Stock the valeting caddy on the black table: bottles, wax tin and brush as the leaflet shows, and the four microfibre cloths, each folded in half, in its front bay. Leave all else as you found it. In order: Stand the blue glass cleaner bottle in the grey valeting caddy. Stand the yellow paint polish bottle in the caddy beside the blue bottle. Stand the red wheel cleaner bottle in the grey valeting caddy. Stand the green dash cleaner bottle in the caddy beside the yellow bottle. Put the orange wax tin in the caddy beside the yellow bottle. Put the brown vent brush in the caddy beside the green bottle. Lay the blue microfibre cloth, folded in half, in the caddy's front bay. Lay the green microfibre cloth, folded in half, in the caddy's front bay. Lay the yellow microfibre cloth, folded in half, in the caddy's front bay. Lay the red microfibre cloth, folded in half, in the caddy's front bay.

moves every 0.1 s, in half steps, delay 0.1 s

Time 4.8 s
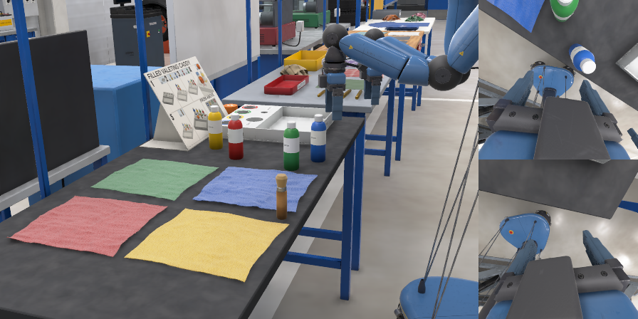C518 R624619772500600500497500600094e681583721 L569605664500600500496500600094e639569634

hold
L499500503500502504500
L498502504501506509497
L497504507501510513500
L497506511504512518495
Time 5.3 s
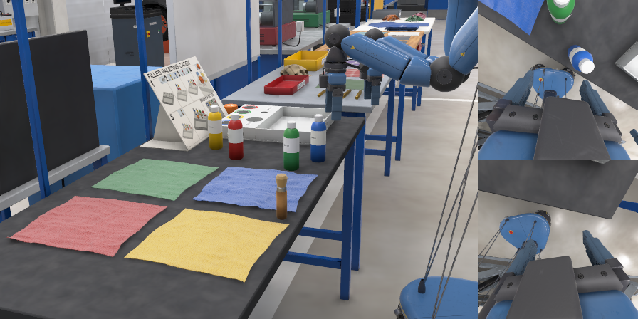C518 R624619772500600500497500600094e681583721 L569605665496600500499500600092e641570634

L497508514505514523500
L497508514504514526500
L497506514504514526500
L496506512505516523495
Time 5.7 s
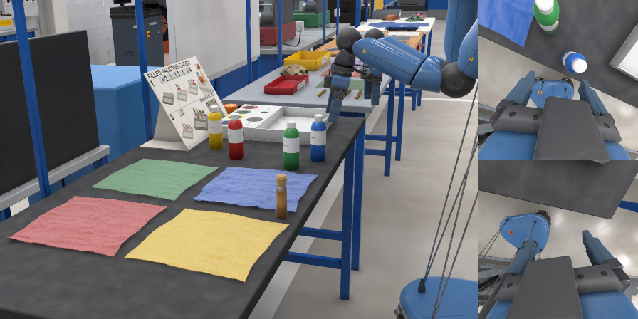C518 R624619772500600500497500600094e681583721 L568607668479598505510497599089e648573632

L497506514505516523500
L495506515503514524500
L495506515503514524500
L497506514505516523497
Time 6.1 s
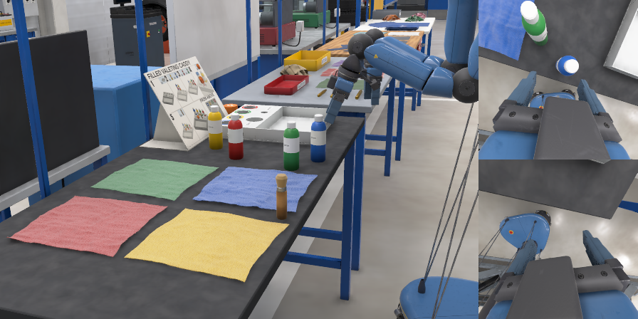C518 R624619772500600500497500600094e681583721 L567608671463592511522498598084e656577629

L498504513505514523500
L497504511504512521500
L497504511503512517500
L498502508503508512500
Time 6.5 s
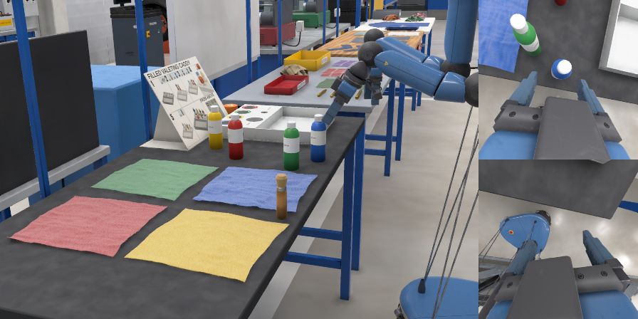C518 R624619772500600500497500600094e681583721 L566609674450585518532499595081e663580626

L499502503502504508500
L498500501
hold
hold
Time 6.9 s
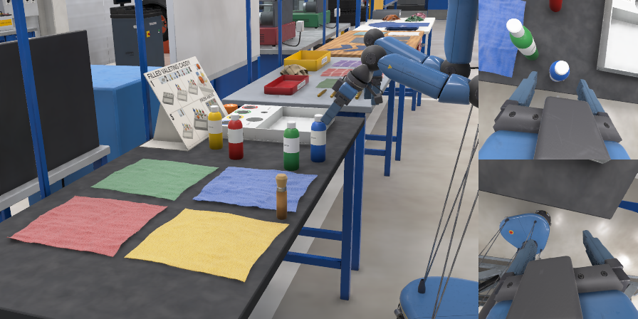C518 R624619772500600500497500600094e681583721 L566610675446582521535500594081e665580625

hold
L497508502
L491516505498500501497
L484526508
L477532509
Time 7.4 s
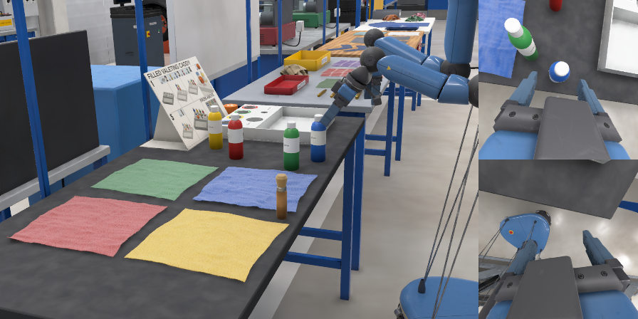C518 R624619772500600500497500600094e681583721 L565611675446582520535500594081e665580625

L477534509
L477534509
L477534509
L480534510
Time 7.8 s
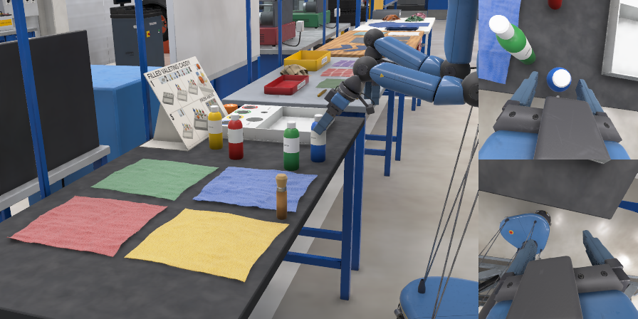C518 R624619772500600500497500600094e681583721 L560619677446582520535500594078e661579627

L485526507
L489516505
L495508503
hold
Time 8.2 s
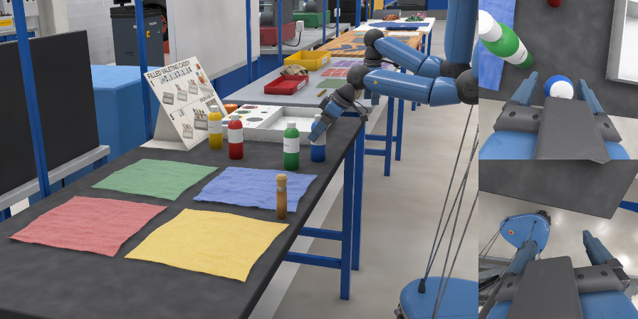C518 R624619772500600500497500600094e681583721 L556625679446582520535500594078e658578628

hold
hold
L502500499500502500495
hold
hold
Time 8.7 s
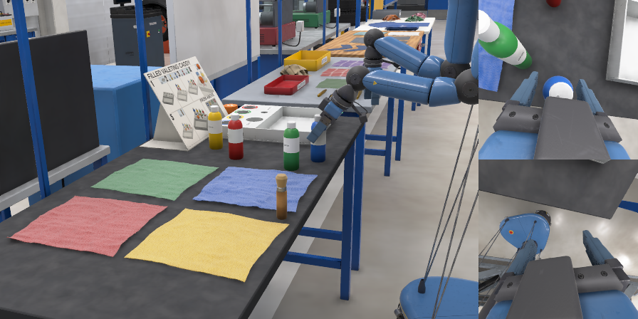C518 R624619772500600500497500600094e681583721 L556625679446582520536500593078e658578629

hold
hold
L500500500500500500495
hold
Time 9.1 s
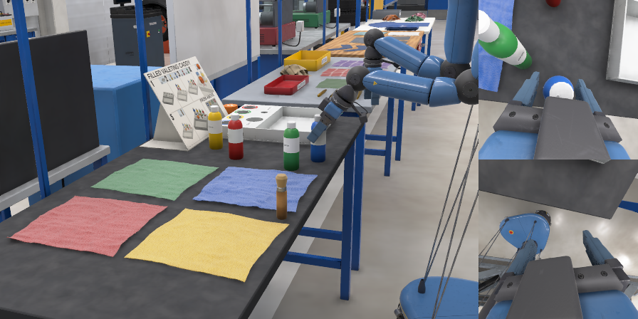C518 R624619772500600500497500600094e681583721 L556625679446582520536500593073e658578628

L500498500500500500495
hold
L500500500500500500495
L500500500
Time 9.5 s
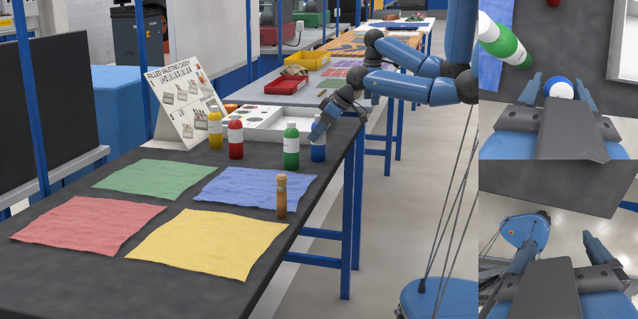C518 R624619772500600500497500600094e681583721 L556625679446582520536500593063e658578628

L500500500500500500495
hold
L500498500500500500495
hold
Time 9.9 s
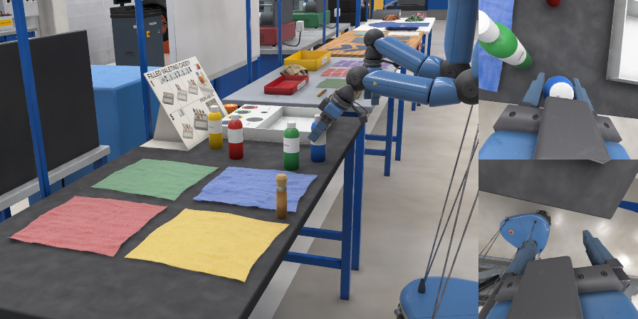C518 R624619772500600500497500600094e681583721 L556625679446582520536500593053e658578628

L500498500500500500495
hold
hold
hold
L500498500500500500505
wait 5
L502496499
hold
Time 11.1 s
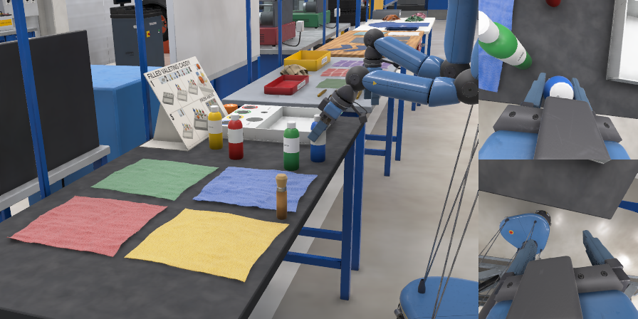C518 R624619772500600500497500600094e681583721 L556625679447582520536500593049e658578629

hold
hold
R489490486500500504500 L500490500
R475482471499500510500 L500478500
R459474457501502516500 L500466500
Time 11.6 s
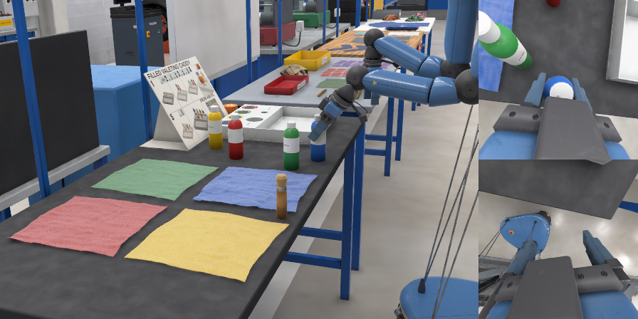C518 R622618771499600500497500600094e681583721 L556624679447582520536500593049e658578629

R449466444501502521500 L502458499
R443462439499502522500 L502452499
R443460439498502523500 L502452499
R444460440499502522500 L501454502
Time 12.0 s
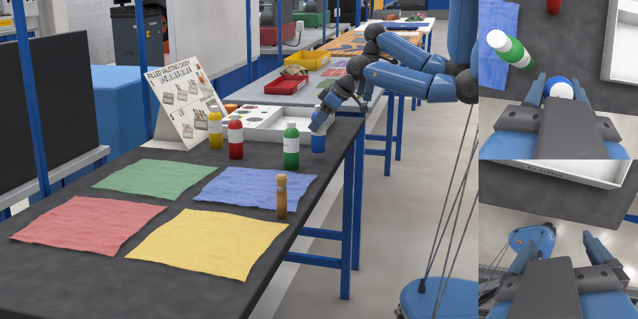C518 R612611760485599501498499600094e684583720 L556616679447582520536500593049e657578629

R442462440500502523500 L501454502
R442462440499502524500 L500454500
R443460439498502523497 L500456500
R443460439499502522500 L500456500
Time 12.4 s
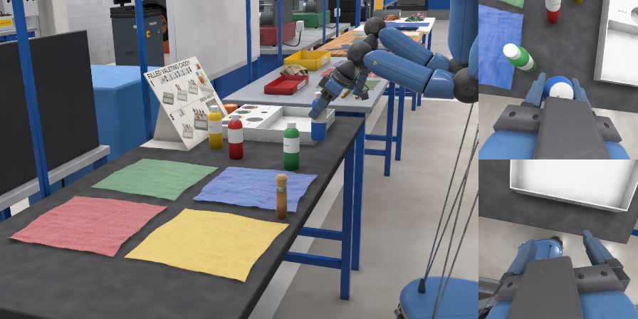C518 R599603747469595501500499600094e685583720 L556606679447582520536500593049e656577630

R443460441499502522500 L500456500
R448462445499500522500 L500458500
R453468451500500519496 L500462500
R465476463499502514500 L500470500
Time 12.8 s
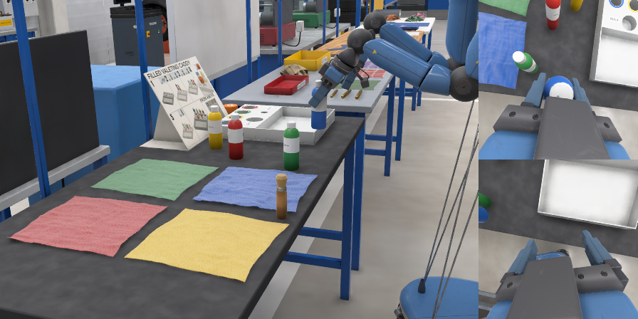C518 R587595734454589501501499600091e682583722 L556597679446582520536500593049e654576631

R477482474499502510500 L500478500
R489488486499500506500 L502488499
R497496495
hold
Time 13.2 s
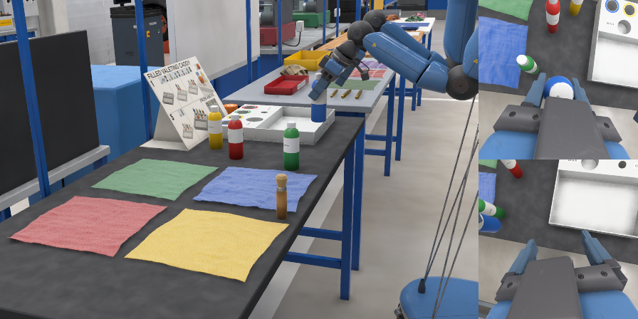C518 R581590728447585502503500600090e680583722 L556592679447582520536500593049e652575632

hold
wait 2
B501499499
B505497495
B510494490
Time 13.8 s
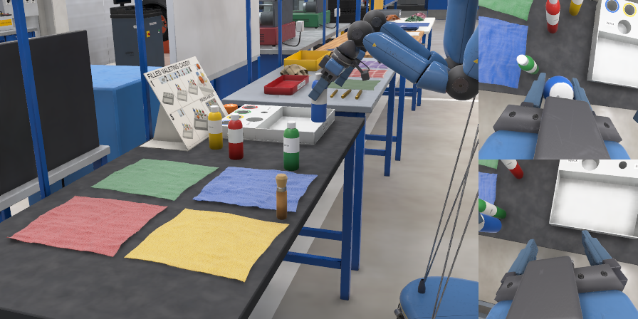C518 R581591728447585501502500600090e680583722 L556592679447582520536500593049e652575632

B515491485
B520488480
B525485475
B529483471
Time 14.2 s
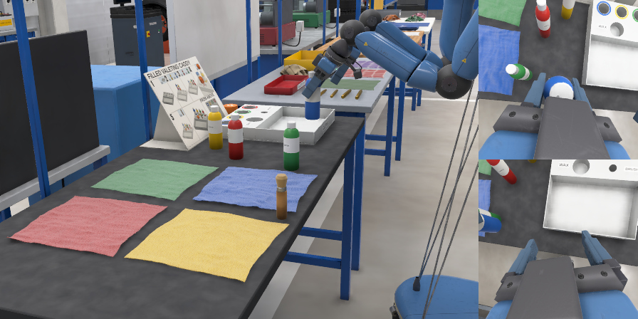C518 R578590736447585504507500600090e676583726 L551592688447582523540500592049e645575637

B531481468
B533480466
B534478464
B536478463
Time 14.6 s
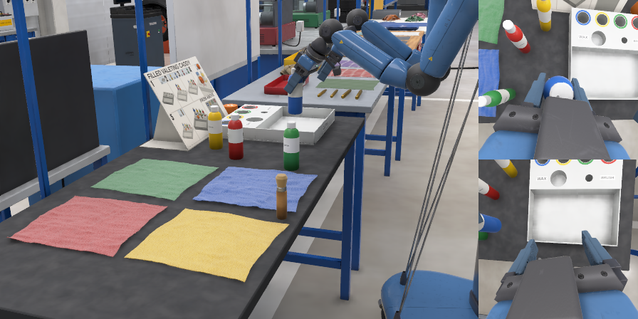C518 R571591756448585509516500599090e668583737 L540592711450582528549500587049e628575651

B536478463
B536478463
B534478464
B533480467
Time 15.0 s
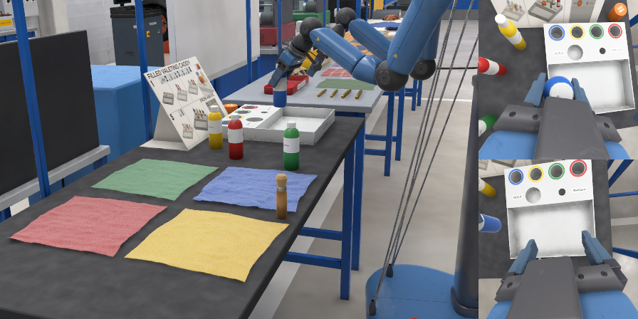C518 R566591780449585514527500596090e660583750 L530593739453582533558500581049e611575669

B530482469
B527484472
B523486476
B519488481
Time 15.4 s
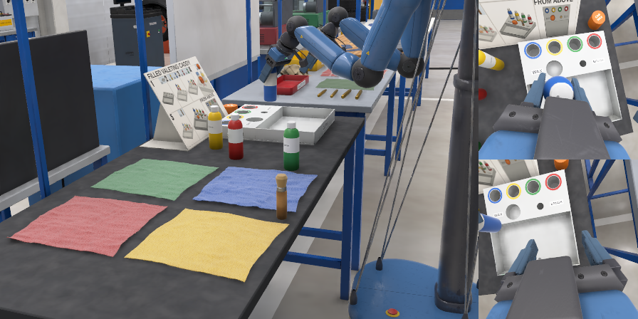C518 R564591801451585519537500593090e655583761 L523593764457582537566500575049e598575686

B514492486
B508495491
B503498496
R503496495502500501500
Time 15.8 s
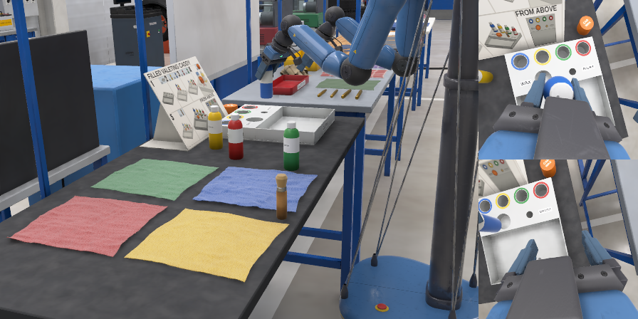C518 R563591811452585521541500591090e652583767 L521593776459582539569501572049e592575695

hold
hold
hold
hold
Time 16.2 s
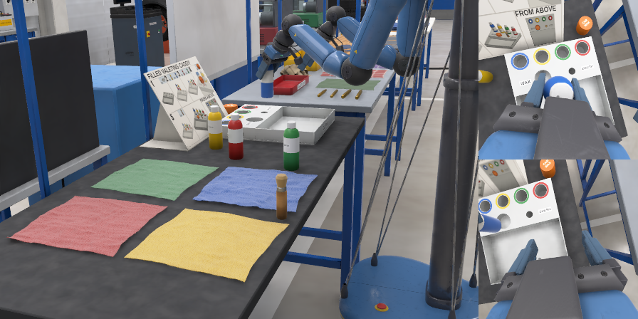C518 R564590810452585522541500591090e653583767 L522592775458582540569500572049e592575695

hold
hold
hold
hold
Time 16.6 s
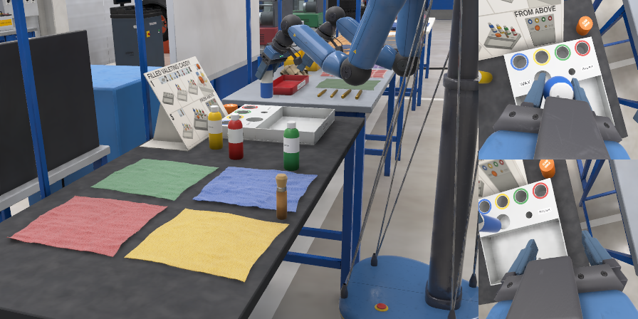C518 R564591811452585522541500591090e653583767 L522593776459582539569500572049e592575695

R501508498e500508500 L501506498e500508500
R500524500e500524500 L500524500e500524500
R500540500e501538498 L500540500e500538500
R500548500e504542498 L500546500e501544498
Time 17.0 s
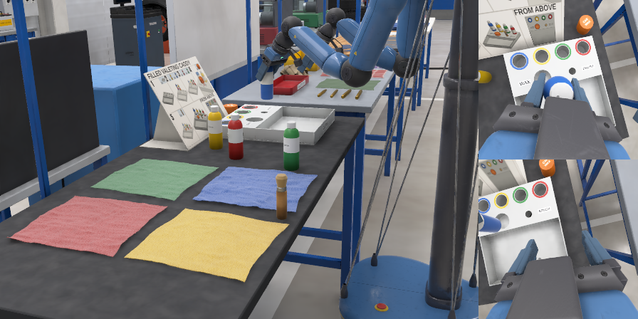C518 R564593811452585522541500591090e653585767 L522595775459582540569500572049e592578695

R500548500e504542498 L500548500e501542498
R500542500e501540498 L501542498e500540500
R500530500e496540502 L501528498e499538502
R500514500e492528504 L503512500e497526505
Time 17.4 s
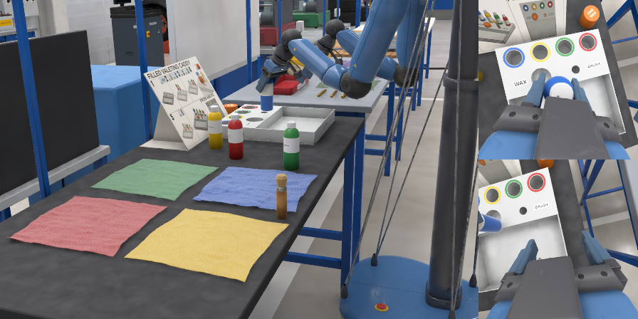C518 R564604811452585522541500591090e654594767 L522606776459582539569500572049e592587694

hold
hold
R503500500
hold
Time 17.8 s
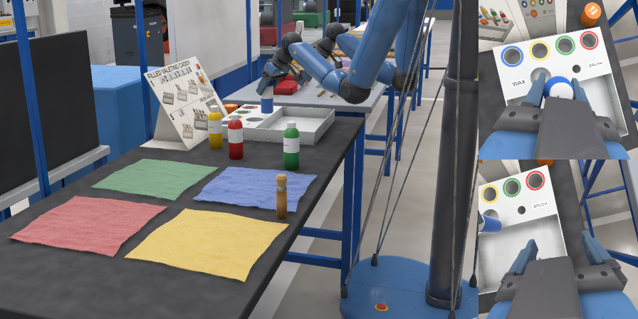C518 R563605811452585522541500591090e653598767 L522607776459582539569500572049e592590695

L498498499
L486498495
L471500489500498500500
L451500482500496500500
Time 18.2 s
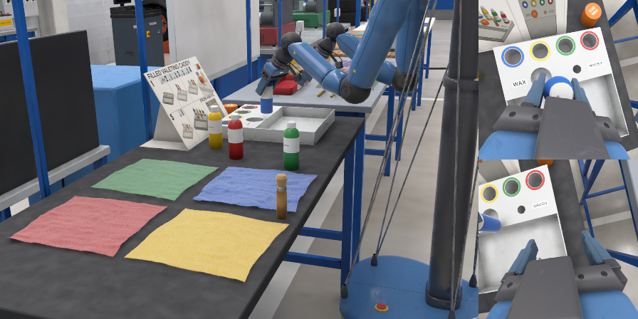C518 R564606811452585522541500591090e653598767 L521607775459582539569500572049e591590695

L436500476500494500500
L430500474500494500500
L430500474500494500500
L430500474500494500500
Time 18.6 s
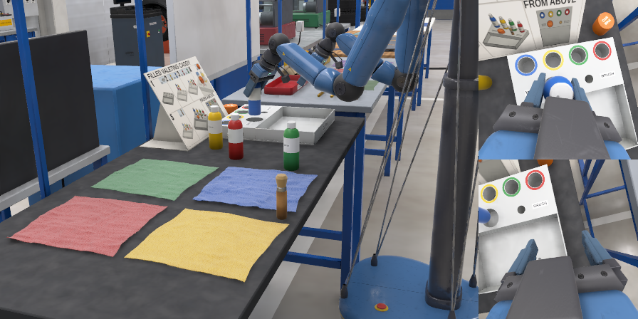C518 R564606811452585522541500591090e653598767 L508608771457582538567500575049e586588696

L430500474500494500500
L429498476499494502500
L431500476499494502500
L445504480
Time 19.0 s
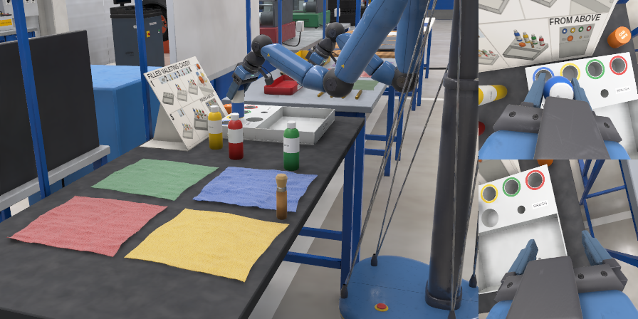C518 R564606811452585522541500591090e653598767 L492608765456582536563500577049e577584697

L463510486502498501500
L481512492
L495510497
hold
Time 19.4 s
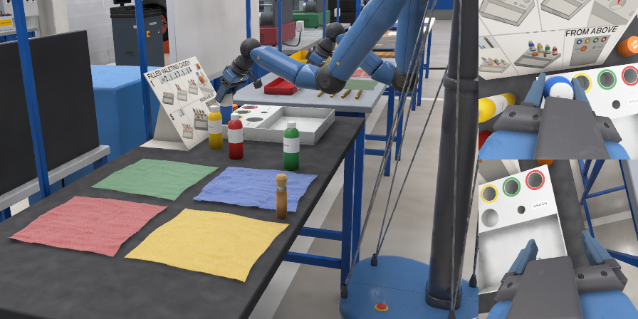C518 R564606811452585522541500591090e653598767 L483611762455582535562500579049e573582696

hold
hold
hold
L503502500
L503504500
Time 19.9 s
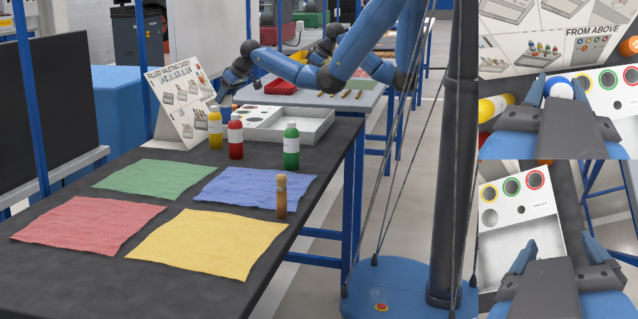C518 R564606811452585522541500591090e653598767 L483612762455582535562500579049e573582696

L503508500
L503512500
L503516500
L500518500
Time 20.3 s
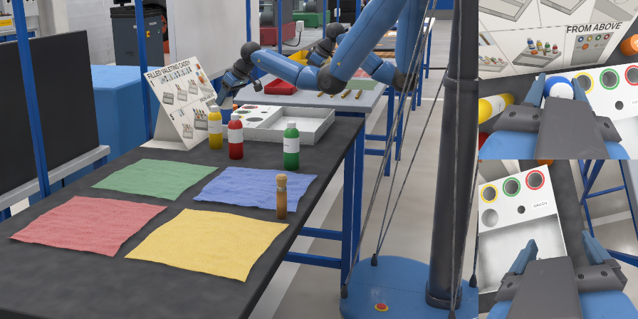C518 R564606811452585522541500591090e653598767 L483614762455582535562500579049e573583696

L500518500
L501518498
L501518498
L503518500
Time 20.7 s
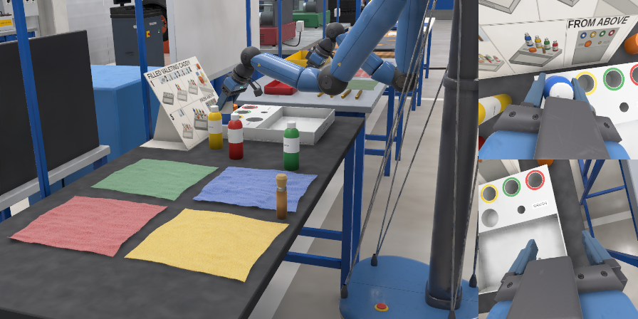C518 R564606811452585522541500591090e653598767 L483618762455582535562500579049e574583696

L503516500
L501512498
L500510500
L500506500
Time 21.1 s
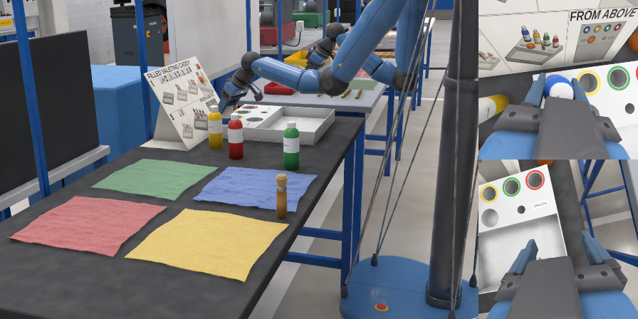C518 R564606811452585522541500591090e653598767 L483622762455582535562500579049e575584695

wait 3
L501500498
L501502498
L500504500
L500506500
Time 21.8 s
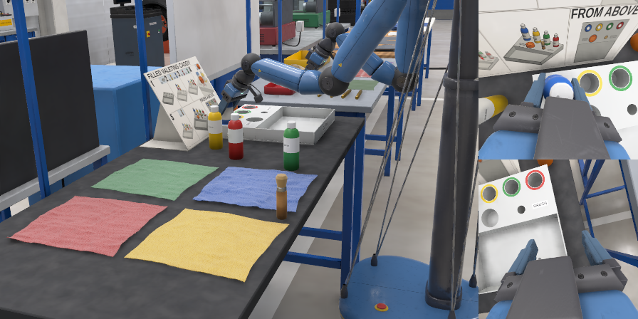C518 R564606811452585522541500591090e653598767 L483623762454582535562500579049e575584695

hold
L503508500
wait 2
L503510500498500499523
hold
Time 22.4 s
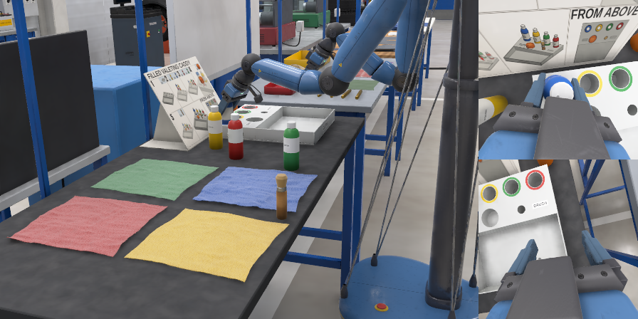C518 R564606811452585522541500591090e653598767 L483623762454581535562501579049e575584695

hold
hold
L500498500
hold
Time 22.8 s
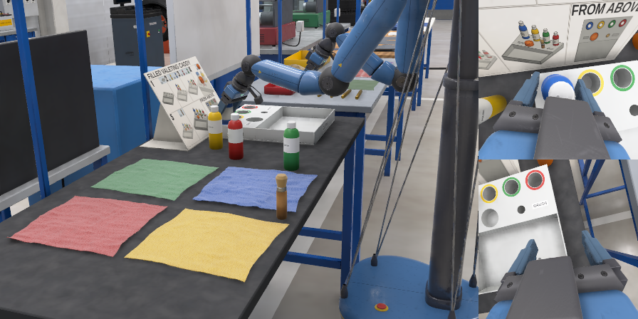C518 R564606811452585522541500591090e653598767 L483625762455582535562501579072e575584695

hold
hold
hold
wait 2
L498500499
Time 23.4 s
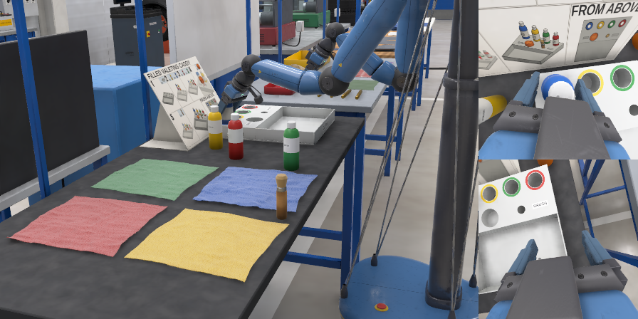C518 R564606811452585522541500591090e653598767 L483625762455582535562501579072e575584695

hold
L500500500
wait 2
L506488495
L513474489
L522460484
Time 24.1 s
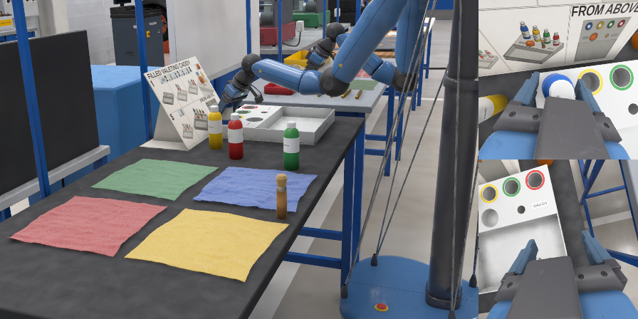C518 R564606811452585522541500591090e653598767 L484623761455582535562501579072e575584695

L527450480
L528446478
L528446478500500500503
L526450474
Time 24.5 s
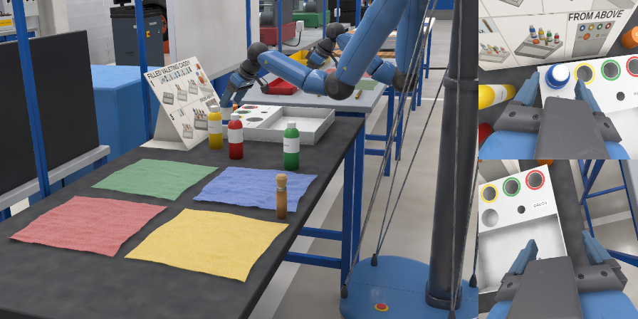C518 R564606811452585522541500591090e653598767 L490612757454582535562501579072e578586692

L522452466501498498500
L507470446501490498500
L490490424500482500504
L481502413500478500500
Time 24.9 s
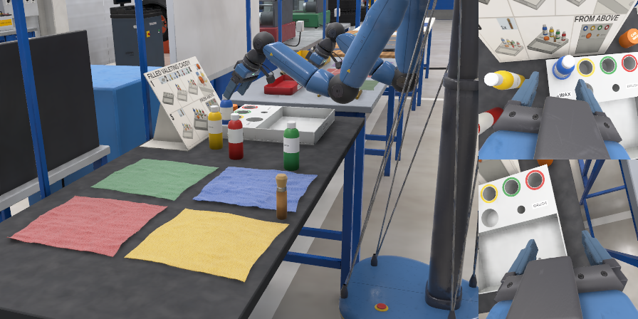C518 R564606811452585522541500591090e653598767 L493604747453582533558500582076e581589689

L480506412500480500500
L478506413500480500500
L479506416500480500500
L480506424500482500500
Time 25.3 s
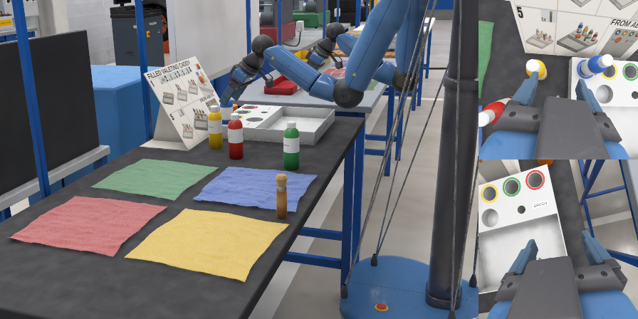C518 R564606811452585522541500591090e653598767 L488605728448582526544500590076e583591682

L483508438498484499503
L486510465498490499500
L490512490
R500500500 L493508503
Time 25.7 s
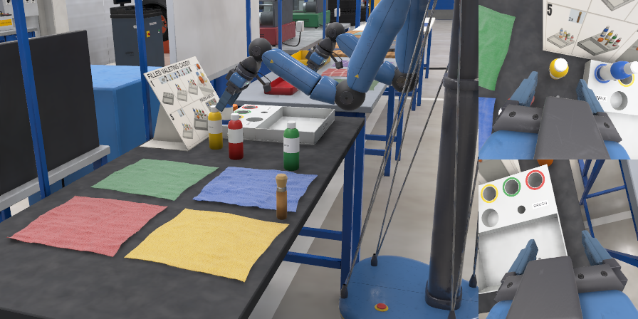C518 R564606811452585522541500591090e653598767 L485607717447582520536500593079e584592679

hold
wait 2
L501498498
hold
hold
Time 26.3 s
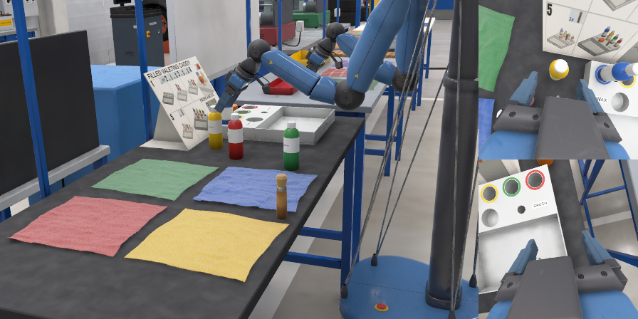C518 R564606811452585522541500591090e653598767 L484608717447582520536500593079e584592679

hold
L495508504
L489518505502500501497
L483528507
L476536510
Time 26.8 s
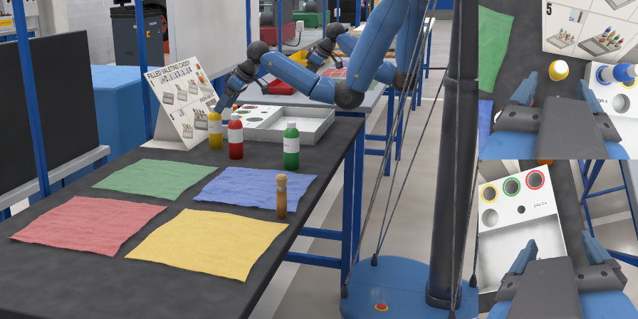C518 R564606811452585522541500591090e653598767 L483610718447582521536500593079e583591679

L472540512
L475540511
L476538510
L476536510
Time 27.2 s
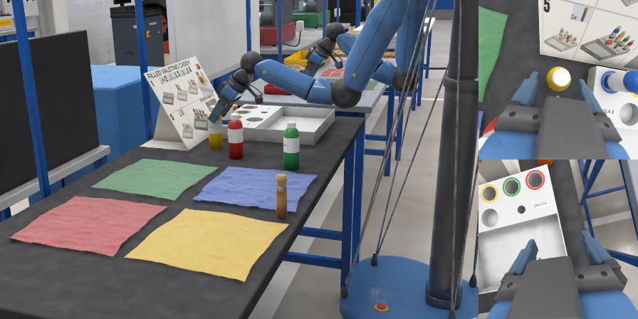C518 R564606811452585522541500591090e653598767 L477618720447582521536500593076e581590680

L481528509
L488518506
L496508502
L500502500
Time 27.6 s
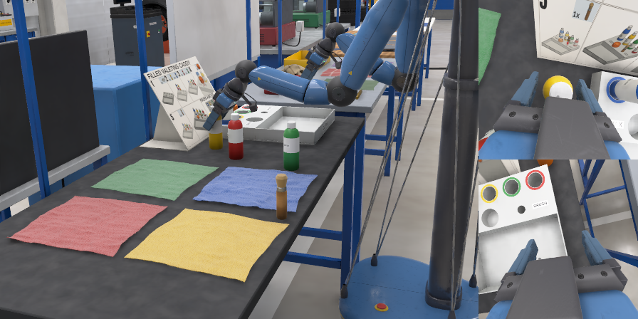C518 R564606811452585522541500591090e653598767 L473625722446582521536500593076e578589681

hold
hold
L500500500500500500495
hold
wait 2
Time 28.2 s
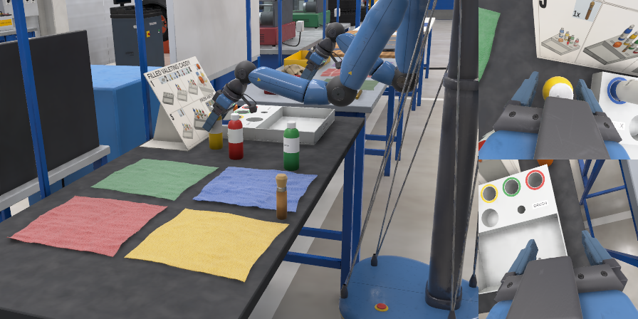C518 R564606811452585522541500591090e653598767 L473625722446582521536500593076e578589681

hold
L500498500500500500495
hold
L500500500500500500495
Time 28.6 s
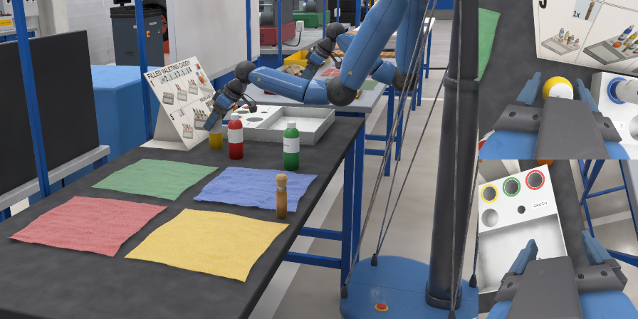C518 R564606811452585522541500591090e653598767 L473625722446582521536500593066e578589681

hold
L501500498500500500495
hold
L500498500500500500495
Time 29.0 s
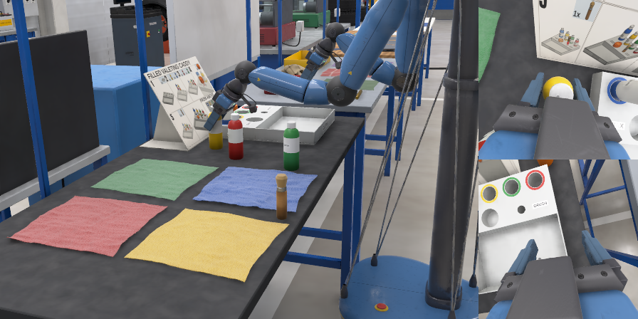C518 R564606811452585522541500591090e653598767 L473625722446582521536500593056e578589681

hold
L500500500500500500495
hold
hold
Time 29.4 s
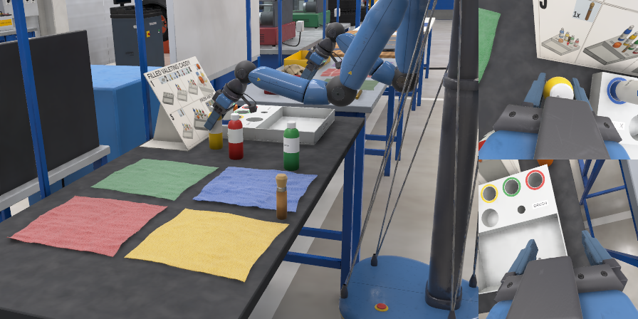C518 R564606811452585522541500591090e653598767 L473625722446582521536499593049e578589681

hold
L500500500500500500495
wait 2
L503486500
L507472497
L510452497
L514438498
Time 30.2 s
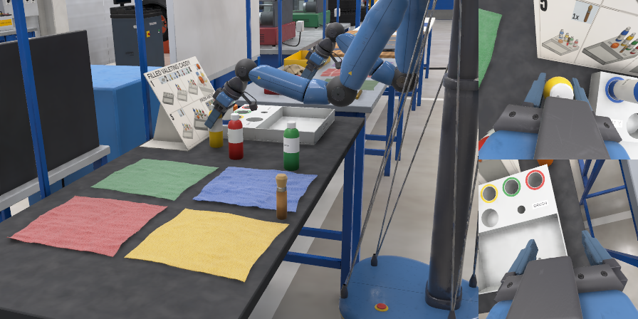C518 R564606811452585522541500591090e653598767 L473623722447582521536499593049e578589681

L519434501
L525442510500502500500
L538462532499504502500
L550482553499508502500
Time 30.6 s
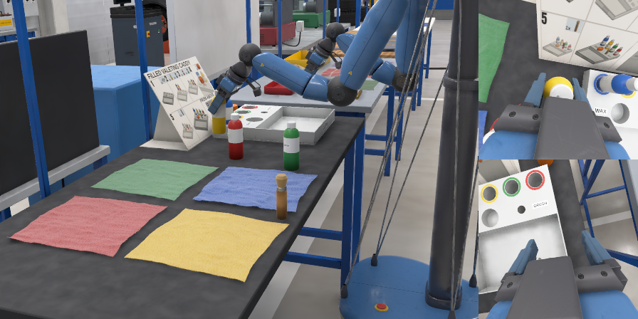C518 R564606811452585522541500591090e653598767 L478610722447582521536499593049e578589681

L558494564500508500500
L558498566498508499500
L554498568500510500500
L548498574500512500500
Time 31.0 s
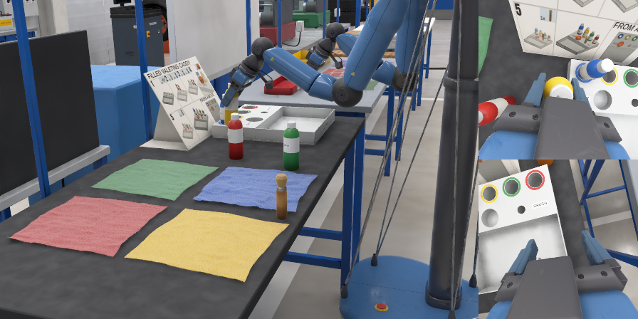C518 R564606811452585522541500591090e653598767 L489608735447582523541501591049e584591685

L541498576500512500500
L536498580501514498500
L535498582501514498500
L532498582502514501500
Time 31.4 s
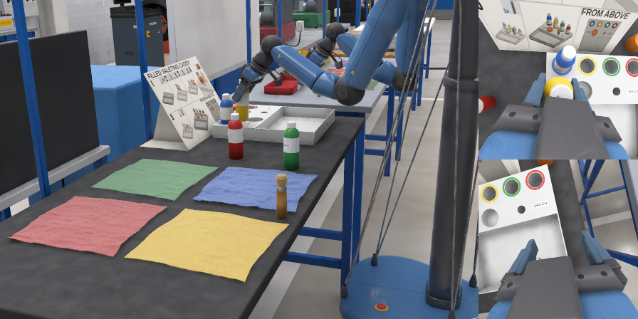C518 R564606811452585522541500591090e653598767 L499608752450582528549500587049e586590690

L522500582502514501500
L509498577501512498500
L486498564
L464500550500502500500
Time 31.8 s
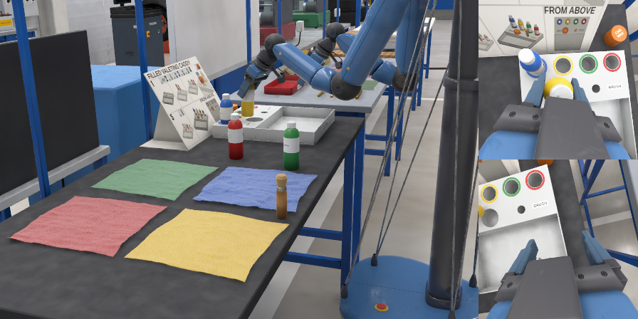C518 R564606811452585522541500591090e653598767 L503608770453582533558500582049e584587697

L451502541
L450502536
L461506526
L474510516
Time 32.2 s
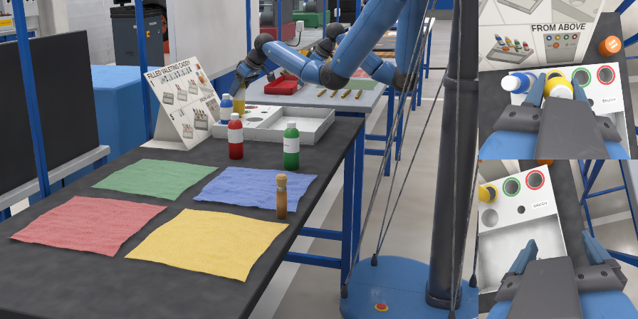C518 R564606811452585522541500591090e653598767 L494609780454582533558500581049e576580705

L488512506
L497510500
hold
hold
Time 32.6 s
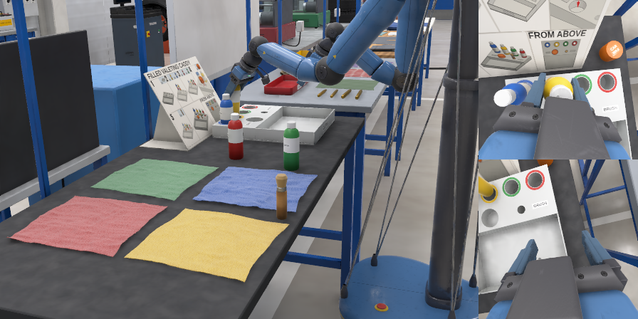C518 R564606811452585522541500591090e653598767 L490611783454582534558500581049e574577707

hold
L502498497498500496505
L505496496496500495500
L506496499495500494500
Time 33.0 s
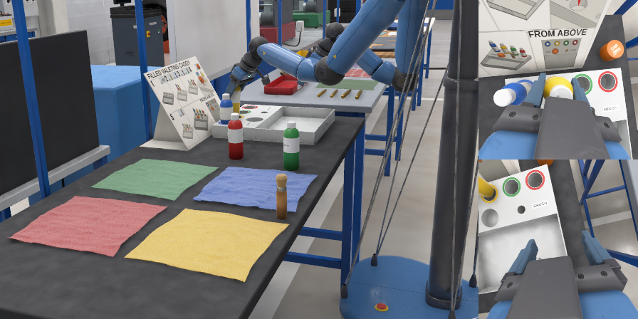C518 R564606811452585522541500591090e653598767 L491612782454583533558500581049e573577707

L506496499495500494500
hold
hold
hold
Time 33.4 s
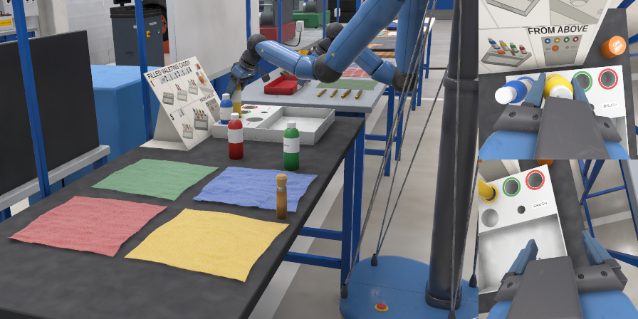C518 R564606811452585522541500591090e653598767 L491611782458585530558500581049e572576709

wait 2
L501502498
L501506498
L501514498
L500520500
L501522498
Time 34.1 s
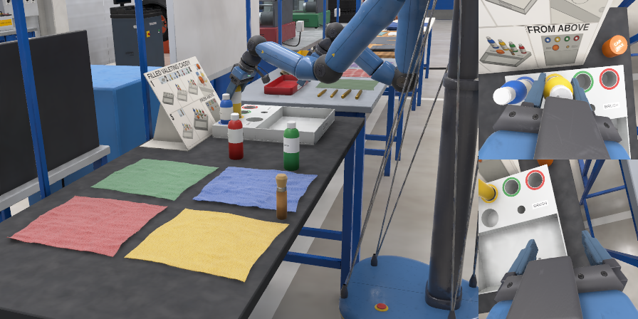C518 R564606811452585522541500591090e653598767 L491613782458585530558500581049e572576708

L501522498
L503522500
L502522501
L500520500
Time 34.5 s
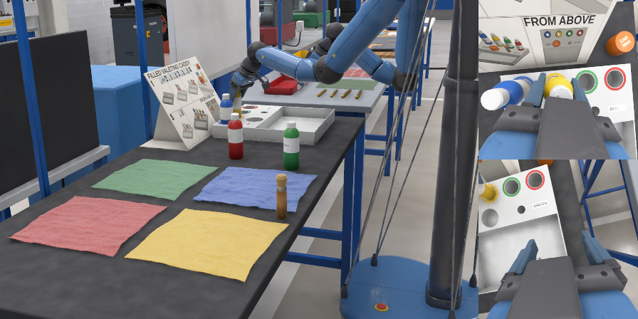C518 R564606811452585522541500591090e653598767 L491619782458585530558500581049e573576708

L501518498
L501512498
L500508500
L500502500
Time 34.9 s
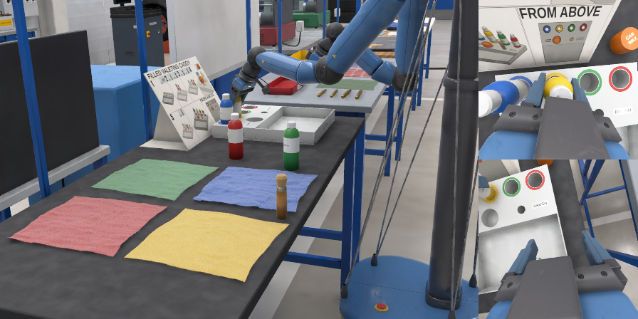C518 R564606811452585522541500591090e653598767 L491623782458585530558500581049e573577708

L503502500
hold
hold
L500504500501500498519
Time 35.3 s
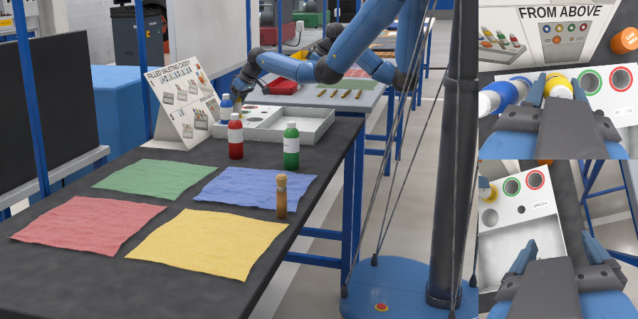C518 R564606811452585522541500591090e653598767 L491623782457585530558500581049e573577708

hold
hold
hold
hold
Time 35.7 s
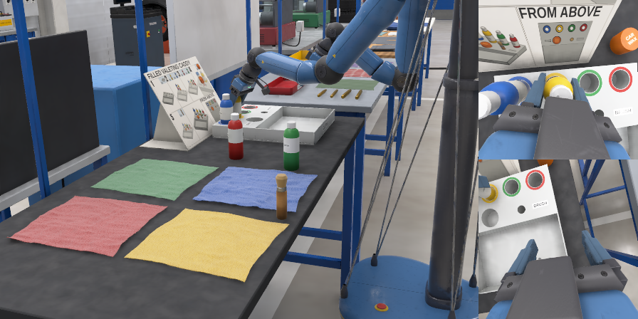C518 R564606811452585522541500591090e653598767 L491623782458585531558500581054e573577708

hold
hold
L501498498
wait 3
L505486496
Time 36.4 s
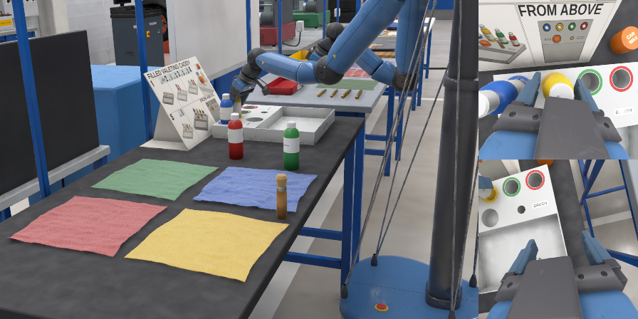C518 R564606811452585522541500591090e653598767 L491624782458585531558499581068e573577708

L511472491
L519460487
L526450481
L527444480
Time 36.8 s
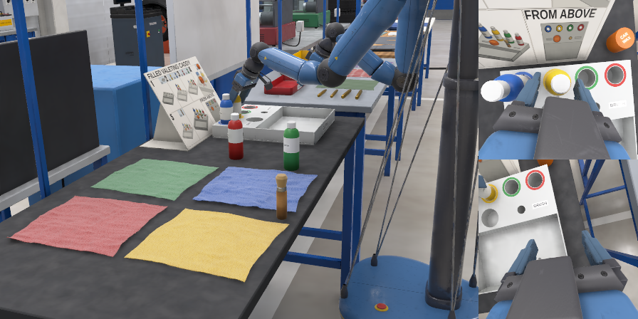C518 R564606811452585522541500591090e653598767 L494617780458585531558499581068e575579706

L527444480
L526446477
L524450473
L519468450500496500500
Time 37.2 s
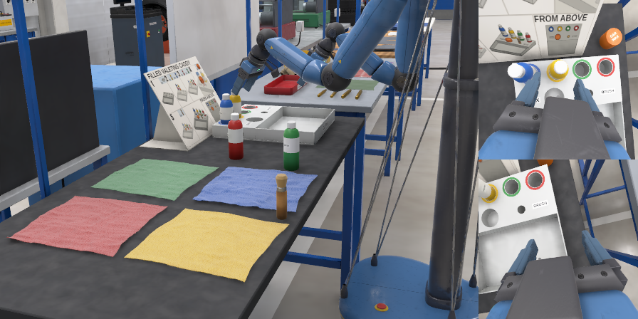C518 R564606811452585522541500591090e653598767 L500605775458585531559499581068e578582703

L511484427499492502503
L506496413499490502500
L504500412500490500500
L504502412502490501500
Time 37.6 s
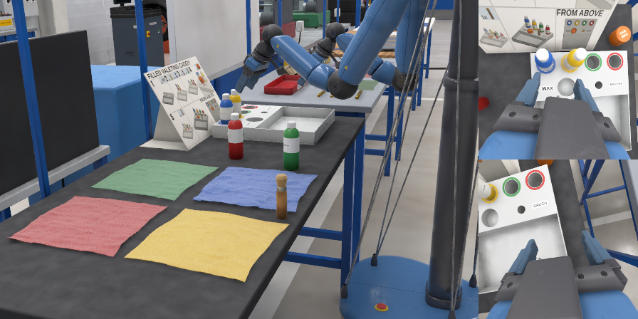C518 R564606811452585522541500591090e653598767 L503602759455585528554500584068e582587696

L503500414500488503505
L504500412499488502500
L504502412499490502500
L503502414500490503500
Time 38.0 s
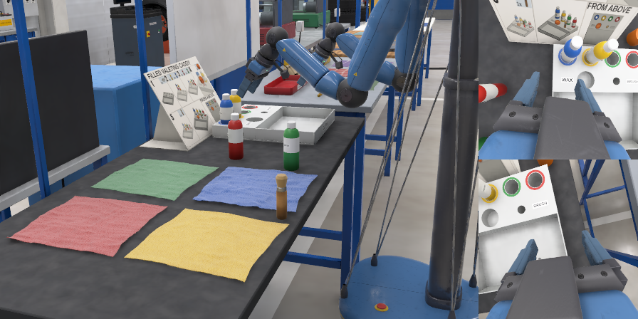C518 R564606811452585522541500591090e653598767 L504601742452584526547500588073e588592686

L503502414500490503500
L506500413499490502500
L506500413500490500503
L504500412500488500500
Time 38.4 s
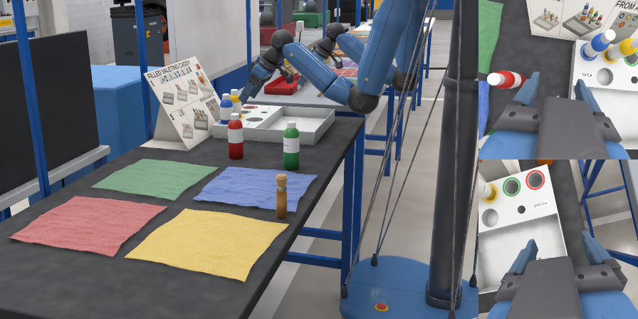C518 R564606811452585522541500591090e653598767 L505602720449583522540500592073e594595677

L504500412500488503505
L503500414500490503500
L504502415499490502500
L501506420499490502500
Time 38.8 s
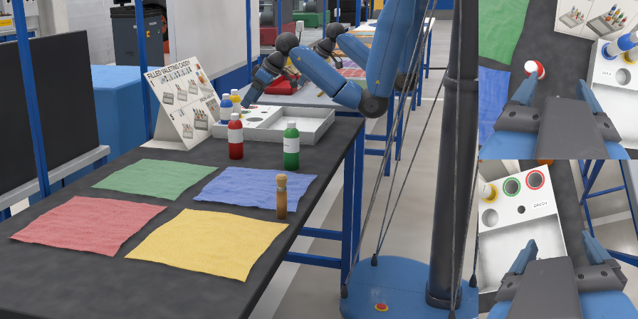C518 R564606811452585522541500591090e653598767 L505602701446582519533500594078e601597671

L494510429500492503500
L487518456500494500500
L481522482
L483520496
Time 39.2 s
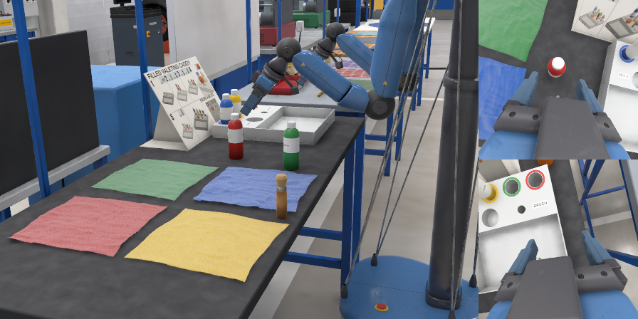C518 R564606811452585522541500591090e653598767 L504605688445582516528500596078e604597668

L487514498
hold
hold
L500500500
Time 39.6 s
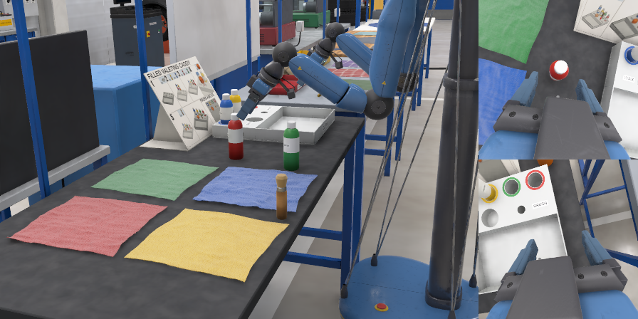C518 R564606811452585522541500591090e653598767 L501608688445582515528500596078e603597668

hold
hold
L496508502
L489518505
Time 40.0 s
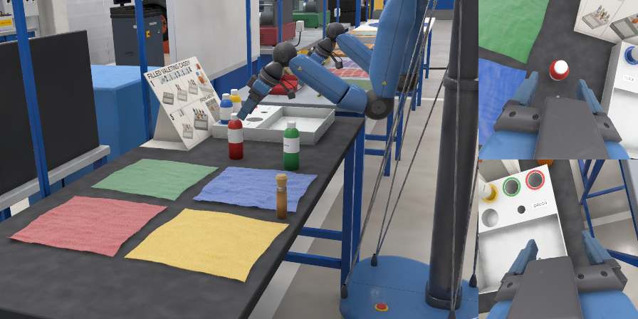C518 R564606811452585522541500591090e653598767 L501608688445582515528500596078e603597668

L481530506
L475538507502500501497
L474542509
L477542508
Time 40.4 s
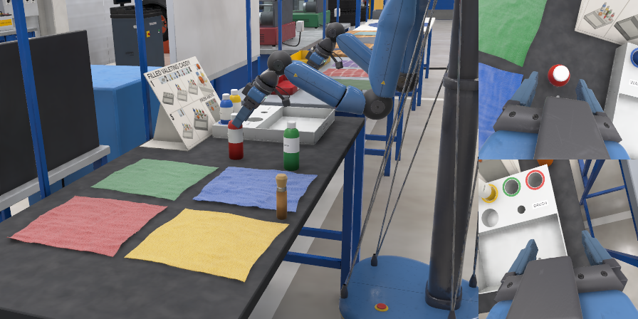C518 R564606811452585522541500591090e653598767 L497615689445582516528500596078e603597668

L477542508
L477540508
L481530506500500500497
L487518505
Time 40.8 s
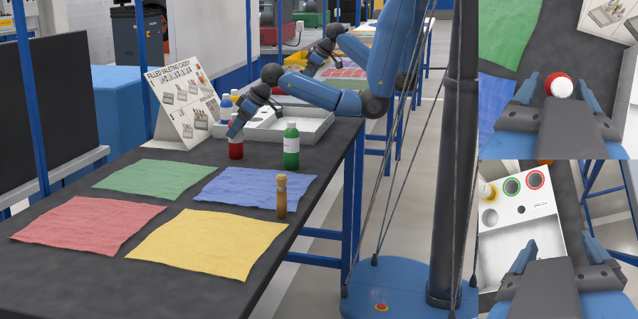C518 R564606811452585522541500591090e653598767 L492624691445582516528500596071e600597669

L493508503
hold
hold
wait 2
L500500500500500500494
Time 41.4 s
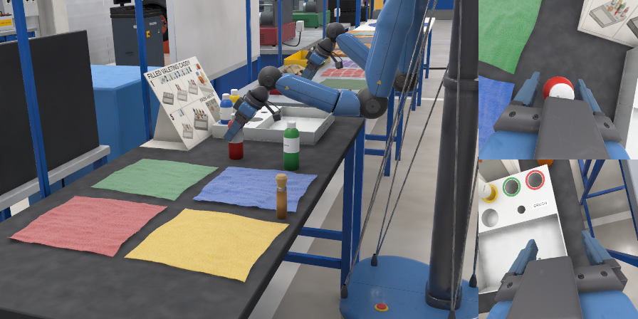C518 R564606811452585522541500591090e653598767 L490626692445582516527500596072e599596669

hold
hold
hold
L503498500500500500494
hold
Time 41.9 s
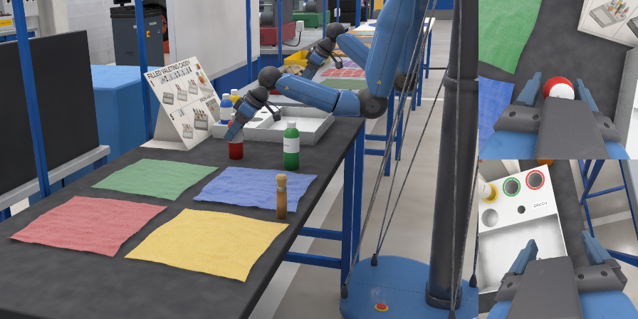C518 R564606811452585522541500591090e653598767 L490626692445582516527500596060e599597669

L500500500500500500494
hold
L500500500499500502494
hold
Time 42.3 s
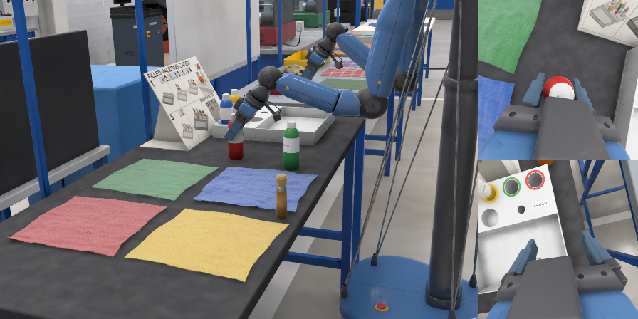C518 R564606811452585522541500591090e653598767 L490626692445582516527500596051e599597669

L500500500500500500494
hold
L500500500500500500494
hold
hold
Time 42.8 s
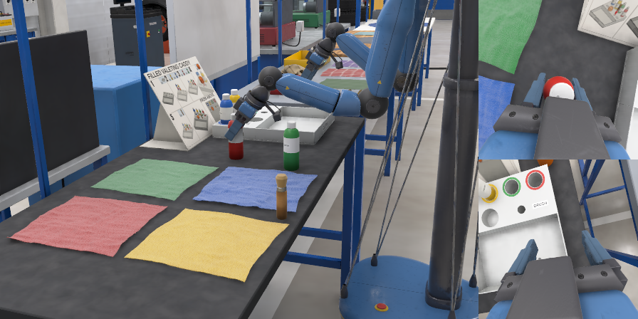C518 R564606811452585522541500591090e653598767 L490626692444582516528500596050e600597669

R484502506
R465506514
R445510522
R431512527500500500497
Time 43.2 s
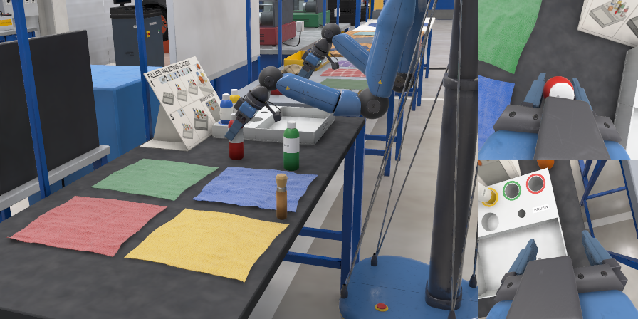C518 R559607813452585522541500591090e650598769 L491626692444582516528500596050e600597669

R426512531
R426512531500500500497
R426512531
R426512531
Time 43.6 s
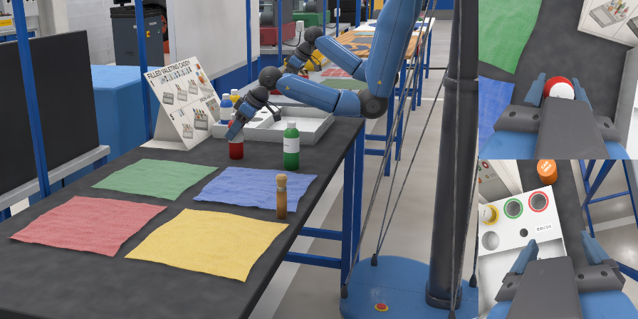C518 R542610819452585522541500591087e637596775 L490626692444582516528500596050e600597669

R427512529
R425512530
R425514530
R425514530
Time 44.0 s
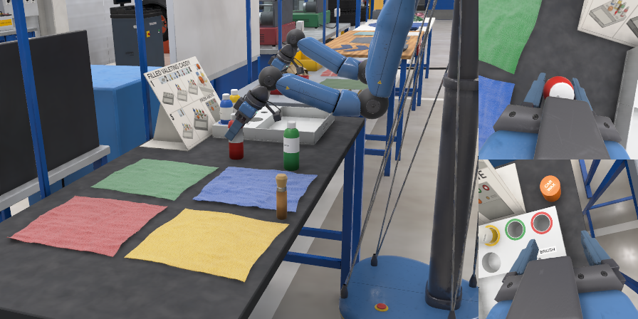C518 R526613826452585522541500591087e623592781 L490626692444582516528500596050e600597669

R426512531
R426512531500500503497
R426512528
R426512528500500500500
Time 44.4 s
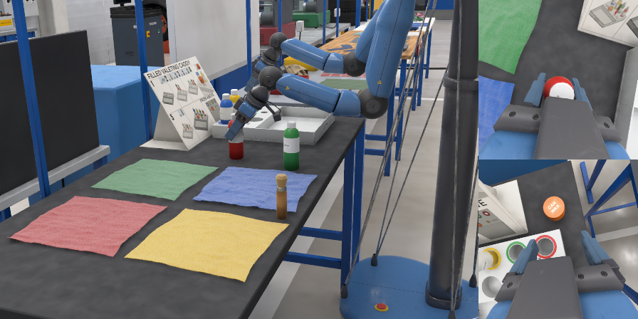C518 R511615832452585522541500591087e610585787 L490626692444582516528500596050e600597669

R431512527
R440510526
R454506519
R466504513
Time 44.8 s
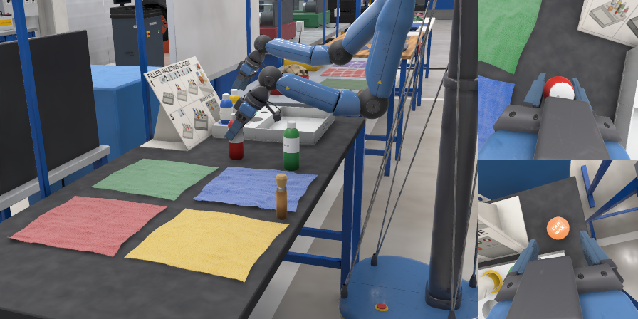C518 R495618839452585522541500591084e597574792 L490626692444582516528500596050e600597669

R484502506
R496500502
hold
hold
R496510502
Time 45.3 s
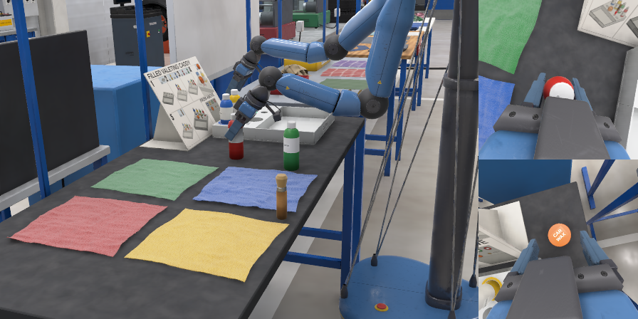C518 R492619840452585522541500591084e593570794 L490626692444582516528500596050e600597669

R490522503
R484532506
R481540506
R483544507
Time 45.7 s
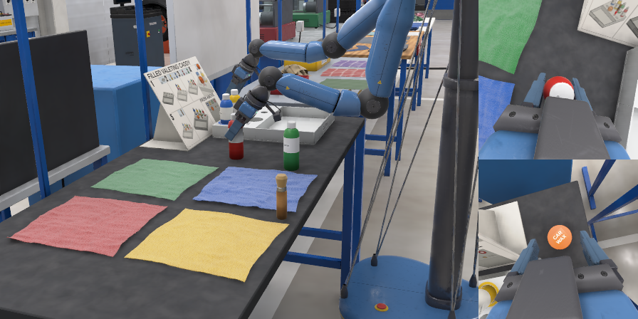C518 R490623841452585522541500591084e591567795 L490626692444582516528500596050e600597669

R483544507499498502497
R488538506
R495532504500500500500
R500522500
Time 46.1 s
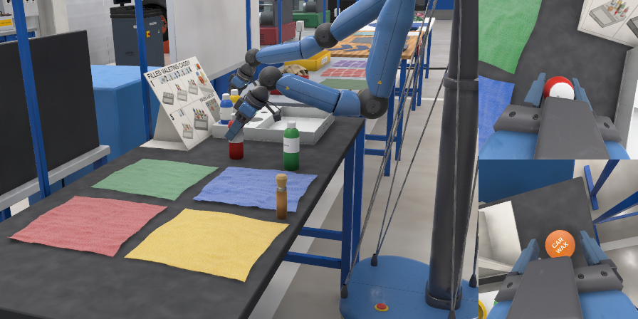C518 R486633842451585521540501592081e584557799 L490626692444582516528500596050e600597669

R501510498
hold
hold
R501500498500500500494
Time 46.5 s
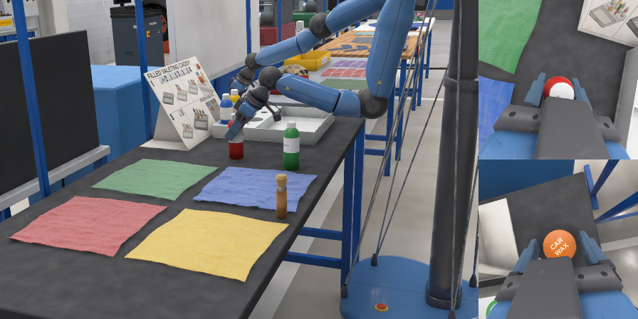C518 R486636842451585521540500592081e580550800 L490626692444582516528500596050e600597669

Re496496502
hold
hold
hold
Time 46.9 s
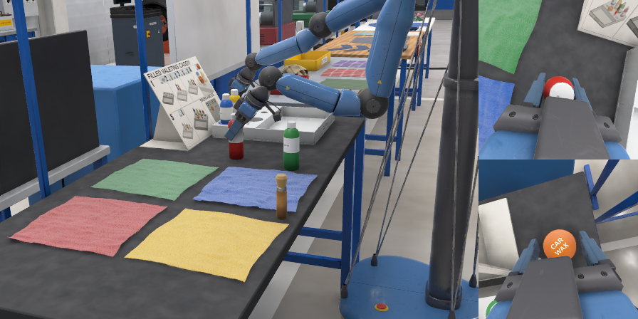C518 R486636842451585521540500592081e579549800 L490626692444582516528500596050e600596669

R500500500500500500494
hold
R500500500500500500494
hold
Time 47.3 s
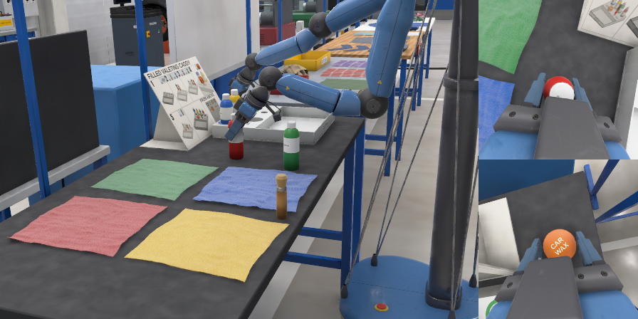C518 R486636842451585521540500592069e579549800 L490626692444582516528500596050e600596669

R500500500500500500494
hold
R500500500500500500494
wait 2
R499490502e515532493
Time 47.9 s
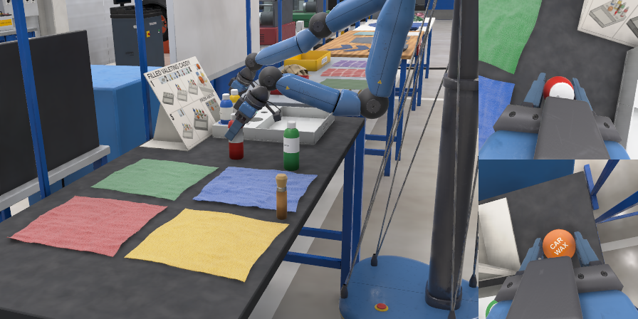C518 R486636842451585521540500592062e579549800 L490626692444582516528500596050e600596669

R499480502e529558487
R501464498
R504450498
R507440497
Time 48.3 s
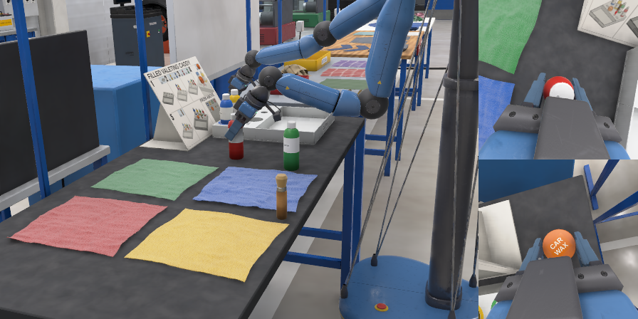C518 R486632842451585521540500592062e585559798 L490626692444582516528500596050e600597669

R510436497
R516436494
R529442491
R552458486
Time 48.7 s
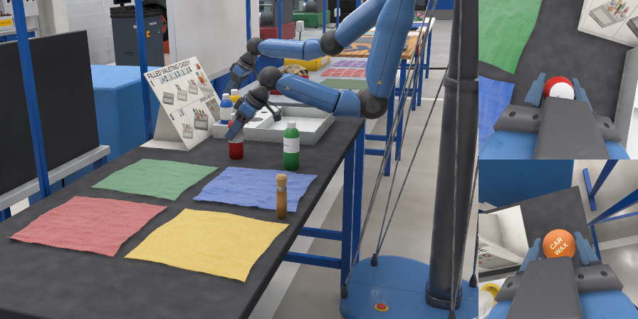C518 R489619841451585521540500592062e590567796 L490626692444582516528500596050e600597669

R574476479500498500500
R583488476
R585492477
R585494477501498498500
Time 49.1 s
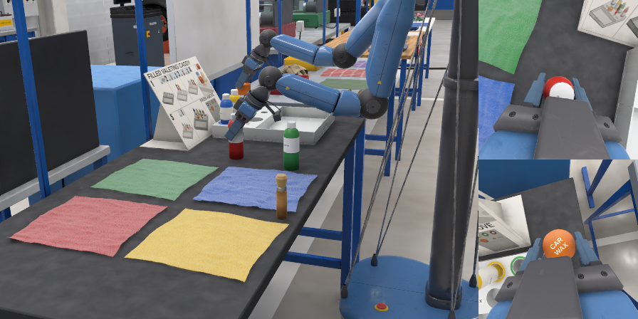C518 R503612837451585521540500592062e603579791 L490626692444582516528500596050e600597669

R585494477
R585494477500498500500
R585494477
R585494477500498500500
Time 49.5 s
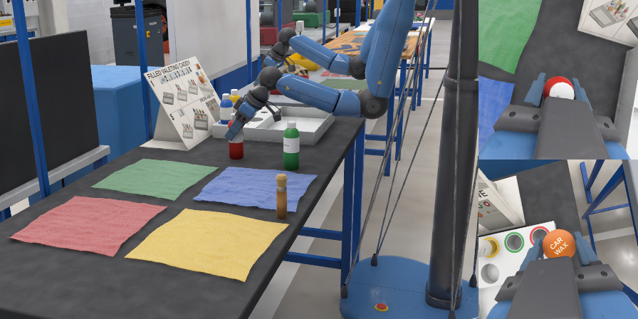C518 R522611832451585521538500592062e618589785 L490626692444582516527500596050e600597669

R585494477
R583494476498498499500
R583494476498498499500
R578494480
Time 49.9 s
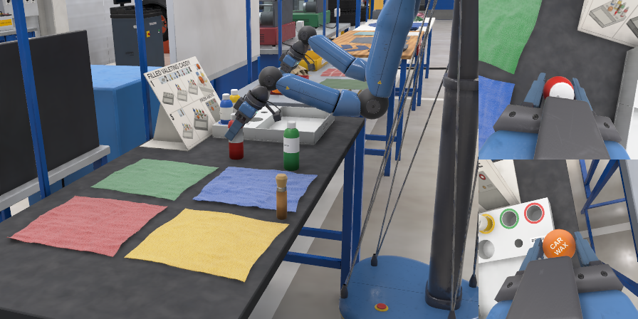C518 R541609827451585520537500593062e632595779 L490626692444582516527500596050e600597669

R569494483500498500500
R552496486
R537498490
R521500495
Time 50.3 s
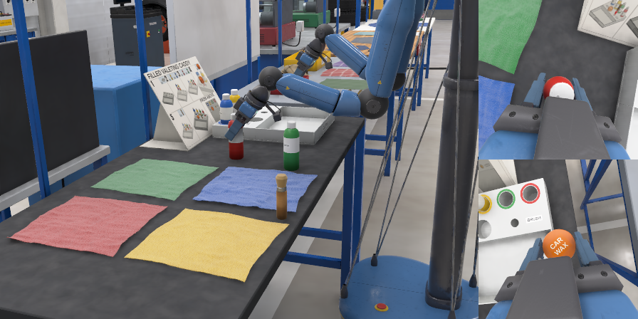C518 R556608823450585519536500593062e643597773 L490626692444582516527500596050e600597669

hold
hold
hold
L500490500
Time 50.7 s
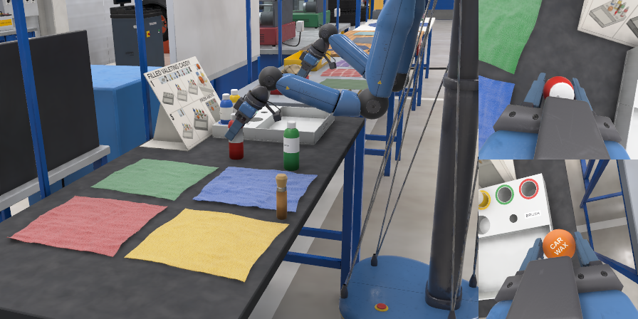C518 R559608822451585519536500593062e645597772 L490626692444582516528500596050e600597669

L500480500
L499462504
L501450508
L501442516
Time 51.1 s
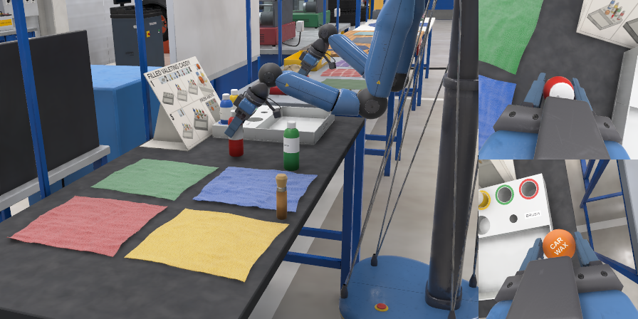C518 R559608822451585519536500593062e645597772 L490623692445582516528500596050e599597669

L500440524
L505446541500504500500
L511458557500506500500
L518476572500510500500
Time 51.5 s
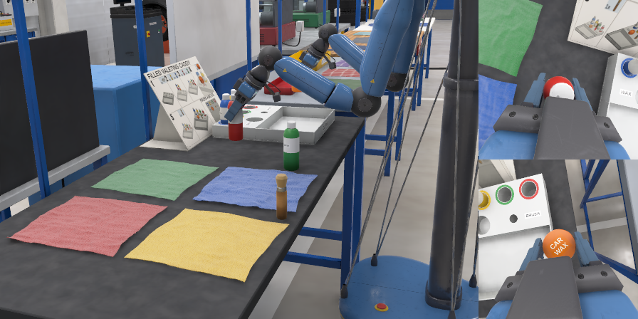C518 R559608822451585519536500593062e645597772 L491610698445582516528500596050e594595671

L521490581500512500500
L524496586500514500500
L526498585501514498500
L526498585501514498500
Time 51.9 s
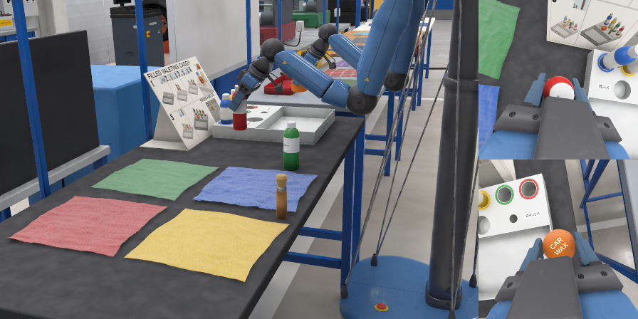C518 R559608822451585519536500593062e645597772 L495607715446582520536501593050e593595676

L524498586502514501500
L524498586502514501500
L526498585500514500500
L526498585500514500500
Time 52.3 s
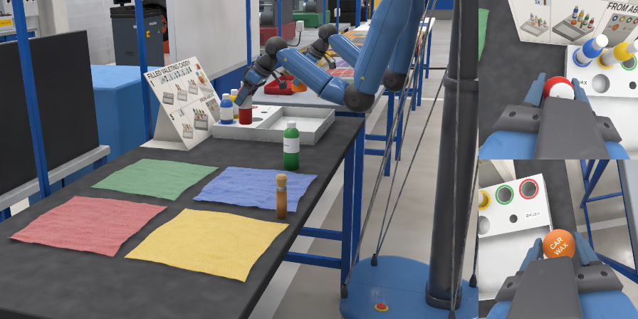C518 R559608822451585519536500593062e645597772 L500607734449582526546500589050e592594681

L526498585501514498500
L526498585501514498500
L524496583502512501500
L524498583500512500500
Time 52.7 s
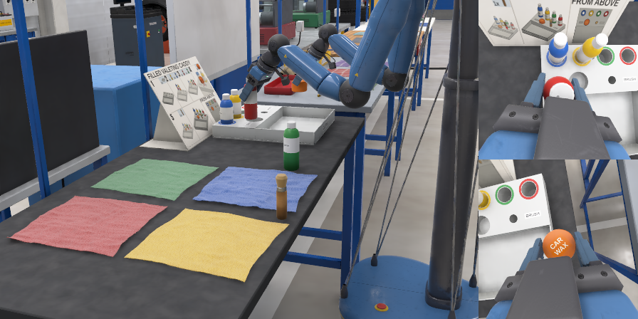C518 R559608822451585519536500593062e645597772 L506607753452582531555500584050e589592688

L526498585500514500500
L526496585500514500500
L526496585500514500500
L524496586501514498500
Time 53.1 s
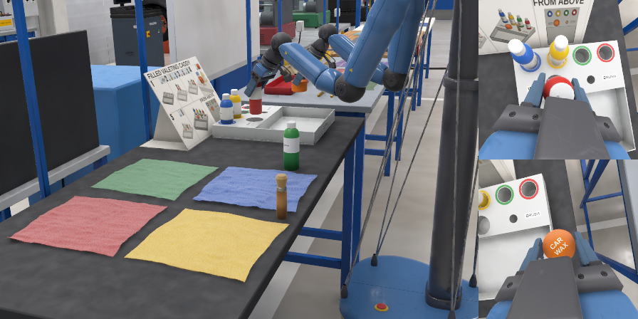C518 R559608822451585519536500593062e645597772 L511607772455582535563500578050e587589696

L523498585503514500500
L514498584502514501500
L505498582500512500500
L495498580500510500500
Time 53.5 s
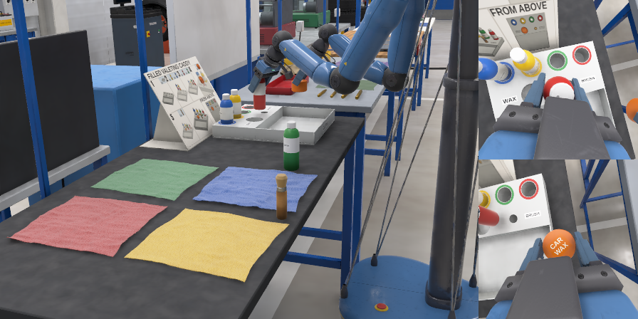C518 R559608822451585519536500593062e645597772 L515607791459582540570500571050e585583706

L486500574502508501500
L480500572502508501500
L474498570500508500500
L473498569500508500500
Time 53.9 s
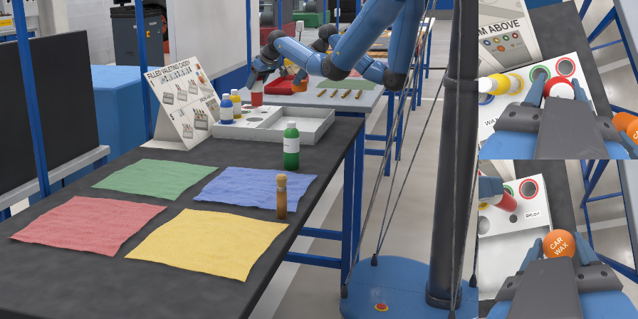C518 R559608822451585519536500593062e645597772 L513608808462582543575500566050e579574718

L472500566502506501500
L480506549502504501500
L488512531500504500500
L493514513
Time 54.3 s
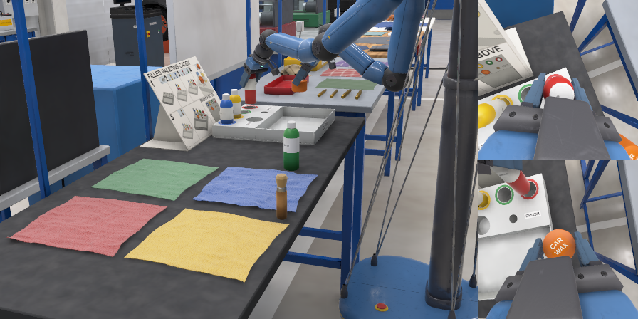C518 R559608822451585519536500593062e645597772 L507609822464582545578500563050e573559729

L497510500
hold
hold
L501498498
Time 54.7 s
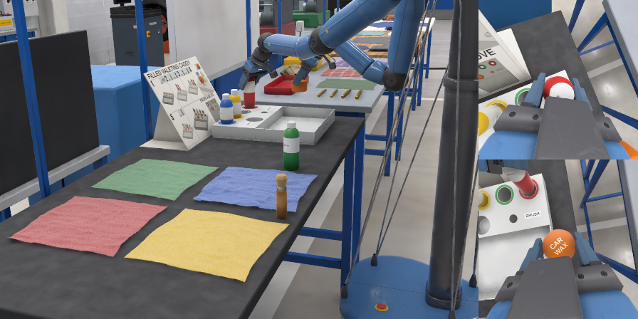C518 R559608822451585519536500593062e645597772 L506612824465582545579500562050e571555731

hold
hold
L501500498
L503504500
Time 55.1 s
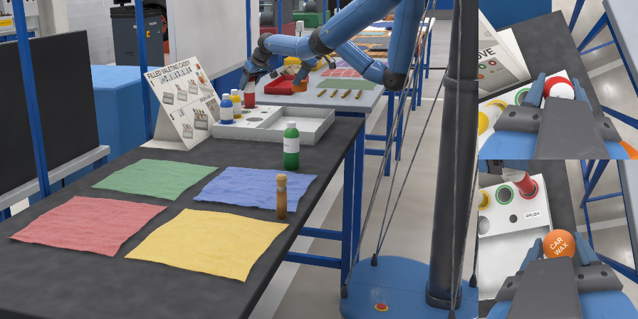C518 R559608822451585519536500593062e645597772 L506612824465582545579500562050e572555731

L503510500
L503514500
L501518498
L501520498
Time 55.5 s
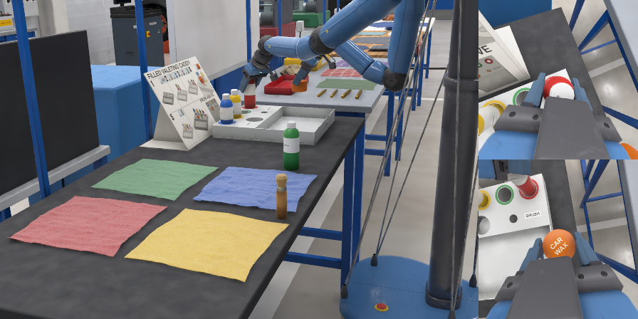C518 R559608822451585519536500593062e645597772 L507615823465582545579500562050e572555731

L501520498
L500518500
L500518500
L500518500
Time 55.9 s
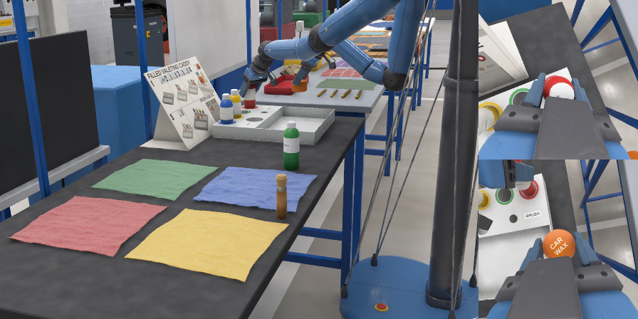C518 R559608822451585519536500593062e645597772 L507620824465582545579500562050e571553732

L501518498
L500514500
L501510498e486456520
L501506498e487452518
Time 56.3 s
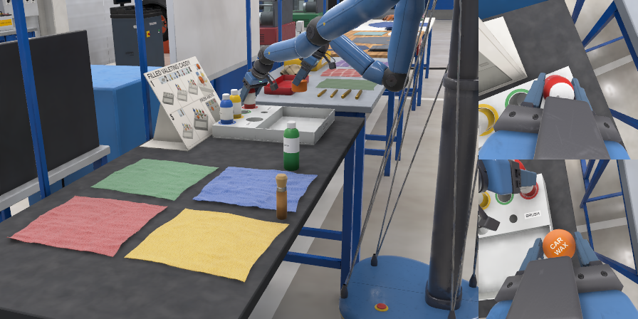C518 R559608822451585519536500593062e645597772 L507624823465582545579500562050e569548734

Le492470511
L502502497
Le500498500
hold
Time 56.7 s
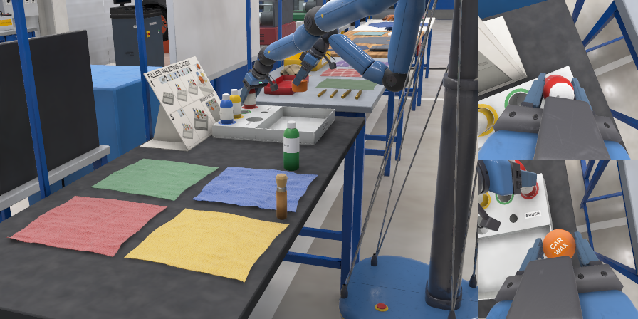C518 R559608822451585519536500593062e645598772 L507624823464582546579500562050e567540737

hold
L501504498500500500520
hold
hold
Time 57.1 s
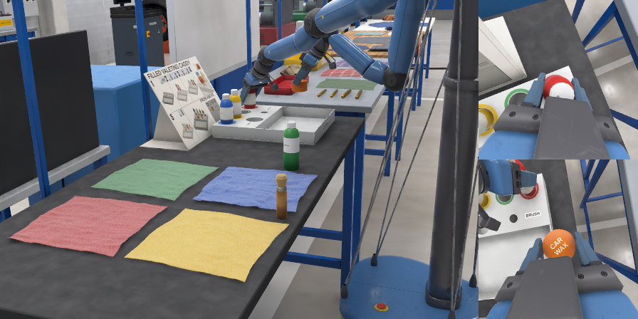C518 R559608822451585519536500593062e646597772 L507624823464581546579500562050e568541737

hold
hold
hold
hold
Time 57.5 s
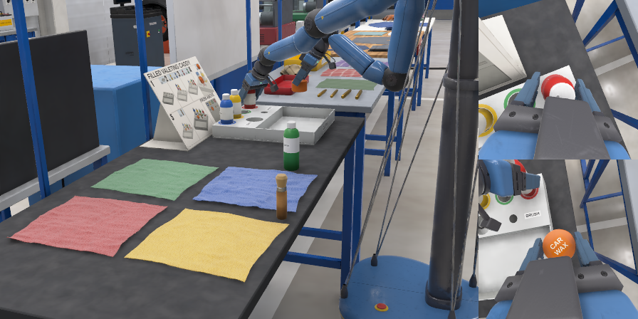C518 R559608822451585519536500593062e646597772 L507625823465582545579500562070e568542737

hold
L500494500e510542485
L502488497
L509486491
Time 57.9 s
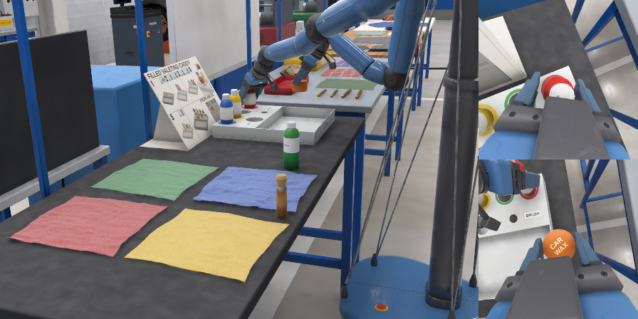C518 R559608822451585519536500593062e645597772 L507624823465582545579500562070e569545735

L510480490
L513468485
L519452477
L523444472
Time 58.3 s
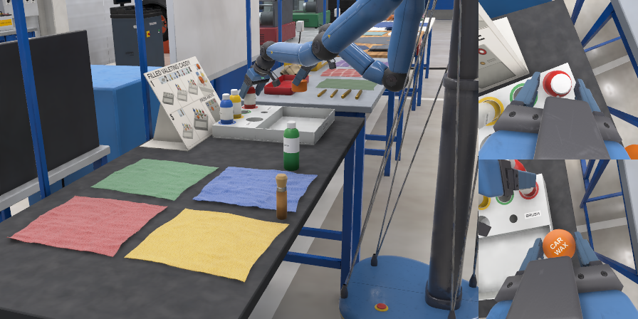C518 R559608822451585519536500593062e645597772 L509618820465582545579500562070e573560728

L521442471
L521442471
L520446465
L517462446498494499500
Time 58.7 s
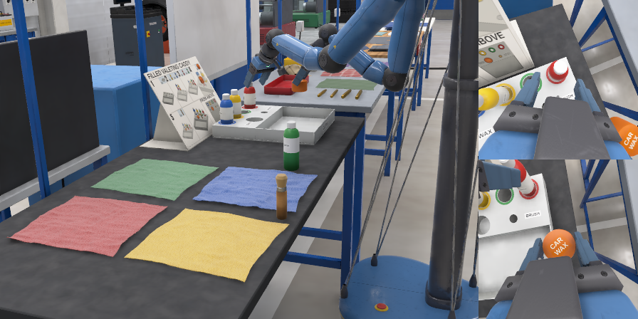C518 R559608822451585519536500593062e645597772 L514606813465582546579500562070e578570722

L512480425498486499500
L508492413498482499500
L505496407500482497503
L503498406500482497500
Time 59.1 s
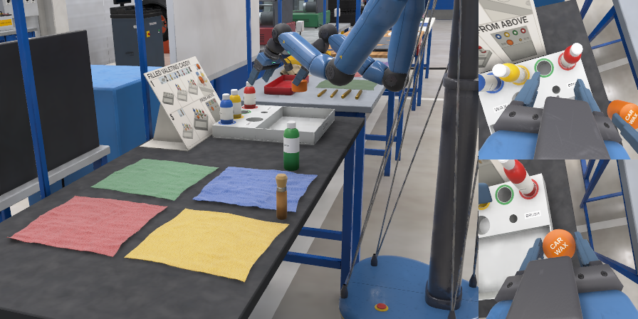C518 R559608822451585519536500593062e645597772 L517602797461582541572500569070e583579713

L504500409498482499500
L504500409497482498500
L505500407497482498500
L505498407498482499500
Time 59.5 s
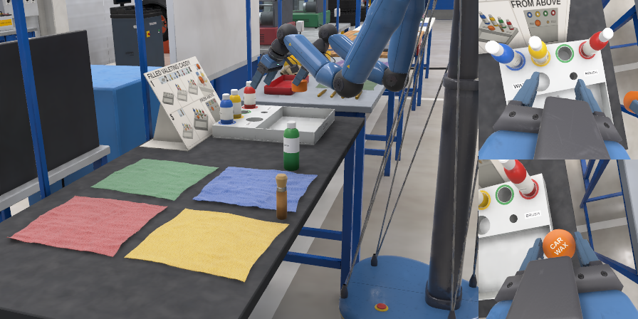C518 R559608822451585519536500593062e645597772 L518601777458584535563499578073e587587701

L505498407498482499500
L505500407497482498500
L505500407497482498500
L505500407498482499500
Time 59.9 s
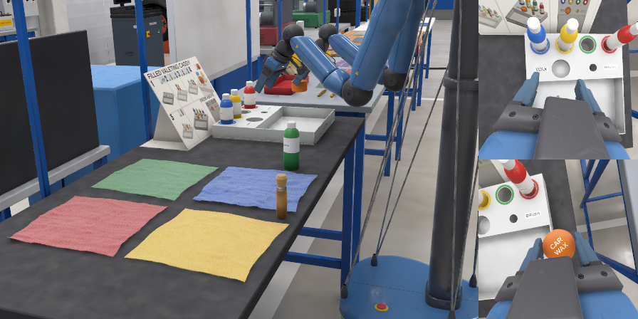C518 R559608822451585519536500593062e645597772 L520601757455585528552499585073e593592691

L505500407500482497500
L505498407500482497500
L506498409497482498503
L507500407497482498500
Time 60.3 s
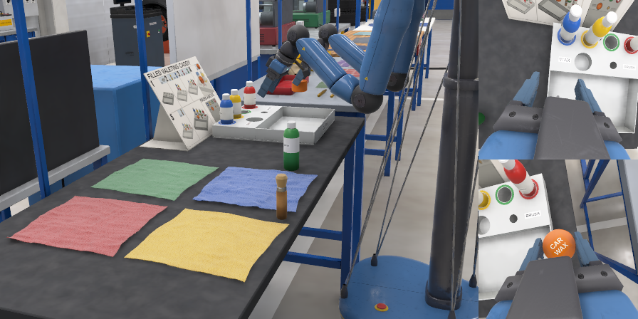C518 R559608822451585519536500593062e645597772 L521601736453585522541499591073e598595681

L509500408498482499500
L511500409497482498500
L511502409497482498500
L512502408498482496500
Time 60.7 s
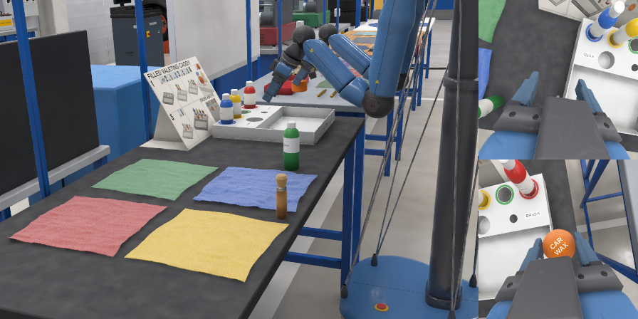C518 R559608822451585519536500593062e645597772 L524601716452587514528500596076e605597673

L515502407500480497500
L516504408500478497500
L515504410499478494500
L516504408499478494500
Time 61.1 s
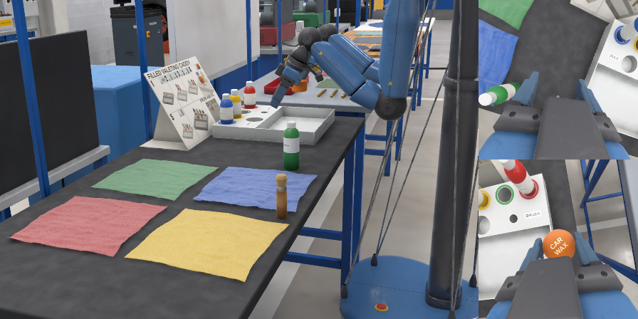C518 R559608822451585519536500593062e645597772 L527602698452588508515499599076e613598667

L518504410498480496500
L518504410498480496500
L517504411498480496500
L516504416498480496500
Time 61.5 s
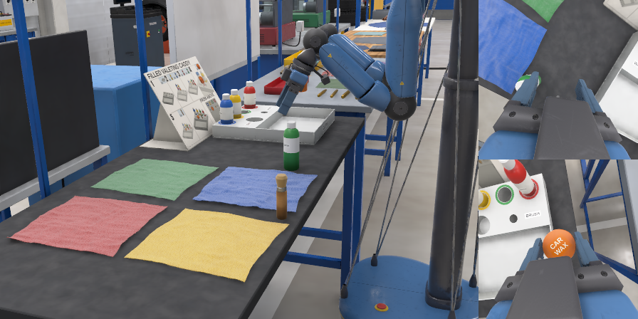C518 R559608822451585519536500593062e645597772 L531603676455590500498499600076e620598666

L515504424500482497500
L510504441500486497500
L507502459498490499500
L505500476498494499500
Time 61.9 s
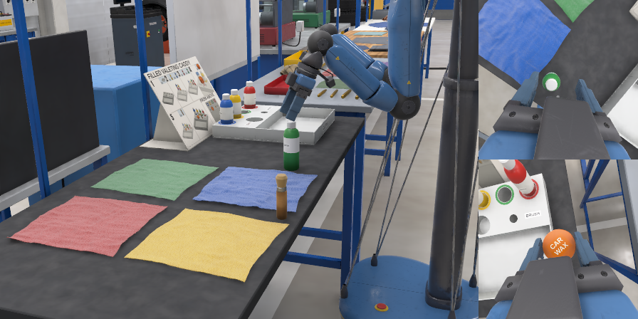C518 R559608822451585519536500593062e645597772 L534603661458591495486499599076e623597667

hold
hold
hold
L500510500
L500524500
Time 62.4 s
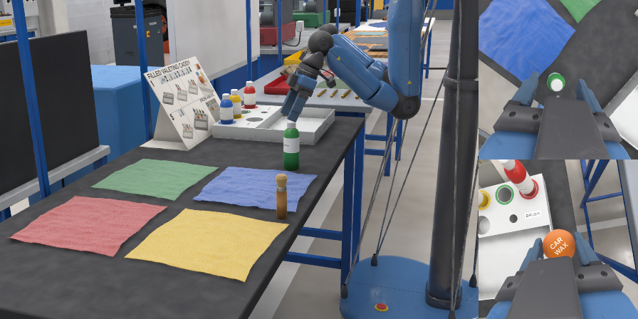C518 R559608822451585519536500593062e645597772 L534603659458591494484500599076e623597667

L500538500
L500548500500500500497
L500550500
L502552501
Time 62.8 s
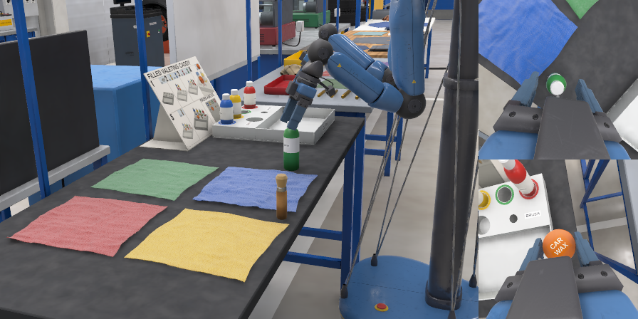C518 R559608822451585519536500593062e645597772 L534611659458591493484500599076e628597667

L502552501
L503550500
L501538498
L500524500
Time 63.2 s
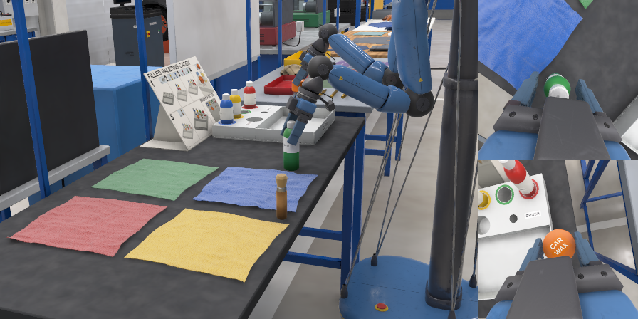C518 R559608822451585519536500593062e645597772 L534623659458591493484500599076e634596668

L500510500
hold
L500500500
hold
hold
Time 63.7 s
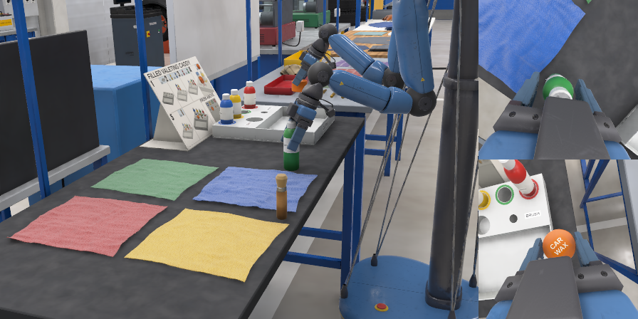C518 R559608822451585519536500593062e645597772 L534626659458591493484500599073e635595668

hold
L500498500500500500494
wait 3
L500500500500500500494
hold
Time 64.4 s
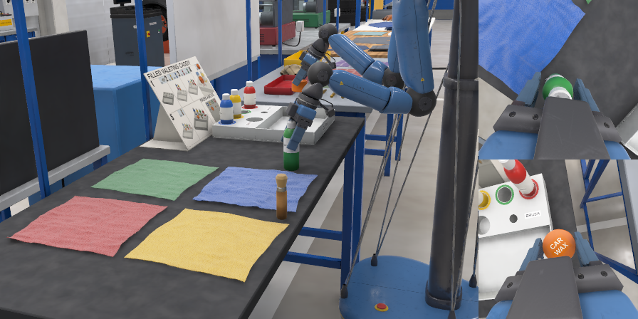C518 R559608822451585519536500593062e645597772 L534626660458591493484500599067e635595668

L501500498500500500494
hold
L500500500500500500494
hold
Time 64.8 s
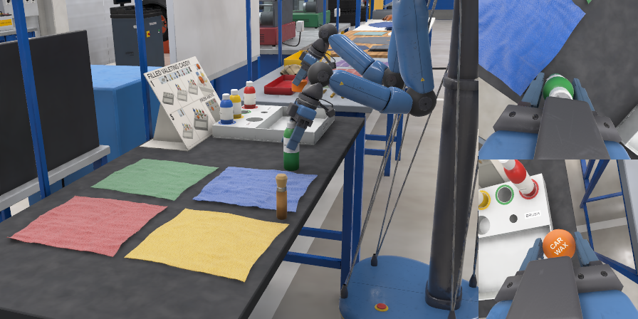C518 R559608822451585519536500593062e645597772 L534626659458591493484500599055e635595668

L500500500500500500494
hold
L500500500500500500494
hold
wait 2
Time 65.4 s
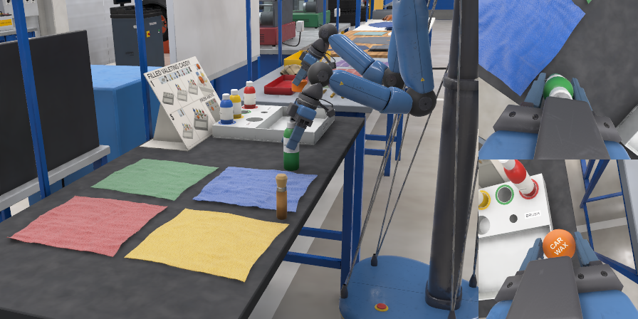C518 R559608822451585519536500593062e645597772 L534626659458591493484500599049e635595668

L500490500
L500478500
L498464503
L494452508
L491444516
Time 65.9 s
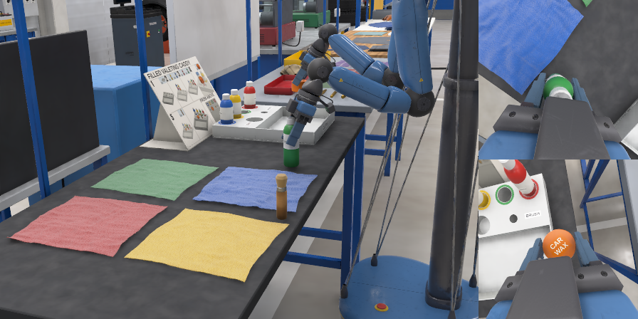C518 R559608822451585519536500593062e645597772 L534622660458591493484500599049e634596668

L488442523
L486448540500502500500
L486458554500506500500
L487474570500512500500
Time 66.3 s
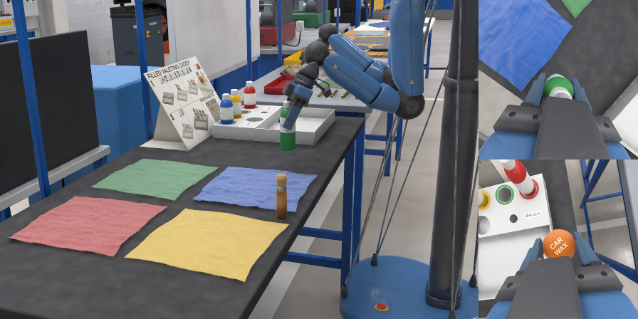C518 R559608822451585519536500593062e645597772 L531610665458591493485500599049e625597666

L489490581500514500500
L492498587500516500500
L490498589502516501500
L490498589502516501500
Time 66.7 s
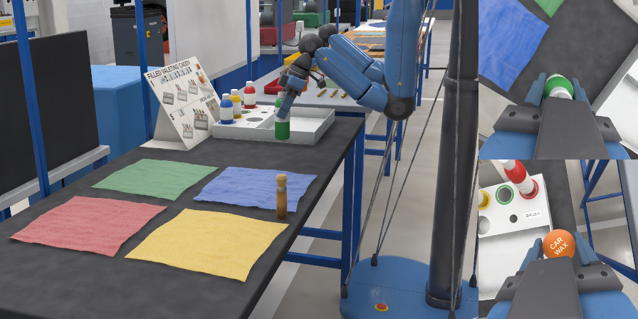C518 R559608822451585519536500593062e645597772 L529607682458591497494501600049e618598666

L492498587502516501500
L492500587501516498500
L492500587501516498500
L492498587502516501500
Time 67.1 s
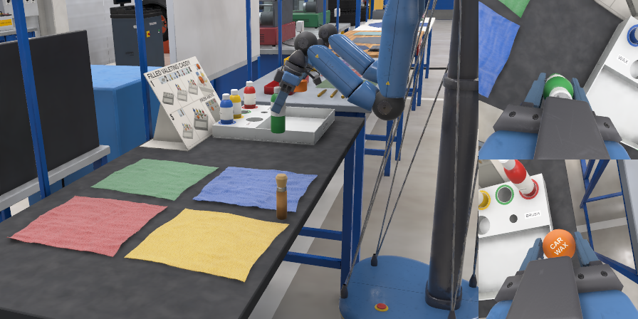C518 R559608822451585519536500593062e645597772 L527607702458591502506501600049e610598669

L490498586502518501500
L490498586500518500500
L492498587500516500500
L492498587500516500500
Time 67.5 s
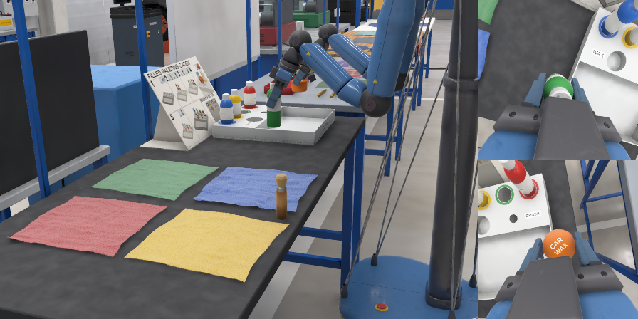C518 R559608822451585519536500593062e645597772 L525607721458591507519501598049e603597676

L492498587503516500500
L492496587503516500500
L492496587500516500500
L492498587500516500500
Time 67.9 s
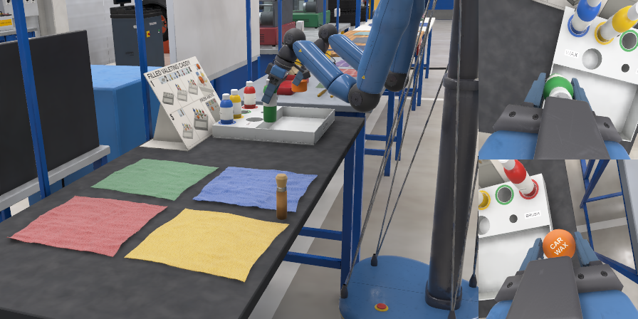C518 R559608822451585519536500593062e645597772 L522607740460591512530500595049e596594685

L492498587502516501500
L492498587502516501500
L493498586500516500500
L493498586500516500500
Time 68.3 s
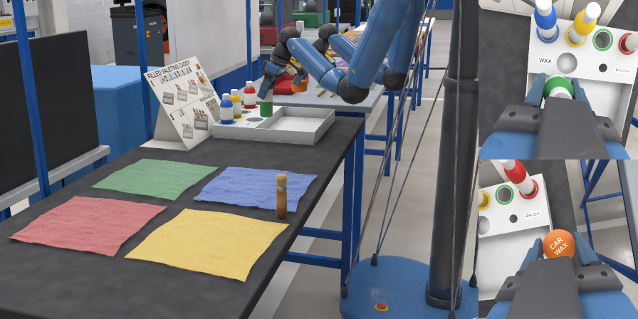C518 R559608822451585519536500593062e645597772 L520608760461591517541501591049e590590695

L490496586502516501500
L486496586502516501500
L481498582501516498500
L475498573501512498500
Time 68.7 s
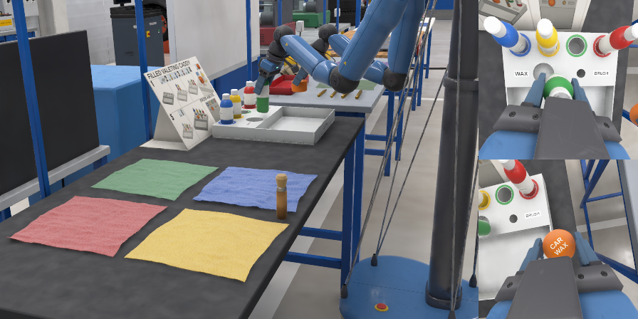C518 R559608822451585519536500593062e645597772 L518608779463591521552501585049e584583707

L466498562500506500500
L457500550
L451500541
L447500536502500501500
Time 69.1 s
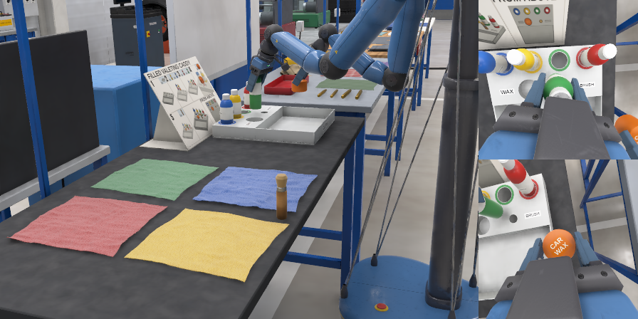C518 R559608822451585519536500593062e645597772 L511608794465591523557501582049e577573717

L447500533
L459506523
L473512513
L487514505
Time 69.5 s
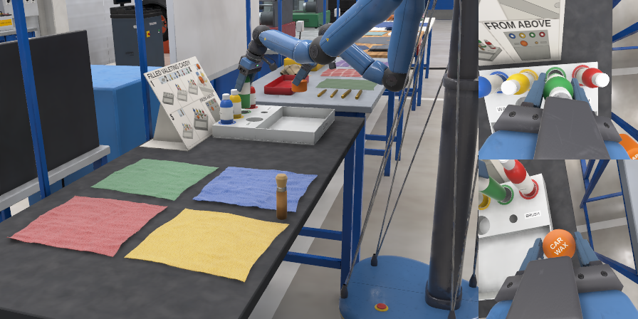C518 R558608822451585519536500593062e645597772 L501609801465591523557501582049e570562724

L496510499
hold
L500500497
hold
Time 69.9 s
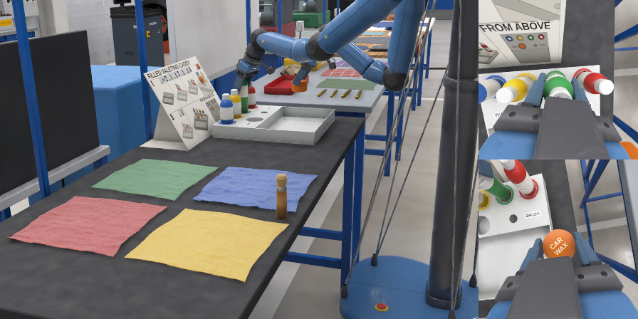C518 R559608822451585519536500593062e645597772 L499612802465591524557501582049e569560725

hold
L504500498
L505502496
L504508498
L503514500
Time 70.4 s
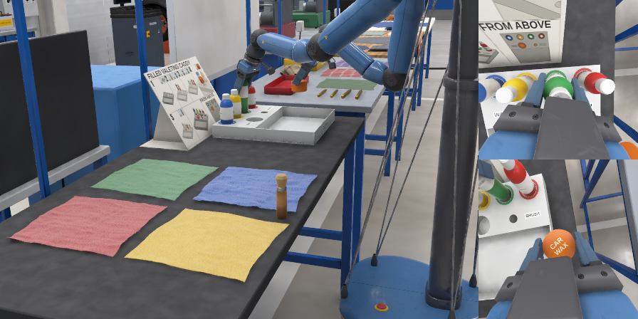C518 R559608822451585519536500593062e645597772 L499613802465591524557501582049e569561725

L503518500
L501520498
L500520500
L500518500
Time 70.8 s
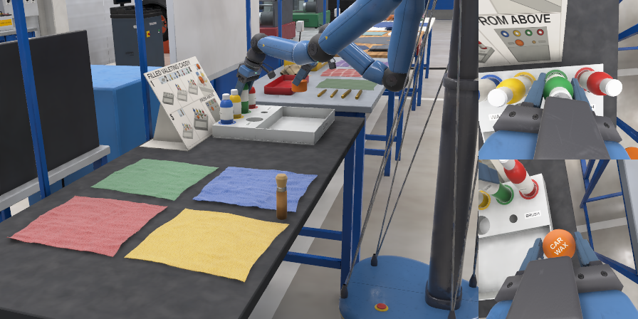C518 R559608822451585519536500593062e645597772 L499617802465591524557501582049e569561725

L501518498
L501518498
L501518498
L503514500
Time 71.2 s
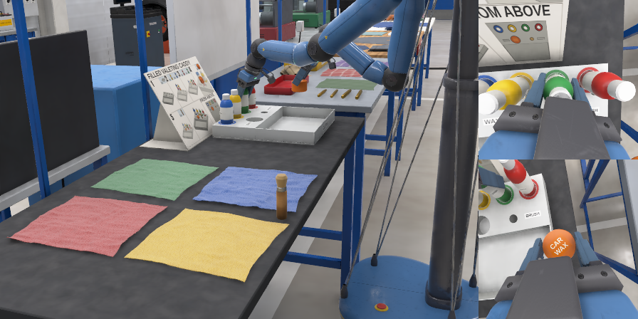C518 R559608822451585519536500593062e645597772 L499622802465591524557501582049e569560725

L503512500
L500508500
hold
L501504498
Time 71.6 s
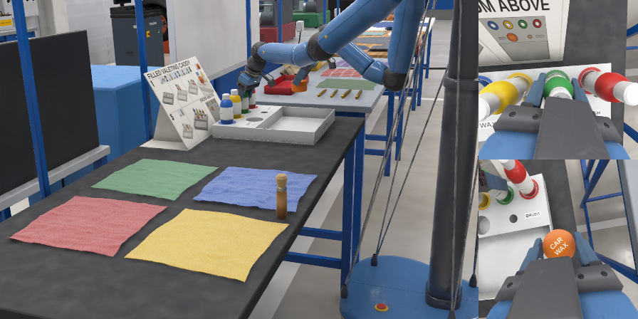C518 R559608822451585519536500593062e645597772 L499624802465591524557501582049e569559725

hold
hold
L501506498500500500515
hold
hold
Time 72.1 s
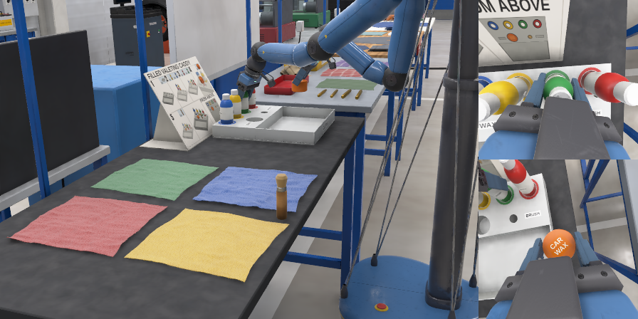C518 R559608822451585519536500593062e645597772 L499624802465590524557500582049e569560725

L503506500498500499500
hold
L500498500
hold
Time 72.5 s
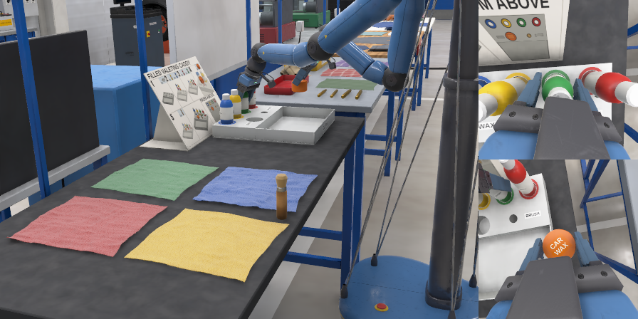C518 R559608822451585519536500593062e645597772 L499625802465591524557500582064e569559725

hold
hold
L505486496
L511472491
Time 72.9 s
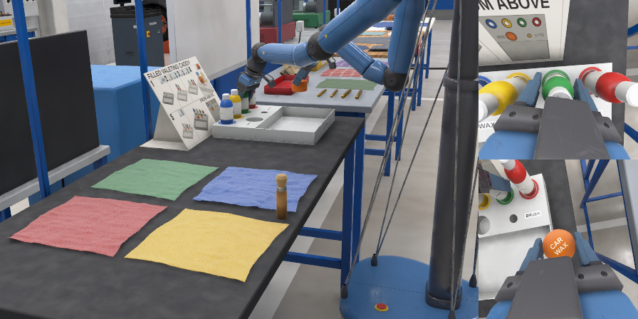C518 R559608822451585519536500593062e645597772 L500625802465591524557500582064e569559725

L519456487
L523446485
L526440484
L526440484
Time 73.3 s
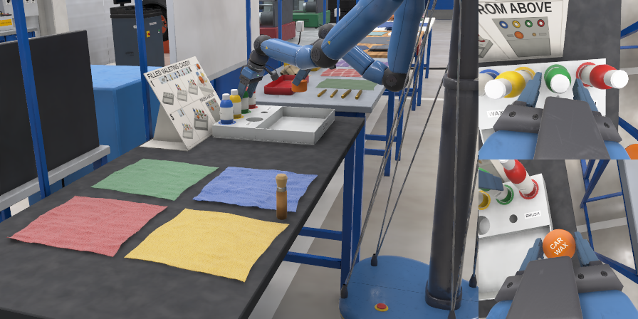C518 R559608822451585519536500593062e645597772 L503616799465591524557500582064e572566722

L524442480500500500500
L521448474
L513466450500494503500
L503484424500490503500
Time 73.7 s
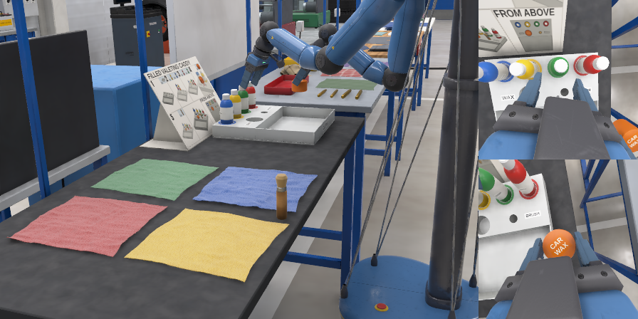C518 R559608822451585519536500593062e645597772 L508604795465590524557500582064e576571718

L498496410500488503500
L496500409500488503500
L496502409500488503500
L495502410502488504500
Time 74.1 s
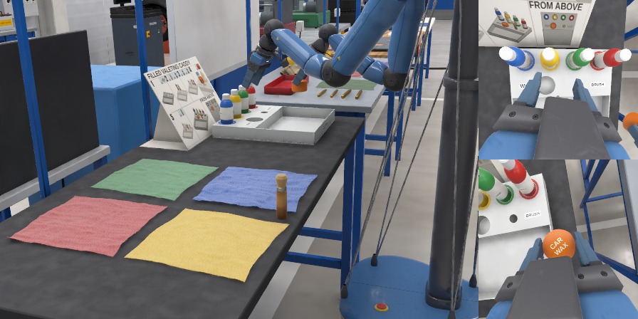C518 R559608822451585519536500593062e645597772 L509601777461589522550501587064e579580708

L495502410502488504500
L495502410499488504500
L495500410499486504500
L495500410500486503500
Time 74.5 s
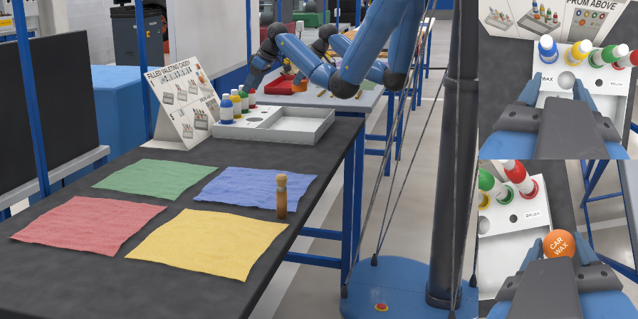C518 R559608822451585519536500593062e645597772 L508602757456588519542501591064e584587696

L498502410500488503500
L497502412500488503497
L497500412500488503500
L497500412501488506500
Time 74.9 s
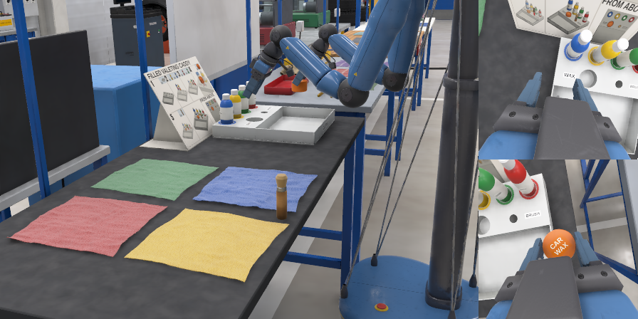C518 R559608822451585519536500593062e645597772 L507602737453587516533501594064e589592686

L497502412501488506500
L496502409500488503500
L496500409500488503500
L497500412499488504500
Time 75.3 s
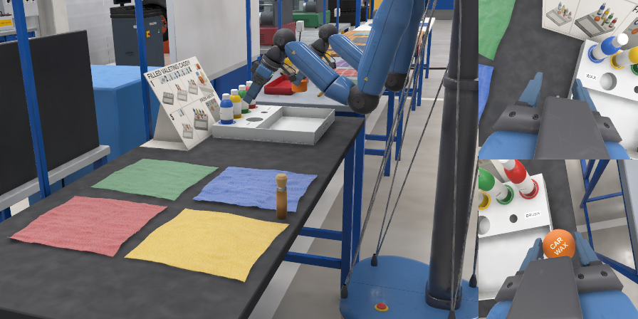C518 R559608822451585519536500593062e645597772 L506602718449585512525501597061e595595677

L497502412499488504500
L498502410500488503500
L500500411502486504500
L501500410502486504500
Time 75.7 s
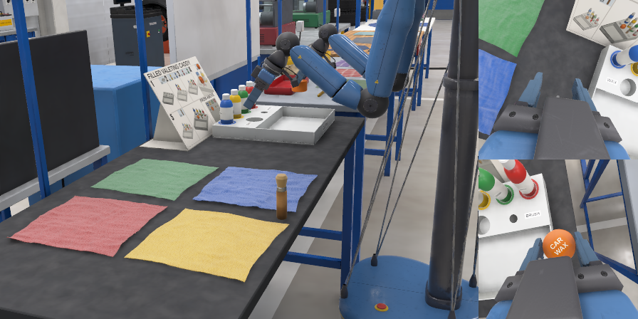C518 R559608822451585519536500593062e645597772 L506603698446584508516501599061e601597671

L502502411500488503500
L505502410499488504500
L510504411499488504500
L510504411499486504500
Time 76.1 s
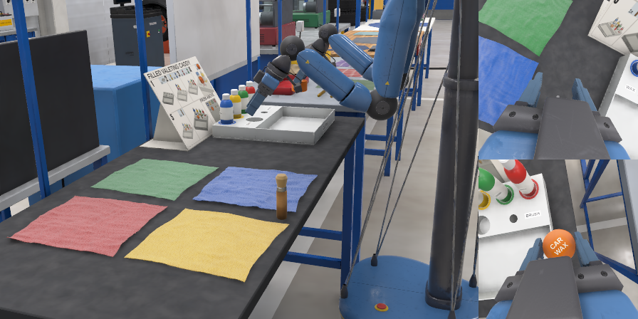C518 R559608822451585519536500593062e645597772 L506603678443582504507500600061e607598667

L512506410499482502500
L514506412499480502500
L517506411499480502500
L518506410499478502497
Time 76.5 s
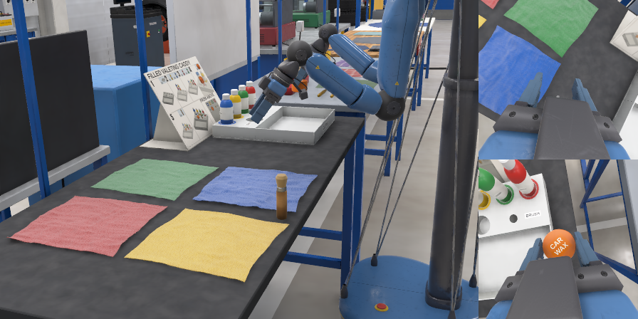C518 R559608822451585519536500593062e645597772 L509604659441581497494500600061e612598666

L521506412499478502500
L523506413498480503500
L526506413498480503500
L527508411499478502496
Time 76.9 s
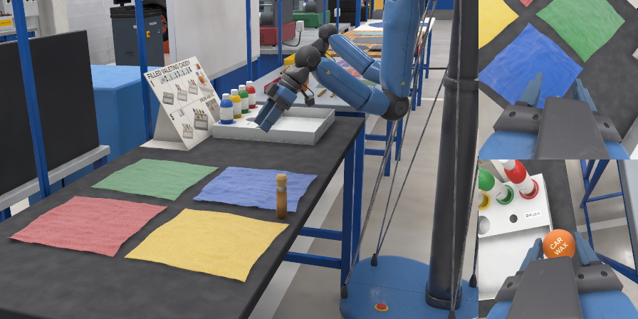C518 R559608822451585519536500593062e645597772 L513606639441580487479500598061e615598667

L527508414499478502500
L527508414499478502500
L528508412499480502500
L527508414497480500500
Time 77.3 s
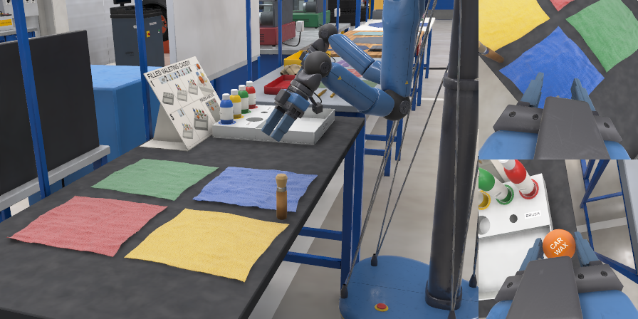C518 R559608822451585519536500593062e645597772 L519608620442579478464500593057e615598667

L527508414497478500500
L527508414499478502500
L528508412499480502500
L530508413499480502497
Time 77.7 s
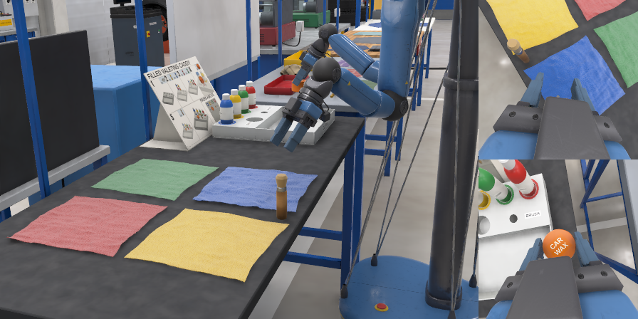C518 R559608822451585519536500593062e645597772 L525609601446578468450500586057e613598665

L530508413499478502497
L527510418499480502500
L512516435499486502500
L500524456500492500500
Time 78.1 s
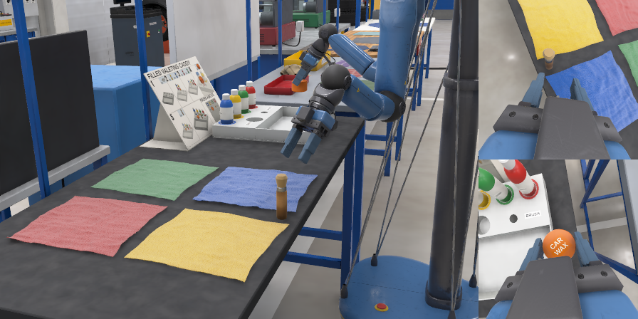C518 R559608822451585519536500593062e645597772 L531612582450577460437500578054e609598661

L491522474498496499500
L491518489
L495508497
L498502499
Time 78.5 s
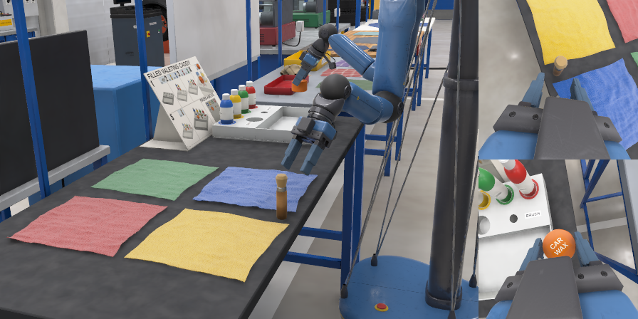C518 R559608822451585519536500593062e645597772 L530616575452577458434500576054e607597658

hold
hold
R489502487500498500500
R477504474
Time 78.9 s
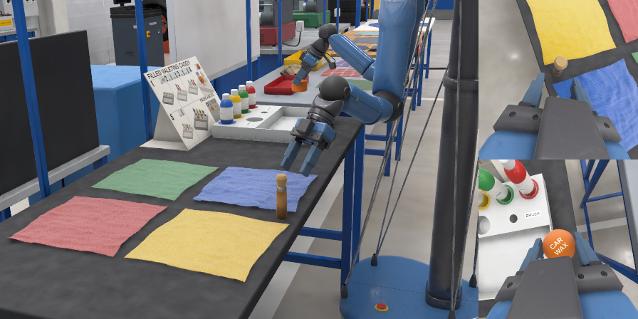C518 R558608822451585519536500593062e645597772 L530617575452577458434500575054e607597658

R463506459500496500500
R454508447500494500500
R449510444500494500500
R449510444500494500500
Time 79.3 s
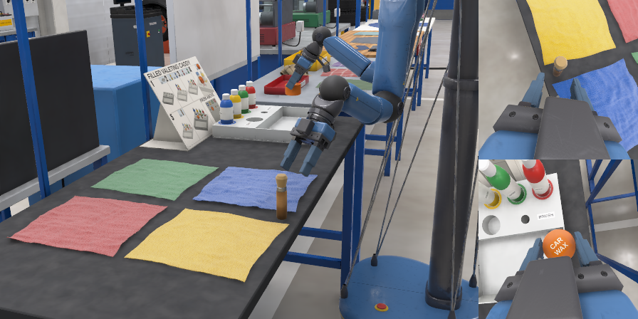C518 R550610812450585517533500594062e644597772 L530617575452577458434500575054e607597658

R449510444500494500500
R450510442499494502500
R449508444499494502500
R449508444500494500500
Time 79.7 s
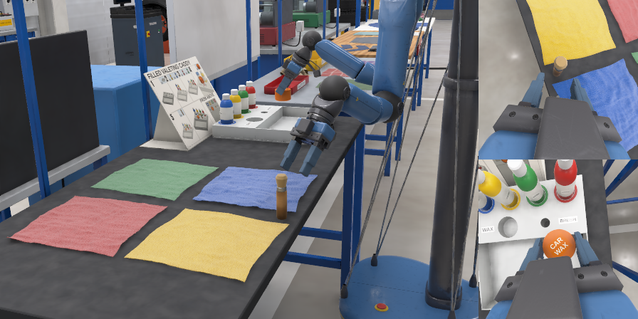C518 R538613800450585515529500596062e639597772 L530617575452577458434500576054e607597658

R449508444500494500500
R450510442499494502500
R452510443500494503500
R452510443500494500500
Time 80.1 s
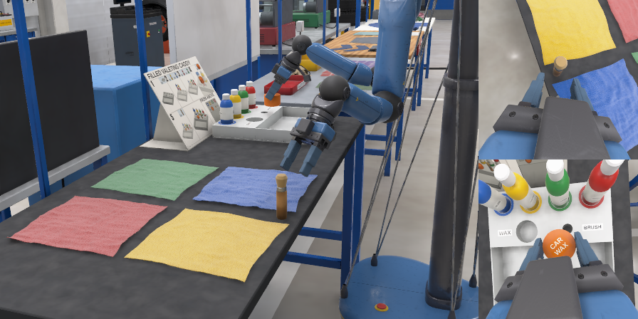C518 R527615787449585513525500597062e632595770 L530617575452577458434500576054e607597658

R449508444500494500500
R449508444500494500500
R452510443499494502500
R456514449499494502500
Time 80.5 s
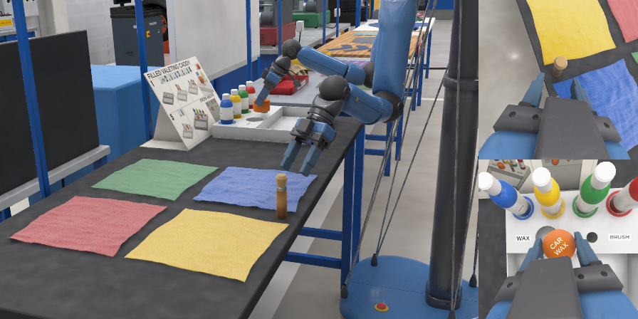C518 R516617775448585511520500598062e623593768 L530617575452577458434500576054e607597658

R470518466
R488520486
R500518497
R503512500 L502498501
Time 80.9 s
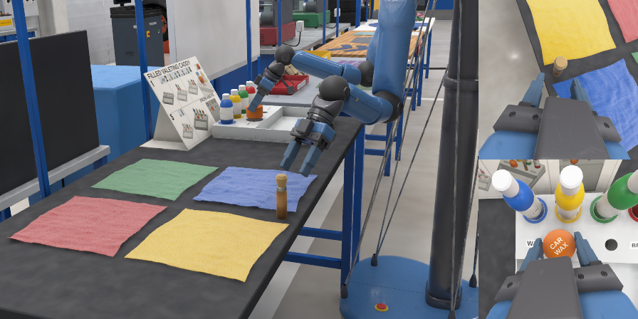C518 R510622769448585510519500598062e619591766 L530617575452577458434500576054e607597658

hold
R500500500
hold
hold
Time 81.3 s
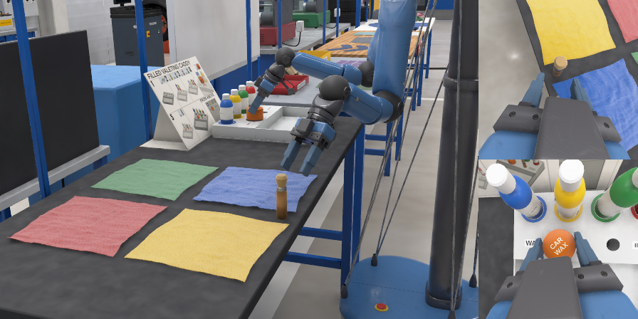C518 R510623769448585510518500598062e619591766 L530617575452577458434500576054e607597658

R500502500
R500504503
R500508503
R500514500
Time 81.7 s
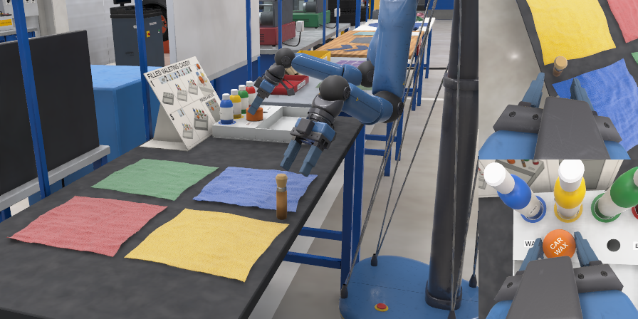C518 R510624769448585510518500598062e619591766 L530617575452577458434500576054e607597658

R500516500
R500516500
R500514500
R503514500
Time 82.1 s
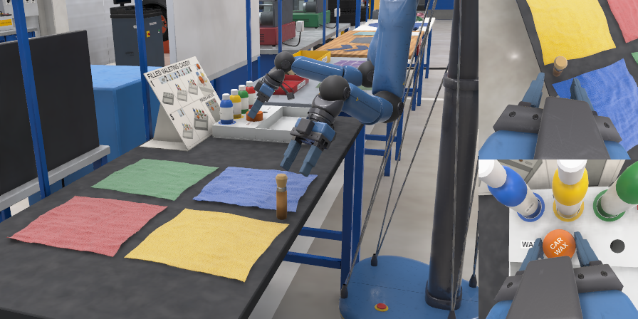C518 R510628769448585510518500598062e620592766 L530617575452577458434500576054e607597658

R503510500
R500506500
hold
hold
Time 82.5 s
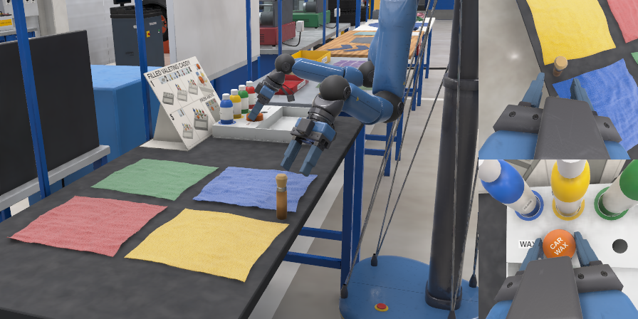C518 R510629769447584510519500598062e620592766 L530617575452577458434500576054e607597658

hold
R500506500501500498516
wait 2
R500504500500500500500
hold
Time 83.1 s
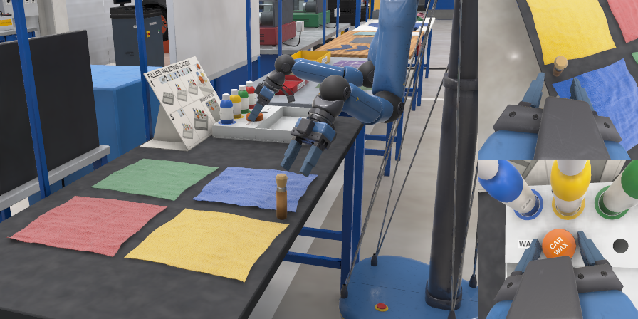C518 R510630769448585510519500598078e620592766 L530617575452577458434500576054e607597658

R500500500
hold
hold
R506490499
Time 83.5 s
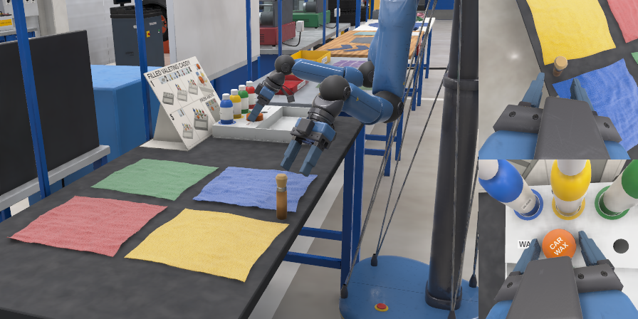C518 R510630769448585510519500598078e620592766 L530617575452577458434500576054e607597658

R511478498
R518466496
R525458496
R530456502
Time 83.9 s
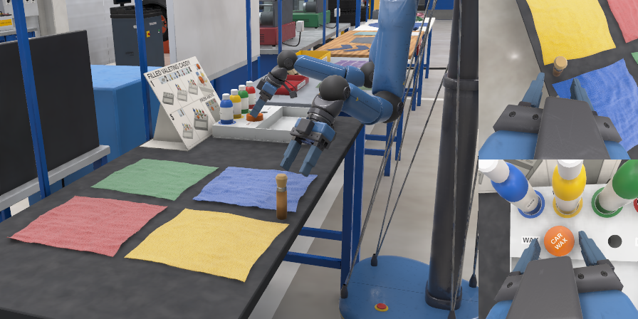C518 R513624768448585510518500598078e622592766 L530617575452577458434500576054e607597658

R535460513500500500497
R544472534498502499500
R554482551500504497500
R557488561
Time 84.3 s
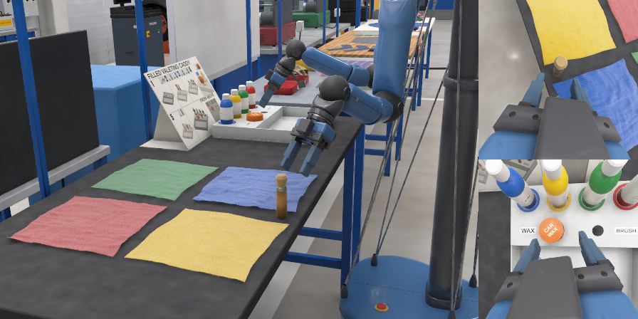C518 R522617773448585510519500598078e627594767 L530617575452577458434500576054e607597658

R559488562501504498500
R559488562500504500495
R559488559498504499500
R557490561500504497500
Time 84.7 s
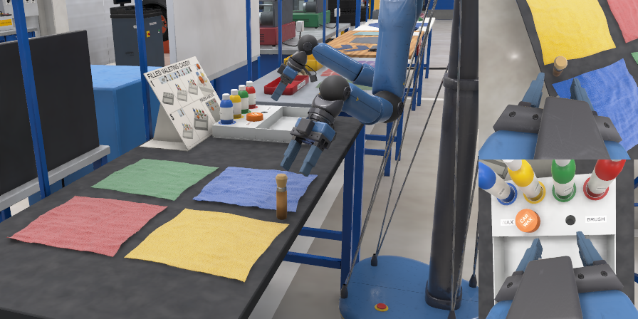C518 R535614787449585511522500598070e636596769 L530617575452577458434500576054e607597658

R557490561500504497495
R556488560
R559488559501504498500
R557488561501504498500
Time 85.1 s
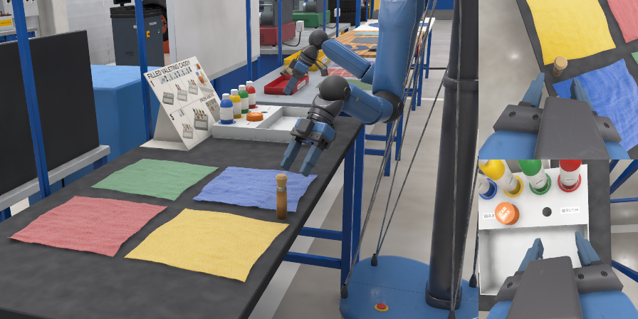C518 R548612800450586512524501597065e644597770 L530617575452577458434500576054e607597658

R557488558501504498495
R552488554
R547492548500502497500
R536492538
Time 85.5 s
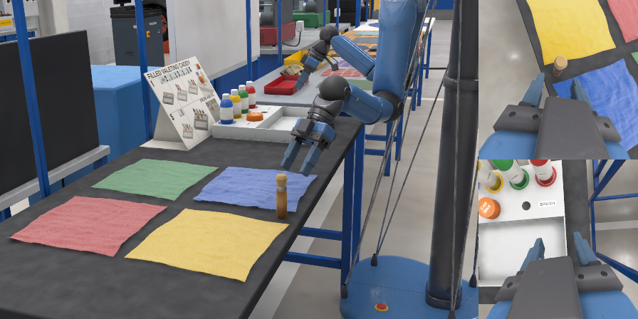C518 R560609812451586513526500597060e649598770 L530617575452577458434500576054e607597658

R526494529501502498500
R514498515
hold
hold
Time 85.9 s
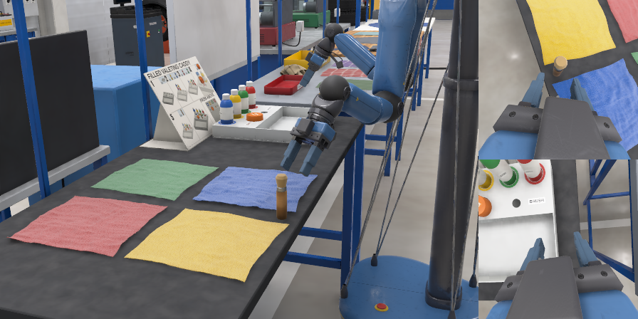C518 R565608817452587513527500596060e649598770 L530617575452577458434500576054e607597658

hold
L495506497
L490514493
L487524488
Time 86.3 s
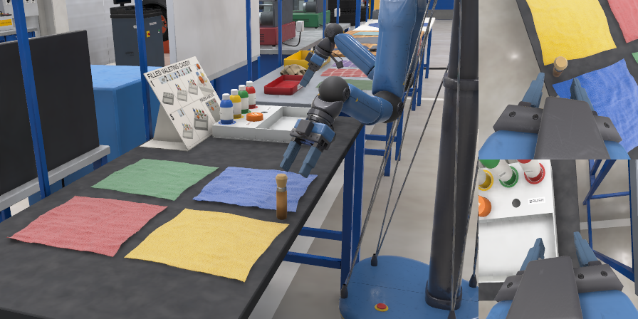C518 R565608817452587514527500596060e649598770 L530618575452577458434500576054e607597658

L483532486500500500497
L480532483
L480532483
L480532483
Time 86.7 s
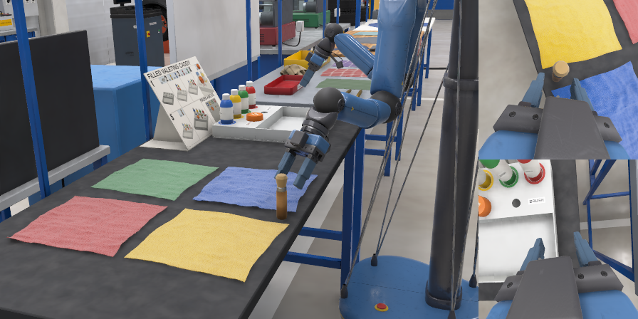C518 R565608817452587514527500596060e650598770 L526624571452577458434500575054e605597656

L482532484502498501500
L487522488
L490514493
L495508497
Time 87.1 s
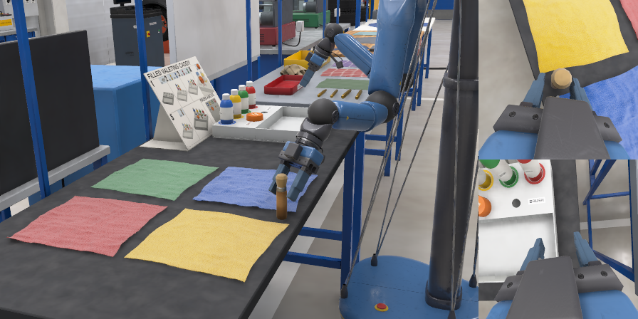C518 R564608817452587514527500596060e649598770 L522630568452577458434499575051e602596653

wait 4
L500498500500500500495
hold
hold
hold
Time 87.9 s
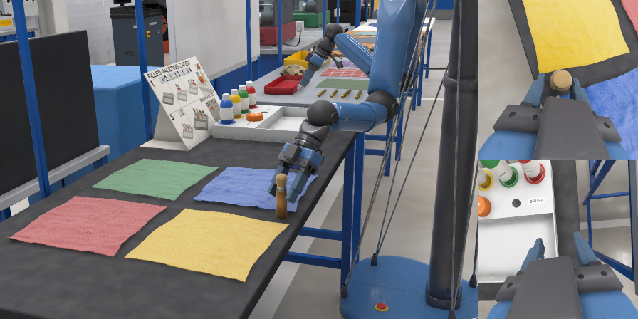C518 R565608817452587514527500596060e650598770 L522631568452577458434499575051e602596652

hold
L500500500500500500495
hold
L500500500500500500495
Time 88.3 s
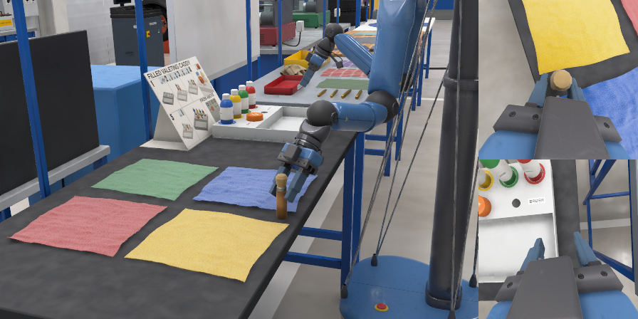C518 R565608817452587514527500596060e650598770 L521631568452577458434499575041e602596652

hold
L502500501500500500495
hold
L501500498500500500495
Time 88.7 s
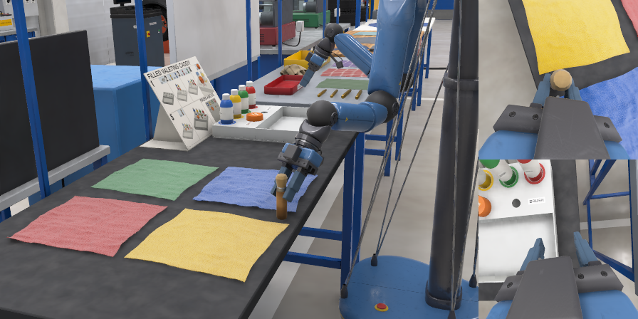C518 R565608817452587514527500596060e650598770 L522631568452577458434499575031e602596653

hold
L500498500500500500495
hold
L500500500500500500495
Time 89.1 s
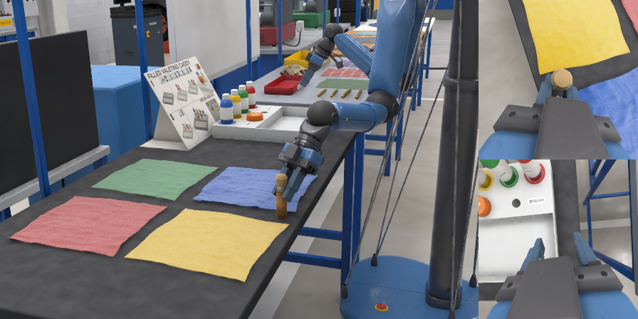C518 R565608817452587514527500596060e650598770 L522631568452577458434499575025e602596652

L500500500
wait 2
L500490500
L500478500
L499464504
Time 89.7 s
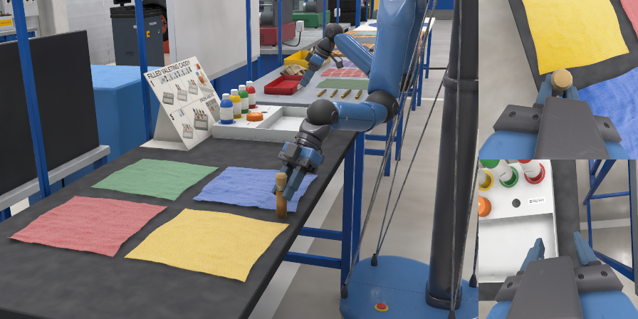C518 R565608817452587514527500596060e650598770 L522630568452577458434499575025e602596652

L497454510
L492446519
L489442526
L486446540500504500500
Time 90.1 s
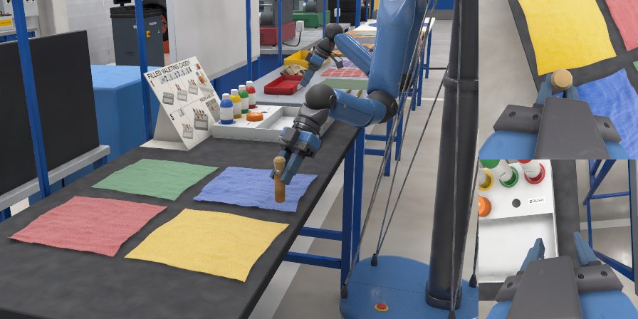C518 R565608817452587514527500596060e649598770 L520619571452577458434500575025e601596652

L486454551500508500500
L483472569500512500500
L482488583500518500500
L483498589500522500500
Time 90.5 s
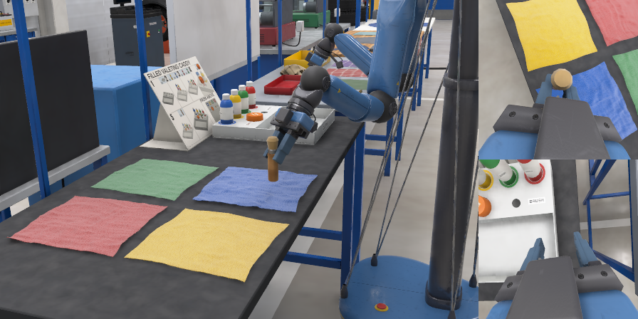C518 R565608817452587514527500596060e649598770 L517611584449577461439500579025e602596655

L485498590500522500500
R500498500 L485498590500520500500
L483500589500520500500
L482500590500522500500
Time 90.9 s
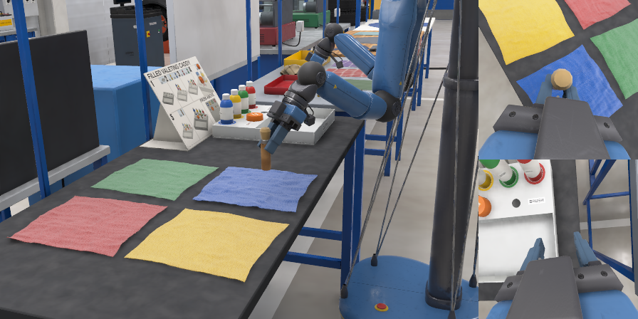C518 R565608817452587514527500596060e649598770 L513611604444577469452500588025e607597662

L484500592502522501500
L485500590502520501500
L485498590500520500500
L485498590500522500500
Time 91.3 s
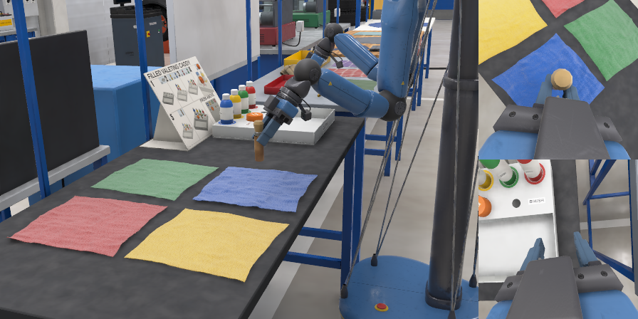C518 R564608817452587514527500596060e649598770 L510611624439577478467500594025e612598665

L486500591502522501500
L488500592502520501500
L489498591500520500500
L490500589500522500500
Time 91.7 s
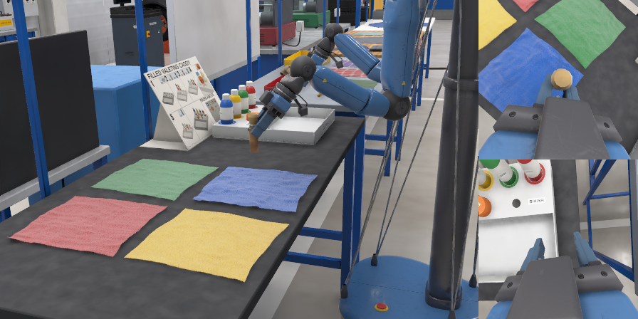C518 R564608817452587514527500596060e649598770 L507611644437576488482500598025e615598667

L494500591500522500500
L495500593500522500500
L498500592500522500500
L499500590503520500500
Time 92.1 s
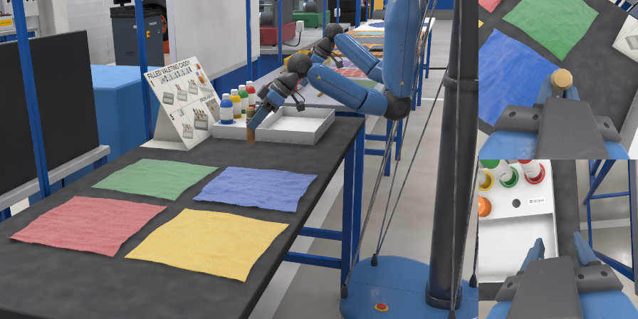C518 R564608817452587514527500596060e649598770 L505611661436576496496501600025e616598667

L499500590503518500500
L501502592500518500500
L505502592500518500500
L506500591500518500500
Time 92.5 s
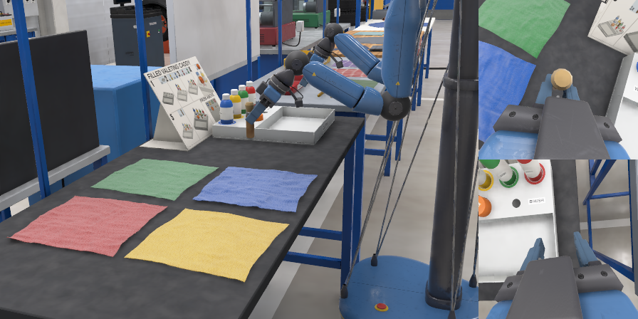C518 R564608817452587514527500596060e649598770 L506611684436577507512501599025e615598666

L509500590501518498500
L509500590501518498500
L512500590502518501500
L514500591502520501500
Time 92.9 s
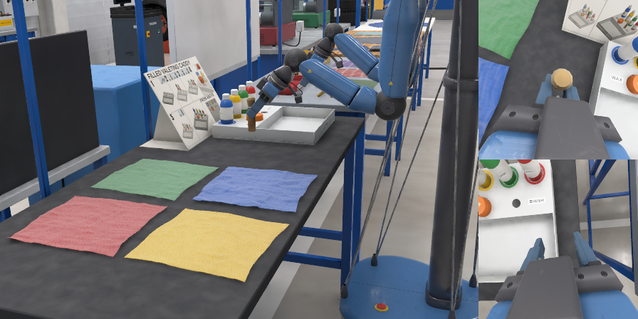C518 R564608817452587514527500596060e649598770 L507611704438577515525501597025e612598667

L514502591500518500500
L515502589501518498500
L515500589501518498500
L515500589500518500500
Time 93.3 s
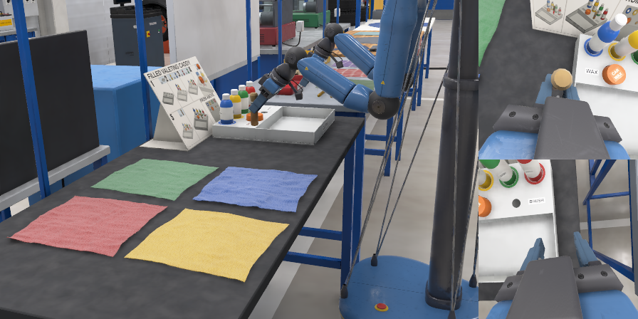C518 R564608817452587514527500596060e649598770 L511612724441577524538501593025e608598670

L515502589500518500500
L515502589503518500500
L515500589503518500500
L515500589500518500500
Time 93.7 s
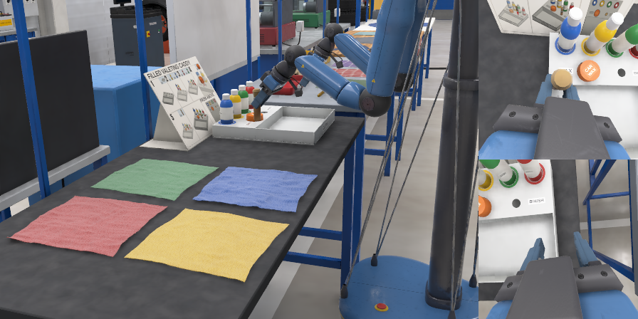C518 R564608817452587514527500596060e649598770 L514612744444577532550500587025e603597676

L515500589500518500500
L515500589500518500500
L515500589500518500500
L516500590500518500500
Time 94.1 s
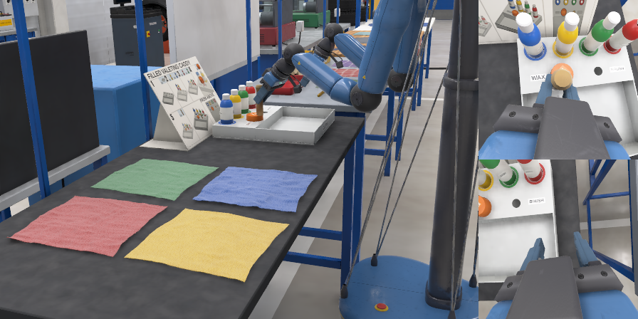C518 R564608817452587514527500596060e649598770 L517613764449577538561501579025e598595684

L516500590501518498500
L516500588503518500500
L516500588502518501500
R500500500 L517504586500518500500
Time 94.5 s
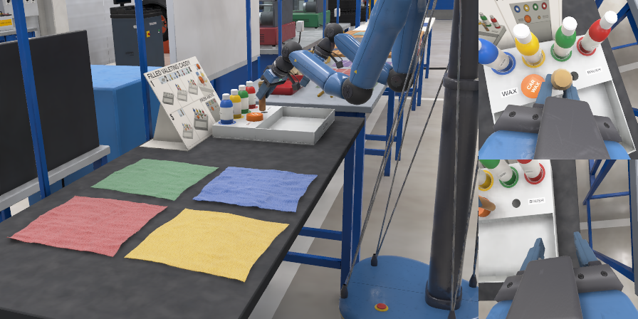C518 R564608817452587514527500596060e649598770 L520613783455577545571500571025e593591694

L515508579500518500500
L508514550
L503520517
L502518501
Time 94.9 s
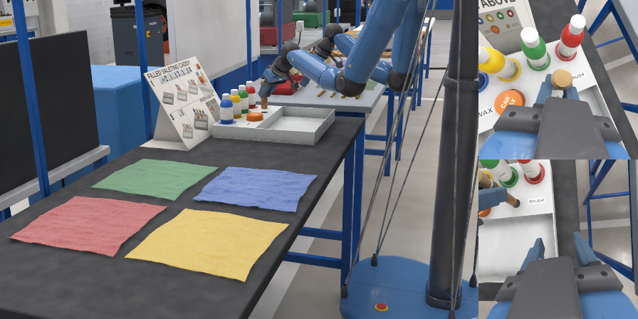C518 R564609817452587514527500596060e649598770 L523616798459577549577500563025e590587703

L501514498
hold
hold
hold
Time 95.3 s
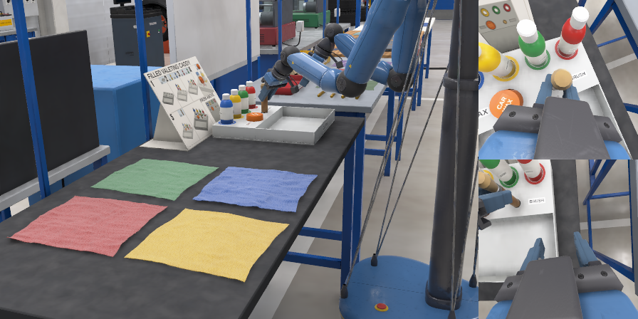C518 R564608817452587514527500596060e649598770 L523618797459577549577500563025e590587703

L498500499
hold
L498506499
L498512499
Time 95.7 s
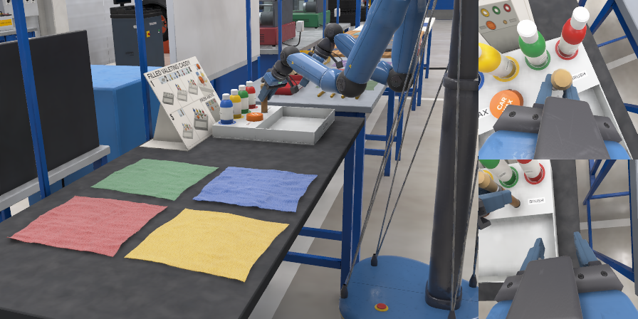C518 R564608817452587514527500596060e649598770 L523618797459577549577500563025e590587703

L500516497
L501518498
L500520500
L500520500
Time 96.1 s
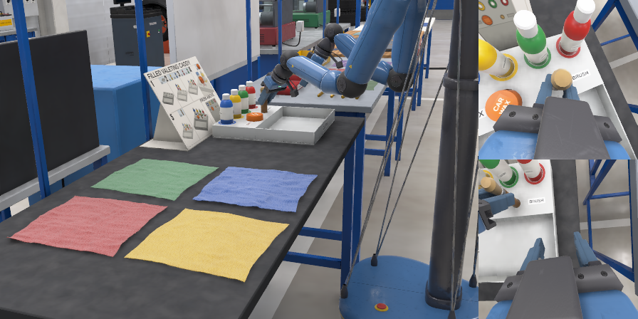C518 R564608817452587514527500596060e649598770 L522622797459577549577500563025e590587702

L500520500
L500520500
L501518498
L501516498
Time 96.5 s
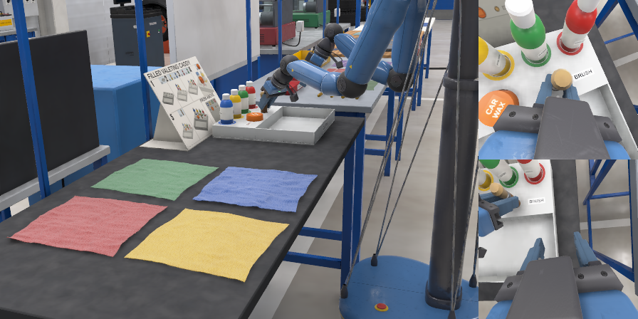C518 R564608817452587514527500596060e649598770 L522627797459577549577500563025e591587702

L500512500
L500508500
hold
hold
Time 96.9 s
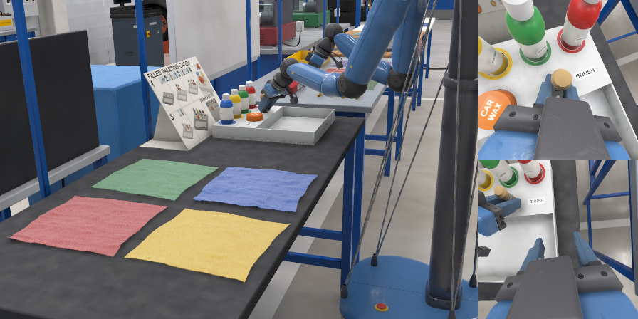C518 R564608817452587514527500596060e649598770 L522629797459577550577500563025e591587702

L501502498498502499523
hold
hold
hold
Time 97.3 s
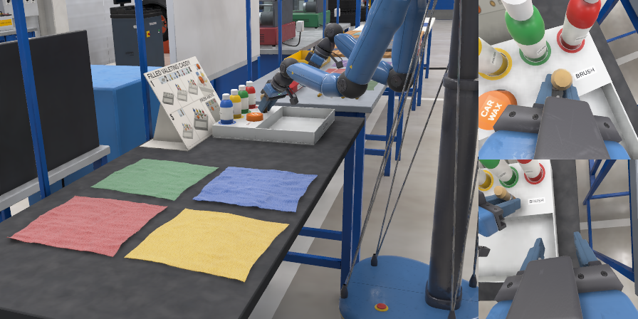C518 R564608817452587514527500596060e649598770 L522629797460577550578500563030e591587702

hold
hold
hold
hold
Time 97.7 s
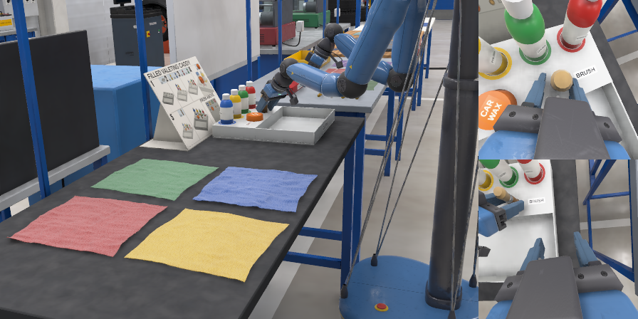C518 R564608817452587514527500596060e649598770 L522629797460577549578500563048e591587702

L505490496
L511480488
R500498497 L517470480502498501500
R499498494 L520460475
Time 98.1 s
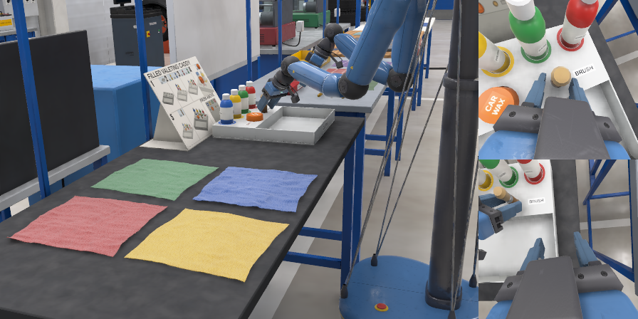C518 R564608817452587514527500596060e649598770 L524627795460577549578500563048e592588701

R499498494 L521458474
R499500492 L519462470
R497504480502490497500 L516474460494506501500
R493506468506480495500 L510486451489512502500
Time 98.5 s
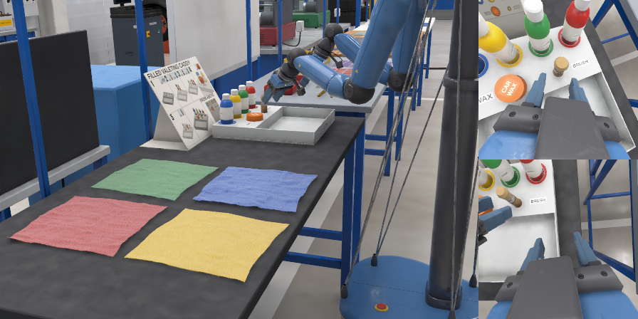C518 R564608815452587514526499597060e650598769 L528618789459577550578501563048e595591696

R494508461509474494500 L508496444487516501500
R493510458510472493497 L506502440486516502500
R493508458510472493500 L506504440485518504500
R493508458510472493500 L504506439483518503500
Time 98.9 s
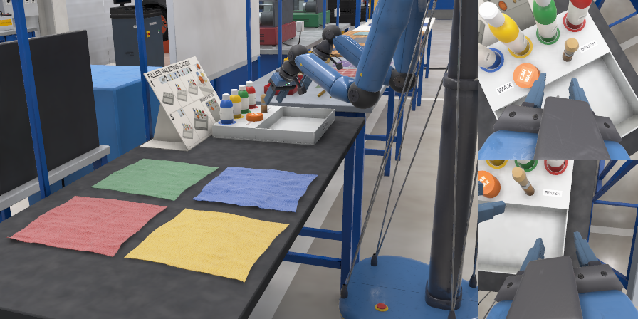C518 R562610807454588511507491599060e651598768 L530618776463581546585508553048e597593689

R493508458510472493500 L504504439484518501500
R493510458510472493497 L506504440484518501500
R493510455510472493500 L504506439483516503500
R494508457509472491500 L503506441485516504500
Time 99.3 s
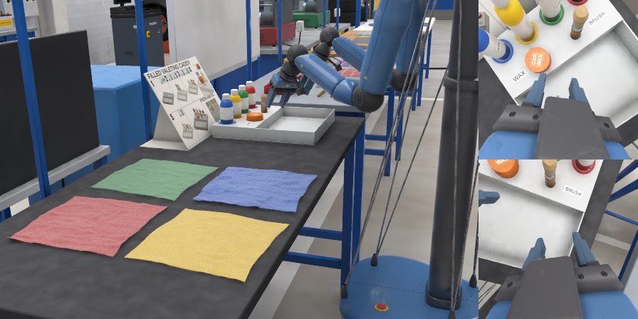C518 R561612798457590508485484597057e651598768 L531619763468585541591515539048e600595683

R493508458507472493500 L504504439486518502500
R493508458509472494500 L506504440484518501500
R493508458510472493500 L506504440483516503500
R493508458510472493497 L504504439485516504500
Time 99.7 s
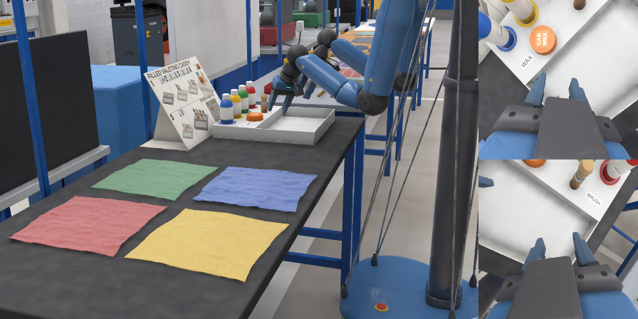C518 R559614788461592506463478590057e651598768 L532620750472589535595520525048e602596678

R493508458510472493500 L504504439486518502500
R493510458510472493500 L504504439484518501500
R493510458509472494500 L504504439483518503500
R495508459509474491500 L504502439483518503500
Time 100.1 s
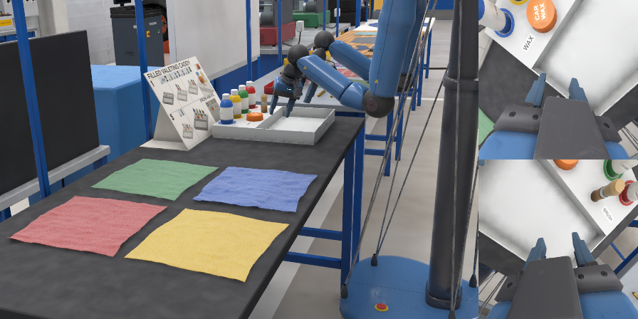C518 R558617779465594506444474578054e649598768 L533620736474592529597524509048e605597674

R495508459509474491500 L504502439483516503500
R493508458510472493500 L504504439485516504500
R493508458510472493500 L504504439486518502500
R493508458509472494497 L504504439484518501500
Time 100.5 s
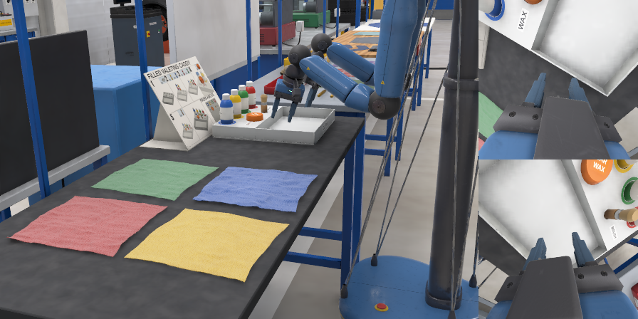C518 R556619770470595506427473563054e646598767 L534621723475594521596527493048e609598670

R492508460509472494500 L501502440483516503500
R494508461510472493500 L503504441485516504500
R494508464509474491500 L504504444486516502500
R494508467507478493500 L503502451486514502503
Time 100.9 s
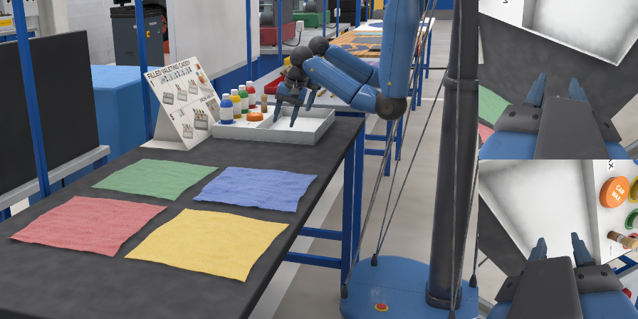C518 R555620761473596508414473544051e643597766 L535622710476596514594527478048e613598667

R494504474505482496500 L502500462489510502500
R498504482504488498500 L503500472493508500500
R501502491501494498500 L500502486
L501500496
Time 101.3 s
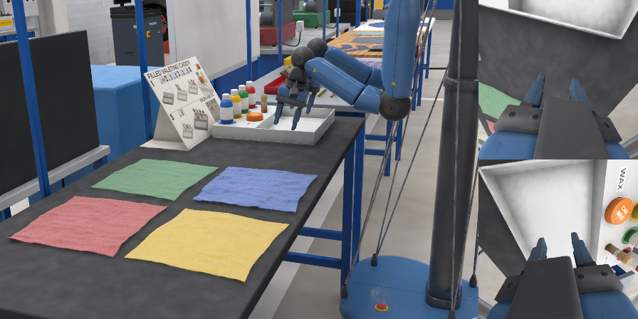C518 R554622756475597508409474533051e640597765 L535622702476597509591526469051e616598666

L500500500499500502500
hold
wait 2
B500501500
B500505500
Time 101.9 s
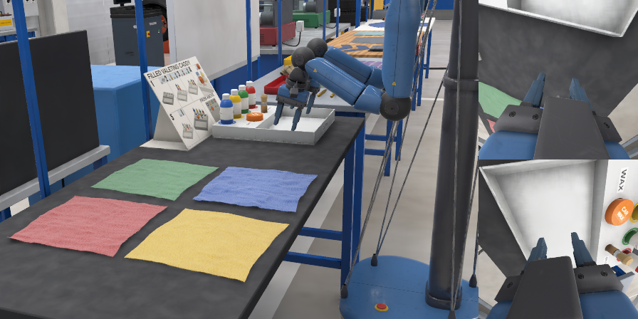C518 R554622756476597508409474532051e640597765 L535622702476597509591526468051e616598666

B499512500
B498519500
L499500494 B498524501
R497498493 B498530501
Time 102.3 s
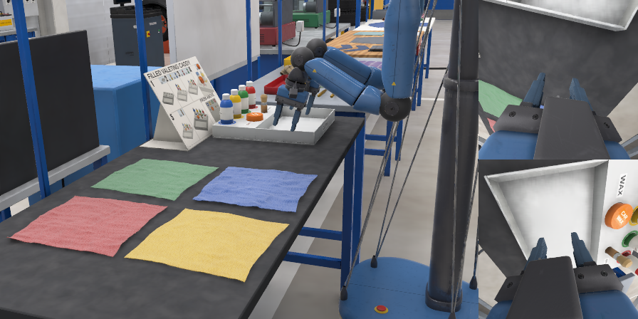C518 R553622752475597508409474532051e639597760 L534622698476597508591526468051e615598661

B497535501
B497539500
B497543500
B497547501
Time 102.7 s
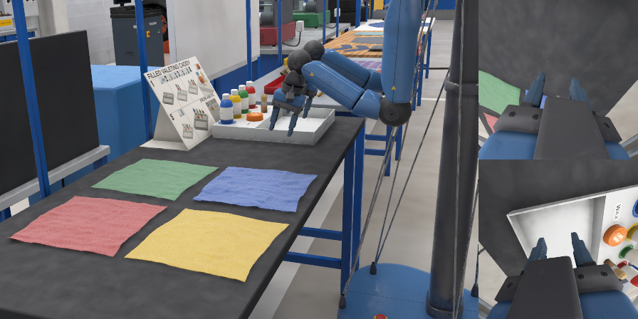C518 R548622737476597508409474532051e634597746 L530622683476597509591526469051e611598647

B496550501
B496553501
B495555501
B495556501
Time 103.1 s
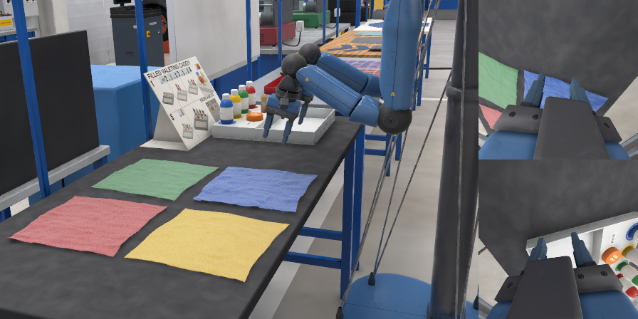C518 R542622716476597508409474532051e628597725 L524622662476597509591526469051e604598626

B496557501
B496557501
B496556501
B496554501
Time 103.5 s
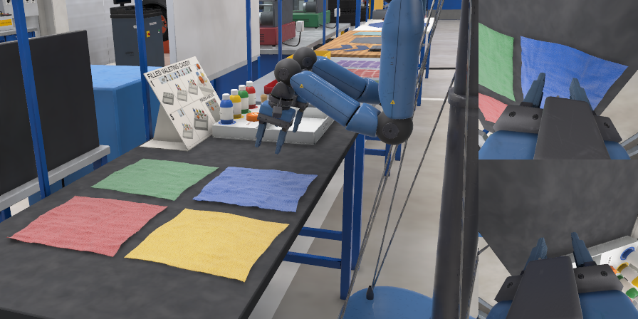C518 R535621691475597508409474532051e621597701 L517622637475597509591526469051e598598602

B496552501
R502500501 B496550501
B496547501
B497543500
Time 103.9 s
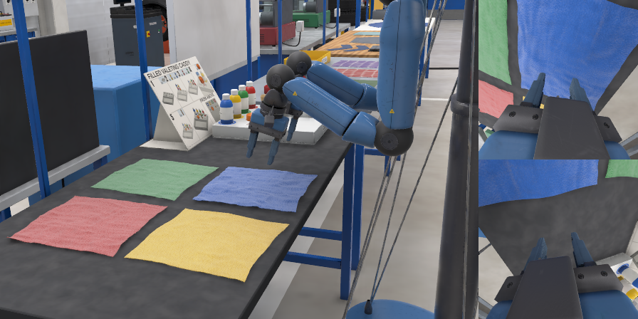C518 R528622668475597508409474531051e614597678 L510622614476597509592526469051e591598579

B497538500
B497533501
B498528501
B498523500
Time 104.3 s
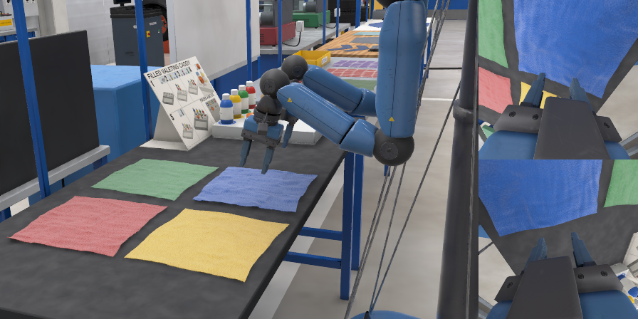C518 R523622651476597508408474531051e610597662 L505622597476597509592526470051e587598563

B499517500
B499511500
hold
hold
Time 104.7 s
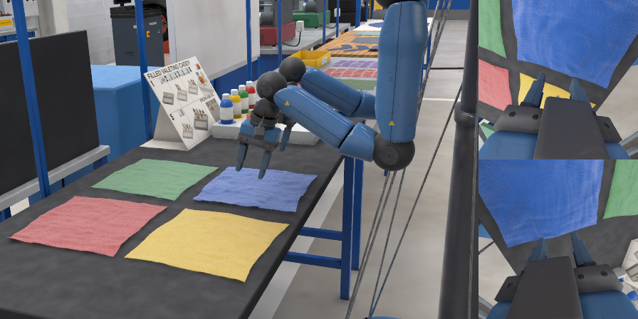C518 R521622644475597508408474531051e607597654 L503622589476597509592526470051e584598555

hold
hold
hold
hold
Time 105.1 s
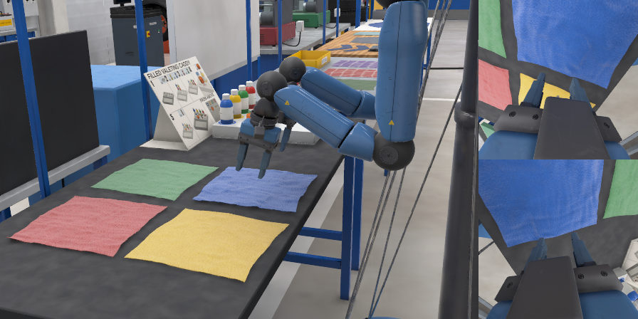C518 R521622644475597508409474531051e607597654 L504622590475597508592526470051e584598555

hold
hold
hold
E501500
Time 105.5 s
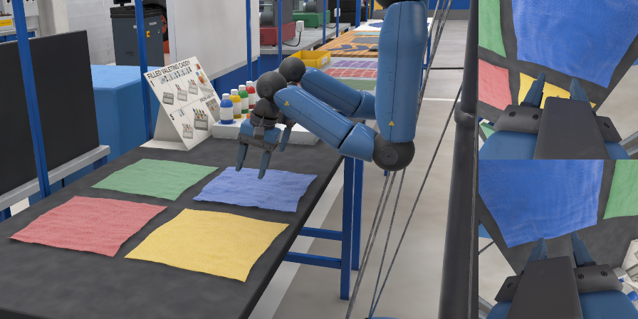C518 R521622644475597508409474531051e607597654 L503622590476597509592526470051e584598555

E514501
E542502
E574503
E599503
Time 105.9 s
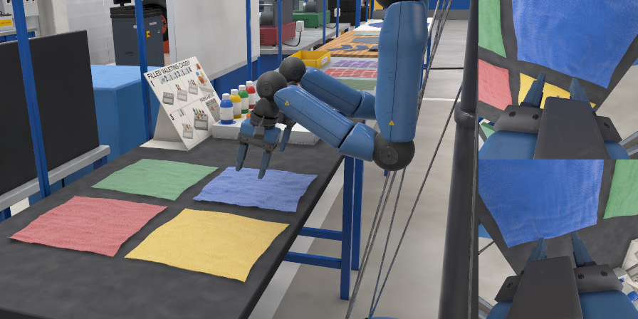C518 R521622644475597508409474531051e607597654 L503622590475597509592526470051e584598555

E605504
E591503
E559502
hold
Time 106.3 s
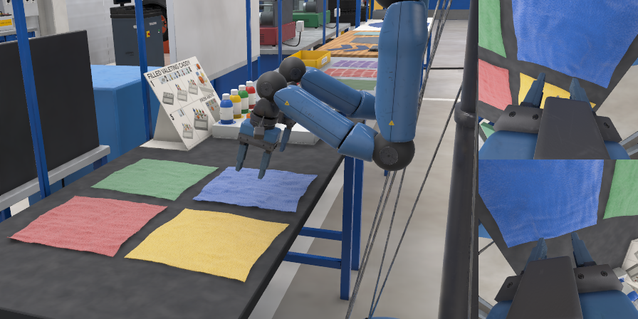C518 R521622644475597508409474531051e607597654 L503622590475597509592526470051e584598555

hold
hold
hold
hold
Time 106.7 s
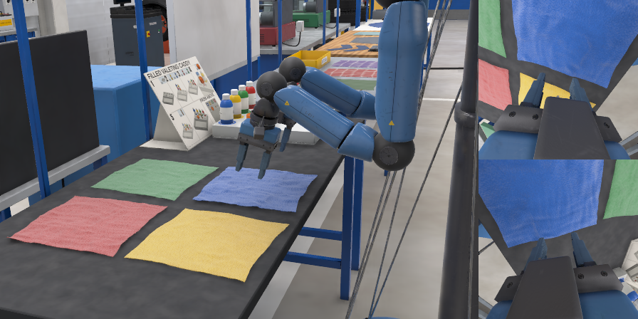C518 R521622644475597508409474531051e607597654 L503622590475597509592526470051e584598555

hold
R499510503499500496500 L499510503499500496500
R498524505497500491500 L495522504497500491500
R495538508494500485500 L490536508494502483500
R492548512494502479500 L487546511492502479500
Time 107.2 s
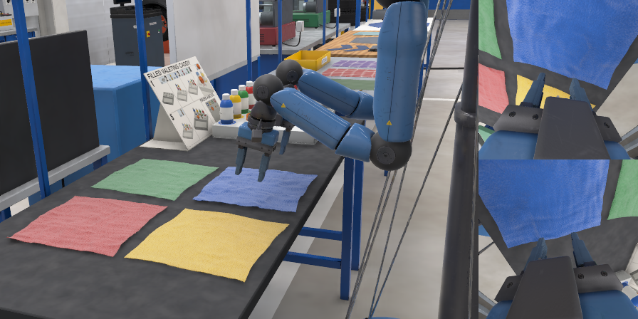C518 R521625645480598506407479531051e606597654 L503626590480598507593521469051e583598555

R492552512494502477500 L487550511492502479500
R493550509492500479500 L488550509492502479500
R496544508494500485500 L492542507494500483500
R498534505496500489500 L495532504496500489500
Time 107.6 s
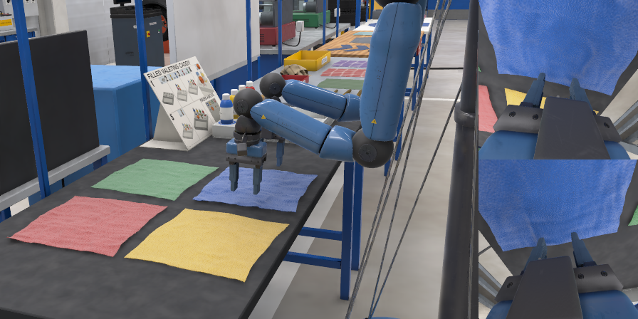C518 R519636647496600501406496533051e600596654 L500637593496600501594504467051e574597559

R499524503 L499524503
R500518500 L500520500
R502516499 L502516499
R500514500 L502512499
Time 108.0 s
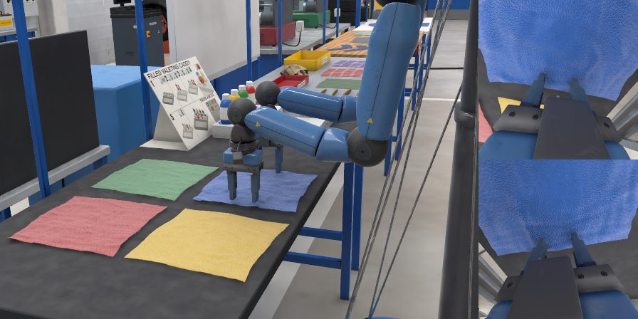C518 R519642647500600500406500533051e598595655 L500642593500600500594500467051e571597561

R500510500 L500510500
R500506500 L500508500
R500504500
R500502500500500500497 L500500500500500500497
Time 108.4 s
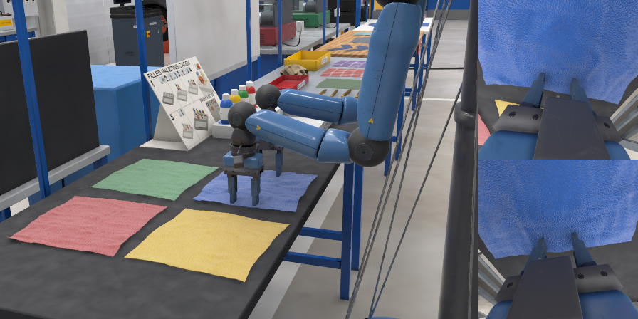C518 R519644647500600500406500533051e598595655 L500644593500600500594500467051e572597560

R500502500500500500496 L500502500500500500496
R500502500500500500509 L500502500500500500509
hold
hold
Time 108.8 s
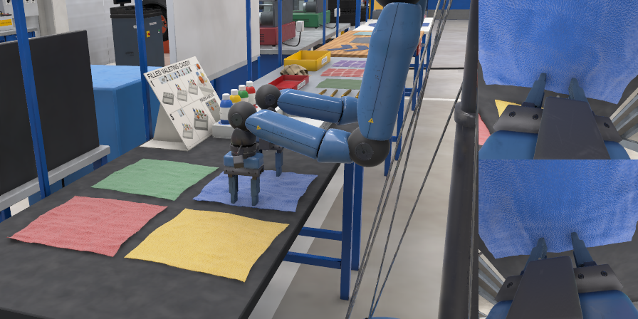C518 R519644647500600500406500533049e598595655 L500644593500600500594500467047e572597560

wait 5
R500504500500500500495 L500502500500500500495
hold
hold
hold
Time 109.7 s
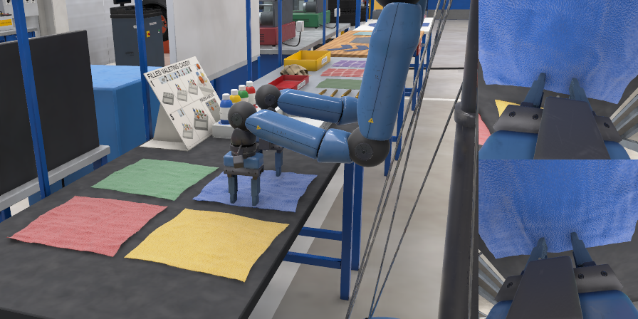C518 R519644647500600500406500533049e598595655 L500644593500600500594500467050e572597561

hold
hold
R500504500500500500494 L498502501502500499494
hold
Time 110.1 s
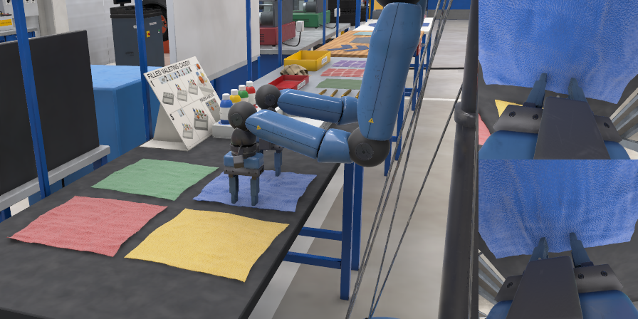C518 R519644647500600500406500533045e598595655 L500644593500600500594500467045e572597561

L498502501500500500500
R500504500500500500494 L498502501500500500494
hold
R500504500500500500494 L500502500500500500494
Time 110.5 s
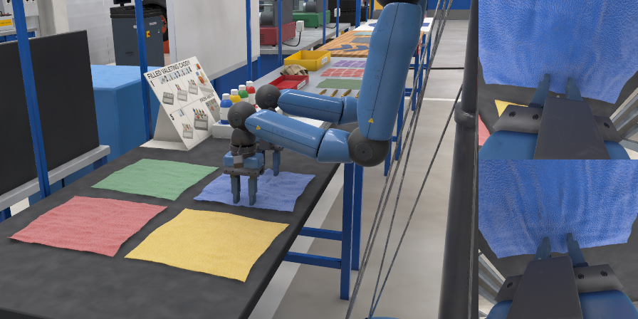C518 R519644647500600500406500533034e598595655 L500644593500600500594500467034e572597561

hold
hold
R500504500500502500493 L500502500500500500494
hold
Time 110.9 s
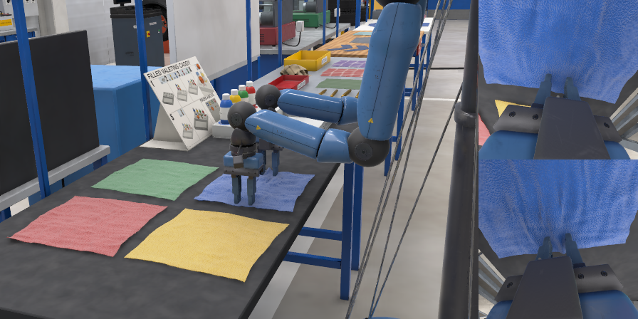C518 R519644647500600500406500533029e598595655 L500644593500600500594500467028e572597561

hold
R500504500500500500494 L500502500500500500494
hold
R500504500499500498494 L500504500500500500494
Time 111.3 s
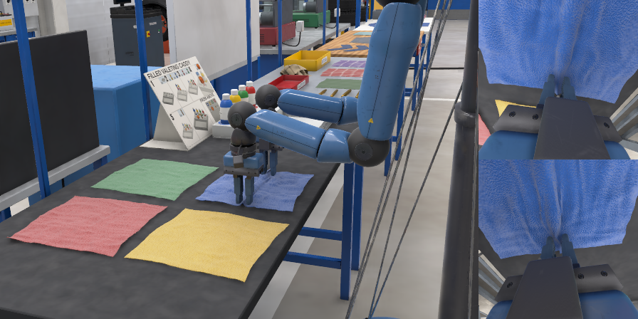C518 R519644647500600500406499534017e598595655 L500644593500600500594500467017e572597561

hold
hold
R501504502500500500496 L501504497499500498496
hold
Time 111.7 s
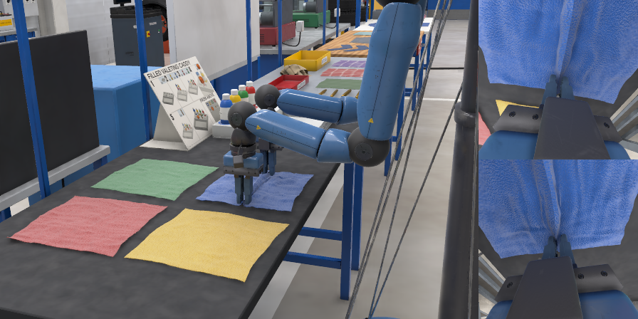C518 R519644647500600500406500534011e597595655 L499644593499600500594501467011e572597561

hold
hold
R503504501500500500495 L502502499500500500495
hold
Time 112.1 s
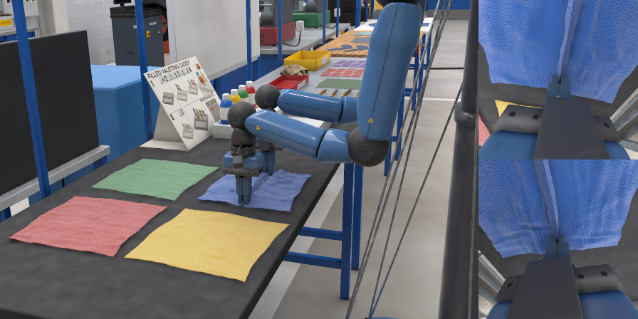C518 R519644647500600500406500533003e598595655 L500644593500600500594500467003e572597561

hold
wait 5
R502496499 L500496500500500500500
R502488499500500500500 L500488500
R500478500501500502500 L499476498501500504500
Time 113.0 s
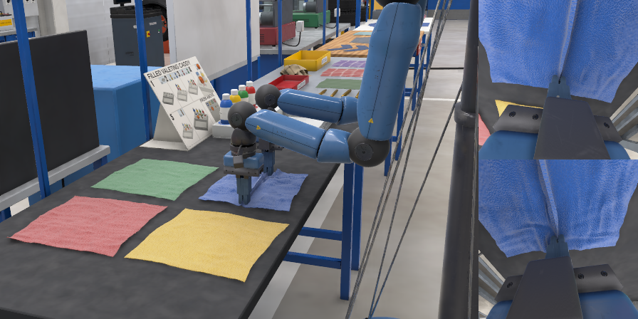C518 R519644647500600500406500533002e598595655 L500644593500600500594500467002e572597560

R501470502503500503500 L499468498502500506500
R502462499505500507500 L502462499503500508500
R502458499504500511500 L500456500503500509500
R501454502506500515500 L500452500505500513500
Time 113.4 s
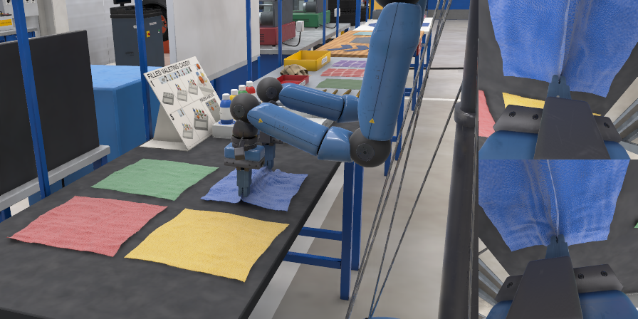C518 R519637647497600502406496533002e599595654 L500637593496600502594504467002e573597560

R500452500506500517500 L500452500504500518500
R500450500506500517500 L500452500505500519500
R500450500507500519500 L500450500507500519500
R499450503507500519500 L501450502507500519500
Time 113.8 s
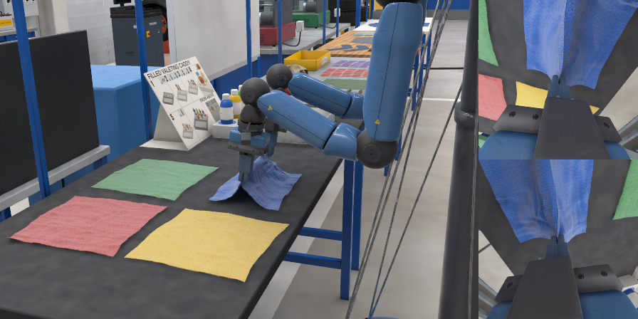C518 R519627647484599506407483533002e602596654 L500627593484599505593517467002e577598558

R498450505507500519500 L498450505507500519500
R495450515506500517500 L495450515506500517500
R493452526506500515500 L491452527506500515500
R487458541504500511500 L485456542504500511500
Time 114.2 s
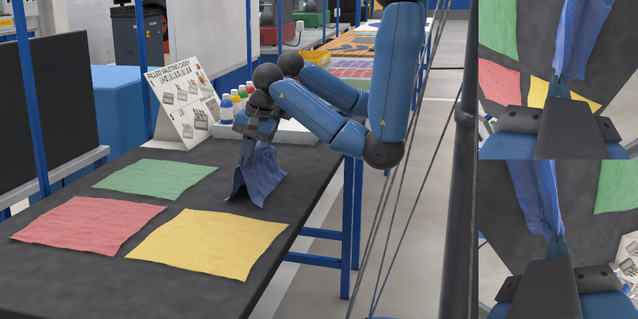C518 R518616649471595510410469531002e605597654 L499616595471595511590531468002e579598557

R483464553503502508500 L483462551503500508500
R481466558502502506500 L480468556502502506500
R481468558504500505500 L479470559502502506500
R483470557504502505500 L479468559502500506500
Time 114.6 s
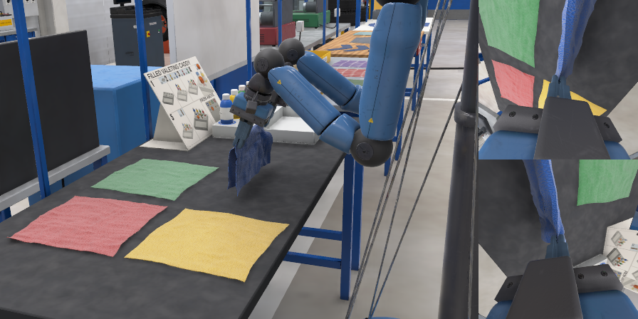C518 R515607659465593512413463531002e603596656 L496607605464593513587538469002e573597562

R482470556502502506500 L480468556502500506500
R483470553502502506500 L483470551502502506500
R488474547504502505500 L485474546502502506500
R490480536 L488480536
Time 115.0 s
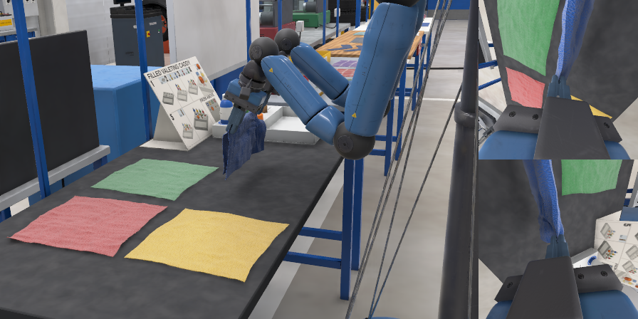C518 R511601671461591514414459531002e598595658 L491600617461591514585542469002e565595570

R492486524501500504500 L493486526
R496492512 L496492512501500502500
R500496504 L499496503
hold
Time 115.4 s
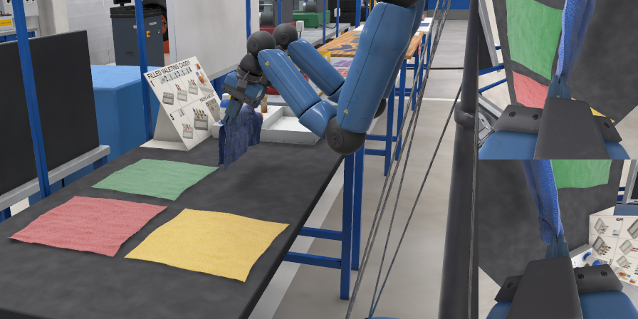C518 R509598677459590515416457531002e595594660 L489597624459590515585543469002e561593574

hold
hold
hold
hold
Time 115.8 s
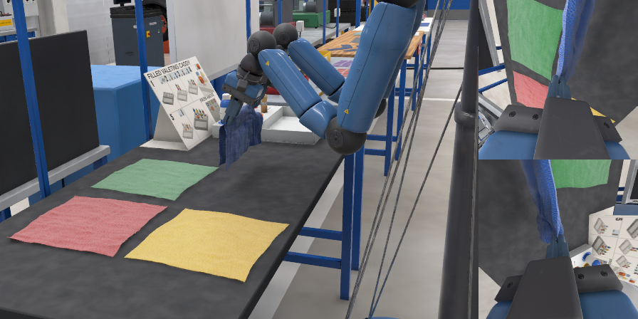C518 R509597677459590515416456531002e595594660 L489597623459590515584544469002e561593574

hold
hold
hold
hold
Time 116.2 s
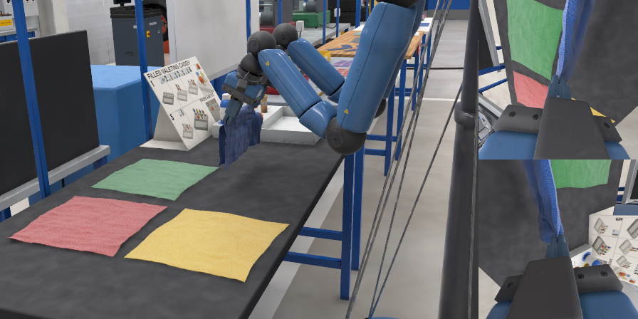C518 R509597677459590515416456531002e595594660 L489597623459590515584543469002e561593574

hold
hold
hold
hold
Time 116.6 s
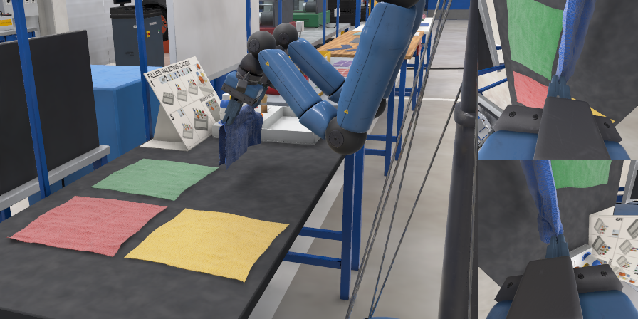C518 R509597677459590515416456531002e595594660 L489597623459590515584543469002e561593574

hold
hold
hold
hold
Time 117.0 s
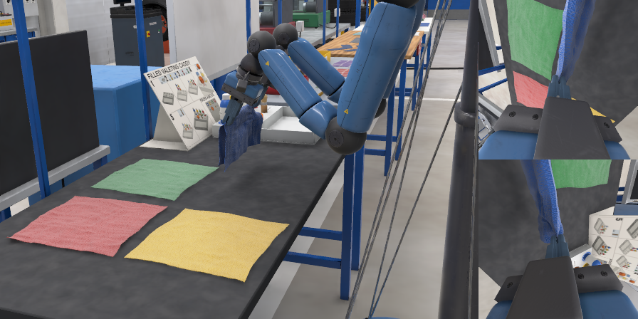C518 R509597677459590515416456531002e595594660 L489597623459590515584543469002e561593574

hold
B500499500
B500495500
B500488500
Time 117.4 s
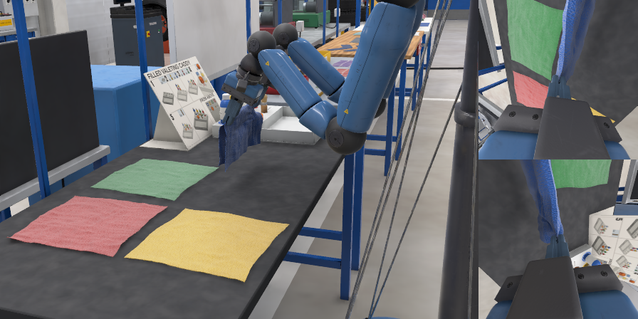C518 R509597677459590515416456531002e595594660 L489597624459590515584543469002e561593574

B501480500
B501473500
B501466499
B501461499
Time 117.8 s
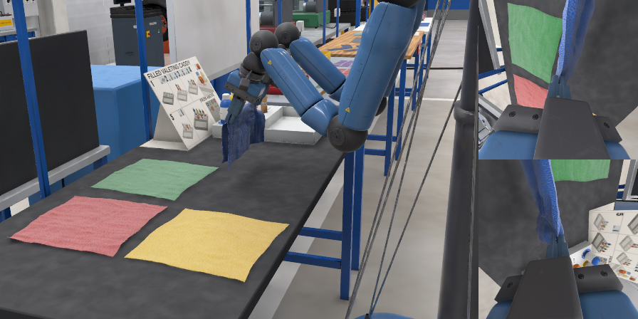C518 R512597684459590516415456531002e598594667 L492597630459590515585544469002e564593581

B501456499
B502451500
B502447499
B502443499
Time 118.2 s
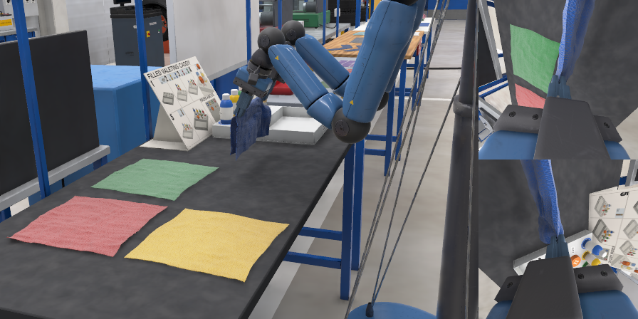C518 R518597703459590516416456531002e604594686 L498597649459590515584543469002e570593600

B501441499
B502439499
B502438499
B502438499
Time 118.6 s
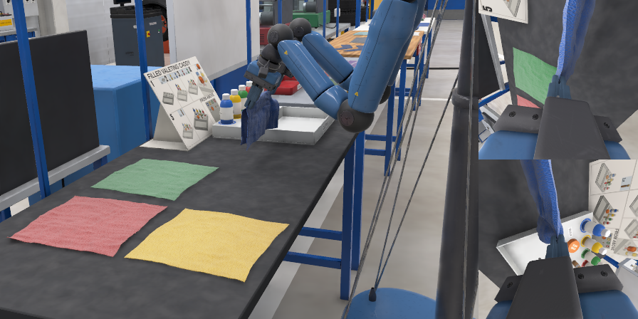C518 R527597728459590516416456532002e612594710 L506597674459590515584543468002e578593624

B502439499
B502440499
B502442500
B501445500
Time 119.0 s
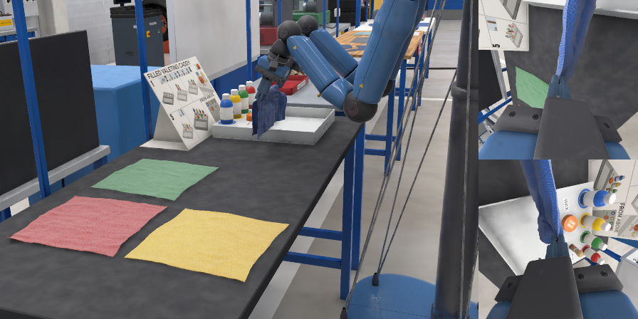C518 R536597754459590516416456532002e621594736 L515597701459590515584543468002e587593650

B501449499
B501454499
B502460499
B501466500
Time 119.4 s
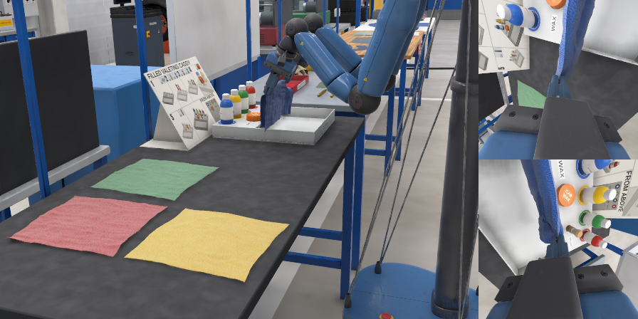C518 R543597776459590516416456532002e629594758 L523597723459590515584544468002e594593672

B501471500
B501478500
B501485499
B500492499
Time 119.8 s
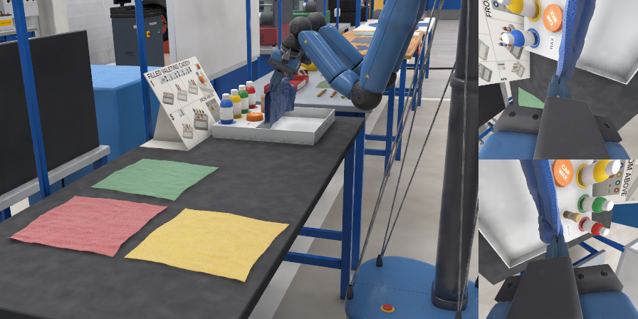C518 R547597789459590516416456532002e633594770 L527597735459590515584543468002e598593684

hold
hold
hold
hold
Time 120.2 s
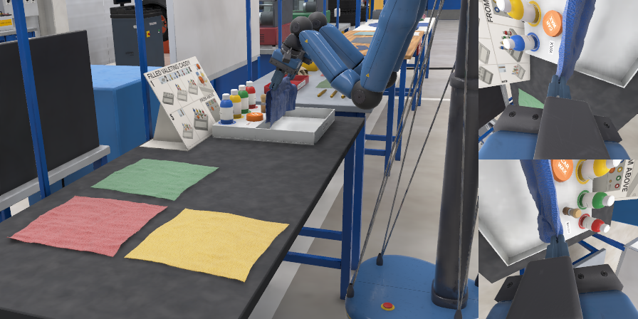C518 R548597790459590516416456532002e634594772 L528597737459590515584543468002e599593686

hold
hold
hold
hold
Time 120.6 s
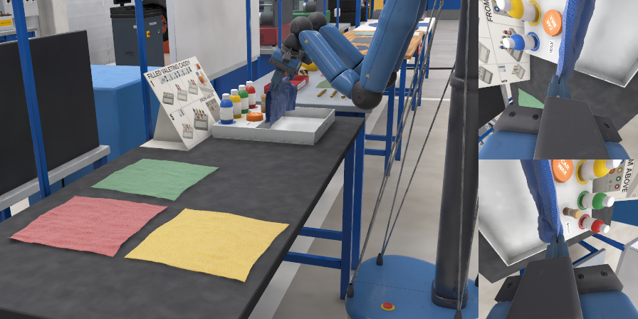C518 R548597790459590516416456532002e634594772 L528597737459590515584543468002e599593686

hold
hold
hold
hold
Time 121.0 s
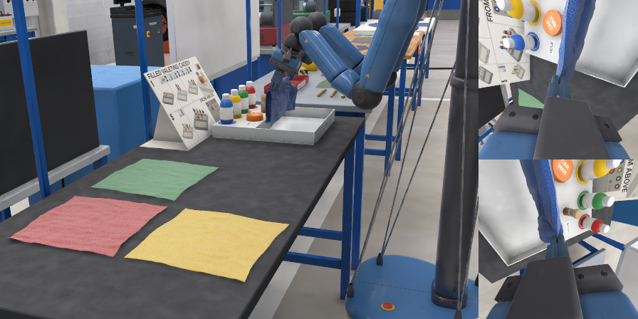C518 R548597790459590516416456532002e634594772 L528597737459590516584543468002e599593686

R498500511 L498500511
R494502524 L492502524
R488504537 L488504537
R484506547 L486506546
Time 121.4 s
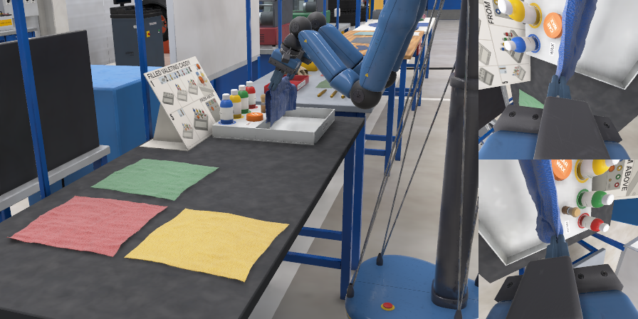C518 R548598793459590516416456532002e633594773 L527598739459590515584543468002e598593688

R483512551 L483512550
R486518546 L486518546
R490528530501500502500 L490528530
R492536514 L492536512
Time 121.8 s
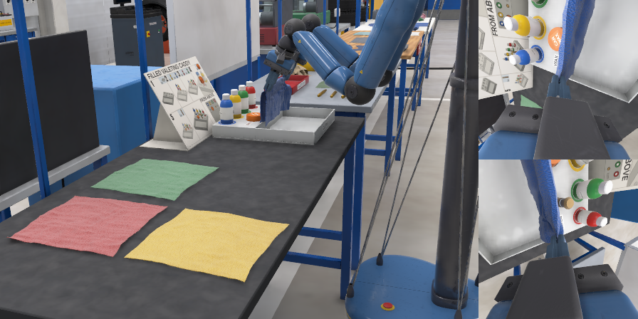C518 R544600803460590516416457532002e631593776 L523600749460590515584543468002e595591693

R496540501 L496540501
R501538497 L503538497
R513530495 L513532495
R522522491 L522524491
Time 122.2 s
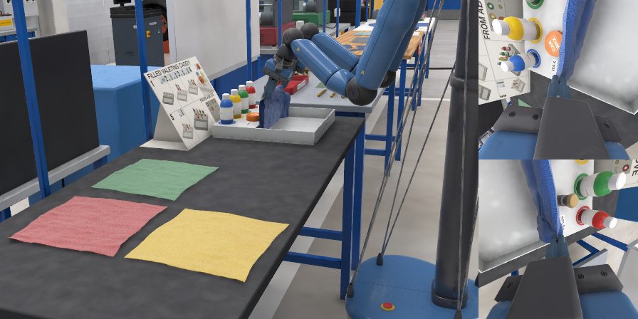C518 R543609805459590516416456532002e634594775 L522609751459590515584543468002e597592691

R528518489 L528516489
R530516489 L530514489
R532516488 L530516489
R530516489 L530516489
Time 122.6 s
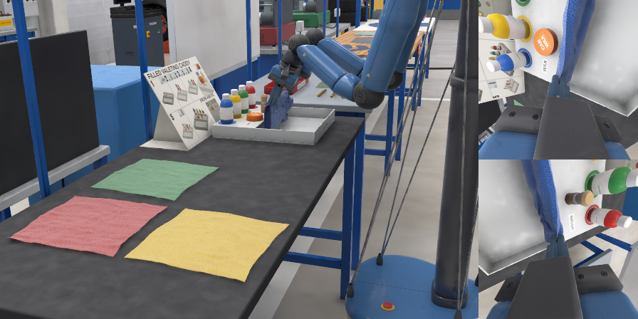C518 R549614803459590516416456532002e642596773 L528613749459590515584544468002e602594687

R528518489 L528518489
R526518490 L526520490501500502500
R526520490501500502500 L525520488
R526520490 L527520487501500502500
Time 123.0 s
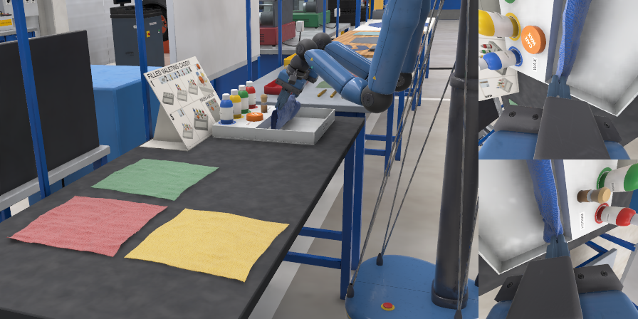C518 R555617800459590516416456532002e649597771 L534617747459590516584544468002e607596682

R526520490501500502500 L526520490
R526522490501500502500 L524522491501500502500
R524522491501500504500 L524522491501500504500
R524522491 L526522490
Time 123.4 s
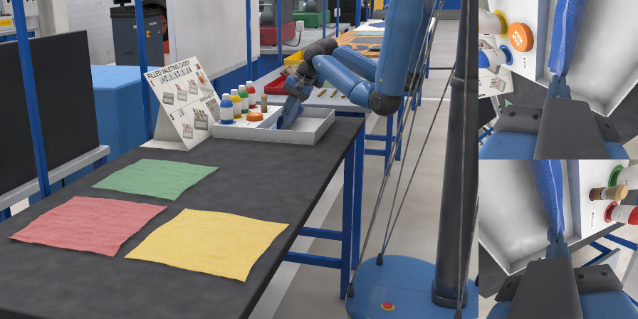C518 R560622798458589516417455532002e658598769 L540622744458589516583545468002e612597677

R524522491 L524522491
R524522491501500502500 L522522491501500502500
R522522491501500504500 L522522491501500504500
R522522491 L522522491
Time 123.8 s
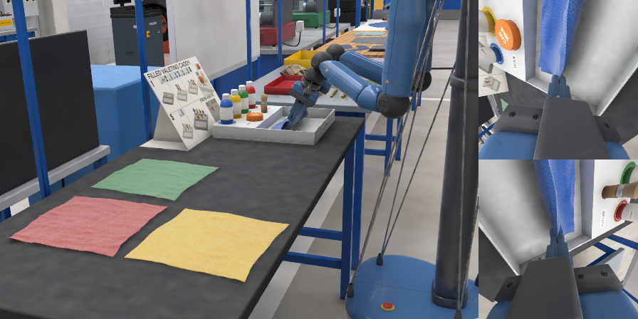C518 R566627796456588517417453531002e666598766 L545627742456588517583547469002e617598671

R522522491501500502500 L522522490501502502500
R521522492501500502500 L520522490501500502500
R521522492501500504500 L521522492501500504500
R521524492 L521522492
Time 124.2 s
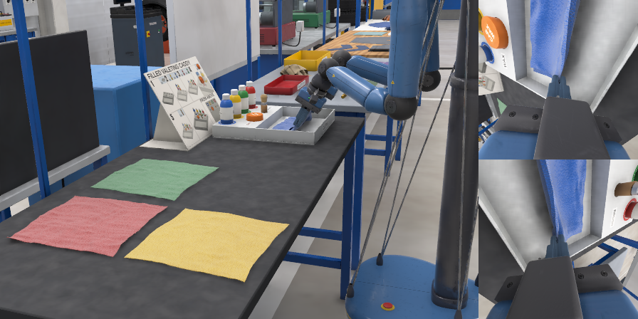C518 R570632794455587517418451531002e673597765 L550632740455587517582549469002e621598666

R517522494 L517520494
R511516496 L511518496
R507514497 L507516497
R504514499 L506514498
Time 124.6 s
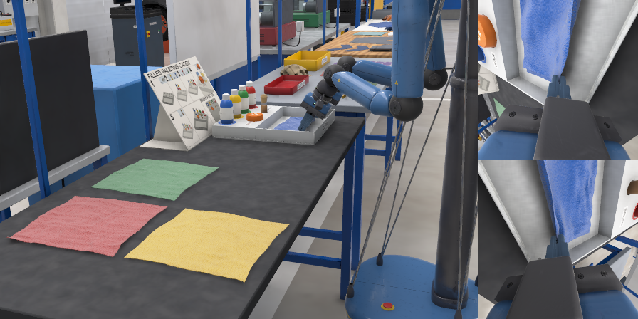C518 R574637793454587518419450531002e678596763 L553637739454587518581550469002e624598662

R504510499 L504510499
R504506499 L504506499
L502504499
hold
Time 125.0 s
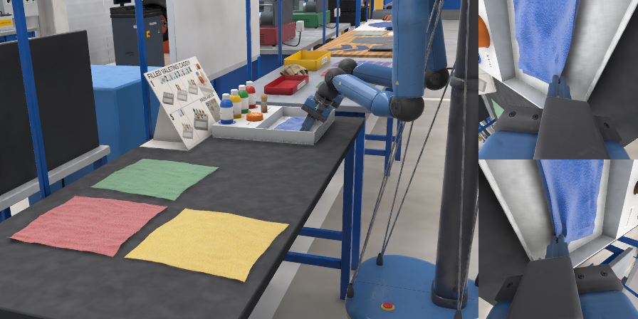C518 R575639792454587518419450531002e680595763 L554639739454587518581550469002e624598661

hold
hold
R501500502500500500520 L500498500500500500520
hold
R500500500
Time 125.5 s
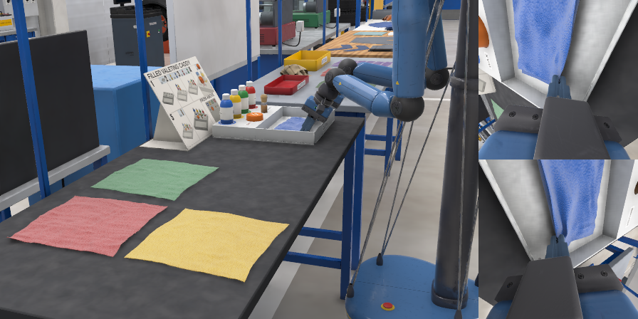C518 R575639792454587518419450531002e680595763 L554639739454587518581550469002e624598661

hold
hold
hold
hold
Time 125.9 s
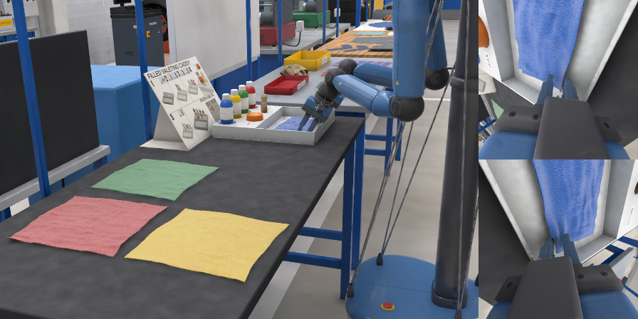C518 R575639792454587518419450531022e680595763 L554639739454587518581550469022e624598661

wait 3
R502496499 L502496499
R506492498 L504492499
R507488497 L507488497
R509484496501502502500 L509486495
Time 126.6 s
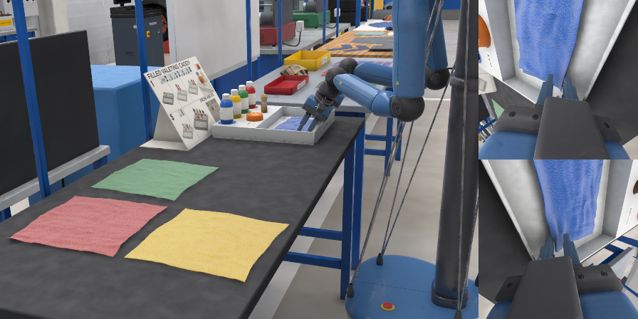C518 R576638792454587518419450531022e680595763 L555638739454587518581550469022e624598661

R509482495 L509484496
R509482495500500500503 L509480496500500500503
R511476496499500496500 L511474496499500498500
R513468495497500493507 L513468495498500494507
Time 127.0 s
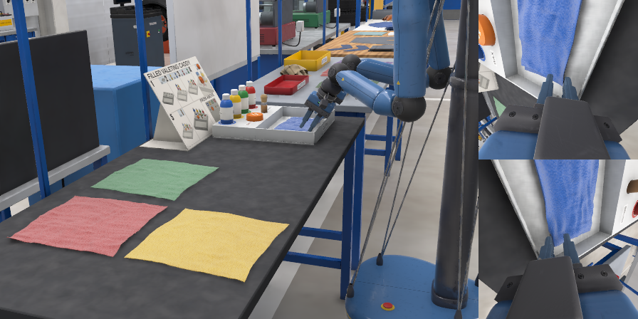C518 R578634791453587518419450531023e682595763 L557634737454587518581550469022e625597660

R513460495496500491500 L513462495496500491500
R513456495496500489504 L513458495496500489511
R513458495496500489500 L513458495496500489500
R513462495496500491500 L513462495496498491500
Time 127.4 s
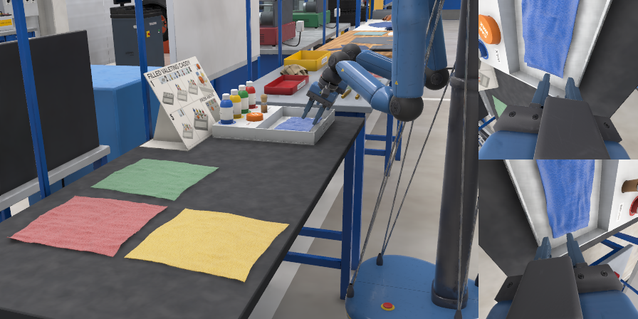C518 R581625790460590516416457533033e680595763 L560626736460590516584543467033e624598662

R509470496497500493500 L509470496495500493500
R506480498498500494500 L507480497496500495500
R504490499499500496500 L504490499499500496500
hold
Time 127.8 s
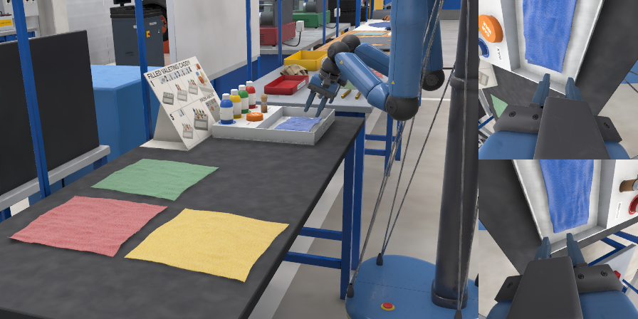C518 R583620789464592514414462533033e676596764 L562620736464592513586538467033e621598665

hold
B500501500
B501504500
B502510500
B503518500
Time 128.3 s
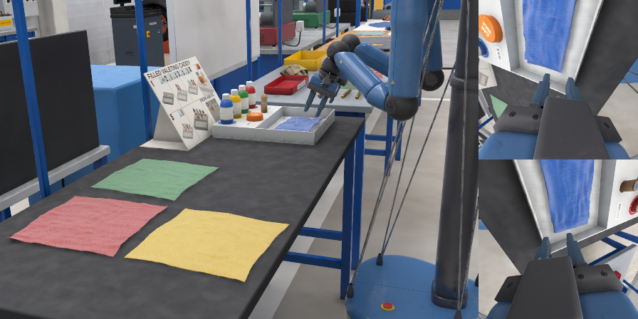C518 R583620789465593514414462534033e675596764 L562620735465593513586538467033e621598665

B504526500
B506532500
B507539500
B508544500
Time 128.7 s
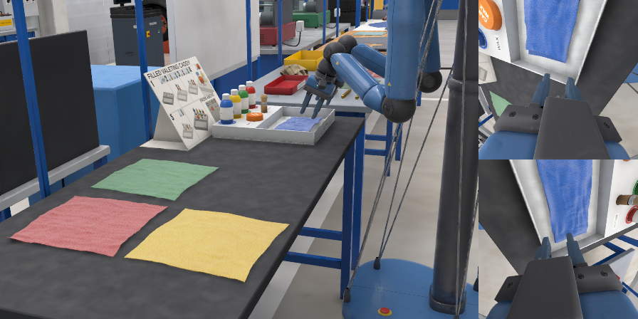C518 R577620780465593514414462534033e670596755 L557620726465593513586538467033e616598656

B509549499
B510554499
B510559500
B510562500
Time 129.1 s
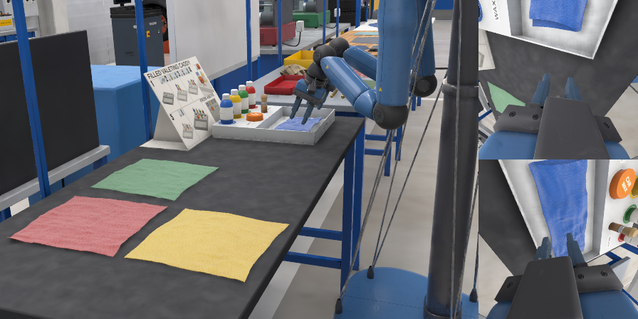C518 R566620762465593514414462534033e658596736 L545620708465593513586538466033e604598638

B511564500
B512566499
B512567499
B512568500
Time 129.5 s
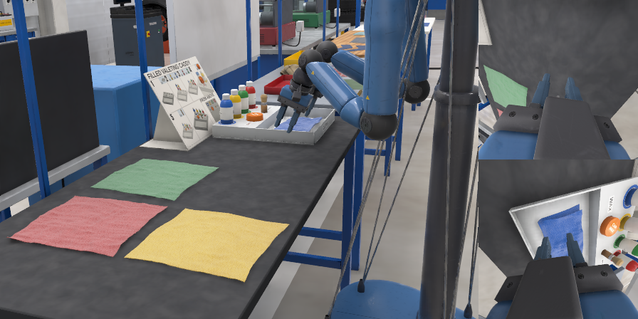C518 R551620736465593514414462534033e644596712 L531620683465593514586538466033e590598613

B512567500
B512566500
B512564499
L501498502 B511562499
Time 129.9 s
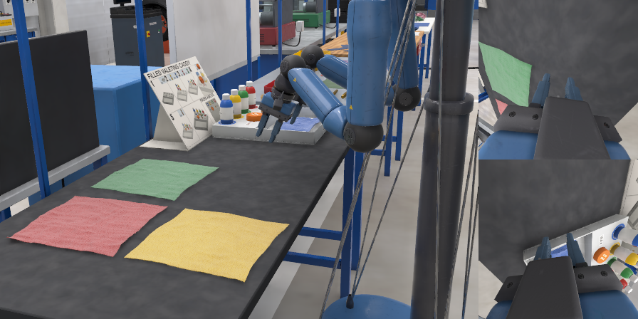C518 R536620711465593514414462534033e628596686 L515620657465593514586538466033e574598587

B510558500
B509553500
B509548500
B508543500
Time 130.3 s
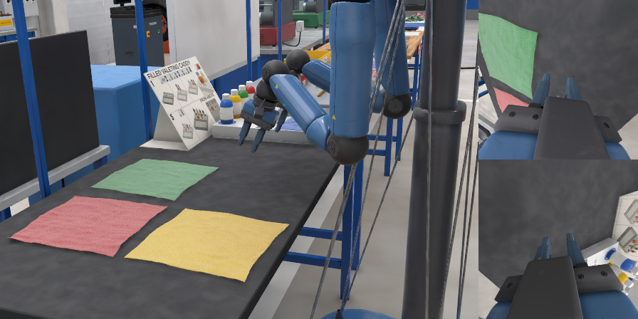C518 R522620688465593514414462534033e615596664 L501620635465593514586538466033e560598565

B507537500
B505530499
B504524500
B503517500
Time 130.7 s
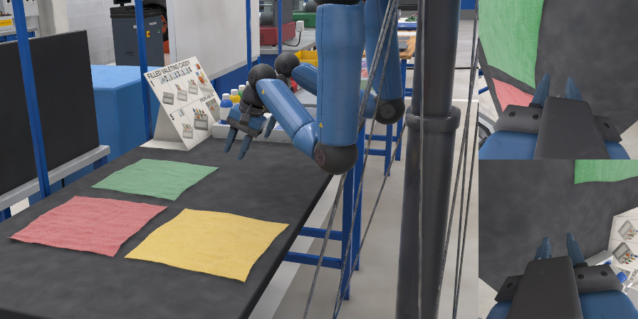C518 R513620674465593514414462534033e606596649 L492620621465593514586538466033e551598551

B502510500
hold
R501500504
hold
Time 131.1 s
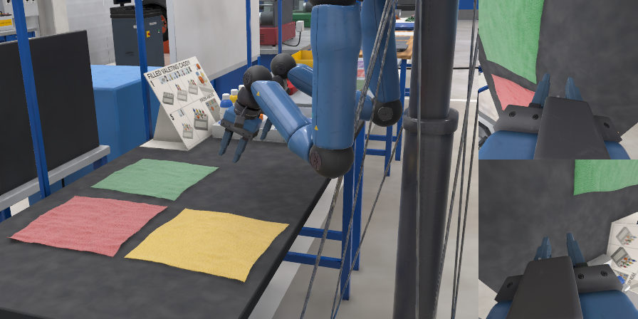C518 R511620669465593514414462534033e603596645 L490620616465593514586538466033e549598546

hold
hold
hold
R483500500499500498503 L483500500499500498503
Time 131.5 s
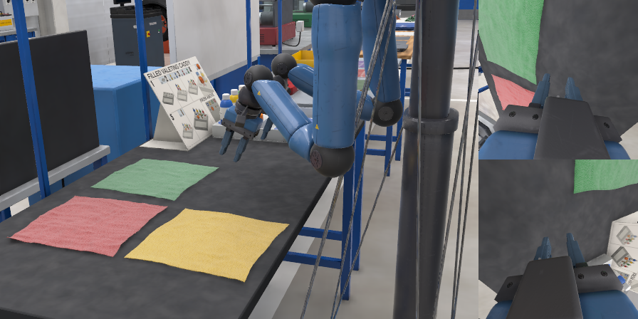C518 R511620670465593514414462534033e603596645 L490620617465593514586538466033e549598547

R467502502499500496505 L465502503499500496505
R446504504498502494500 L442504505498502494500
R431506505497502493504 L426506507497502493507
R422506505497502493500 L419506506497502493500
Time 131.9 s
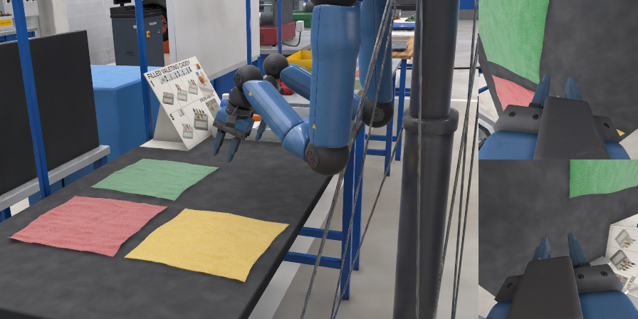C518 R504620670467593513413464535038e595597647 L483620617467594513587535465037e545598551

R422504505497502493500 L420506505497502493500
R426504503497502493500 L422504505497502493500
R428504502495502493504 L422502505497502493504
R426504503495502493500 L422504505495502493500
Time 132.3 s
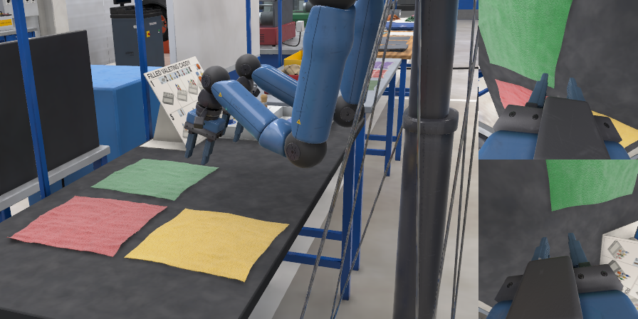C518 R487622671473596512412471537039e575597651 L465622619474596511588529463040e534596561

R424504504497502493500 L423506506496502495500
R424504504497502493500 L423504506498502494500
R427504505497502493504 L422504505497502493503
R427504505497500493500 L420504505497502493500
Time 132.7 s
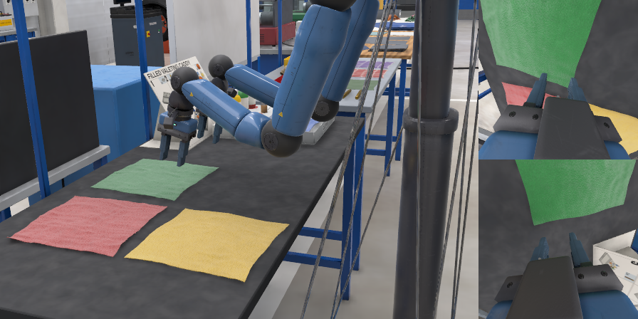C518 R471623672479597509411477539043e557593654 L448623620479597509589523461044e521591569

R426504503497500493500 L422504505497502493500
R432502503496502495500 L429502504498502494500
R441502504496502495503 L438502505499500496503
R454502503499502496500 L452502504499500496500
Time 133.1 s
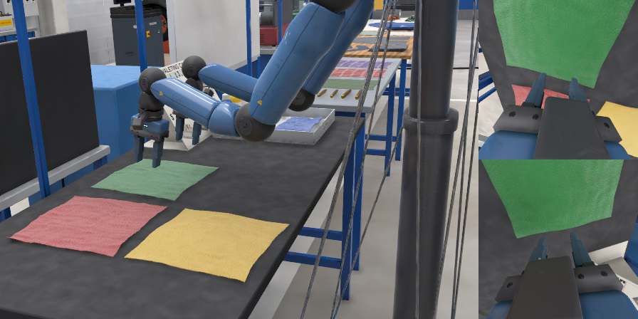C518 R455624673485599507410484540047e540585656 L431624621485599507590516459047e506583575

R468500502 L467500502
R485498499500500500500 L485498499499500498500
R496498500 L497498499
hold
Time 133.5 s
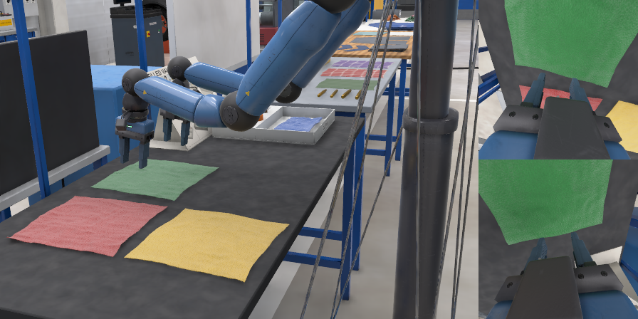C518 R447624674487599506410486541050e532579657 L423625621488599506590514459050e498578577

hold
hold
hold
L501500502
hold
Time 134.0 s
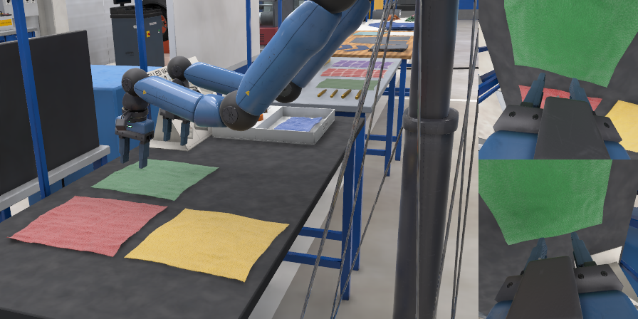C518 R447624674487599506410486541050e532579657 L423624621488599506590514459050e499578577

hold
hold
R503510501499500496500 L500510500499500498500
R501522502498500494500 L500522500496500495500
R499534503495500491500 L498534501495500493500
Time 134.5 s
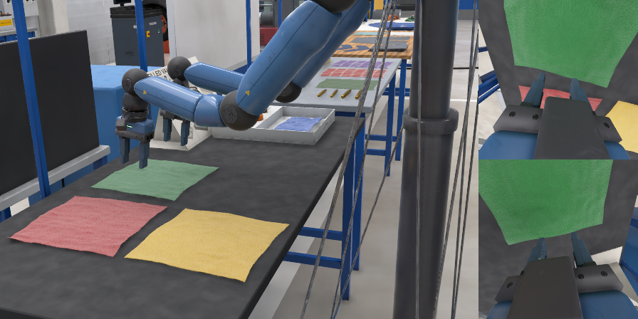C518 R447625674488599506410487541050e532579658 L423625622488599506590513459050e498577578

R499544503494500490500 L497542503496500491500
R500550504496500489500 L499548503496500489500
R500546504496500489500 L498546501494500490500
R501536504496500491500 L500536500495500491500
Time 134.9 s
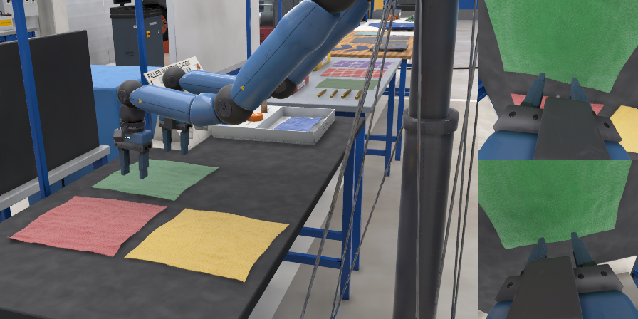C518 R447634674496600502409495542050e528576659 L423634622495600502591505459050e494574580

R501526502 L500526500
R500520500 L500520500
R502516499 L502516499500500500500
R502512499498500501500 L502512499
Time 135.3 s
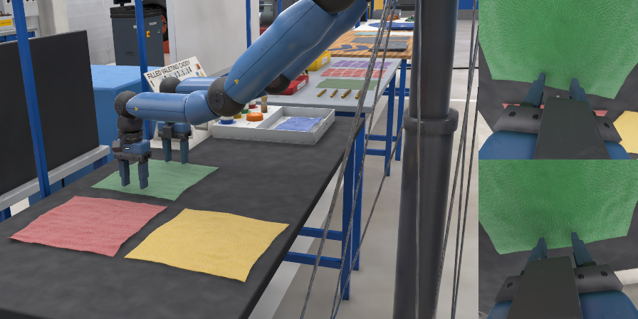C518 R447641675500600500409500542050e525573660 L423641622499600500591501458050e491570582

R500512500 L500510500
R498510501500500500500 L498508501
R500506500 L500506500
L500504500
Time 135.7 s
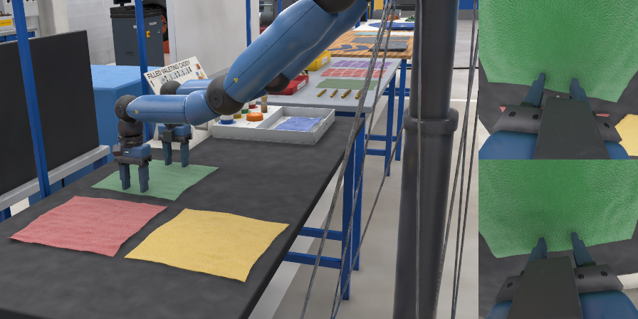C518 R447644675500600500409500542050e524572660 L423644622499600500591500458050e490569582

hold
hold
R502504499500500500494 L500502500500500500494
hold
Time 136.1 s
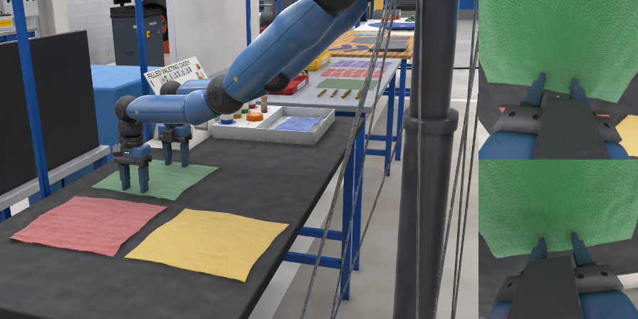C518 R447644675500600500409500542050e524572660 L423644622499600500591500458050e490569582

hold
L500502500
R500504500500500500494 L500502500500500500494
hold
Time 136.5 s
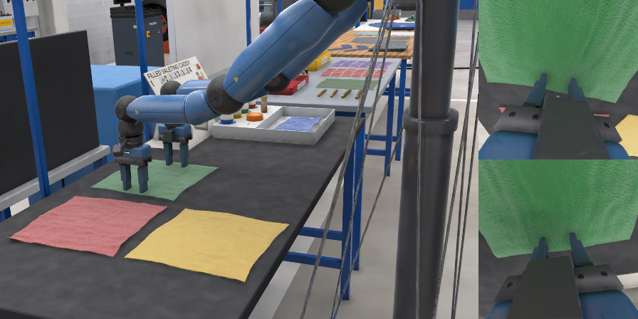C518 R447644675500600500409500542040e525572660 L423644622499600499591500458039e490569582

hold
R500504500500500500494 L498502501500500500494
hold
hold
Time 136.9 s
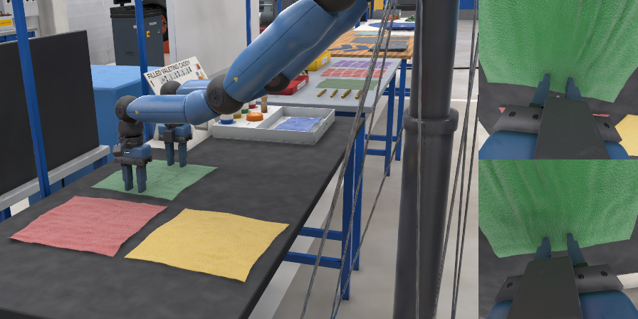C518 R447644675500600500409500542034e525572660 L423644622500600499591500459033e490569582

hold
R500504500500500500494 L498502501502500499495
hold
hold
hold
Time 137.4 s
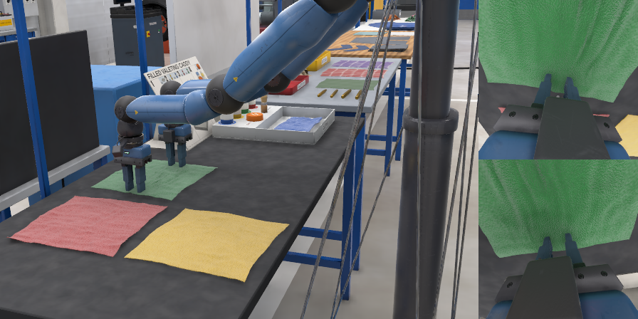C518 R447644675500600500409500542028e525572660 L423644622500600500591500459028e490568582

R500504500499500498493 L500502500500500500493
hold
hold
hold
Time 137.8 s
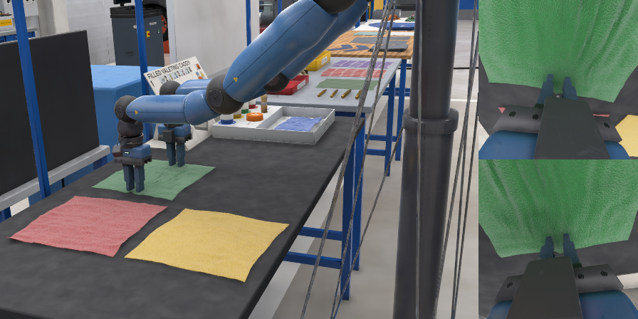C518 R447644675501600500409500542022e524572660 L423644622500600500591500459022e490569582

R500504500498500501495 L500502500500500500495
hold
R502504499500500500500
R502504499500500500494 L500502500500500500494
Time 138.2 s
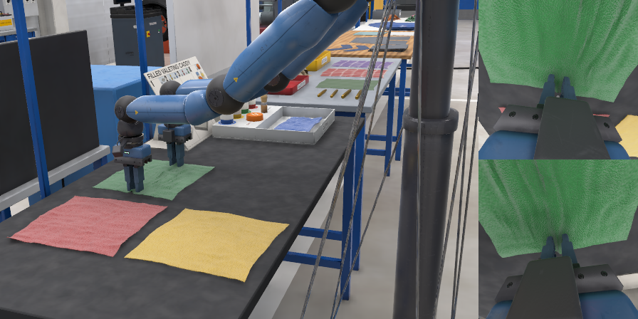C518 R447644675500600500409500542017e524572660 L423644622500600500591500459017e490569582

hold
R500504500
R500504500500500500496 L500504500500500500496
hold
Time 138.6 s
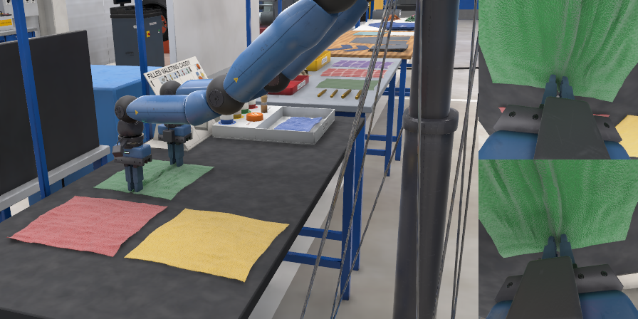C518 R447644675500600500409500542006e524572660 L423644622500600500591501459006e490569582

hold
R502504499500500500495 L500504500498500501495
hold
hold
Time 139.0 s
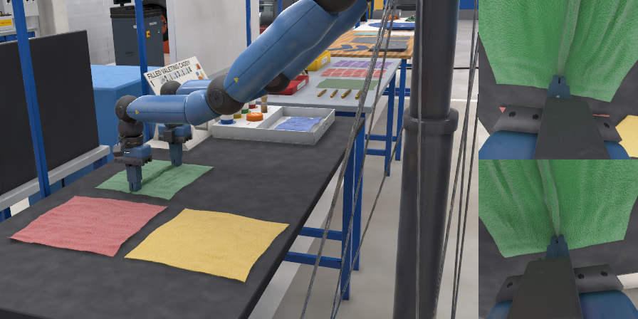C518 R447644675500600500409500542002e525572660 L423644622499600500591501459002e490569582

R500504500499500498500
hold
hold
hold
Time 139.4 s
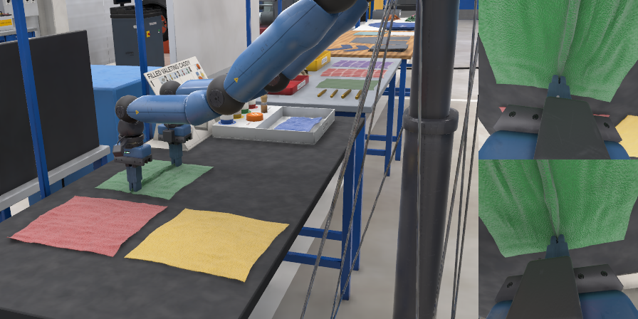C518 R447644675500600500409500542002e524572660 L423644622499600500591501459002e490569582

hold
R500496500 L499496498
R502488499501500502500 L499488498500502500500
R500476500501500504500 L500476500503502501500
R502468499502500506500 L500466500503500503500
R502460499503500507500 L502460499503500507500
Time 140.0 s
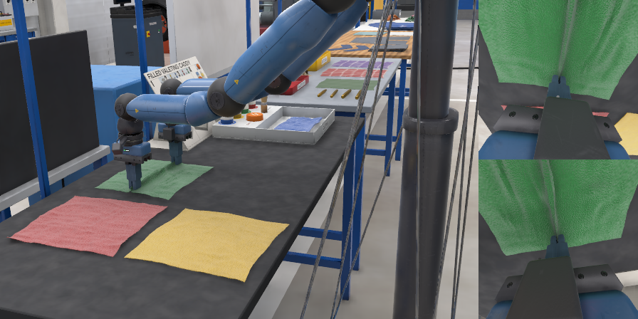C518 R447642675499600500409499542002e526574660 L423641622499600501591501458002e492570581

R502456499505500509500 L502456499504500509500
R501452502506500510500 L500452500504500511500
R501452502507500512500 L498450501505500513500
R500450500505500513500 L500450500507500512500
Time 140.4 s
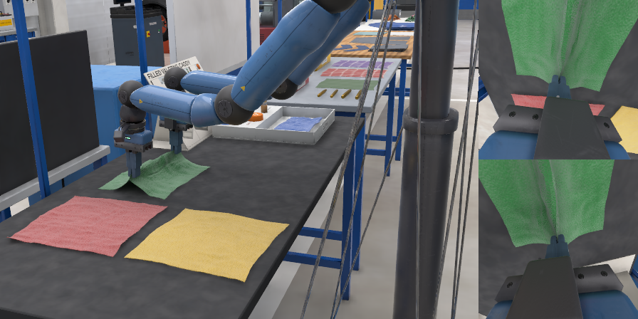C518 R447632675492600504409491542002e530578659 L423632622492600504590509458002e496575579

R502450499505500513500 L499450498507500512500
R502450499507500512500 L501450497505500513500
R504450500507500512500 L506450500505500513500
R511450502507500512500 L513450501505500513500
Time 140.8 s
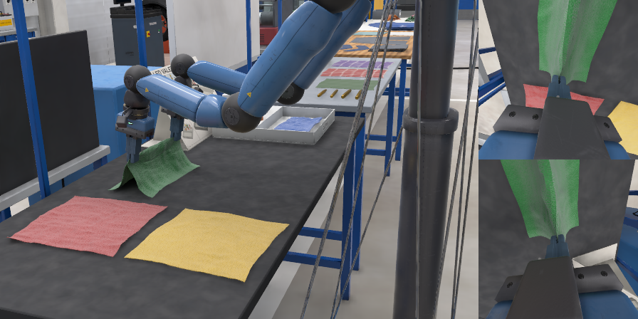C518 R447621675482598508411480541002e535581657 L423621622482598508589519459002e500579577

R523454504505498513500 L524454501505500513500
R538460504505498513500 L540460504505498513500
R550466506504498511500 L555466502504496511500
R556470506505498509500 L561470502504496509500
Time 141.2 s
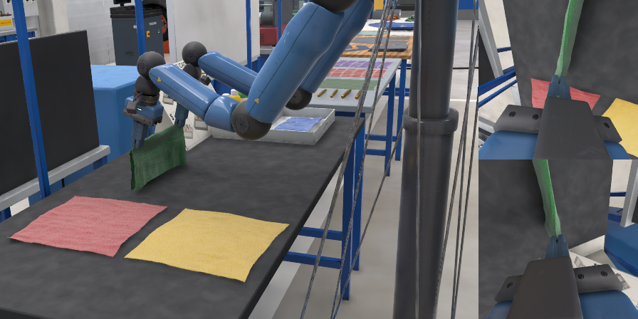C518 R452611675472595512413470539002e541585656 L428611623473595512587530460002e507584575

R556472506505498507500 L562472504503498507500
R556474506503498507500 L559474503503498507500
R554474507504496509500 L559474503503498507500
R556474506504496509500 L562474504504498509500
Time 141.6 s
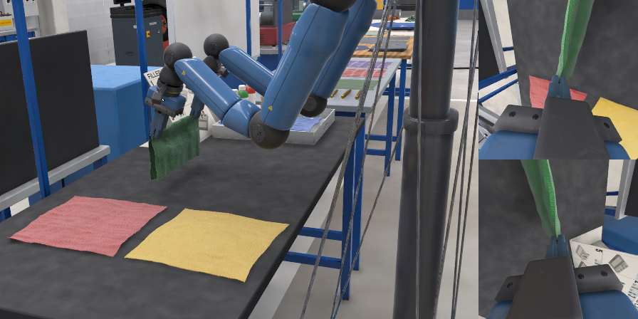C518 R463605676466593514414464537002e552591655 L440605623467593514586536463002e516589572

R556474506505498507500 L561474502504496509500
R552476506505498507500 L556474502503496507500
R545480504503498507500 L548478503503498507500
R534484504502498506500 L537484501
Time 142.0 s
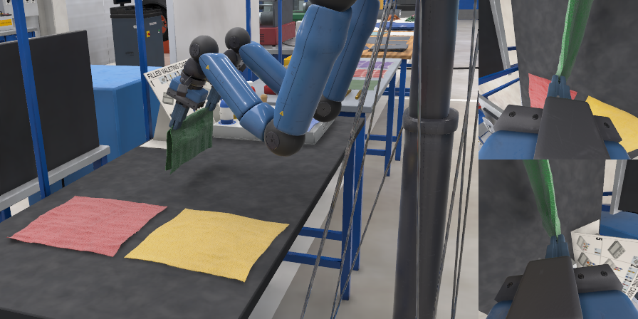C518 R476599678459590516416456533002e562594654 L455598624460590516584543466002e525592570

R525488503 L526488501501498504500
R511494502501500502500 L513494501
hold
R500500500
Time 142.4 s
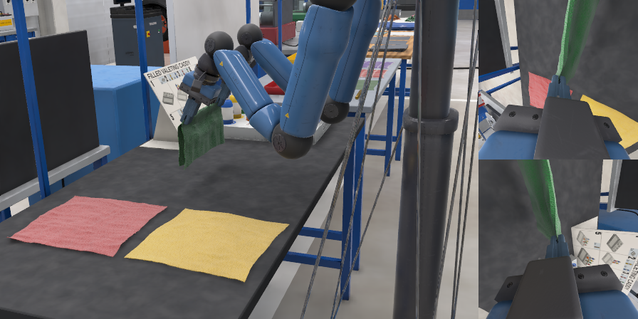C518 R482596678456588517417453532002e567596654 L461596624457588517582547468002e529594568

hold
hold
hold
hold
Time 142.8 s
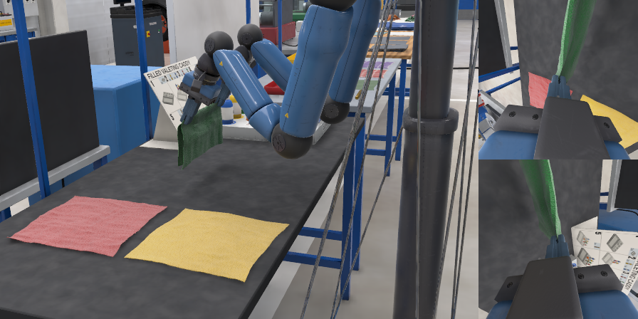C518 R482596678456588517418453532002e567596654 L461596624457589517583546468002e529593569

hold
hold
hold
hold
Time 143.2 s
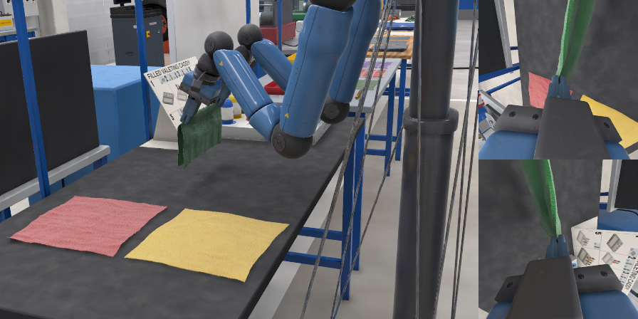C518 R482596678456588517418453532002e567596654 L461596624457589517582546468002e529593569

hold
hold
hold
B500499500
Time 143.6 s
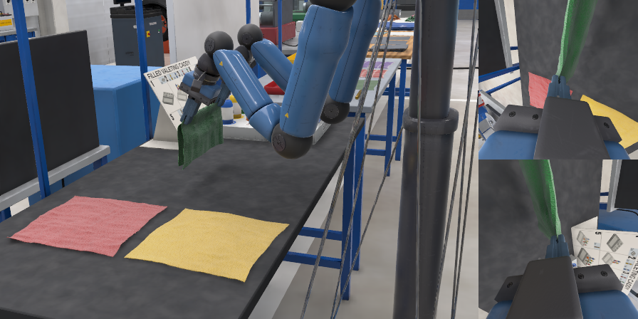C518 R482596678456588517418453532002e567596654 L461596624457589517582546468002e529593569

B500497500
B499493500
B498488500
B497483500
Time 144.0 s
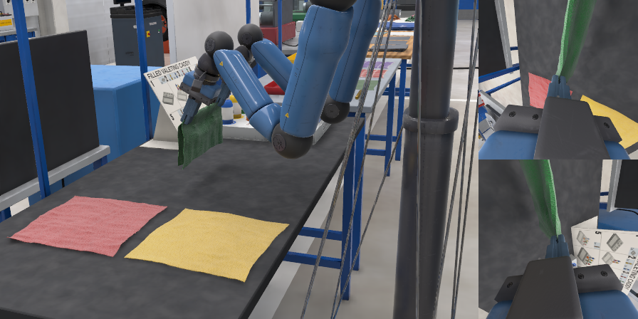C518 R482596679456588517418453532002e568596655 L461596625457589517583546468002e529593570

B496478500
B495474499
B494469499
B494465500
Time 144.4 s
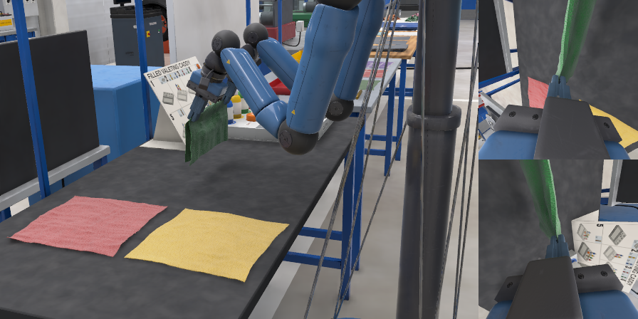C518 R487596687456588517418453532002e572596663 L466596633457589517582546468002e534593578

B493461500
B493458499
B492455499
B491452500
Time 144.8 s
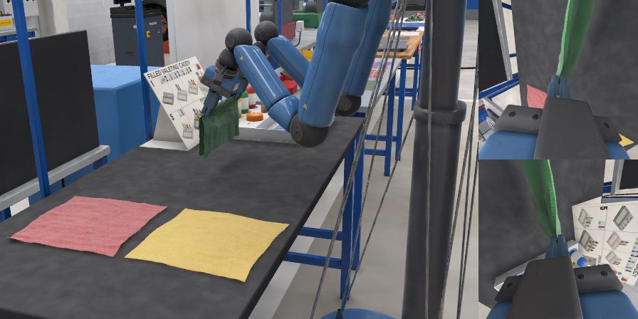C518 R496596702456588517418453532002e581596677 L475596648457589517582546468002e543593592

B491449500
B491447499
B491446499
B490445499
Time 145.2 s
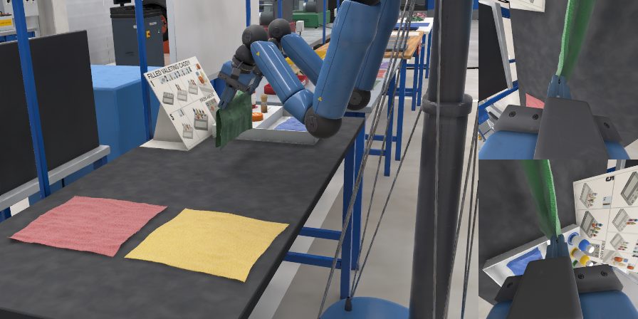C518 R507596719456588517418453532002e593596697 L485596665457589517582546468002e555593612

B490444499
B490443500
B490444500
B490445499
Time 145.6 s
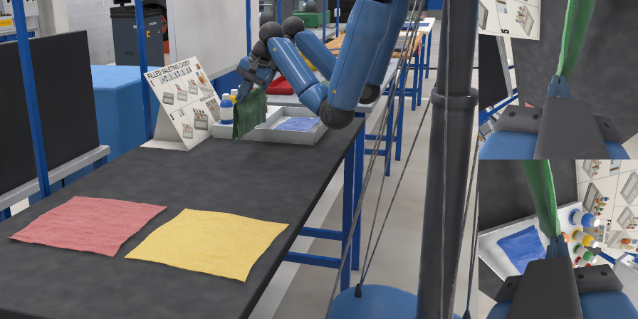C518 R521596743456588517418453533002e607596718 L500596689457589517582546467002e568593633

B490446499
B491447500
B491449500
L499500498 B492452499
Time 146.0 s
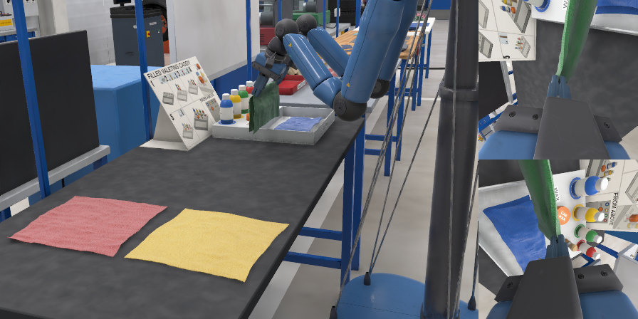C518 R535596764456588517418453533002e619596739 L513596710457589517582546467002e581593654

B492456499
B493459499
B493462500
B494465500
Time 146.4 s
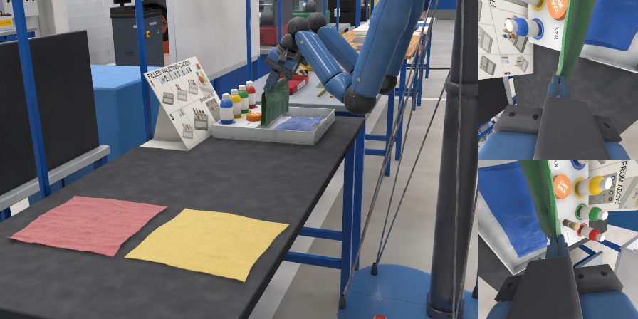C518 R545596782456588517418453533002e630596756 L524596728457589517582546467002e591593671

B495470500
B496475499
B496479499
B497484500
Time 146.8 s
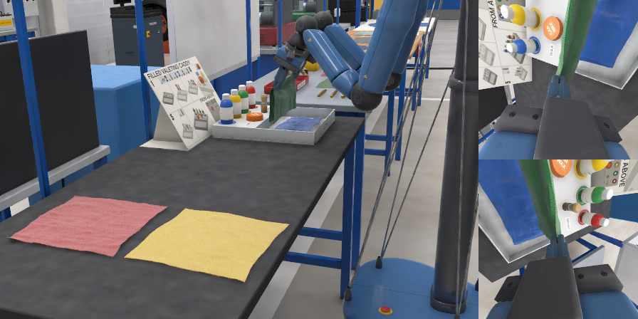C518 R552596793456588517418453533002e638596768 L530596739457589517582547467002e598593683

B498489500
B499494500
hold
hold
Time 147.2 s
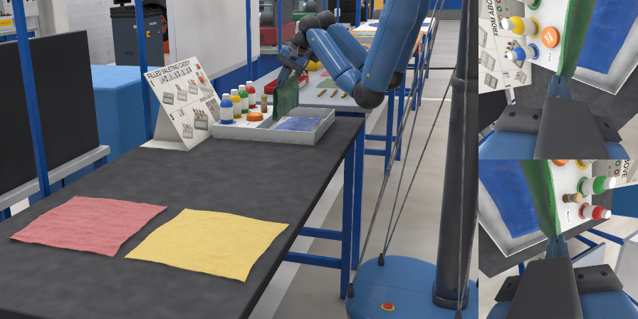C518 R556596798456588517418453533002e641596772 L534596744457589517582546467002e601593688

hold
hold
hold
hold
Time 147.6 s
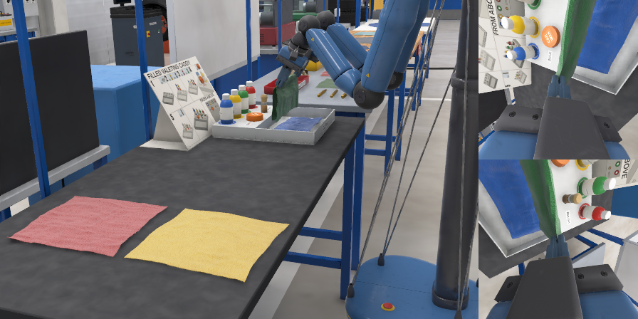C518 R555596798456588517418453533002e640596772 L533596744457589517582546467002e601593688

hold
hold
hold
R493504503 L493504503
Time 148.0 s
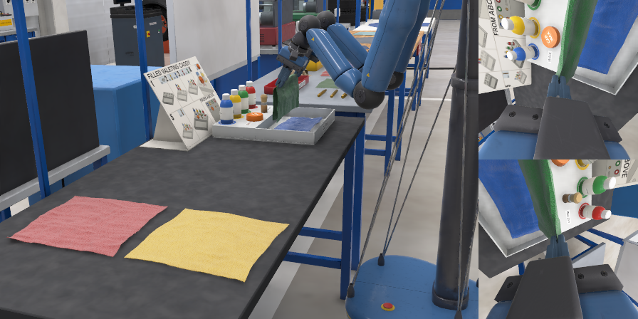C518 R556596798456588517418453533002e640596772 L534596744457589517582546467002e601593688

R485508510 L487508510
R473514518499498498500 L476514516500498500500
R465518521 L471520520499498498500
R467522520 L471524518499498498500
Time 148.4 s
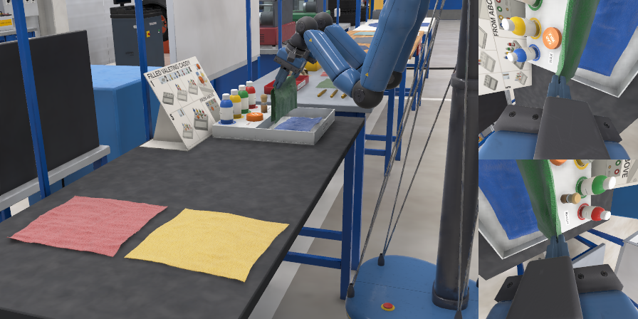C518 R553597799457588517418453533002e638595773 L532597746457589517582546467002e600593689

R472528516500498500500 L474528515
R480534510 L482534509
R491536506 L493538505
R506532498 L506534498
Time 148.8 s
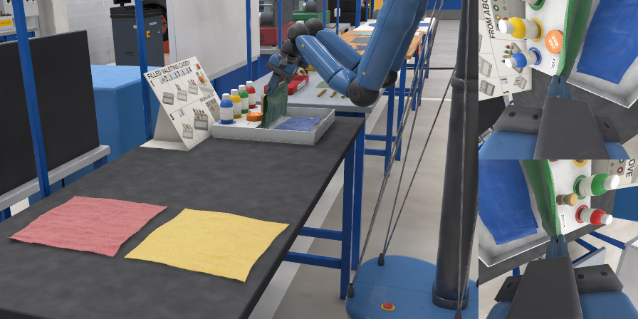C518 R546604804458589516417455532002e636594775 L525604750458589516583545468002e598592690

R517526493 L517526493
R524522490 L524520490
R528516489 L528518489
R530514488 L530514488
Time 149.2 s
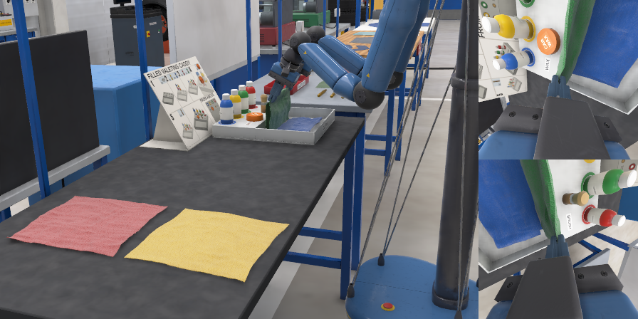C518 R548611803457589516417454532002e641596773 L528611749458589516583545468002e602594687

R530516488 L530514488
R528518489 L528518489
R529518491 L527518491
R527518491 L527520491
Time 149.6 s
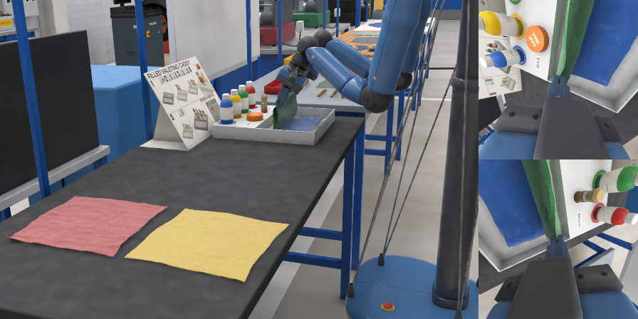C518 R555615800457589516417454532002e649597770 L534614746457589516583546468002e607596682

R524520490 L526520490
R524522490503500501500 L526520490501500502500
R526522490 L524522490
R526522490501500502500 L524522490
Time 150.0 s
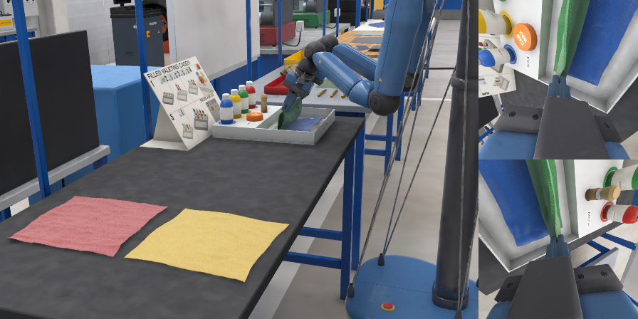C518 R560619798457589516417454532002e657598768 L540619744457589516583546468002e612597677

R525522492 L524522490
R523522493 L524522490501500502500
R522522491501500502500 L522522491
R520524492 L520524492501500502500
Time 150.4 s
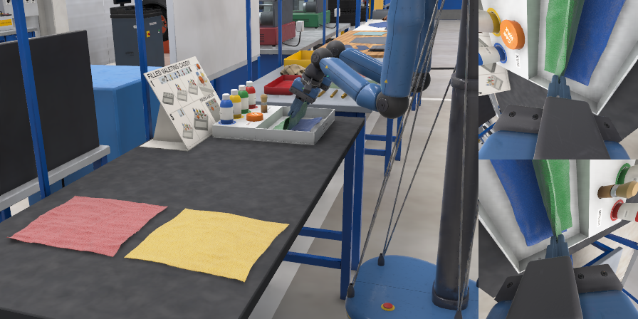C518 R566624796456588517417453531002e664598766 L545624742456588517582547468002e616598672

R519524493501500504500 L519524493501500504500
R519524493 L519524493
R519524493501500502500 L519524493501500502500
R519524493501500502500 L519524493501500502500
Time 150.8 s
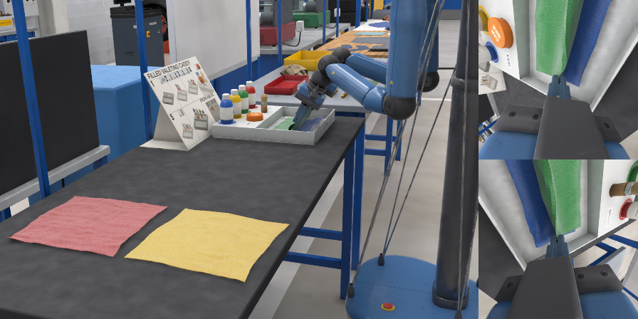C518 R570629794455587517418451531002e672597764 L549629740455587517582548468002e620598667

R519524494501500504500 L519524493501500502500
R516522496 L515522494501500502500
R511518496 L511518496
R506514498 L507514497
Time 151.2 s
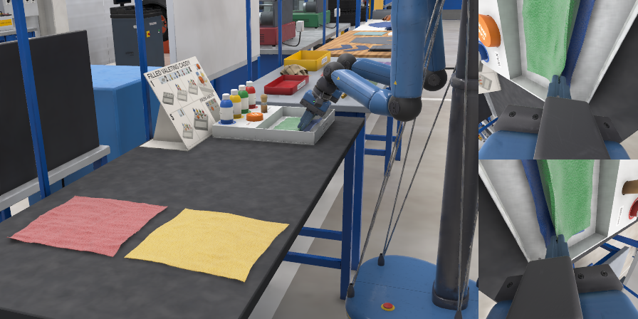C518 R574635793453587518419450531002e678596763 L553634739454587518581550469002e623598662

R506512498 L504512499
R504510499 L502510499
R502508499 L502508499
hold
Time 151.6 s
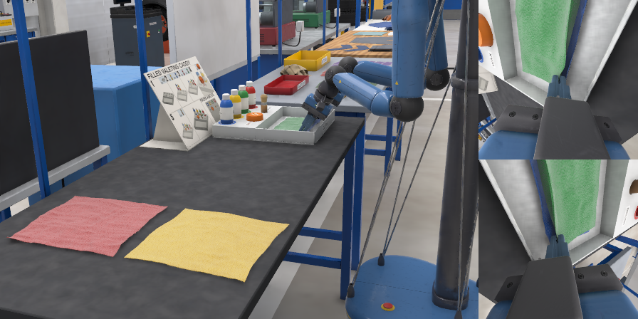C518 R575637792453586518419450531002e680596762 L554637738454587518581550469002e624598661

R502500499 L502500499
hold
hold
hold
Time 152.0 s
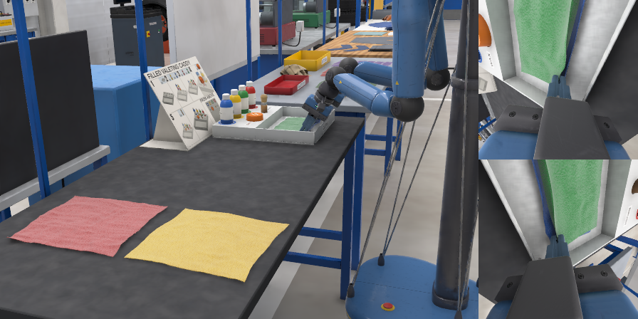C518 R575638792453587518419450531002e680596762 L555638738454587518581550469002e624598661

hold
L499500498
hold
L499500498
hold
hold
R500500500500500500520 L500498500500500500520
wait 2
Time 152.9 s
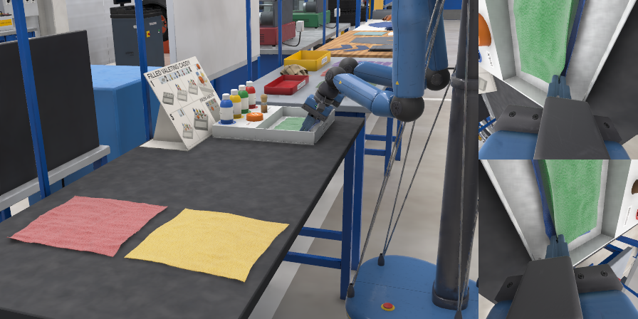C518 R575638792453587518419450531002e680596762 L555638738454587518581550469002e624598661

L499500498
hold
hold
hold
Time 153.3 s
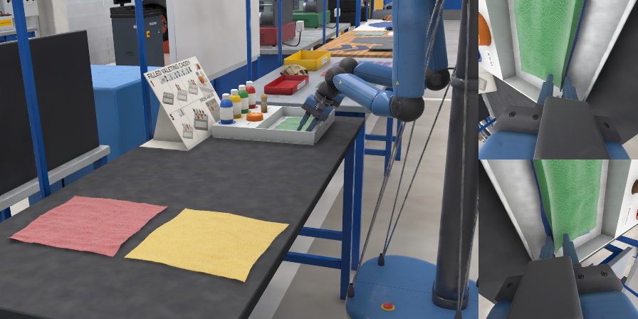C518 R575638792453587518419450531022e680596762 L554638738454587518581550469022e624598661

hold
R502494499 L503496501
R504490499 L506492500
R507486497 L509486496501500502500
R509482496 L509482496
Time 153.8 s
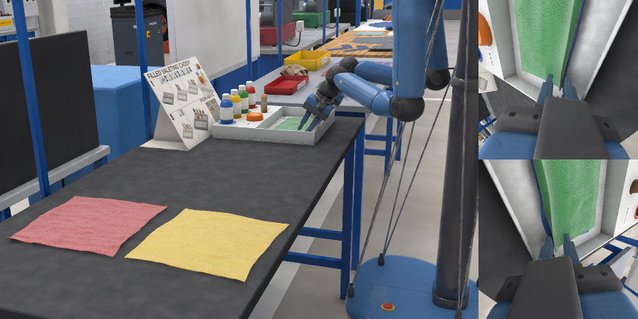C518 R576637792453587518419450531022e680595762 L555637738454587518581550469022e624597660

R509480496 L510480498
R511478496499500498505 L510478498500498500505
R513468495497500493500 L513468495498498494500
R513458495495500487512 L515456494495500487512
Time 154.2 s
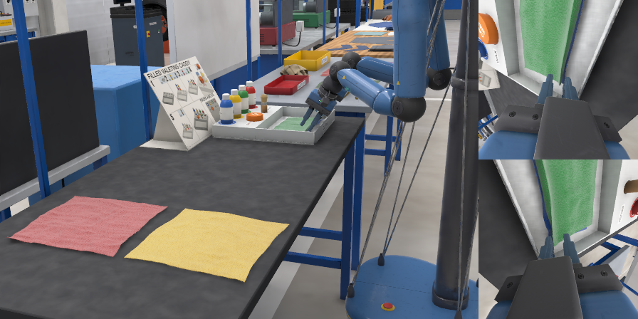C518 R578632791454587517419451531022e682595762 L558632737453587517581550469023e625597659

R512452493494500485500 L512452493493500483500
R507452484495502483517 L505454485493500483506
R489468461495502483500 L485468463494502485500
R469484439495504487505 L463484441495504487504
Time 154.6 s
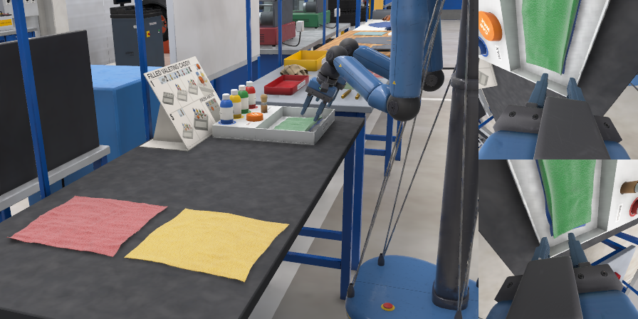C518 R580622788465592514414462534039e675597764 L559622734464592514586539467040e622598664

R460494428496504489500 L451494431496504489500
R457500425496504491504 L448500430496504491504
R459502430494504491500 L452502435497504493500
R465502439495504493500 L458502444495504493500
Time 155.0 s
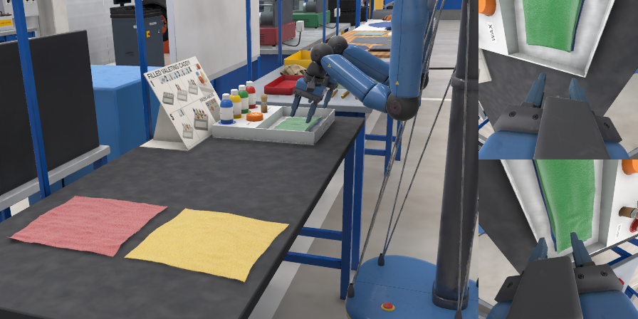C518 R571621773473595512412470537048e662598767 L549621719472595512588531463048e622598666

R473500455498504494500 L468502457496504495500
R481500469499502496500 L479500470499502496500
R491500482 L489500483
hold
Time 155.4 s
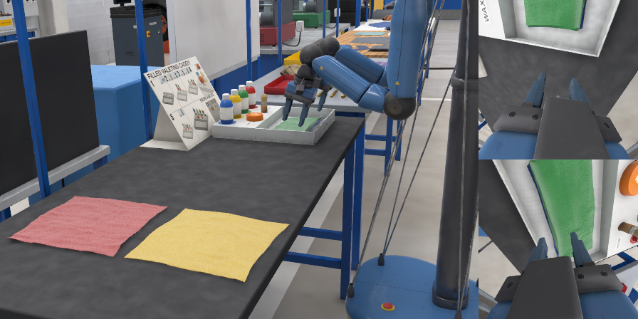C518 R566621763477597512412474540048e652598766 L543621711476596512588526461048e620598667

hold
hold
hold
hold
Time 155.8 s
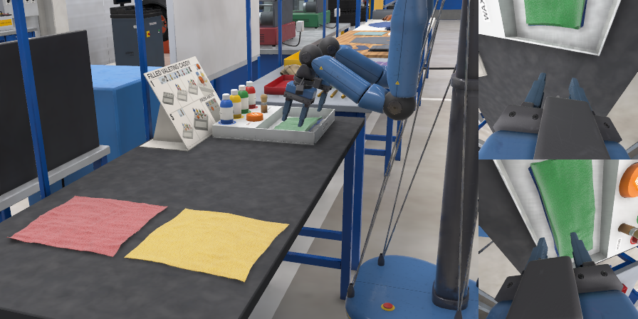C518 R566621763476597511412474540048e652597766 L543621711476596511588527461048e619598667

B500502500
B500506500
B500511500
B500515500
B500518500
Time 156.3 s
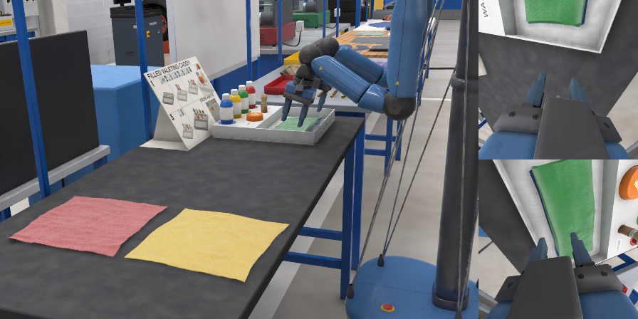C518 R566621762476597511412474540048e651597764 L542621710476596511588527461048e619598665

B500522500
B500526500
B499530500
B499533500
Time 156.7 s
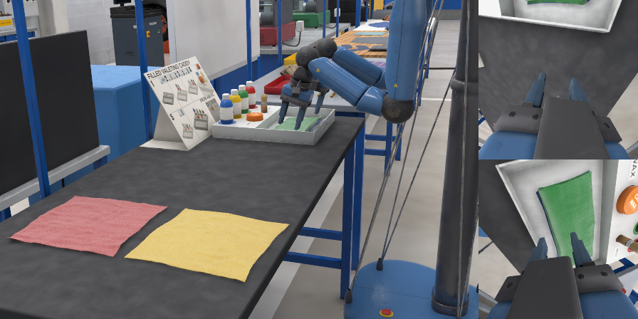C518 R562621752476597511412474540048e648597755 L538621700476596511588527461048e615598656

B499537500
B500540500
B500543500
B500546500
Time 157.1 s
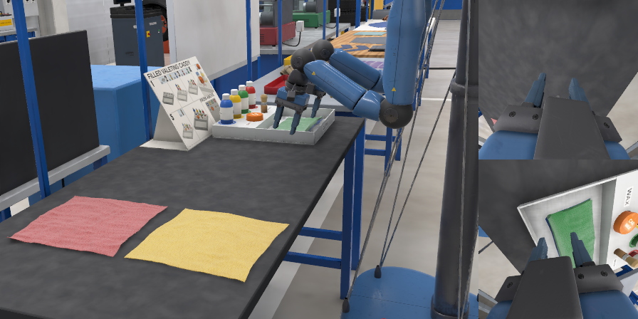C518 R556621737476597511412474540048e642597740 L533621685476596511588527461048e609598641

B499549500
B499551500
B499553500
B499555500
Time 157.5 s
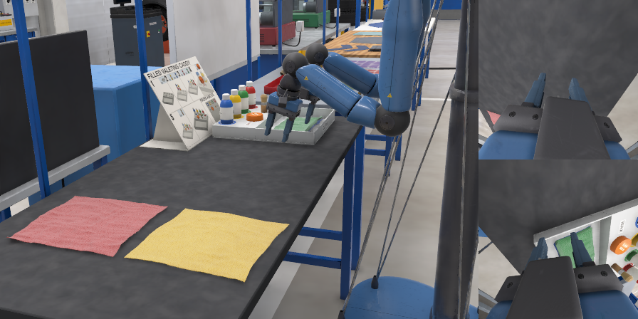C518 R548621718476597511412474540048e634597720 L525622665476596511588527461048e602598622

B499557500
B500559500
B500560500
B499561501
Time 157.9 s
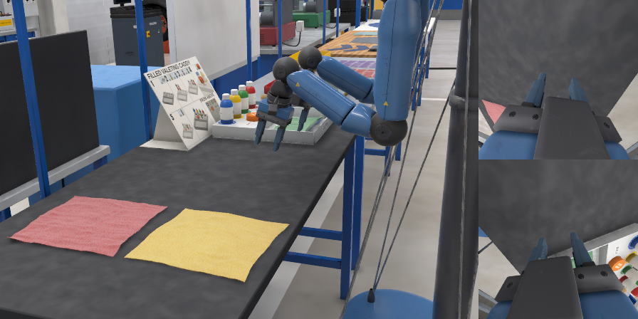C518 R539621694476597511412474540048e625597697 L516621642476596511588527461048e593598598

B499562501
B499562500
B499562500
B499562500
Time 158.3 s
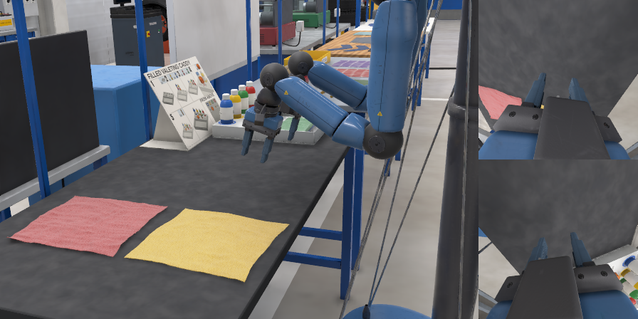C518 R529621669476597511412474540048e615597672 L506621616476596511588527461048e583598573

B500562500
B500561500
B499560500
B499559500
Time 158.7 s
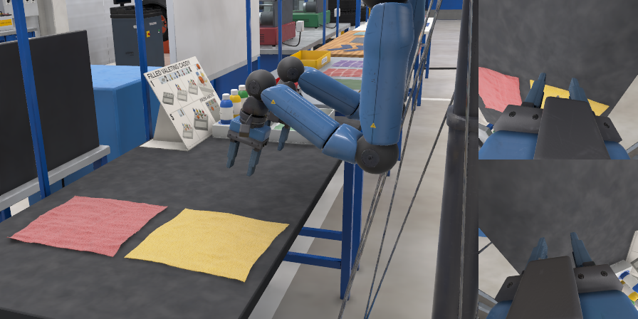C518 R519621643476597511412474540048e605597646 L496621591476596511588527461048e573598547

B499557500
B499556500
B499553500
B500551500
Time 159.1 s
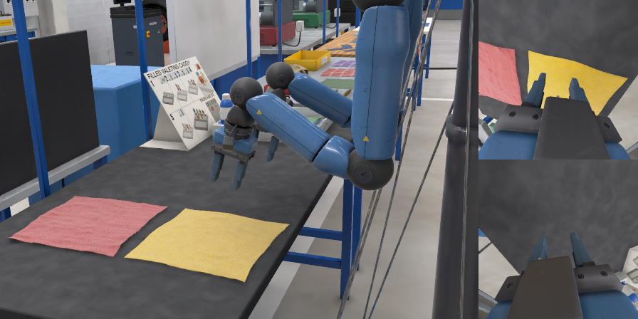C518 R510621619476597511412474540048e596597622 L487621567476596511588527461048e564598524

B500549500
B500547500
B499544500
B499540500
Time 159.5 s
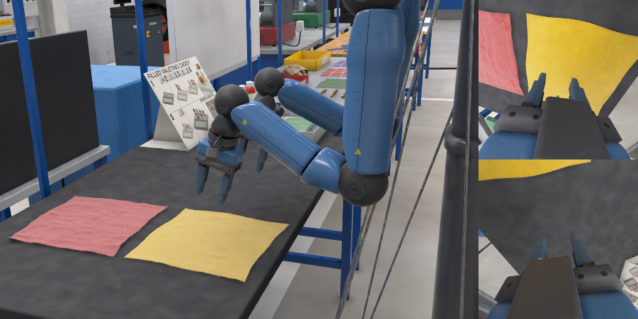C518 R502621599476597511412474540048e588597602 L479622546476596511588527461048e556598503

B499537500
B500534500
L501498502 B500530500
B500526500
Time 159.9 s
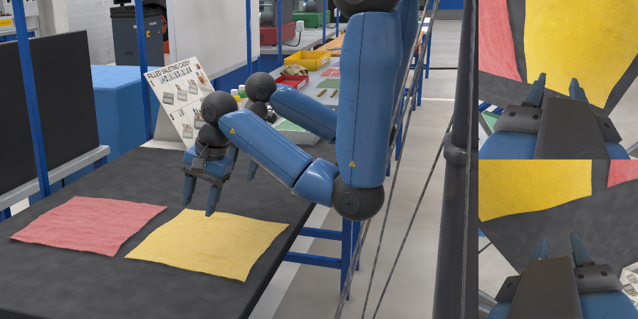C518 R496621583476596511412474539048e582597587 L473621531476596511588527461048e550598488

B500523500
B500519500
B500515500
B499511500
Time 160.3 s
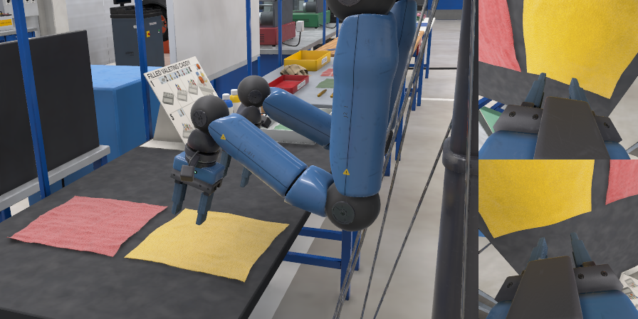C518 R492621574476597511412474540048e579597577 L469621521476596511588527461048e546598478

B499506500
hold
hold
hold
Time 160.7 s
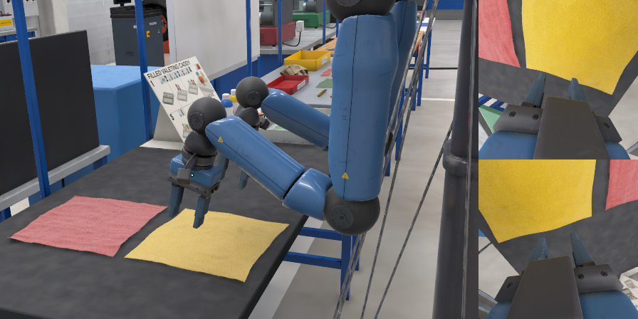C518 R491621571476597511412474539048e578597574 L468621518476596511588527461048e545598475

hold
hold
hold
R500510496499500496500 L500510496499500496500
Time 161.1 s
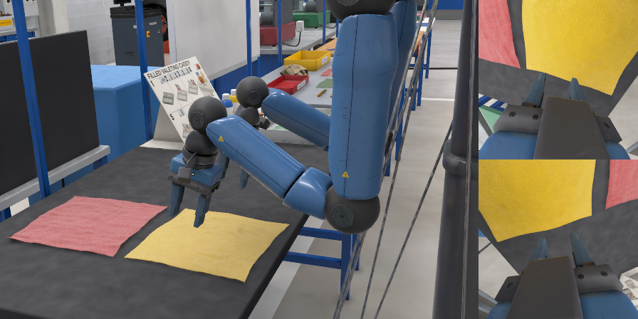C518 R492621571476597511412474540048e578597574 L468621519476596511588527461048e545598475

R500524496496500491500 L500524494496500491500
R497538493492500486500 L499538492494500485500
R496550489490498480500 L498550490490498480500
R497554488492498480500 L497554488489498478500
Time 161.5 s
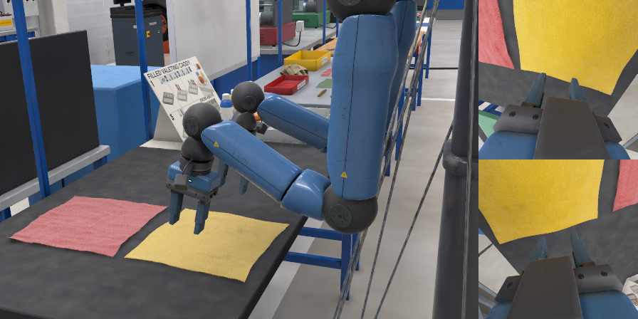C518 R492626570482598508411481540048e576597574 L468626517482598509590520460048e544598476

R497550488492498480500 L499552486490500480500
R498544490491500484500 L499544487493500483500
R499536492493500488500 L501538491495500487500
R500528496 L501528497
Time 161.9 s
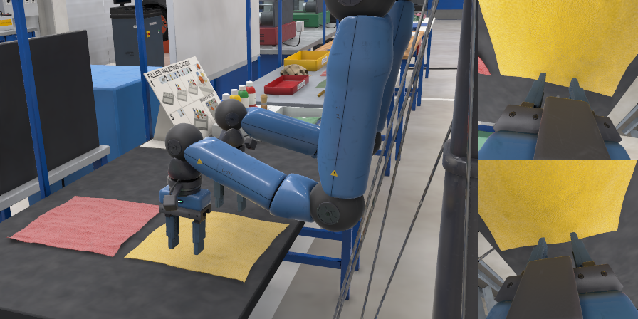C518 R491638567497600502408497540048e570596574 L468638514497600502592503460048e539598479

R502520499 L500518500
R502516499 L500514500
R500512500 L502514499
R500510500 L500510500
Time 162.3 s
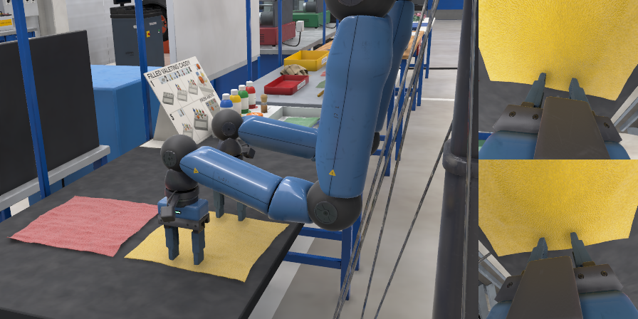C518 R491643567500600500408500540048e569596574 L468643514500600500592500460048e538597479

R500508500 L500506500
hold
hold
R500504500500500500496 L498504501500500500496
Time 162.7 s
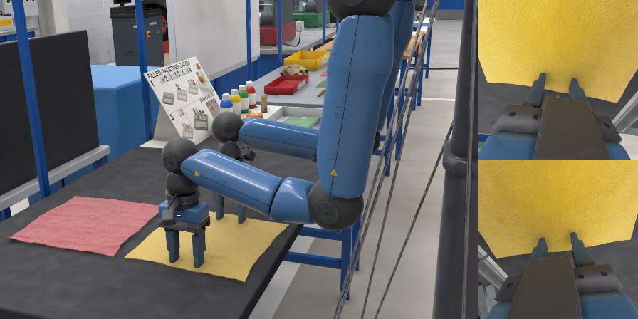C518 R491644567500600500408500540048e570596574 L468644514500600500592500460048e539597479

hold
hold
hold
hold
hold
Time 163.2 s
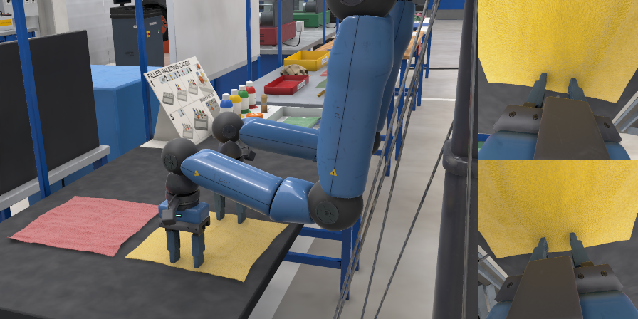C518 R491644567500600500408500540045e570596574 L468644514500600500592500460045e539597479

R500504500500500500494 L498504501500500500494
hold
hold
R498504501500500500494 L500504500500500500494
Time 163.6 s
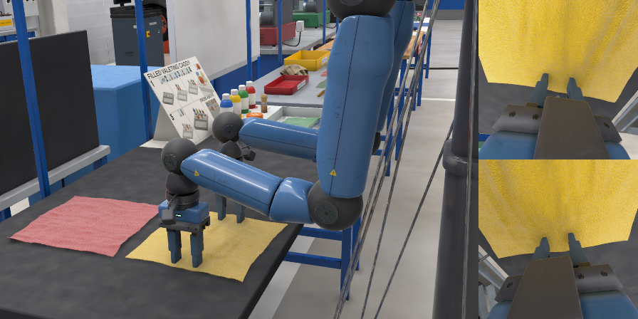C518 R491644567500600500408500540039e570596574 L468644514500600500592500460039e538597479

hold
R498504501500500500494 L500504500500500500494
hold
R500504500500500500493 L498504501502500499493
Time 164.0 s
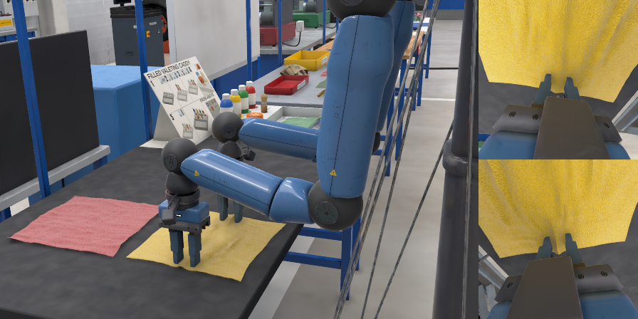C518 R491644567500600500408500540029e570596574 L468644514500600500592500460029e538597479

hold
hold
R500504500500500500494 L500504500500500500494
hold
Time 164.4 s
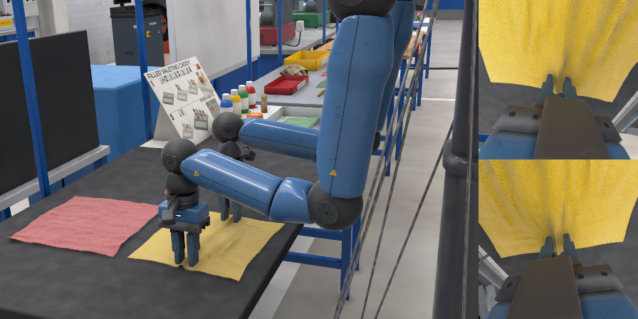C518 R491644567500600500408500540022e570596574 L468644514500600500592500460022e538597479

hold
R498504501500500500494 L500504500500500500494
hold
R498504501500500500496 L498504501500500500496
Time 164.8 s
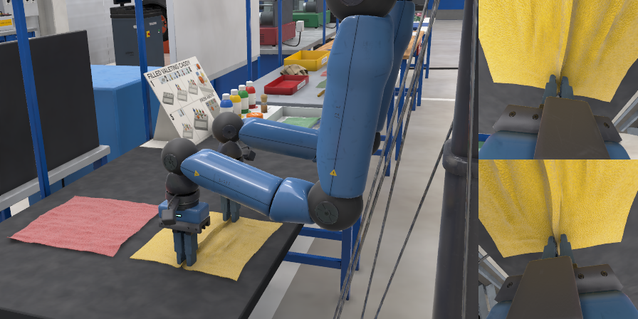C518 R491644567500600501408500540011e570596574 L468644514500600500592500460011e539597479

hold
R498504501
L500504500500500500495
hold
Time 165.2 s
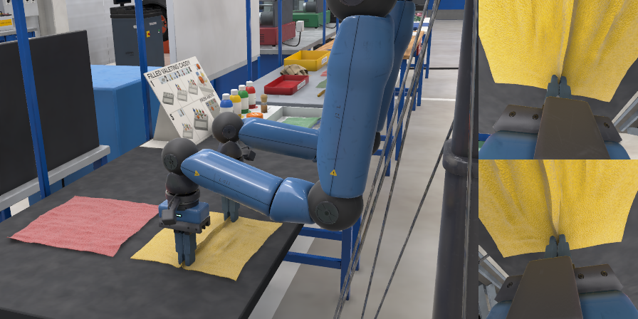C518 R491644567500600501408500540006e570596574 L468644514500600500592500460005e539597479

hold
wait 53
R498496501 L500496500
R498488501499500503500 L500488500502500499500
R498478501500500504495 L498476501503500501500
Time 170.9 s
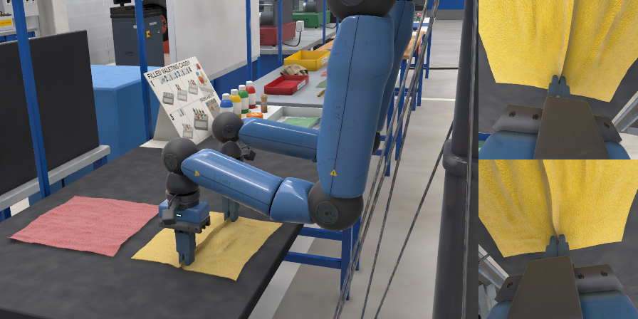C518 R491644567500600501408500540005e570596574 L468644514500600500592500460002e539598479

R500468500501500504500 L500468500502500506500
R502462499503500507500 L502462499503500507500
R502458499504500511500 L502458499504500509500
R503454501505500513500 L500454500505500513500
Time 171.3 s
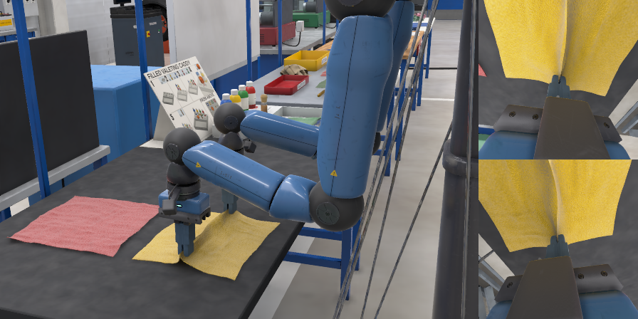C518 R491637567496600501408496540002e571597574 L468637514497600502592504460002e539598478

R500452500507500517500 L500452500507500517500
R500450500507500517500 L500450500509500518500
R500450500509500516500 L500450500509500516500
R501450502509500516500 L500450500507500517500
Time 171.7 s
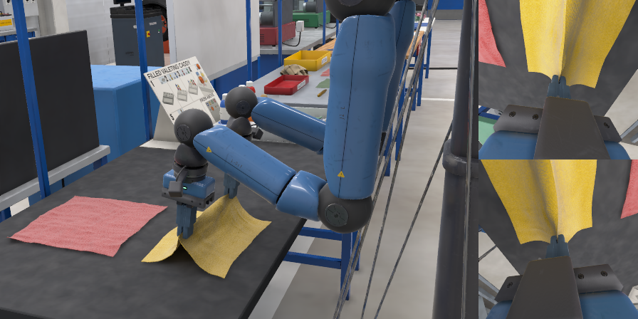C518 R491627567484599506410483539002e574597574 L468627514485599507590517461002e543598476

R499450503507500519500 L497450503507500519500
R494450513507500519500 L496450512507500519500
R493452525509500516500 L494452524507500517500
R490460540506500510500 L490458539504498511500
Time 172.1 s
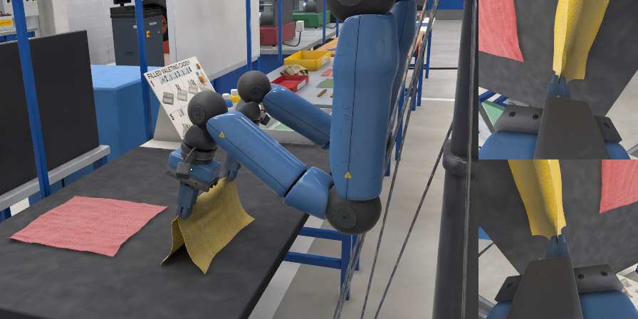C518 R490616568471595512413469538002e577597574 L467616515472595513587531462002e546598475

R485468553503498507500 L487464553503498507500
R481472561502498506500 L485470560502500506500
R481472561503498507500 L485474560502500506500
R481472561503500507500 L485474560505498507500
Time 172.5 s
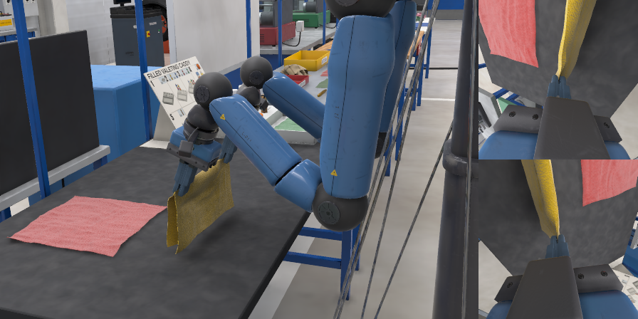C518 R488608579465593514415463536002e575597575 L465607526465593515585538464002e540598479

R483472561503500507500 L487472559505498507500
R485472560505498507500 L487472559502498506500
R485474560504498505500 L487472559502498506500
R484476556502500506500 L487474555502500506500
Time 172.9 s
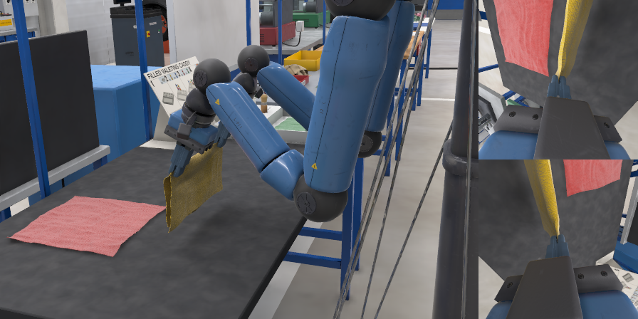C518 R484602592460590516416457534002e571597577 L462602539461591516584542466002e532596487

R485478549502500506500 L487478548502500506500
R489482537 L491482536504500505500
R493486526503500503500 L495486526503500503500
R497494514 L496492512
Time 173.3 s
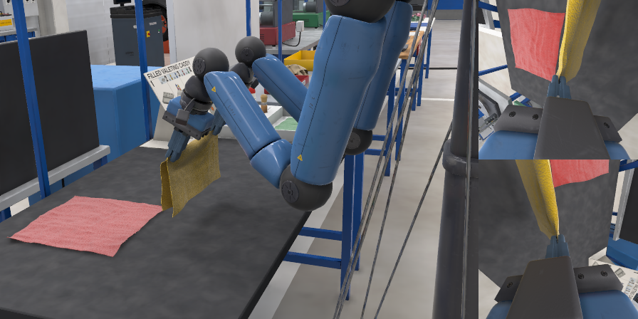C518 R480597603457589516418454533002e566596580 L459597549458589517583546467002e528594494

R499498503501500502500 L499498503
hold
hold
hold
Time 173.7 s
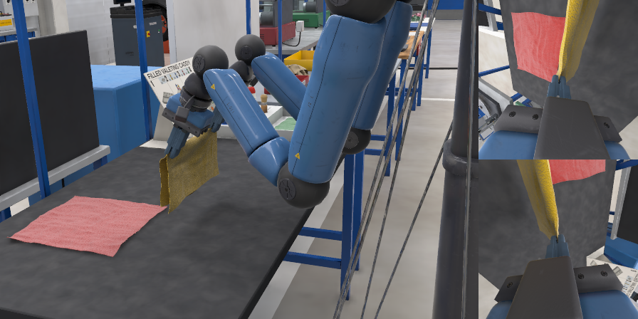C518 R480596605456588517418453533002e565595580 L459596551457589518582546467002e527594495

hold
hold
L503500501
hold
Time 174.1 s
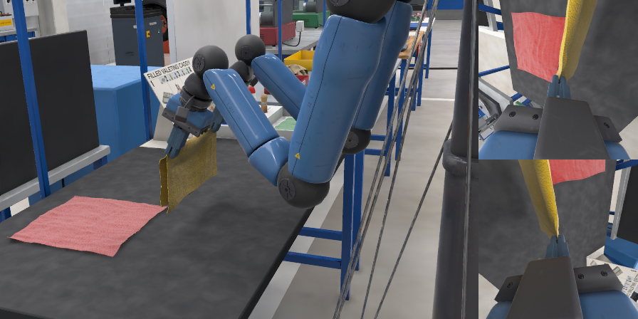C518 R480596605456588517418453533002e566595580 L459596551457589518582546467002e527594495

hold
hold
hold
hold
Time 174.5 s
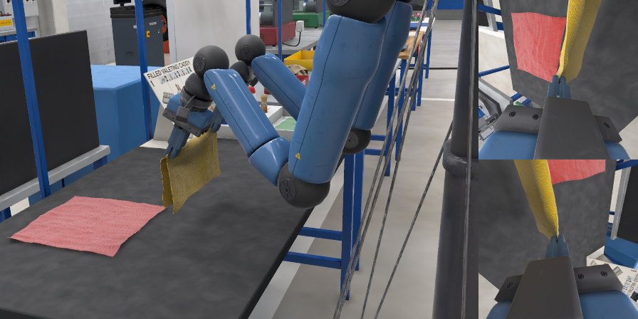C518 R480596605456588517418453533002e566595580 L459596551457589518582546467002e527594495

hold
hold
hold
hold
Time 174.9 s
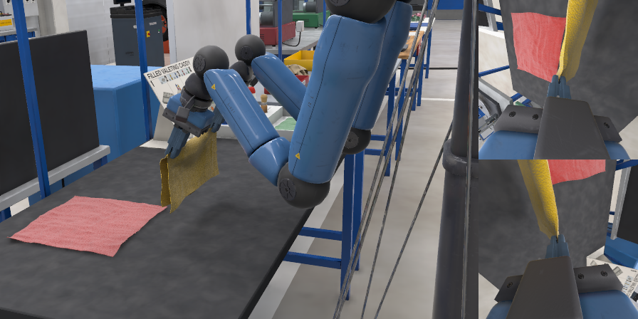C518 R480596605456588517418453533002e566595580 L459596551457589518582546467002e527594495

hold
hold
hold
hold
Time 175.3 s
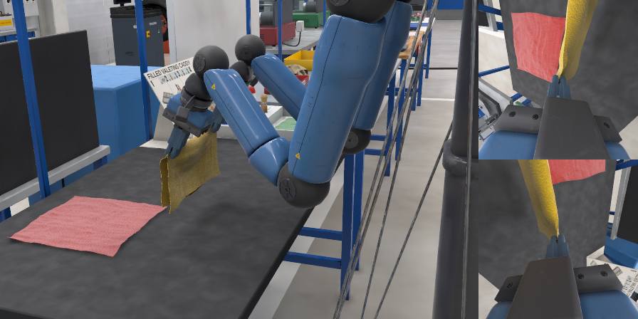C518 R480596605456588517418453533002e566595580 L459596551457589518582546467002e527594495

hold
B500499500
B500496500
B500492500
B500488500
B500484500
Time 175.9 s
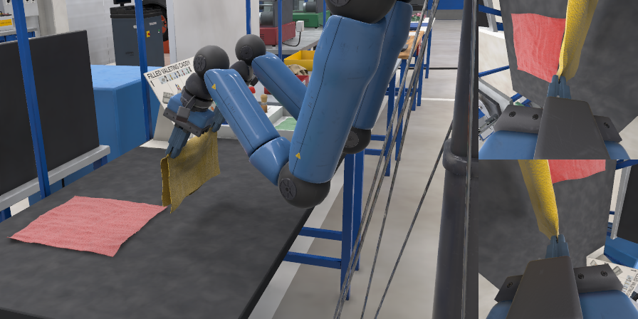C518 R480596606456588517418453533002e566595582 L459596552458589518582546467002e528594497

B500479500
B500475500
B501471500
B501468500
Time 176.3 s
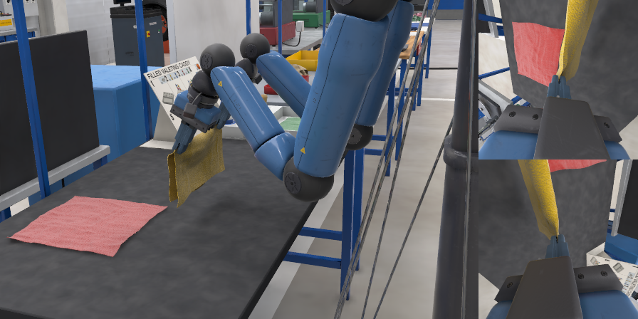C518 R483596613456588517418453533002e569595590 L462596559457589518582546467002e531594505

B500464500
B500461500
B501457500
B501454500
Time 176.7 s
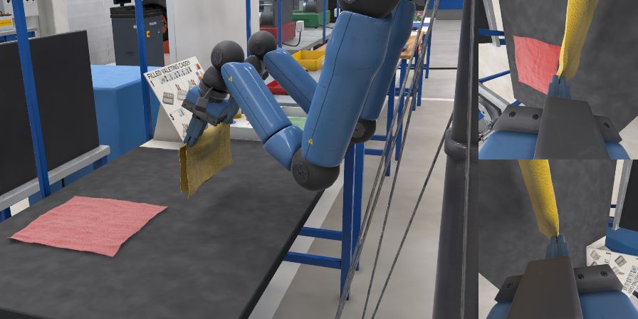C518 R489596629457588517418453533002e575595604 L468596575458589518582546467002e536594519

B500450501
B500448501
B501445500
B501444500
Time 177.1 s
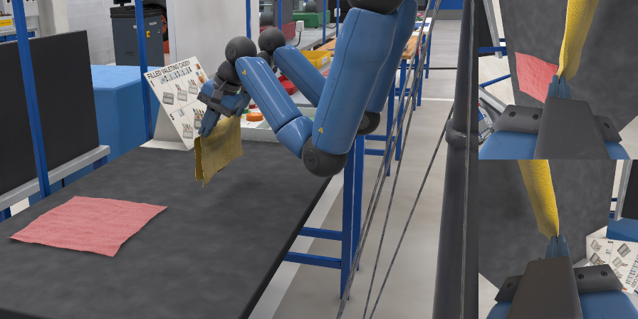C518 R497596649456588517418453533002e583595624 L476596595457589518582546467002e544594539

B501441500
B500440500
B500438500
B501438500
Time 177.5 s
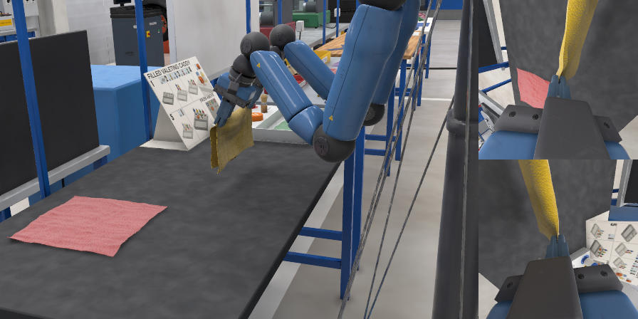C518 R506596673456588517418453533002e592595648 L485596619457589518582546467002e553594563

B501437500
B501436500
R500500500 B501435501
B501436501
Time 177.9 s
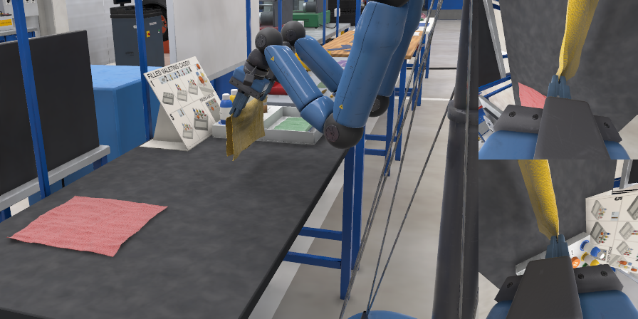C518 R516596699456588517418453533002e602595674 L495596645457589518582546467002e563594589

B500437500
B500438500
B501438500
B501439500
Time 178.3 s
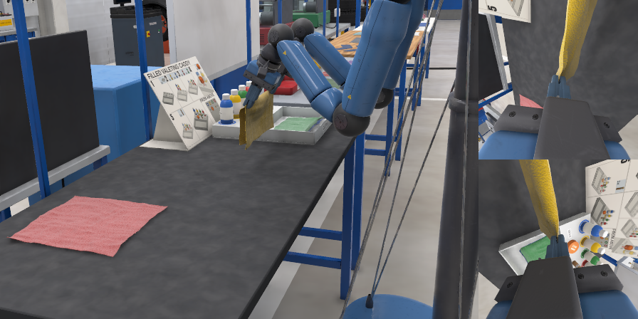C518 R526596725456588517418453533002e612595700 L505596671457589518582546467002e574594615

B501441500
B501443500
B501445500
B500447501
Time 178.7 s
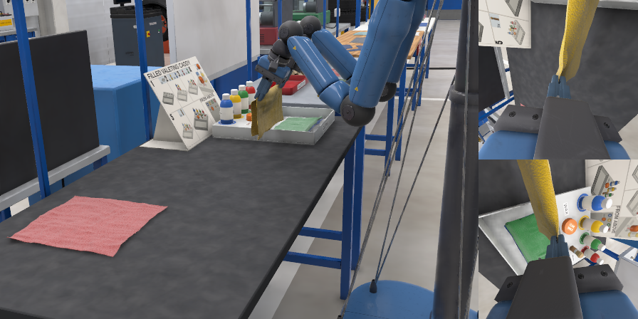C518 R536596749456588517418453533002e621595725 L515596696457589518582546467002e583594640

B500450501
B500453500
B501456500
B501460500
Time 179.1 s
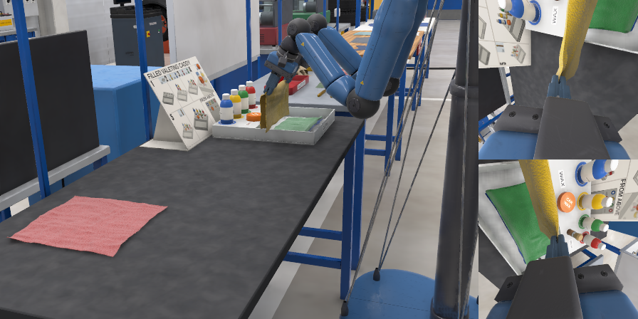C518 R544596770456588517418453533002e629595746 L523596716457589518582546467002e591594660

B500463500
B500467500
B500470500
B500474500
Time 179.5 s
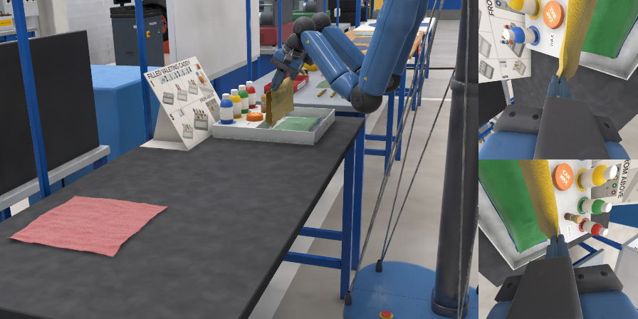C518 R550597786456588517418453533002e635595761 L529596732457589518583546467002e597594676

B500478500
B501483500
B501487500
B500492500
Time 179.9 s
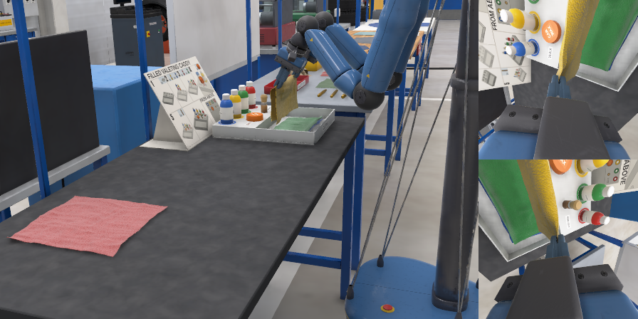C518 R553596795456588517418453533002e639595770 L532596741457589518582546467002e600594685

B500496500
hold
hold
hold
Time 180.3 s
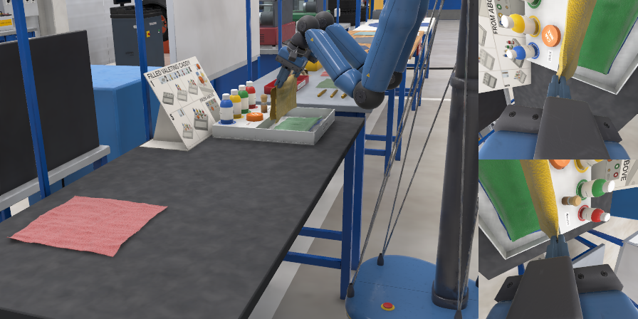C518 R554596797456588517418453533002e639595773 L533596743457589518583546467002e601594687

hold
hold
hold
hold
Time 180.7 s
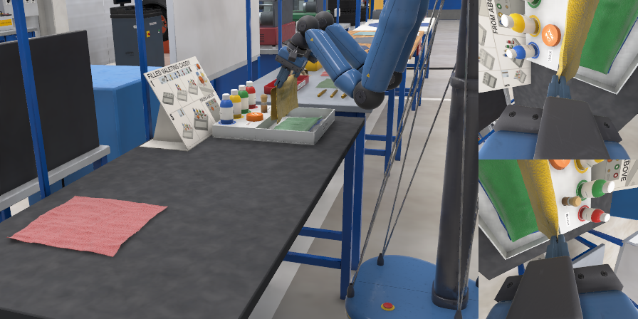C518 R554596797456588517418453533002e639595773 L533596743457589518583546467002e601594687

hold
hold
hold
hold
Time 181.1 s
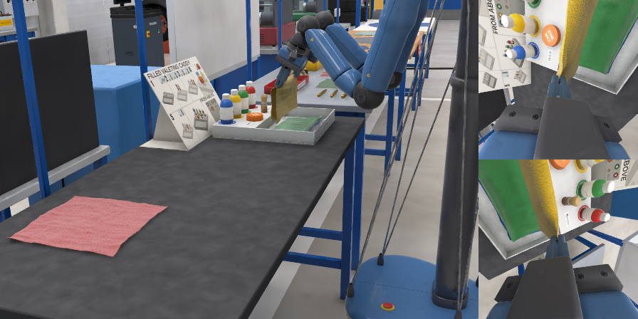C518 R554596797456588517418453533002e639595773 L533596743457589518583546467002e601594687

hold
hold
hold
hold
R493504505 L493504505
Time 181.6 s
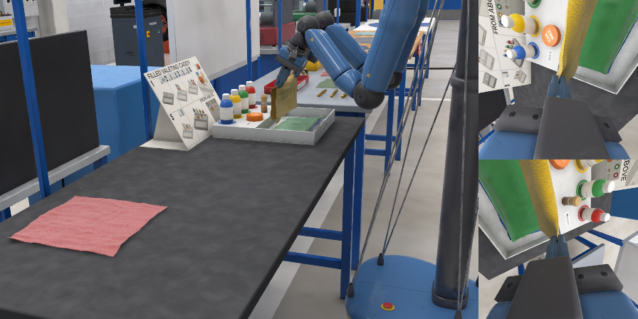C518 R554596797456588517418453533002e639595773 L533596743457589518583546467002e601594687

R484508513 L485508512
R475512523499498498500 L477514522500498500500
R468518528 L470520527498498501500
R471528524 L473528524
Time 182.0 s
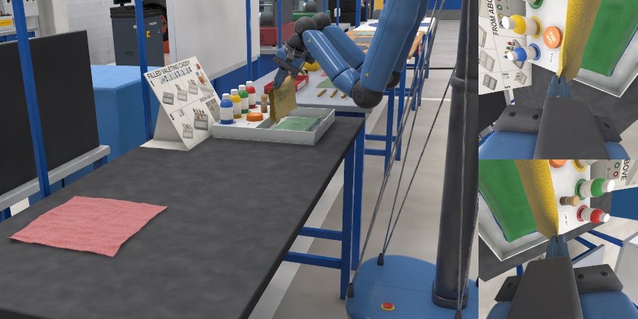C518 R551598799457589516417454532002e637595774 L530598746457589517583546468002e599593689

R479534517500500500500 L479534517500498500500
R490536506 L490538506
R502536499 L502536499
R517528493 L517528493
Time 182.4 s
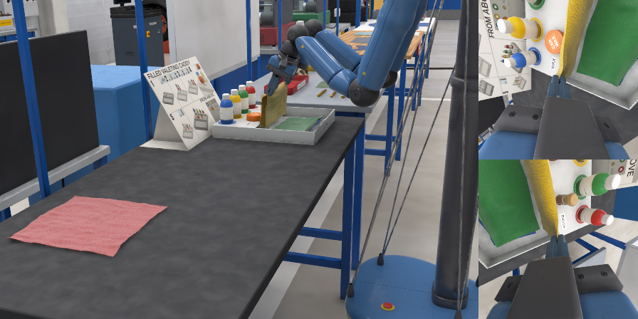C518 R546605804458589516417455532002e636595775 L525605750458589516583545468002e598592690

R526520490 L526520490501500502500
R530516488501500502500 L532516487
R532516487 L532514487501500502500
R530516488501500502500 L530516488
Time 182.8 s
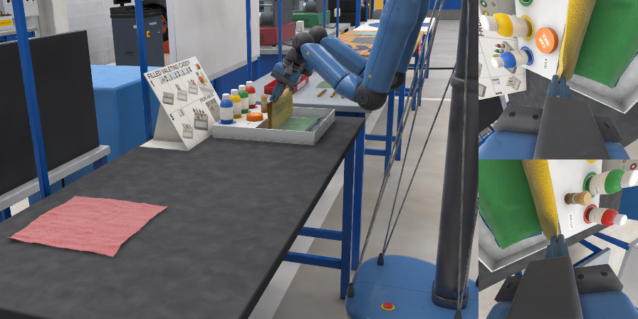C518 R550611802457589516417454532002e643596772 L530611748457589516583546469002e604595686

R530516488 L528518489501500502500
R528518489501500504500 L528520489
R526520490 L528520489501500504500
R527522492501500504500 L526522490501500504500
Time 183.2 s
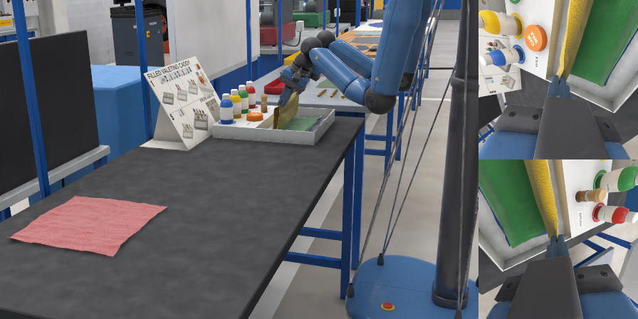C518 R557615799455588517418452532002e652598770 L536615745456588517582547469002e609596680

R527522492501500504500 L526522490501500504500
R526522490501500504500 L524522490501500504500
R526522490501500504500 L525522492501500504500
R524524490502500506500 L524524490501500504500
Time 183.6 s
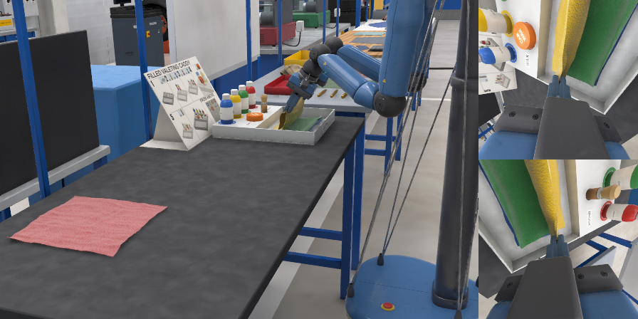C518 R562620797453587518419450531002e662598767 L542620743453587518581550469002e615597674

R522524491 L524524490502500506500
R522524491501500504500 L522524491
R520524492502500506500 L520524492501500504500
R520524492502500506500 L520524492502502506500
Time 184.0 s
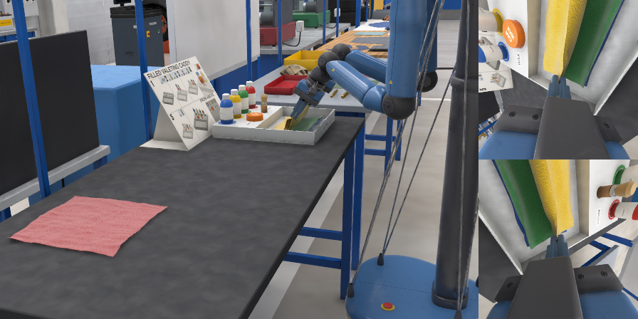C518 R568625795451585519421447531002e671597765 L547625741450585518579553470002e620598668

R520524492501500504500 L520524492502500506500
R520526492501500504500 L520526492501500504500
R519526493502500506500 L519526493501500504500
R516522496 L515522494
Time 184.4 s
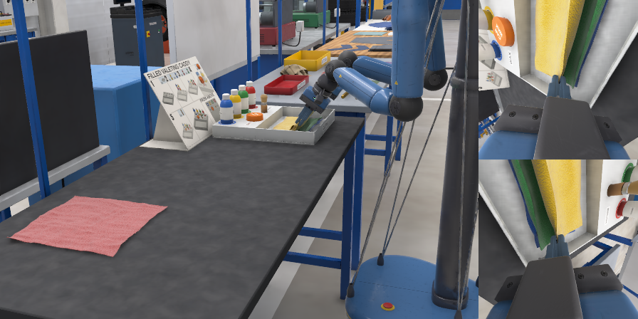C518 R572630793448583520423444530002e679596763 L551631739448583520577556470002e624598661

R512518497 L511520496501500502500
R507516497 L507516497
R506514498 L506514498
R506512498 L506510498
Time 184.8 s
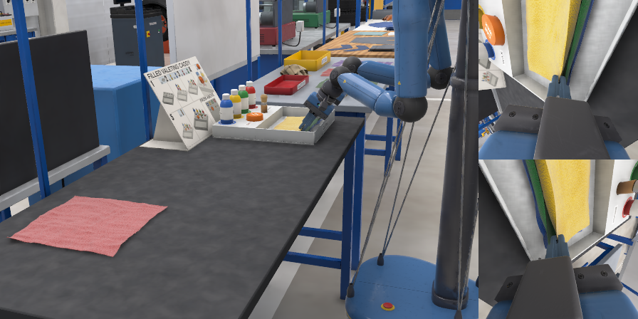C518 R575635792446582520424443530002e683594762 L554635738446582520576557471002e626597658

R504508499 L504506499
hold
hold
L500500500
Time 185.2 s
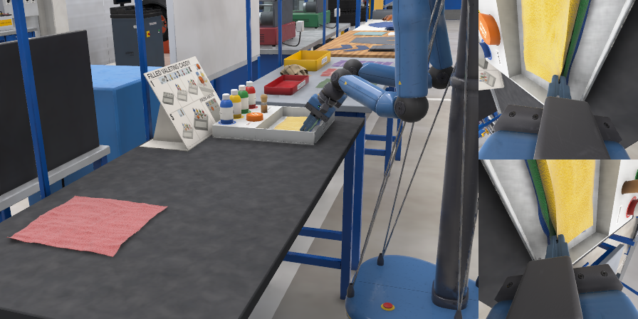C518 R575637792447582520423443530002e684594762 L555637738446582520577557471002e626597657

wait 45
R500500500500500500520 L499500498500500500520
hold
L500498500
hold
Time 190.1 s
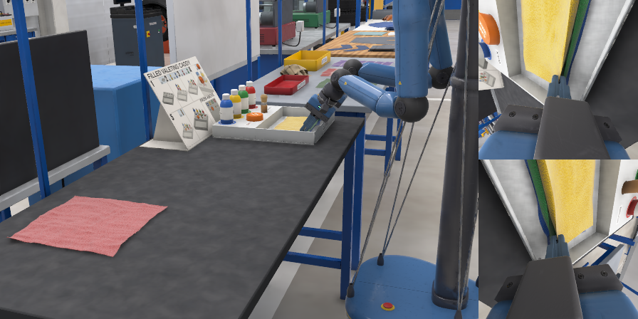C518 R575637792447582520423443530002e684594762 L555637738446582520577557471005e626597657

hold
hold
hold
hold
R504496499 L502496499
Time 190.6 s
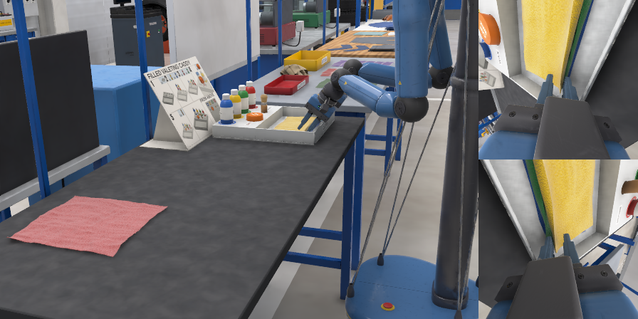C518 R575637792447582520423443530022e684594762 L555637738446582520577557471022e626597657

R506492498 L506492498
R509486496 L509488496
R511482496501498502500 L511484496
R511482496 L511482496
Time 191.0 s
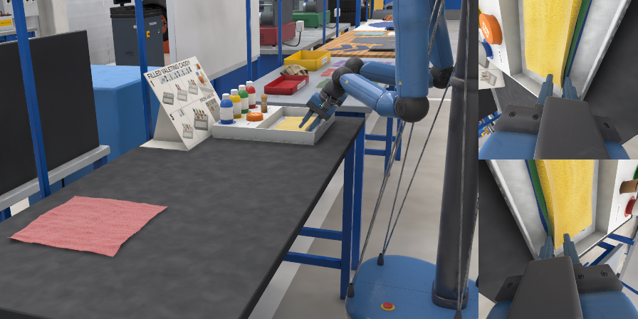C518 R577635792446582520424443529022e686594762 L556635737446582520577557471022e626597657

R511480496501500497506 L511480496499500498506
R511470496498500490500 L511472496498500490500
R510460494493500483513 L513462495495500483513
R508456493490500476500 L508456493491500478500
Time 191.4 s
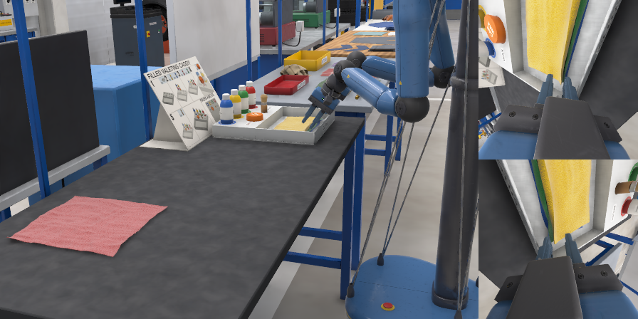C518 R580629790450584519421446530034e686594762 L559629736450585519579553470023e626597656

R497458488490500474507 L499456487490500476512
R471468475492498480500 L475468475492498480500
R444480462494496485505 L451480463494496485505
R435488461496496489500 L443490460496496489500
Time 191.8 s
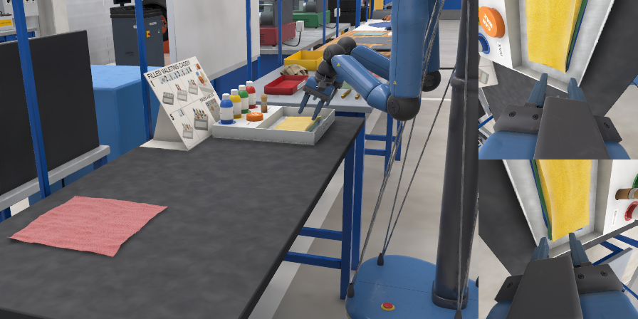C518 R576621786464592513413461532047e673597765 L556621732464592514587538468047e622598665

R438492464498496490503 L447494463496496491503
R455494473497496493500 L461494472497496493500
R469496480498498494500 L473496481
R486498491 L487498490497498499500
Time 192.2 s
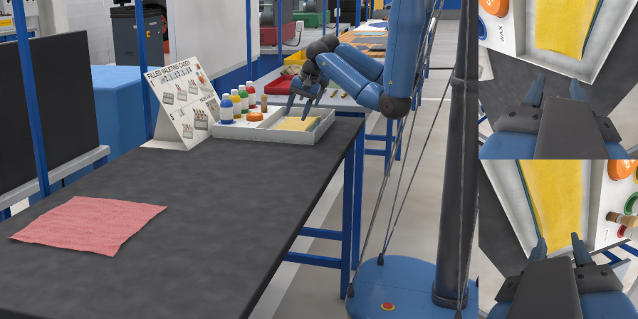C518 R564620779470595510410468530050e655598768 L546620725470595511590532470050e617598670

R497498497 L497498497
hold
hold
hold
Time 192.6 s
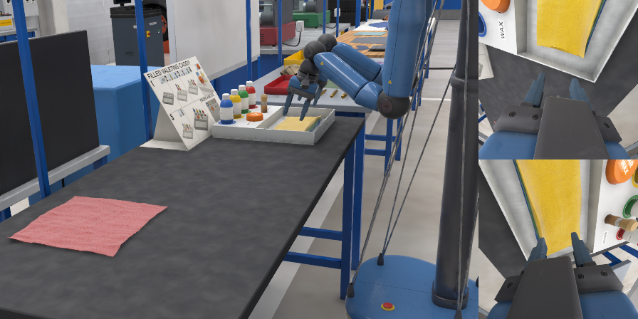C518 R563619779471595511410469530050e652598768 L545620724471595510590531470050e616598671

B500503500
B501507500
B501512500
R499500496500498500500 B502516500
B502521500
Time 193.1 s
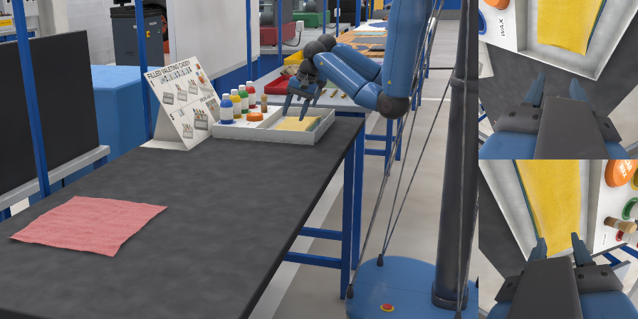C518 R562619777471595510410469530050e651598766 L544619722470595510590531470050e615598668

R499498496500500500500 B503526500
B503530500
B503534500
B504538500
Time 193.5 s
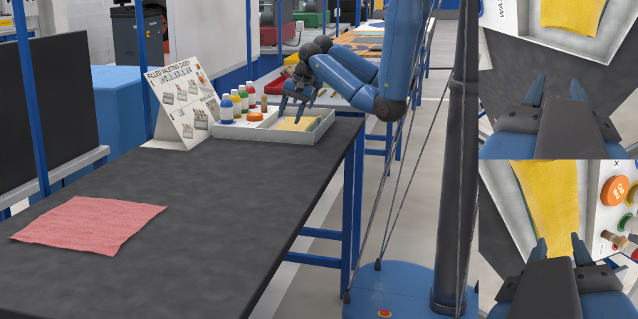C518 R557619767470595510410469530050e646598756 L538619712470595510590531470050e610598659

B504542500
R499500498 B505546500
B505549500
B506552500
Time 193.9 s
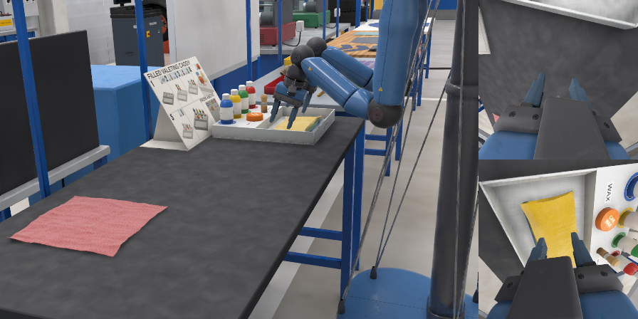C518 R548619750470595510410469530050e638598740 L530619696470595510590531470050e602598642

B505555500
B506558500
B506560500
B506562500
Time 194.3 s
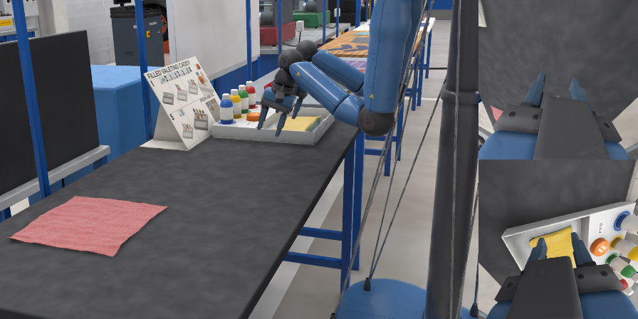C518 R537619729470595510410469530050e627598718 L519620675471595510590531470050e590598621

B506564500
B507566500
B507567500
B507567500
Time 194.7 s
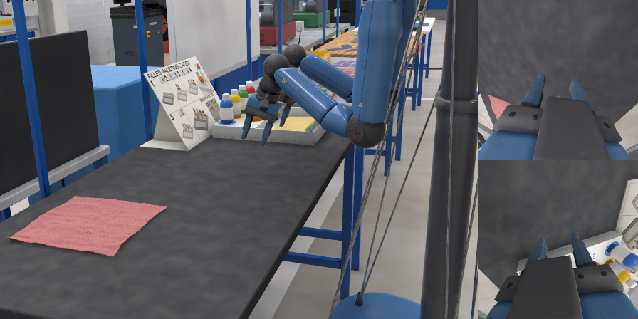C518 R524619704470595510410469530050e614598693 L506619649470595510590531470050e577598596

B507567500
B507567500
B507568500
B507567500
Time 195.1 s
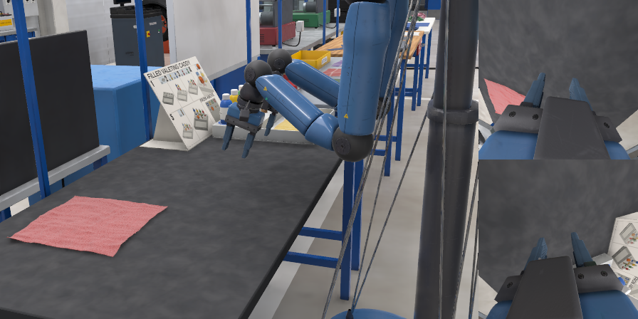C518 R510619677470595510410469530050e600598667 L492620623471595510590531470050e564598569

B507566500
B506565500
B506563500
B506561500
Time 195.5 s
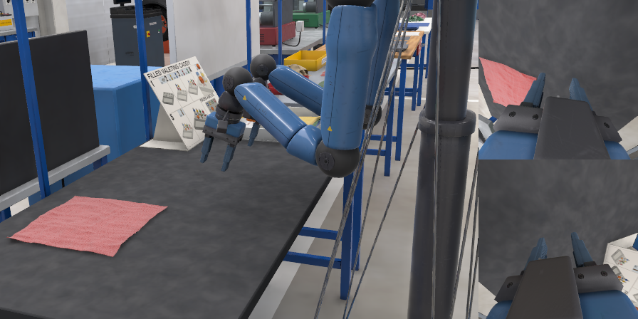C518 R497619651470595510410469530050e586598641 L478620597471595510590531470050e550598543

B506559500
B506557500
B506554500
B505550500
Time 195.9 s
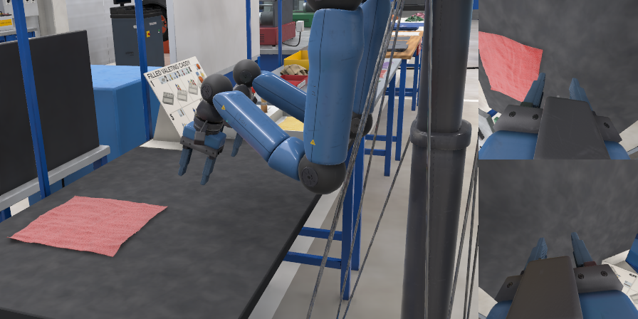C518 R485619627470595510410469530050e574598617 L466620573471595510590531470050e538598520

B505547500
B505544500
B504540500
B503535500
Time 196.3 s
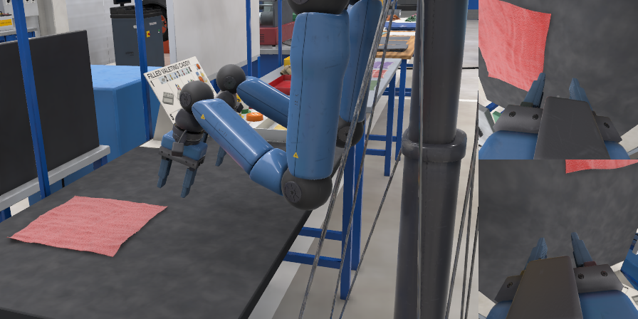C518 R475619608470595510410469530050e564598598 L457620554471595510590531470050e528598501

B503532500
B503528500
B503523500
B502518500
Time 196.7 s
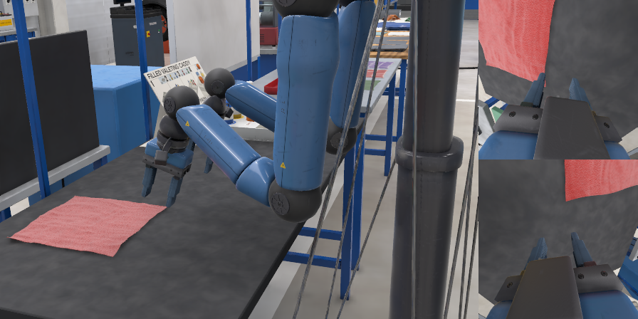C518 R468619596470595510410469530050e558598585 L450620541471595510590531470050e522598488

B501514500
B501509500
hold
hold
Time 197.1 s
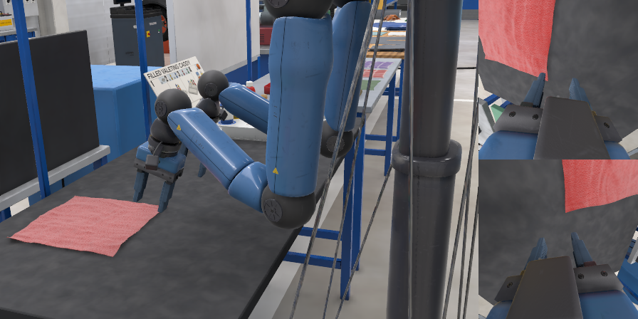C518 R465619590470595510410469530050e555598580 L447620536471595510590531470050e519598482

hold
hold
hold
hold
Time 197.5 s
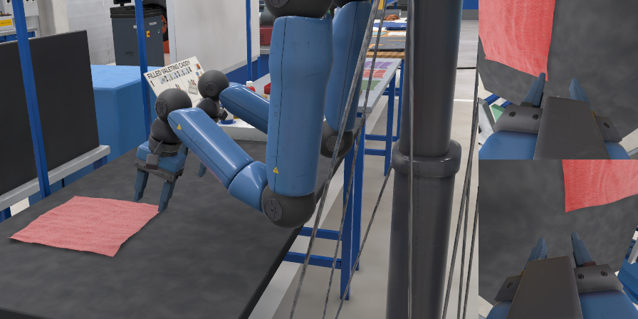C518 R465619590470595510410469530050e555598580 L447620536470595510590531470050e519598482

R483500500499500498500 L483502500499500498500
R463504504499500496500 L462504502499500496500
R438506507498500494500 L440506506498500494500
R421508507497500493500 L423506507497500493500
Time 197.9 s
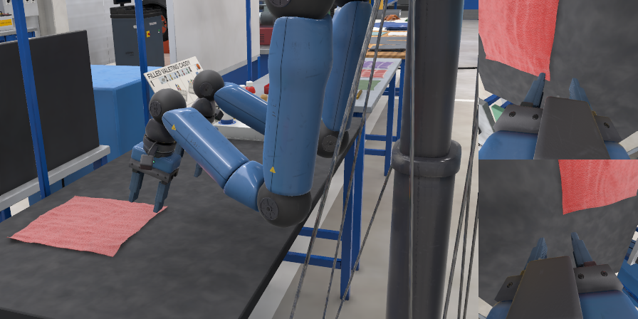C518 R462620590472595509409470530050e550597580 L443620536472595509591530470050e516597485

R415508508497500493500 L415508508497500493500
R414506506497500493500 L415508508497500493500
R417504507498500494500 L419506506498500494500
R419504506500500494500 L421504506498500494500
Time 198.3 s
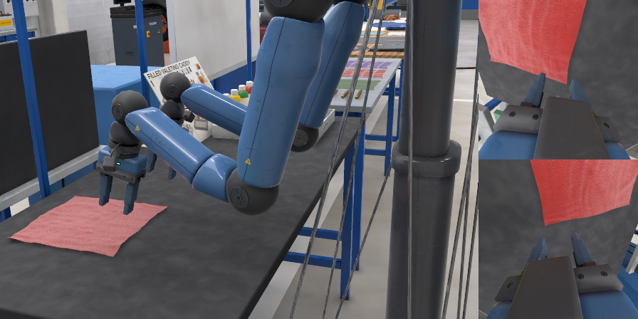C518 R446622592477597508408476530050e532593582 L428622538477597508592524469050e501594493

R419506506499500492500 L419506506497500493500
R419506506497500493500 L419506506497500493500
R424506509498500494500 L425506506500498494500
R434506507499500496500 L433504505500498496500
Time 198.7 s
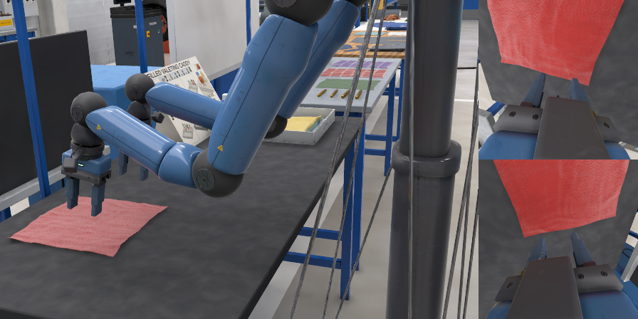C518 R425623593484598506406483531050e513583583 L408623539483598505593517469050e485587499

R448504505499500496500 L448502505499500496500
R465500503 L465500503
R483498500 L484498502
L496498500500500500500
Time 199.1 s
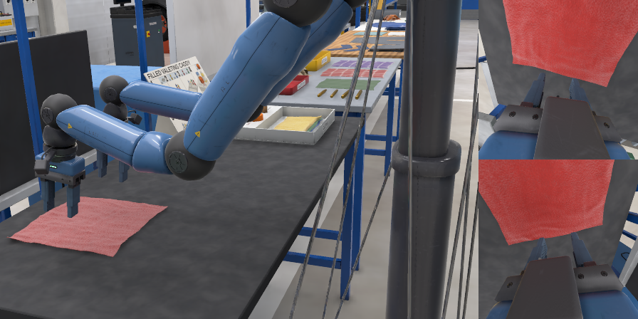C518 R413624595487599505406486531050e501574585 L396624540487599504594514469050e474580503

R500498500500500500500
hold
R500500500
hold
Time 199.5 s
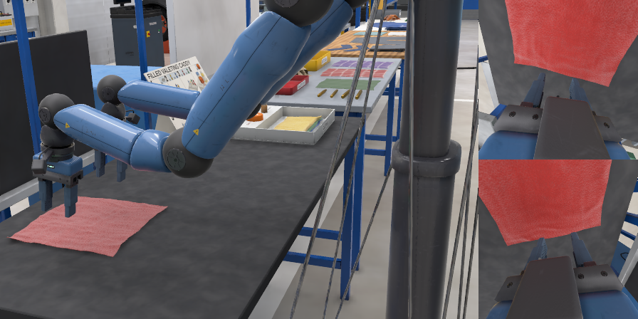C518 R413624595487599505406486531050e500573585 L395624540487599505594514469050e473580503

hold
L503500501
hold
hold
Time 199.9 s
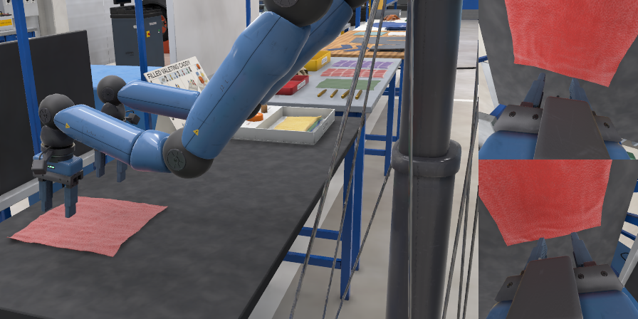C518 R413624595487599505406486531050e500573585 L395624540487599504594514469050e473580503

L501498502
hold
hold
R503510501499500498500 L500510500499500498500
R503522503498500494500 L501522502498500494500
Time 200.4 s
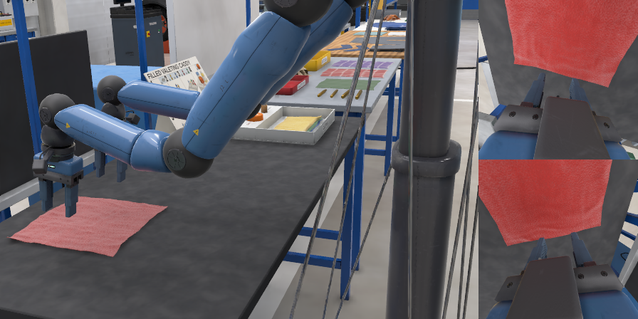C518 R413624595487599505406486531050e500573585 L395624541487599504594514469050e474580503

R502534506496500491500 L501534504496500491500
R502544506496502489500 L500544506496502489500
R500548506496502489500 L500548506496502489500
R502548506496500489500 L500546504496500489500
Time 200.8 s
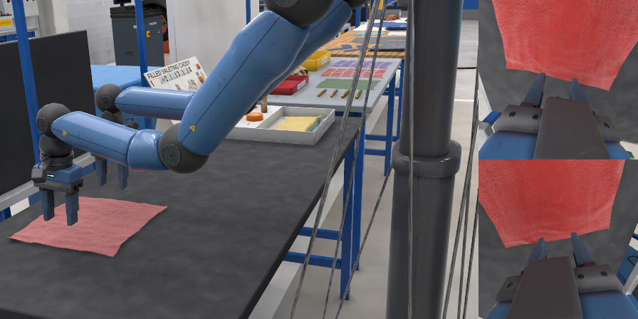C518 R413632596493600503405493532050e497570586 L395632541493600502595507468050e471577505

R504536505496500491500 L501536502499500492500
R503526503 L503526501500500496500
R503518501 L503520501499500498500
R502516499 L501516502
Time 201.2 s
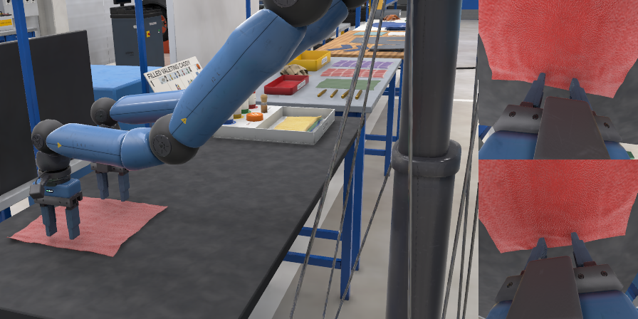C518 R414640597500600500405500532050e491564588 L395640542500600500595500468050e467574507

R500514500 L500512500
R500512500 L500512500
R500508500 L500510500
R500506500 L500506500
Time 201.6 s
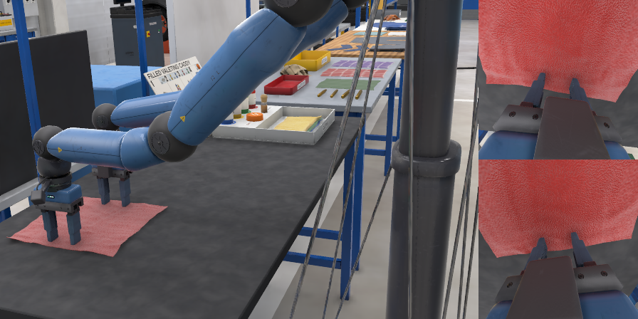C518 R414644597500600500405500532050e490562588 L395644542500600500595500468050e466573507

hold
hold
hold
R500504500500500500494 L500502500500500500494
hold
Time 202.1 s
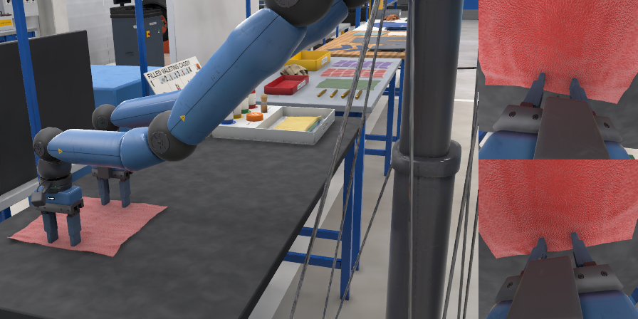C518 R414644597500600500405500532050e490562588 L395644542500600500595500468050e466573507

hold
hold
hold
hold
R500504500498500501494 L500502500500500500494
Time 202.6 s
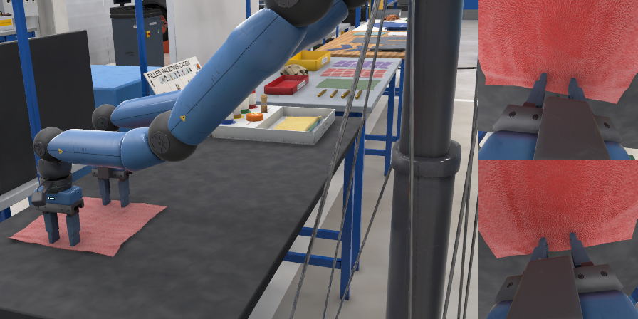C518 R414644597500600500405500532045e490562588 L395644542500600500595500468045e466573507

hold
R500504500500500500500
R500504500500500500494 L498502501500500500494
hold
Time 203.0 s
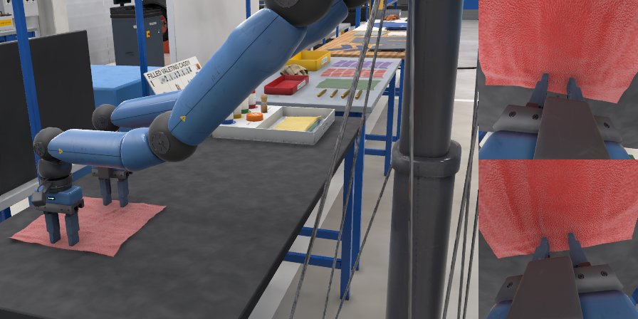C518 R414644597500600500405500532039e490562588 L396644542500600500595500468039e466573507

hold
R500504500500500500494 L500502500500500500495
hold
hold
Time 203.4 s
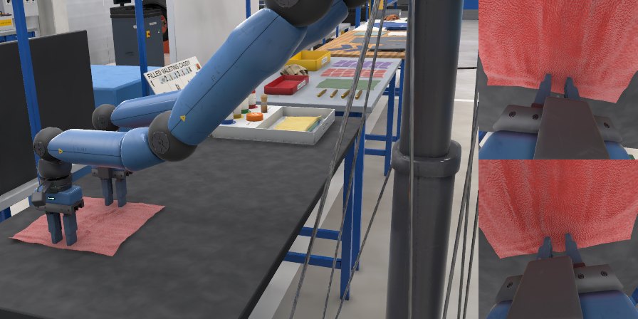C518 R414644597500600500405500532028e490562588 L396644542500600500595500468028e466573507

R500504500500500500493 L498502501500500500493
hold
hold
R500504500500500500495 L500502500500500500495
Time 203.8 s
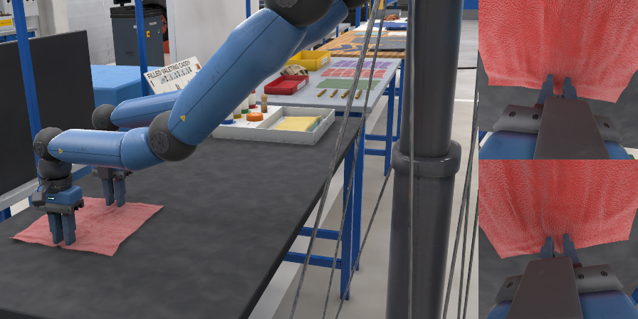C518 R414644597500600500405500532022e490561588 L395644542500600500595500468022e466573507

hold
hold
R500504500500500500494 L499502498500500500494
hold
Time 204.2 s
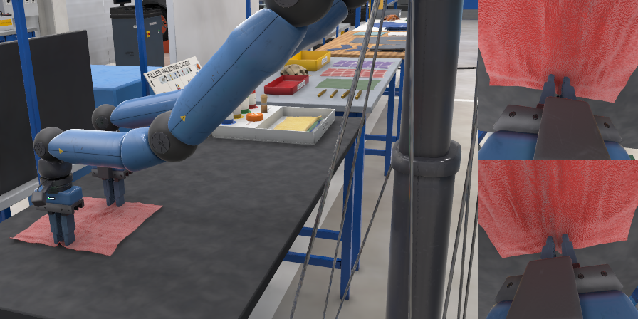C518 R414644597500600500405500532017e490561588 L395644542500600500595500468017e466573507

hold
R502504499500500500496 L500502500499500498496
hold
hold
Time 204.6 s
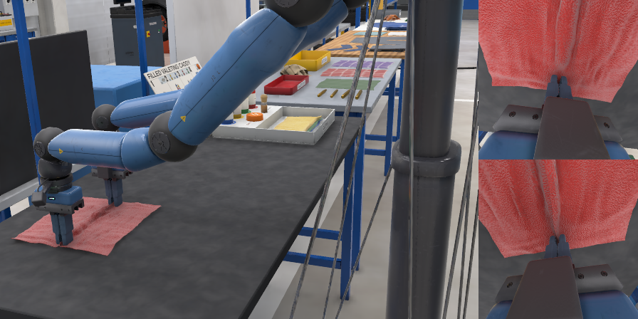C518 R414644597500600500405500532006e490562588 L395644542500600500595500468006e466573507

hold
R500504500500500500495 L499502498500500500495
hold
hold
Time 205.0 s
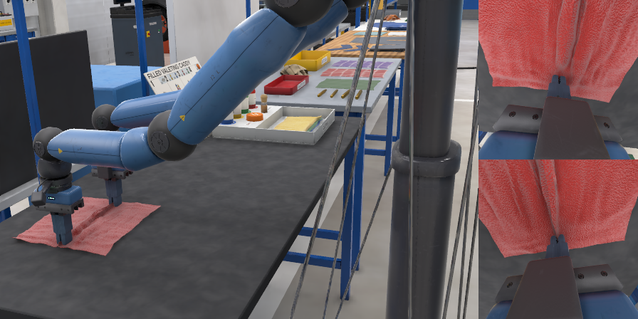C518 R414644597500600500405500532002e490562588 L395644542500600500595500468002e466572507

hold
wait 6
R501498502 L499496498501500502500
R501488502 L499488498
R503478501501500502500 L500476500501500504500
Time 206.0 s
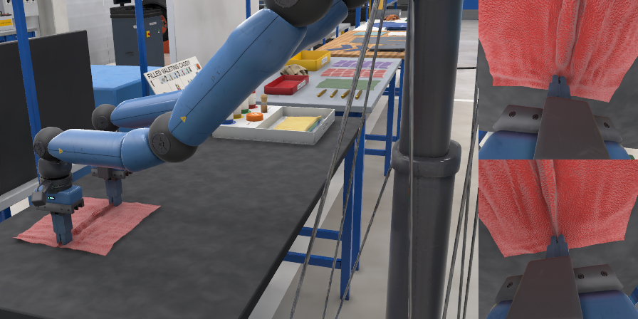C518 R414643597500600500405500532002e490562588 L396644542500600500595501468002e466573507

R502468499501500504500 L500466500502500506500
R502462499503500507500 L502460499502500506500
R501458502504500509500 L500456500501500508500
R503456501504500511500 L500454500503500512500
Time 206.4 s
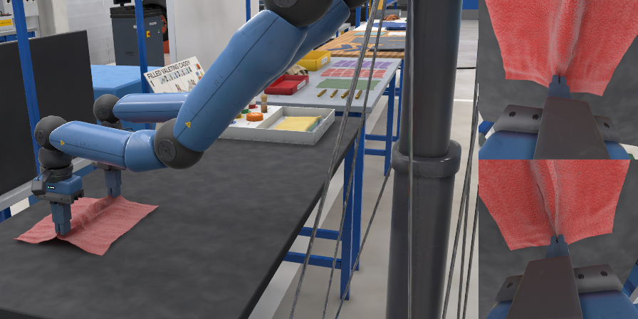C518 R414636596495600501405495532002e495568587 L395636542496600502595505468002e469576506

R500452500504500511500 L500452500505500513500
R500450500505500513500 L499450498505500513500
R500448500505500513500 L499450498503500514500
R503450501505500513500 L502450499503500514500
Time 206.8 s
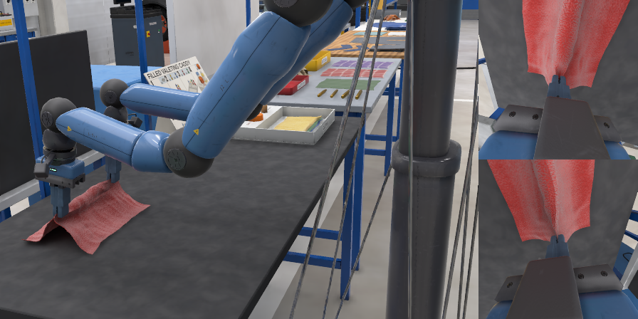C518 R414626597486599505406485532002e501574586 L395625542486599505594515468002e474580504

R505452502505500513500 L504450500503500514500
R512452504506500515500 L510452503505500513500
R522454506505500513500 L519456505505500513500
R537460511504502511500 L535460512503502514500
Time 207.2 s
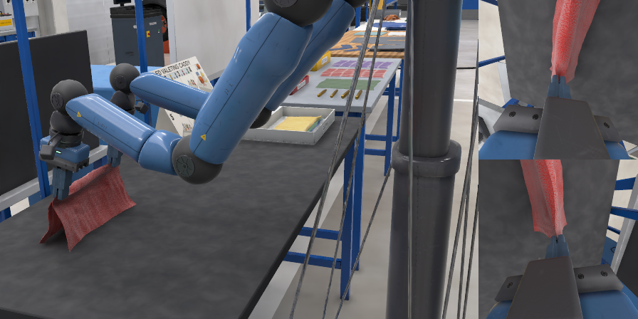C518 R416615597475597508409474531002e506578585 L397615543476597509592526469002e478583502

R550468517504502509500 L547468516502502510500
R559474518503502507500 L554472517503502507500
R561476519503502507500 L557476518503502507500
R559478520503502507500 L557478518503502507500
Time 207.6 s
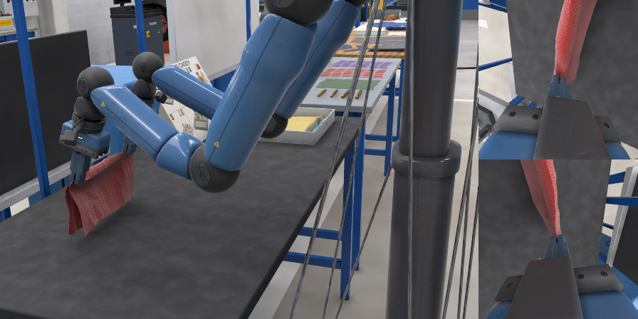C518 R427608600469594511411467531002e516585585 L407608546469594512589534468002e486587502

R559478518503502507500 L556478517503502507500
R560478517503502507500 L554478517503502507500
R560478517503504507500 L555478519503502507500
R560476517505504507500 L557476518501502508500
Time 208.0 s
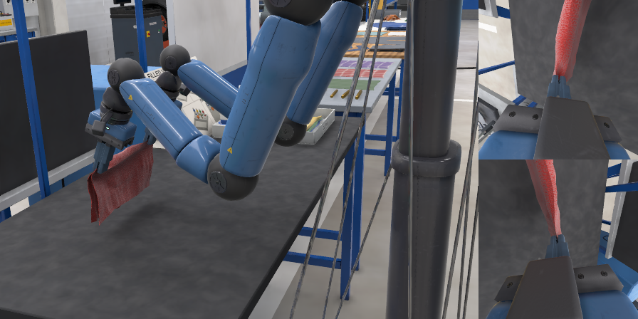C518 R440603604463592513414461532002e527591585 L419603550463592515586540468002e494591500

R559476520505502507500 L557478518501502508500
R554480517502502506500 L552480516503502507500
R549482515502502506500 L545482515502500506500
R537486511502502506500 L534486510501500504500
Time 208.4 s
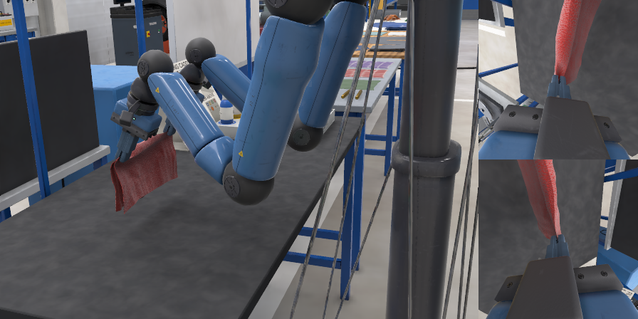C518 R452598608458590516417456533002e537594585 L431598554458589517583545468002e501593499

R524490508 L524490508
R513494506 L510496504501502502500
L501500502
hold
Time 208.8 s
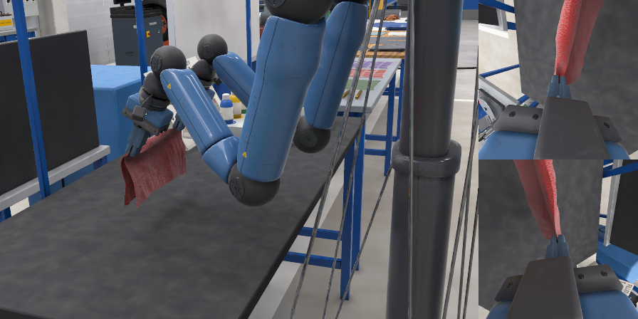C518 R457596609457589516418454533002e542595584 L436596556456588518582547467002e504594499

hold
hold
hold
hold
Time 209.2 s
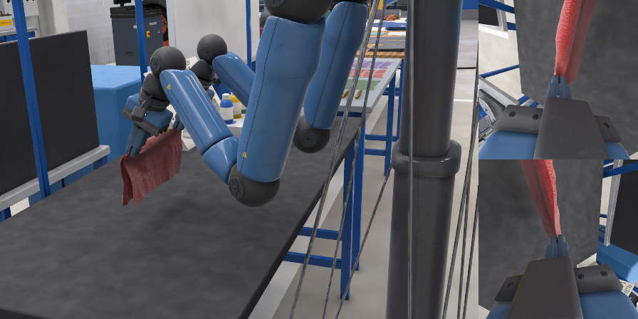C518 R457596609457589516418454533002e542595585 L436596556457588518582547467002e504594499

hold
hold
B500499500
B500497500
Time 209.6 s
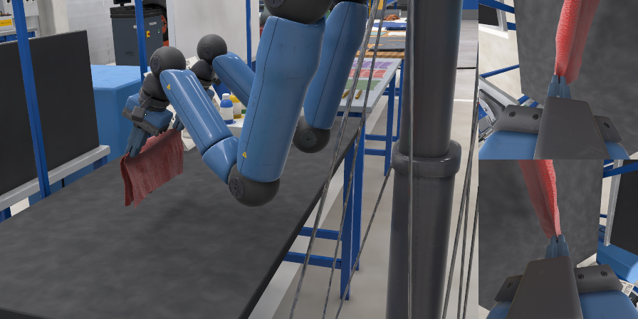C518 R457596609457589516418454533002e542595585 L436596556457588518582547467002e504594499

B499493500
B499489500
B498485500
B498481500
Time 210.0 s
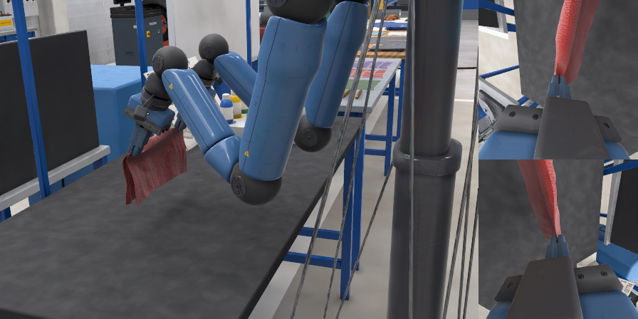C518 R458596612457589517418454533002e543595587 L437596558457588518582547468002e505594501

B498478500
B498475501
B497471501
B496468500
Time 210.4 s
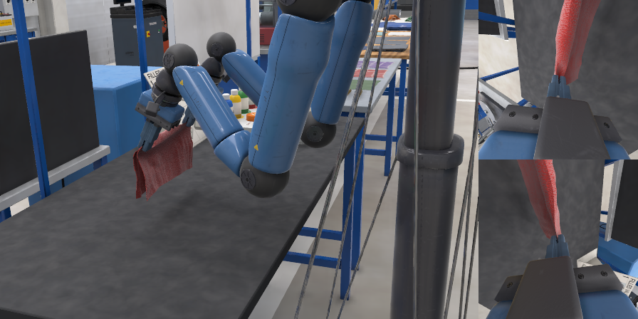C518 R463596621457589516418454533002e547595595 L442596568457588518582547468002e509594510

L503498501 B496465500
B496462500
B496458501
B495456501
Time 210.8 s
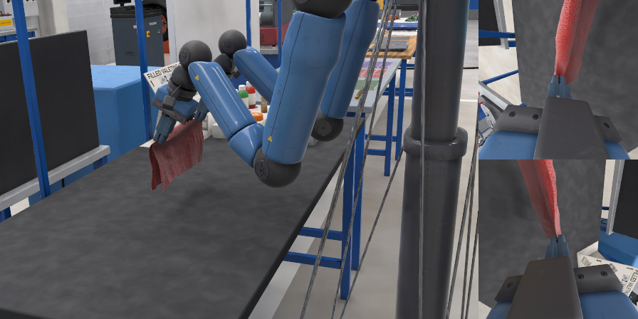C518 R471596635457589516418454533002e554595609 L450596582457588518582547468002e517594523

B495454500
B495451500
B495449501
B495447501
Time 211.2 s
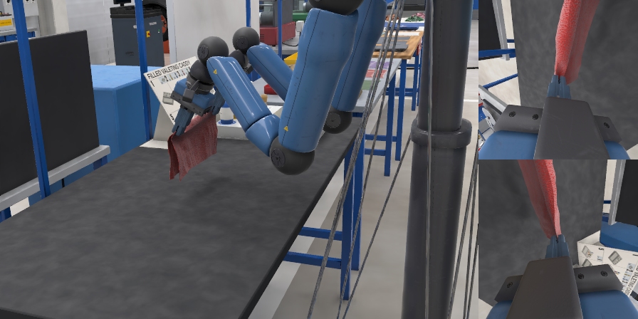C518 R480596654457589516417454533002e564595627 L459596600457588518582547468002e526594541

B494446500
B494444500
B494442501
B494441501
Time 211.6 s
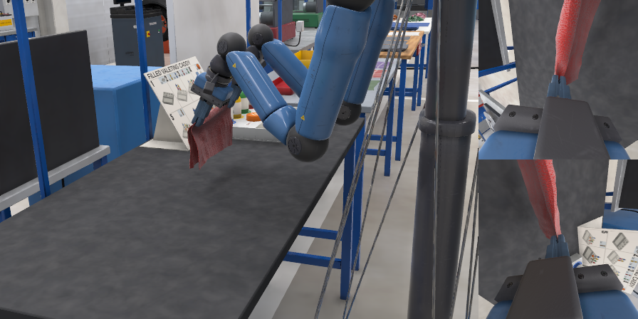C518 R491596676457589516417454532002e574595648 L470596622457588518582547468002e537594563

B494441501
B494440500
B494440500
B494440501
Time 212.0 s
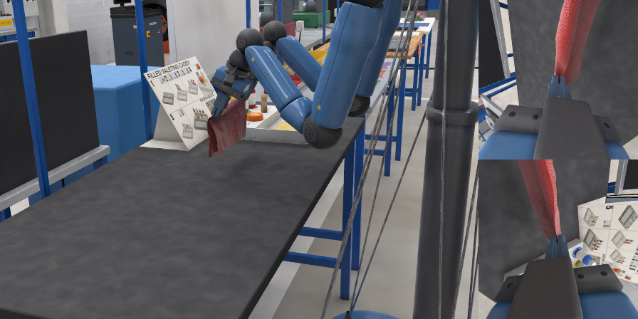C518 R503596699457589516417454532002e586595672 L482596645456588518582547468002e549594586

B494440501
B493440501
B493441500
B494442500
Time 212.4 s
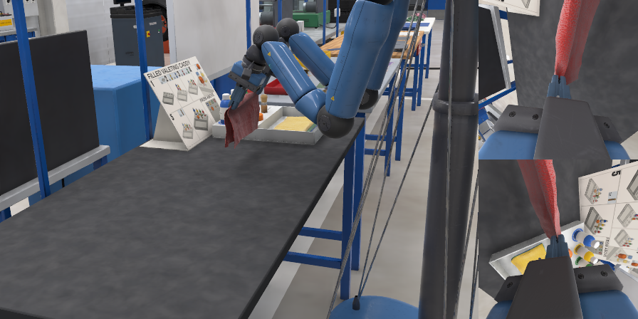C518 R515596722457589516417454532002e598595696 L494596669456588518582547468002e561594610

B494443501
B494444501
B495446501
B495448500
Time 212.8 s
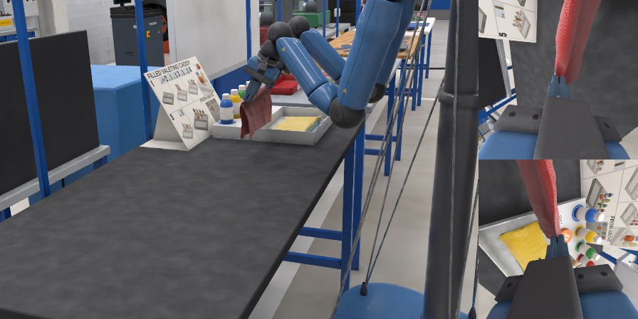C518 R526596745457589516417454532002e610595718 L506596691456588518582547468002e573594632

B495449500
B495451500
B495454501
B495457501
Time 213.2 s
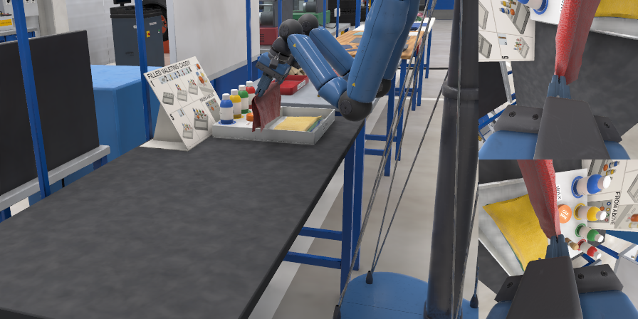C518 R536596765457589516417454532002e620595738 L516596711456588518582547468002e583594652

B496460501
B496462500
B496466500
B497469500
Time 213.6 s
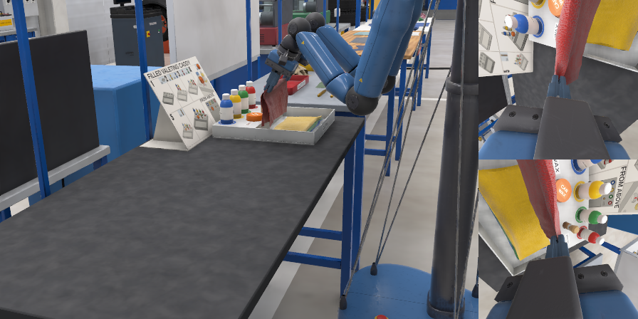C518 R544596780457589516417454532002e628595754 L523596726456588517582547468002e591594668

B498472500
B498475500
B497479501
B498483501
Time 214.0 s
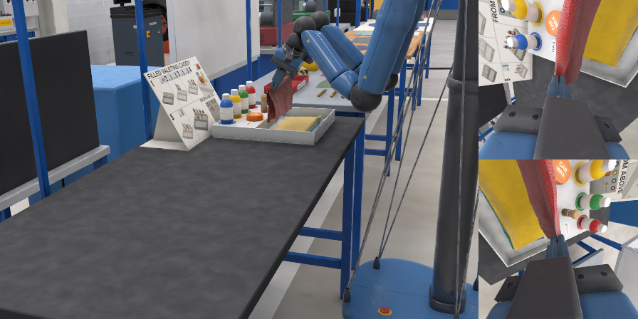C518 R549596791457589516417454532002e633595766 L529596737456588517582547469002e597594680

B498486500
B499490500
B499494500
hold
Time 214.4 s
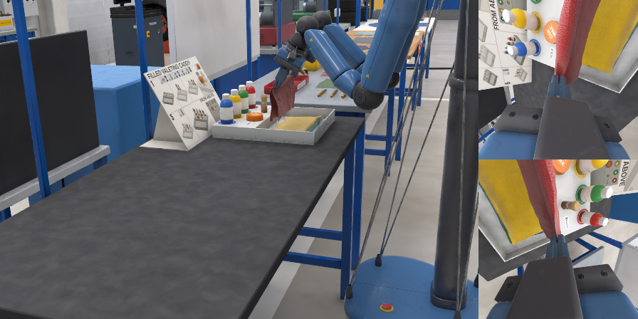C518 R552596795456589516417454532002e636595771 L531596741456588517582547469002e600594685

hold
hold
hold
hold
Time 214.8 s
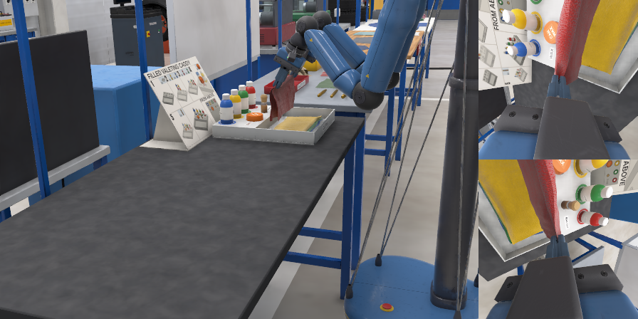C518 R551596795457589516417454532002e637595772 L531596741456588518583547469002e600594686

R495502508 L495502508
R487506516 L487506516
R478510526 L477510524499500498500
R473512530502500499500 L470514528
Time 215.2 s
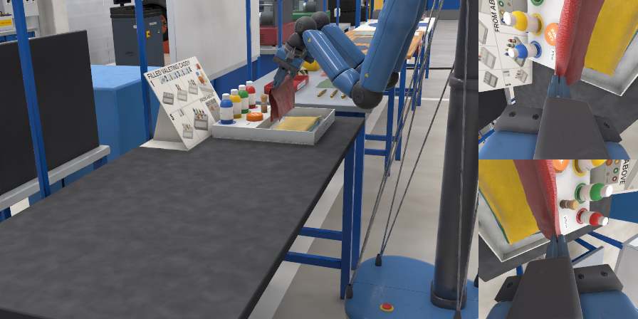C518 R550597797457589516417454532002e636595772 L529597744457588517583547469002e599593687

R474520527 L471522526499500498500
R478528521 L476528522
R488534513500502500500 L487534511
R498536505 L497536503
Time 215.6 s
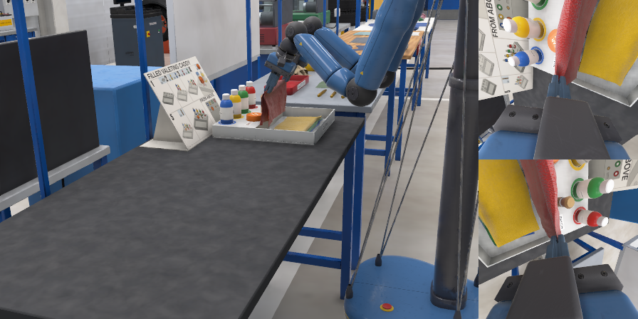C518 R545602803457589516417455531002e633594774 L524602749458589517583545468002e596591690

R511530496 L511530496
R524520491 L524522489
R530516489501500502500 L529518487499500503500
R530514489 L530516489
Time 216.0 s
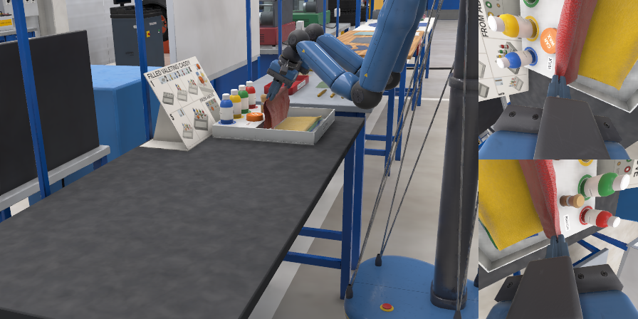C518 R547609802457589516417454532002e638596773 L527609748458589517583546468002e599593687

R530516489501500502500 L530514489
R529518491 L527516488501500502500
R527518492503500503500 L527518488501500504500
R526518490503500503500 L526520490501500504500
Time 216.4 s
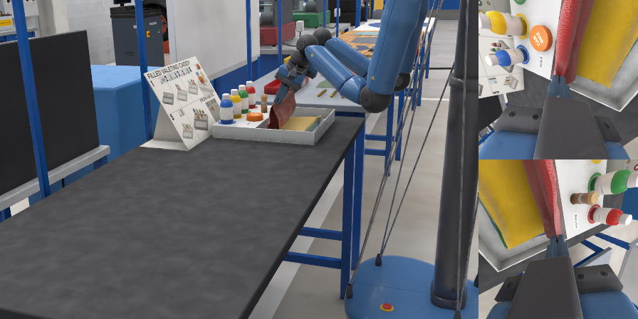C518 R553612800456588517418453532002e646597770 L533612746456588517582547468002e605595682

R526520490501500504500 L526520490501500504500
R526520490502500506500 L525520488501500504500
R524522491502500506500 L524520491502500506500
R525522493502500506500 L524522491502500506500
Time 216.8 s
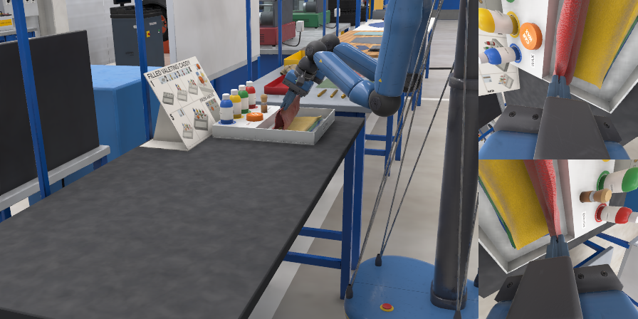C518 R559617797453586518419450531002e656598767 L539617744454587518581550469002e611597676

R525520493 L524522489502500506500
R524520491501500504500 L524522489
R522522492502500506500 L522522492501498504500
R522522492502500506500 L522522492502498506500
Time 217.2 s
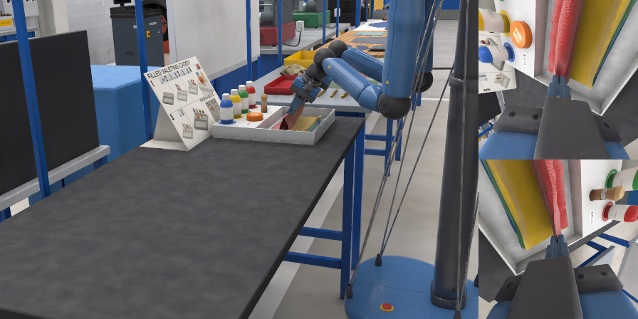C518 R564622795450585519421447530002e665597765 L544622742451585520579553470002e617598669

R522522492504500505500 L522522490500500506500
R522522492504500505500 L520522490502500506500
R521522494502500506500 L521522492502500506500
R521522494 L521522492502500506500
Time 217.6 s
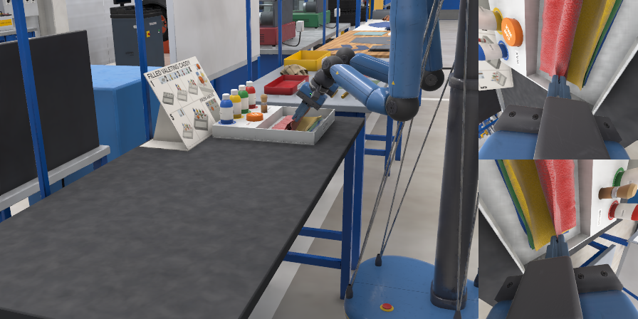C518 R569627794447582520423443529002e675596762 L548627740447582521577557471002e621598663

R521522492501500504500 L521522492
R521522492502500506500 L520522490501500504500
R517520494 L516520492
R513518495 L511518496
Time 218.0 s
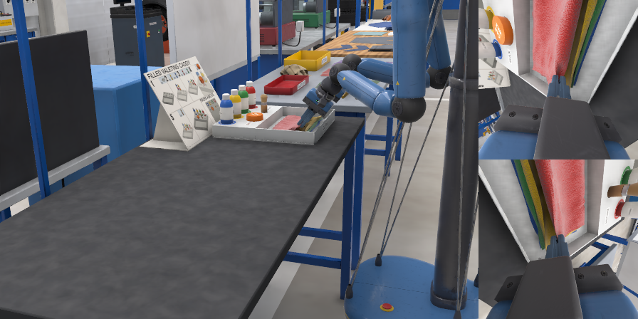C518 R574632792444580521425441528002e683594761 L553632738445580522575560472002e624597657

R507516497 L507516497
R504514500 L506514498
R504510500 L504510499501500502500
R504506499501502502500 L504506499
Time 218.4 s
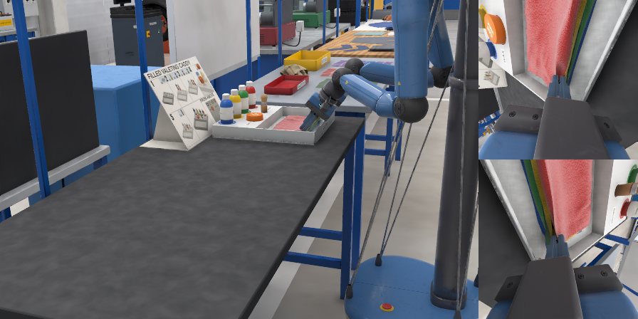C518 R575635791444580521425440528002e685593760 L555635738444580522575560472002e625597655

R502502499
L499500498
hold
hold
R496494501 L498494501
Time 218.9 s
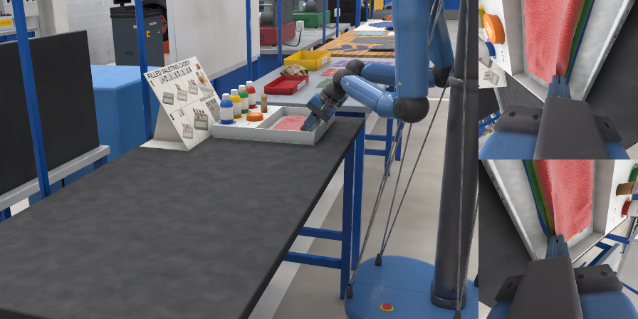C518 R575636791444580522426440529002e686593760 L555636737444580522575560472002e625597654

R495486504 L494486502498500501500
R491478505 L491478504
R486474508 L487474505
R479470508502500499500 L479470508
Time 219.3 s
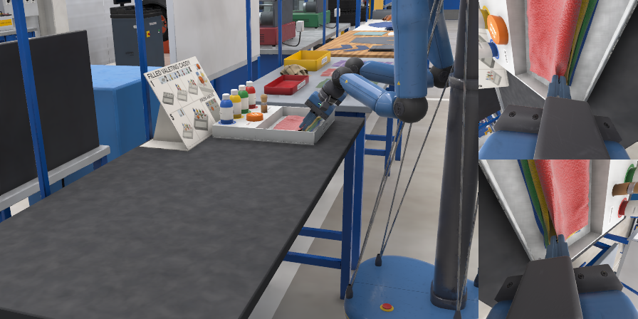C518 R574633792444580521426440529002e685593760 L554633738444580522575560471002e625597656

R476468509 L473468508
R472468511 L471468509
R473468512 L472468511
R473468512500500500500 L472468511
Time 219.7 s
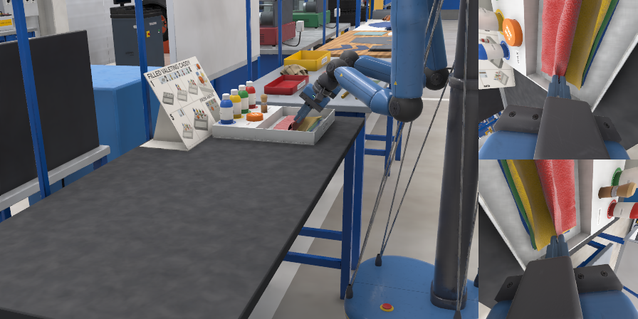C518 R569626794444580522425440528002e678595762 L549626740444580522575560471002e622598661

R473468512 L474470510
R472470511 L472470511
R472470511 L470470511
R471470513 L470470511
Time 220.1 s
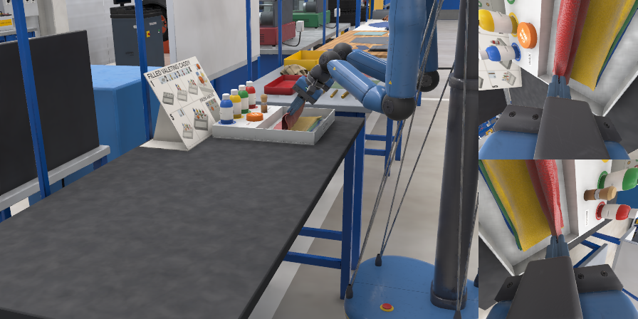C518 R563619796444580522425440528002e669597764 L543620742444580522575560471002e618598667

R471470513 L470470511
R470472511 L470472511
R470472511 L470472511
R471472513 L470470511
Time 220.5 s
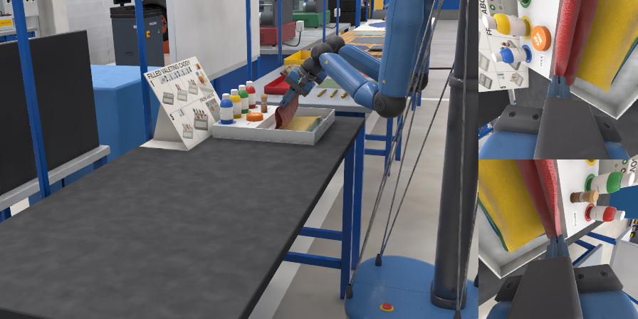C518 R556613799444580522425440528002e660598766 L536613745444580522575560471002e613597674

R471472513 L471470513
R471472513 L471472513
R471472515 L473474512
R473474514 L475474512
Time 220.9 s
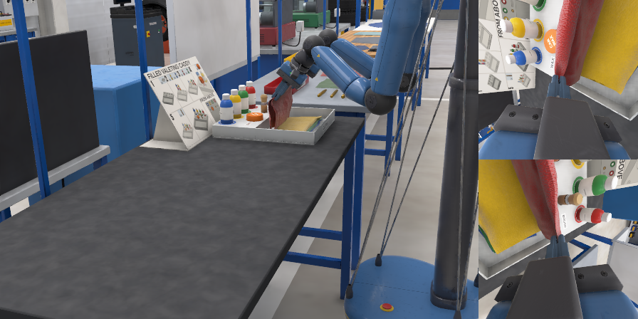C518 R551608801444580522425440528002e651598769 L530608747444580521575560471002e608596680

R476476511 L476476511
R482480509 L481482507
R488486507 L487486505
L493492503
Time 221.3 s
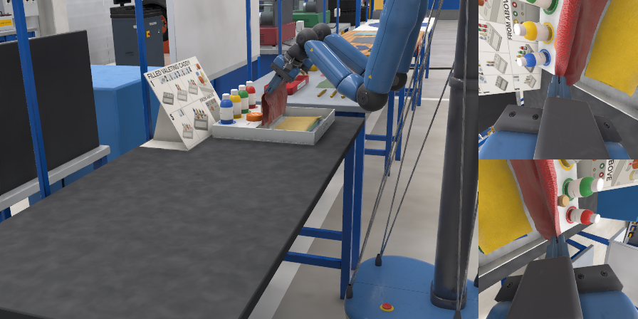C518 R545603804444580522425440528002e643597771 L525603750444580521575560471002e603594685

hold
hold
R500498500
hold
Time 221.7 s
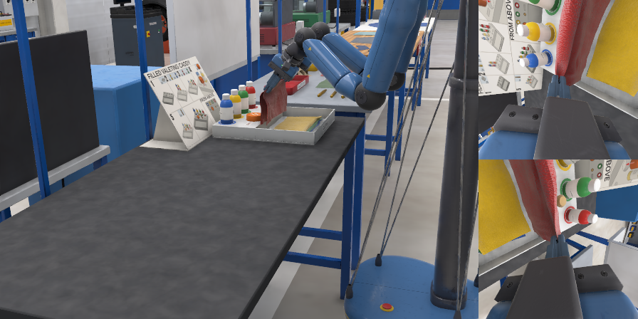C518 R544601804444580522425440528002e642596772 L523601751444580522575560471002e602594686

hold
hold
hold
hold
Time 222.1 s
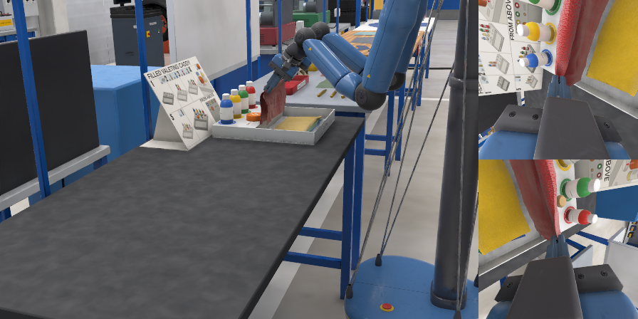C518 R544601804444580522425440528002e642596772 L523601751444580522575560471002e602594686

hold
hold
hold
hold
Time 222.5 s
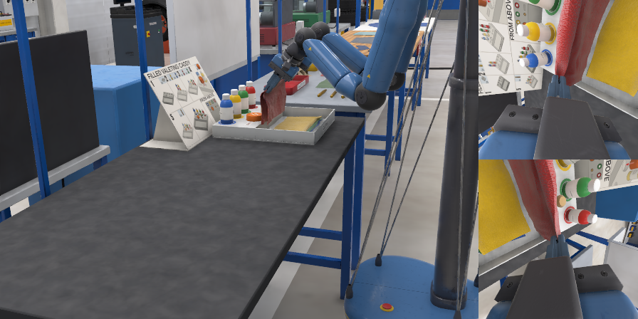C518 R544601804444580522425440528002e642596772 L523601751444580522575560471002e602594686

hold
hold
hold
hold
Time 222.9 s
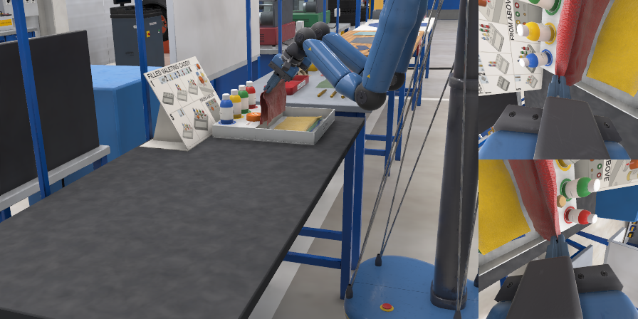C518 R544601804444580522425440528002e642596772 L523601751444580522575560471002e602594686

hold
hold
hold
hold
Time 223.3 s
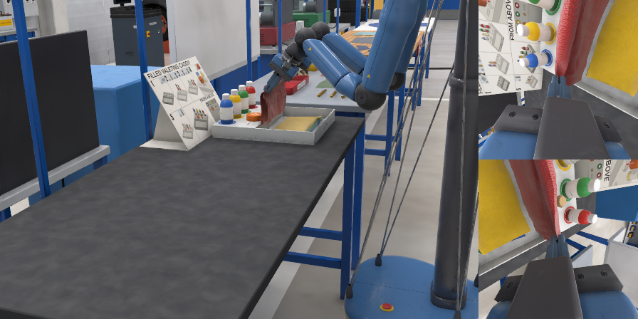C518 R544601804444580522425440528002e642596772 L523601751444580522575560471002e602594686

hold
hold
hold
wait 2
R501506502 L500506500
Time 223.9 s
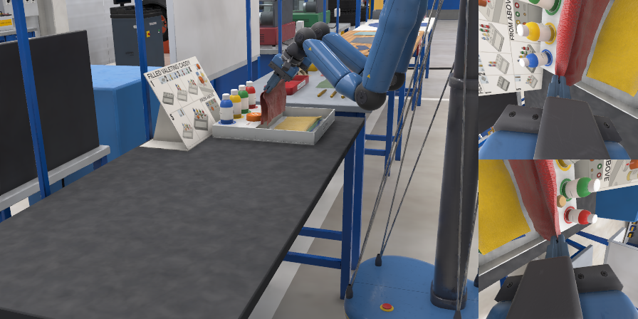C518 R544601804444580522425440528002e642596772 L523601751444580522575560471002e602594686

R499512503 L500512500
R498520501 L498520501
R496524501 L494524502
R494524502 L494524500
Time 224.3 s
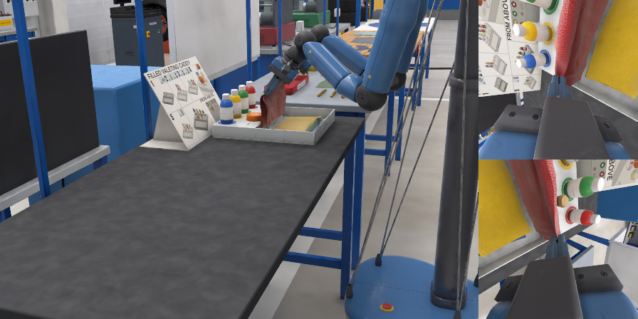C518 R543605805444580522425440528002e643597771 L523605751444580521575560471002e603594685

R495522504 L494520500
R501520502 L500520500
R507518497 L506518498
R517516494 L516516492
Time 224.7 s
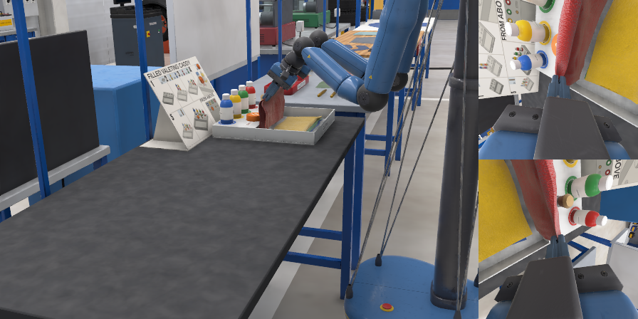C518 R543610805444580522425440528002e644597771 L522610751444580522575560471002e603595684

R522512492 L524512489
R526510490 L526510490
R528510489500500500500 L526510490
R529512491 L527512488
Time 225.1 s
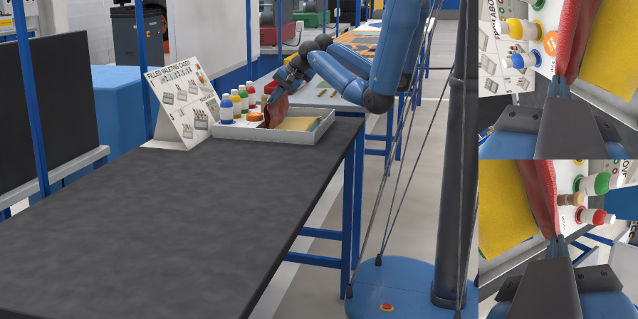C518 R548612803444580522425440528002e650598769 L527613749444580522575560471002e607596680

R529512491 L529512487
R528512489 L530512489
R530514489 L528514489
R530516489 L527516488
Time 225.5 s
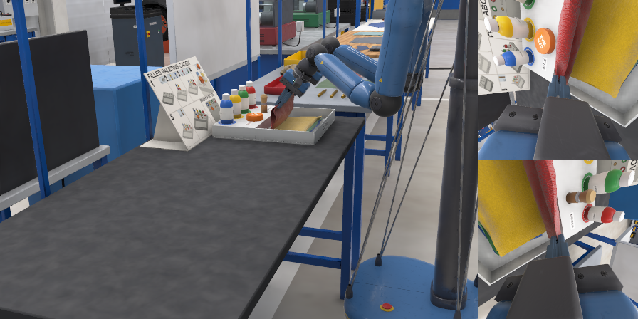C518 R554615801444580521425440528002e657598767 L534615747444580522575560471002e612597676

R528516489 L527516488
R529518491 L527518488
R529518491 L528518489
R528520489 L528520489
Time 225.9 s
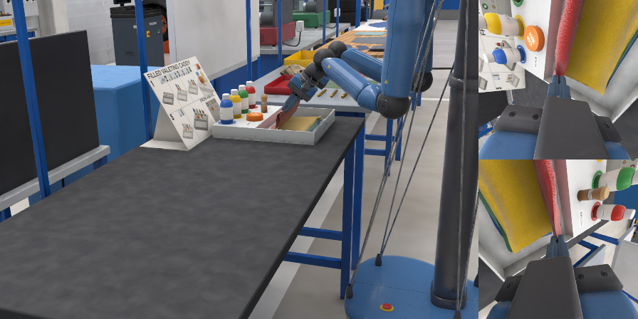C518 R560619798444580521425440528002e665597765 L540619744444580522575560471002e616598671

R528520489 L527522488
R526520490 L526520490
R524520491 L524520491
R524520491 L522520490
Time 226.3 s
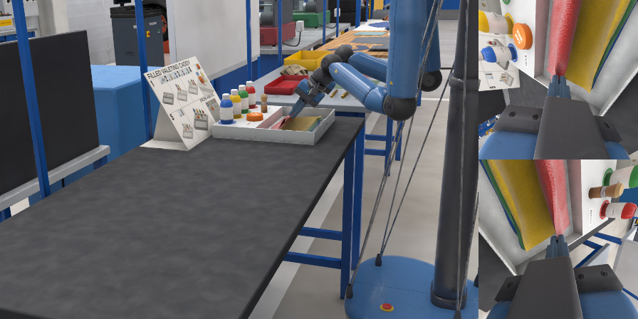C518 R566624796444580522425440528002e673596763 L546624742444580521574560471002e620598665

R522520492 L522520490
R523520493 L522518492
R523520493 L522520492
R522520492 L522520492
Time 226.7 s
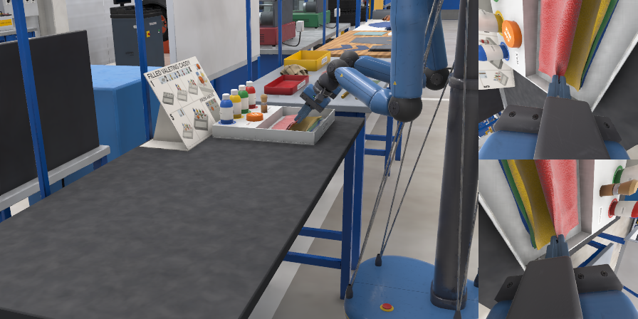C518 R571628794444580521425440528002e679595761 L551628740444580522575560471002e622598660

R521520492 L522522490
R517518494 L516520492
R513518495 L513518495
R510516498 L509514496
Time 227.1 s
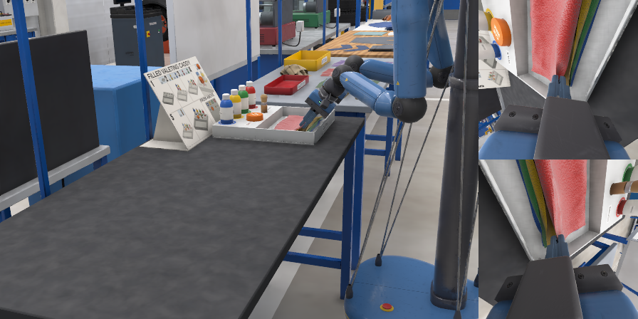C518 R575633792444580521425440528002e685593760 L555633739444580522574560471002e624597656

R508512499 L505512496
R506508498 L503510497
R504506499 L504506499
hold
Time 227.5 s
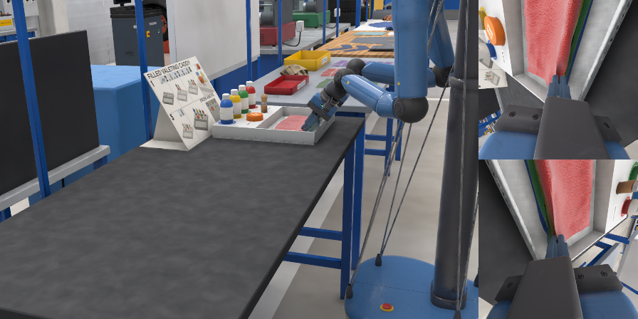C518 R577635792444580521425440528002e687592759 L556635738444580522575560471002e625597655

hold
R501500502
hold
R500500500500500500520 L499500498500500500520
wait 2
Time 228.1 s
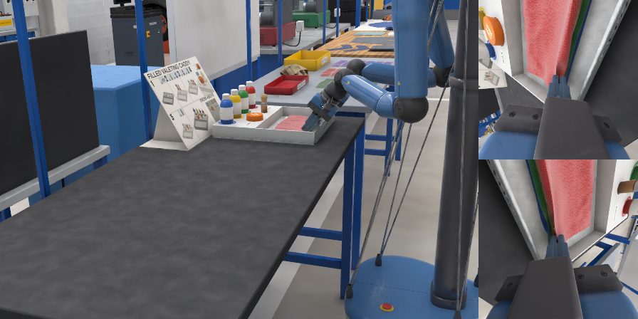C518 R577636792444580521425440528002e687592759 L556635738444580522575560471005e625597654

hold
hold
hold
hold
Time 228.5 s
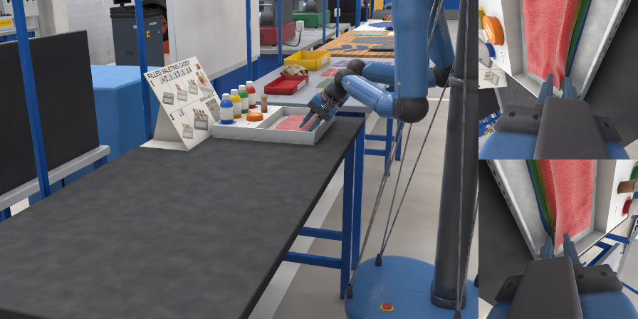C518 R577635792444580521425440528022e687592759 L556635738444580521575560471022e625597654

hold
R502496499 L504496500
R506492498 L506492500
R509488496 L509488496
R511484496 L511484496
R511482496 L511484496
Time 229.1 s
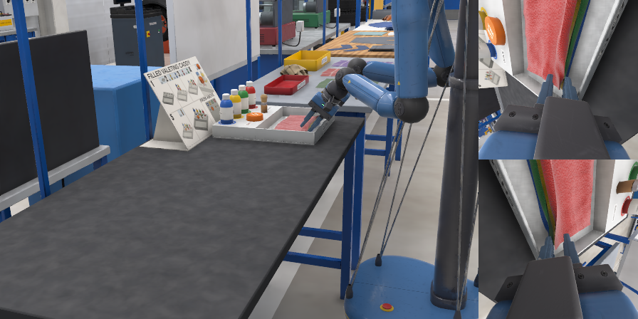C518 R578634792444580521425440528022e688592759 L557634738444580521575560471022e625597654

R511482496499500498504 L512482498499498498505
R511474496497500493500 L512474498496500491500
R513466495494500483511 L514466497494500483511
R513460495492500478500 L513460495492500478500
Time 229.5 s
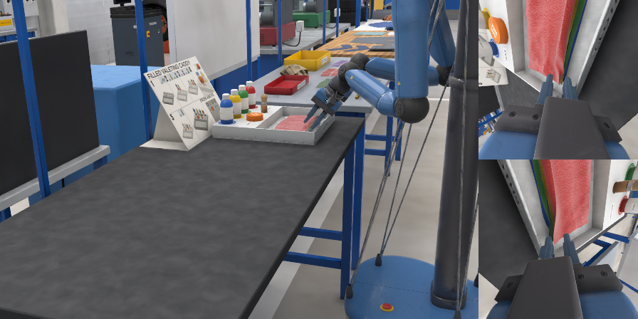C518 R581629791446581521424442529022e689592759 L560629737446582521576558471022e625597654

R515456494489500476528 L512456493489500476526
R518450496493500481500 L514450492492500484500
R518448497496500491534 L518448491497500493534
R519450495499500498500 L517448489
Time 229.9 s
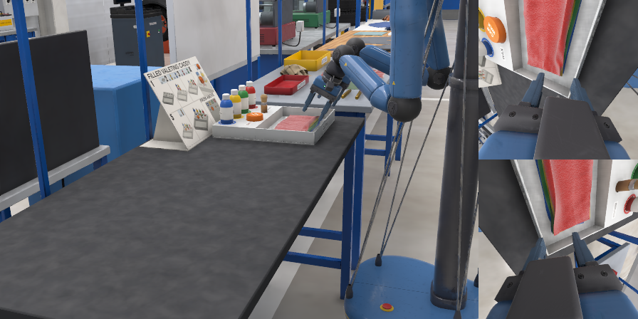C518 R584620790459590516416456532057e681595761 L563620736459590515584544468056e622598661

R518452496501500504523 L515452488501500504524
R515464499 L512464491
R509478501501500504500 L509476495501500502500
R503490501 L503486497501498502500
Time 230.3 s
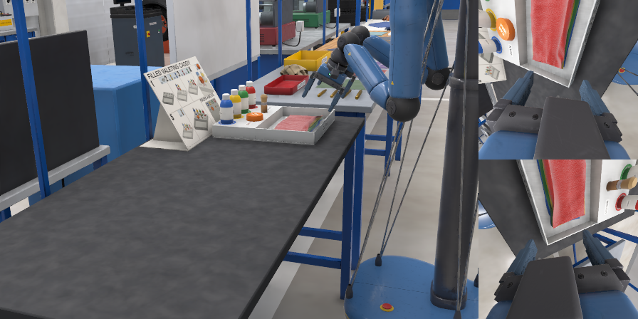C518 R588610789458590516416455532094e680595760 L567610733458590516584545468094e621598662

R500496500
hold
hold
hold
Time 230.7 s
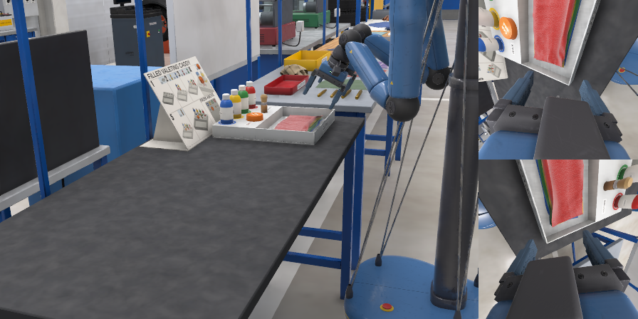C518 R588608789457589516417454532094e681594760 L567608733458589516583545469094e621598662

hold
R500496500 L500496500
R500486500e498486501 L500486500e500484500
R500470500e498468501 L500470500e500468500
R500456500e496460501 L500456500e499458503
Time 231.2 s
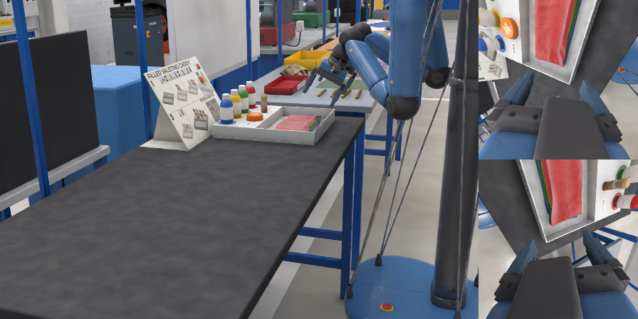C518 R588606789457589516417454532094e680594760 L567606733458589516583545469094e621597662

R500450500e493462503 L500448500e498460505
R500454500e494462502 L500454500e499460503
R500458500e496462501 L500458500e498460501
R500460500e498460501 L500462500e500460500
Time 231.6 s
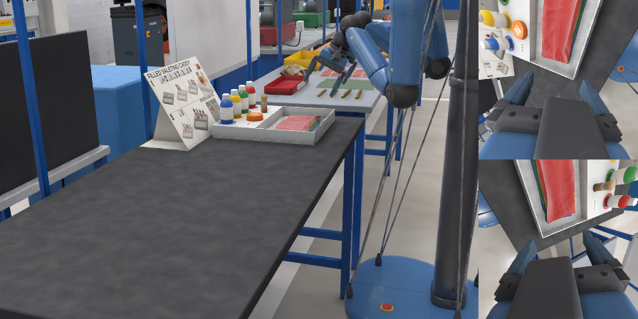C518 R588597789457589516417454532094e680585761 L567597733457589516583545469094e620588663

R500460500e500460500 L500462500e500460500
R500462500e500460500 L500464500e501460497
R500462500e500460500 L500460500e500460500
R500466500e504458499 L500466500e501460497
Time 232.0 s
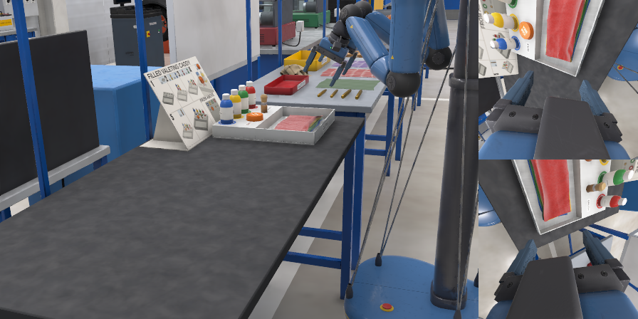C518 R588587789457589516417454532094e679576761 L567587733458589516583545469094e620579663

R500480500e508464499 L500478500e503466492
Re506482500
hold
hold
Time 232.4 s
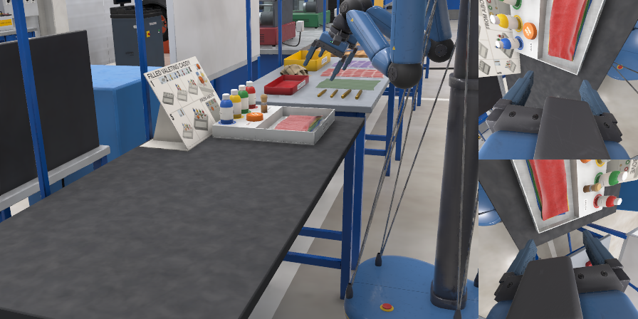C518 R588584789457589516417454532094e681569760 L567583733458589516583545469094e621573662

hold
R500498500
hold
hold
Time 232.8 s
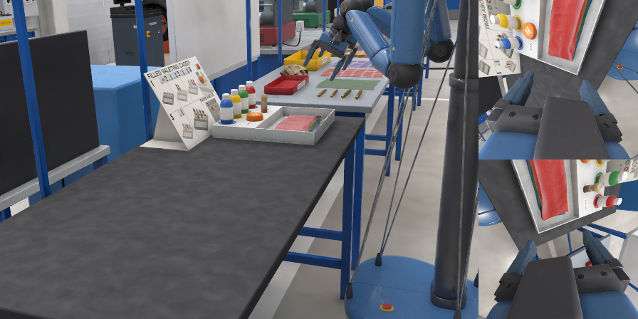C518 R588584789457589516417454532094e681570760 L567583733458589516583545469094e621573662

hold
hold
hold
hold
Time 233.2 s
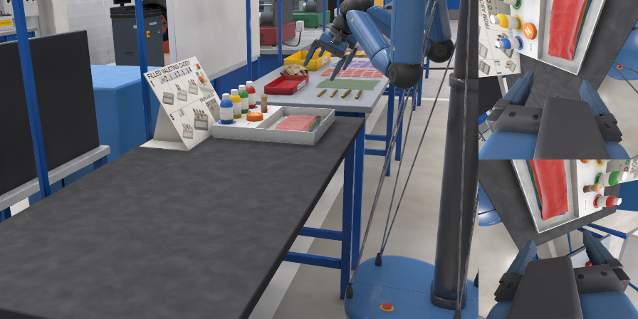C518 R588584789457589516417454532094e681570760 L567583733458589516583545469094e621573662

done
